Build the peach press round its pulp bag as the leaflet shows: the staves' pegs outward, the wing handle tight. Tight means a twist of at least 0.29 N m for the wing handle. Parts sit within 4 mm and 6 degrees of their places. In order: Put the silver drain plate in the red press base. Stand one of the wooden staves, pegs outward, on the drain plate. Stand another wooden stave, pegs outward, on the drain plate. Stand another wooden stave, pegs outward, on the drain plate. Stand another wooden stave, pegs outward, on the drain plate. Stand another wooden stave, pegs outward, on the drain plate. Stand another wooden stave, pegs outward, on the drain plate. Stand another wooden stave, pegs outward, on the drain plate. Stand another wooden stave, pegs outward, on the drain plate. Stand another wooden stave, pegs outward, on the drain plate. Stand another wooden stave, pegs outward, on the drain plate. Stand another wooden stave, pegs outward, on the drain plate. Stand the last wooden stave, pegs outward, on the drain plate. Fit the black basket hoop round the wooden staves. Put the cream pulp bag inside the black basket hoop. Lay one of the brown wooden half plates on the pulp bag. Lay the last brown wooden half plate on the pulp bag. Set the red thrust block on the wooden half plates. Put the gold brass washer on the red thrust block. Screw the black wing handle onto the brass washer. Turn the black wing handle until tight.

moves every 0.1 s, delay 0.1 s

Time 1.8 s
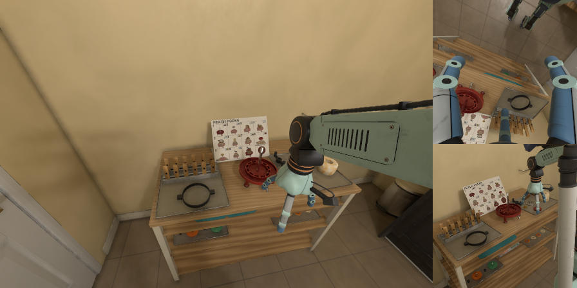C534 R552606322500600500400500494142t500418647i571541647m429541647e551515240 E497533

hold
E490508
E467527
E441548
E429558
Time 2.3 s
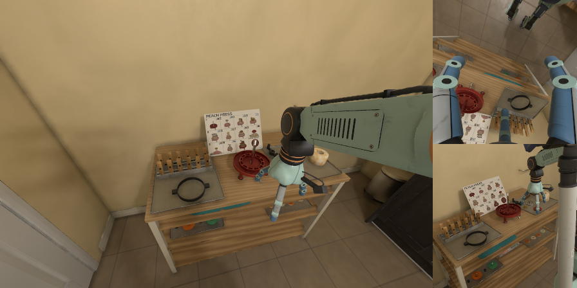C537 R544605326500600500401500487142t500418647i571541647m429541647e550513244 E493537

E438550
hold
hold
hold
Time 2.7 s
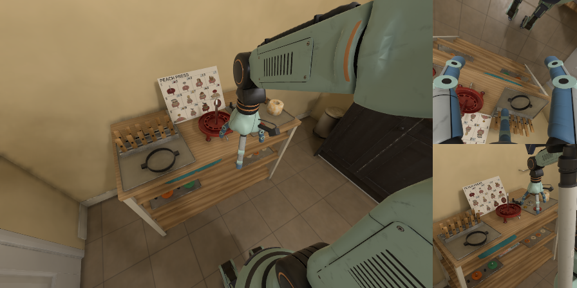C549 R518600336500600500407500463142t500418647i571541647m429541647e544509258 E479548

hold
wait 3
B502499501
B510497503
B522495505
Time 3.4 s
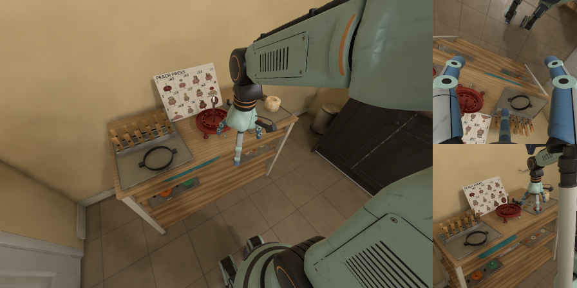C549 R518600336500600500407500462142t500418647i571541647m429541647e544509259 E478549

B534492509
B544489512
B552487514
B557486515
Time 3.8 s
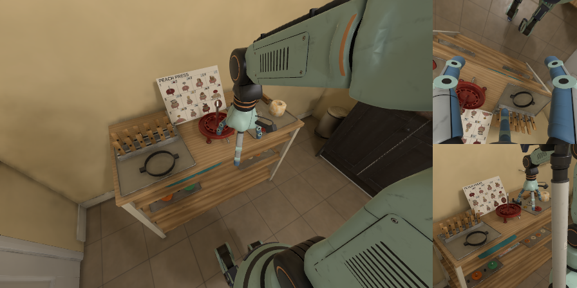C549 R518600336500600500407500462142t500418647i571541647m429541647e544509259 E478549

B561485516
B561485516
B560486516
B555487515
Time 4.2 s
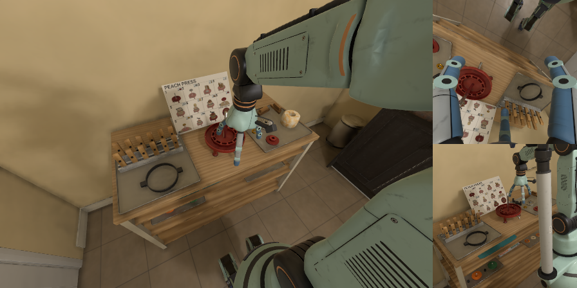C549 R518600336500600500407500462142t500418647i571541647m429541647e544509258 E478549

B549488513
B541489511
B531492509
B520495506
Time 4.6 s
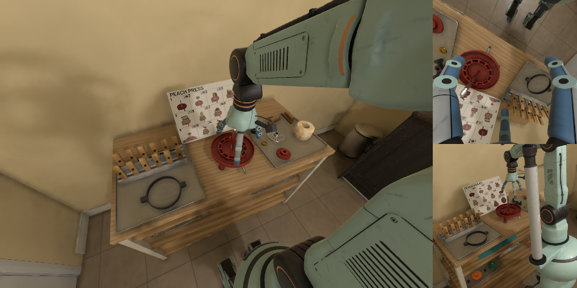C549 R518601335500600499407500462142t500418647i571541647m429541647e544509259 E478549

B509498502
hold
hold
hold
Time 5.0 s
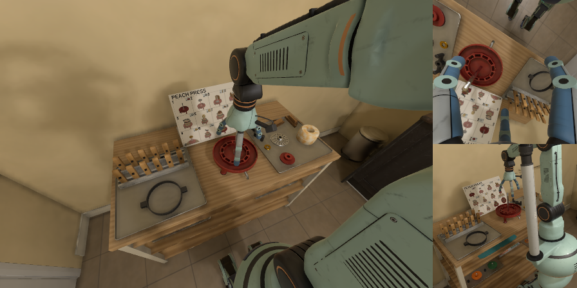C549 R518600336500600500407500462142t500418647i571541647m429541647e544509258 E478549

hold
hold
hold
hold
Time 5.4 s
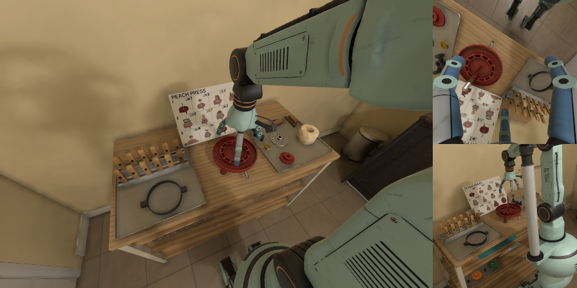C549 R518600336500600500407500462142t500418647i571541647m429541647e544509258 E478549

R504498503t500511500i491495500m509495500
R510496509500501500500t500512500i490494500m510494500
R522498521500503500500t500510499i491495499m509495499
R534500533500504500500t500507499i491495499m509495499
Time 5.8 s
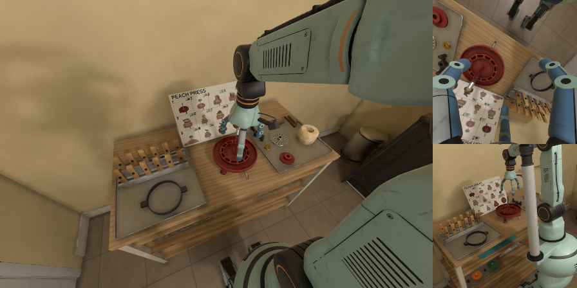C549 R523599340500600500407500464124t500430647i561535647m439535647e543509261 E478549

R542502541500504500500t500506500i490494500m510494500
R546507544501505499500t500505500i489494500m511494500
R547518545501505499500t500506500i489494500m511494500
R548529546501505499500t500507500i490494500m510494500
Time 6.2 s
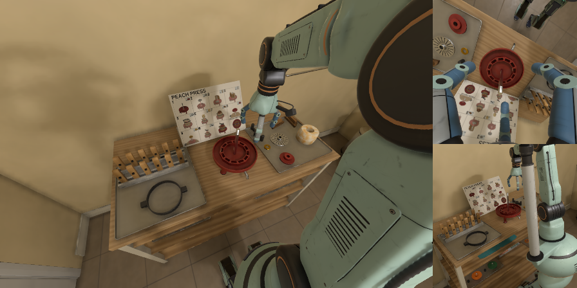C549 R540601357500600500405500470103t500437647i550529647m450529647e542511272 E478549

R548540546501505499500t500508500i490494500m510494500
R548548545501505499500t500509500i490494500m510494500
R548552545501505499500t500509500i490494500m510494500
R548553546501505500500t500509500i490494500m510494500
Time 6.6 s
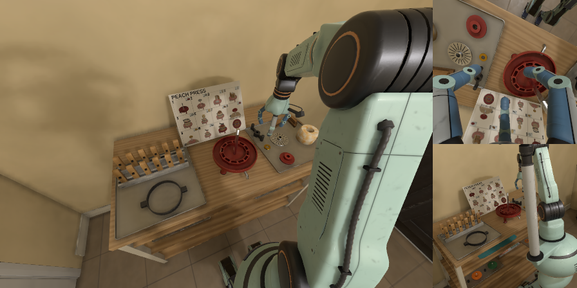C549 R561620377500600499403500477077t500447647i537522647m463522647e548521295 E478549

R547553546501505500500t500511500i491495500m509495500
R547553545502506499500t500512500i496497500m505498500
R547553544502506499500t500512500i497498500m503498500
R544552542501505499500t500502500i496498499m504498499
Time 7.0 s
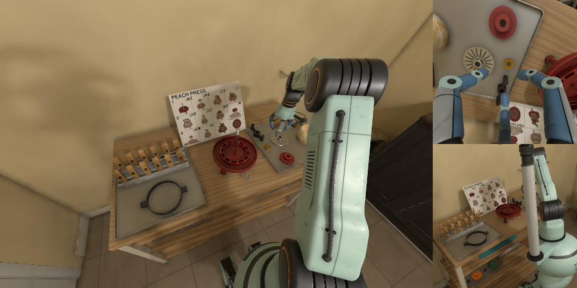C549 R581642396499600499401499485054t500461647i529516647m472517647e559540319 E478549

R534547533501503499500t500510497i484491494m516491494
R524539523502502499500t500503499i496498499m503498499
R513526513t500513497i489494496m511493496
R504515506501501500500t500500502i508505503m492504503
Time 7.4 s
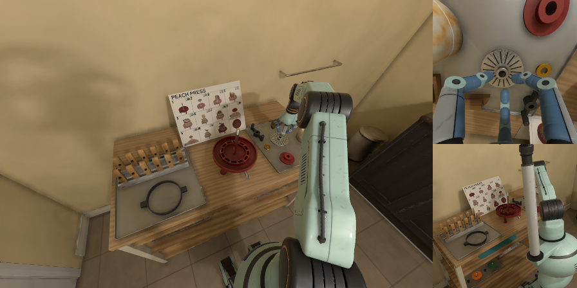C549 R595661409500600499401500490035t500469645i519511644m480511644e569565332 E478549

R500506502
R500503500
R500500500
hold
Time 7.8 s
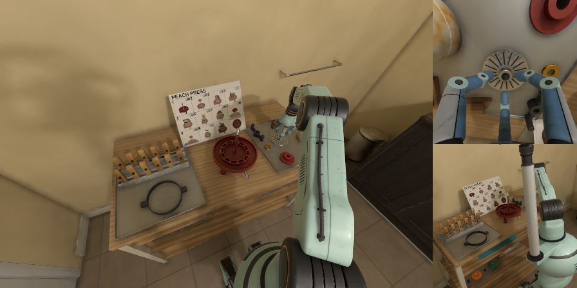C549 R595663410500600500400500490044t500469647i526515646m474515646e570569334 E478549

Rm499501500
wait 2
R499505500
R498510500501500499500
R499516500
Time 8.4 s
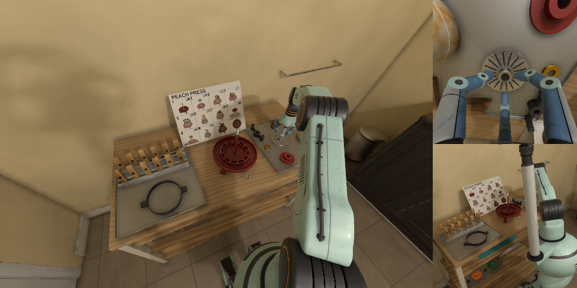C549 R595665410500600500400500490046t500469647i527515646m473516646e570569334 E478549

R500517500500500500500t500507500i495497500m505497500
R500513500t500513500i490494500m510494500
R500507500t500512500i490494500m510494500
Rt500506500i496497500m504497500
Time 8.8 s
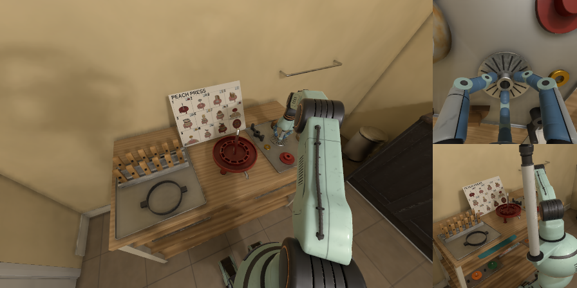C549 R595671410500600500400500490030t500478647i521512647m479512647e570572335 E478549

Rt500501499m502499500
Rt500509496i491495495m509495495
Rt500516492i482490490m518490490
Rt500521489i476486485m524486485
R500500500t500522489i475484484m525485484
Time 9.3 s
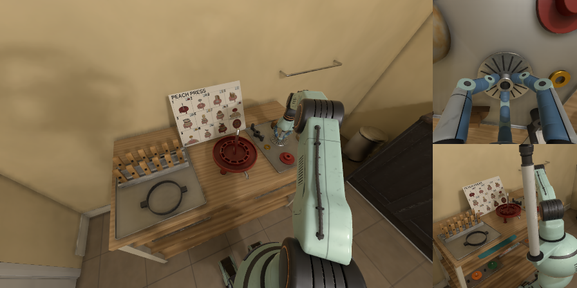C549 R595671410500600500400500490023t500482646i517511646m483511646e570572335 E478549

Rt500522488i474484483m526484483
hold
R500499500m525484483
R500493500
R499484500
R495469497500502500500
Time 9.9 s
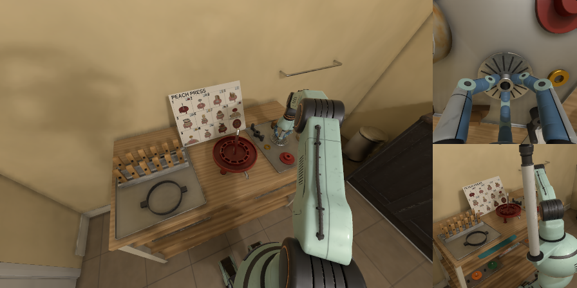C549 R595669410500600500400500490022t500482646i517511646m484511646e570572335 E478549

R489456494500504500500t500521489i476484484m524484484
R473448487500509500500
R458447478500514500500
R448447473499517500500
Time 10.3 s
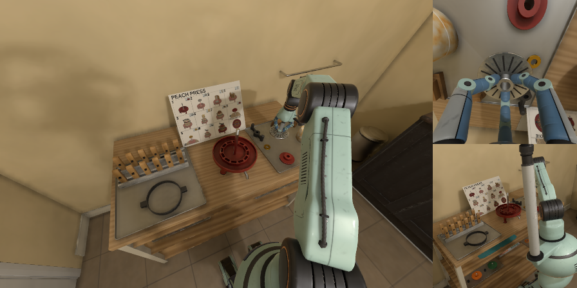C549 R586650406501600501400501501022t500482646i517511646m483511646e565558329 E478549

R443447470499519501500
R441447470499519501500
R441447469499520501500
R441448469499520501500
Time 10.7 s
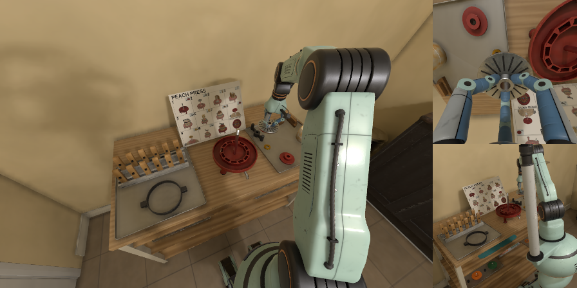C549 R562627393501600501404500529022t500482646i517511646m483511646e552535314 E478549

R441450469499519501500
R442457470499519501500
R444467471499519501500i476483484m523483484
R453486476499516501500
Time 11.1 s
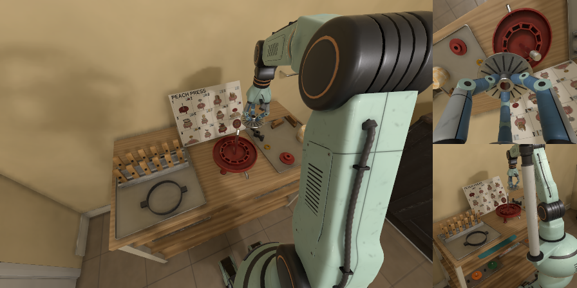C549 R536607379501600501417500555022t500482646i517511646m483511646e542522297 E478549

R464502482499512501500
R478512490499508501500
R490516495
R497511498i478483485
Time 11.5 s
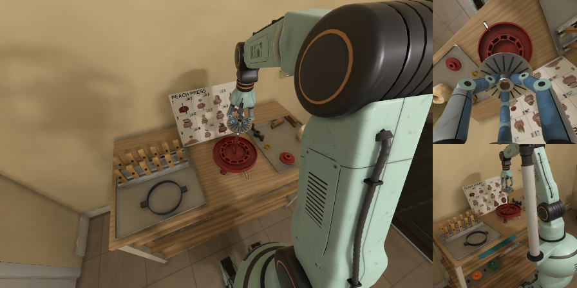C549 R523610372500600501427500568022t500482646i516510646m483510646e538519291 E478549

R499504500
hold
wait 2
Rt500521489m522484485
hold
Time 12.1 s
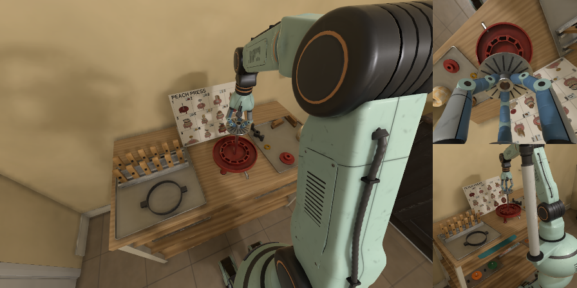C549 R523611372500600500427500568022t500482646i516510646m483510646e537519292 E478549

hold
R501499499499500499500t500519490i481485487m520485487
R501500498498499498500t500517492i482485489m518486489
R500503498499499498500t500516492i484486490m517487490
R500507499i485487491m516488491
R500511500t500516493m515488491
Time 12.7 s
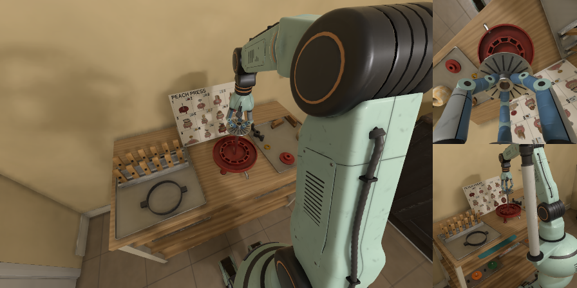C549 R523612372502600499426502567023t500481647i517510646m483510646e537520292 E478549

R500514500t500515493i485488491
R500516500i486488491m514489491
R500517500i486488492m514489492
R498518502
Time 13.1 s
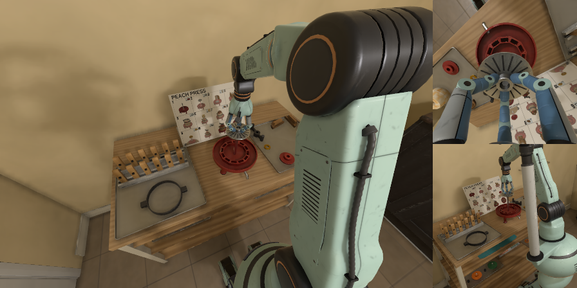C549 R523619372502600499426502567023t500481647i517509646m483509646e536521295 E478549

R495520504t500511495i490491494m510492494
R495519505t500504498i496497498m504497498
R495518505501500502500t500500499i501501500m499502500
R496518503505500506500t500499499i503503500m497503500
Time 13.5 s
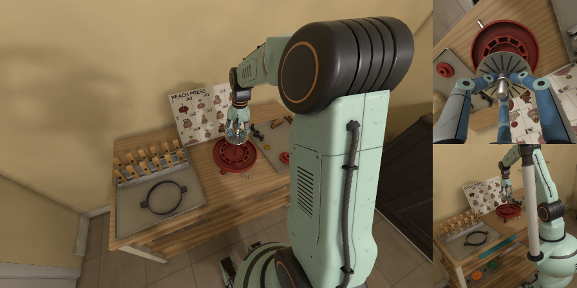C549 R522626373503600498426503567024t500478647i517508646m483508645e535523299 E478549

R499516501510500511500i504503501
R502515498515499516500i502502500m498501500
R503514497517500518500t500506498
R504512497516500517500t500508498
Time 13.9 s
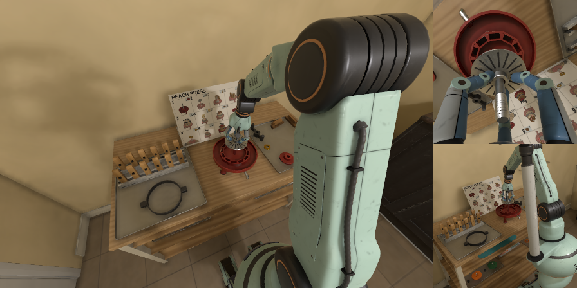C549 R521634373487598511427483566033t500471648i520510646m480511645e538522296 E478549

R504512497515500516500t500508498
R504514498512500512500t500509497
R503517500507500507500t500509497
R500518501504500504500
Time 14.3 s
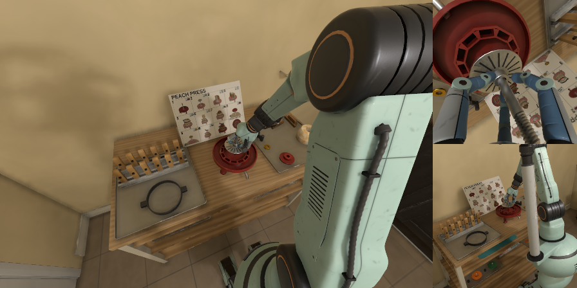C549 R522640372466588532434453559031t500474647i520511646m480511645e542520294 E478549

R499518501t500507498
R498519501t500507498
R498519501t500507498
R497517501
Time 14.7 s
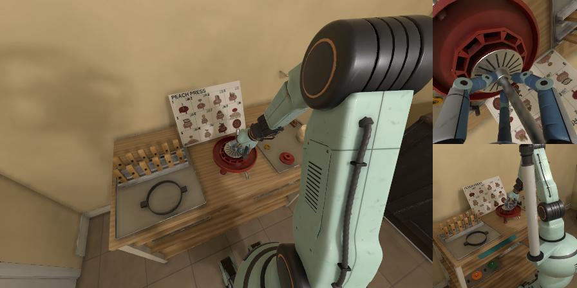C549 R523649372463586535436449558029t500477647i520511646m480511645e543524301 E478549

R497514501
R497510501
R497506502
Rt500505499
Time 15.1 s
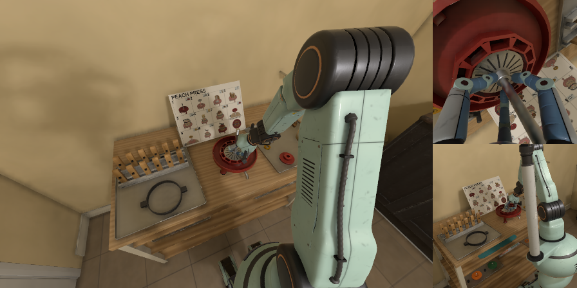C549 R523655372463586535436449558029t500478646i520511646m480511645e543527305 E478549

hold
Rt500504499
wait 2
R498500501t500503499
R500500499
R501495499
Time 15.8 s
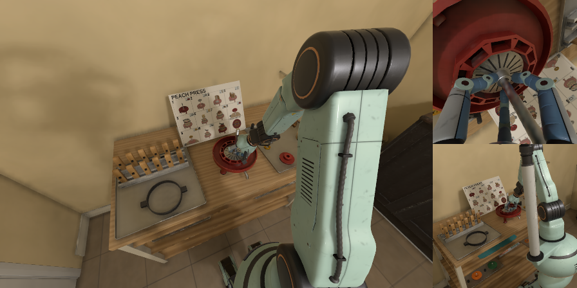C549 R523655372463586535436449558028t500478647i520511646m480511645e543527305 E478549

R501488499
R501476498t500501499
R500464499t500498500
R500455500499500500500t500496501i501501501m500501501
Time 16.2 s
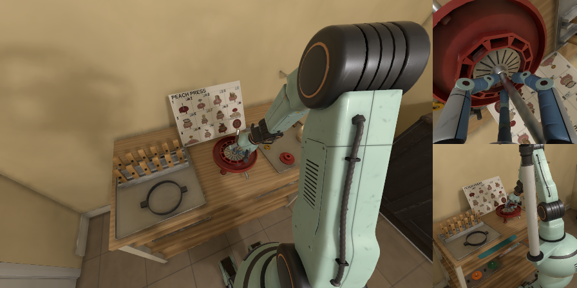C549 R524649371463586535436449557027t500481646i520511646m480511645e544524300 E478549

R500451500499500499500t500496501m499501501
R499452500495499496500
R498454501490499491500
R498460502487500486500t500501500i499500500m501500500
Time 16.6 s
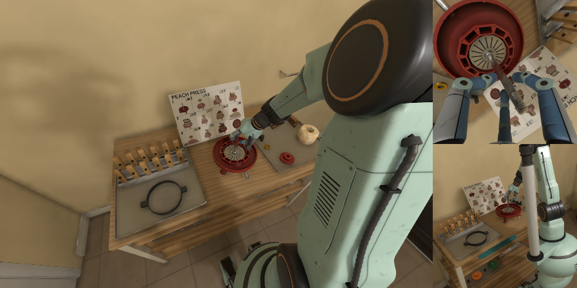C549 R524628371465588532434453559031t500476647i520512647m480511646e543516286 E478549

R498466502484500483500t500501500
R498476502483500482500
R499488503484500483500
R499496502488500487500
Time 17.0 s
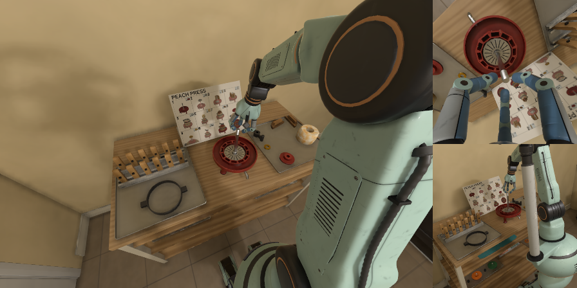C549 R524614371487598512427483566030t500477647i520512647m480511646e540516285 E478549

R499500501494500494500
R499500500497500498500
hold
hold
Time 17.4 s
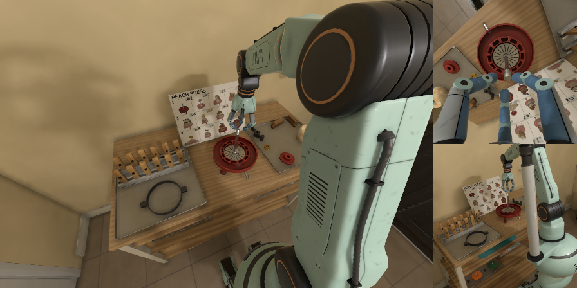C549 R524612371499600500426499567030t500477647i520512647m481511646e538519291 E478549

hold
R495498499500501500500
R487497498500502500500
R470497497500505500500
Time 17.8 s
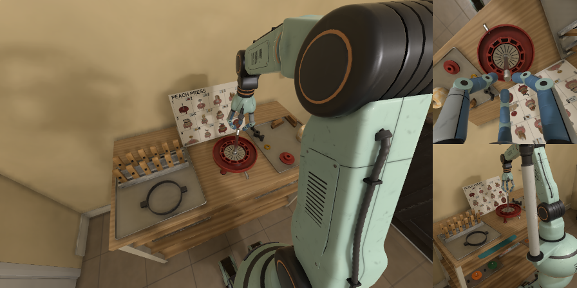C549 R523612371500600500426500567030t500477647i520512647m481511646e538519291 E478549

R452499496500508500500
R441500495500510500500
R437502494500511501500
R435508494500512501500
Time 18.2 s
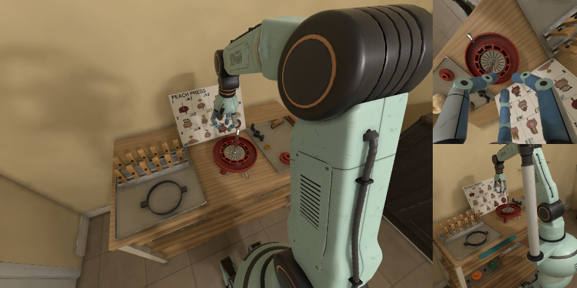C549 R505611369500600500434500575030t500477647i520512647m481511646e532520292 E478549

R434516494500512501500
R435529494500511501500
R436540494500511501500
R442545495500510501500
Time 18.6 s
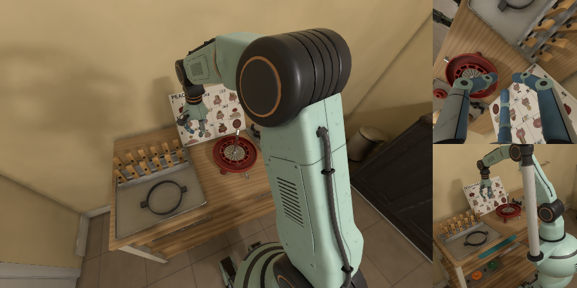C549 R476619366500600500448500586030t500477647i520512647m481511646e520527297 E478549

R451545496500509501500
R468538497500506501500
R483527498501503501500
R494514500
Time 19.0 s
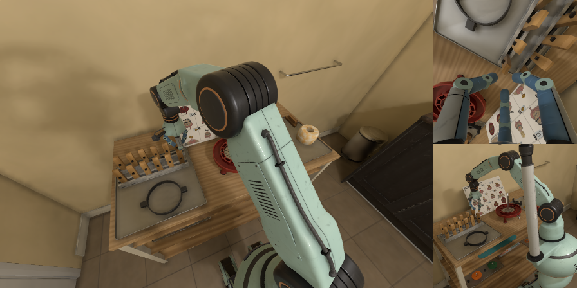C549 R455637364501600499460501592030t500477647i520512647m481511646e506539304 E478549

R499506500
hold
hold
hold
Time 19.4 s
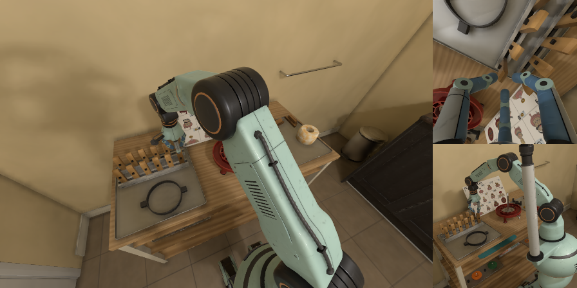C549 R454641364500600501461499592030t500477647i520512647m481511646e505540305 E478549

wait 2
R501505501
R501510501499500500500
R501515501
R501518501t500505500i496497500m504498500
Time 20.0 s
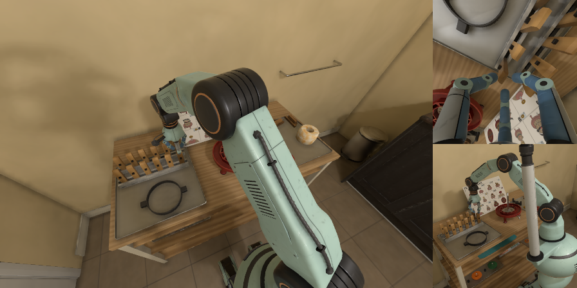C549 R454643364500600500461500592030t500477647i520512647m481511646e504541306 E478549

R500514500
R500506500t500505500i496497500m504498500
Rt500505500i496497500m504498500
Rt500505500i496498500m504498500
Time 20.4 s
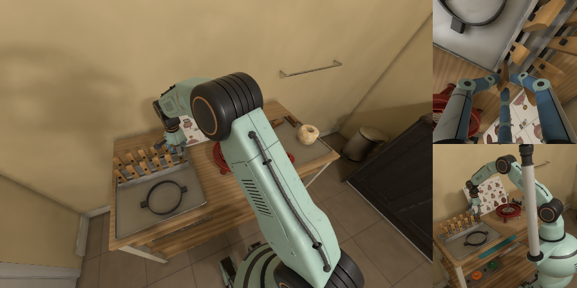C549 R454649365500600500461500592020t500482647i516509647m484509646e503544307 E478549

Rt500499500i499500500m501499500
Rt500510495i487492492m512492493
Rt500521488i475485482m524485483
Rt500528482i470481475m530481475
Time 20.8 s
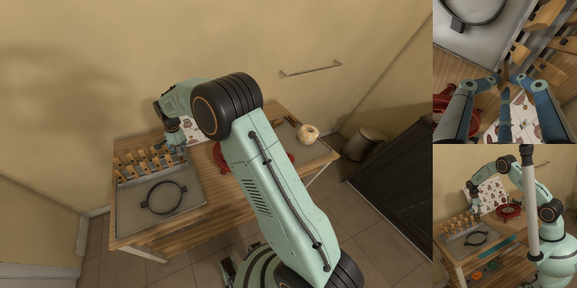C549 R454649365500600500461500592010t500484646i509507644m491508644e503544307 E478549

R500499500t500528481i479482481m521483481
R500494500t500529481i480482482
R501485500500502500500t500528482i481481482m520482482
R506470501500507500500t500527483m520481482
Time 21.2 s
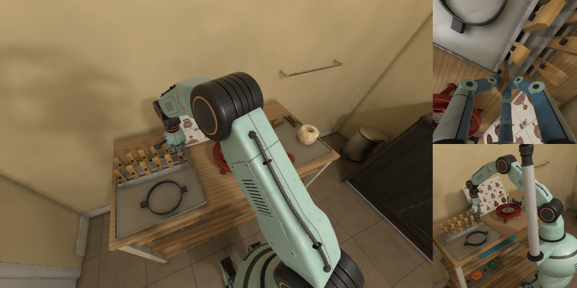C549 R454648365500600500461500592006t500485646i505507643m494507643e504543307 E478549

R514459502500515500500
R527459504500530500500i482480482m519481482
R539465506500544500500
R545478508499551500500
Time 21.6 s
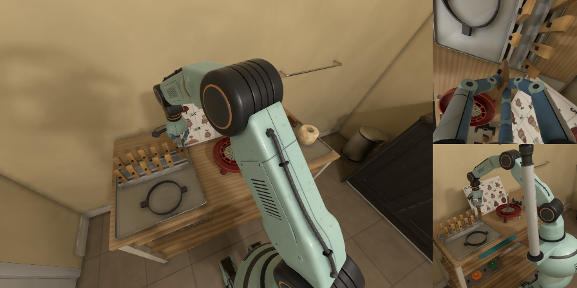C549 R461632366500600500486500599005t500485646i505507643m494507643e510535303 E478549

R547490508499553501500t500528482i483479483m518480482
R548497509499554500500
R548499509499555500500
R548500508499555500500t500529481i484479483m517480483
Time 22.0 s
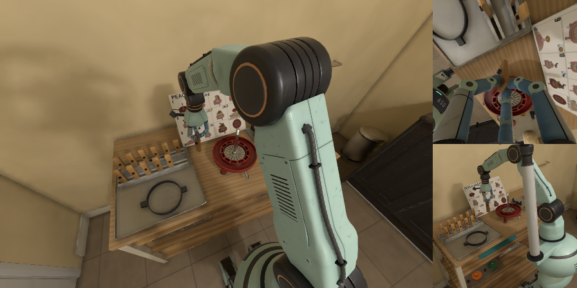C549 R481626369498600500562501579005t500485646i505506643m494507643e521528300 E478549

R547500507499553500500
R541499507499547500500i485478484m516480483
R534500506499538500500
R522505504500525500500
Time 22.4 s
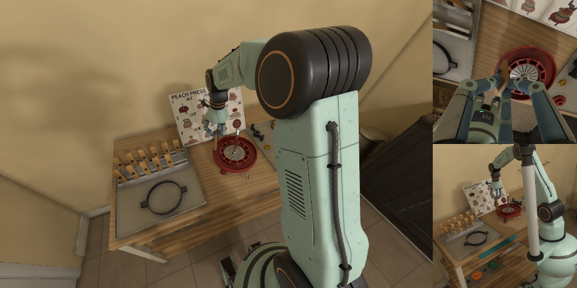C549 R501626373497600500599503511005t500485646i505506643m494506643e529525299 E478549

R511509502500513499500i486478484m515479484
R504508501500506499500
R501505500t500529480i487477485m514479485
hold
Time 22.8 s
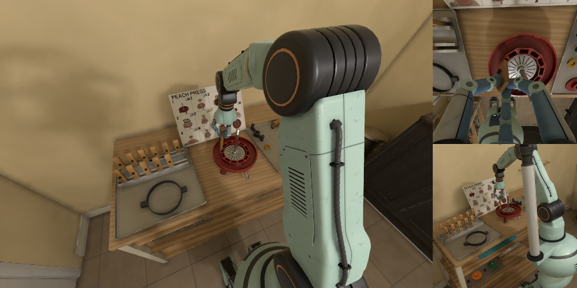C549 R508629374498600500599502485005t500485646i505506643m494506643e531525300 E478549

R500501500t500530480i488477486
hold
Ri489477486m513479486
hold
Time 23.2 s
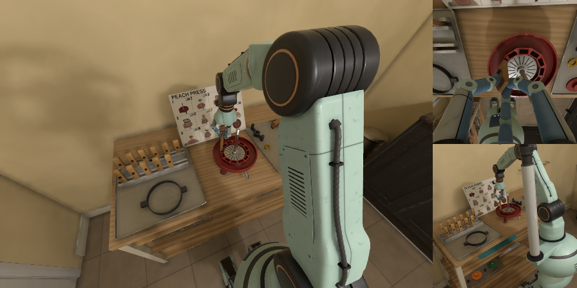C549 R508629374498600500599502485005t500484646i505506643m494506643e531526300 E478549

hold
R500501500t500531479i490477486m511479486
R500502501500499498500
R501504501
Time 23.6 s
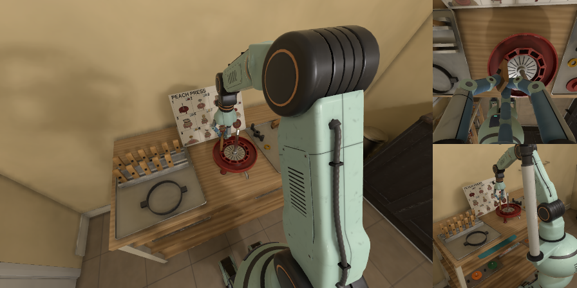C549 R508630374499600500599501486005t500484646i506506643m494506643e531526301 E478549

R500505500500500499500i491477487m510478486
R500506500
R500506500
R500506500
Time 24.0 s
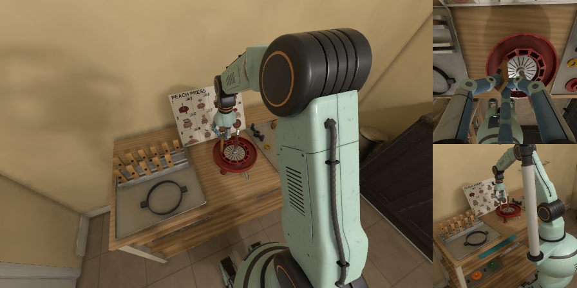C549 R508632374500600500599500486005t500484646i506505643m494506643e530526301 E478549

R500505500
R500505500
R500505500
R500505500t500517491i494489495m506489494
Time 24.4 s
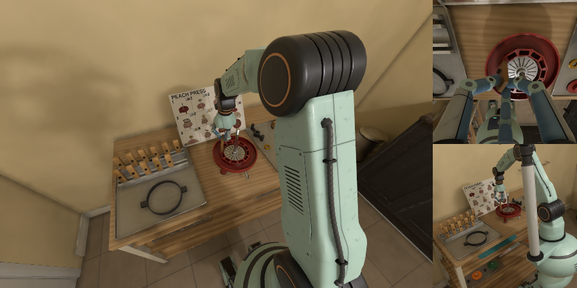C549 R508635374500600500599500486005t500484646i506505643m494506643e530527303 E478549

R500506500t500499500i499500500m501500500
R500505500t500498500i502501500m498501500
Rt500497500i504502500m497502500
Rt500497500m497502500
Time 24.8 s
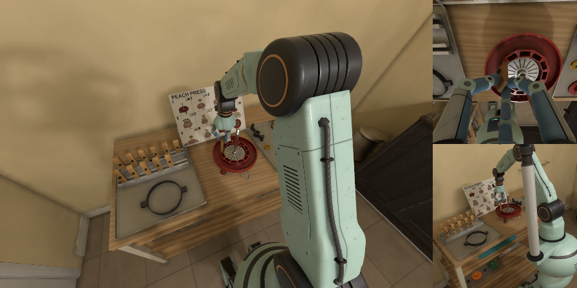C549 R508636374500600500599500486010t500481647i507507644m493507644e530528303 E478549

hold
Rt500499500i504502501m496502501
R500496500t500501500i506502502m494502502
R500489500t500501500i507502502m493502502
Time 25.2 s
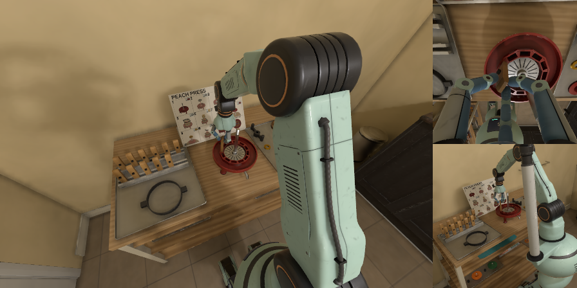C549 R508636374500600500599500486017t500479647i511509644m489509644e530528303 E478549

R500479499t500500499
R499467500500499500500t500499500i504501501m496501501
R491465501500491500500t500498500i504502501m496501501
R478472502500479499500
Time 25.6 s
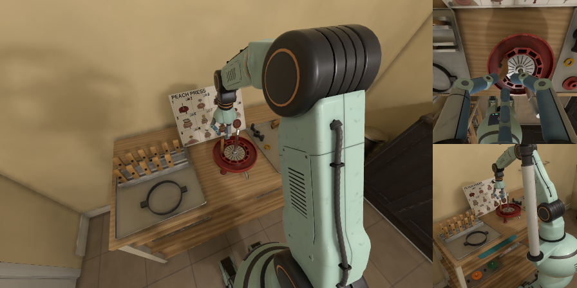C549 R507625374500600501599500488025t500479646i517510646m483511646e531525300 E478549

R465483505500466499500
R453493507500454500500
R447499507500448500500
R445501507500446500500
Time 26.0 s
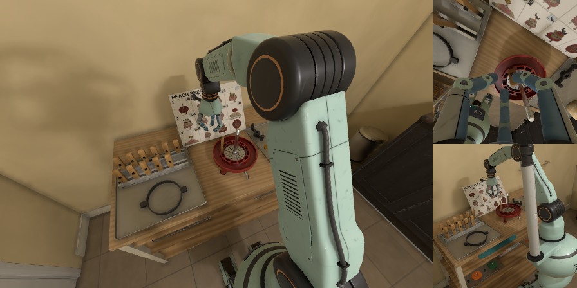C549 R487619376501600501585499553029t500477646i520512646m480511647e523529302 E478549

R444503506500445500500
R445508506500446500500
R447518507500446500500
R448530507500447500500
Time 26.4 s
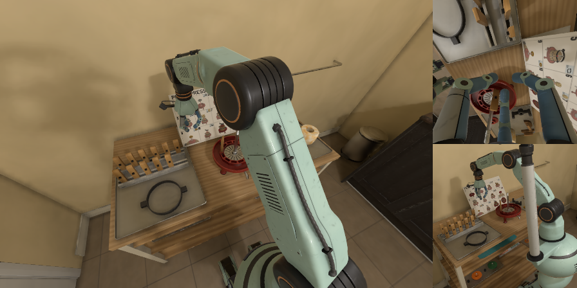C549 R466621379501600501528499596029t500477646i520512646m480511647e513537307 E478549

R454537506500455501500
R466538505500466501500
R479531503500478501500
R491521501500490501500
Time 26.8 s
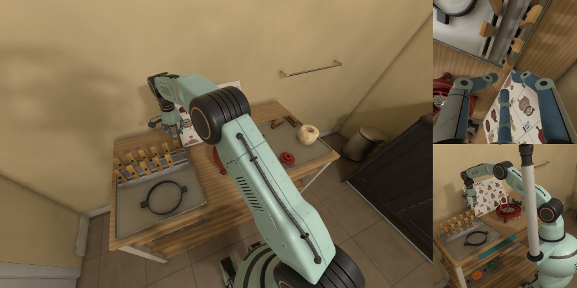C549 R448637381501600500467500594029t500477646i520512646m480511647e501554314 E478549

R497511500501497500500
R500504500501499500500
hold
hold
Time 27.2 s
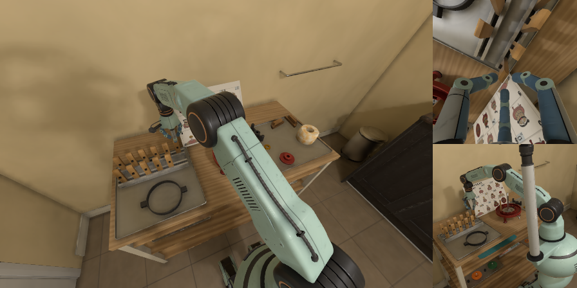C549 R447641381501600501461500592029t500477646i520512646m480511647e498557315 E478549

hold
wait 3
R499505501
R499510502499501501500
R499515501
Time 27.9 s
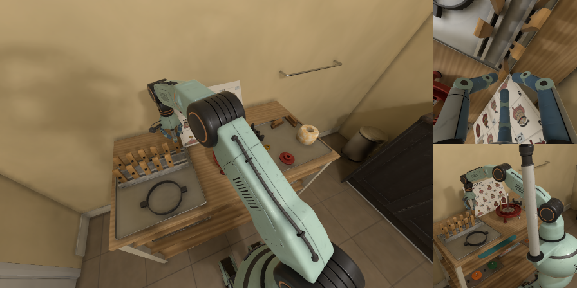C549 R447642382500600501461500592029t500477646i520512646m480511647e498558315 E478549

R500517500t500504500i496498500m504498500
R500512500
R500505500t500504500i496497500m505498500
Rt500504500i496497500m505498500
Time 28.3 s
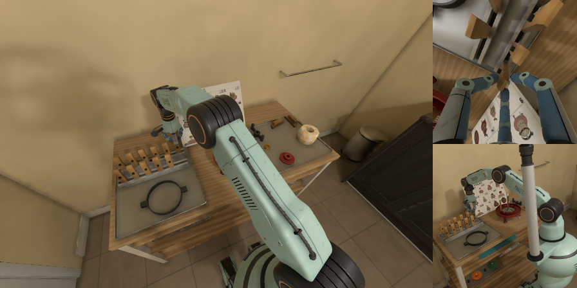C549 R447648382500600500462500592023t500481646i517510647m483509647e498561316 E478549

R500500500t500504500i496497500m505497500
Rt500502500i495497500m505497500
Rt500505498i494496497m506496497
Rt500516492i481489488m518489488
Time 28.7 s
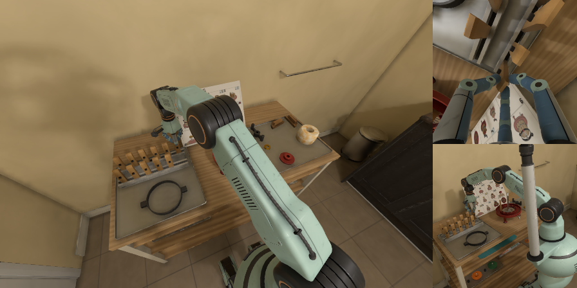C549 R446648382500600500462500592015t500483647i513508647m488508647e498561316 E478549

Rt500525485i472483477m527483478
R500499500t500526484i478484481m522483481
R500494500t500521488i488487490m513487489
R501485500500501500500m512486489
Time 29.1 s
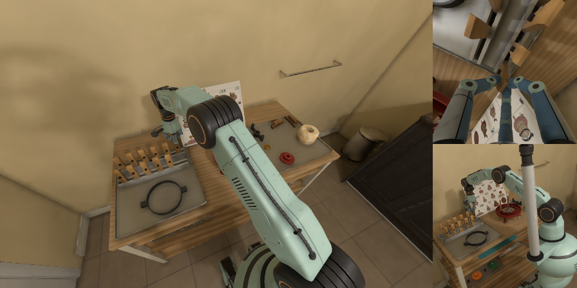C549 R447648382500600500462500592006t500485646i506506643m495506643e498561316 E478549

R506470501500507500500i489486490
R513459502500515500500
R526459504500530500500t500520489i484488487m516487487
R538466506500544500500t500519489
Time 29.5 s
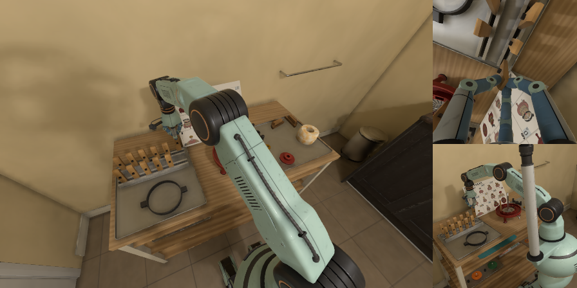C549 R449636382499600500473500596006t500484646i506506643m495506643e501555315 E478549

R543479507500550500500t500521488i483487486m517486485
R546490508499553500500t500523486i480485483m520485482
R546497509499554500500t500526484i477484480m523483479
R546499508500555500500t500527483i476483478m524483477
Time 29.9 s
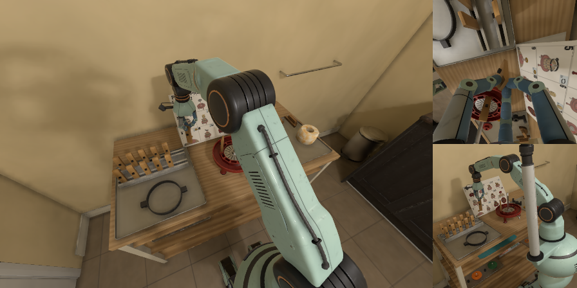C549 R468626385499600500545500590005t500485646i506506643m495507643e511544313 E478549

R547500505500555501500t500526483
R547499502499555501500
R546499500499554500500
R545500498499554500500
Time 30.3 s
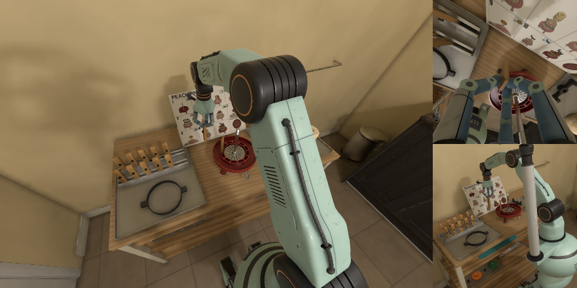C549 R488626388498600501596502527005t500485645i506507643m495507643e522537311 E478549

R542500492499550501500
R537500487500543500500
R527503486500532500500
R515506489500518500500
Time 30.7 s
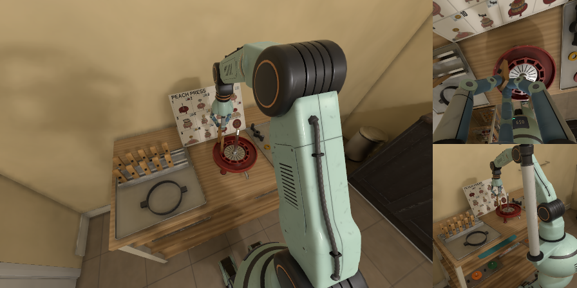C549 R507626384498600502588503453005t500485645i506507643m495507643e530530306 E478549

R506508494499508500500
R501507498t500521488i482486484m518485484
R500504500500500499500t500518490i485487487m515487487
R500501500
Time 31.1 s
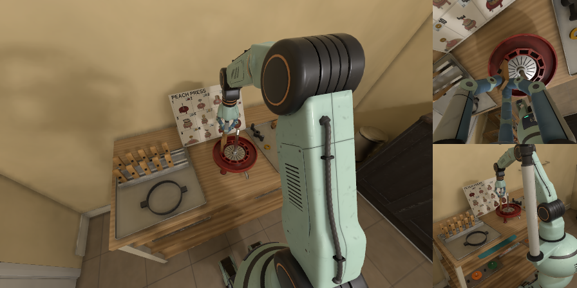C549 R511629381498600501579503439005t500485645i506507643m495507643e532529305 E478549

R500500500500500500500
hold
hold
hold
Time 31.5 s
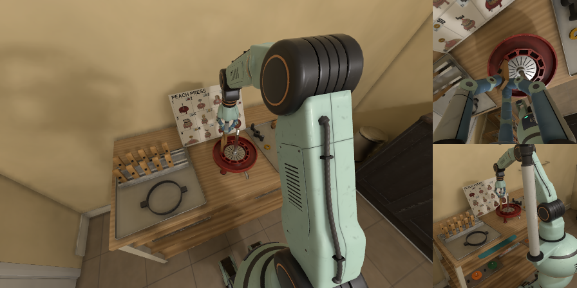C549 R511629381498600501579502439006t500485646i506507643m495507643e531529305 E478549

R499501499500502499500
R499503499
R499504499
R500505500
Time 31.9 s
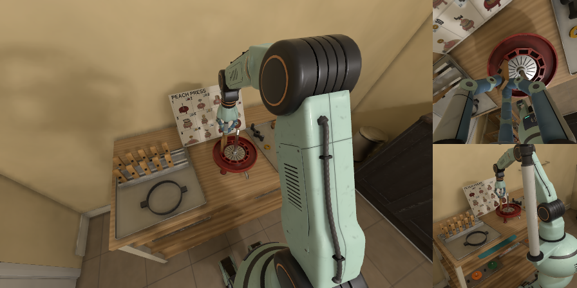C549 R511630381499600501578502437006t500485646i506507643m495507643e531529305 E478549

R500505500
R500505500
R500505500
R501505500
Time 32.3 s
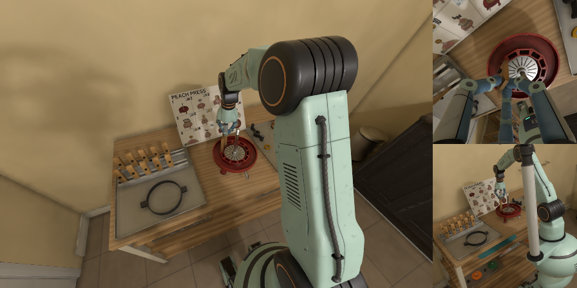C549 R511633381499600502578502437006t500485646i506507643m495507643e531530306 E478549

R501505500
R500505500t500510495i492493494m508493494
R500505500t500500501i499500500m501500500
R500504500t500498500i502501500m498501500
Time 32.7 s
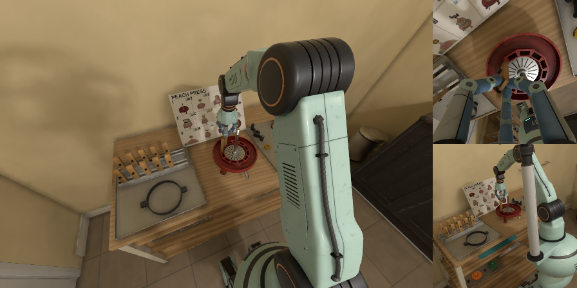C549 R511635381499600501578502437006t500485646i506507643m495507644e531530307 E478549

Rt500496499i503502500m497502500
Ri503502500m497502500
Ri502501500m498501500
Ri505501501m494502501
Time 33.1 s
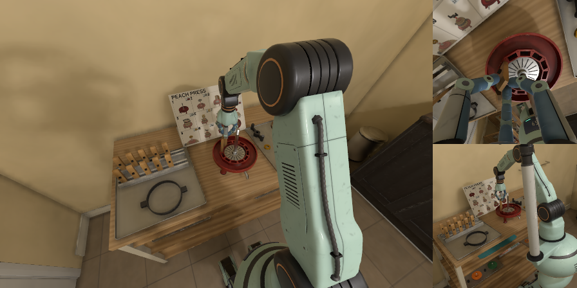C549 R511635381499600501578502437014t500480645i509509644m492509644e531531307 E478549

R500496499t500499501i506501502m493501502
R500489500i506501502m493501502
R499479500t500499501i505501502m495500502
R498468499501499500500m496500501
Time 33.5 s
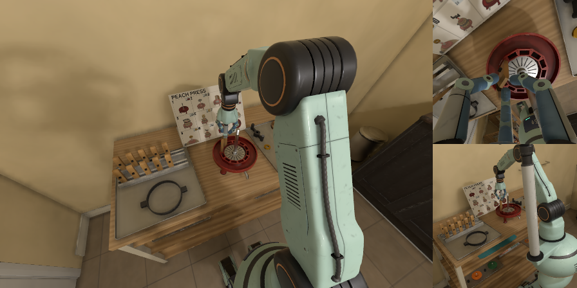C549 R511632381499600502578502437023t500479646i515510646m485511646e531530306 E478549

R492467497500491500500t500498501i504501501m496501501
R481475494500479499500t500498500m497501500
R468485490500466499500
R458494487500455499500
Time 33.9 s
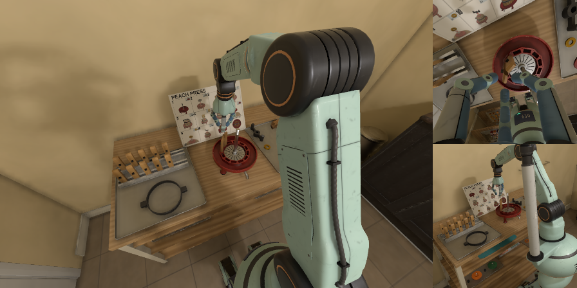C549 R505620379499600502590502456029t500477647i519511647m481511647e530526301 E478549

R452499485500448499500
R450500484500446499500
R449500484500445499500
R450501484500446499500
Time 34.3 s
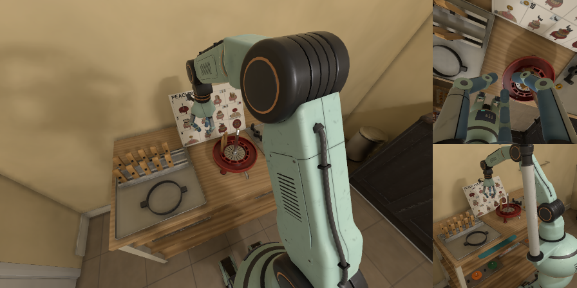C549 R484619372500600502594499534030t500477646i520511647m480511646e523527299 E478549

R450502485499446500500
R450504484499445500500
R451512484500445500500
R451523485500446500500
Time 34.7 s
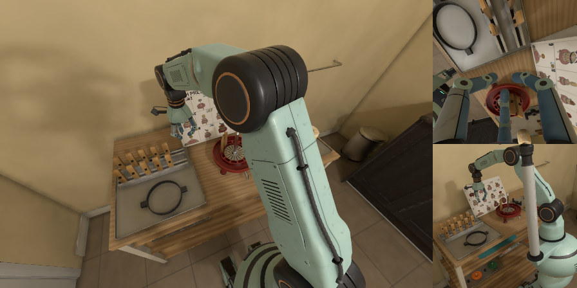C549 R461620365500600501538499593030t500477646i520511647m480511646e514531299 E478549

R456533486500452500500
R463539489500459500500
R474535492500471500500
R486527495500484501500
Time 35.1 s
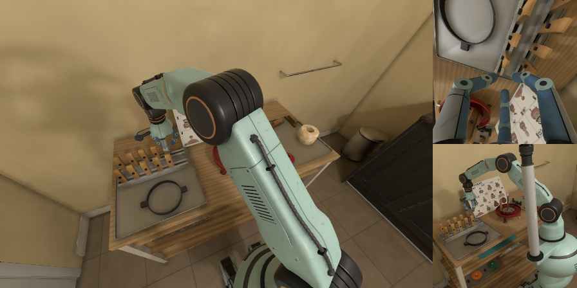C549 R443637359501600501467500594030t500477646i520511647m480511646e500542302 E478549

R495516498500493501500
R499507500
hold
R500501500
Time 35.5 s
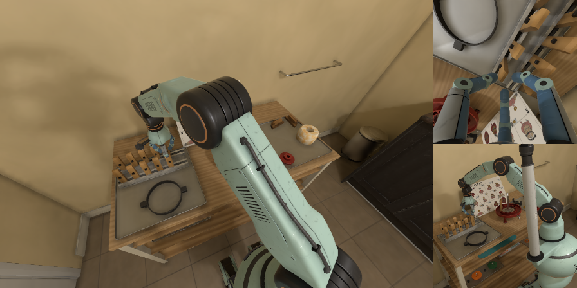C549 R441641359500600501461500592030t500477646i520511647m480511646e498544303 E478549

hold
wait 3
R500504500
R500510500499500500500
R500515500
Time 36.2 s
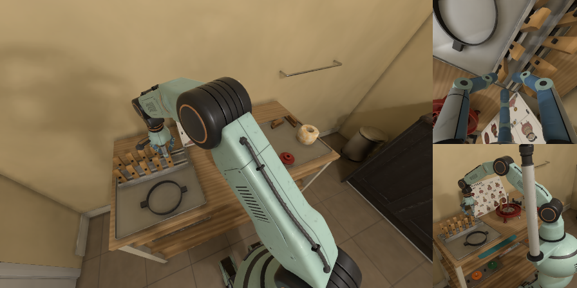C549 R441642359500600500461500592030t500477646i520511647m480511646e498544303 E478549

R500517500t500505500i495497500m504498500
R500512500
R500505500t500505500i495497500m504498500
R500501500t500505500i495497500m504498500
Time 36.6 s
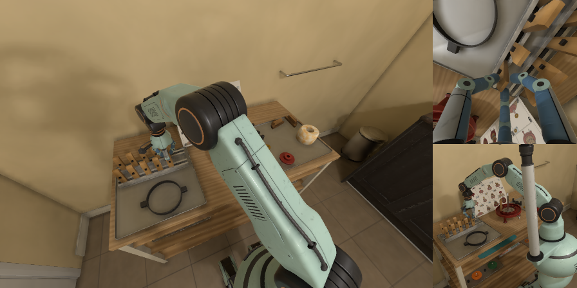C549 R441648359500600500461500592022t500481647i516509647m483510646e497547305 E478549

Rt500505500i495497500m504498500
Rt500499500i499499499m504497500
Rt500510495i487492492m512492493
Rt500521488i475485482m523486483
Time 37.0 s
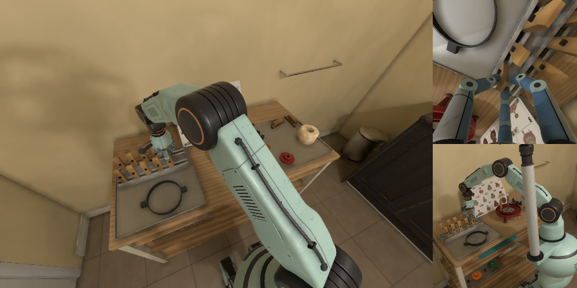C549 R441648359500600500461500592016t500483647i513508647m487508647e497547305 E478549

Rt500529481i470481474m528482475
R500499500t500529481i478482479m521483481
R500493501t500527483i476482477m524483479
R501485501500499500500
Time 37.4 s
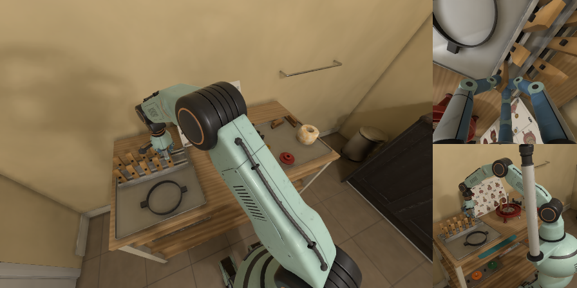C549 R441648359500600500461500592006t500485646i505507643m494507643e497547305 E478549

R507471504500494500500
R516459509500485500500m523483479
R531459518501471500500
R545466527501458500500
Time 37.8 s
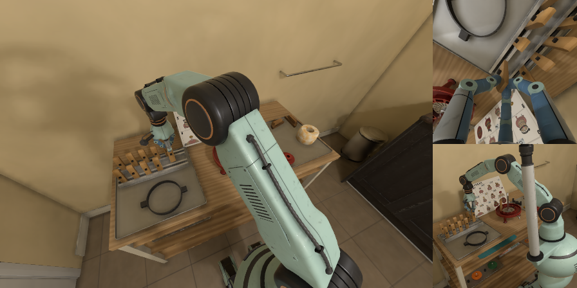C549 R446634362500600500446500584005t500485646i505507643m494507643e501542303 E478549

R552478534500451499500
R553490536501448499500
R554497536501446499500
R555499534501446499500
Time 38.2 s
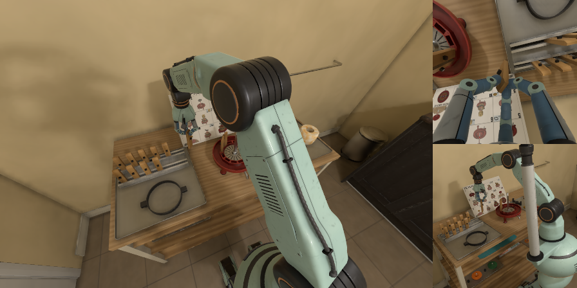C549 R472626379499600501401499514005t500485646i505507643m494507643e515537307 E478549

R556500530501447498500
R558500526502446498500
R559500521501446498500
R560500516501447498500
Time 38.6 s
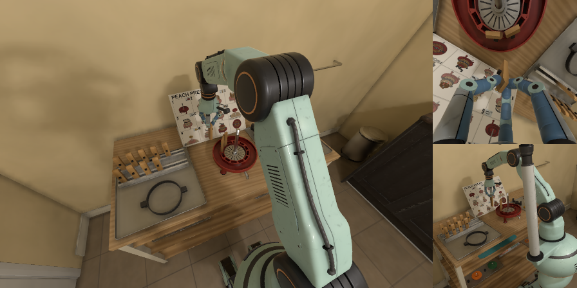C549 R494626389500600502416501446005t500485646i505507643m494507643e522537311 E478549

R560500505501450498500
R557501493501455498500
R545502486501467499500
R530505485501479499500
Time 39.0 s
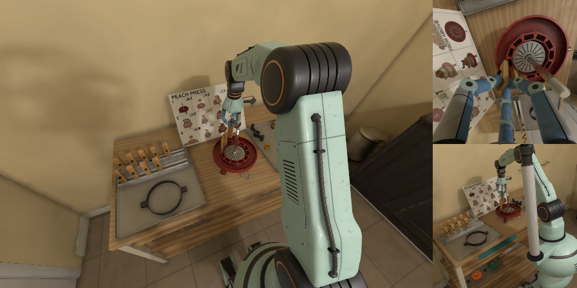C549 R519626390500600503472502404005t500485646i505507643m494507643e533532310 E478549

R515508491500489499500
R504508497
R500505500
R500502500500500499500
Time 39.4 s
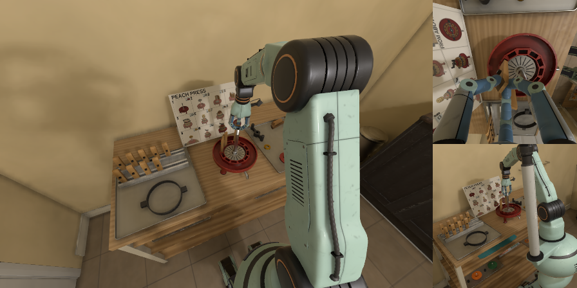C549 R525629387500600503485503401005t500485646i505507643m494507643e536530307 E478549

hold
hold
hold
R499501500500499500500
R499503500499498501500
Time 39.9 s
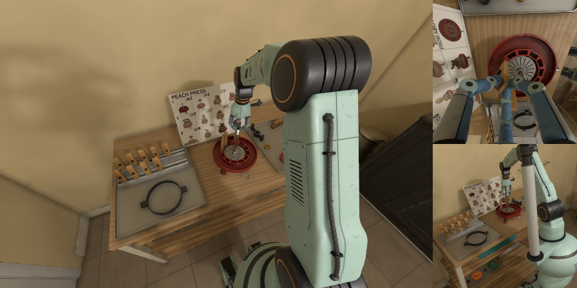C549 R525630387501600503486503401005t500485646i505507643m494507643e536530307 E478549

R500505501499498501500
R500505501
R500505500
R500505500
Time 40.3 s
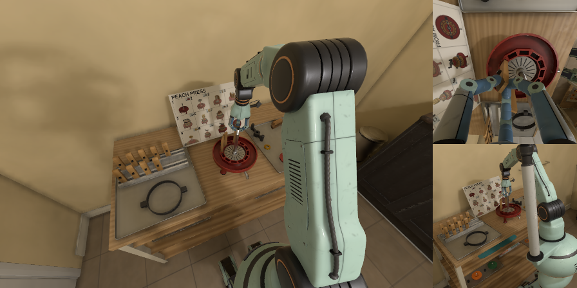C549 R525632387500600502488502401005t500485646i505507643m494507643e536531309 E478549

R500506500
R500506500
R500505500
R500505500
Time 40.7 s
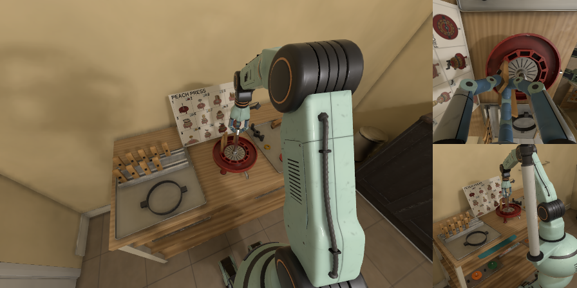C549 R525634387500600502488502401005t500485646i505507643m494507643e536531309 E478549

R500506500t500514493i487490490m513491491
R500506500t500499500i499500500m501500500
R500504500t500498500i502501500m498501500
R500502499t500496500i503502500m497502500
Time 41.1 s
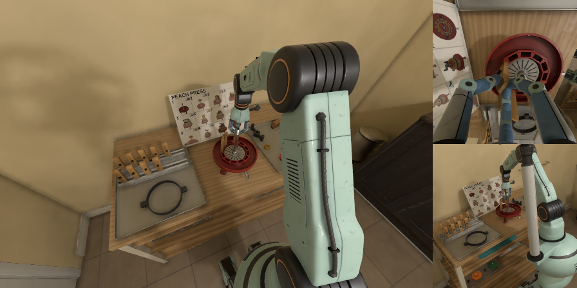C549 R525636387500600502488502401008t500483646i506507644m493507643e536532310 E478549

Ri503501500m497501500
Ri502501500m498501500
Ri505502501m496501501
R500497500i507502502m494501502
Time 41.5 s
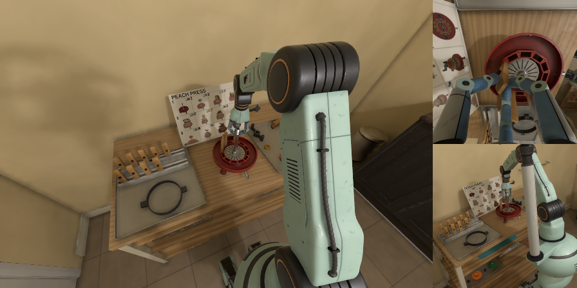C549 R525637387500600502488502401015t500480646i509509644m490509643e536532310 E478549

R500493500t500499500i508501502m494501502
R500482500i506501502m495501502
R500467500
R500459500m497501501
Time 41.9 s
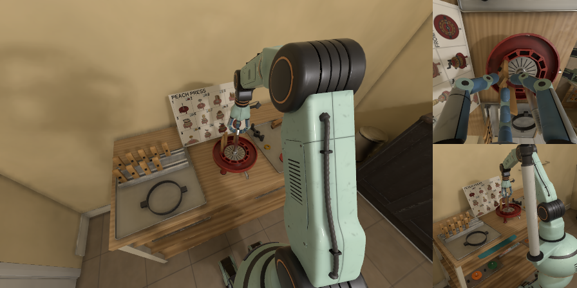C549 R525631387500600502488502401024t500479646i517511646m484510646e536531309 E478549

R500459500
R500467500
R500479500i501500500
R500491500
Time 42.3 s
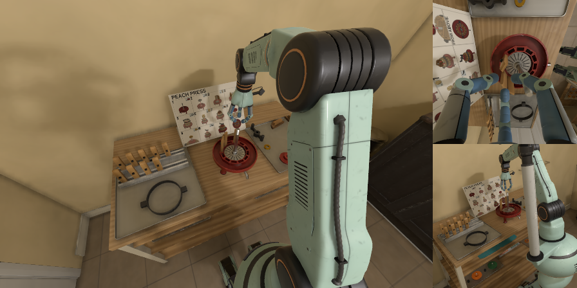C549 R525615387500600502488502401026t500479646i517511646m482511646e537527304 E478549

R500497500
hold
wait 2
B500501500
B499505500
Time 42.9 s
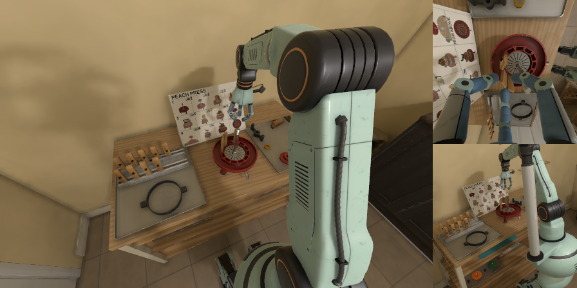C549 R525613387500600502488502401027t500479646i518511646m482511646e537526303 E478549

B499510500
B500516500
B500521500
B499524500
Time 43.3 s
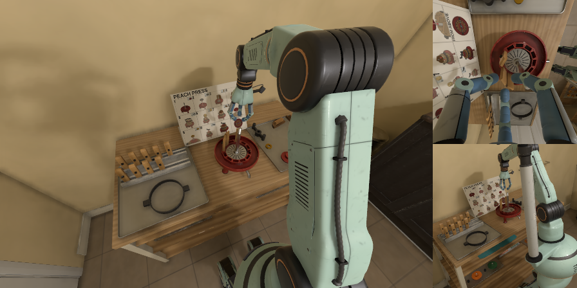C549 R525613387500600502488502401027t500479646i518511646m482511646e537526303 E478549

B499528500
B499531500
R499500500 B499534500
B499535500
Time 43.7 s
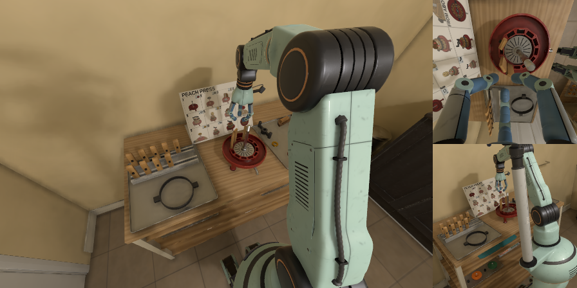C549 R525613387500600502488502401027t500479646i518511646m482511646e537526303 E478549

B499536500
B499535500
B499535500
B499533500
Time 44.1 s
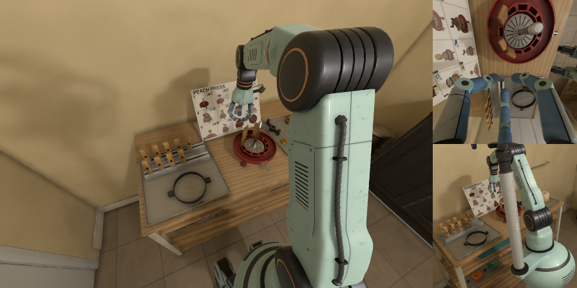C549 R525613387500600502488502401027t500479646i518511646m482511646e537526303 E478549

B499531500
B499528500
B499524500
B499519500
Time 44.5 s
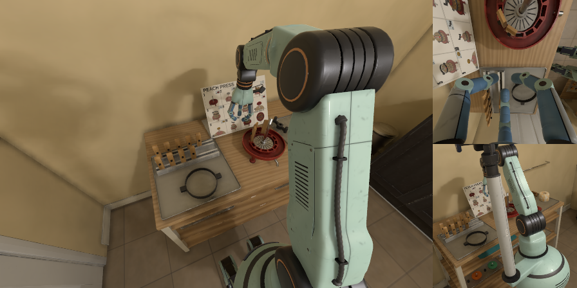C549 R525613387500600502488502401027t500479646i518511646m482511646e537526303 E478549

B500515500
B500510500
hold
hold
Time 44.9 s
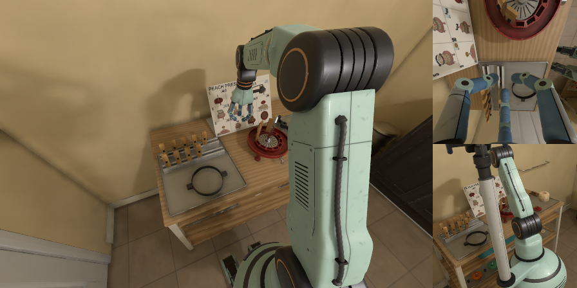C549 R525613387500600502488502401027t500479646i518511646m482511646e538526303 E478549

hold
hold
hold
hold
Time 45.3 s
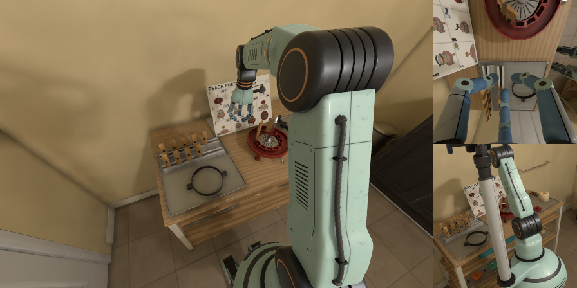C549 R525613387500600502488502401027t500479646i518511646m482511646e537526303 E478549

hold
R498498501500504500500t500498500i502501500m498501500
R494496502500511500500
R485498503500525501500
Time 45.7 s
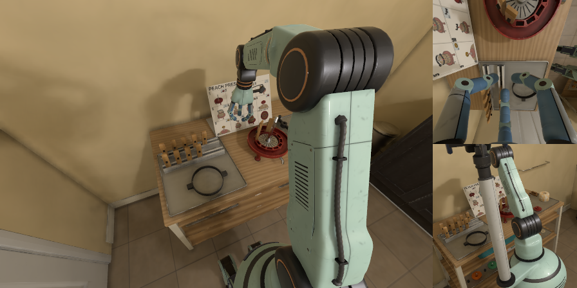C549 R524613387500600502483502401028t500478646i519511646m481511646e537527303 E478549

R477500505499539501500
R472500508499548501500
R470500508499552501500
R469500508500555501500
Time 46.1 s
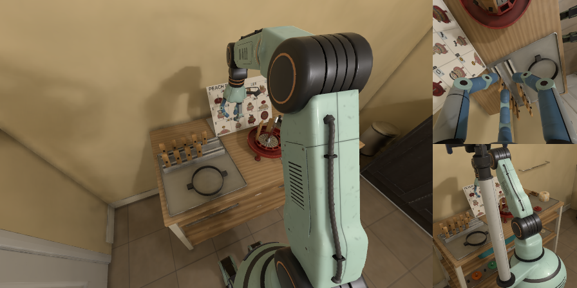C549 R516612389500600501437501422031t500477646i520512646m480512646e534529306 E478549

R469501508500555501500
R468503508499555501500
R469507508499555501500
R469518508500555501500
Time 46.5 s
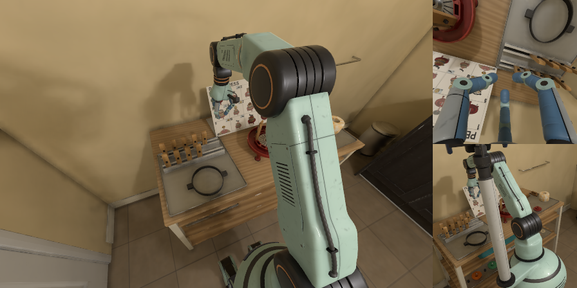C549 R502613393500600501400500495031t500477646i520512646m480512646e527535311 E478549

R469530508500554501500
R470540508499552501500
R473545507499548501500
R480542505500537501500
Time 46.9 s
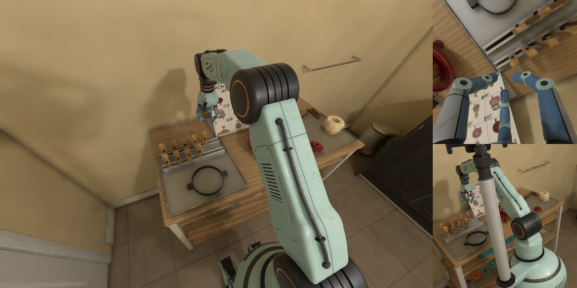C549 R489625396500600500428500569031t500477646i520512646m480512646e520544317 E478549

R487534504501524500500
R494521501501512500500
R498511500
R500504500500501501500
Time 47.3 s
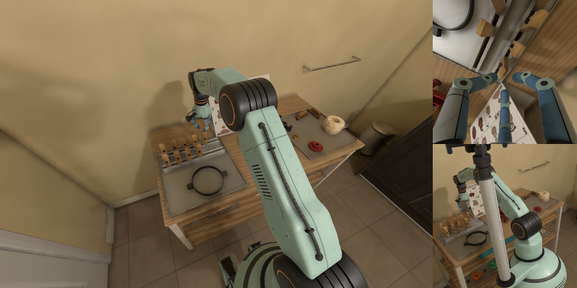C549 R482640398501600500461500592031t500477646i520512646m480512646e516552321 E478549

hold
hold
hold
hold
R500505500
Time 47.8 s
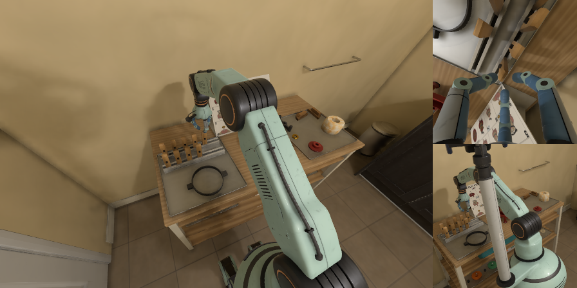C549 R482641398500600500462500592031t500477646i520512646m480512646e516553322 E478549

R500510500
R500515500
R500518500t500504500i496498500m504498500
R500513500
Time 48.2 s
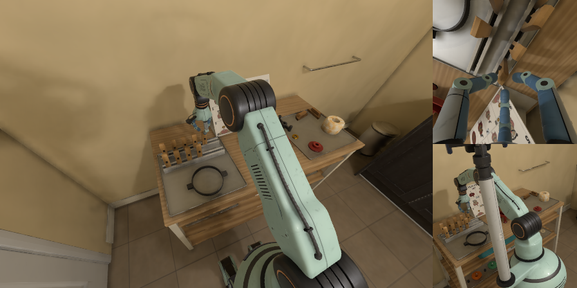C549 R482645398500600500462500592031t500477646i520512646m480512646e515554323 E478549

R500506500t500504500i496498500
Rt500504500i496497500m504498500
Rt500504500i496497500m504498500
Rt500504500i496497500m504498500
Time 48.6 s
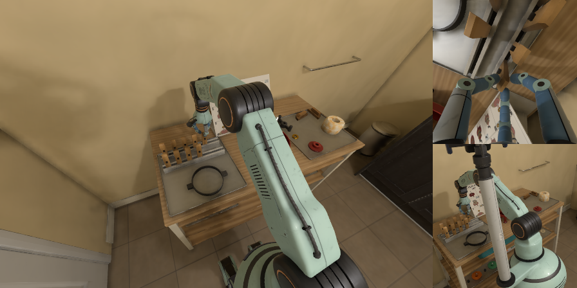C549 R482648398500600500462500592021t500482646i516509646m484510646e515556323 E478549

Rt500499500i500499500m500499500
Rt500510495i488492493m512492493
Rt500520488i476486482m524485482
R499499500t500528483i470482475m530482475
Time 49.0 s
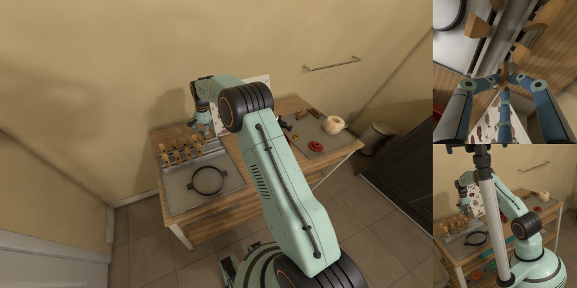C549 R482648398500600500462500592015t500483646i512507646m487508646e515555323 E478549

R500494500t500527483i479483481m521483482
R501485500t500527483i480482482m519483483
R506470501500506500500t500525485i483483485m520485483
R514457501500516500500t500519489i490486491m514488489
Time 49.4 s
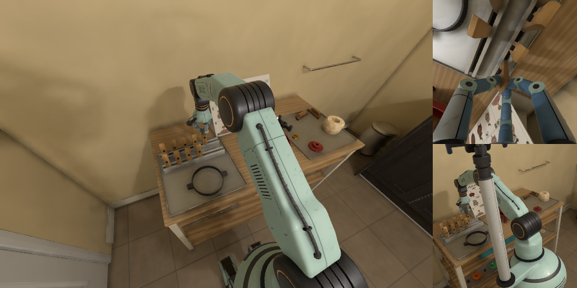C549 R482644398500600500463500593006t500485645i505507643m494507642e516553322 E478549

R528449503500530500500i485488488
R541447505500543500500t500520489i483487486m516487487
R547448506500550500500
R549450506500553500500t500522487i481485483m519485484
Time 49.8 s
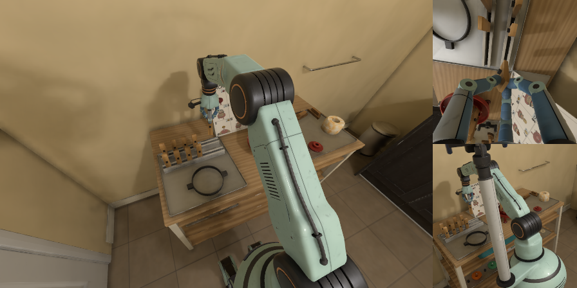C549 R496621399500600501514499599006t500485645i505507643m495507642e525542317 E478549

R550455506500555500500t500525485i478484480m521484481
R550462505500555501500t500526484i477483479m523483480
R551474506500555501500
R550486506500555501500
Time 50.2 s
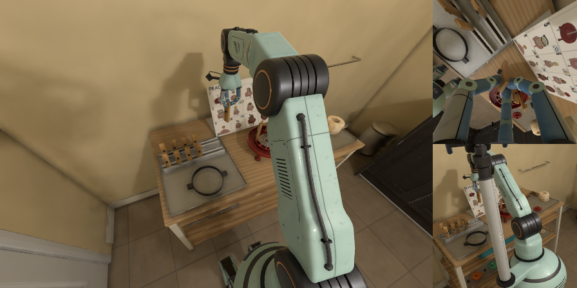C549 R518603402499600502583500556006t500485645i505507643m495507642e535537316 E478549

R550494506499555501500
R550498506499554501500
R550500506500554500500
R550501506500554500500
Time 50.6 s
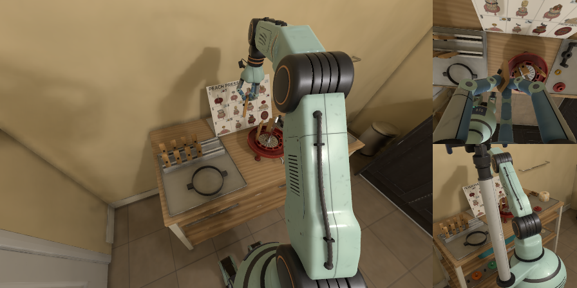C549 R538600404498600502599502486005t500485645i505507643m495507642e542538317 E478549

R548501506500552501500
R544504505500548501500
R534514504500537500500
R522525503500525500500
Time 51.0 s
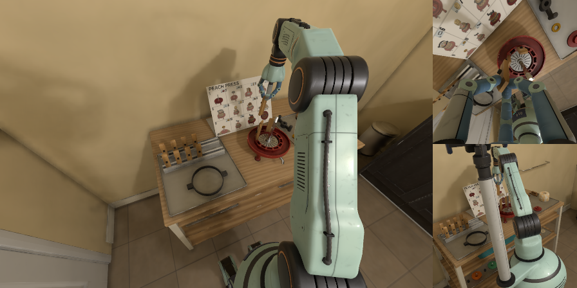C549 R559601407499600502559503420005t500485645i505507643m495507642e551540319 E478549

R511536502500513500500
R504544501500505500500t500524486i479484482m520485483
R501544500t500525485i478484480m521484481
R500538500t500526484i477483479m522483480
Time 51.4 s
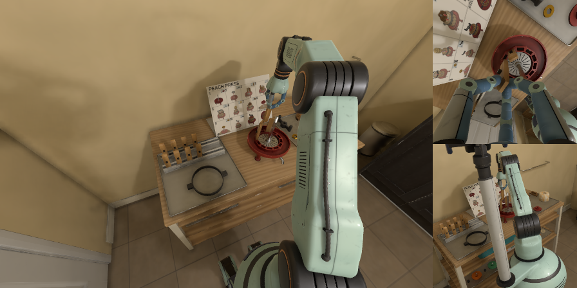C549 R565616408499600502538502408006t500485645i505507643m495507642e554543321 E478549

R500527500
R500516500
R500507500t500524486i479484482m520484483
Rt500518490i485488488m514488489
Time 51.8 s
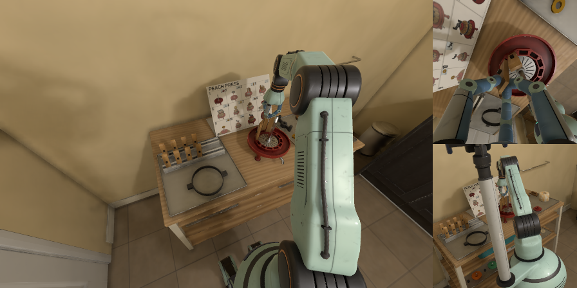C549 R565629408499600502538502408005t500485645i505507643m495507642e554545323 E478549

hold
hold
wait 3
R499501499
R499502499
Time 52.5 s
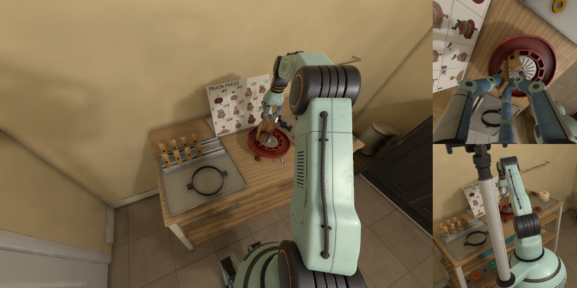C549 R565629408499600502538503408006t500485645i505507643m495507643e554545323 E478549

R499502499500501499500
R499503499
R499503499
R500504499
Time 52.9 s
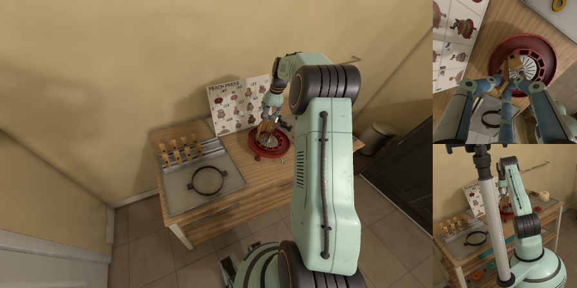C549 R565630407500600502537502407006t500485645i505507643m495507643e553545323 E478549

R500505500
R500506500
R500506500
R500506500
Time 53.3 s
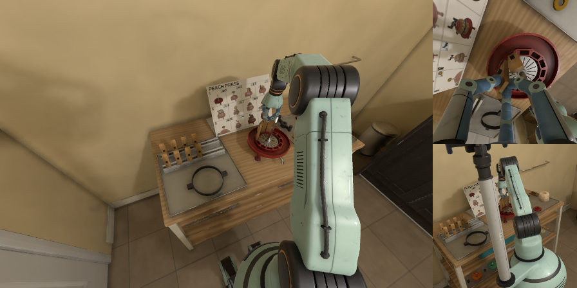C549 R565632407500600502537502407006t500485645i505507643m495507643e553545323 E478549

R500505500
R500505500
R500506500t500510496i492493495m508494495
R500506500t500501500i499500500m501500500
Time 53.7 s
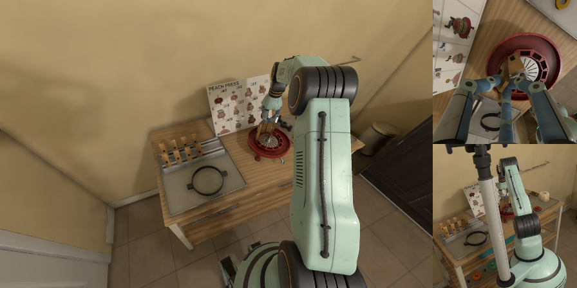C549 R565635407500600502537502407006t500485645i505507643m495507643e553546324 E478549

R500504500500501500500t500498500i502501500m498501500
Rt500496500i503502500m497502500
R500502500500500500500t500497499
hold
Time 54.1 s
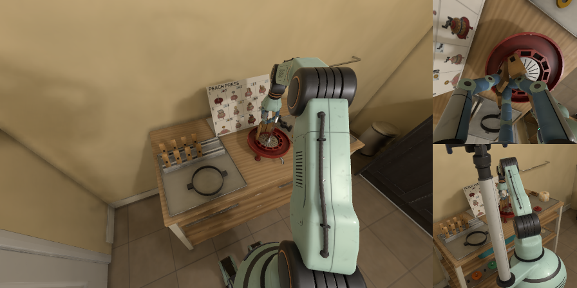C549 R565636407500600502537502407012t500481646i508508643m493509643e553547324 E478549

Ri505501501m495501501
R500495500t500499501i507501502m493501502
R500489500i507501502m493501503
R500479500i506501502m494501502
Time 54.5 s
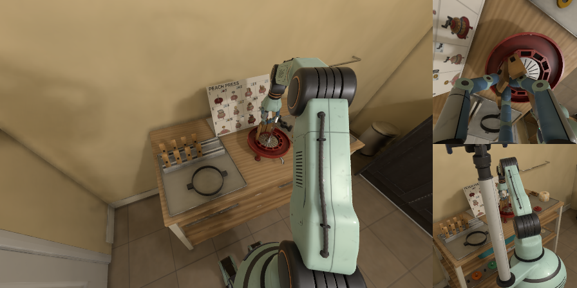C549 R565636407500600503537502407018t500480646i512509644m488510644e553546324 E478549

R499467500
R494464498500494500500t500498500i504502501m496501501
R485471494500484499500
R472482490500472499500
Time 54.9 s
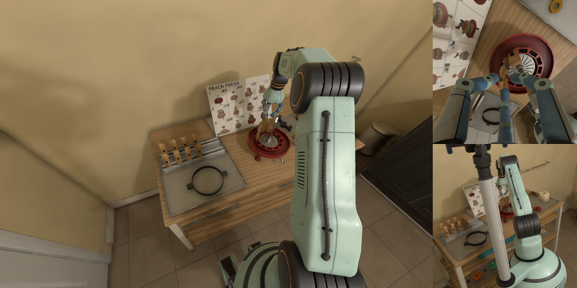C549 R564624407500600503540503408026t500479647i518511646m482511646e553543321 E478549

R459492485499459499500
R450498482499450499500
R447500481499446499500
R447500481499446499500
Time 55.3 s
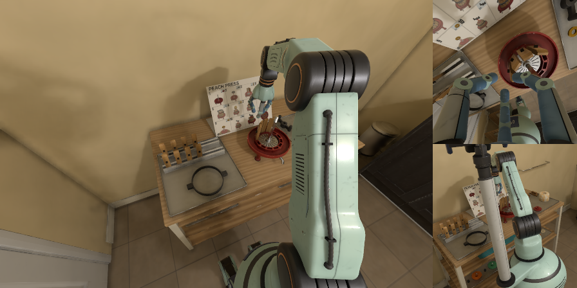C549 R547619401500600502584501446030t500477646i520512647m480511647e545536315 E478549

R447500481499445499500
R447500481500445500500
R447500481499446500500
R447500480499446499500
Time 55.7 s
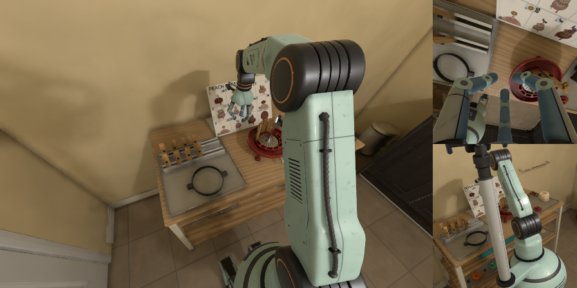C549 R524619392500600502596499527030t500477646i520512647m480511647e536531309 E478549

R447500481499445500500
R447506481499445500500
R447514481499445500500
R448524482499447500500
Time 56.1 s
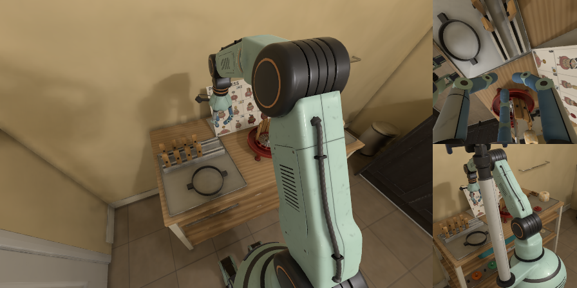C549 R500620384501600501545499589030t500477646i520512647m480511647e527530305 E478549

R452534483500452500500
R462538486500461501500
R476534491499474501500
R487525495500486501500
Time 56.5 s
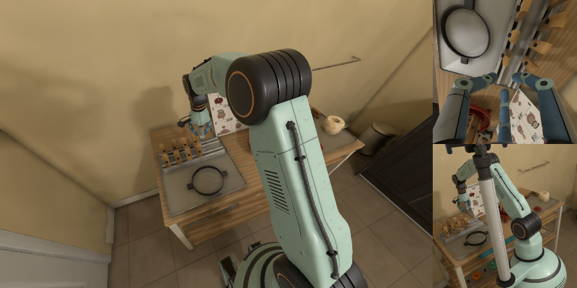C549 R480633376501600501474500596030t500477646i520512647m480511647e518535307 E478549

R495514498500494501500
R499506500
hold
hold
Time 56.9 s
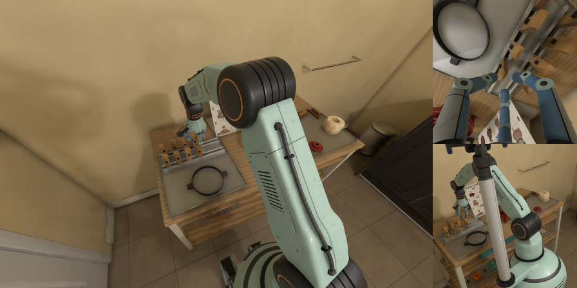C549 R476641375500600500461500592030t500477646i520512647m480511647e515538308 E478549

hold
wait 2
R501505499
R501510499
R500515500
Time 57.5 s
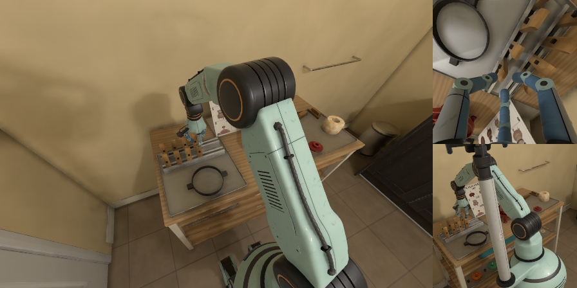C549 R476642375500600500461500592030t500477646i520512647m480511647e515538309 E478549

R500517501t500505500i496497500m505498500
R500512500
R500505500t500505500i496497500m505497500
R500502500t500505500i495497500m505497500
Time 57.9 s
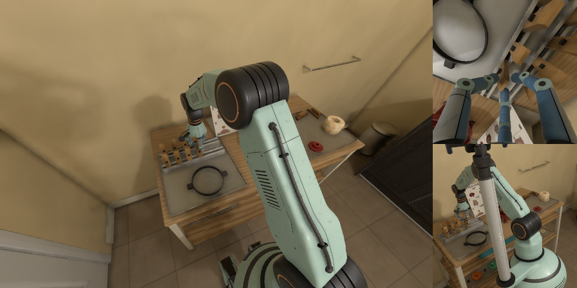C549 R477648375500600500461500592023t500481647i518510647m483510647e514540310 E478549

Rt500505500i495498500m505497500
Rt500501499i499499499m501499499
Rt500510495i487492492m513491492
Rt500521488i476484482m524484481
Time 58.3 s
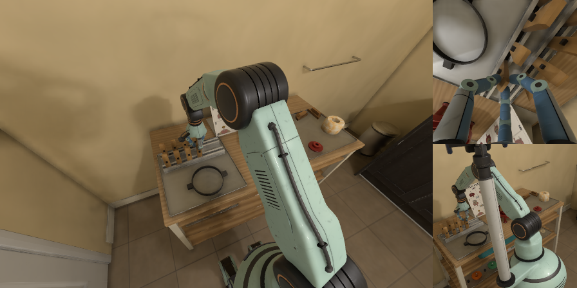C549 R476648375500600500461500592016t500483647i514509647m487508647e514540311 E478549

Rt500528482i471481475m530481474
R500499500t500528481i479483481m522482480
R500493500t500529481i476483479m521482481
R501485500t500527483m524482478
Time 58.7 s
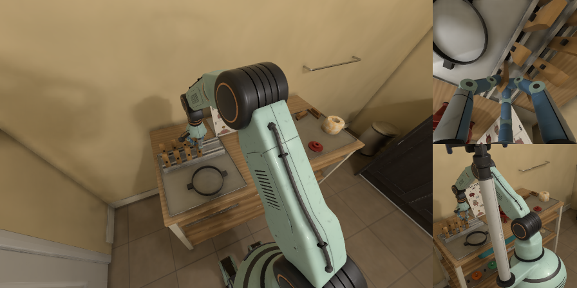C549 R477648375500600500461500592005t500485646i506507642m495507643e514540311 E478549

R505470501500498499500
R512456504500493499500
R528449508500484500500
R545448512500475500500
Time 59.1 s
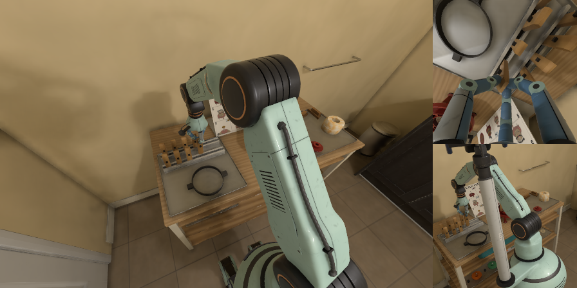C549 R479636376501600500457500590005t500485646i505507643m495507643e517535307 E478549

R556448516500468499500
R561449518500465499500
R563454518500464499500
R563460518500463498500
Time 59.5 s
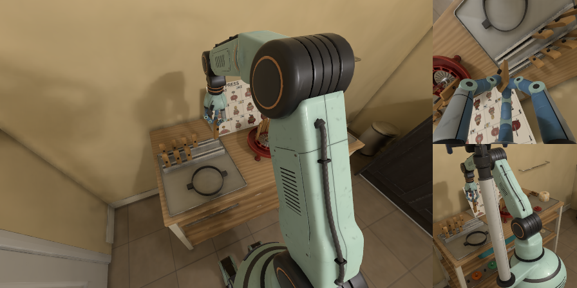C549 R505610383500600501418499557005t500485646i505507643m495507643e532526302 E478549

R563473518500463498500
R564485519500463498500
R564494519500464498500
R563499519501464498500
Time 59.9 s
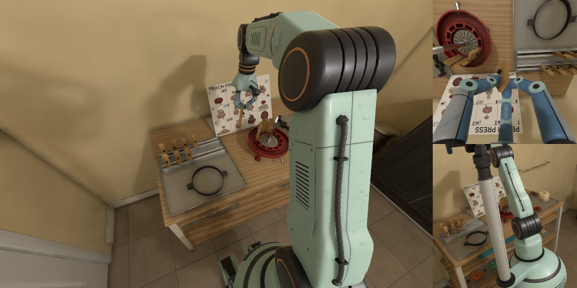C549 R530600390501600501401501511005t500485646i505507643m495507643e539527304 E478549

R563500519501464498500
R563500518500464498500
R562501518500464498500
R558502517500466498500
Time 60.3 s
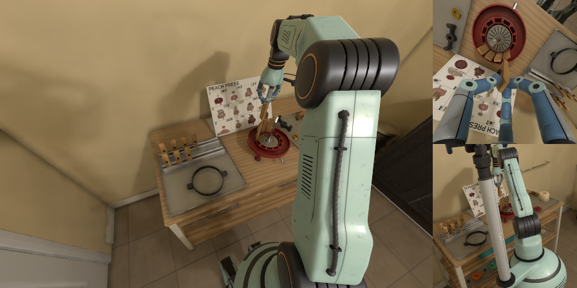C549 R558599398501600502410502457005t500485646i505507643m495507643e549532311 E478549

R547508513500473499500
R534516510500481499500
R519528506501489499500
R507538502501495499500
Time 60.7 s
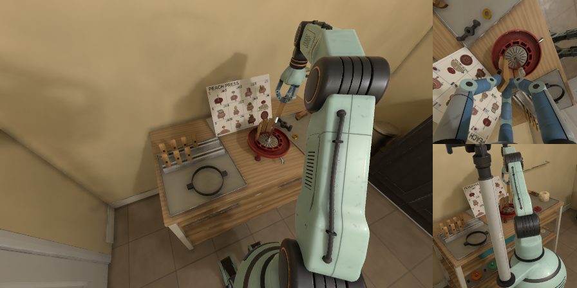C549 R579605405501600502436502423005t500485646i505507643m495507643e559541319 E478549

R502544500
R500544501
R500536501
R500525500
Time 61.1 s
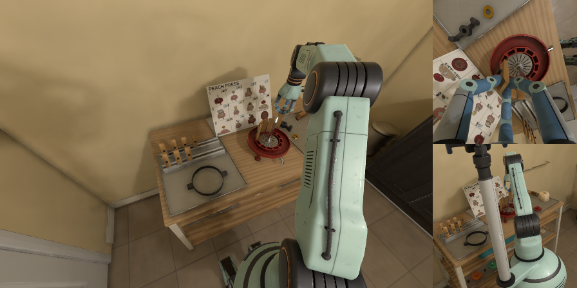C549 R581621405502600502438503421005t500485646i505507643m495507643e559543321 E478549

R500513499
R500505500
R500501500
hold
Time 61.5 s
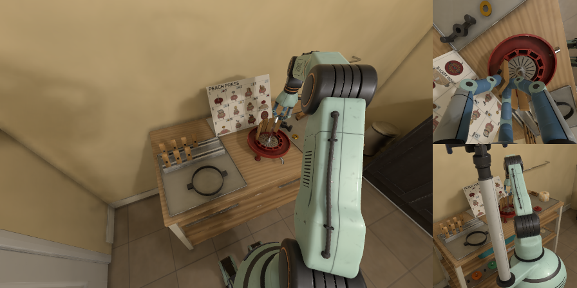C549 R581629405502600503438503421005t500485646i505507643m495507643e559544322 E478549

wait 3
R500501500
R499503501499500500500
R499504501
R499504501499500500500
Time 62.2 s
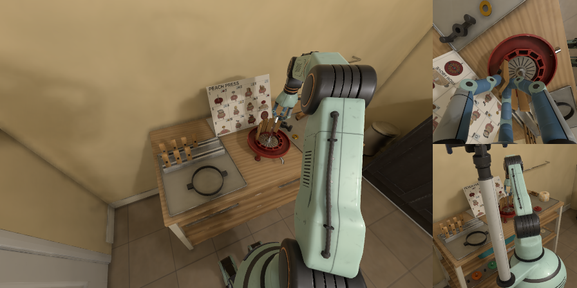C549 R581629405502600502438503422005t500485646i505507643m495507643e559545322 E478549

R499505501
R499505501499499500500
R499505500
R500506500
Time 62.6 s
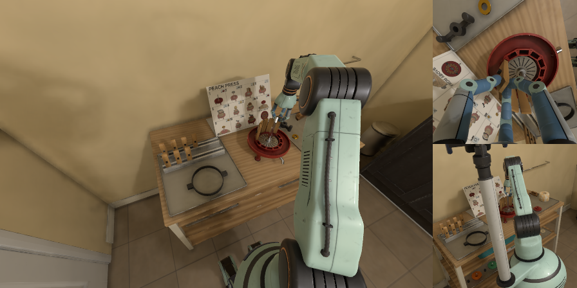C549 R580631405502600501439502421005t500485646i505507643m495507643e560546323 E478549

R500506500
R500505500
R500505500
R500506500
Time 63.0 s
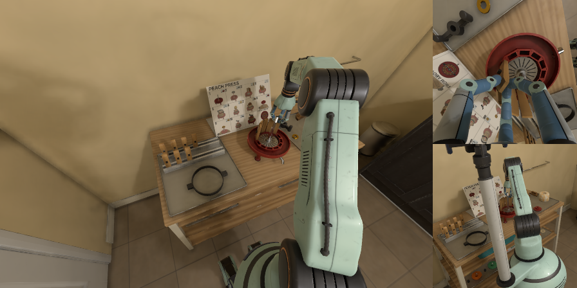C549 R580634405502600500439502421005t500485646i505507643m495507643e560547324 E478549

R500506500t500514493i487491491m513490491
R500505500t500499500i499500500m501500500
R500504500t500498500i502501500m498501500
Rt500497500i503502500m497502500
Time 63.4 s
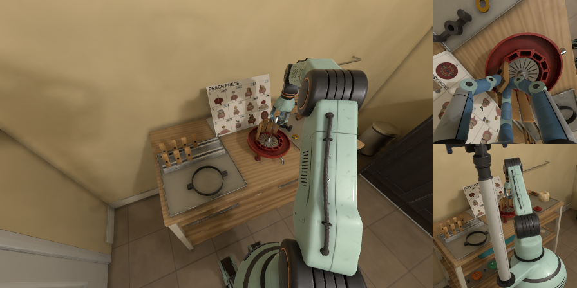C549 R580636405502600500439502421007t500483646i506507643m494507644e560548324 E478549

Rt500497499m497501499
Ri502501500
Rt500499500i503501501m496502501
R500497500i506501502m494502502
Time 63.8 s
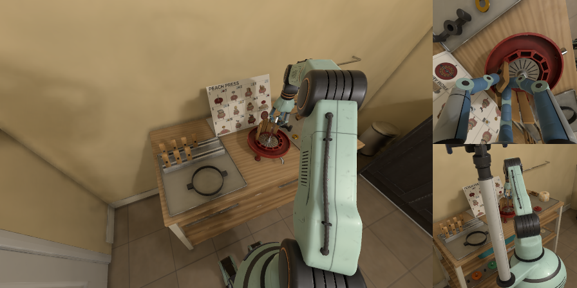C549 R580637405502600500439502421014t500480645i509509643m491509643e560548324 E478549

R500490500i507501503m493502503
R500477500i506501502m494501502
R500463500t500499501
R497456499500502500500t500498501i504502501m496501501
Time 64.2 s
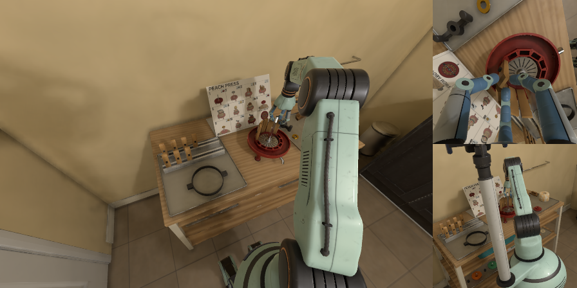C549 R580632405502600501439502421023t500479646i516510646m484511646e560547323 E478549

R492459498500505501500
R479469498500511501500
R462481496500520500500t500499500
R447491494500528500500i501500500m499500500
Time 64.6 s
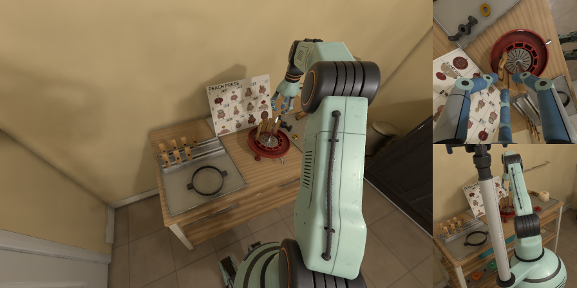C549 R575615405501600501432502427028t500478647i519512647m481511646e557542320 E478549

R439497493500533501500
R435499493500535501500
R435500493500535501500
R436500493500535502500
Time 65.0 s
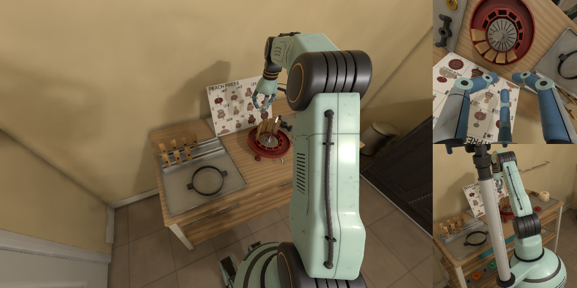C549 R550612402502600501406502466030t500477647i520512647m480511646e546536316 E478549

R436500493500535502500
R435501492499535501500
R434501492500536501500
R435505493500536501500
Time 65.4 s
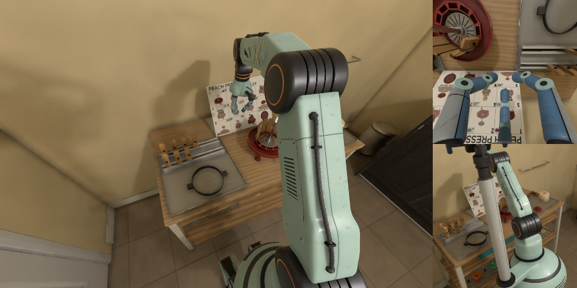C549 R521612398501600500402501519030t500477647i520512647m480511646e534536314 E478549

R435513493500535502500
R436524493500535502500
R436536493500535501500
R441544494500532501500
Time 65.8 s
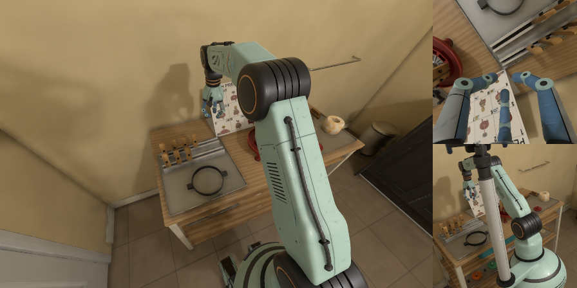C549 R489620395501600500430500572030t500477647i520512647m480511646e519544316 E478549

R451545495500527501500
R466537497500519501500
R482527498500510501500
R493516499501505501500
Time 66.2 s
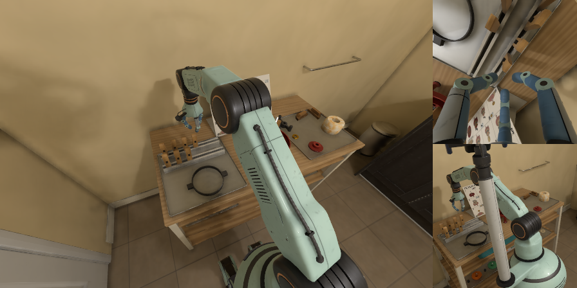C549 R471636393501600500458501591030t500477647i520512647m480511646e511552319 E478549

R498507500
R500502500500500501500
hold
hold
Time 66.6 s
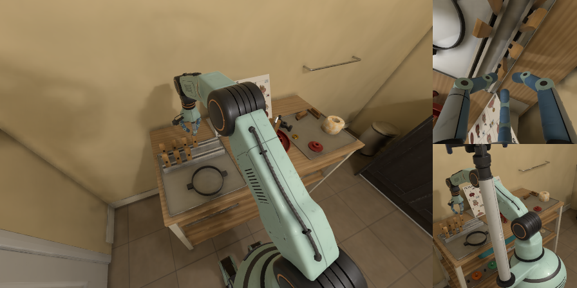C549 R469640392500600500462500592030t500477647i520512647m480511646e509554320 E478549

hold
hold
hold
R501505500
R501510499
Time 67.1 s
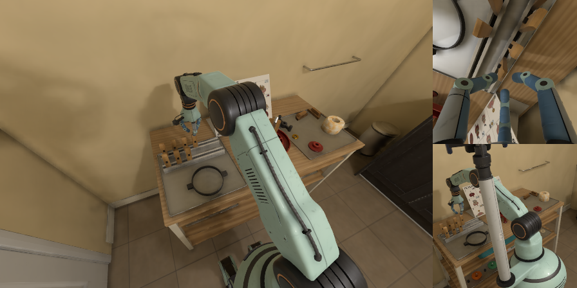C549 R469641392500600500462500592030t500477647i520512647m480511646e510554320 E478549

R500515499
R500518499t500506500i496498500m504498500
R500514500
R500506500t500506500i496497500m504498500
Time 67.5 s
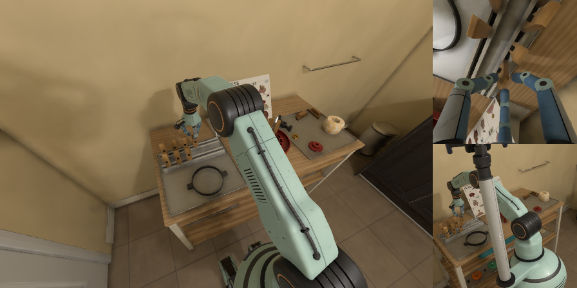C549 R469647392500600500462500592025t500480647i518511647m482511647e509556320 E478549

Rt500506500i496497500m504497500
R500501500t500505500i496497500m504497500
Rt500505497i494497497m506496497
Rt500515491i481489488m519489488
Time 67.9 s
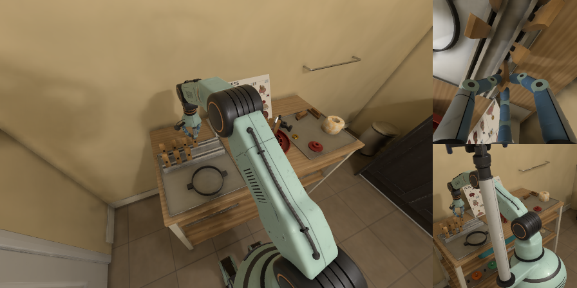C549 R469648392500600500462500592018t500485648i515509647m485509647e509556321 E478549

Rt500525484i471482477m529483477
Rt500528482i474481478m527481477
R500498500t500529482i480481482m520481482
R500493501t500529481m519481482
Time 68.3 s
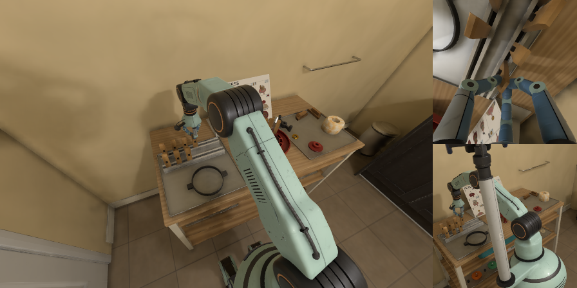C549 R469648392500600500462500592006t500486646i506508643m495508642e509556321 E478549

R501485501500499500500t500527482i481480482
R508470501500496500500m518480482
R518455502501493500500
R537449504500487499500t500528482i482479482m517480483
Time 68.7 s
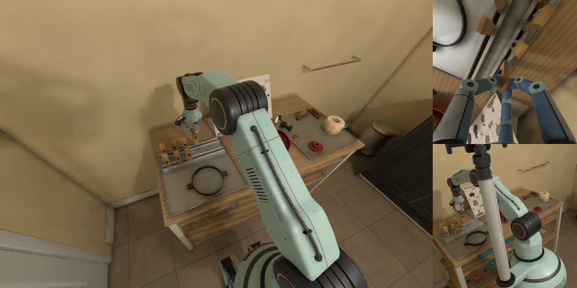C549 R472639392500600500458500591006t500486646i505507643m495508643e511553319 E478549

R552449507500480499500
R561448509500476499500t500528481i483479483m517479483
R565448510500475499500
R565453511499475499500t500529481i484479483m516479484
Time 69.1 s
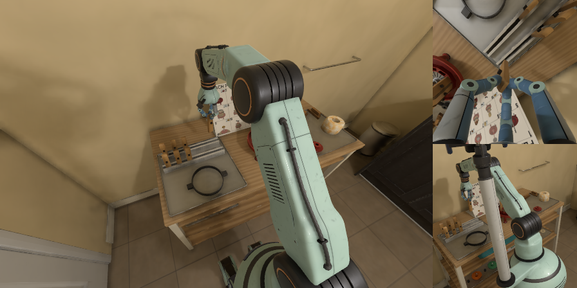C549 R495616396500600501432499574006t500486646i506507643m495507643e522541315 E478549

R564461512499475498500
R565473512500475498500m515479484
R566485510500475499500i485478484m514479484
R565494508500475499500
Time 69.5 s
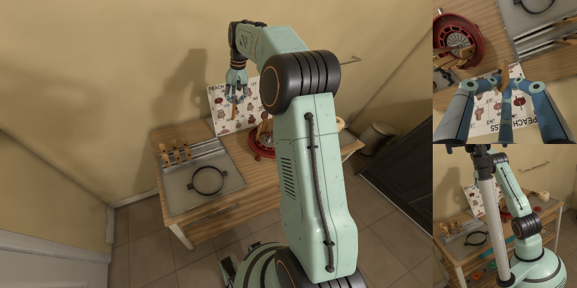C549 R523601401501600501410500543006t500486646i505507643m495507643e534536314 E478549

R565498506500475498500t500529480i486478485m513478485
R565500505500474498500
R565500503500474498500t500530480i487478485
R566500500500475498500
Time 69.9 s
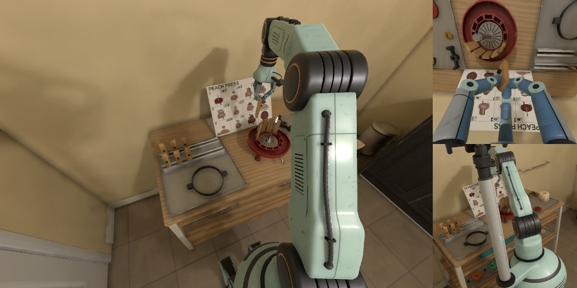C549 R552600403501600501400501506005t500485646i505507643m494507643e546537316 E478549

R564501496500476499500t500530479i489477485m512478486
R558503492500478499500
R548507490500481498500i489477486m511478486
R531518492500488498500
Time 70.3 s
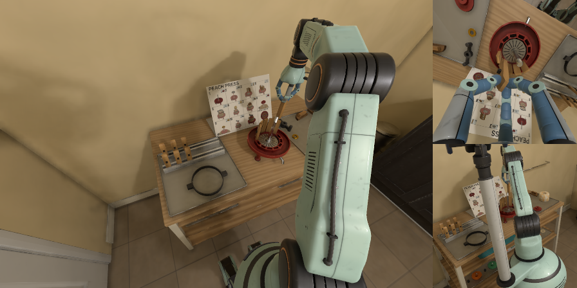C549 R578601401502600502404502471005t500485646i505506643m495506643e557537316 E478549

R516530495500494499500t500531479i490477487m510478487
R506540498
R502545500i491477487m509478488
R500542500
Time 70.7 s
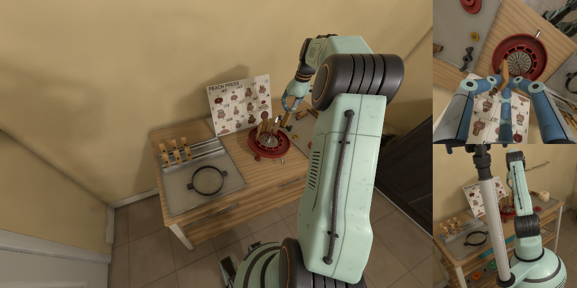C549 R585615399503600501407503463005t500485646i505506643m494506643e560538316 E478549

R500534500t500532478i492477487m508477487
R500521500500499500500
R500511500
hold
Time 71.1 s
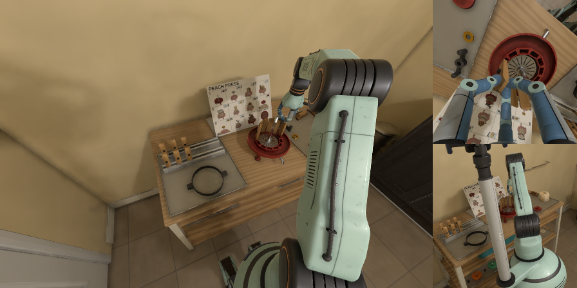C549 R585628399503600501408503462005t500485646i506506643m494506643e561541318 E478549

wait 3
R500500500
hold
hold
R500501500
R499502500499501501500
R499503500498501502500t500532477i492477488m508477488
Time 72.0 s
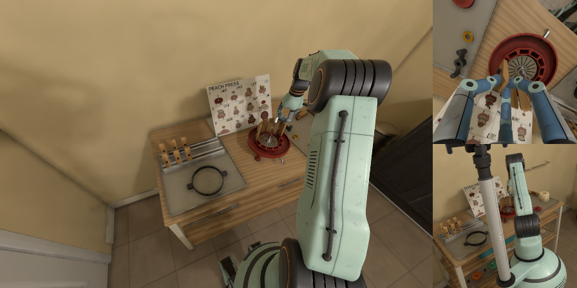C549 R585629399503600501408503462005t500485646i506506643m494506643e561541319 E478549

R500503500
R500504499499500501500
R500505499
R500505500
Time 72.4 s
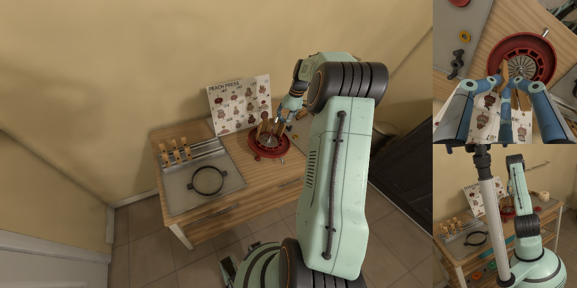C549 R585630399501600499407500463005t500485646i506506643m494506643e561542320 E478549

R500505500
R500506500
R500506500
R500505500
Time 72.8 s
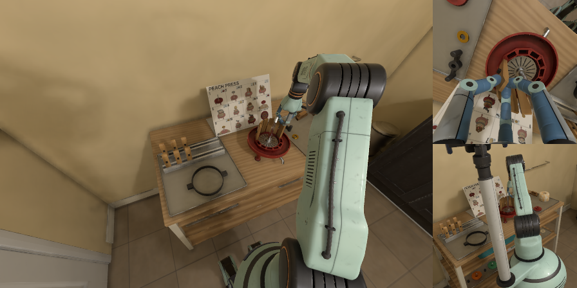C549 R585633399500600499407500463005t500485646i506506643m494506643e562543320 E478549

R500505500
R500506500t500518490i495489495m505489495
R500506500t500501500i499500500m501500500
R500504500t500498500i502501500m498501500
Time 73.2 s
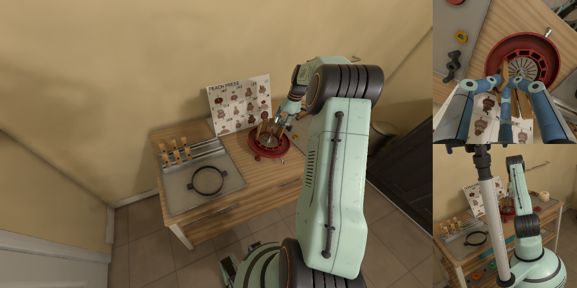C549 R585635399500600499407500463005t500484646i506506643m494506643e562544321 E478549

Rt500496500i504502500m496502500
Rt500496499m496501499
Ri503501500m497501500
Rt500499500i504502501m496502501
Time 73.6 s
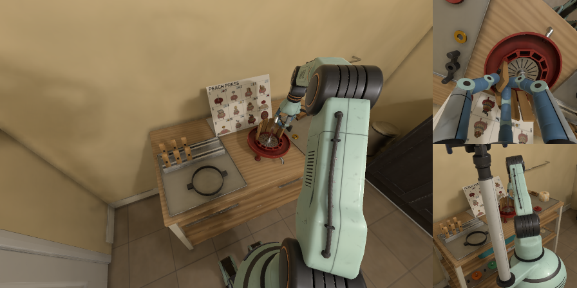C549 R585636399500600499407500463013t500480646i509508643m491508643e562544321 E478549

R500496500i506502502m494502502
R500490500i506502502m494502502
R500478500i505501502m495501502
R500462500i504501501
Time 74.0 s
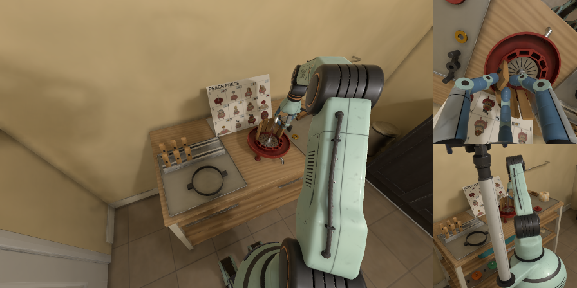C549 R585634399500600499407500463022t500479646i514510645m485510645e562544321 E478549

R496454498500502500500t500498500i504501501m496501501
R488454497500505500500
R473462494500509500500
R456473490499515500500
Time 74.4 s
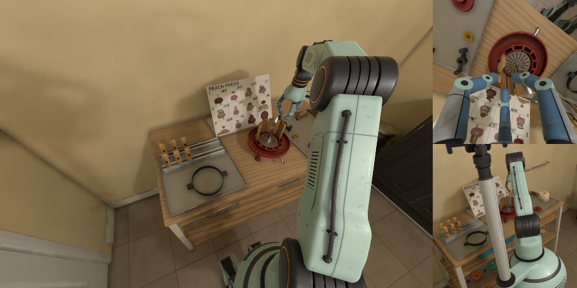C549 R581614398501600500405500468029t500477646i519511646m481511646e558536315 E478549

R443485486499520501500
R438494485500523501500
R436498485500524500500
R436500485500523500500
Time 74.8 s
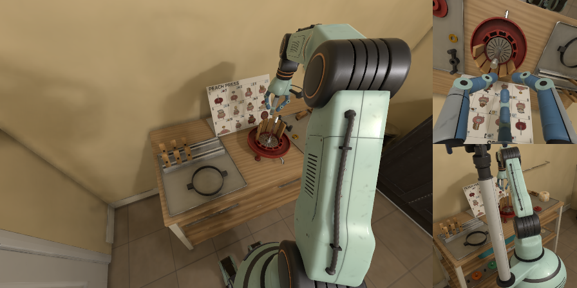C549 R556608392501600500400501499030t500477646i519511646m480511646e547528307 E478549

R436500485500523501500
R437500485499524501500
R437499485499524501500
R436500485500523501500
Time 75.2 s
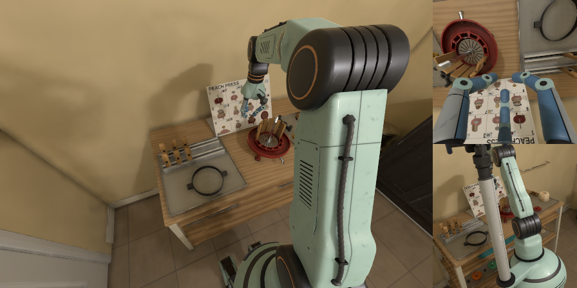C549 R528608385501600499406501534030t500477646i520511646m480511646e537525301 E478549

R436502485500523501500
R437506485500524501500
R437516485500524501500
R436528485500523501500
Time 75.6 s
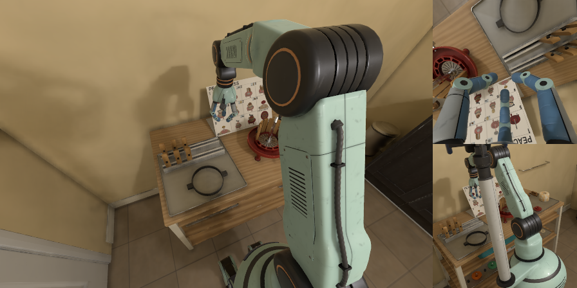C549 R503609379501600500421501562030t500477646i520511646m480511646e530525300 E478549

R437539485500523501500
R439547486500523501500
R447548488500520501500
R460543491500515502500
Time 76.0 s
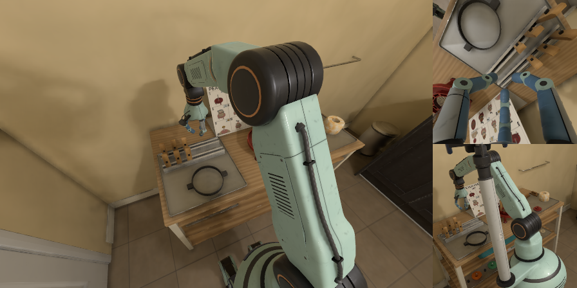C549 R476625372501600500447501585030t500477646i520511646m480511646e517532303 E478549

R475532494500509502500
R489521497500504501500
R497510500
R499504501
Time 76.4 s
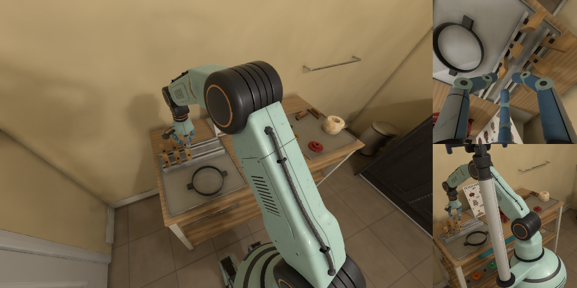C549 R464639369500600500461500592030t500477646i520511646m480511646e509539306 E478549

hold
hold
R501500500
hold
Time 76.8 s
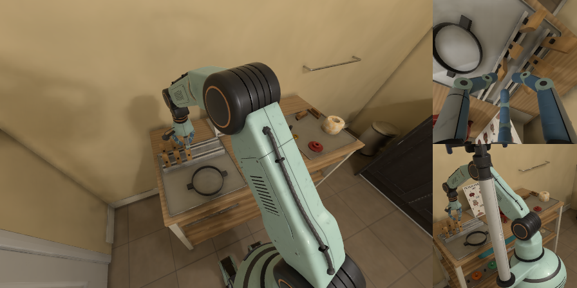C549 R463640370500600500461500592030t500477646i520511646m480511646e509539307 E478549

hold
hold
R501504500500501500500
R501510499
R501516499
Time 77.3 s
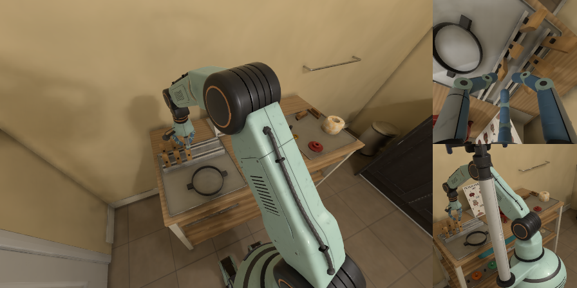C549 R463641370500600500462500592030t500477646i520511646m480511646e509539307 E478549

R500519500t500505500i496498500m504498500
R500514500
R500507500t500505500i496497500m504498500
Rt500505500i496497500m504498500
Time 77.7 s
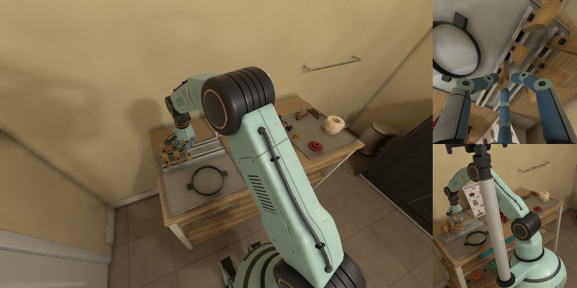C549 R464648369500600500462500592024t500480646i517510647m483510646e508542308 E478549

Rt500504500i496497500m504498500
Rt500499500i499500500m504497500
Rt500506497i492496496m507495496
Rt500517491i480488487m519488487
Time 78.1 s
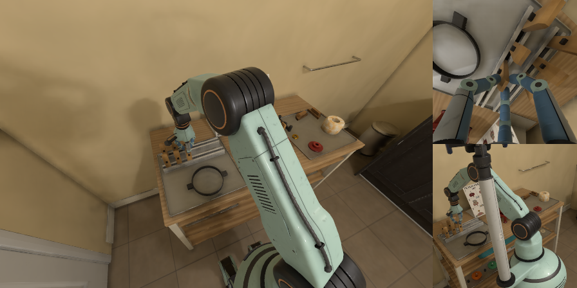C549 R464648369500600500462500592018t500483647i514508647m486509647e508542309 E478549

Rt500522488i477486484m522487484
R500499500i485487488m516487488
R500493501t500522487i487486489m513487489
R501485501t500523487i487485489m513486489
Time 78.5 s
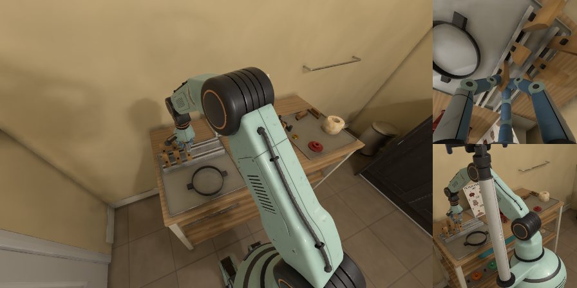C549 R464648369500600500462500592006t500485646i505507643m494507643e508542308 E478549

R508470501501498500500i487484488m513485489
R518456502501495500500t500524486i487483487m514484488
R536449504500491499500i486482487m514483488
R552450505499488499500t500527483i484481484m516482485
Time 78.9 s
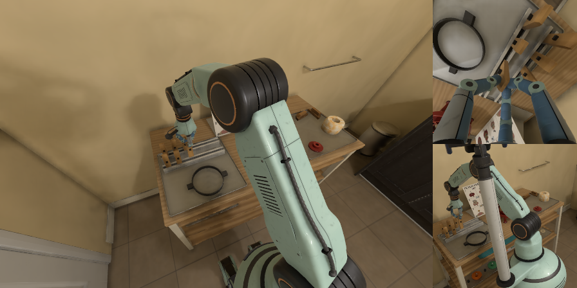C549 R468636370500600501459499591006t500485646i506507643m494507643e513536305 E478549

R562454505499485499500t500530480i481479481m518480482
R564462505500484499500t500529481
R565475504500484499500t500528482i482479482
R566486504499485498500i483479482m517480483
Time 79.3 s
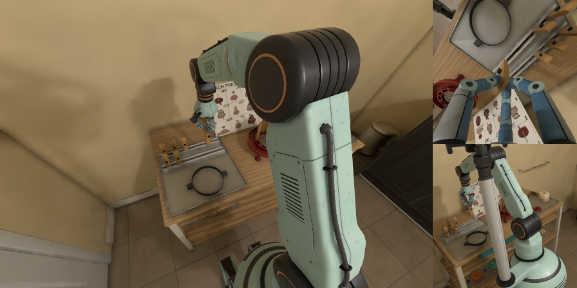C549 R493616372500600501440499580006t500485646i505506643m494507643e526525297 E478549

R567494505499485498500
R566499506500484498500
R566501507500484498500t500529481i484479483m516480483
R566500508499484499500
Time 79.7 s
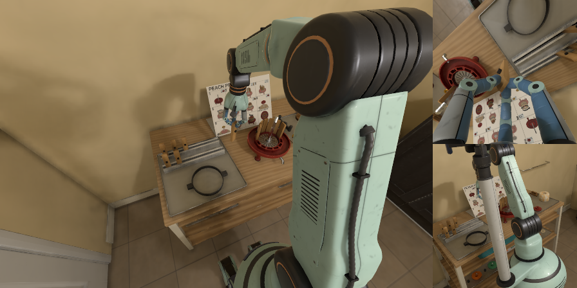C549 R522612374501600500423500564006t500485646i506506643m494506643e537521294 E478549

R566500510499484499500
R565501511500484498500i485478484m515479484
R565501513500484498500
R564501515500485498500
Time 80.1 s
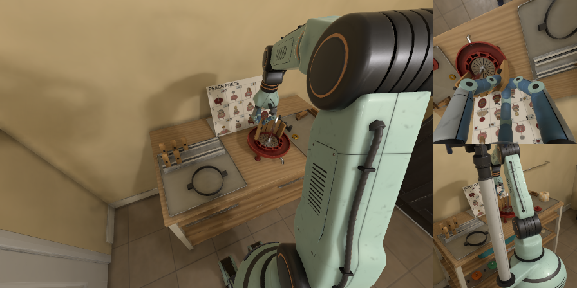C549 R554612379501600500409501541006t500485646i505506643m494506643e547522298 E478549

R562503520500485498500t500529480i486478484m514479485
R557507522500486499500
R545517520500489499500i487477484m513479485
R532527516500492499500
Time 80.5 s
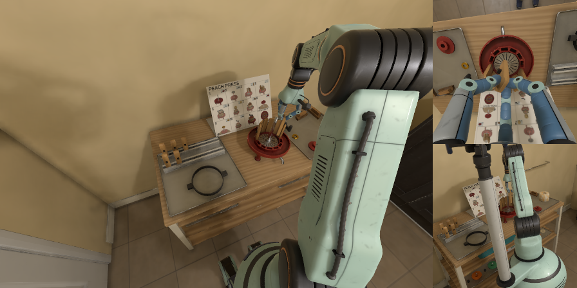C549 R577613386502600500403502522005t500484646i505506643m494506643e555528305 E478549

R517532510500495499500t500530480i488477485m512479486
R507531505
R501522501
R499512500i490477486m511479487
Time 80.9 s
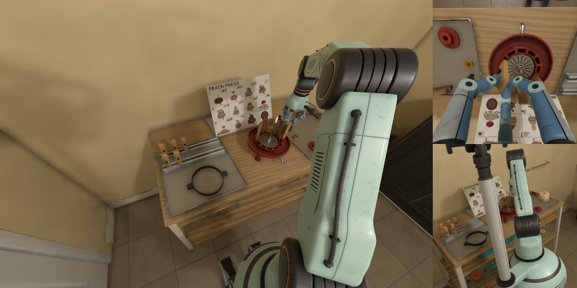C549 R586626391502600499401503514005t500484646i506506643m494506643e560535313 E478549

R499505500
hold
Rt500531479m510478487
hold
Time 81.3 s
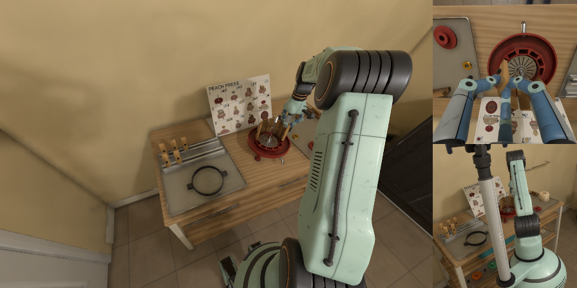C549 R586629391503600499401503514005t500484646i506506643m494506643e560536314 E478549

hold
R500501500
R501502501499500501500
R501503502
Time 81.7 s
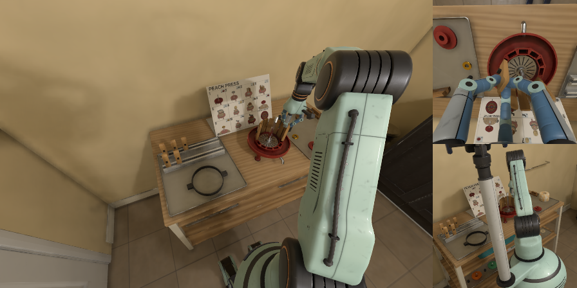C549 R586629391502600499401502514005t500484646i506506643m494506643e560536314 E478549

R500504502499501501500
R500504501499501501500i491477487m509478487
R500504500
R500505500
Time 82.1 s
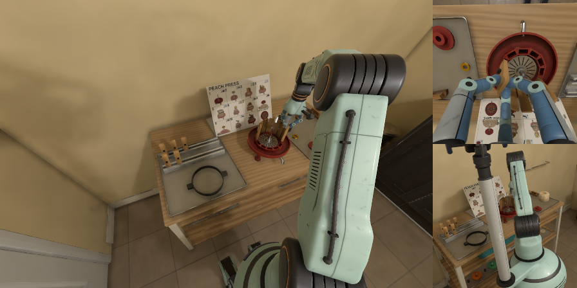C549 R586631392501600498401501515005t500484646i506506643m494506643e561538316 E478549

R500506500
R500506500
R500506500
R500505500
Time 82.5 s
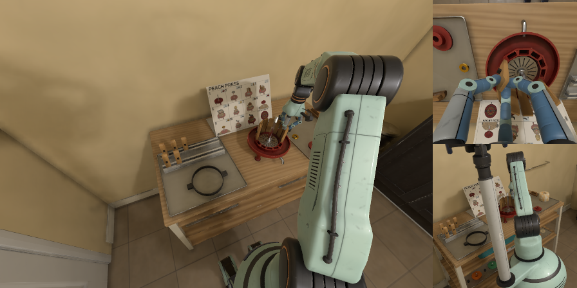C549 R586633392501600498401501515005t500484646i506506643m494506643e561538316 E478549

R500505500t500531478
R500506500t500517490i494489494m506489494
R500506500t500500501i499500500m501500500
R500504500t500498500i502501500m498501500
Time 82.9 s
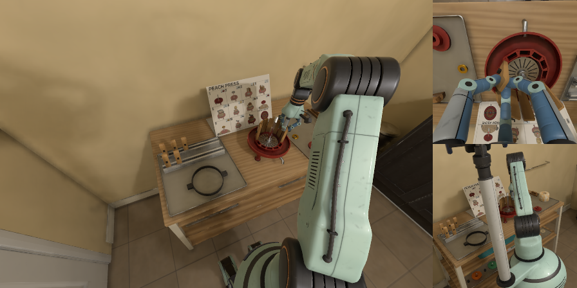C549 R586636392501600497401501515006t500483646i506506643m494506643e561539317 E478549

Rt500496500i504502500m496502500
hold
hold
Ri505502501m496502501
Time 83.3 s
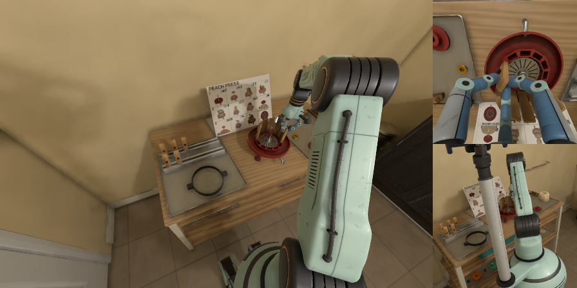C549 R586637392501600498401501515014t500479646i509508644m490508643e561539317 E478549

R500496500i506502502m494502502
R500490500i507502502m494502502
R501478500m495501502
R501463500i503501501
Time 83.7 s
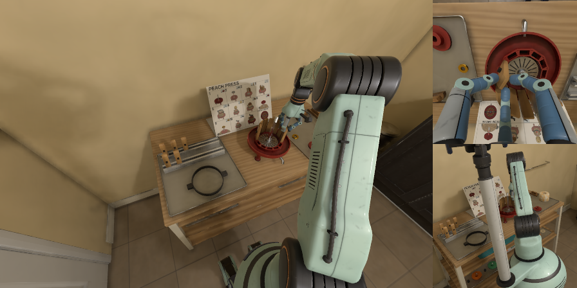C549 R586633392501600498401501515023t500479646i516510645m484510645e561539317 E478549

R497454500t500498500i503501501m496501501
R492452500500501500500i503501501
R479461499500505501500
R461473498500509501500
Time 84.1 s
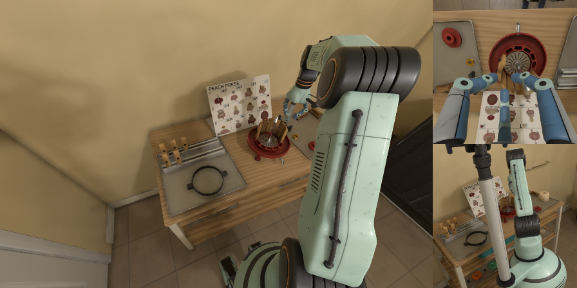C549 R584614392501600498401501517028t500477646i519511646m481511646e560534312 E478549

R447484498500512500500
R438493498500514500500
R435499498500515500500
R435500497500514501500
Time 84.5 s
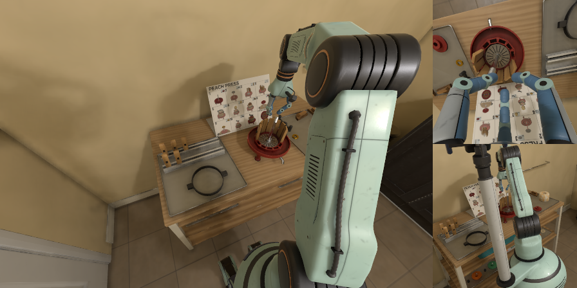C549 R560608391501600499406501535029t500477646i520511647m480511647e551529307 E478549

R435500498500514501500
R435500498500515501500
R435500498500515501500
R434500497500515501500
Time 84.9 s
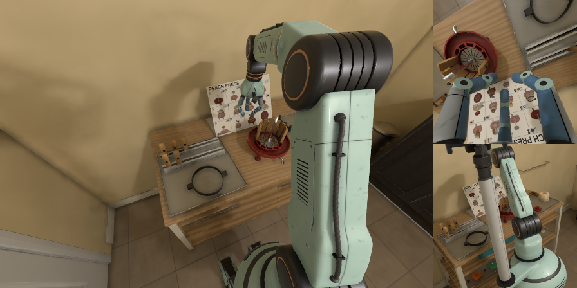C549 R531608389501600499417501555029t500477646i520511647m480511647e540528306 E478549

R434501497500515501500
R435501497500515501500
R435506498501515501500
R434515498501515501500
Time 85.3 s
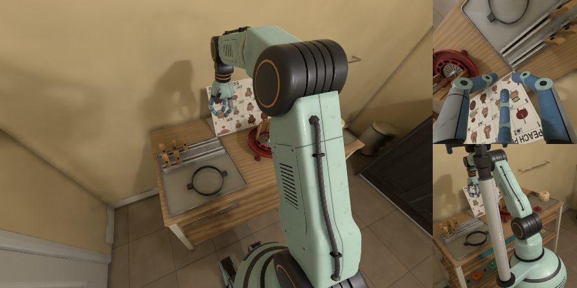C549 R502608388501600499432501573029t500477646i520511647m480511647e529531307 E478549

R434527498500514501500
R435538498500514501500
R439546498501514501500
R445548498501513501500
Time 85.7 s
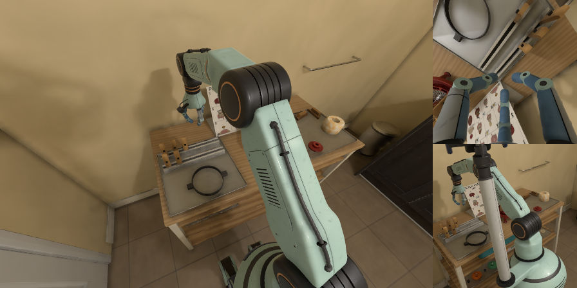C549 R473622387501600499449501586029t500477646i520511647m480511647e516541312 E478549

R458543499500510501500
R474534499500506501500
R488522500
R496510500501501501500
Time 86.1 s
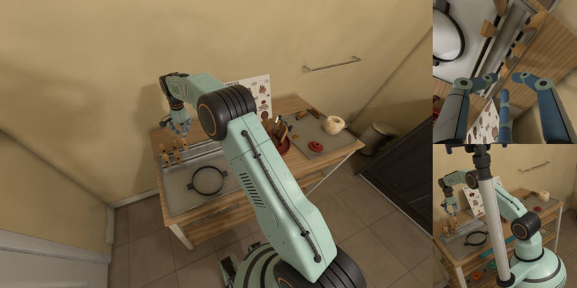C549 R456639386500600500461500592029t500477646i520511647m480511647e504555317 E478549

R500504500
hold
hold
hold
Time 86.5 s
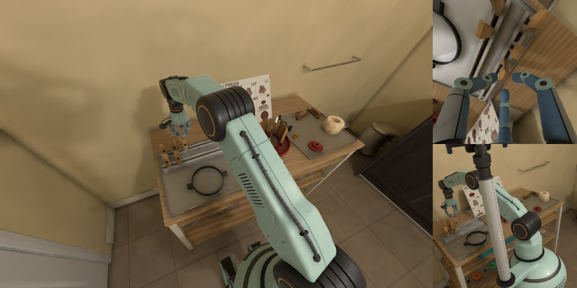C549 R456640386500600500461500592029t500477646i520511647m480511647e504555317 E478549

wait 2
R499504501
R499510501
R499516501
R500519501t500504500i496498500m504498500
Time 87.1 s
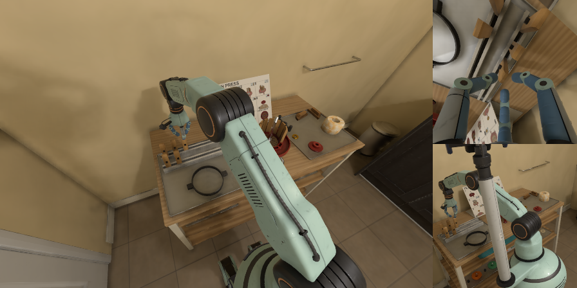C549 R456642387500600500461500592029t500477646i520511647m480511647e503556317 E478549

R500514500
R500506500t500504500i495497500m504498500
Rt500504501i495497500m505498500
Rt500504501i495497500m504498500
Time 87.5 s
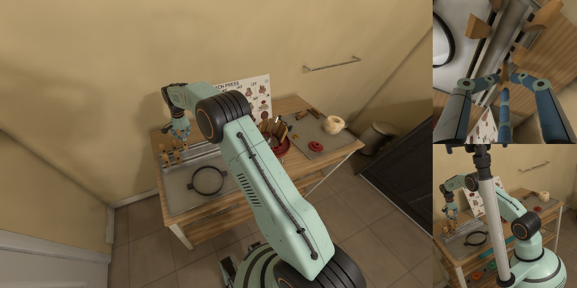C549 R456648387500600500461500592022t500481646i516509647m483509647e503558318 E478549

Rt500502500i495497500m505497500
Rt500502499i498499499m501499499
Rt500513494i486491491m513492492
Rt500523487i475484481m524485482
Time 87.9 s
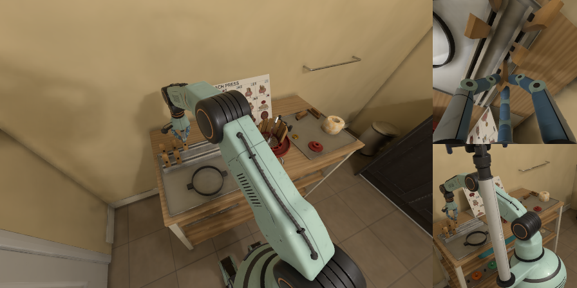C549 R456648387500600500461500592015t500482647i512508648m487508647e503558318 E478549

Rt500529481i471480474m529481475
R500494500t500524485i483484485m517485486
R502485500t500521488i487486489m513487490
R509469500500499500500i483487486m516487487
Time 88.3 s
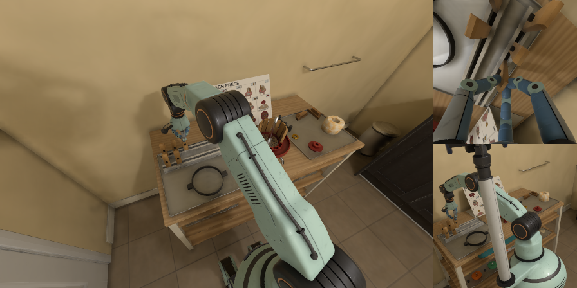C549 R456647387500600500461500592005t500485646i505507644m495507643e503558318 E478549

R519456499499498500500t500520489
R536449499499496499500
R552450499500494499500t500521488i482486485m517486486
R561455499500493500500t500524486i479484482m520485483
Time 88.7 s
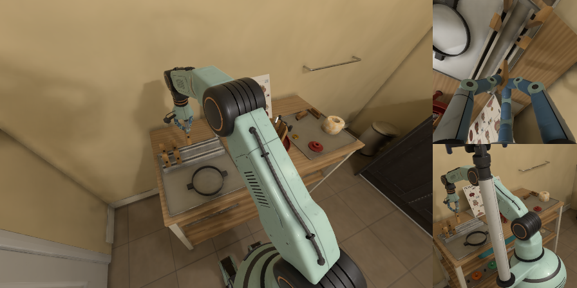C549 R465630387500600500458500591005t500485646i505507644m495507643e509548315 E478549

R565462498499492499500t500526483i477483478m523483479
R566475498499492499500t500527483i475482477m524482478
R566487499499493499500
R566495499499493499500
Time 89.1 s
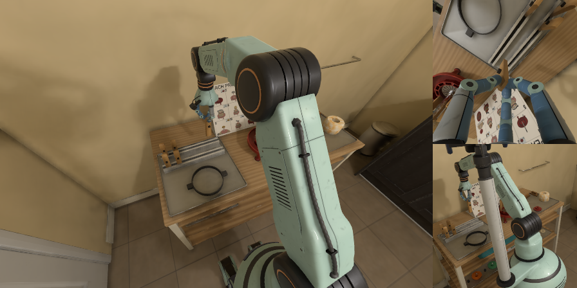C549 R496613386500600500447500585005t500485646i505507643m495507643e527531306 E478549

R566499498499492498500
R566500498499492498500
R566500498500493499500
R566500499500493499500
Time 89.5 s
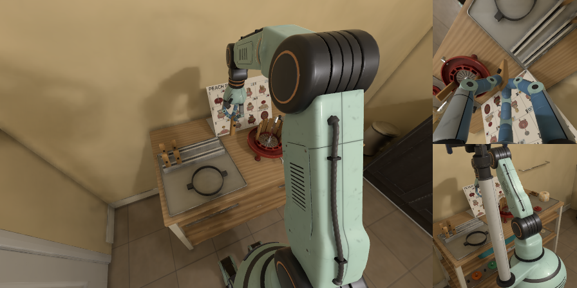C549 R522612385501600499439501579005t500485646i505507643m495507643e536527303 E478549

R566500498499492499500
R566500498499492499500
R565500498500493499500
R564501498500493498500
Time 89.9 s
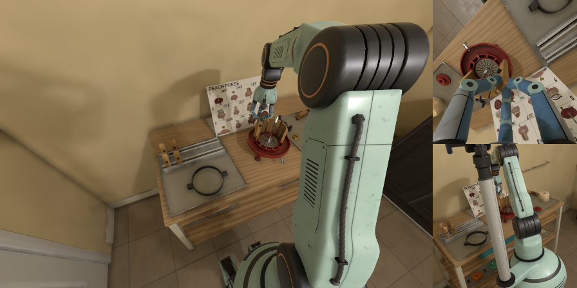C549 R551612384501600498430502571005t500485646i505507643m495507643e546525302 E478549

R561504499499493498500
R551514499499494499500
R538524499500496499500
R522531499500498499500
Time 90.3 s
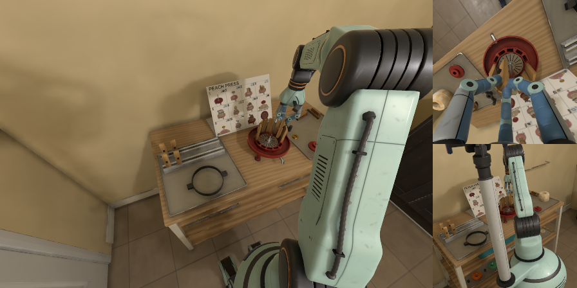C549 R577615384502600498423503564005t500485646i505507643m495507643e555527305 E478549

R509532500
R502524500
R500514500
R500507500t500525485i478483480m522484481
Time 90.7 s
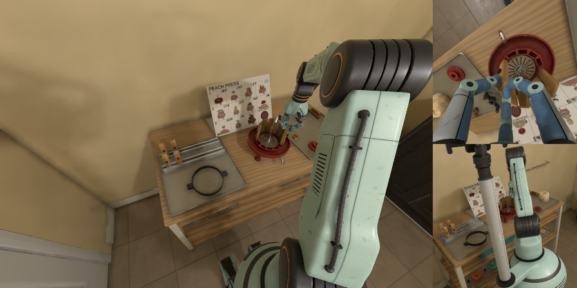C549 R583627383502600498422503562005t500485646i505507643m495507643e558531309 E478549

Rt500520489i484487486m516487487
hold
hold
Rt500520489
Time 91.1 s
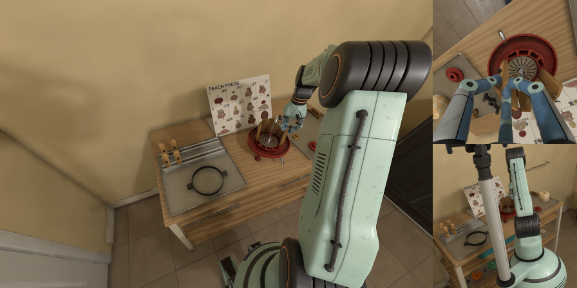C549 R583629383502600498422503562005t500485646i505507644m495507643e558531309 E478549

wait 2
R500500500501499500500
R500501500502498501500
R500503501
R500504500
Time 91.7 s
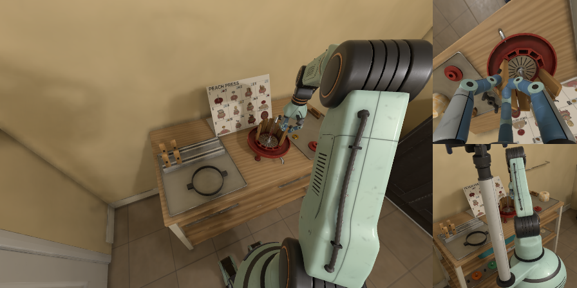C549 R583629384502600500421501561005t500485646i505507644m495507643e558531309 E478549

R499505500
R499506500
R500506500
R501505500
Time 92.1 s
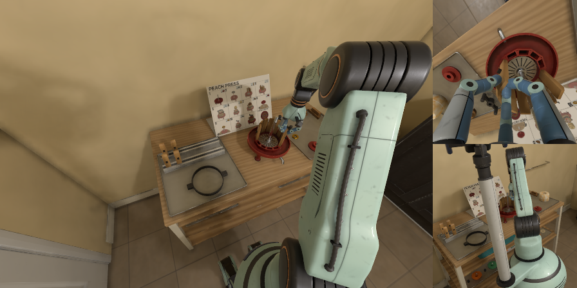C549 R583632384502600499421502561005t500485646i505507644m495507643e558531309 E478549

R500505500
R500505500
R500505500t500510495i491493494m508493494
R500506500t500499500i499500500m501500500
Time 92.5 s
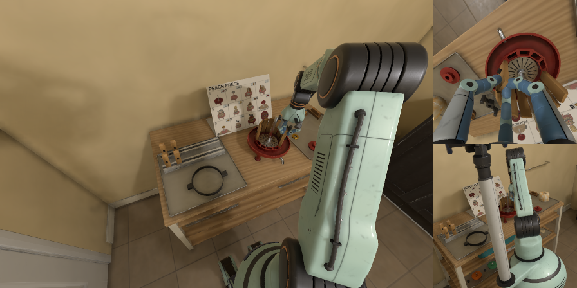C549 R583634384502600499421502561006t500485646i505507644m495507643e559532310 E478549

R500505500t500498500i502501500m498501500
Rt500497500i503502500m497502500
Rt500495499i507503500m494503500
Rt500495500i509502502m492502502
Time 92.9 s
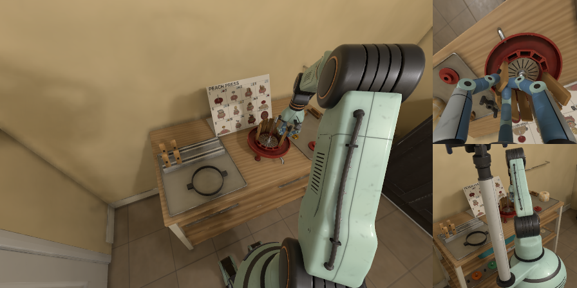C549 R583636384502600500421502561012t500481646i508509644m492509644e559533311 E478549

Rt500498500i508502502m492502502
R500496500i506501502m494501502
R500490500
R500478500m498500501
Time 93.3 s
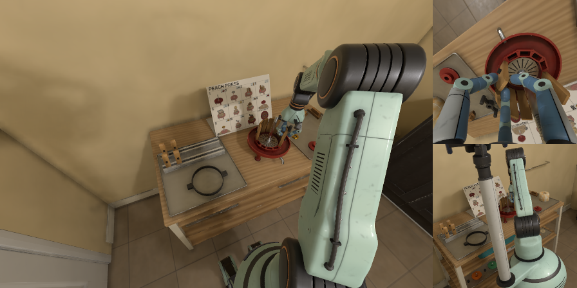C549 R583634384502600500421502561025t500478646i517511646m483511646e559532310 E478549

R500463500
R497457500t500499500i502501500m498501500
R492460499m498501500
R480471497500502500500
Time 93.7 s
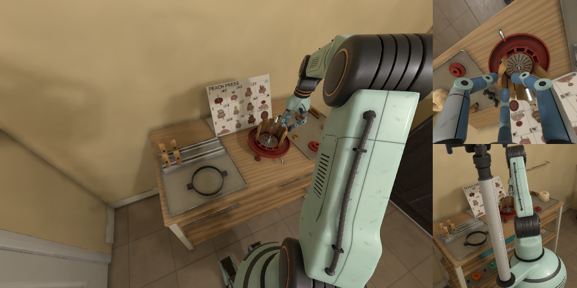C549 R582619384502600500421501561028t500478646i519511646m481511646e557528306 E478549

R462484495500505501500i501500500
R447493492499506501500
R439497491499507500500
R435499491500507500500
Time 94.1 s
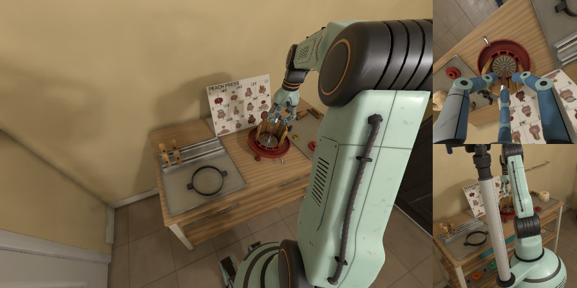C549 R564612381502600500425501566030t500477646i520512646m480512646e551524300 E478549

R435500490500507501500
R436500490500507501500
R435500490500507501500
R434500491500508502500
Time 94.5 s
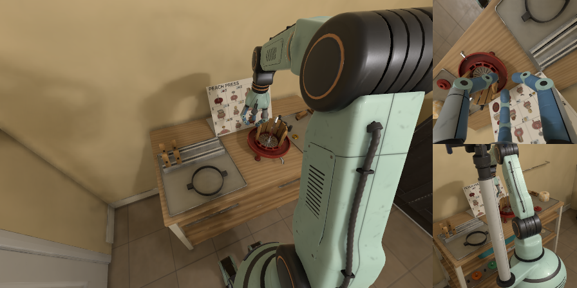C549 R535612376502600500433501574030t500477646i520512646m480512646e541521295 E478549

R435500491500508502500
R436500491500507501500
R436500491500507501500
R435502490500507501500
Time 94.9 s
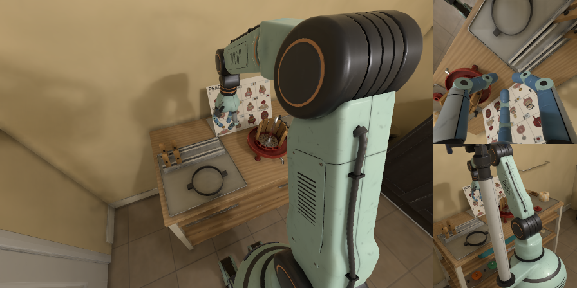C549 R506612372501600500442501582030t500477646i520512646m480512646e533521294 E478549

R435505491500507501500
R436513491500507502500
R435525491500507502500
R437537491500507501500
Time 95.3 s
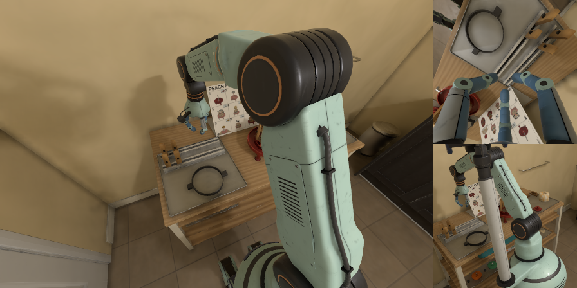C549 R478616368501600500452500587030t500477646i520511646m480512646e522526297 E478549

R440545492500507501500
R451544493500506501500
R466538495500504501500
R481529498
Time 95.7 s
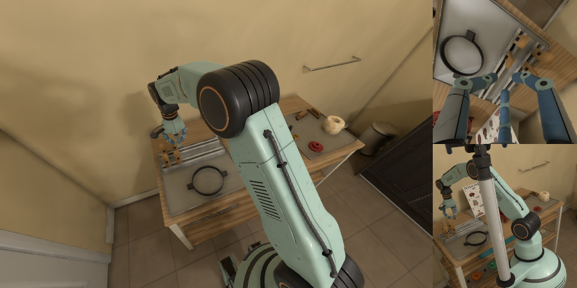C549 R454634364501600500460501592030t500477646i520511646m480512646e507537303 E478549

R493516500
R499507500
hold
hold
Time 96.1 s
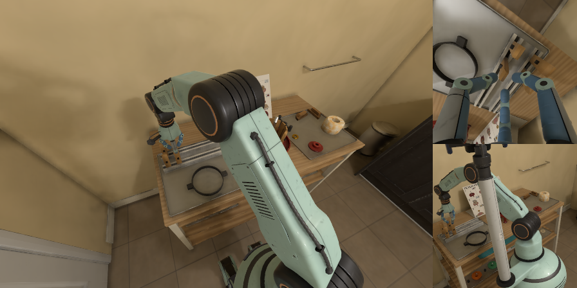C549 R451640364500600500461500592030t500477646i520511646m480512646e503542305 E478549

hold
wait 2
R500505501500501501500
R499511502
R500516502
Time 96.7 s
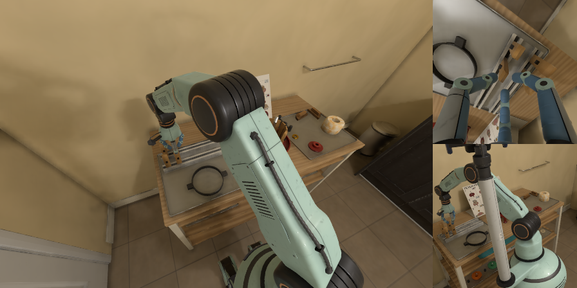C549 R451642364499600500462500592030t500477646i520511646m480512646e503542305 E478549

R500519501t500504500i496498500m504497500
R500514500
R500507500t500504500i496497500m504498500
Rt500504500i496497500m504498500
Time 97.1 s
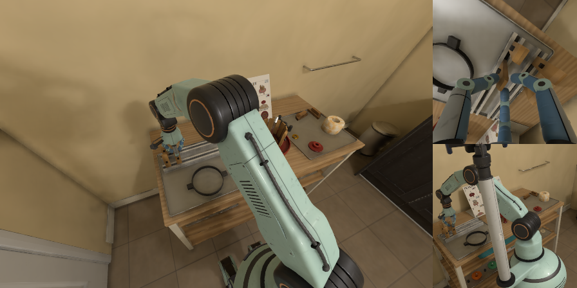C549 R451648364499600500462500592023t500481646i517510647m483510647e502545307 E478549

Rt500504500i496497500m504498500
Rt500504500i495498500m504497500
Rt500505498i494497497m506496497
Rt500515492i482489488m519489488
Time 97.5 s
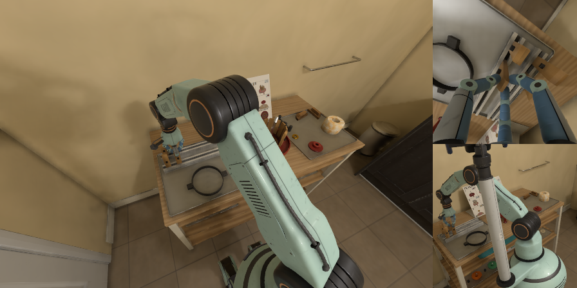C549 R451648364499600500462500592016t500483647i513508647m486508647e502545307 E478549

Rt500524485i473483478m529483477
R500499500t500527482i475481477m526481477
R500493500t500528482i478481480m521481480
R501485500
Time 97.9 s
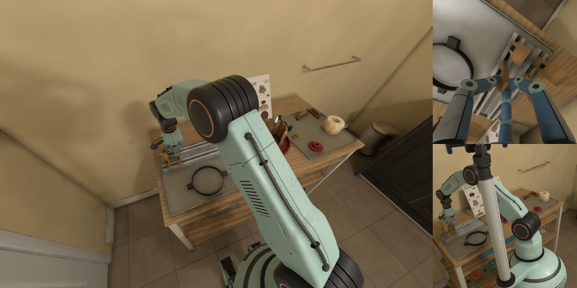C549 R451648364499600500462500592006t500485646i506507643m495507643e502545307 E478549

R508471500t500527483i479480480m520481481
R518458501m520480481
R536458502
R552466503i480479480m519480481
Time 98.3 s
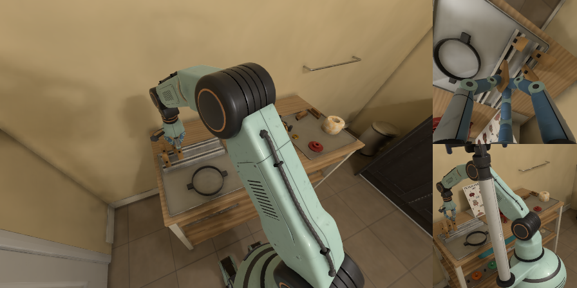C549 R456634365499600500462499592005t500485646i506507643m495507643e506538304 E478549

R562478503499500499500
R565489501
R565496501t500528482i481479481m518479482
R566499500
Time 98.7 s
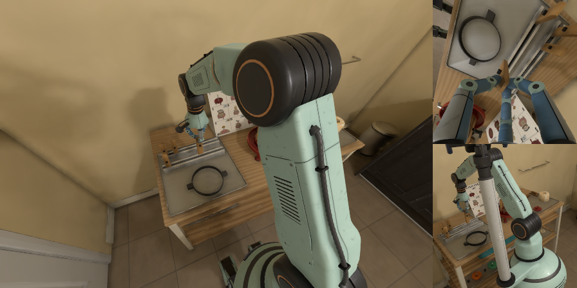C549 R483626365499600500462500592005t500485646i506507643m495507643e521527298 E478549

R567500501
R566500502i482478482m517479483
R566500503499500498500
R566500504
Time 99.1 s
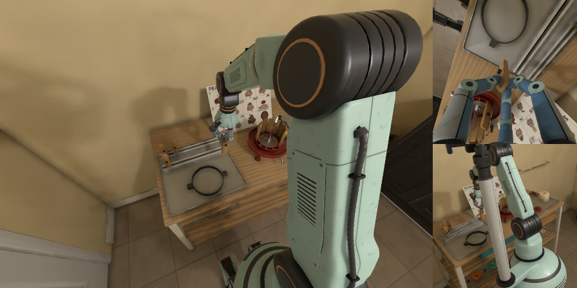C549 R512625366499600499462500592005t500485646i506506643m495507643e532521294 E478549

R565500506
R565500507t500529481i484478483m516479484
R565501509500501498500
R565501511
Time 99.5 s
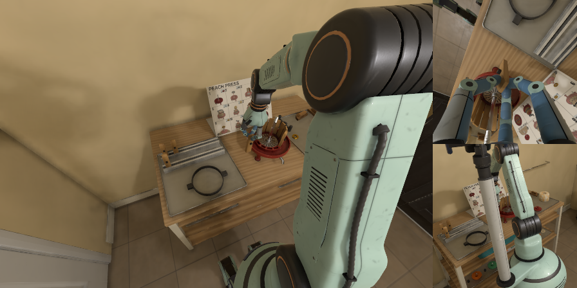C549 R545625369500600499462501593005t500485646i506506643m495506643e543520294 E478549

R564500515m515478484
R561500518t500529480i485477483m514478484
R551501518
R539503516499500499500
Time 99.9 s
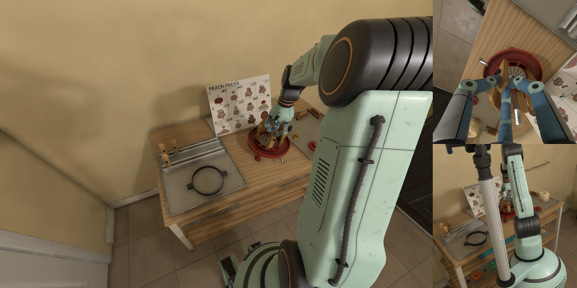C549 R568625375500600498463502593005t500484646i506506643m495506643e550523299 E478549

R523507511i486477484m513478485
R510511505
R503508502
R500504500i487477485m512478486
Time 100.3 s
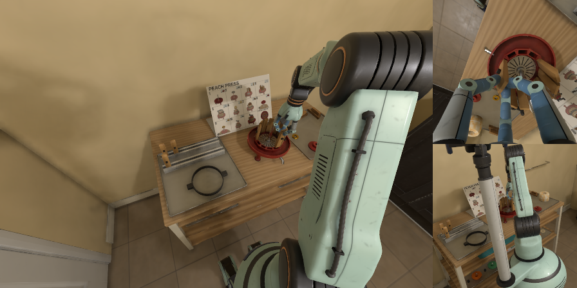C549 R577629379501600497463503593005t500484646i506505643m494505643e555528305 E478549

R500501500
hold
Rt500531479i489477485m511478486
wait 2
R500501500501500500500i489477486m510478487
R500502501
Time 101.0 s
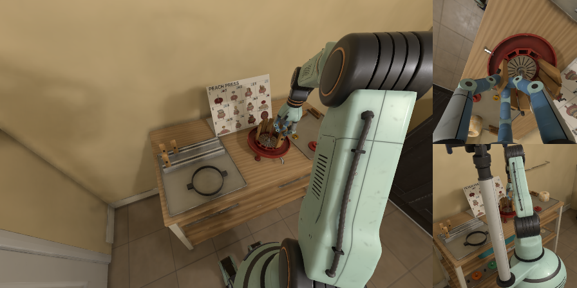C549 R577629379501600498463502593005t500484646i506505644m494505644e555528305 E478549

R501502501501500501500
R501503501502500501500
R500504500
R499505500
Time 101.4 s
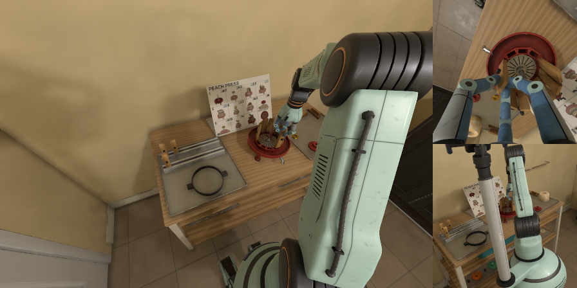C549 R577630379500600500463500593005t500484646i506505644m494505644e555528305 E478549

R500505500
R500505500
R500506500t500532478
R500506500
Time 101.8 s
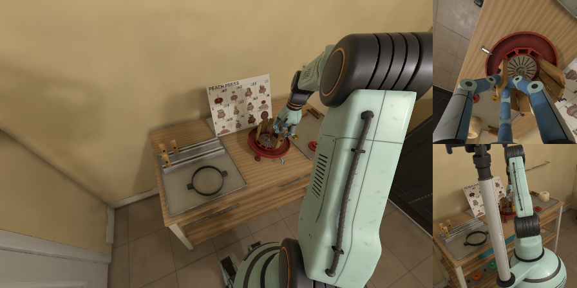C549 R577632379500600500463500593005t500484646i506505644m494505644e556528306 E478549

R500505500
R500505500
R500506500t500518491i493489494m506489494
R500506500t500499500i499500500m501500500
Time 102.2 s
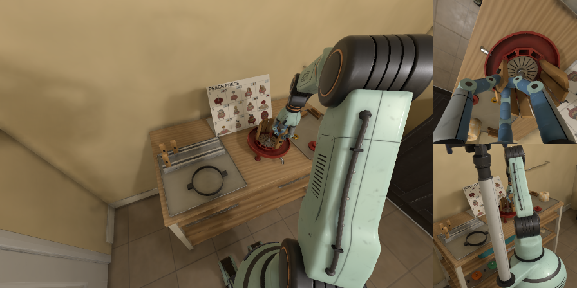C549 R577635379500600500463500593005t500484646i506505644m494505644e556529307 E478549

R500504500t500498500i502501500m498501500
Rt500497500i504502500m496502500
Rt500496499i508503500m493503500
Rt500495500i510504502m490504502
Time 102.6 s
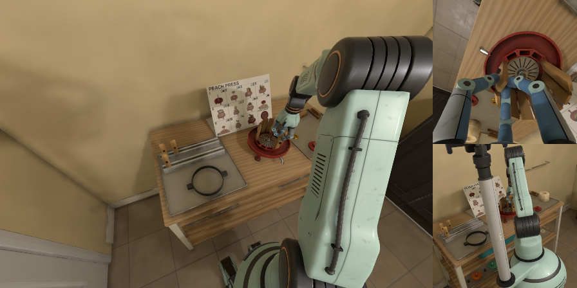C549 R577636379500600500463500593011t500480647i508507644m492507644e556529308 E478549

Rt500498500
Rt500501501
R500496500t500502500i502501501
R500490500
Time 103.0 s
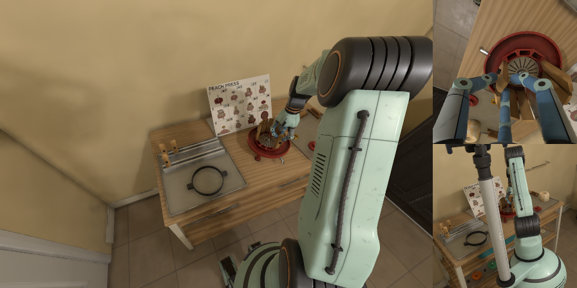C549 R577636379500600500463500593026t500477647i517510646m483510646e556529307 E478549

R500476500m499500501
R499461500t500499500i502501500m498501501
R492456498
R481460496
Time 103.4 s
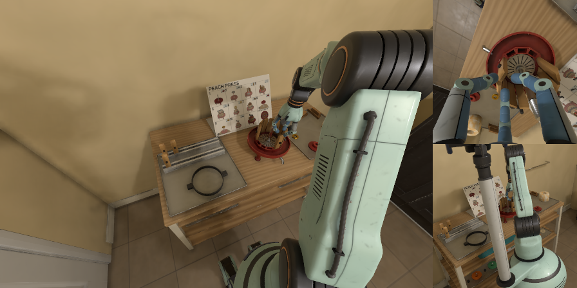C549 R576623379500600501463500593028t500478646i519511646m481511647e554525301 E478549

R464471493m499500500
R448484490
R438493490
R435498492
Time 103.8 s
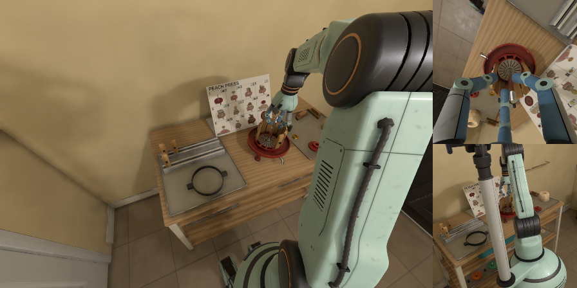C549 R562613376501600501463500593029t500477647i519512646m480511647e548521295 E478549

R434500495
R434500498
R435500501
R434501502499500502500
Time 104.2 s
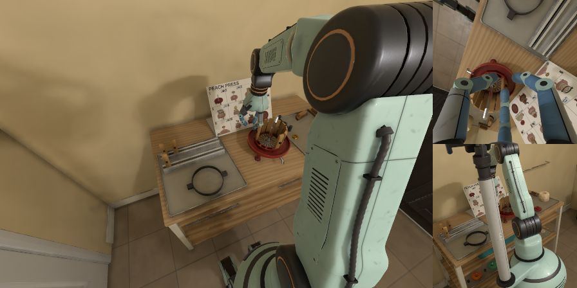C549 R533612374501600501463500593029t500477647i520512646m480511647e540519292 E478549

R434501504
R435500505500499501500
R434500506
R434501507
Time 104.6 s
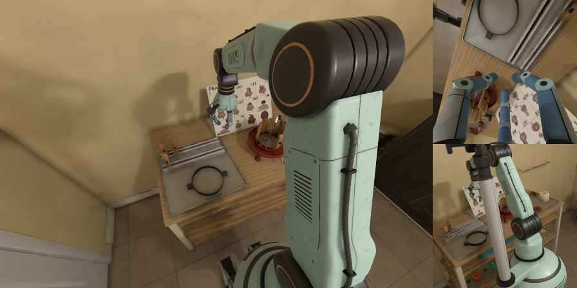C549 R501612375501600500462500592029t500477647i520512646m480511647e528525298 E478549

R434505509
R434511509
R435522509
R436535508
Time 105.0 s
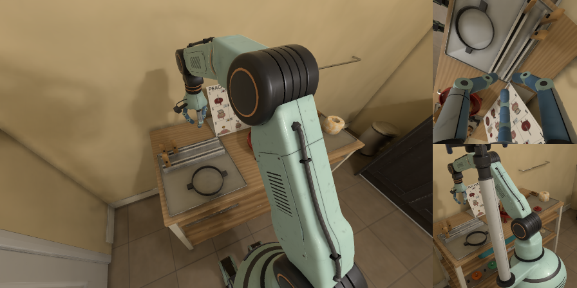C549 R475614378501600500462500593029t500477646i520512646m480511647e517534305 E478549

R441543507
R448546505
R463540504
R479530503
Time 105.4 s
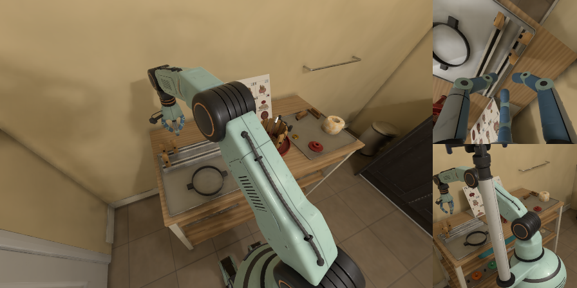C549 R449631381501600500462501592029t500477646i520512646m480511647e501553313 E478549

R492518502
R498509501
hold
hold
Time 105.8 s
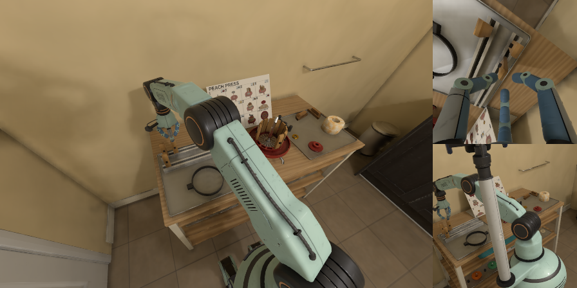C549 R443640382500600500462500592029t500477646i520512646m480511647e497560315 E478549

hold
hold
hold
R500505499
R500510498500499500500
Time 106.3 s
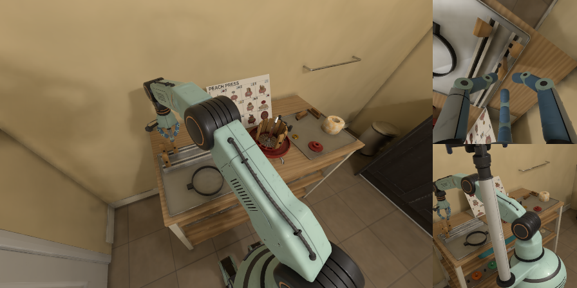C549 R443640382500600500462500592029t500477646i520512646m480511647e497560315 E478549

R500516499
R500519500t500505500i496497500m505497500
R500514500
R500507500t500505500i496497500m505497500
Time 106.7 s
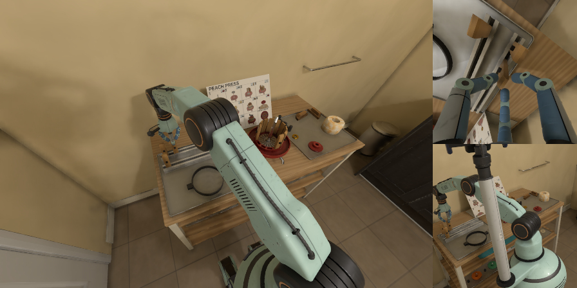C549 R443647381500600500461500592025t500480647i518511647m482510647e496562316 E478549

Rt500505500i496497500m505497500
Rt500505500i496498500m505497500
Rt500501499i499499499m502499498
Rt500511494i486492492m514491491
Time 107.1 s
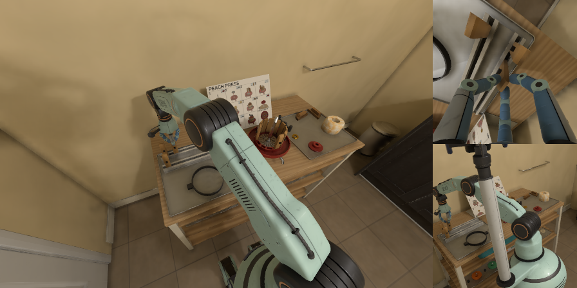C549 R443648381500600500461500592017t500484647i515509647m487508648e496562316 E478549

Rt500521487i475485481m525484481
Rt500528482i470481475m529481475
R500499500i479483481m522482480
R500493500t500528482i480482482m521481480
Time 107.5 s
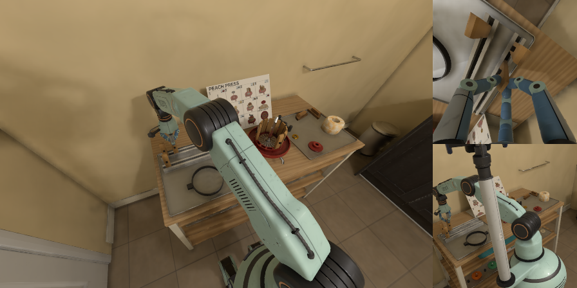C549 R443648381500600500461500592006t500485646i506507642m495507643e496563316 E478549

R502485500i477483480m520481481
R508470500500501500500t500527483m520480481
R518459500499503500500
R537459499499505500500
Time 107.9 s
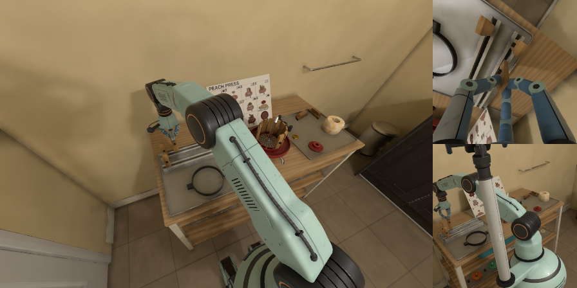C549 R447636381500600500463500593005t500485646i505507642m495507643e500556314 E478549

R553466498500506500500
R562477498499507500500i477483479m519479481
R564490498499508500500
R565497499499508499500
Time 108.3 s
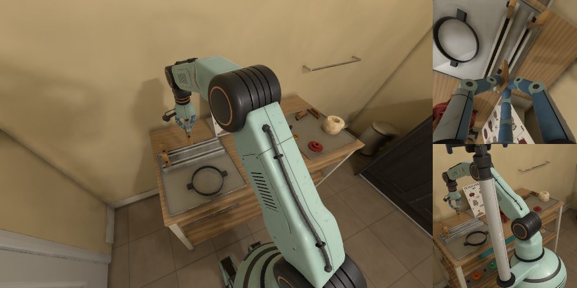C549 R469626381499600499471500596005t500485646i505507642m494506643e511542310 E478549

R566499498499508499500m525483477
R565500498499509499500
R566500498499509499500
R565500499499508499500
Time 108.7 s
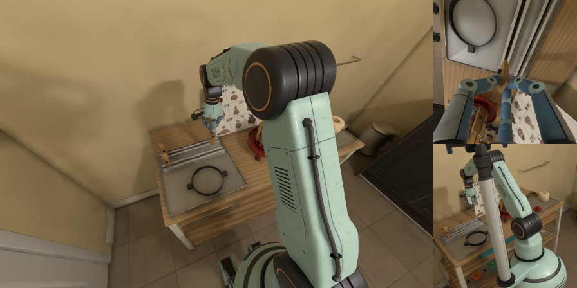C549 R502626380499600498486501599005t500485646i505507642m495507643e528529305 E478549

R565500499499508499500
R565500498500508499500
R565500498500508499500
R566500498499508499500
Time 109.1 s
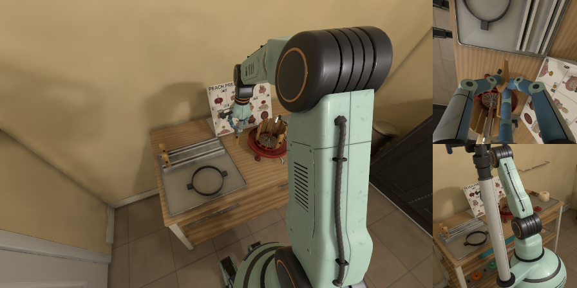C549 R527626379499600498496502600005t500485646i505507642m495507643e536526303 E478549

R566501498499508499500
R563500499499508499500
R560500498499507499500
R548501498500506499500
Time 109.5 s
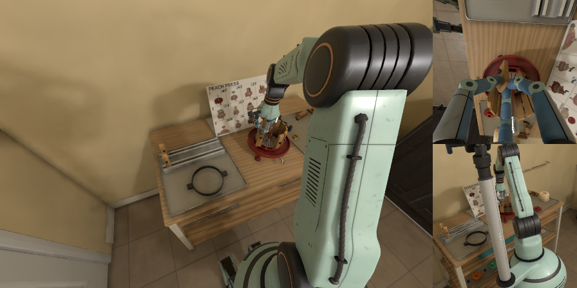C549 R555626378499600497509503600005t500485646i505507642m495507643e546525302 E478549

R535502499500504499500
R520507500500502499500
R508511500500501499500
R501508500
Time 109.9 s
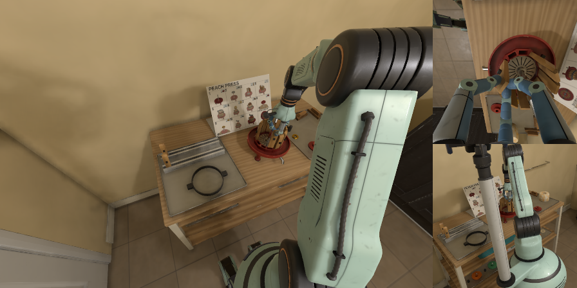C549 R569629378499600497514503599005t500485646i505507642m495507643e553527304 E478549

hold
hold
hold
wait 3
R500501501500499500500
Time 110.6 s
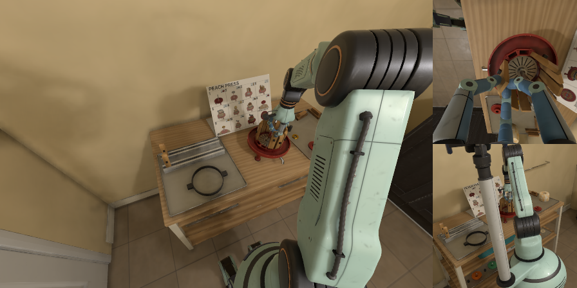C549 R569630378499600497514503599005t500485646i505507642m495507643e552527304 E478549

R500502501501498500500
R500503501502498500500
R500504500
R500505500
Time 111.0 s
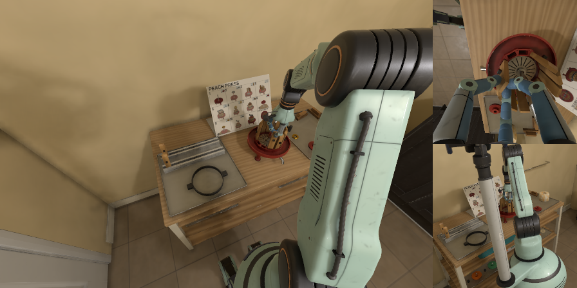C549 R569631378499600499512501599005t500485646i505507642m495507643e552527304 E478549

R500506500
R500506500
R500506500
R500505500
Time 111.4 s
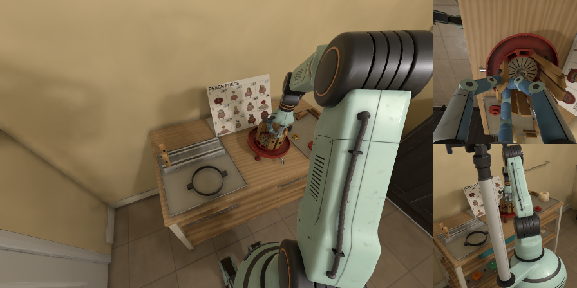C549 R569633378499600499512501599005t500485646i505507642m495507643e553527305 E478549

R500505500
R500505500t500515493i488491491m514490490
R500505500t500499500i499500500m501500500
R500504500t500498500i502501500m498501500
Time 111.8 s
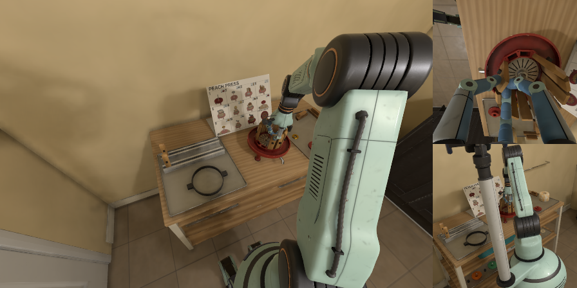C549 R569636378499600499512501599007t500484646i506507643m494507644e553528306 E478549

Rt500496500i503502500m497502500
R500501500t500497499m497501499
Ri502501500m498501500
Rt500499500i504501501m495502501
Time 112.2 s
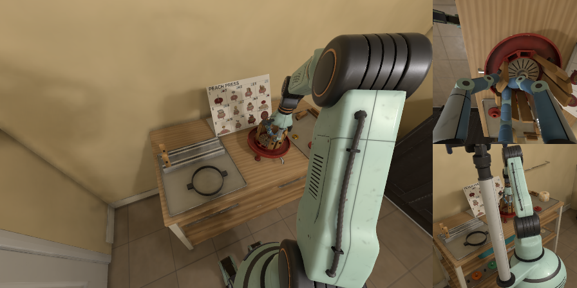C549 R569636378499600499512501599014t500480646i508509643m491509643e553528307 E478549

R500496500i507501502m493502502
R500490500i507501503m493501503
R499479500i506501503m495501502
R499467500m497500501
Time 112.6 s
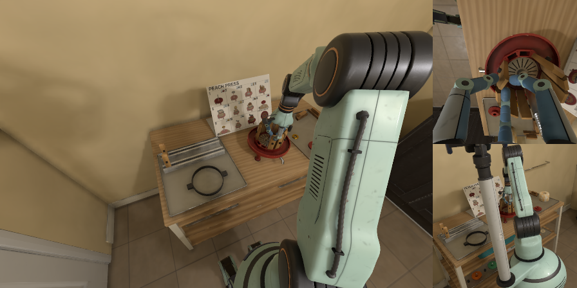C549 R569632378499600499512501599023t500479646i516510646m484510646e552527305 E478549

R493464499499499500500t500498500i504501500m497501500
R482472497499498500500i503501500m497501500
R466483495500496500500
R450493493500494500500
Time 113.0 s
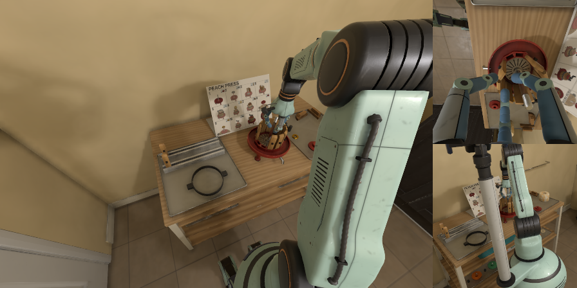C549 R563620377500600499510501600028t500478646i519511646m481511646e550524300 E478549

R440498491500493500500
R435500490500493500500
R435500491500493501500
R436500491500493501500
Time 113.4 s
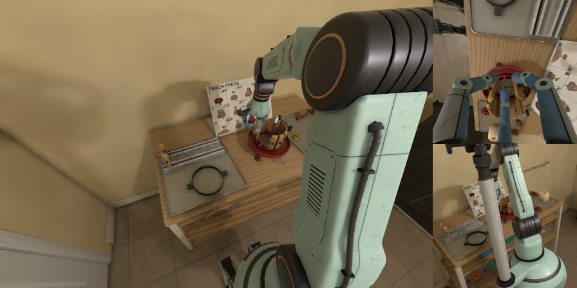C549 R533619373500600499498501600029t500477646i520511646m480512646e540521295 E478549

R435500491500493501500
R435500490500492501500
R434500490500492501500
R435501491500493501500
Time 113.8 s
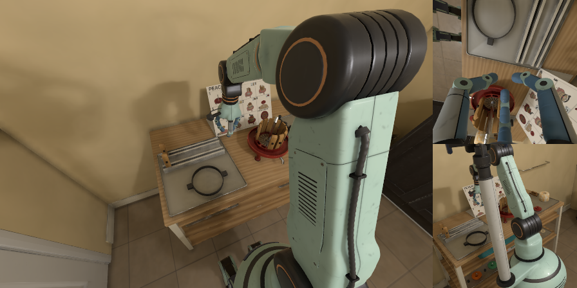C549 R508619369501600499488501599029t500477646i520511646m480512646e533521294 E478549

R435501491500493501500
R436500490500493501500
R435502490500492501500
R435504491500492501500
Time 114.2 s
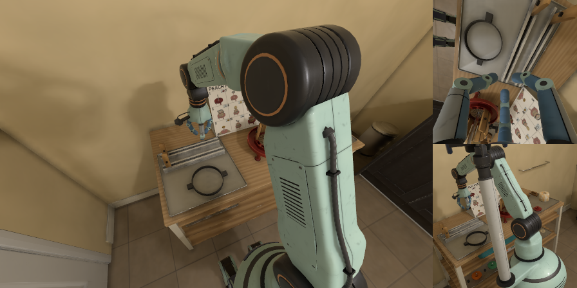C549 R479619364501600500477501597029t500477646i520511646m480512646e523525295 E478549

R435511491500493501500
R435522490500493501500
R442532492500494501500
R451539493500495501500
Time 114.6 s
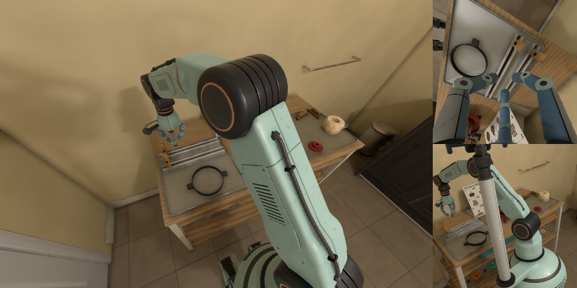C549 R451626360501600499466501594029t500477646i520511646m480512646e508534299 E478549

R465537495500496501500
R481528498501497501500
R493517500
R499508500500500501500
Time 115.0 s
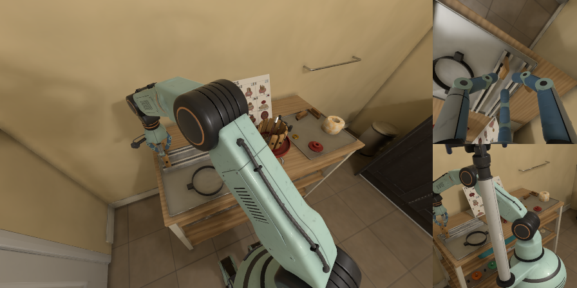C549 R438640358501600500461500592029t500477646i520511646m480512646e497545303 E478549

R500503500
hold
hold
hold
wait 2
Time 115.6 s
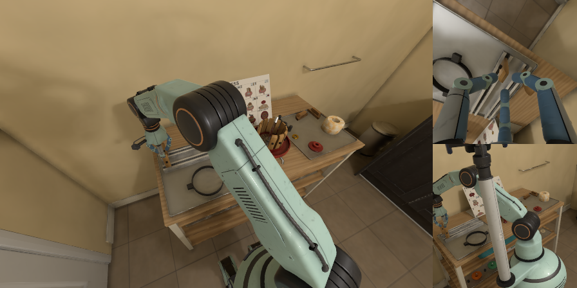C549 R438641358500600500461500592029t500477646i520511646m480512646e496546303 E478549

R500505501
R500510502
R500515501
R500517500t500504500i496498500m504498500
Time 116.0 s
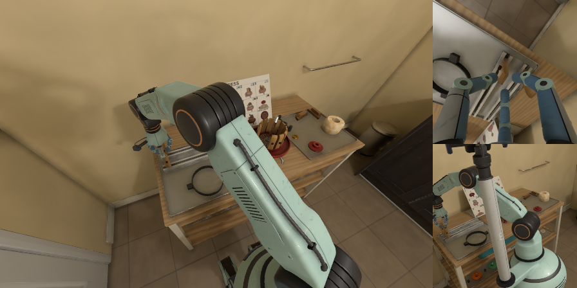C549 R438644359500600500461500592029t500477646i520511646m480512646e496547304 E478549

R500512500
R500505500i496498500m504498500
Rt500504501i496497500m504497500
R500501500i496497500m504497500
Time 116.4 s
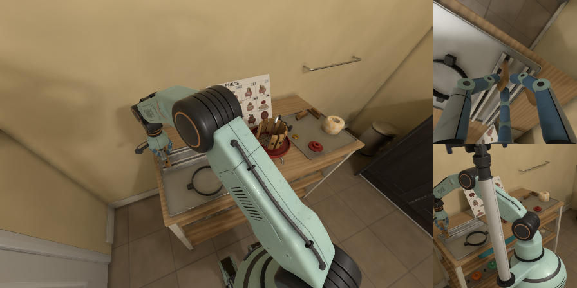C549 R438648359500600500461500592021t500481646i516509647m484509646e495549305 E478549

Rt500504500i496497500m504497500
Rt500505497i494496497m506496497
Rt500516491i482489488m518489488
Rt500525484i472483477m528483477
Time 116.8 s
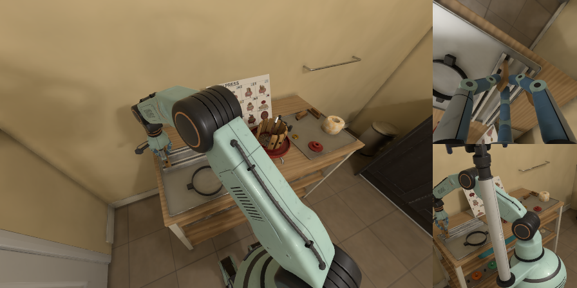C549 R438648359500600500461500592013t500483647i511507646m489508646e495549305 E478549

R500499500t500528482i475482477m525482478
R500493500i479482480m521482481
R502484500i479481481
R509470501500502500500m520481482
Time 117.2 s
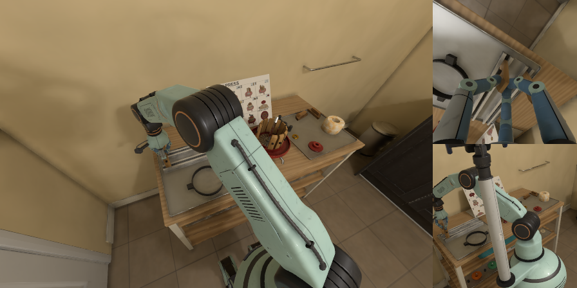C549 R438646359500600500461500592006t500485645i505507643m495507643e495548305 E478549

R518459503500505500500i480480481m519481482
R536459506500509500500
R552466510500512500500
R561478511500515500500
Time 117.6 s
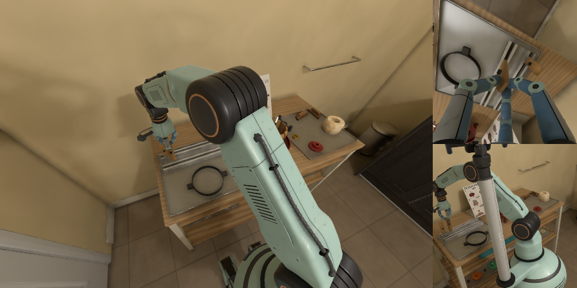C549 R450630361500600500471500596005t500485645i505507643m495507643e503539302 E478549

R564490511499516500500i481480481m518480482
R565497512499516500500
R564499512499516500500i482479481
R565500512499516499500
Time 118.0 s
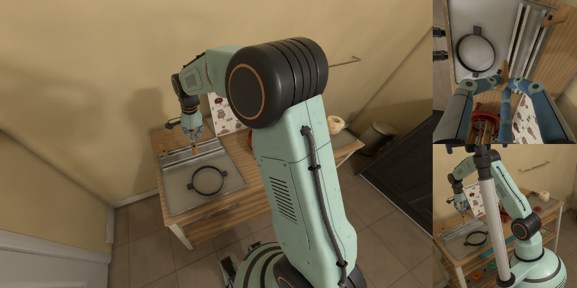C549 R481626366498600499498501600005t500485646i505506643m495506643e521527298 E478549

R565500512499516499500t500528482i483479482m517479483
R564500512500516499500
R564500512500515499500
R564501511499515499500m515479484
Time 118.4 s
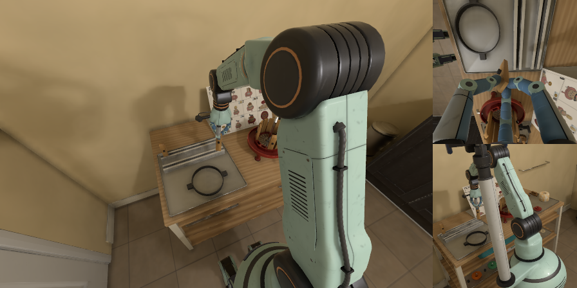C549 R506626371498600499519501598005t500485646i506506643m495506643e530524298 E478549

R564501512499516499500i484479483
R565500512500516499500
R565500511500516499500
R564500511500516499500t500529481i485478483m514479484
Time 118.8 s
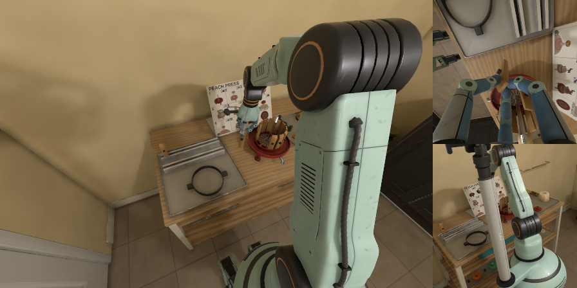C549 R538626377498600499545502589005t500485646i506506643m495506643e542524300 E478549

R560501511499515499500
R547501509499511500500i486478484m513478485
R535503507500508500500
R520507503500505499500
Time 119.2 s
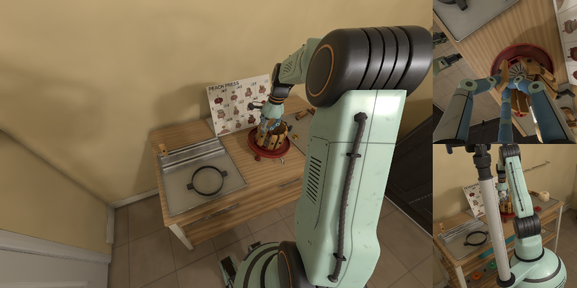C549 R558626380497600498559504581005t500485646i506506643m495506643e548526304 E478549

R507510501
R501508501i487477485m512478486
hold
hold
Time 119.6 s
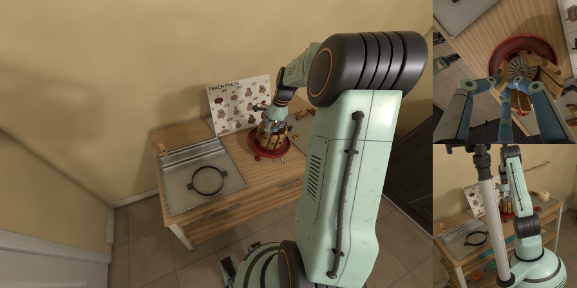C549 R562630381498600498561503579005t500484646i506506643m494506643e550528306 E478549

Rt500530480i488477485m511478486
hold
Rm510477487
Ri489477486
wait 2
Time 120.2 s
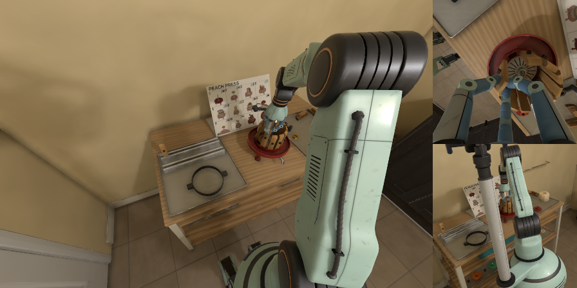C549 R562630381498600498561503579005t500484646i506506644m494506643e550528306 E478549

R500501500501500499500
R500502500502500498500
R500503500501500498500
R500505500
R500506500
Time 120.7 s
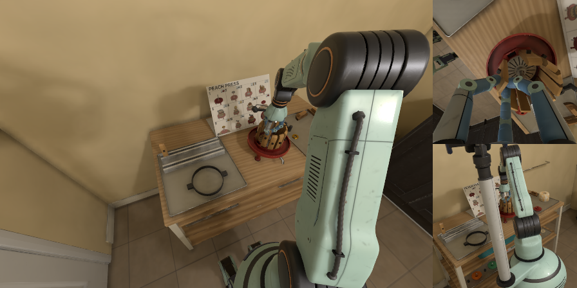C549 R562630381500600499561500579005t500484646i506506644m494506643e550527306 E478549

R500506500
R500505500
R500505500
R500505500
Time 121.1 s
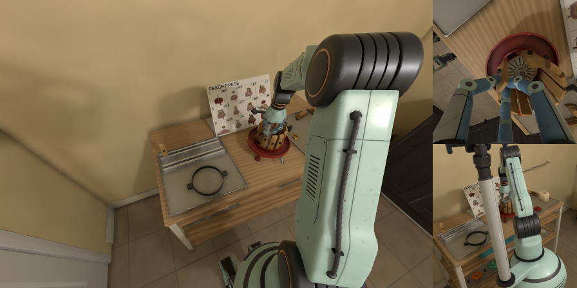C549 R562633381500600499561500579005t500484646i506506644m494506643e550528307 E478549

R500505500
R500506500t500517491i493489494m506489494
R500506500t500499500i499500500m501500500
R500504500t500498500i502501500m498501500
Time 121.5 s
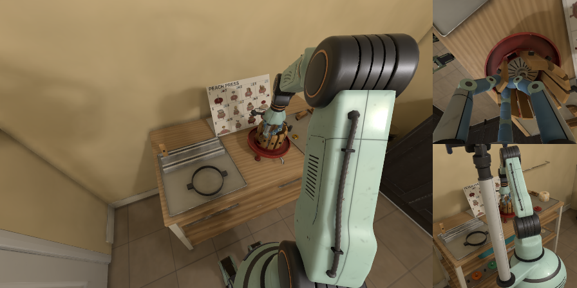C549 R562635381500600499561500579006t500484646i506506644m494506643e550529308 E478549

R500502500t500497500i504502500m497502500
Rt500497500m496502500
Rm497501500
Rt500499500i504502501m495502501
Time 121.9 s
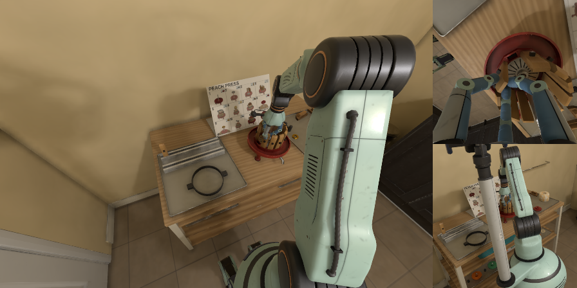C549 R562637381500600499561501579014t500479646i509508644m491508644e550529308 E478549

R500496500t500501500i506502502m494502502
R500489500t500501500i507502502m494502502
R500479499t500500501m495501501
R499467500t500499500i503501501m497501501
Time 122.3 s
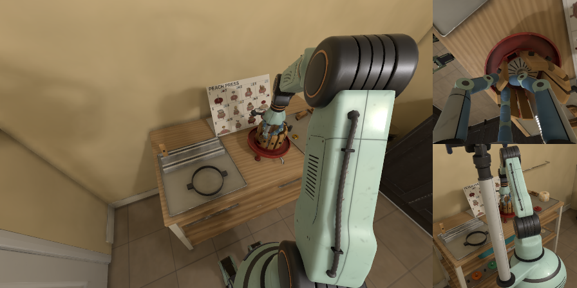C549 R562634381500600499561500579021t500479646i515510646m485510645e550529307 E478549

R492464500500499500500t500498500i503501501m496501501
R481471499500496500500t500498500
R466482499500492500500i502501500
R450493498500489500500
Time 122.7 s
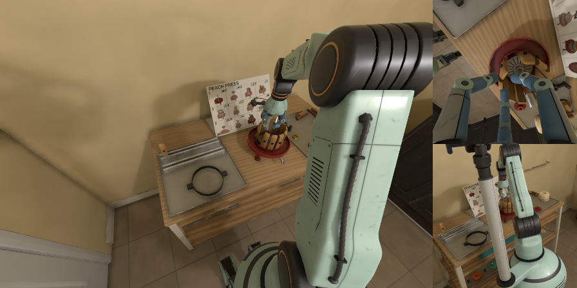C549 R558621381500600500559500581028t500478647i518511647m481511646e548525302 E478549

R439499498500486500500
R435500498500485500500
R435500498500485500500
R435500498499485501500
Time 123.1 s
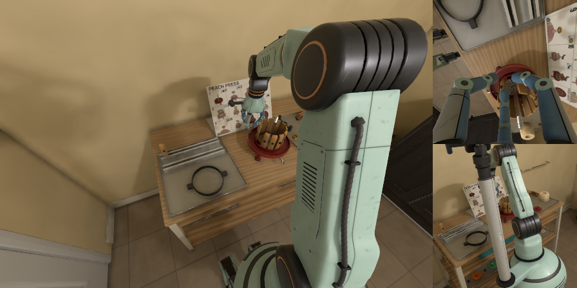C549 R533619380501600500542499591029t500477647i519511647m480511647e539524300 E478549

R434501498499485501500
R435501498500485501500
R435500498500485501500
R435500497500485501500
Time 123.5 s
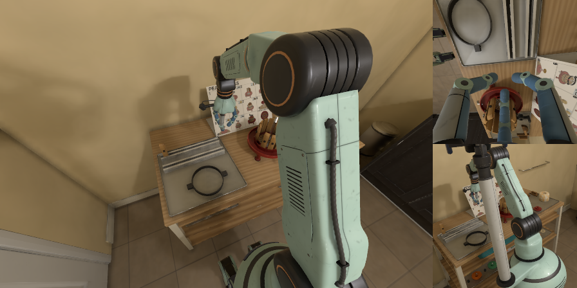C549 R504619379501600500520500598029t500477647i519511647m480511647e529527302 E478549

R434501498500485501500
R434501498500485501500
R435502498500485501500
R434505498500485501500
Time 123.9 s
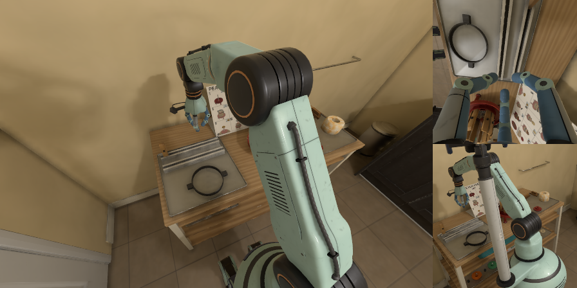C549 R475619378501600500497500600029t500477647i519511647m480511647e516534306 E478549

R435513498500485501500
R436524498501485501500
R442533498501486501500
R452539499500489501500
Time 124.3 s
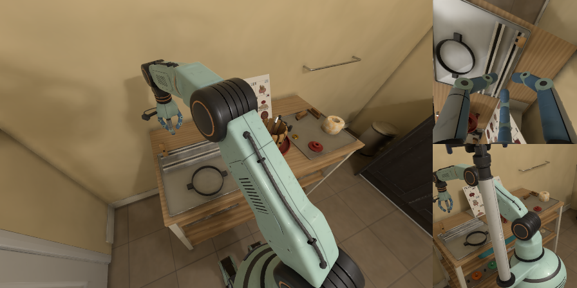C549 R443626377501600500472500596029t500477647i520511647m480511647e496555312 E478549

R467536500500492501500
R483527500
R494516500501498501500
R498507501
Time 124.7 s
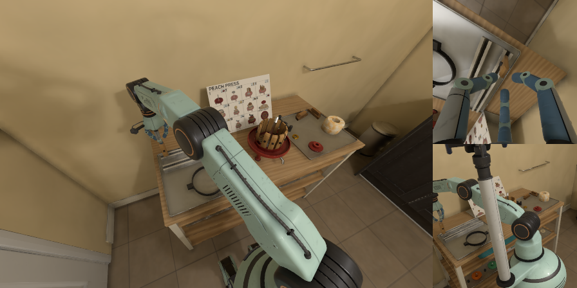C549 R431639376501600500462501593029t500477647i520511647m480511647e490567313 E478549

R500502501500500500500
hold
hold
R500500500
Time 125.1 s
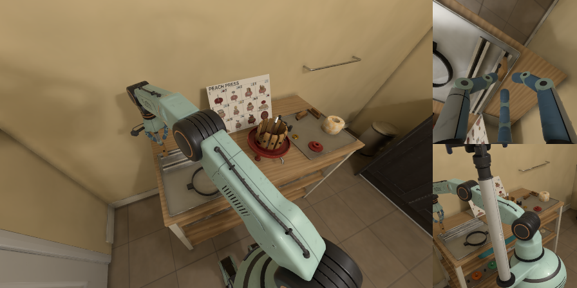C549 R430641377501600500462500592029t500477647i520511647m480511647e489568314 E478549

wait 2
R500505499
R501510498
R500515498500500501500
R500516499t500505500i496498500m505498500
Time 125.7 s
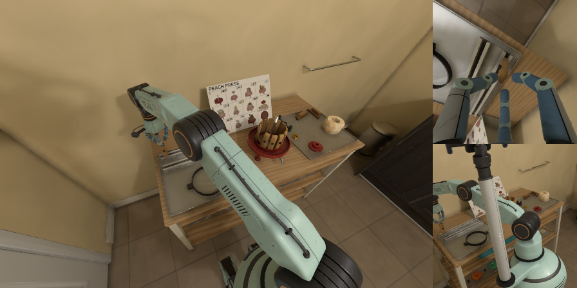C549 R430643376501600500462500592029t500477647i520511647m480511647e489568314 E478549

R500512500
R500506501t500505500i496497500m505497500
Rt500505500i496497500m505497500
R500500500t500505500i496497500m505497500
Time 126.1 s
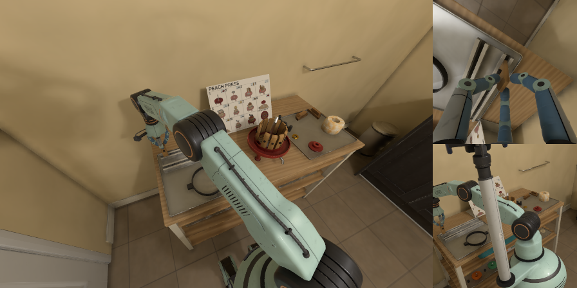C549 R430648376500600500462500592020t500482647i516509647m484509647e489569314 E478549

Rt500501499i499499499m501499499
Rt500511494i486492492m513492492
Rt500522487i475485481m524485481
Rt500528482i470481474m529481475
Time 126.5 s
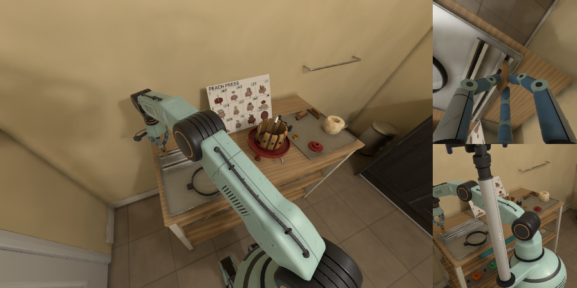C549 R430648376500600500462500592014t500484647i513508646m489508646e489569314 E478549

R500499500i479482481m521482480
R500493500t500528482i477483479m524482478
R501485500t500527483
R508470501500503500500
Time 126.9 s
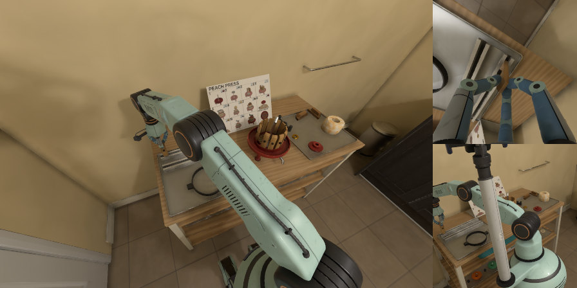C549 R430647376500600500462500592006t500485646i506507642m495507643e489568314 E478549

R519458502500507500500
R537458503500513500500
R553466504499519500500
R561478505499522500500
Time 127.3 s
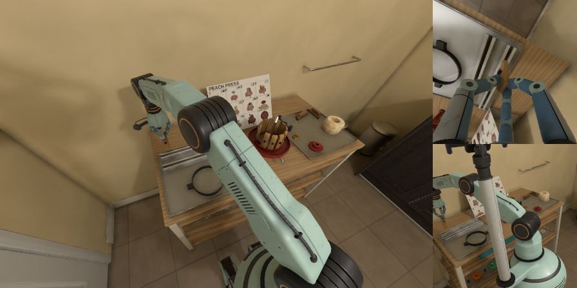C549 R439632377499600501472499596006t500485646i506507642m495507643e496556312 E478549

R564490506499523500500
R565497506499523500500
R566499506499523499500
R566499506499524499500
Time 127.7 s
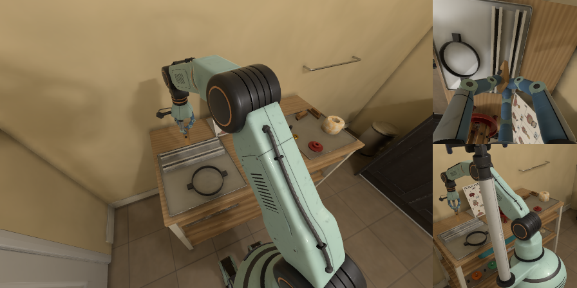C549 R467626379498600500506500600006t500485646i506507642m495507643e512539309 E478549

R565499506499524500500
R565500506499523500500
R565500506500523499500
R565500506500523499500
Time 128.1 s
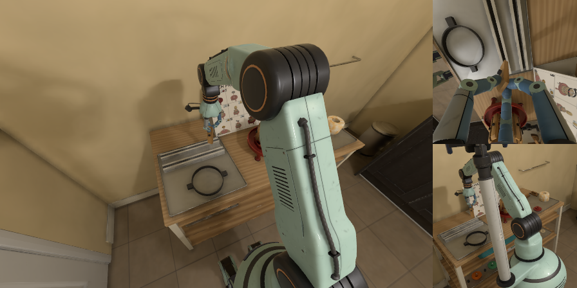C549 R500626382498600499546502589006t500485646i506507642m495507643e529530306 E478549

R565499506499523500500
R566500505499523500500
R565500506499523499500
R564500506499523499500
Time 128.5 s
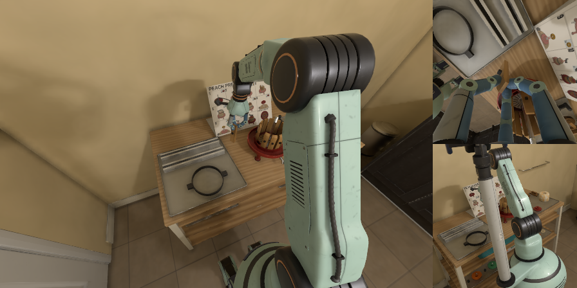C549 R525626384497600499571503571006t500485646i506507642m495507643e537529306 E478549

R561500505499522499500
R550500504500518499500
R538502503500514499500
R522507502500508499500
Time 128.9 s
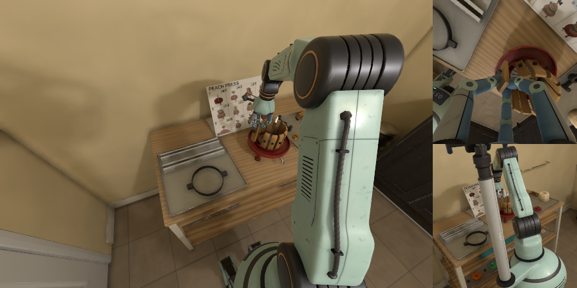C549 R551626387497600499590503544006t500485646i506507642m495507643e546529308 E478549

R509510501500503499500
R502507501
R500503500
R499501500
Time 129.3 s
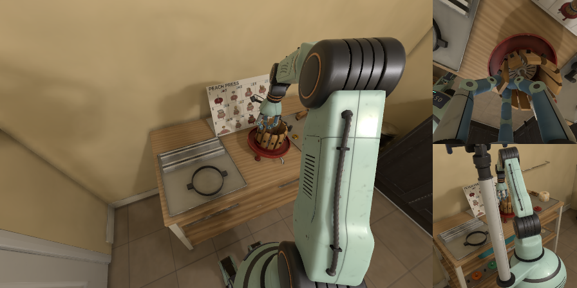C549 R557629387498600499593502537006t500485646i506507642m495507643e549530309 E478549

hold
hold
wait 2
R500501500
R500502500500501501500
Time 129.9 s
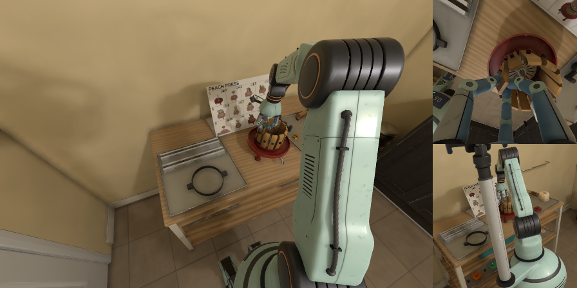C549 R557629387498600499593502538006t500485646i506507642m495507643e549531309 E478549

R500503500
R500503500
R500504500
R500505500
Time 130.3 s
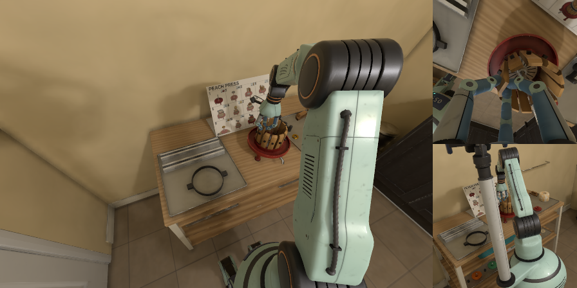C549 R557630387497600499593503537006t500485646i506507642m495507643e549531310 E478549

R500505500
R500505500
R500506500
R500506500
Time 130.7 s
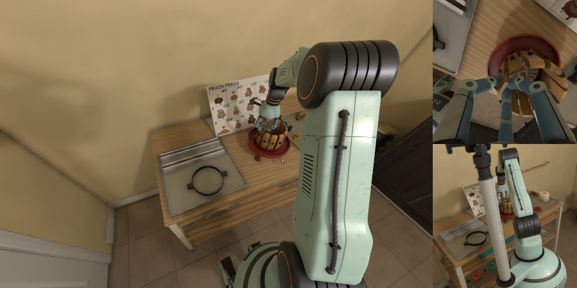C549 R557633387497600499593503537006t500485646i506507642m495507643e549532311 E478549

R500505500
R500505500
R500505500t500514493i487491491m513490491
R500505500t500500501i499500500m501500500
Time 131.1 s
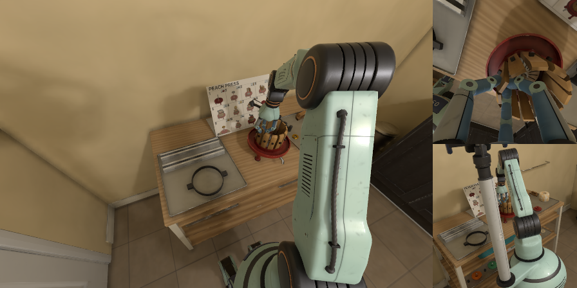C549 R557636387497600499593503537006t500485646i506507642m495507643e549533312 E478549

R500504500t500498500i502501500m498501500
Rt500496500i503502500m497502500
Rt500497499
Ri502501500m498501500
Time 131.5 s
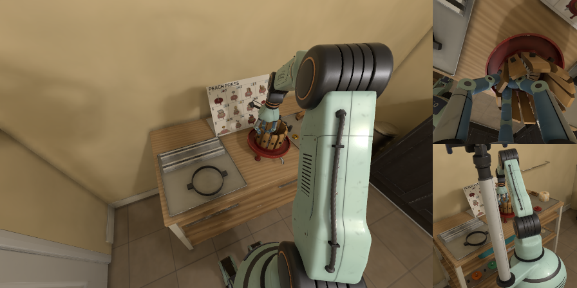C549 R557637387497600499593503537012t500481646i508509643m493509643e549533312 E478549

Ri504501501m495501501
R500497500t500499500i506501502m493501502
R500491500i507501503m493501503
R500478500m494501502
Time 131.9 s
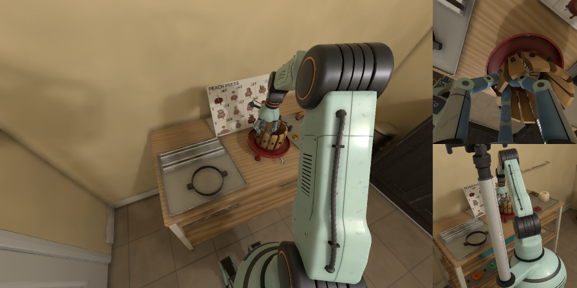C549 R557636387497600499593503537019t500480646i513510644m487510645e549533312 E478549

R500462500i504501502
R498456498t500488501i513506501m487506501
R494460495500499500500t500476501i522512501m478512501
R482470488500496500500t500467500i530517500m470517500
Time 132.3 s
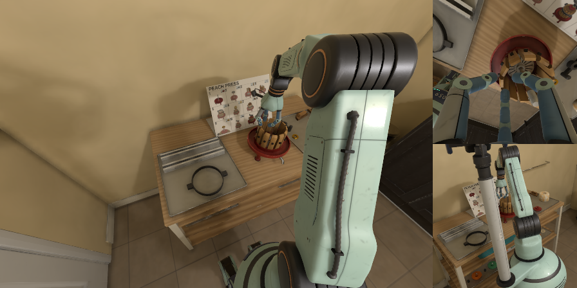C549 R556620387497600500593503537038t500472647i523513647m477514647e549528307 E478549

R467482479500493500500t500464500i533519500m468519500
R455493470500490499500t500463499i533519499m467519499
R450500465500488499500t500475499i523513499m477513499
R447509463500488500500t500488499i513507498m487507498
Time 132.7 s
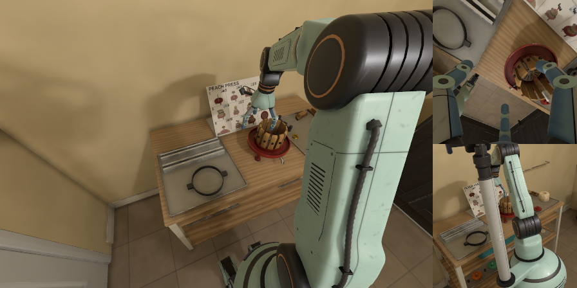C549 R541613376498600500588501548131t500425647i563537648m437537648e544521297 E478549

R446521463500488500500t500496499
R446533463500488500500t500498500m498501500
R446543464500488500500t500499500
R446549464499488500500
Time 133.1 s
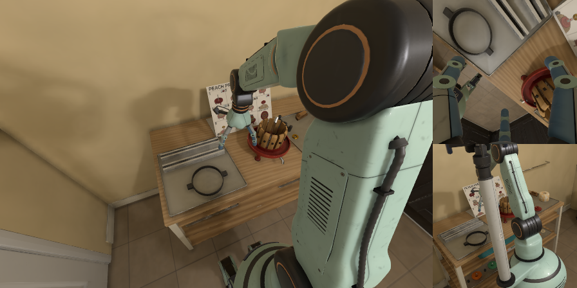C549 R517624360500600501577500564142t500417646i571541646m429541646e537517287 E478549

R447552464499488500500
R451551466500489501500
R460547472500491501500
R471538480500493501500
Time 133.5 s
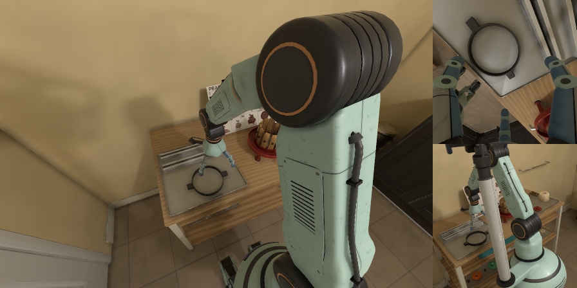C549 R493649343501600500564499577142t500418647i571541646m429541647e524523293 E478549

R484527490500496501500
R494516496
R499508499
R500502500
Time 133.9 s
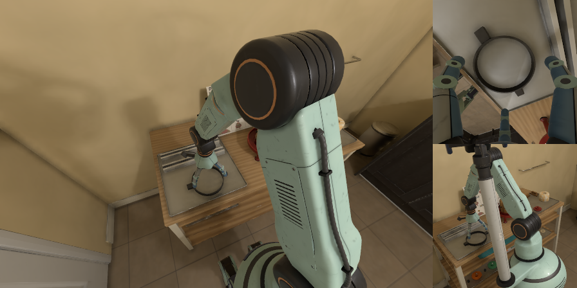C549 R489656340500600500561500579142t500418647i571541646m429541647e520526295 E478549

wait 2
Rt500499499i501501500m499501499
Rt500491495i508505496m492504495
Rt500482488i516510489m484509489
Rt500477484i520512485m479512485
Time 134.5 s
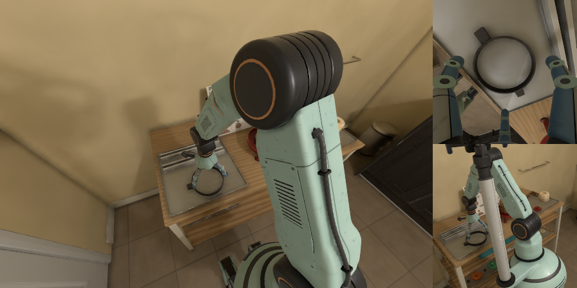C549 R489657340500600500561500579142t500415645i573542645m427542645e520526296 E478549

Rt500482485i517510486m483510486
Rt500491492
Rt500497497
hold
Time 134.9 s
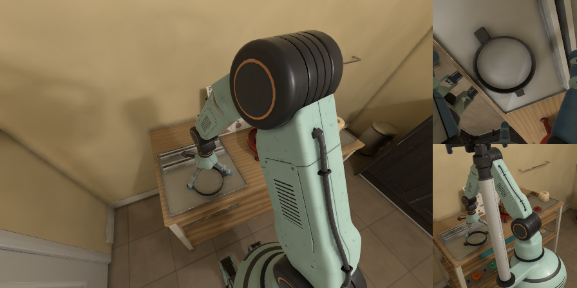C549 R489657340500600500561500579142t500392628i594554630m406554630e520526296 E478549

hold
R500504499t500512510i489493509m511494508
R501510499500499500500
R500520500t500508506i490494507m506497504
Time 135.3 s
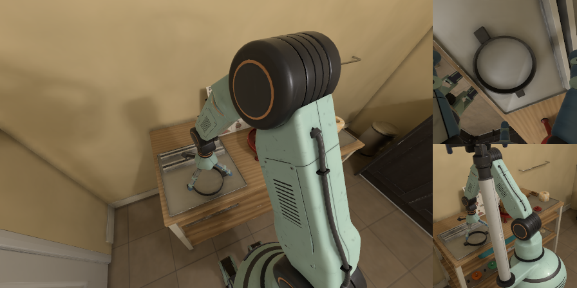C549 R489659340500600500561500580142t500400635i587550635m413550635e519527297 E478549

R500528501t500504503i499500499m502499501
R500530500t500501500i497499501m502498501
R500527500500500500500t500505502i491495505m508495505
R500518500t500504503i497498503m504498503
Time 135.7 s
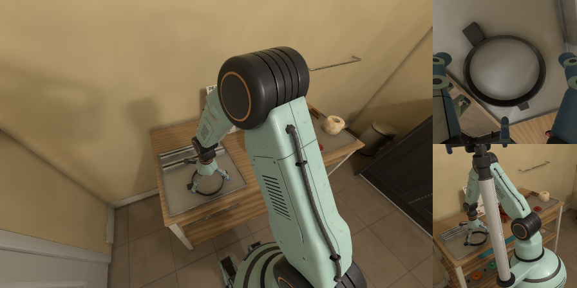C549 R489671340500600500560500580142t500404637i581547638m418547638e514534304 E478549

R500510500t500509507i492495507m508495507
Rt500508506i493496506m507496506
Rt500510506i490494506m509495506
R500500499t500509503i490494503m511494503
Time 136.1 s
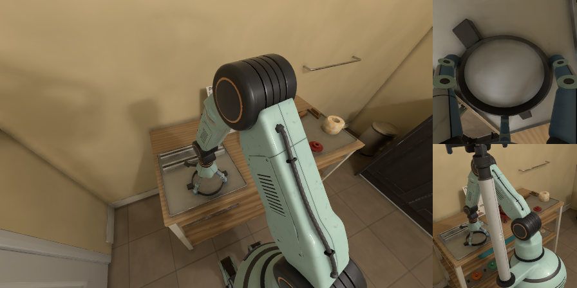C549 R489674340500600500560500580142t500413644i575543644m424544644e513535305 E478549

R500501499t500505501i489494504m511494504
Rt500516505i473484508m527484508
Rt500529507i456475507m543475508
Rt500531507i455474506m544474507
Ri456475506
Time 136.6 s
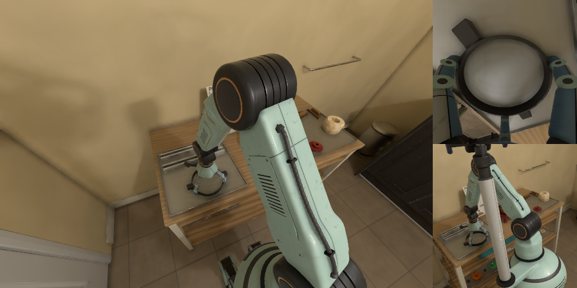C549 R489674340500600500560500580142t500415644i572541645m428542645e513535305 E478549

R500501500
hold
R500500500t500529506i458476506m541475506
R501494500i459476507m540475507
R502485501
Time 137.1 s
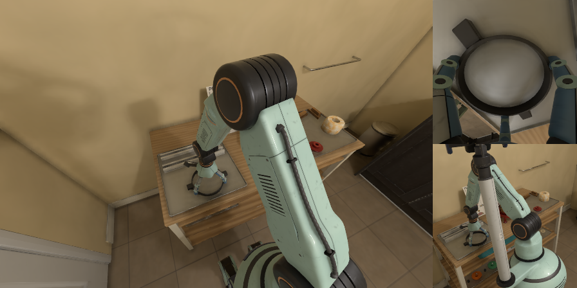C549 R489673340500600500560500580142t500415644i572541645m428542645e514535305 E478549

R510469507t500527507i461478507m538477507
R521455514t500526507i463478507m537478508
R536447524i464479507m536478508
R548447531t500526507i465479507
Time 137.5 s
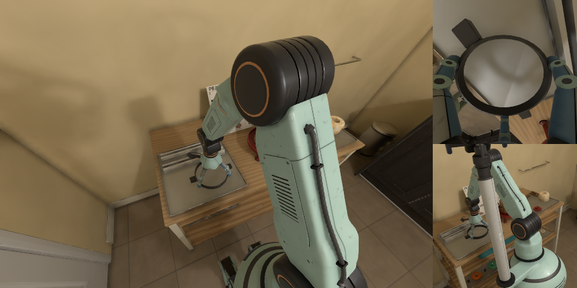C549 R496658344500600500560500580142t500414643i572541645m427541645e520528300 E478549

R554447535m536478507
R555447536500501499500t500529507i463479506m537478507
R555447536
R555447536
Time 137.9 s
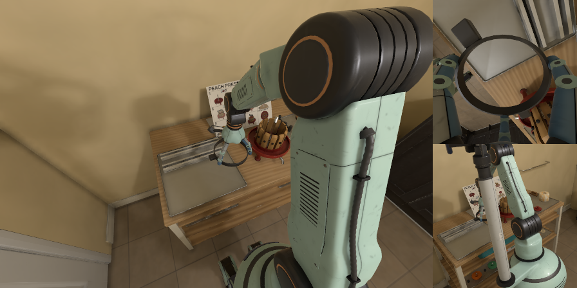C549 R519635359499600500561500579142t500414643i572541645m427541645e534520293 E478549

R557448537i463478506m537477507
R556452536
R556462536
R556474536
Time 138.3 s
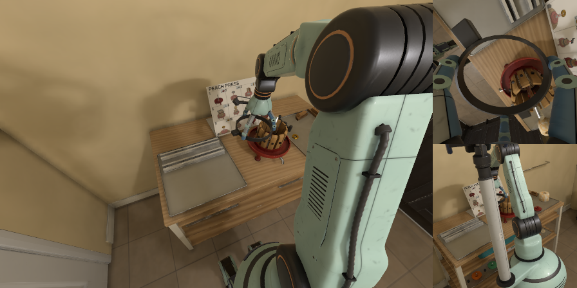C549 R543614375499600500561500579142t500414643i571540645m427541645e542520293 E478549

R553494535
R550512533501501499500
R540527526
R527535517
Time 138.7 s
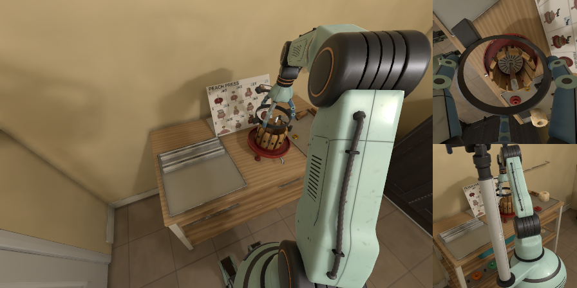C549 R565614390499600500561501579142t500414643i571541645m427541645e550528305 E478549

R514534509
R505527503i464478506m536477507
R501517500
R499507500
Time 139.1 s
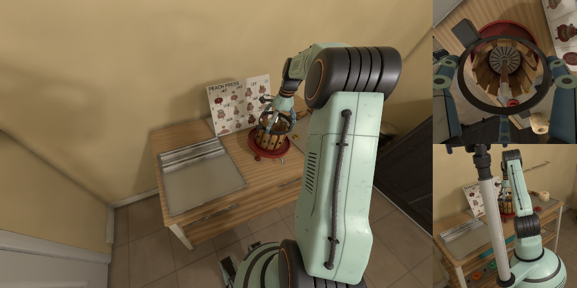C549 R571627393500600500562500579142t500414643i571540645m427541645e554534313 E478549

R499501500
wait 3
Rt500530507i465478506m535476507
hold
hold
R501499500
R501500500499501500500
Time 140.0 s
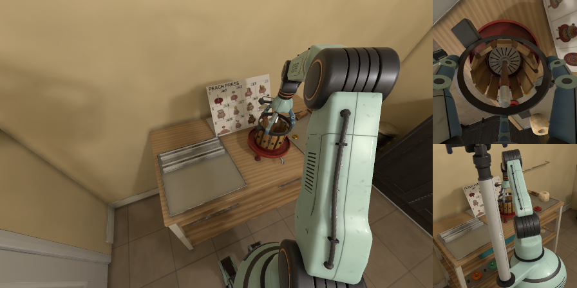C549 R571628393500600500562500579142t500413643i571540645m427540645e554535314 E478549

R501501500i466478506m535477507
R500503500
R500505500
R500507500
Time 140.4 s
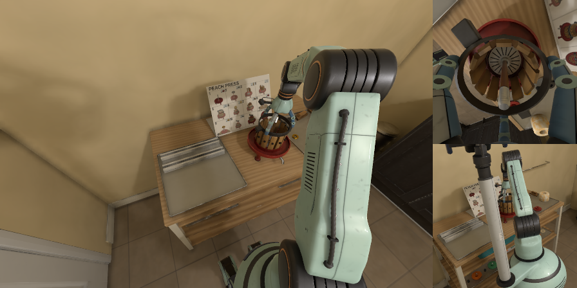C549 R571630393500600500562500578142t500414643i571540645m427541645e555535314 E478549

R500509500i467478506m534477507
R500510500
R500510500
R500510499
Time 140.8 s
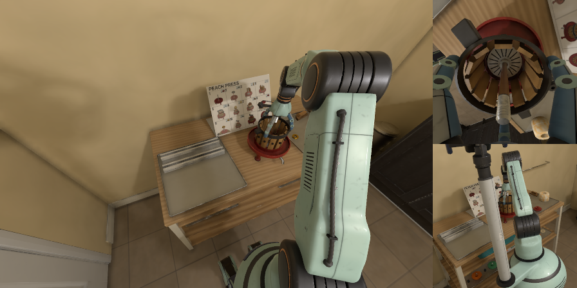C549 R571634393500600500562500578142t500414643i571540645m427541645e555537316 E478549

R500510499
R500510500
R500507500
R500505500t499531507i468477506m533477507
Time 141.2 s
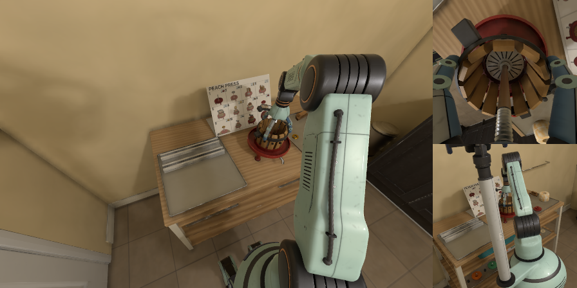C549 R571639393500600499562500578142t500414643i571540645m427541645e555538317 E478549

R500503500
hold
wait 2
R500500500t500515505i484489505m516488506
Rt500500499i500500501m500500501
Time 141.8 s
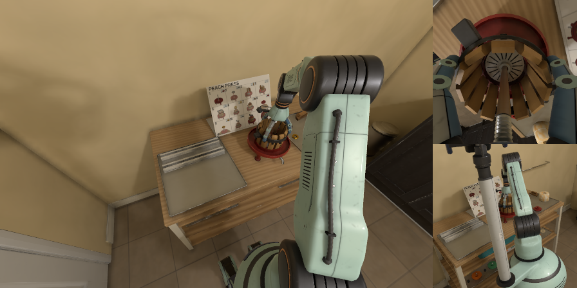C549 R571640393500600500562500578142t500413643i572540645m427541645e555539318 E478549

R500499500t500498500i502501500m498501500
Rt500497499i503502499m497502499
R500499499t500492496i507504495m494504495
Rt500494496i507505495m494504495
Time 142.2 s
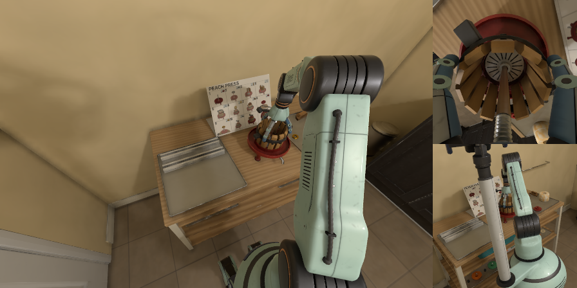C549 R571640394500600500562500578142t500411642i574542645m424542644e555539318 E478549

Rt500498499i504503497m497503497
Rt500502501
Rm501500500
hold
hold
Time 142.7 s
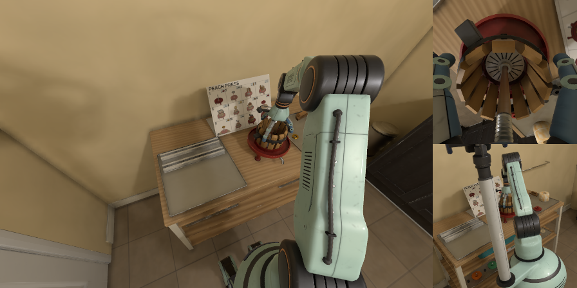C549 R571640393500600500562500578142t500408640i580546641m420546640e555539318 E478549

Rt500501500
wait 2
R500496500
R500490500
R500476500
R500463500
R500455500
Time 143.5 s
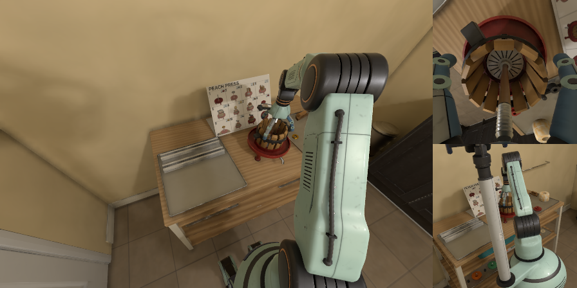C549 R571633393500600500562500578142t500408640i580546641m420546640e555535314 E478549

R500454500t500504503i493497504m504498503
R500464500t500511507i488494506m509495507
R500474500t500510506i489494505m509495506
R500486501t500509503i491495503m511494504
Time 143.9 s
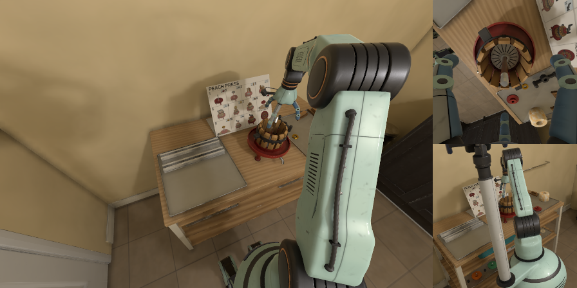C549 R571616393500600500562500578142t500413644i574543644m423544643e554532311 E478549

R500495500t500507501i494496501m510495501
R500499500t500505500i495497500m505498500
Rt500504500m503499500
Rt500499501i494496501m506496501
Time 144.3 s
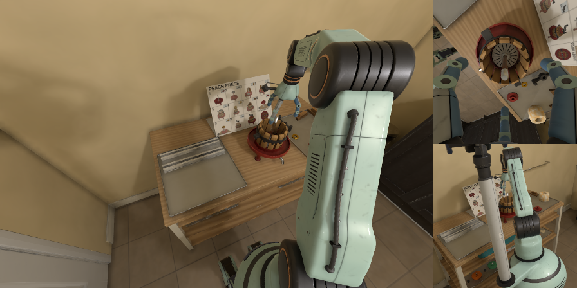C549 R571613393500600500562500578134t500424647i564537647m436537647e554532310 E478549

Rt500509503i482490502m519489502
Rt500502500i499499500m501499500
Rt500510500i492496501m508495501 B500499500
Rt500497497i510506498m490506498 B500497500
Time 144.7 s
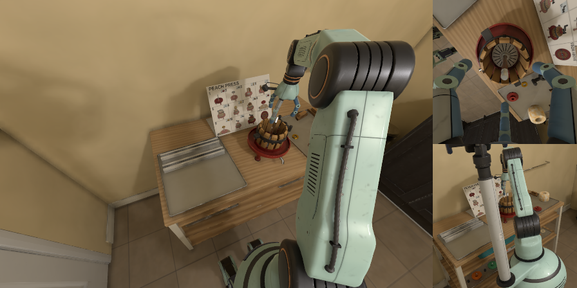C549 R571613393500600500562500578113t500430649i553531648m447531648e554532310 E478549

Rt500496498 B500494500
B500491500
B500489500
B500487500
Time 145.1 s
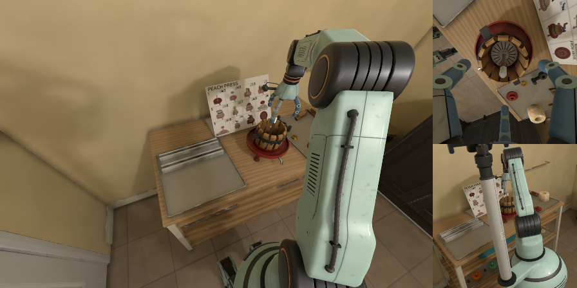C549 R571612393500600500562500578128t500427646i562536647m438536647e554532310 E478549

B500485500
B500483500
B500481500
B500479500
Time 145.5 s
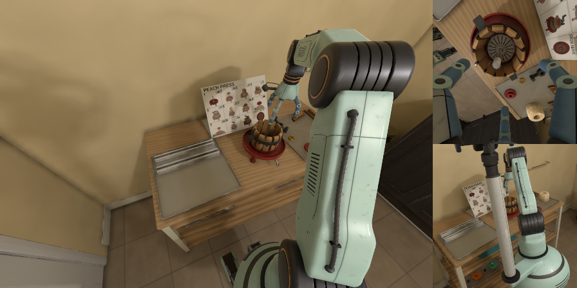C549 R571612393500600500562500578130t500427646i563536646m437537647e554532310 E478549

B500477500
B500475500
B500473500
B500472500
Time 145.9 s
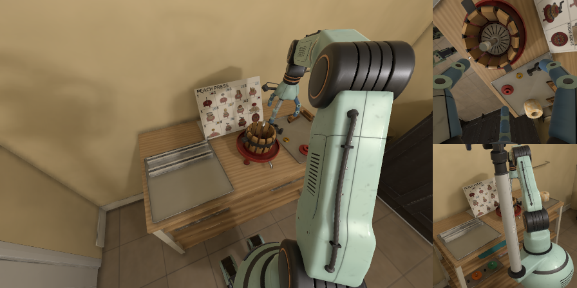C549 R571612393500600500562500578130t500427646i563536646m437537647e554532311 E478549

B500470500
B500468499
B501467499
B501466500
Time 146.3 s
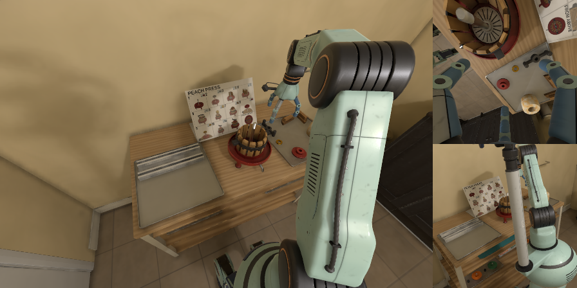C549 R571612393500600500562500578130t500427646i563536646m437537647e554532310 E478549

B500465500
B500463500
B500462500
B500462500
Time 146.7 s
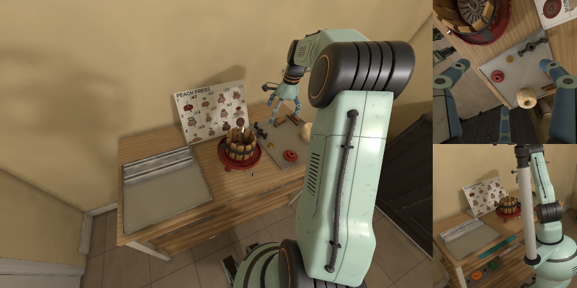C549 R571612393500600500562500578130t500427646i563536646m437537647e554532311 E478549

B500461500
B500461500
B500461500
B500461500
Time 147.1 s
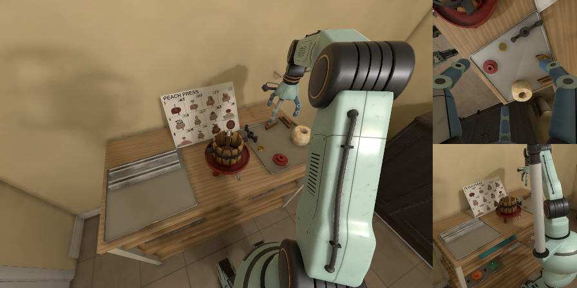C549 R571613393500600500562500578130t500427646i563536646m437537647e556532311 E478549

B500460500
B500460499
B500461499
B501461500
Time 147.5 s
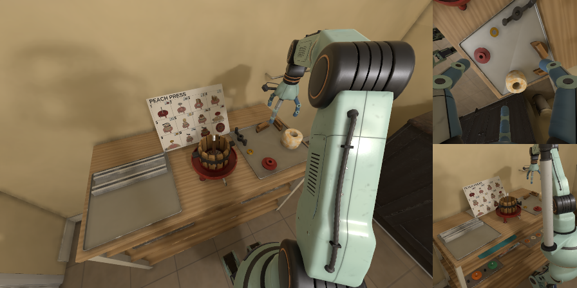C549 R571613393500600500562500578130t500427646i563536646m437537647e554532310 E478549

B501462500
B500463500
B500463500
B500463500
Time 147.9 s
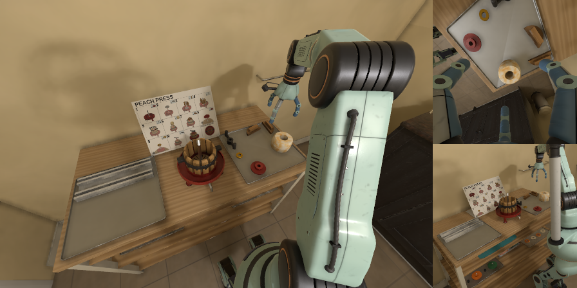C549 R571613393500600500562500578130t500427646i563536646m437537647e554532310 E478549

B500465500
B500466500
B500468500
B500469500
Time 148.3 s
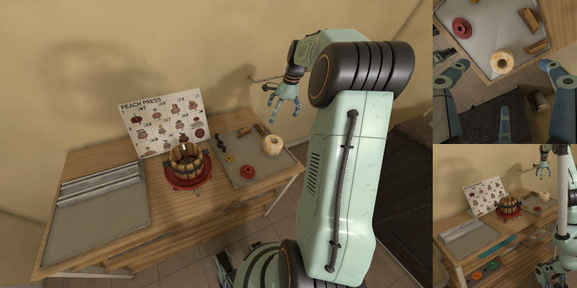C549 R571613393500600500562500578130t500427646i563536646m437537647e554532310 E478549

B500470500
B500472500
B500474500
B500476500
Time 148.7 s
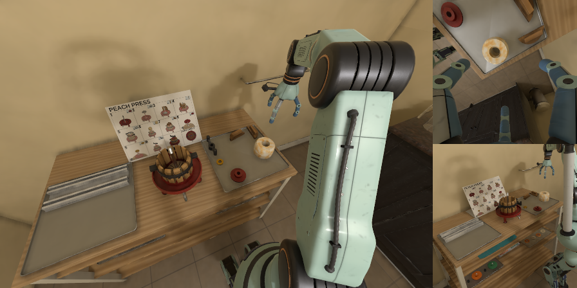C549 R571613393500600500562500578130t500427646i563536646m437537647e555532311 E478549

B500478500
B500479499
B500482499
B500484500
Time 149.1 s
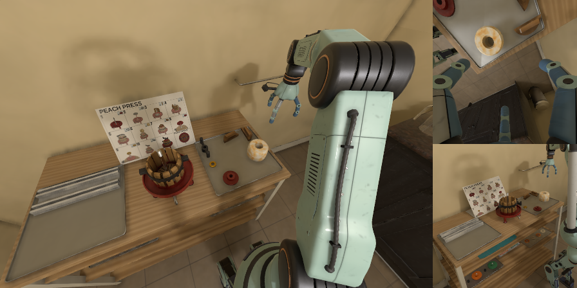C549 R571613393500600500562500578130t500427646i563536646m437537647e555532311 E478549

B500486501
B500488500
B500491500
B500493500
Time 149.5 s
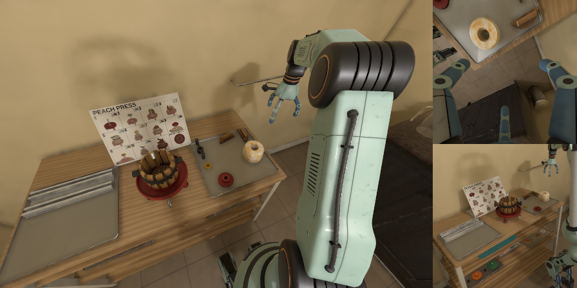C549 R571613393500600500562500578130t500427646i563536646m437537647e554532310 E478549

B500495500
hold
hold
hold
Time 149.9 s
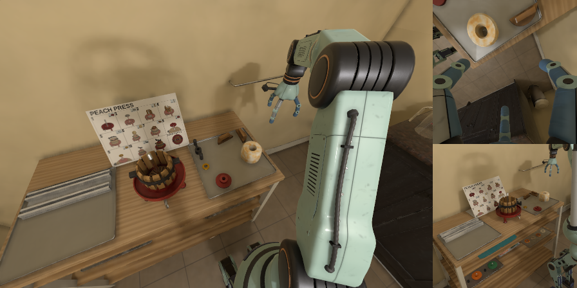C549 R571613393500600500562500578130t500427646i563536646m437537647e554532310 E478549

R495501497t500504500i498499500m501499500
R489504493t500507501i493496502m506496502
R475515485t500502500i499499500m501500500
R461529476t500504501i495497501m505497501
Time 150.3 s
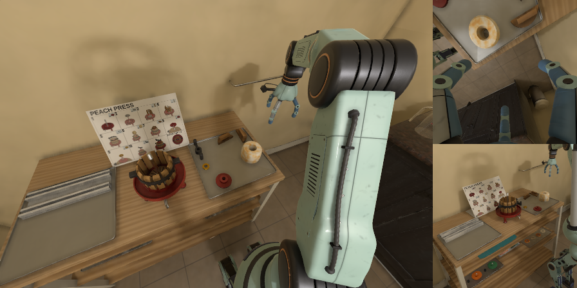C549 R569613392500600500562500578124t500430647i560535647m439535647e553530309 E478549

R455540472t500507501i491495501m509495501
R457547473t500510501i488493502m512493502
R468550480t500496499i505503499m496502499
R481548489t500492499
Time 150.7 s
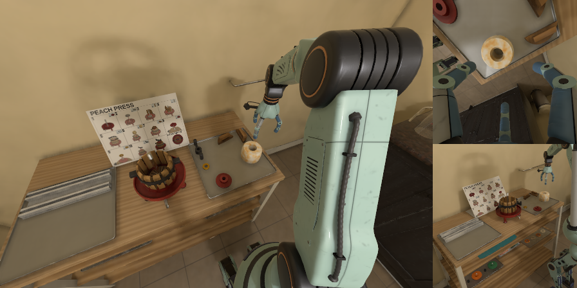C549 R551630381501600500562500578105t500438648i552530648m448530648e546527305 E478549

R492540495
R498530498
R500518499
R500509500
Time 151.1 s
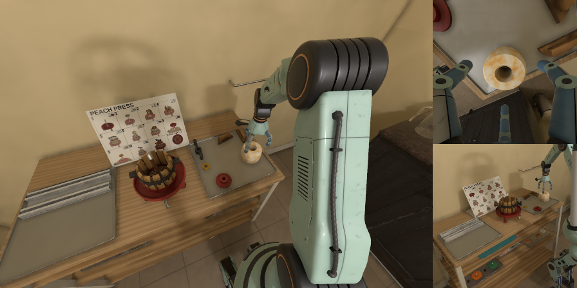C549 R546648377501600499562500578123t500430647i560535647m440535647e544531310 E478549

hold
hold
R500499500501500500500
R500500500
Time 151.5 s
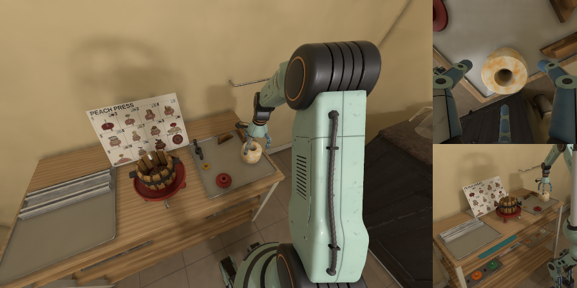C549 R546650377500600500562500578123t500430647i560535647m440535647e544532311 E478549

hold
hold
hold
R501504500
R501509501499500500500
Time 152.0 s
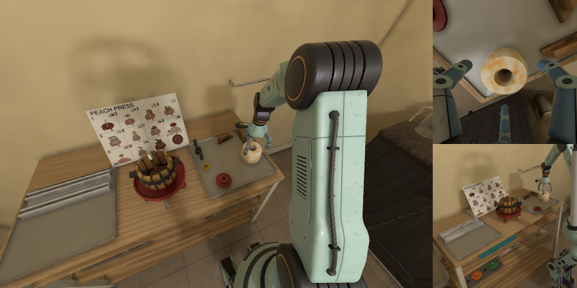C549 R546650377500600500562500578123t500430647i560535647m440535647e544532311 E478549

R501514501
R501516500t500507500i495497500m504497500
R500510499t500513500i490494500m510494500
R500503500i490494500
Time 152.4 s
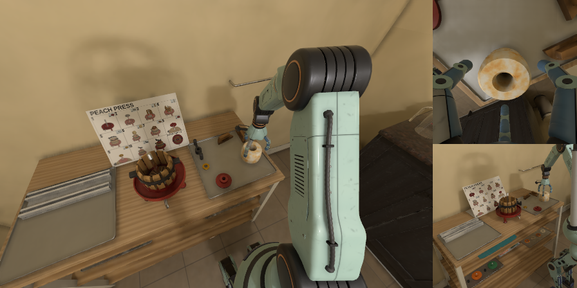C549 R546656377500600499562500578121t500432647i559534647m441534647e544535314 E478549

R500501500i490494500m510495500
Rt500503500i490494500m510495500
Rt500495500i496498500m503498500
R500501500t500508501i483490499m517490499
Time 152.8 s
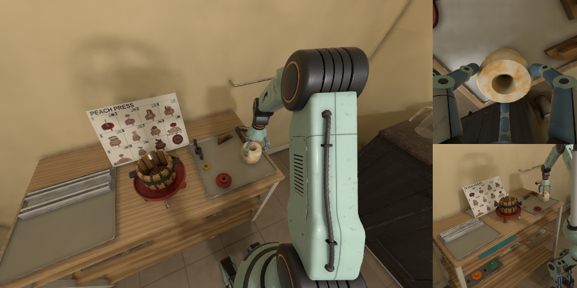C549 R546657378500600499562500578097t500442647i549528647m451528647e544535314 E478549

Rt500521499i468482493m532482493
Rt500528497i461478489m539478489
hold
Rm537480490
hold
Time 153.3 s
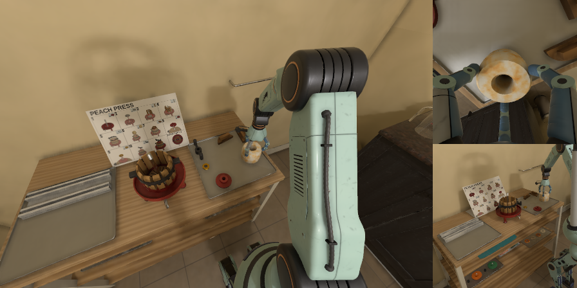C549 R546657378500600499562500578091t500444647i545526647m454526647e544535314 E478549

hold
R495494498
R487485495500501500500
R471467490501502500500
R456452484500503501500
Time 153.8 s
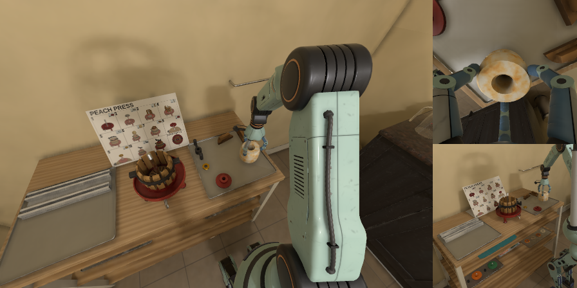C549 R542653376500600499563500578091t500444647i545526647m454526647e542533312 E478549

R445445480500503501500
R440446479500504500500
R439446478500504500500
R438445478499504501500
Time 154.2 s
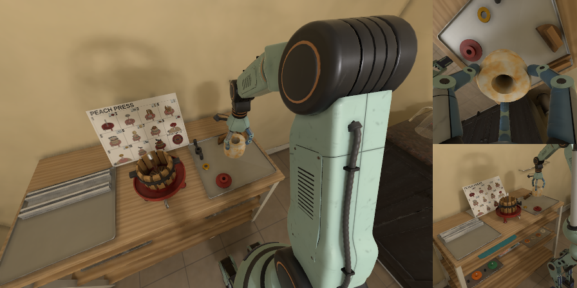C549 R518630367501600501567499574091t500444647i545525647m455526647e535523297 E478549

R438445478499504501500
R437446477499504501500
R437448477499504501500
R438451478500504501500
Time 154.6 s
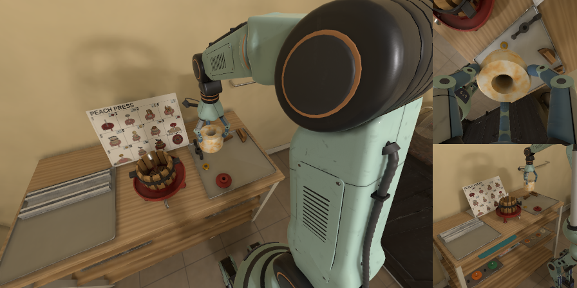C549 R491607357500600500571500570091t500444647i545525647m455526647e530518285 E478549

R438462478500504501500
R437474478499504501500
R438486478499504501500i464480490m535479490
R438494478500504501500
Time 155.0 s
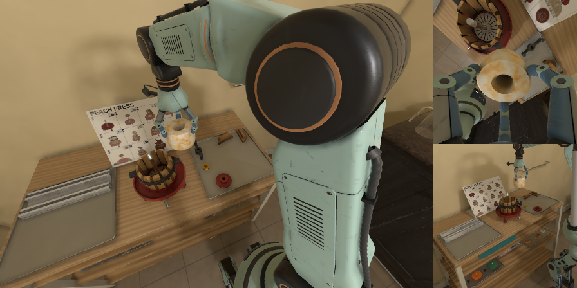C549 R463593348500600500576500565091t500444647i545525647m455526647e523519283 E478549

R442497479500504501500
R448499481500503501500
R462501486500502501500
R475504491499502501500
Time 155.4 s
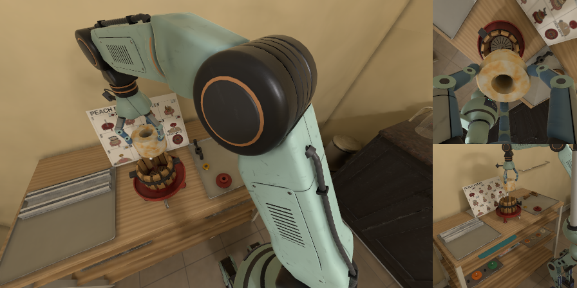C549 R439593339500600501579499561091t500443647i545525647m454525647e510525286 E478549

R489506496
R497507499
R500504500
hold
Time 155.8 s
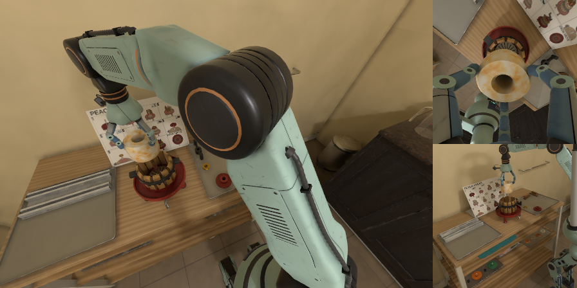C549 R435596337500600500580500560091t500443647i545525647m454525647e505528286 E478549

hold
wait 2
R501498502i466479490m536480490
R502500504
R502504503
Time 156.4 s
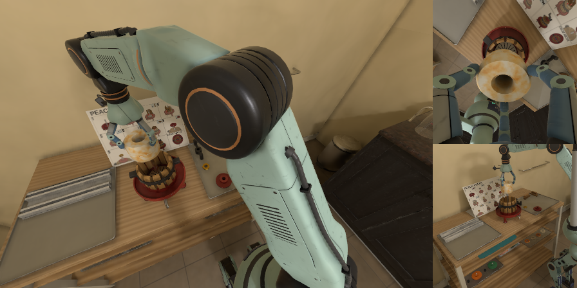C549 R435596338500600500580500560091t500443647i545525647m454525647e505528287 E478549

R501509501
R500516500
R500522500
R500526500
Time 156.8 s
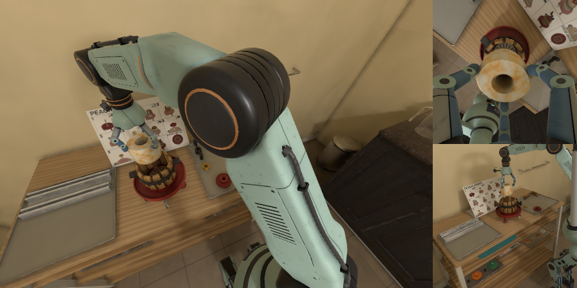C549 R435602338500600500580500560091t500443647i545525647m454525647e505528287 E478549

R501529500
R501530500
R500529500
R500529500
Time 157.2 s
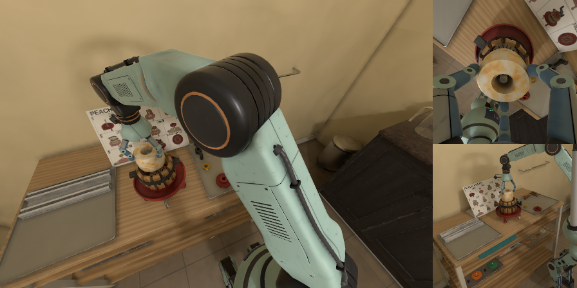C549 R435616339500600500580500560091t500443647i545524647m454525647e503530289 E478549

R501527500
R501522500
R500516499
R500508499
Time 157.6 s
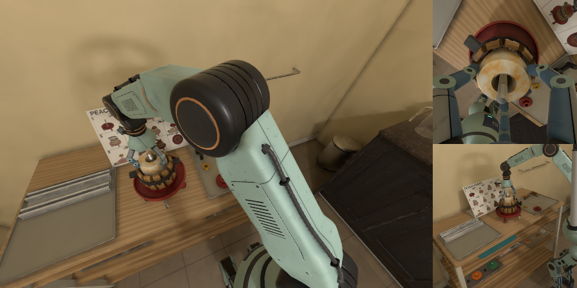C549 R435629339500600500580500560091t500443647i545524647m454525647e500533291 E478549

R500502500i465481490
hold
hold
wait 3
R501498498
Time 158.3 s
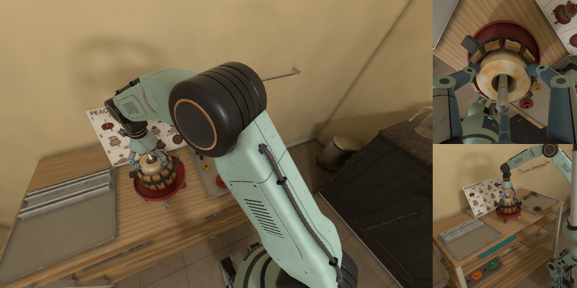C549 R435630339500600500580500560091t500443647i545525647m454525647e500534291 E478549

R501498497
R501498498
hold
hold
R500500500t500523498i469483492m531481492
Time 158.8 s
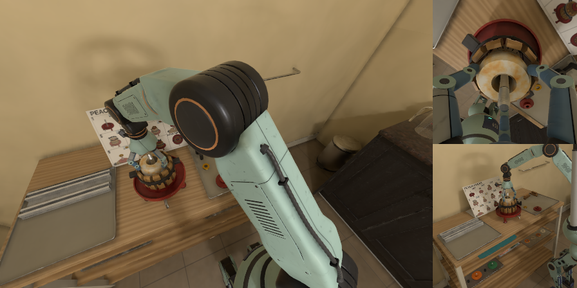C549 R435630338500600500580500560091t500443647i545525647m454525647e500533291 E478549

Rt500516500i474486496m526484496
Rt500503503i492496503m509495503
Rt500486502i511507503m488509503
Rt500477499i520513500m478515499
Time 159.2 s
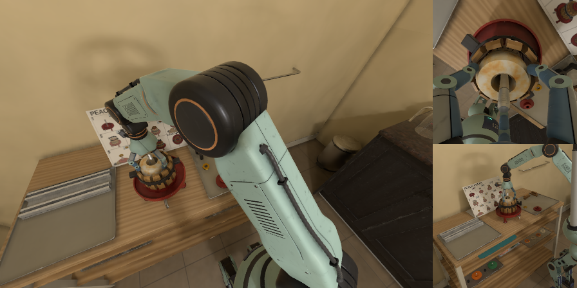C549 R435630338500600500580500560094t500441649i546525649m453525649e500533291 E478549

Rt500482498i524515497m481513498
Rt500490498m485509497
Rt500495499m493504498
Rt500496499
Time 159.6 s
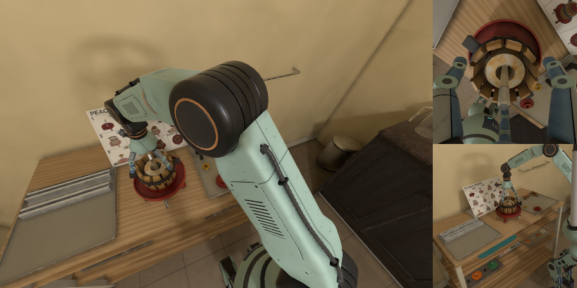C549 R435630338499600500580501560142t500420648i570540647m431540648e500533291 E478549

R500499500
R500493500
R500485500t500507500i495497500m505497500
R500471499t500513500i490494500m510494500
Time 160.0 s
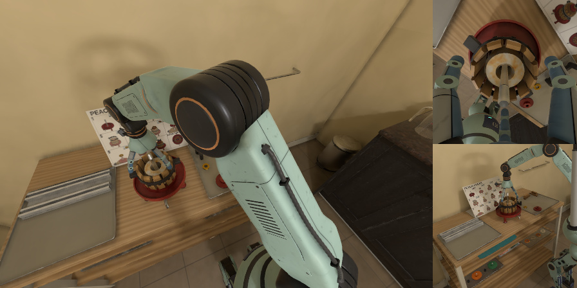C549 R435627338499600500580501560142t500417647i571541647m429541647e501533291 E478549

R501460500i491495499m509495499
R507461505500504500500t500509499i491495499m509495499
R514469513500509499500t500506500i491495500m509495500
R526481525500516499500t500506500i490494500m510494500
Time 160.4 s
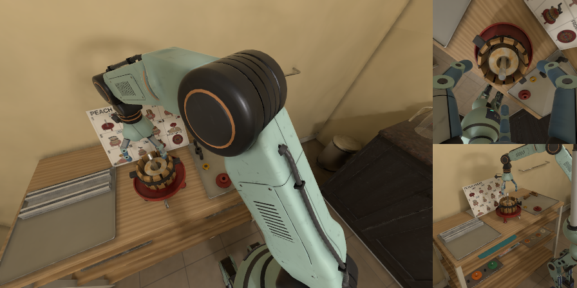C549 R438610341500600500584500555116t500433647i557533647m443533647e505529289 E478549

R538492536500523500500t500506500i490494500m510494500
R546497542500527500500t500507500i490494500m510494500
R548500544500528500500t500507500i490494500m510494500
R548506545500529500500t500508500i490494500m510494500
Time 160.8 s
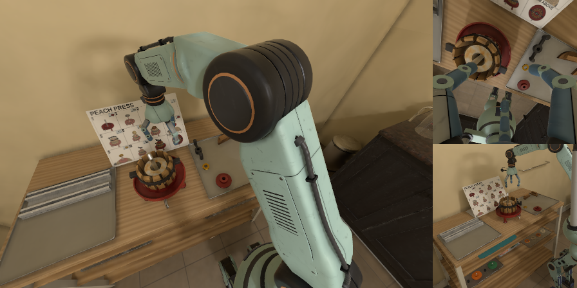C549 R457608358499600500598501519091t500441647i544525647m456525647e513528294 E478549

R547514544500529499500t500508500i490494500m510494500
R547526544500529499500t500509500i490494500m511494500
R548538545501529499500t500509500i489494500m511494500
R549546545501528499500t500511500i489494500m511494500
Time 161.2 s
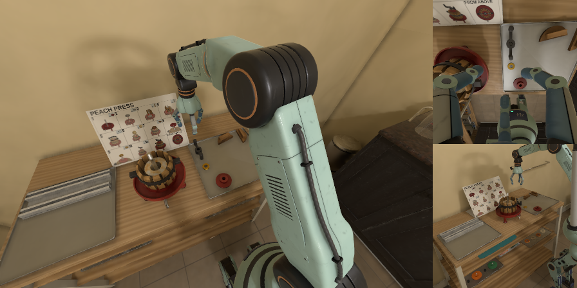C549 R475617375499600499598500479068t500451647i534519647m467519647e517531302 E478549

R548550545501528500500t500512500i495497500m505497500
R548553545501529500500t500512500i496498500m504498500
R547552543501528499500t500512500
R544551541501526499500t500506498i489494496m511494496
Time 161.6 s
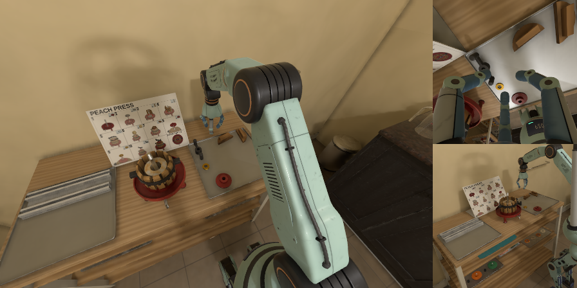C549 R497639395500600500580500440046t500466647i526515647m474515647e522542317 E478549

R537548535501523500500t500504500i499499500m501500500
R525539524501516500500t500507498i492495497m508495497
R514528514501508500500t500502501i504502502m496502502
R505516506501504500500i504502501m496502501
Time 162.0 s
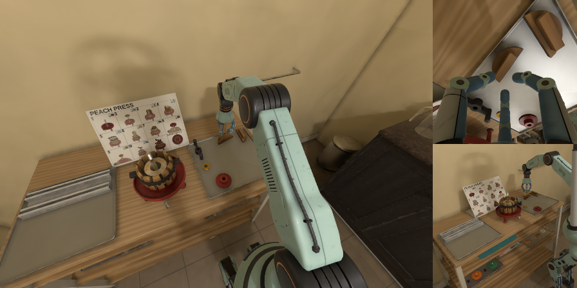C549 R511657408500600499559500419031t500474646i519511645m481511645e528559330 E478549

R500508501
R499503500t500499500
hold
hold
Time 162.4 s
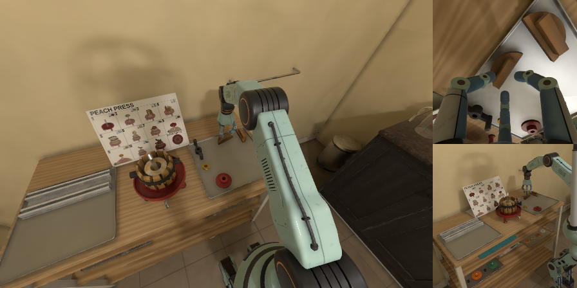C549 R512660409500600500557500418040t500472647i524514646m476514646e528562331 E478549

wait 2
R500504500
R501510500500499499500
R501516500
R500518500t500505500i496498500m504498500
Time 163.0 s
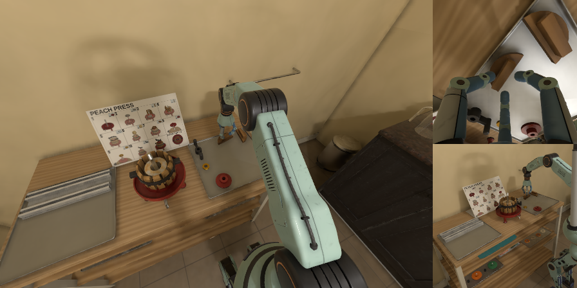C549 R512663409501600500557500418040t500472647i524514646m476514646e528563332 E478549

R500514500
R500507500t500505500i496498500m504498500
R500502500t500505500i496498500m504498500
Rt500505500i496498500m504498500
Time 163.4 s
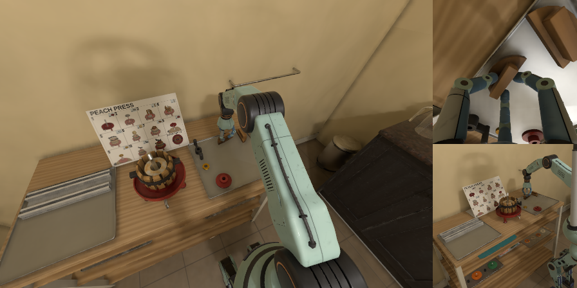C549 R512668409501600500558500418029t500478647i520512646m480512646e528567333 E478549

Rt500505500i496498500m504497500
Rt500499500i496497500m500499500
Ri496497500m499500500
Ri495496499
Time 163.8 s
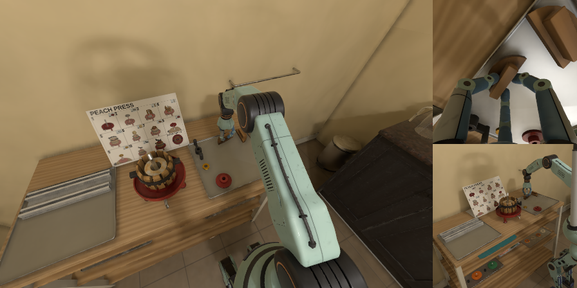C549 R512668409501600500558500418025t500479647i517511647m482511647e528567333 E478549

Rt500510497i492495496m509494496
Rt500521490i481488487m522487487
Rt500529483i473482477m531481477
Rt500530482i476480479m525481480
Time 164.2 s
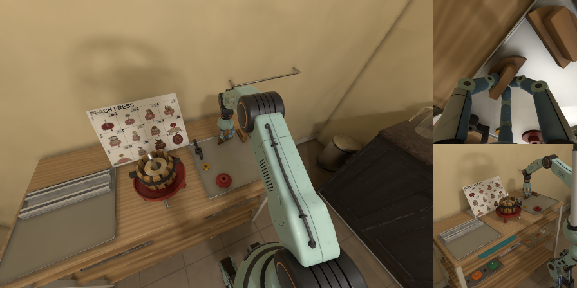C549 R512668409501600500558500418012t500481646i506509643m493509643e528567333 E478549

Rt500530482i482480483m517481485
Rt500528483i479482480m521482481
hold
R500499500
R500493500
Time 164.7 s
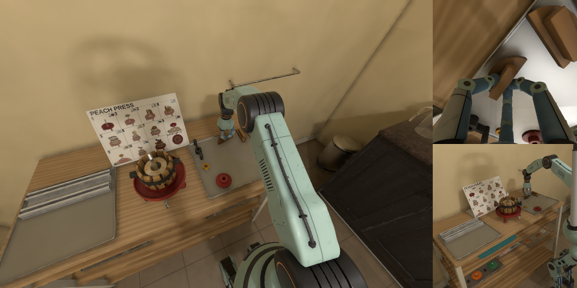C549 R512668409501600500558500418011t500481646i505509642m495509642e528567333 E478549

R500484500
R498470498500498500500
R494457494500494500500
R484449483500482500500
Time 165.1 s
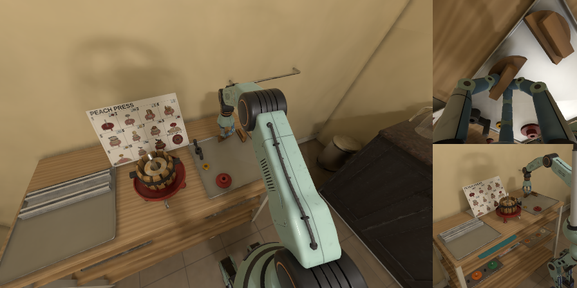C549 R512661409501600500559500419011t500481646i505509642m495509642e528562331 E478549

R472447471500469500500
R463447460500458500500
R457448454499451500500
R454448452499449499500
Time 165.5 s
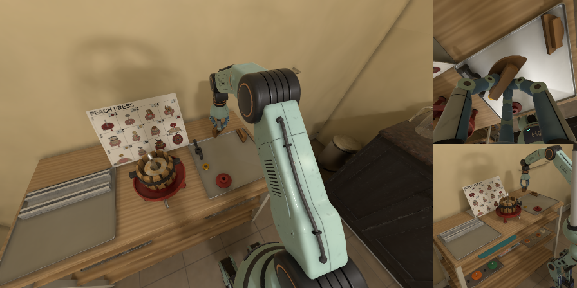C549 R501639397500600501587501451011t500481646i505509642m495509642e525544319 E478549

R454448452499449499500
R454449452499449500500
R454452452499448500500
R453461452499447500500
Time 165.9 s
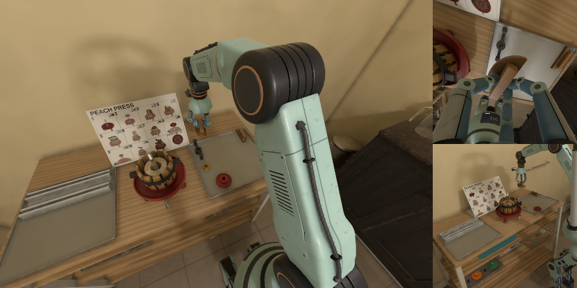C549 R478613374500600502594499535011t500481646i505509642m495509642e520527298 E478549

R453473452499448500500
R454485452499449500500
R454494452499448500500
R455499453499449500500
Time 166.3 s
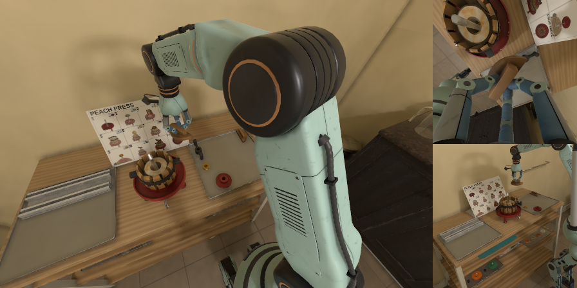C549 R458603353500600502541499591011t500481646i505509642m495509642e515523288 E478549

R455501455499451500500
R462506462499459500500
R471513471499468500500
R483525482499481500500
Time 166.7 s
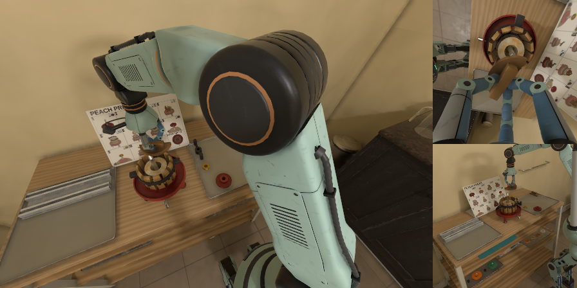C549 R441605335500600501475499597011t500481646i505509642m495509642e509524284 E478549

R492534492500491501500
R498536498
R500531500
R500521500
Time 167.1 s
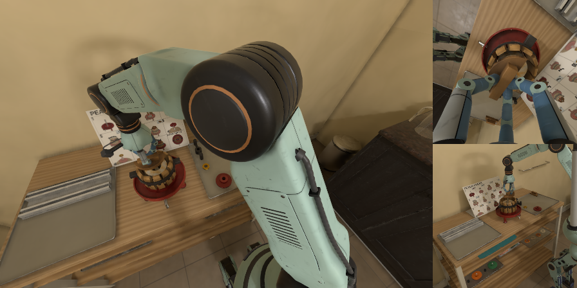C549 R438619331500600501462499593011t500481646i505509642m495509642e505527285 E478549

R500512500
R501505500
hold
hold
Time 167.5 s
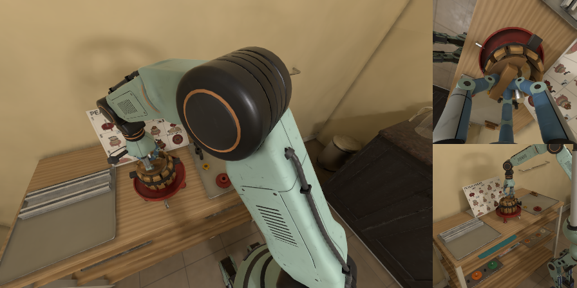C549 R438624331500600501463499593011t500481646i505509642m495509642e505528286 E478549

hold
hold
R498500503499500499500
R497500505499499499500
R498502503
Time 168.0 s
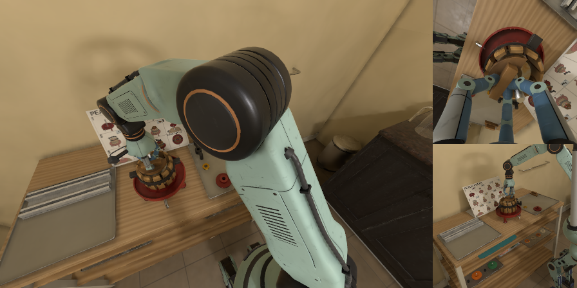C549 R437624332500600500463500593011t500481646i505509642m495509642e504528287 E478549

R500504501
R500508500
R500510500
R500511500
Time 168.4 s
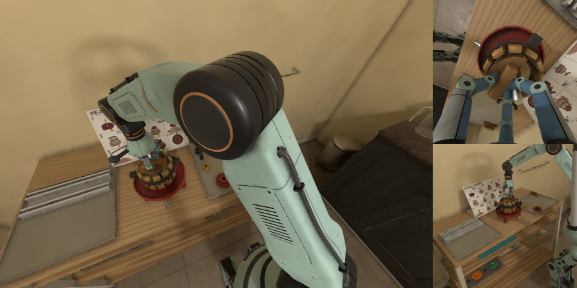C549 R437626332500600500462500592011t500481646i505509642m495509642e503530288 E478549

R500511500
R500511500
R500510500
R500507500
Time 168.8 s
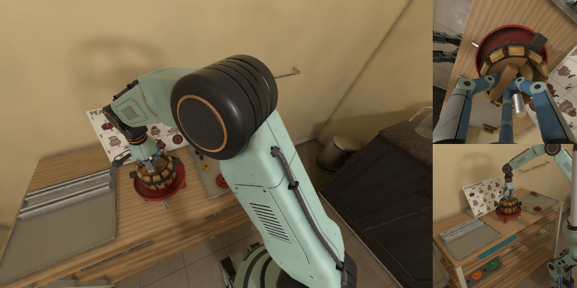C549 R437630332500600500462500592011t500481646i505509642m495509642e502531288 E478549

R500504500
hold
hold
hold
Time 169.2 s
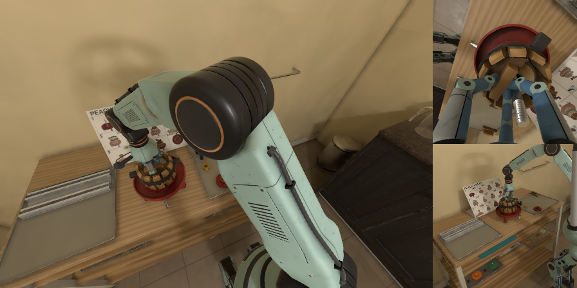C549 R437633332500600500462500592011t500481646i505509642m495509642e501531289 E478549

Rt500515493i488490492m511490492
Rt500501500i499500500m501500500
Rt500498500i502501500m498501500
Rt500496500i503502500m497502500
Rt500493499i509503501m491503501
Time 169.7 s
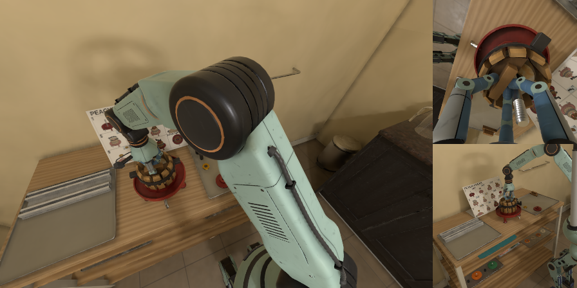C549 R437632332500600500462500592015t500479647i507511643m493510643e501531289 E478549

Rt500492500i512503503m488503503
Rt500497500i512502503m487503503
Ri508501502
R499500502i505500501m495500501
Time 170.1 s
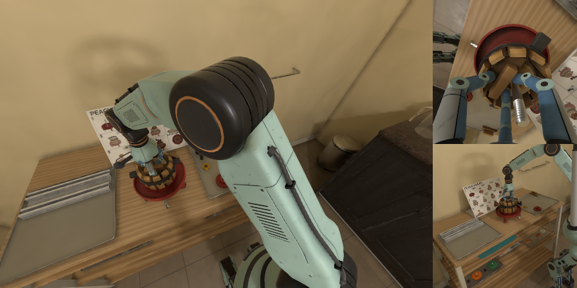C549 R437633332500600500462500592035t500472646i520513646m479514645e501531289 E478549

R498500505m498500501
R498500505m499500501
R499500503
hold
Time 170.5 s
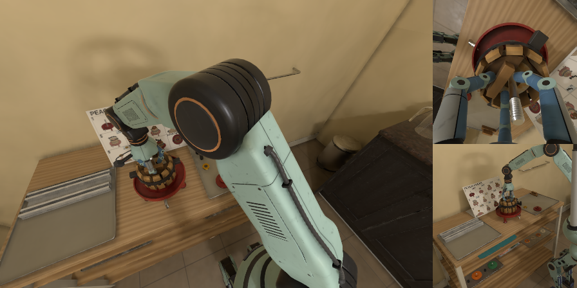C549 R436632334500600500462500592037t500473647i522513646m477514647e501532290 E478549

hold
R500494500
R500485500
R499470500
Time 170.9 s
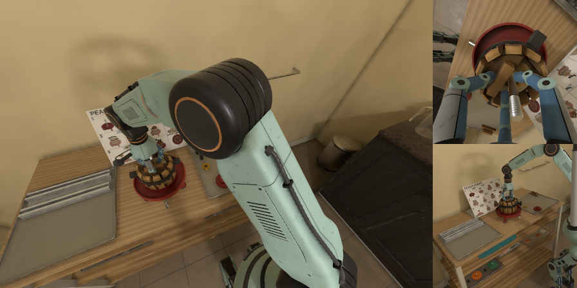C549 R436631334500600500462500592037t500473647i523513646m477514647e501532289 E478549

R500458500t500499500i502501500m499500500
R504457503500498499500
R510463508500496499500
R523476519500491500500
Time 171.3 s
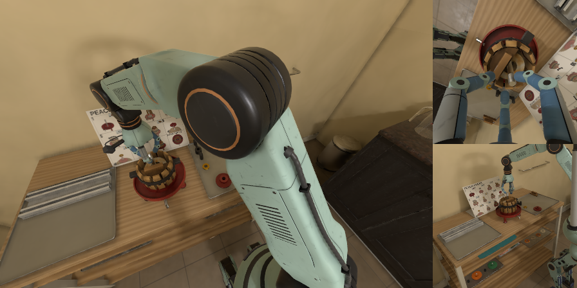C549 R437614335501600500460500592039t500472647i524514646m476514647e505528287 E478549

R536487530500485500500
R546495537500481500500
R550499540500479499500
R551500541500478499500
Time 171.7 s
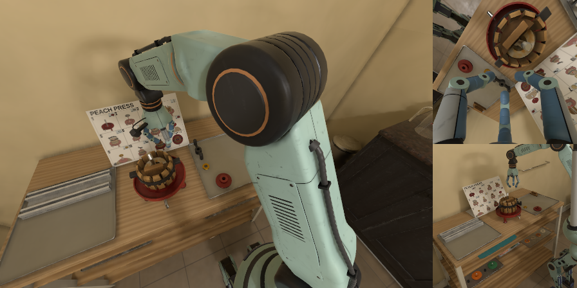C549 R454608349500600500439500579040t500472647i524514646m476514647e513525289 E478549

R550499541500478499500
R550500541500479499500
R551502542501479500500
R551506542501478500500
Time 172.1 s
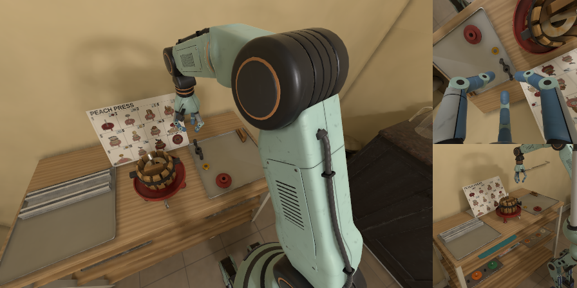C549 R477608367500600499417501555040t500472647i524514646m476514647e520525295 E478549

R550513541501478499500
R550527541501479499500
R550539542501479499500
R550547542501479499500
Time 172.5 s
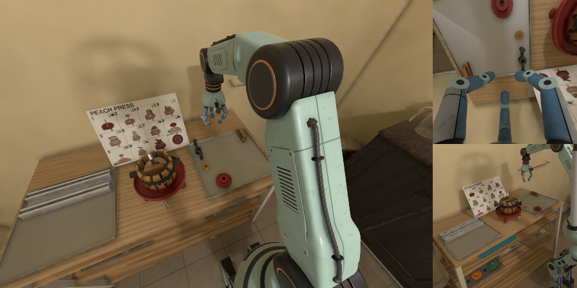C549 R499617385500600500403500525040t500472647i524514646m476514647e526530305 E478549

R551551541500479500500
R551552541501478500500
R550553541501478499500
R546552538501480499500
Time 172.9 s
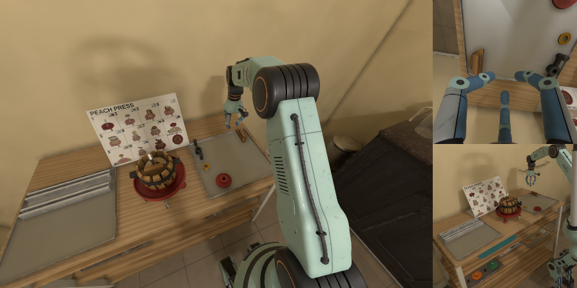C549 R521638403500600499400500493040t500472647i524514646m476514647e533544321 E478549

R540549533501483500500
R527540523502489500500
R515530513502493499500
R505517505
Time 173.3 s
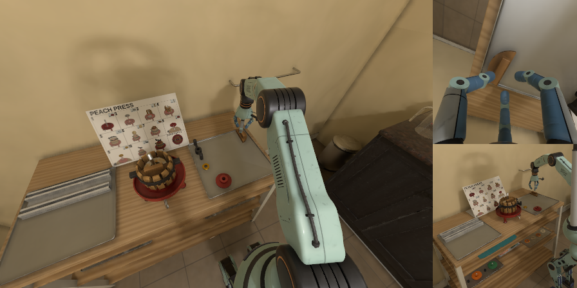C549 R537657415500600500404500471040t500472647i524514646m476514647e540564334 E478549

R501508502
hold
R500501500500500500500
hold
hold
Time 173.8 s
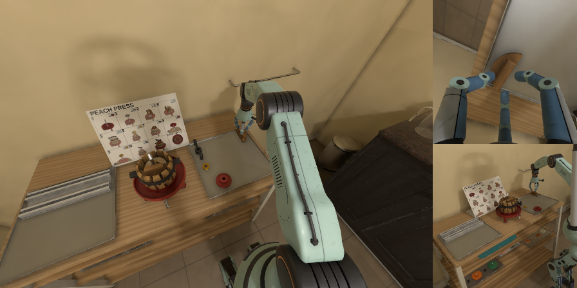C549 R538661417501600500405501469040t500472647i524514646m476514647e541567335 E478549

hold
R498504500500499501500
R497510501
R498516501
R499519501t500505500i496498500m504497500
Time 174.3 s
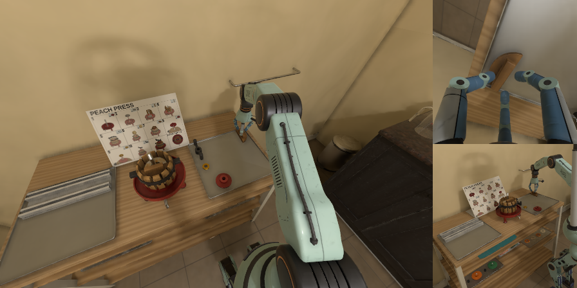C549 R537664417500600500405500468040t500472647i524514646m476514647e541568336 E478549

R500514500
R500507500t500505500i496498500m505498500
Rt500505500i496498500m505498500
Rt500505500i496498500m505498500
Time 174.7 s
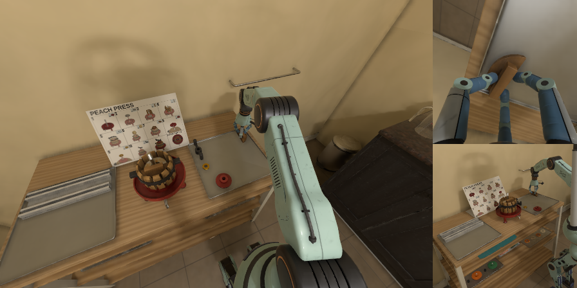C549 R537669417500600500405500468030t500477647i520512646m481511647e541572337 E478549

Rt500505500i496498500m505497500
Rt500499500i496497500m505496500
Ri496497500m500499499
Ri496497500
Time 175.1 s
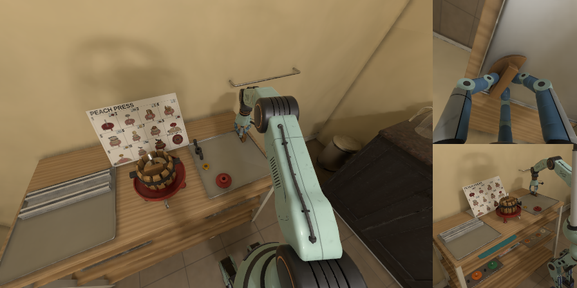C549 R537669417500600500405500468023t500478647i516510647m485510647e541572337 E478549

Ri495497499
Ri495496499
Ri495496499
Rt500508497i494495496m506496497
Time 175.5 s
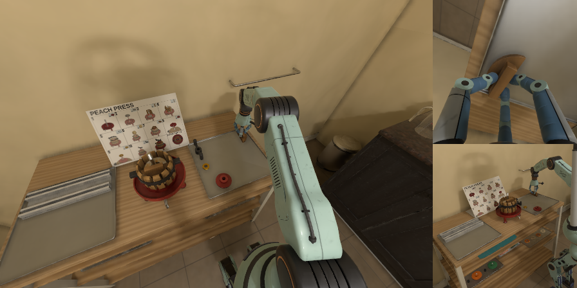C549 R537669417500600500405500469022t500477647i512508647m484510646e541572337 E478549

Rt500519492i482488488m519488489
Rt500528485i473482477m529483479
Rt500529482i475481476m525483479
R499499499500499500500t500530483i476481477m522483481
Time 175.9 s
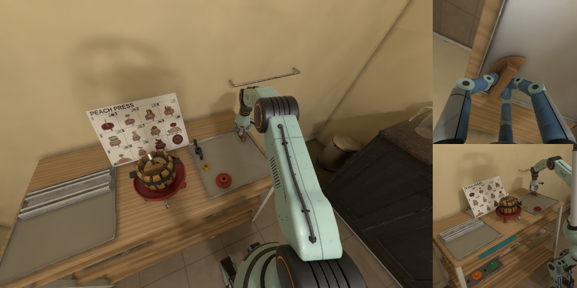C549 R537669417500600500405500468010t500479646i505507643m494508642e541572337 E478549

R496494497500498500500t500529483m523483480
R490485493500495500500t500528484i476481477
R475469484500489500500
R461455474500483500500
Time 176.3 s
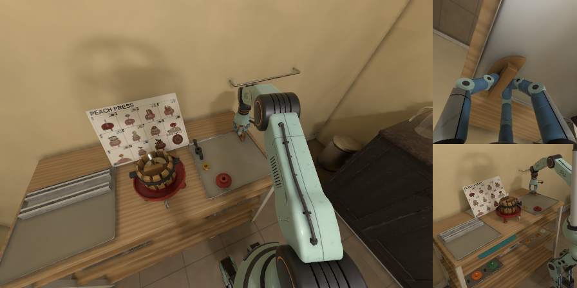C549 R531662413500600500408500460010t500480646i504508643m494508642e538564333 E478549

R452449466500479500500
R448448463499477500500
R446447462499475499500
R445447462499475500500
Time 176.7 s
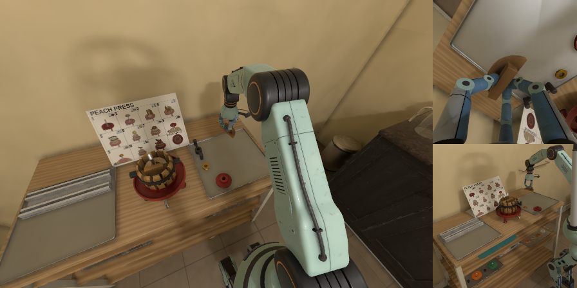C549 R512642400500600501424500435010t500480646i504508643m494508642e531548323 E478549

R446448462499476500500
R446448463499476500500
R445449463499475500500
R445451462499475500500
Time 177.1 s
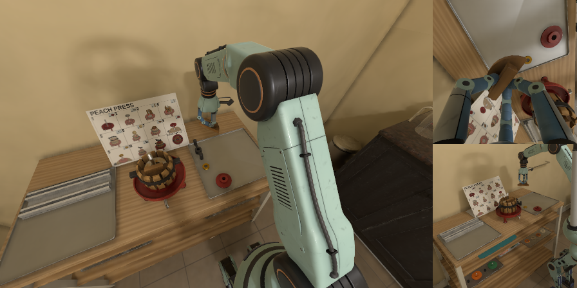C549 R488619383500600501453501412010t500480646i504508643m494508642e523534308 E478549

R446461462499476500500
R445471462499475500500
R445484463499475500500
R444493463499475501500
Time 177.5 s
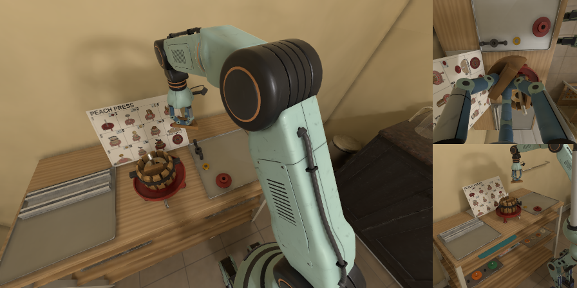C549 R464604367501600501489501401010t500480646i504508643m494508642e516529298 E478549

R446499463499476501500
R448501464499477500500
R455504468499480500500
R463510474500484501500
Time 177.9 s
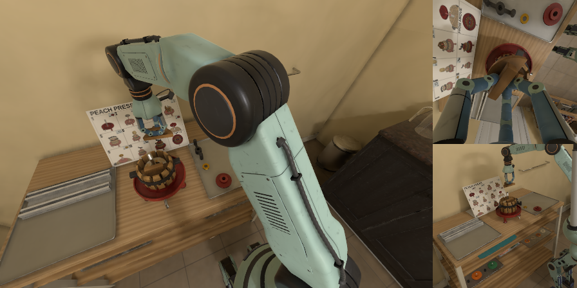C549 R441603351501600500525500403010t500480646i504508643m494508642e506531293 E478549

R477521484500490501500
R489531492499495501500
R496536498
R499533500500499500500
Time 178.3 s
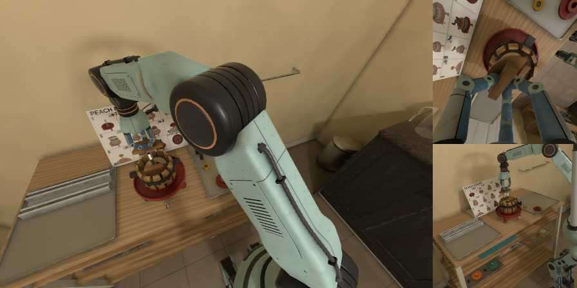C549 R432614344500600499538499407010t500480646i504508643m494508642e500534292 E478549

R501525500
R501514500
hold
R500501500
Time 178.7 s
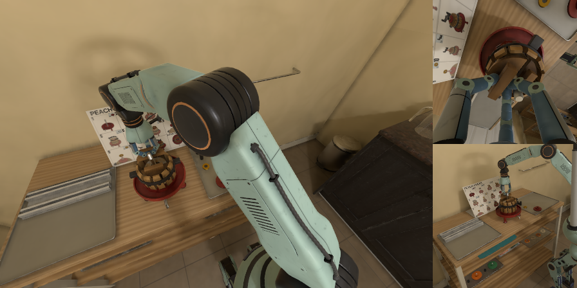C549 R433623344501600499538499408010t500480646i504508643m494508642e498536294 E478549

hold
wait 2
R501500499500499501500
R502501497500498502500
R502502498
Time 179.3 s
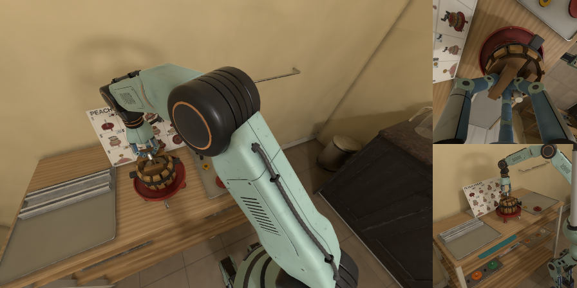C549 R433624344500600500539500408010t500480646i504508643m494508642e499536294 E478549

R501504499
R500507500
R500509500
R500511500
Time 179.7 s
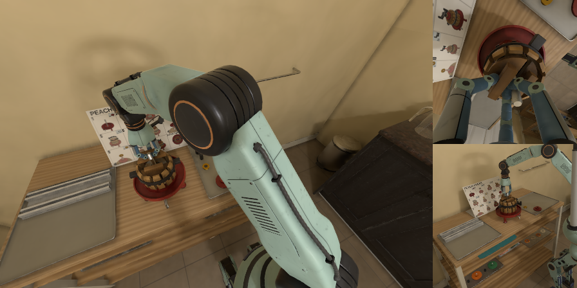C549 R433626343499600500540500408010t500480646i504508643m494508642e499536293 E478549

R500512500
R500511500
R500510500
R500508500
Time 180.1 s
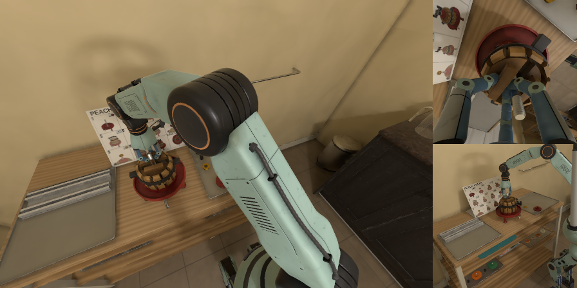C549 R433631343499600499540500408010t500480646i504508643m494508642e498537294 E478549

R500505500
R500503500
hold
hold
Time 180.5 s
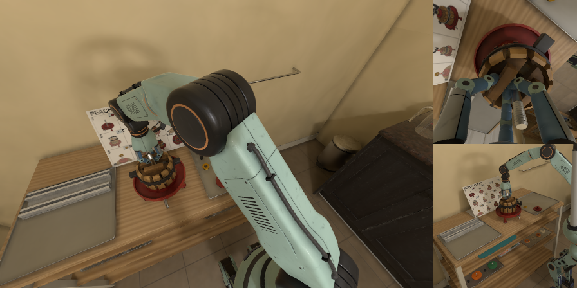C549 R433633343499600500540500408010t500480646i504508643m494508642e498538295 E478549

hold
Rt500518492i484487488m514489490
Rt500503499i497498499m503498499
Rt500498500i501501500m499501500
R500500500t500497500i503502500m497502500
Rt500493499i510505500m492504500
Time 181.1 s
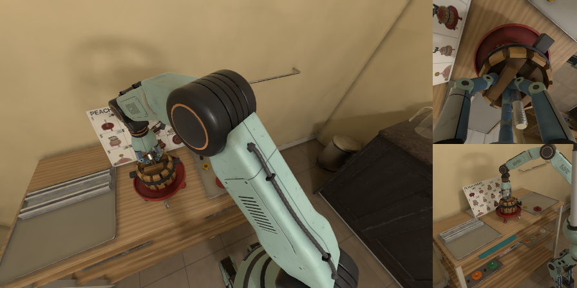C549 R433633343499600500540500408014t500478647i506509644m492509643e498538295 E478549

Rt500492499i513504501m489504502
Rt500496500i514503502m486504503
Rt500501501m491502503
R500500499
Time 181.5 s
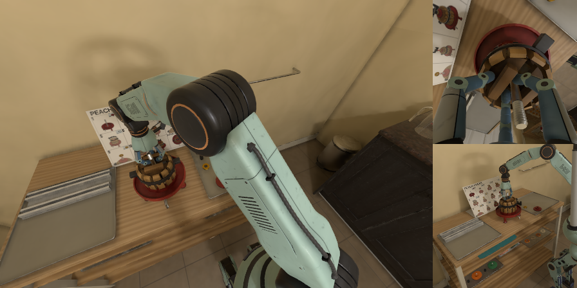C549 R433633343499600500540500408035t500471646i519513645m480513645e498538295 E478549

R501500497i503500501
R502500495
hold
Rm499500500
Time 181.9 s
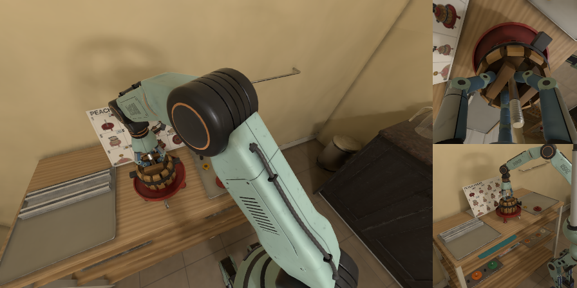C549 R434633342499600500540500408038t500473647i523513646m477514646e498537294 E478549

hold
hold
R500493500
R500484500
R500470500
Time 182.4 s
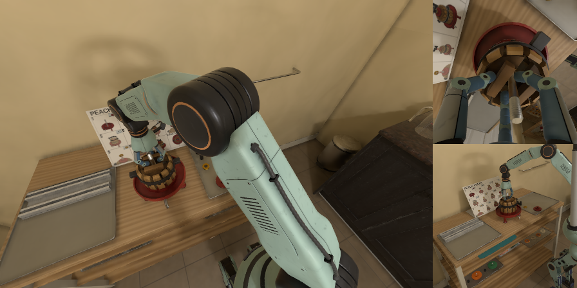C549 R434630342499600500540500408038t500473647i523513646m477514646e499536293 E478549

R501458500t500494500i505503500m495503500
R503457500499501500500t500491500i508505500m492504500
R508463500499504500500
R523479500500510500500
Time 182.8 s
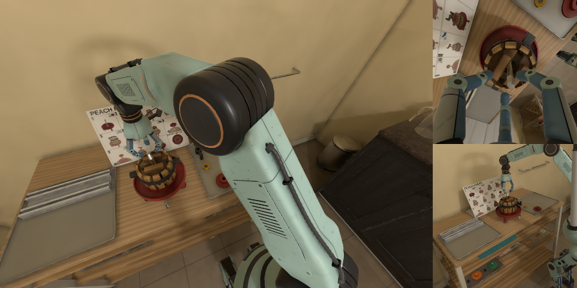C549 R434614342498600499539500408051t500466647i529516647m471517646e502532291 E478549

R540497499500517499500
R554517499499523499500
R562533499499527499500
R564544498500529499500
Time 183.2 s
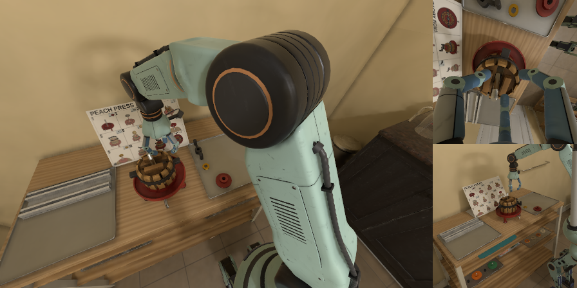C549 R454616342498600499511499401056t500464647i531518647m469518646e513524287 E478549

R565549497500529499500
R566551497500528499500
R566552498500528499500
R562551498500528499500
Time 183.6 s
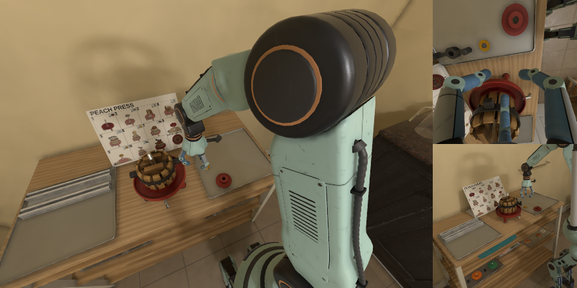C549 R486641340498600499462499408056t500464647i531518647m469518646e524520288 E478549

R557549498500525498500
R545544499500520498500
R532536499500514499500
R517524499501507499500
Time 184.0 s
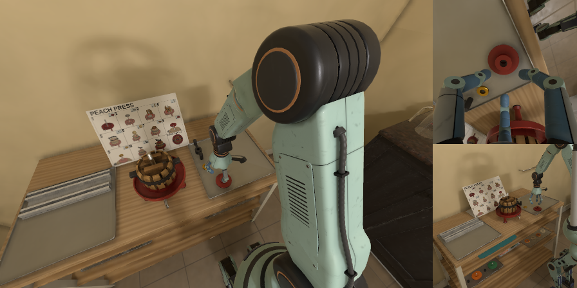C549 R505658340499600499437499423056t500464647i531518647m469518646e526523295 E478549

R506513500501502499500
R501505500
hold
hold
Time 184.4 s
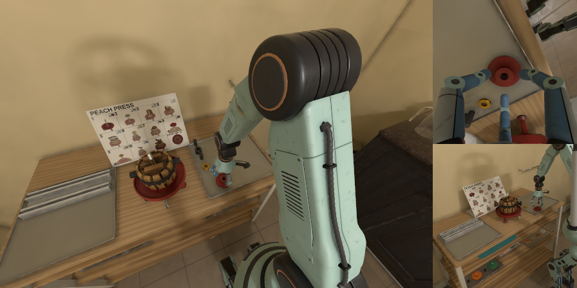C549 R508664340500600500434500425056t500464647i531518647m469518646e526526299 E478549

hold
hold
R500505501
R500510501
R500514501
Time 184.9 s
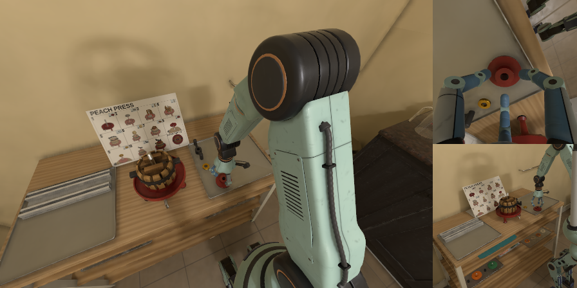C549 R508664340500600500434500425056t500464647i531518647m469518646e526527300 E478549

R500516500t500507500i495497500m505497500
R500512500t500513500i490494500m510494500
R500505500t500513500i490494500m510494500
Rt500506500i491495500m509495500
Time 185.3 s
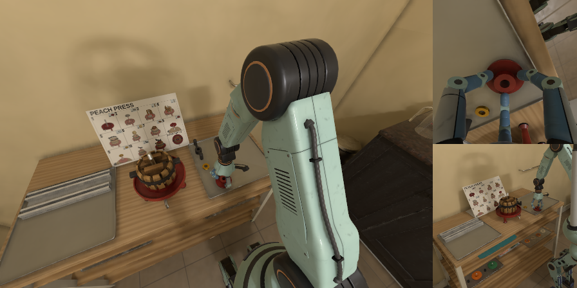C549 R508670340500600500434500425045t500471647i527516647m473515647e524530304 E478549

Rt500500499i496497500m504498500
R500501500t500507497i494496497m507497497
Rt500517493i483490491m517490491
Rt500524489i474485484m526486484
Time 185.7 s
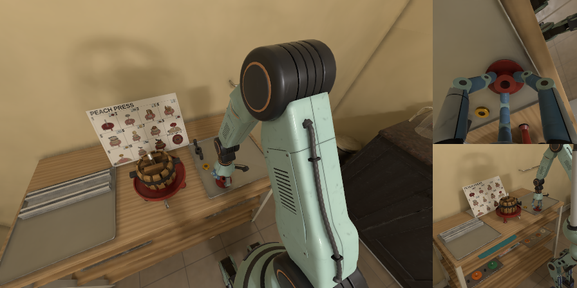C549 R508671340500600500434500425033t500475647i522512647m478512647e524530304 E478549

Rt500524488i473484483m527485483
Rm526485484
Rt500522489
R500499499t500523489
R500493499m527485484
R500484500
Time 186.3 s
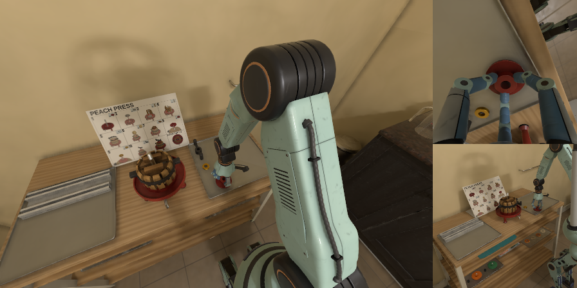C549 R508671340500600500434500425031t500477646i521513646m479511646e524530304 E478549

R499469500
R495454500
R482447500
R467447499
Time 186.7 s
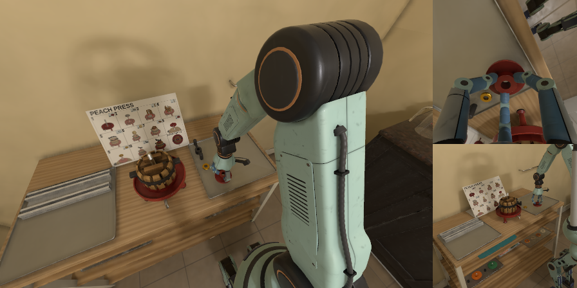C549 R507655340500600500434500425031t500478646i521513646m479512646e527523296 E478549

R451447499
R439447498
R434446498
R433446498t500522490i474483484m526486485
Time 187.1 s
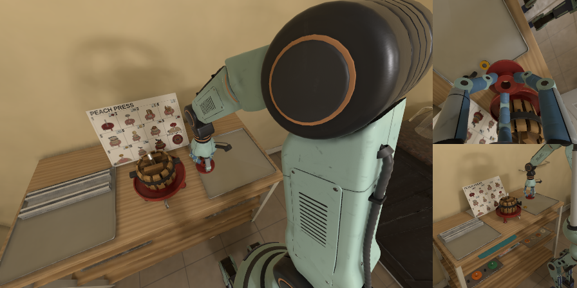C549 R484632339501600500434501425031t500478646i521513646m479512646e527518284 E478549

R434447499
R434450498
R435458498
R439470498t500521490i475484485m525486486
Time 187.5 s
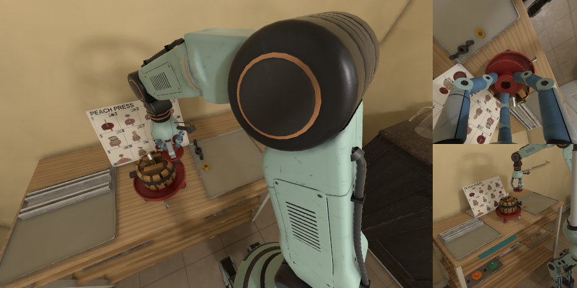C549 R455610338501600500434501425031t500478647i521513646m479512646e518520283 E478549

R451488499500500502500
R465504499t500520490i476484485m524487486
R481513500500500501500
R492514500
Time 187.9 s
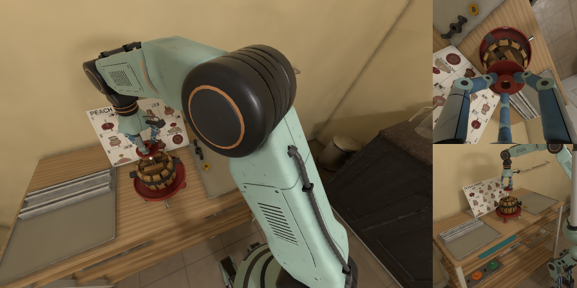C549 R436607338500600500434500425031t500477646i521513646m479512646e506527287 E478549

R499509500
hold
hold
hold
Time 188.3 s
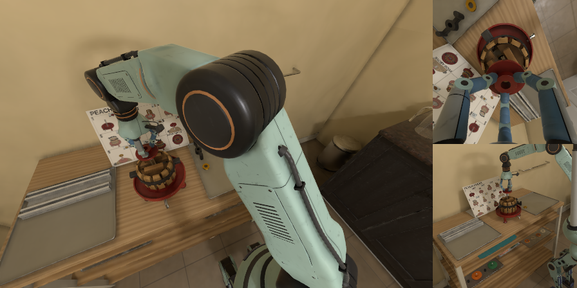C549 R435610338500600500434500425031t500477646i521512646m479512646e504529288 E478549

R500499500
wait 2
R500499501500500499500
R501500502500500498500
R500502502
R500504501
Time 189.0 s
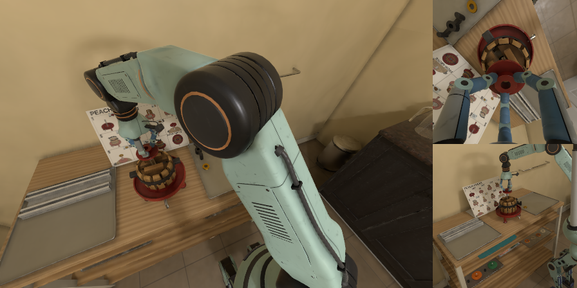C549 R435611338501600500434501425031t500477646i521512646m479512646e503530288 E478549

R501507500
R501510499
R500513500
R500515500
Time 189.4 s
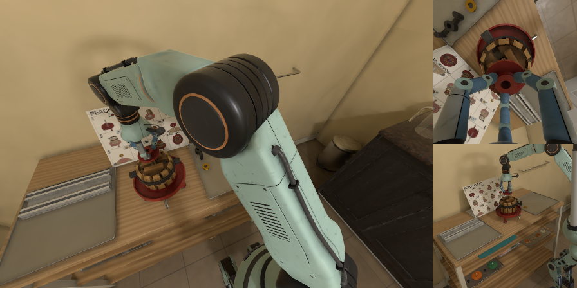C549 R435615338501600500434501425031t500477646i521512646m479512646e502530289 E478549

R500515500
R500513500
R500513500
R500511500
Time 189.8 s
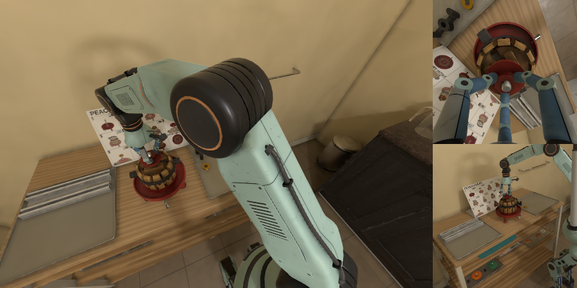C549 R435623338502600500434501425031t500477646i521512646m479512646e501532290 E478549

R500508500
R501504499
R501501499
R500499500
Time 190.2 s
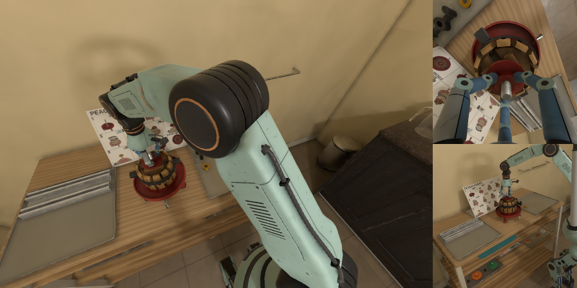C549 R435625338501600500434501425031t500477646i521512646m479512646e500533291 E478549

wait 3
R500500500t500515494i483488491m518490491
Rt500499502i494495499m505497500
Rt500472506i521511506m482510505
Rt500451503i543525502m462522504
R501502500t500455500i544526499m460524501
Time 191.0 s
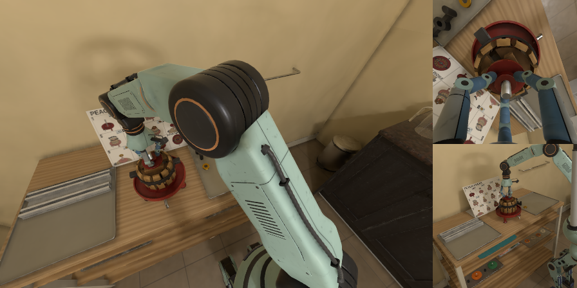C549 R435625339501600500434501425040t500471650i525514649m476513648e500533291 E478549

Rt500470495i531519495m470518496
Rt500486496i514508496m482511495
Rt500491497i506503498
Rt500495498m495503498
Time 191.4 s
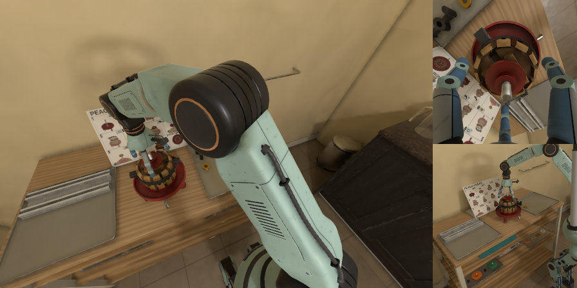C549 R435626338501600500434501425140t500422648i569540648m434538648e500533291 E478549

Ri501501499
R500496500
R500489500t500501500
R500479500t500501500
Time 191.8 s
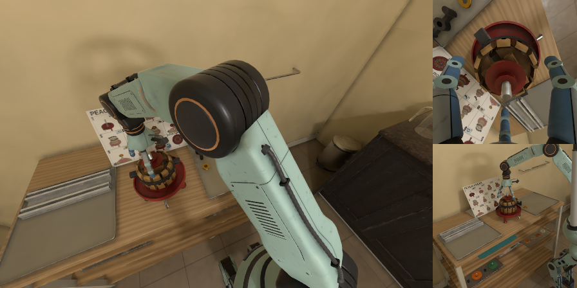C549 R435625338501600500434501425142t500417646i571541647m429541647e501533291 E478549

R501468501
R510465504500501500500t500512500i490494500m510494500
R523473509500503500500
R538487516500505500500t500510500i491495500m509494500
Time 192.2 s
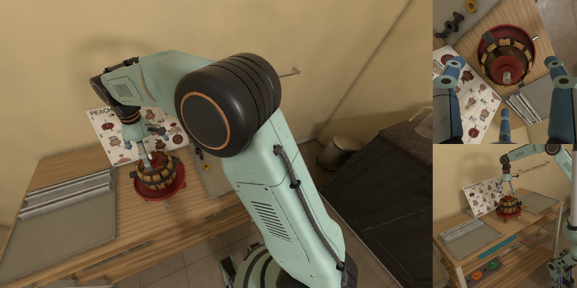C549 R437613339501600500433501426141t500422647i568539647m432539647e504529289 E478549

R551503523500506500500t500507499i491495499m509494499
R557519526500507500500t500506500i491495500m510494500
R560533526500507500500t500505500i490494500m510494500
R558543525500507500500t500506500i490494500m511494500
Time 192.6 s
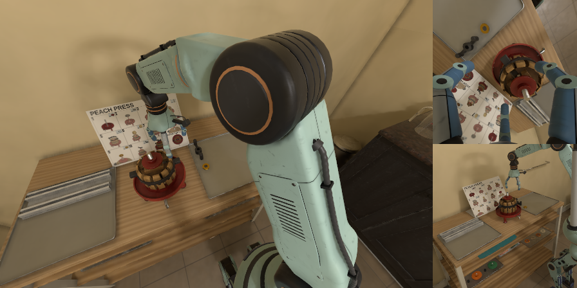C549 R461615350500600500426500433109t500435647i554531647m447530647e517524290 E478549

R554548524501506500500t500507500i490494500m510494500
R544550519501505499500t500508500i490494500m510494500
R531552513500504499500t500508500i490494497m510494495
R517552507t500509500i490494492m511494491
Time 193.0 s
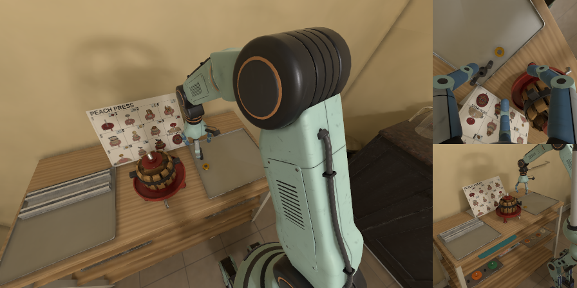C549 R481634358500600500421500439087t500443647i543525647m458524647e520526296 E478549

R506551503t500509500i489494488m511494487
R502549501t500511496i496498494m504498494
R500545500t500512492i496498494m503499495
R500536500t500512489
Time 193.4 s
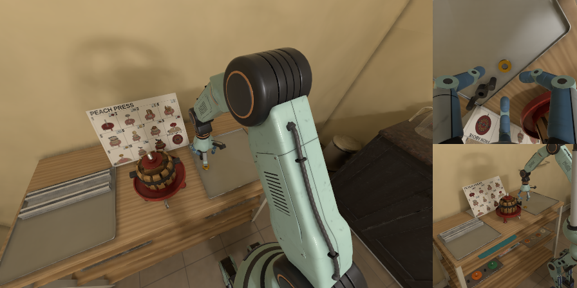C549 R486659360501600499420500440058t500457644i530518636m471517635e516537308 E478549

R500524500t500510493i496498498m503498498
R500513499t500510498i489494494m511494494
R500505499t500499500i500500499m499500500
Rt500499497i501500499m498501500
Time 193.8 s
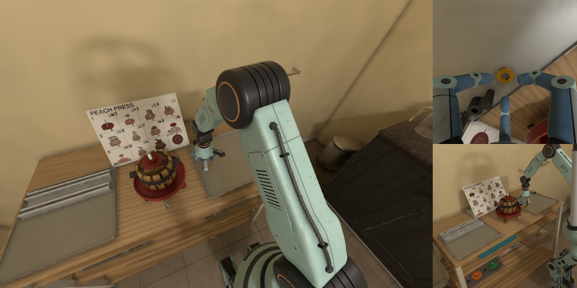C549 R486668360501600500420500440042t500470636i525515632m476514632e514540311 E478549

Rt500498496i505503502m494503502
hold
hold
hold
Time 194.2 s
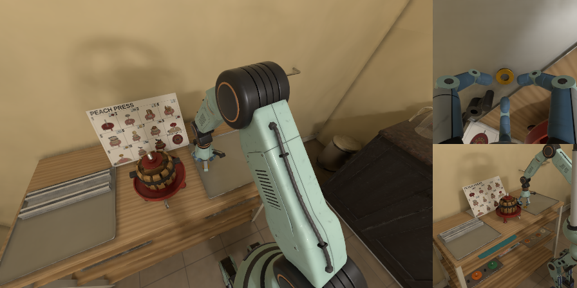C549 R486668360501600500420500440047t500468633i527516633m472516632e514540311 E478549

hold
R499504501
R499508501
R499515500
R500519500
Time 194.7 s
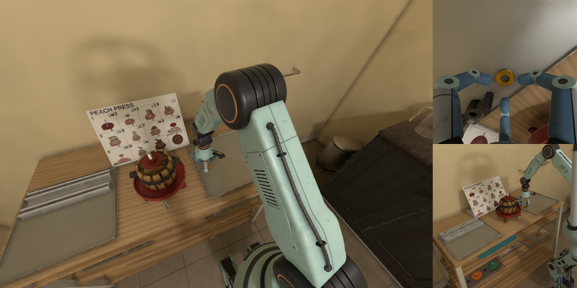C549 R485671360501600500420500440048t500468633i527516633m472516632e514541312 E478549

R500517500
R500511500501501501500
R500506499
R500502500500500500500
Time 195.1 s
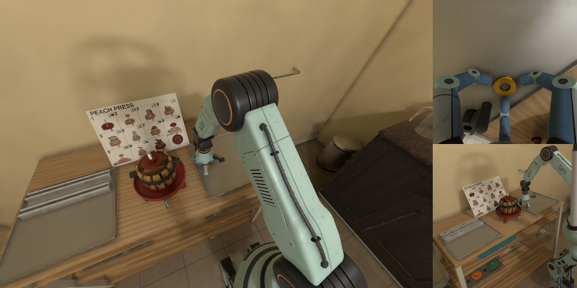C549 R485677360500600500419500441047t500468633i527516632m472516632e512545315 E478549

hold
Rt500504500i496498500m504497500
hold
hold
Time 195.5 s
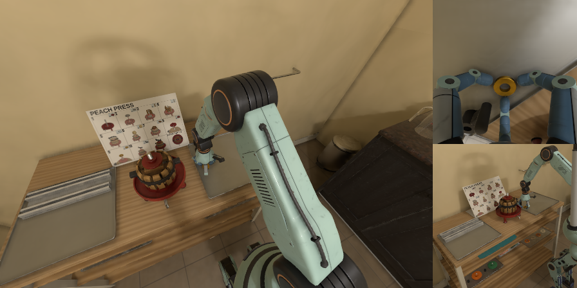C549 R485677360500600500419500441043t500470632i525515632m474515632e512546315 E478549

Rt500506500i497498500m504498500
Ri497498501m504498501
Ri497498501m504498501
Rt500498500i501500500m501499500
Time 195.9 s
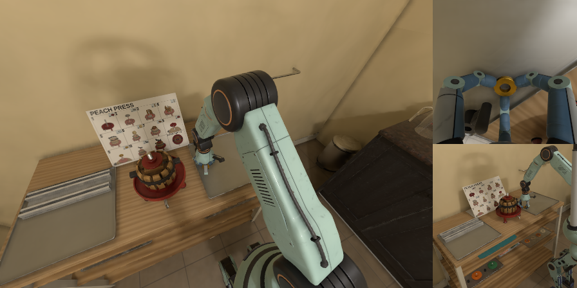C549 R485677360500600500419500441034t500476633i522513632m478512633e512546315 E478549

Rt500501499i497498498m504498498
Rt500505497i492495496m507496496
Rt500508496i489494494m510495494
hold
hold
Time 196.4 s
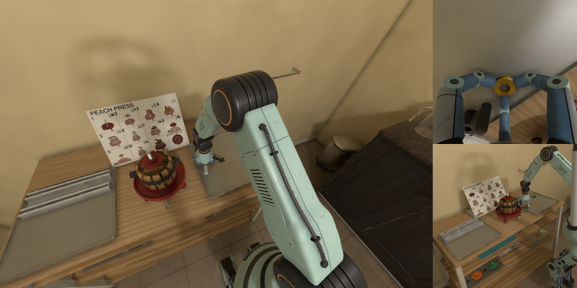C549 R485677360500600500419500441031t500476632i520512632m480511632e512546315 E478549

Ri491494495
hold
hold
R500494500
R500485500
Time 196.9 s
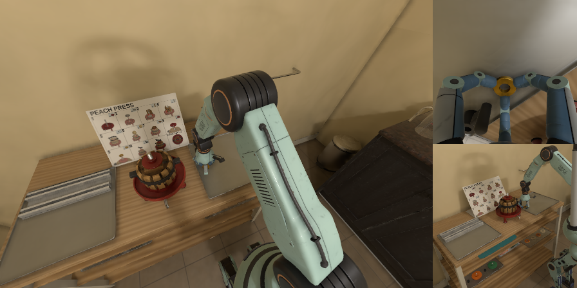C549 R485677360500600500419500441031t500476632i520512631m480511631e512546315 E478549

R500469500
R500456499m508494496
R500449499
R499448499
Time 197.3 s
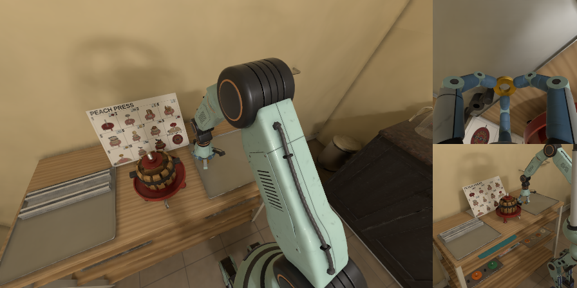C549 R485662360500600501419500441031t500476632i520512631m480511631e515538309 E478549

R492448497
R483448493
R467448485
R452449479
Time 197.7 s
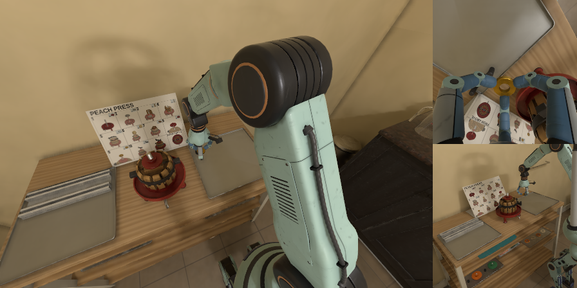C549 R477636357500600501419500441031t500476632i520512631m480511632e519526296 E478549

R443449475
R440450474
R441457474
R443468475i492493495m508495495
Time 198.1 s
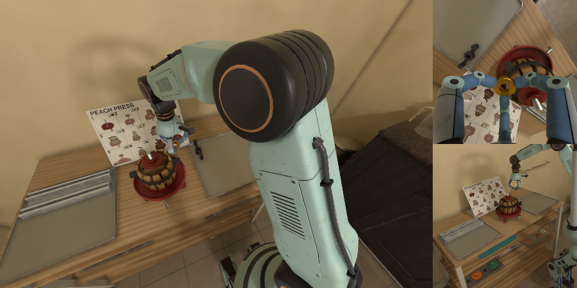C549 R455616347501600501419501441031t500476632i520512631m480511632e514525290 E478549

R451486478
R463504483
R479514491
R491517497
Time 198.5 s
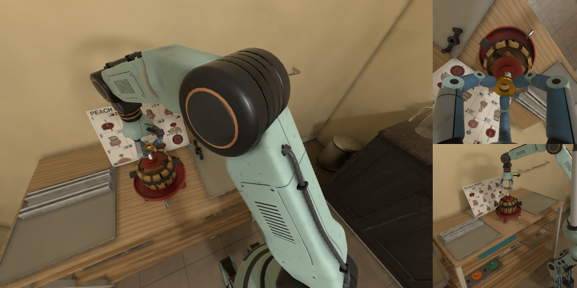C549 R436613338501600501419501441031t500476632i521512631m480511631e504529288 E478549

R498512499
hold
R500500500
hold
hold
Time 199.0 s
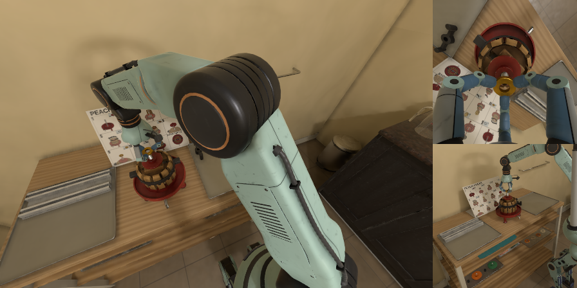C549 R435616338500600500419500441031t500476632i521512631m480511631e503530289 E478549

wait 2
R500500501499500500500
R500501501499500499500
R500503501
R499505500i492493495m507494496
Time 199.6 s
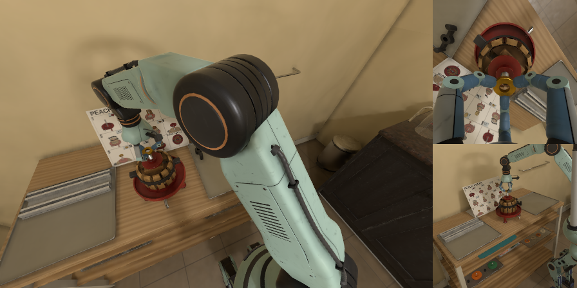C549 R435617338501600499419500441031t500476632i521512631m480511631e502531289 E478549

R500507500
R500510500
R500512500
R500513500
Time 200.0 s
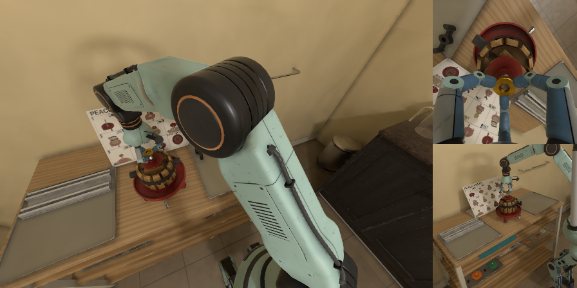C549 R435620338501600499419501441031t500476632i521511631m480511631e501532290 E478549

R500511500
R500509500
R500506500
R500504500
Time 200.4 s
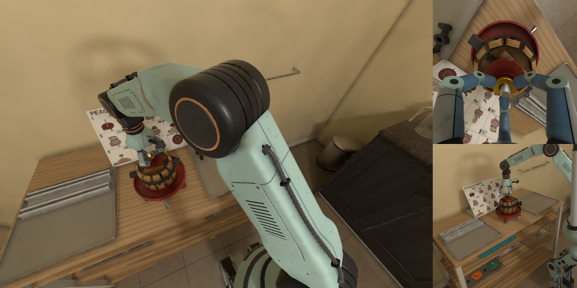C549 R435625338501600500419501441031t500476632i521511631m480511631e500533291 E478549

hold
hold
hold
Rt500503499i496496498m504497498
Rt500500501i499500500m501500500
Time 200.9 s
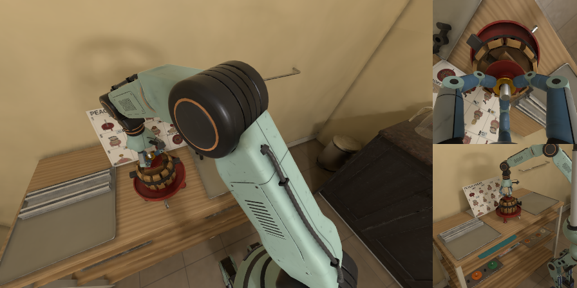C549 R435626338501600500419501441031t500476632i521511631m480511631e500533291 E478549

Rt500498500i502501500m498501500
Rt500496500i503502500m496502500
Rt500492501i508504502m492505502
Rt500492502i508505503m492505503
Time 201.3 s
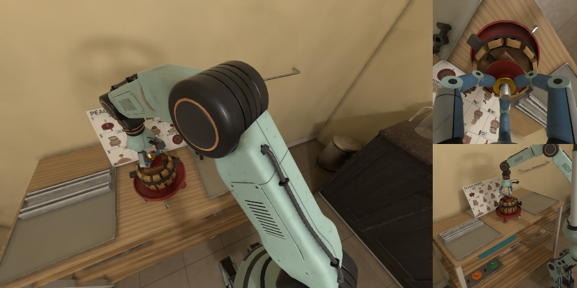C549 R435626338501600500419501441036t500473632i523513632m478512632e500533291 E478549

Rt500495502i505503502
Rm498502501
hold
hold
R500493500
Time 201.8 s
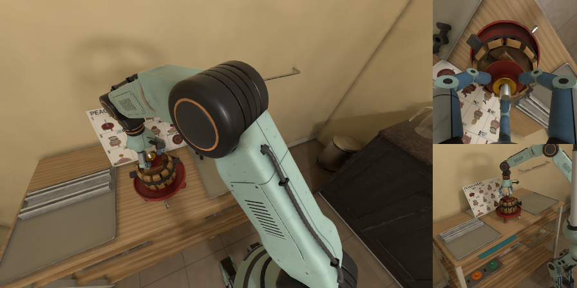C549 R435626338501600500419501441052t500466635i529517634m471517635e500533291 E478549

R500484500
R501472500
R502464502t500499502i501501502m499501502
R508469510500501500500
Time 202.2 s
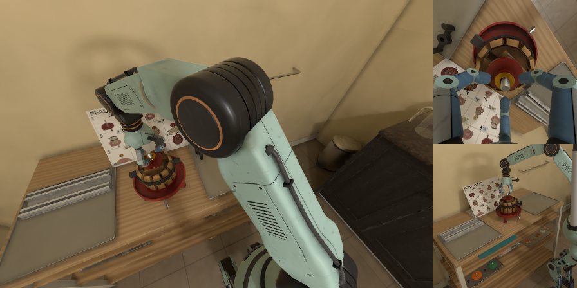C549 R435619338501600500419501441052t500466635i529517634m471517635e502531290 E478549

R516483520500503500500m499500501
R526502533500505500500
R535520544500506500500
R541537550500507500500
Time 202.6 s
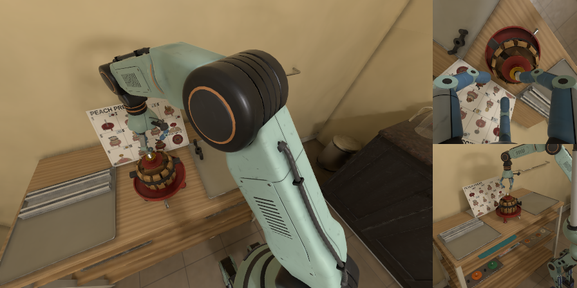C549 R442611347501600500417500444054t500465637i531518636m470517636e506530292 E478549

R541546551500507500500
R541550551501507500500
R540552550501507500500
R537553544501507500500
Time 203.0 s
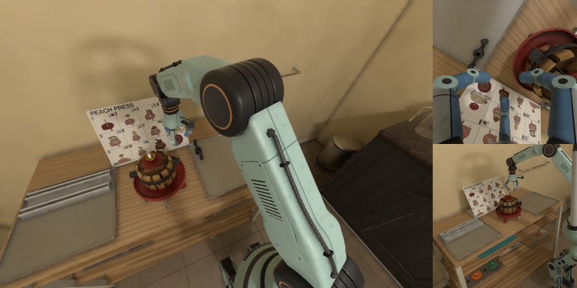C549 R462633372500600499411500455054t500465637i531518636m469517636e510541309 E478549

R530552535501505500500
R519547523501503500500
R509541512
R503530504502501500500
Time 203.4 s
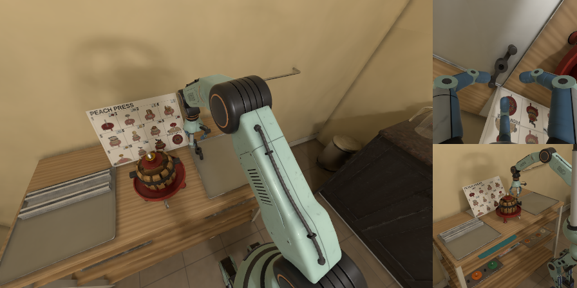C549 R473652384500600498408499461054t500465637i530518636m469517636e511550318 E478549

R500519501
R499508499
R500503499
R500500500
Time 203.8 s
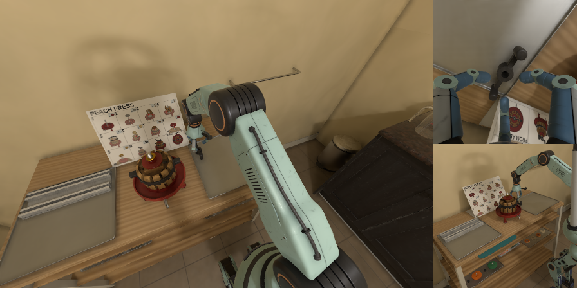C549 R473661386500600500408500461054t500465637i530518636m469517636e510555320 E478549

hold
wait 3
R500504500
R500510499
R500520499
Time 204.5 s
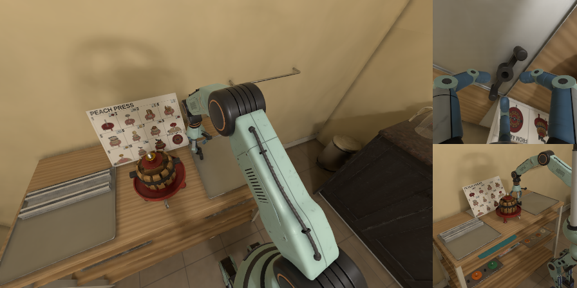C549 R473662386500600500408500461054t500465637i530518636m469517636e510555320 E478549

R500526500
R500526500
R500519500t500504497i495497496m505497496
R501511500t500513496i490494496m511494496
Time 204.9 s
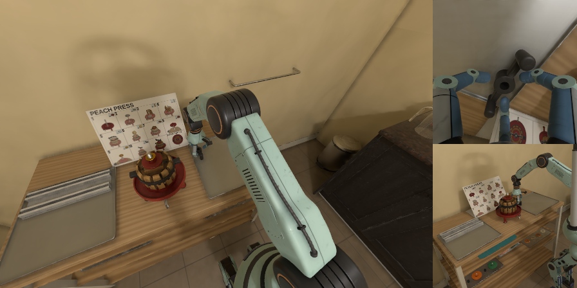C549 R474672385500600500408500461054t500465637i530518636m469517636e508560323 E478549

R500504500i490494497
R500501500t500507498i495497499m505497499
Rt500491502i499500500m505497500
R500501500
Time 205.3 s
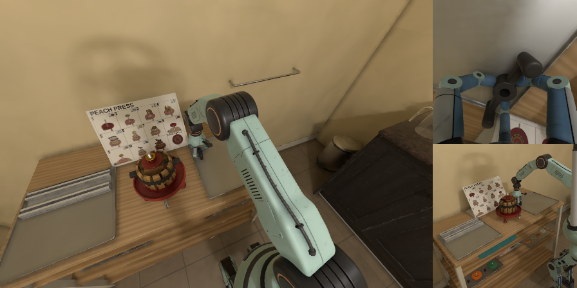C549 R474675385500600500408500461035t500474634i522513633m478513633e508562323 E478549

Rt500495501i499499499m500499499
Rt500515494i490494495m508495494
Rt500523489i482489488m517490488
Rt500524486i477487482m522487482
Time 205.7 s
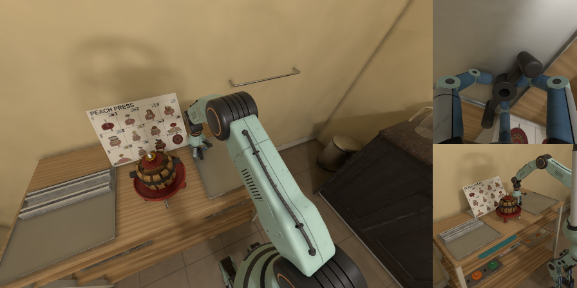C549 R474675385500600500408500461032t500474633i520511632m480511632e508562324 E478549

Rt500520489
R500498500m522487483
R499493500
R499484500t500519488m522487482
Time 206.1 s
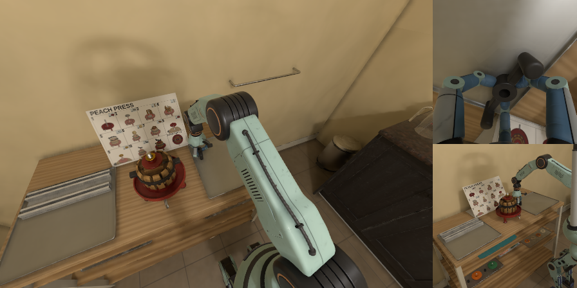C549 R474675385500600500408500461031t500476633i520512632m480512632e508562323 E478549

R500468500
R500453500
R499447499499500500500
R497446497499502500500
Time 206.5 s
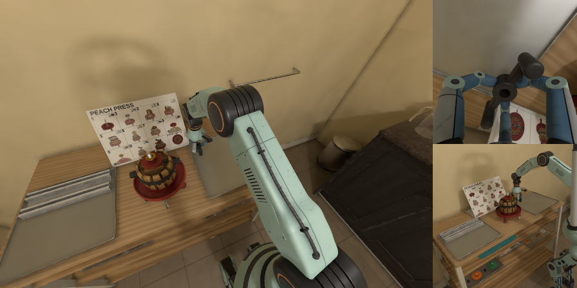C549 R474663385500600500408500461031t500476633i520513632m480512632e510555320 E478549

R488447487500507500500
R477446475500514500500
R467447464499521500500
R459447455499526500500
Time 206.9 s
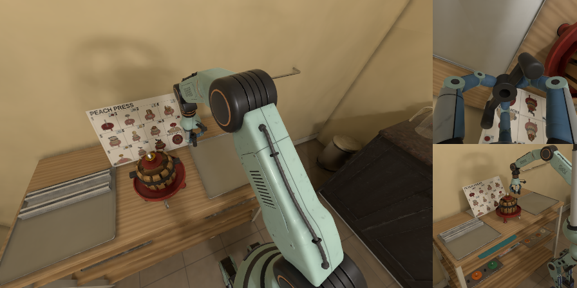C549 R467636378500600500403500476031t500476633i520513632m480512632e510540308 E478549

R456447451499528500500
R456449451499528500500
R457456452499527500500
R459467455499526500500
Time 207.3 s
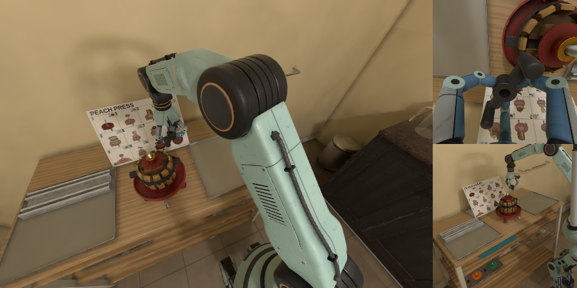C549 R448614357500600500402500517031t500476633i520513632m480512632e506532295 E478549

R467486464499521500500
R477505475499515500500
R487513487499508500500
R495513495500503500500
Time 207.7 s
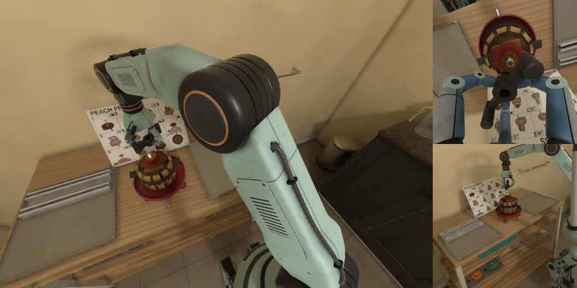C549 R436610344500600500410500543031t500476633i520513632m480512632e503531291 E478549

R499508498
hold
hold
Rm523487482
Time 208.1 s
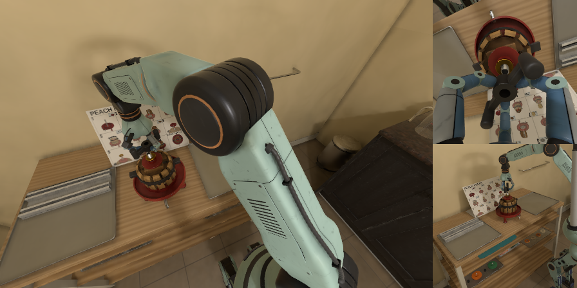C549 R435614342501600500411501545031t500476633i520513632m480512632e502532291 E478549

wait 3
R500499497
R500499493499499500500
R500500490
R501502490499499500500
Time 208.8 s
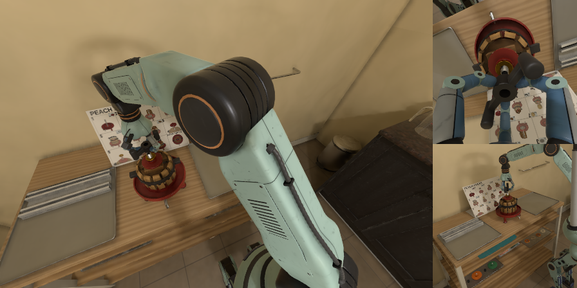C549 R435614340501600499411501545031t500476633i520513632m480512632e502531290 E478549

R501504493
R500506497
R500507500
R500506501
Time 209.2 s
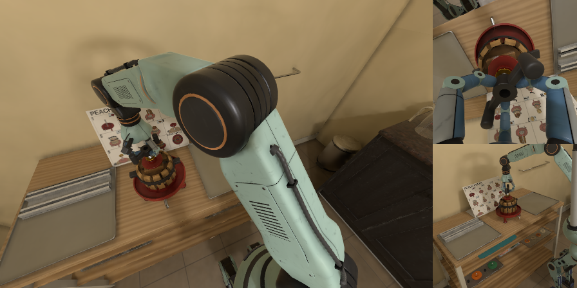C549 R435617338501600499410501544031t500476633i520513632m481512632e502531289 E478549

R500503500
R500501500
hold
Ri477487482m523488482
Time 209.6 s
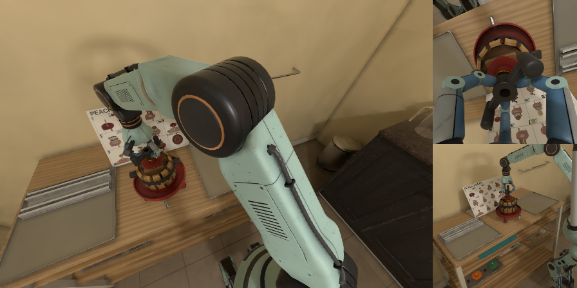C549 R435619338501600499410501544031t500476633i520513632m481512632e502531290 E478549

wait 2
R500500500500505500500
R500500500500513500500
R500500500499526500500
R500500500499537500500
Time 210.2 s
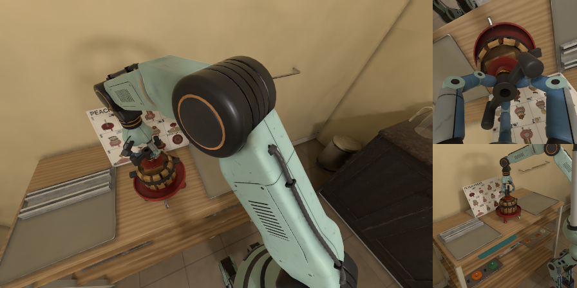C549 R435619338500600499415501552031t500476633i520513632m481512632e502531290 E478549

R499500500500542499500
R499500500500544499500
R499500500500545499500
R500500500499542499500
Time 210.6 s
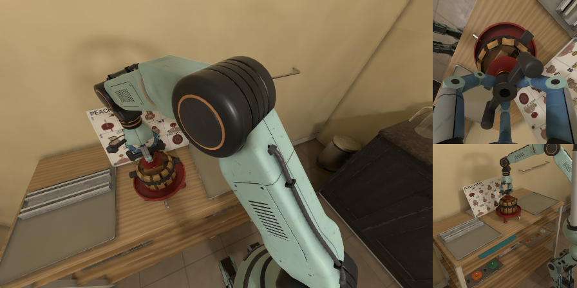C549 R435619338500600499460501592031t500476633i520513632m481512632e502531290 E478549

R499500500499530500500
R499501500500518500500t500514492i482490488m518491488
R499501500500508500500t500505498i493496497m507497497
Rt500499500i501500500m499500500
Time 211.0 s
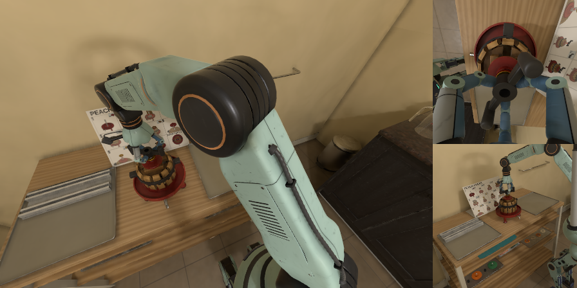C549 R435619338500600499507501600031t500476633i520513632m481512632e502531290 E478549

Rt500497500i503502500m498501500
Rt500495500i504502500m496502500
Rt500489504i515508510m485508510
Rt500481512i522512514m474514515
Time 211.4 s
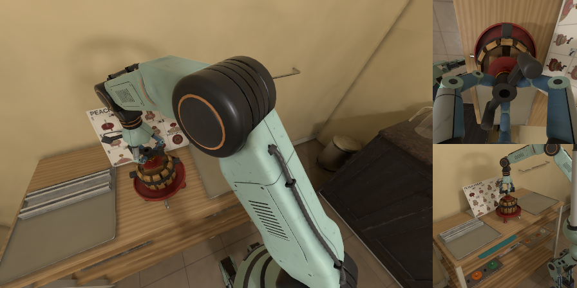C549 R435619338500600498508502600037t500472634i522514632m478514632e502531290 E478549

Rt500472511i526514510m473515510
Rt500467507i527515505m473515505
Rt500469503i525514502m477513502
Rt500480500i519511500m481511500
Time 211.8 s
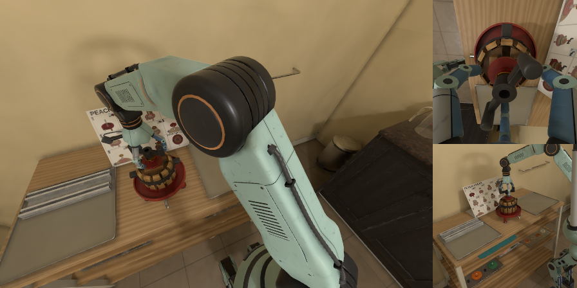C549 R435619338500600498508502600103t500441647i551530647m448530647e502531290 E478549

Ri511506499
Rt500493499m496502499
Rt500495499
Rt500498499
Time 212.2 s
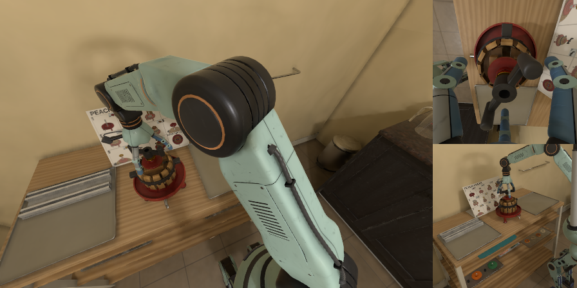C549 R435619338500600498508502600142t500420647i571541646m429541647e502531290 E478549

hold
hold
hold
R503498498
R507496496
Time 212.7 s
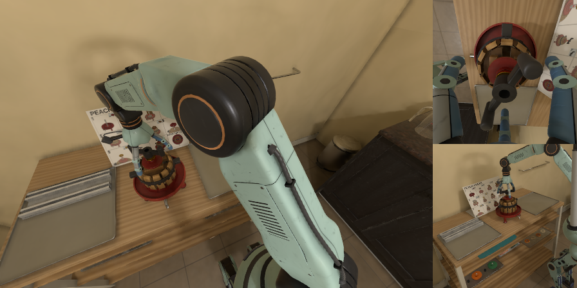C549 R435619338500600498508502600142t500418646i571541646m429541647e502531290 E478549

R513493492
R518491489
R519492493
R519494500
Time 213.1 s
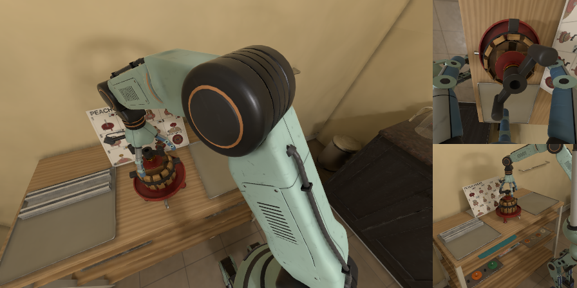C549 R440616335500600499508501600142t500418646i571541646m429541647e507527287 E478549

R522497508
R528499511
R535500501
R539500487
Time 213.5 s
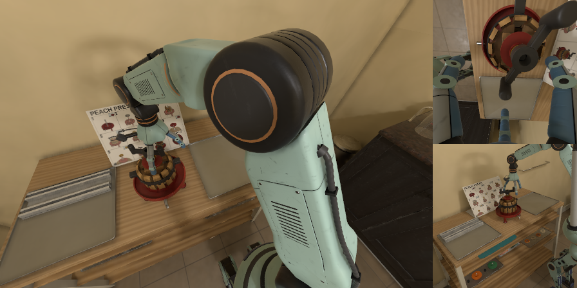C549 R450615337500600498508502600142t500418646i571541646m429541647e513523285 E478549

R530500471
R515500459
R493501458
R476501463
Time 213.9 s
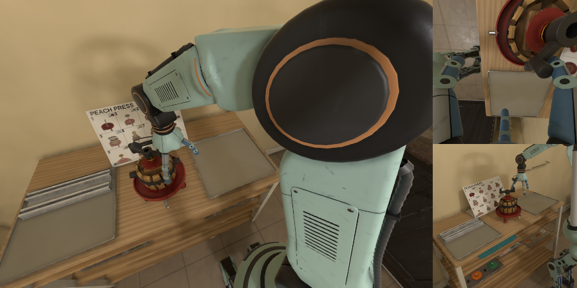C549 R462615323499600499508501600142t500418646i572542646m429541647e524515275 E478549

R463501478i498498501
R456501496i500497501
R460501517
R471501533i502499499
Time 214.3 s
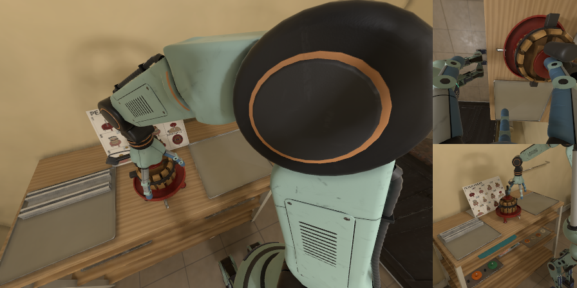C549 R448615316500600499508501600142t500418646i569541647m429541647e516518277 E478549

R490501542i503500498
R509501543i503501498
R527500533i503503498
R539500520i502504499
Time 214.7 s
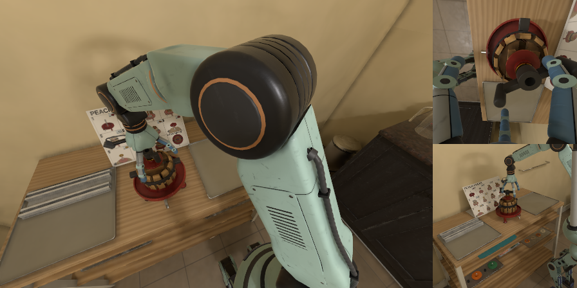C549 R443616332500600498508502600142t500418646i570537647m429541647e509525285 E478549

R543500500i501504500
R539500481i499503500
R525500466i497503501
R510500457500501499500i494502502
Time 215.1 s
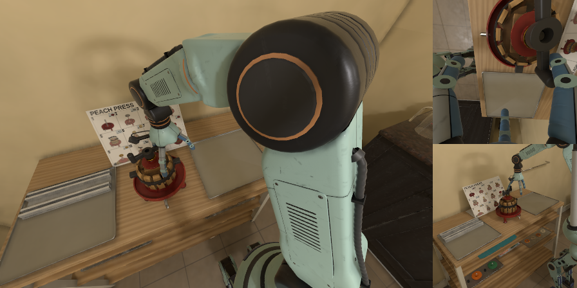C549 R460616333499600498507502600142t500418646i577541644m429541647e520519281 E478549

R490501458i492500503
R472501466i493498503
R460501485i495497503
R455501503
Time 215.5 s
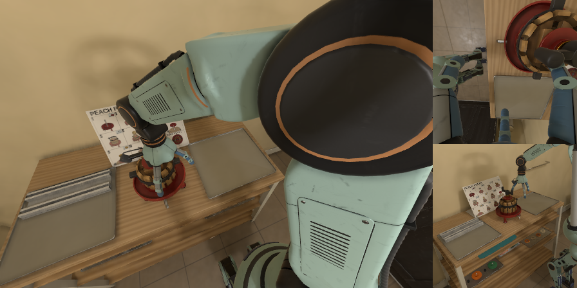C549 R454616316500600499508501600142t500418646i568544647m429541647e519517276 E478549

R463501522i501498500
R476501536i504498499
R496501543i506499498
R515501542i505501498
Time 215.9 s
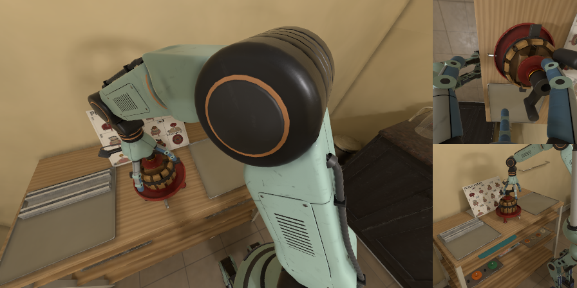C549 R441616324501600498508502600142t500418646i566539649m429541647e510523282 E478549

R532500529i504503498
R541500513i503504498
R539500494
R530500481i499503499
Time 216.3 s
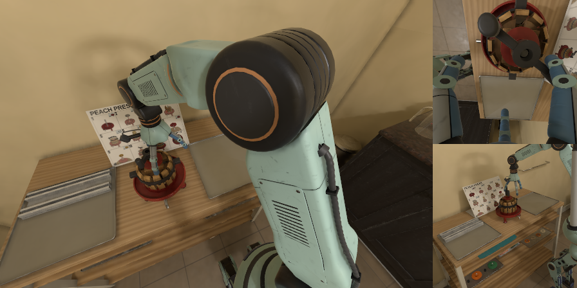C549 R453616337500600498508502600142t500418646i573540646m429541647e514523285 E478549

R518500481i497503500
R509500486i495502501
R503501493i495501502
Ri495500502
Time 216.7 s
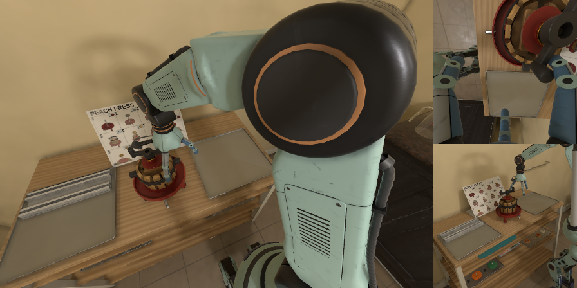C549 R462616330500600499508501600142t500418646i574543644m429541647e521517279 E478549

Ri495499503
Ri495497503
Ri494497503
Ri494496503
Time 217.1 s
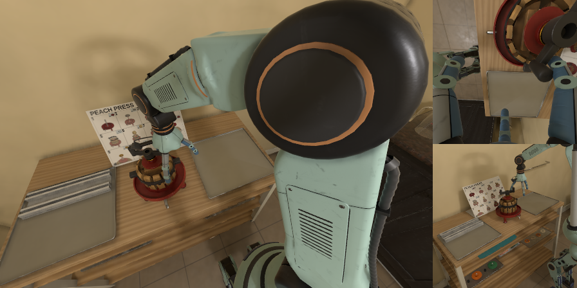C549 R462616329500600499508501600142t500418646i573543646m429541647e522517279 E478549

hold
R501500499
R501500497
R501500491i498498501
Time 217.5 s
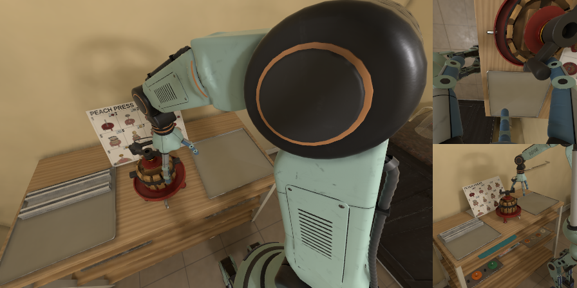C549 R462617329500600498508502600142t500418646i569541647m429541647e522517279 E478549

R501500481i499498501
R496500473
R482500469
R468500474i500498500
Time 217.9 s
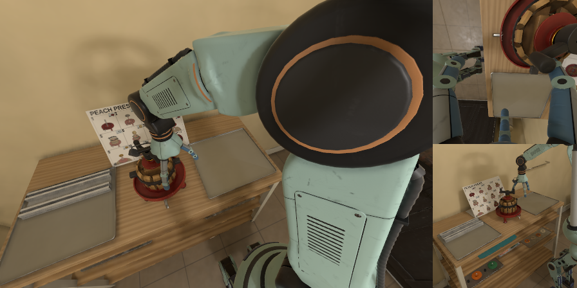C549 R461617322500600499508501600142t500418646i569541648m429541647e523516276 E478549

R459501491
R458501510i503498499
R467501528i504500498
R482501539i506502498
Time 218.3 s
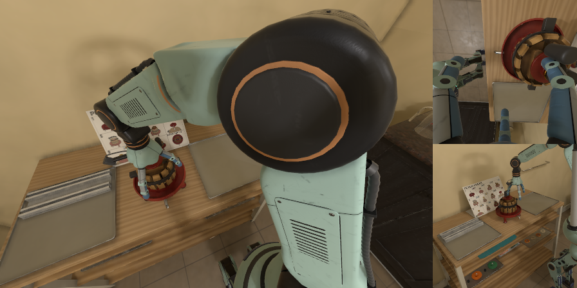C549 R446617318501600499508501600142t500418646i566538649m429541647e514520278 E478549

R503501543i506503498
R521501538i505504498
R536500525i502504498
R543500507i500504499
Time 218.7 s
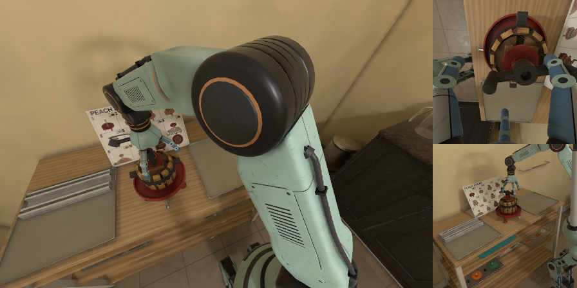C549 R445617335500600498508502600142t500418646i573539647m429541647e510525286 E478549

R541500486
R531500470i497503501
R515500460i495503501
R496500457i493501503
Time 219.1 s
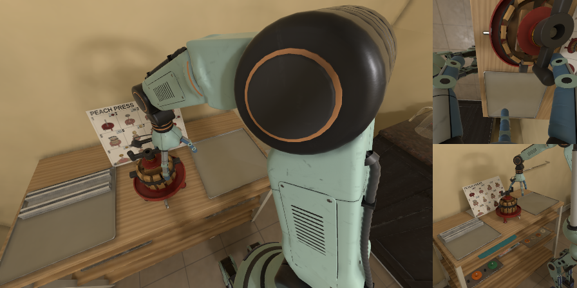C549 R461617331500600499507501600142t500418646i577542644m429541647e521518280 E478549

R476501463i493498503
R463501477i495496503
R456501497i497496502
R459501516i500497501
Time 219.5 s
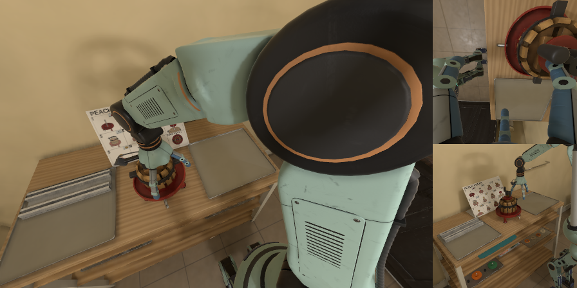C549 R453617316500600499508501600142t500418646i568544647m429541647e519517276 E478549

R472502532i503498499
R489501541i505499498
R509501542i505501498
R525500534i504503498
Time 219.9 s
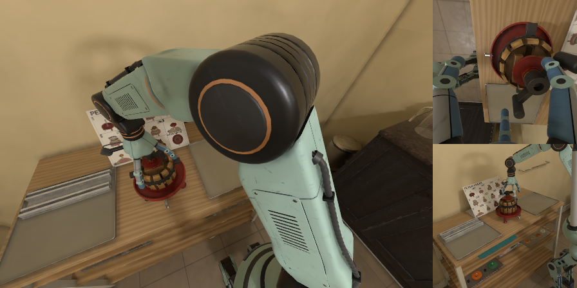C549 R441618327501600498508502600142t500418646i568538648m429541647e509524284 E478549

R534500518i503504498
R534500504i501504499
R529500494
R521500489
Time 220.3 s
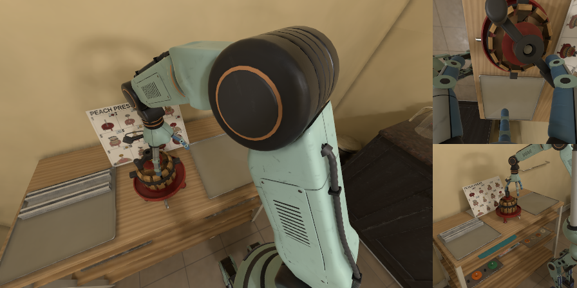C549 R454618337500600498508502600142t500418646i574540646m429541647e514522285 E478549

R514500488i496502501
R509500490i493501502
R507500493i490498504
R505499495i487496506
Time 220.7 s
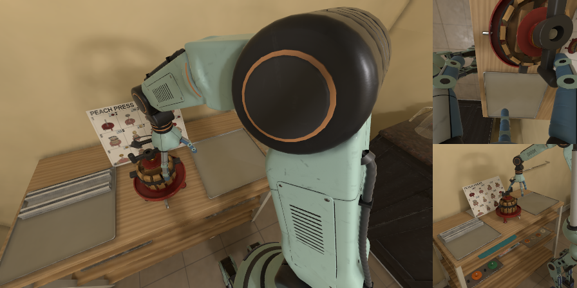C549 R460618332500600499507501600142t500418646i580546642m429541647e520519281 E478549

Ri484494508
Ri482492509
Ri480490509
Ri479489510
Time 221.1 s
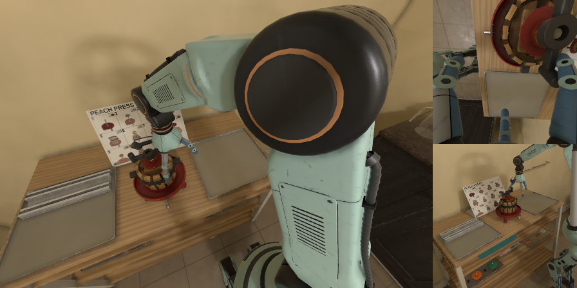C549 R461618331501600498507501600142t500418646i580547641m429541647e520519281 E478549

Ri477488510
Ri476488510
Ri475487510
Ri474486510
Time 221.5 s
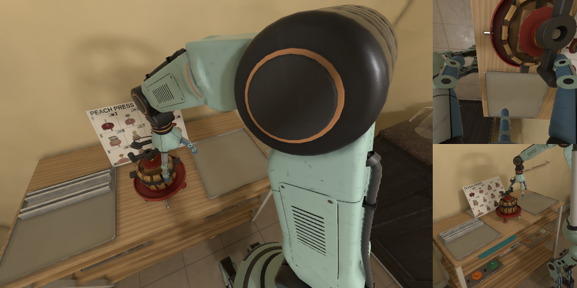C549 R460618331501600499507501600142t500418646i578546643m429541647e520518281 E478549

R505499496i473485510
R506499496i472485510
R506499495i471484510
R506499495i470484509
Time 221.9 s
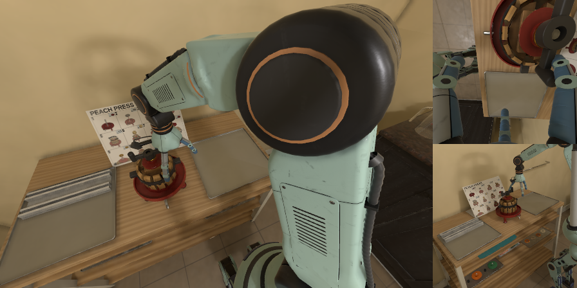C549 R461618331500600499508501600142t500418646i577544644m429541647e521518280 E478549

Ri469483509
Ri468483509
Ri468482509
Ri468482509
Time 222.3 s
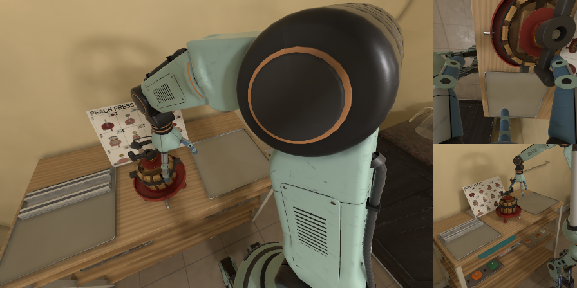C549 R461617331500600499508501600142t500418646i574544645m429541647e521518280 E478549

hold
Ri467481509
R504500499i466481509
R500500505i466480509
R499500507i467481508
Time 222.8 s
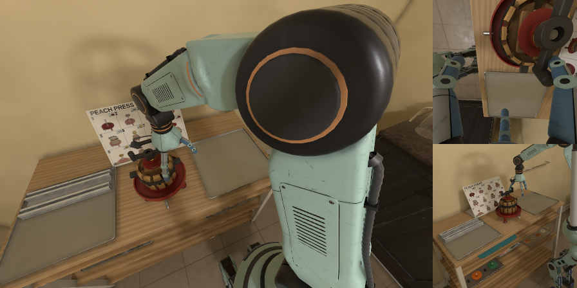C549 R460617333500600499508501600142t500418646i569539648m429541647e520519281 E478549

R501498503
R503489500i476489504
R504474498i479491503
R504461497i484492503
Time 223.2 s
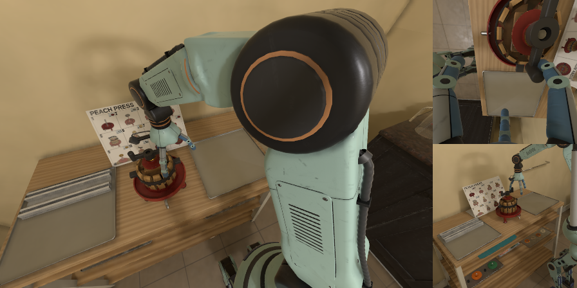C549 R459614334500600499508501600139t500418646i559535651m429541647e519519281 E478549

R503453496i487494502
R505456490i490496502
R507468481i515508496
R511481471i521511494
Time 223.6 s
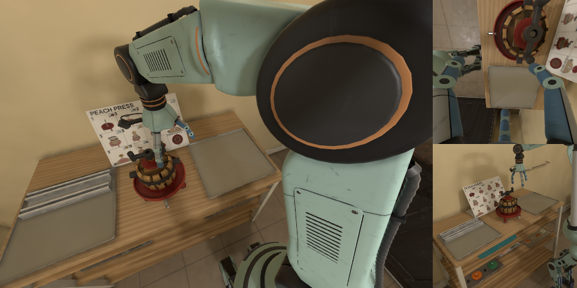C549 R460596331500600499508501600131t500418646i549529653m429541647e523516277 E478549

R514491462i519510494
R515497462
R511500471
R506500483
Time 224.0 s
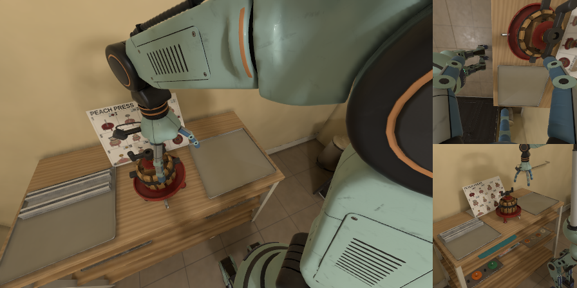C549 R466592316500600499508501600142t500418646i569540647m429541647e533511268 E478549

R502500493
Ri501500500
hold
hold
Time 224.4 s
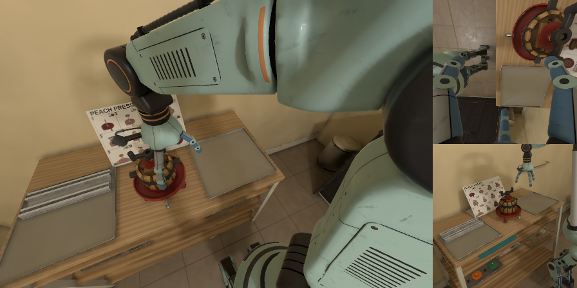C549 R468592313500600499508501600142t500418646i571541647m429541647e537510265 E478549

hold
hold
hold
hold
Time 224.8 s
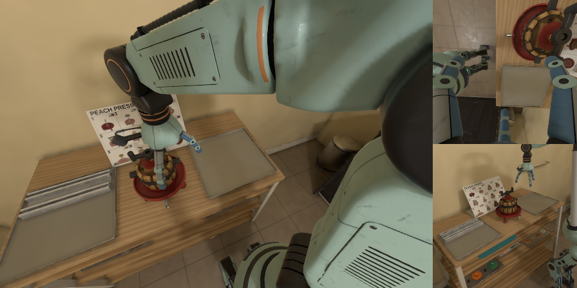C549 R467592313500600499508501600142t500418646i571541647m429541647e536510265 E478549

hold
hold
hold
hold
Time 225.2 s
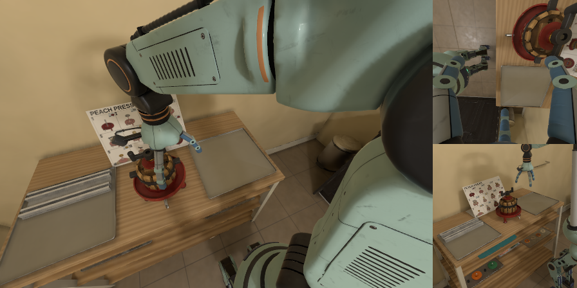C549 R467592313500600499508501600142t500418646i571541647m429541647e536510265 E478549

done
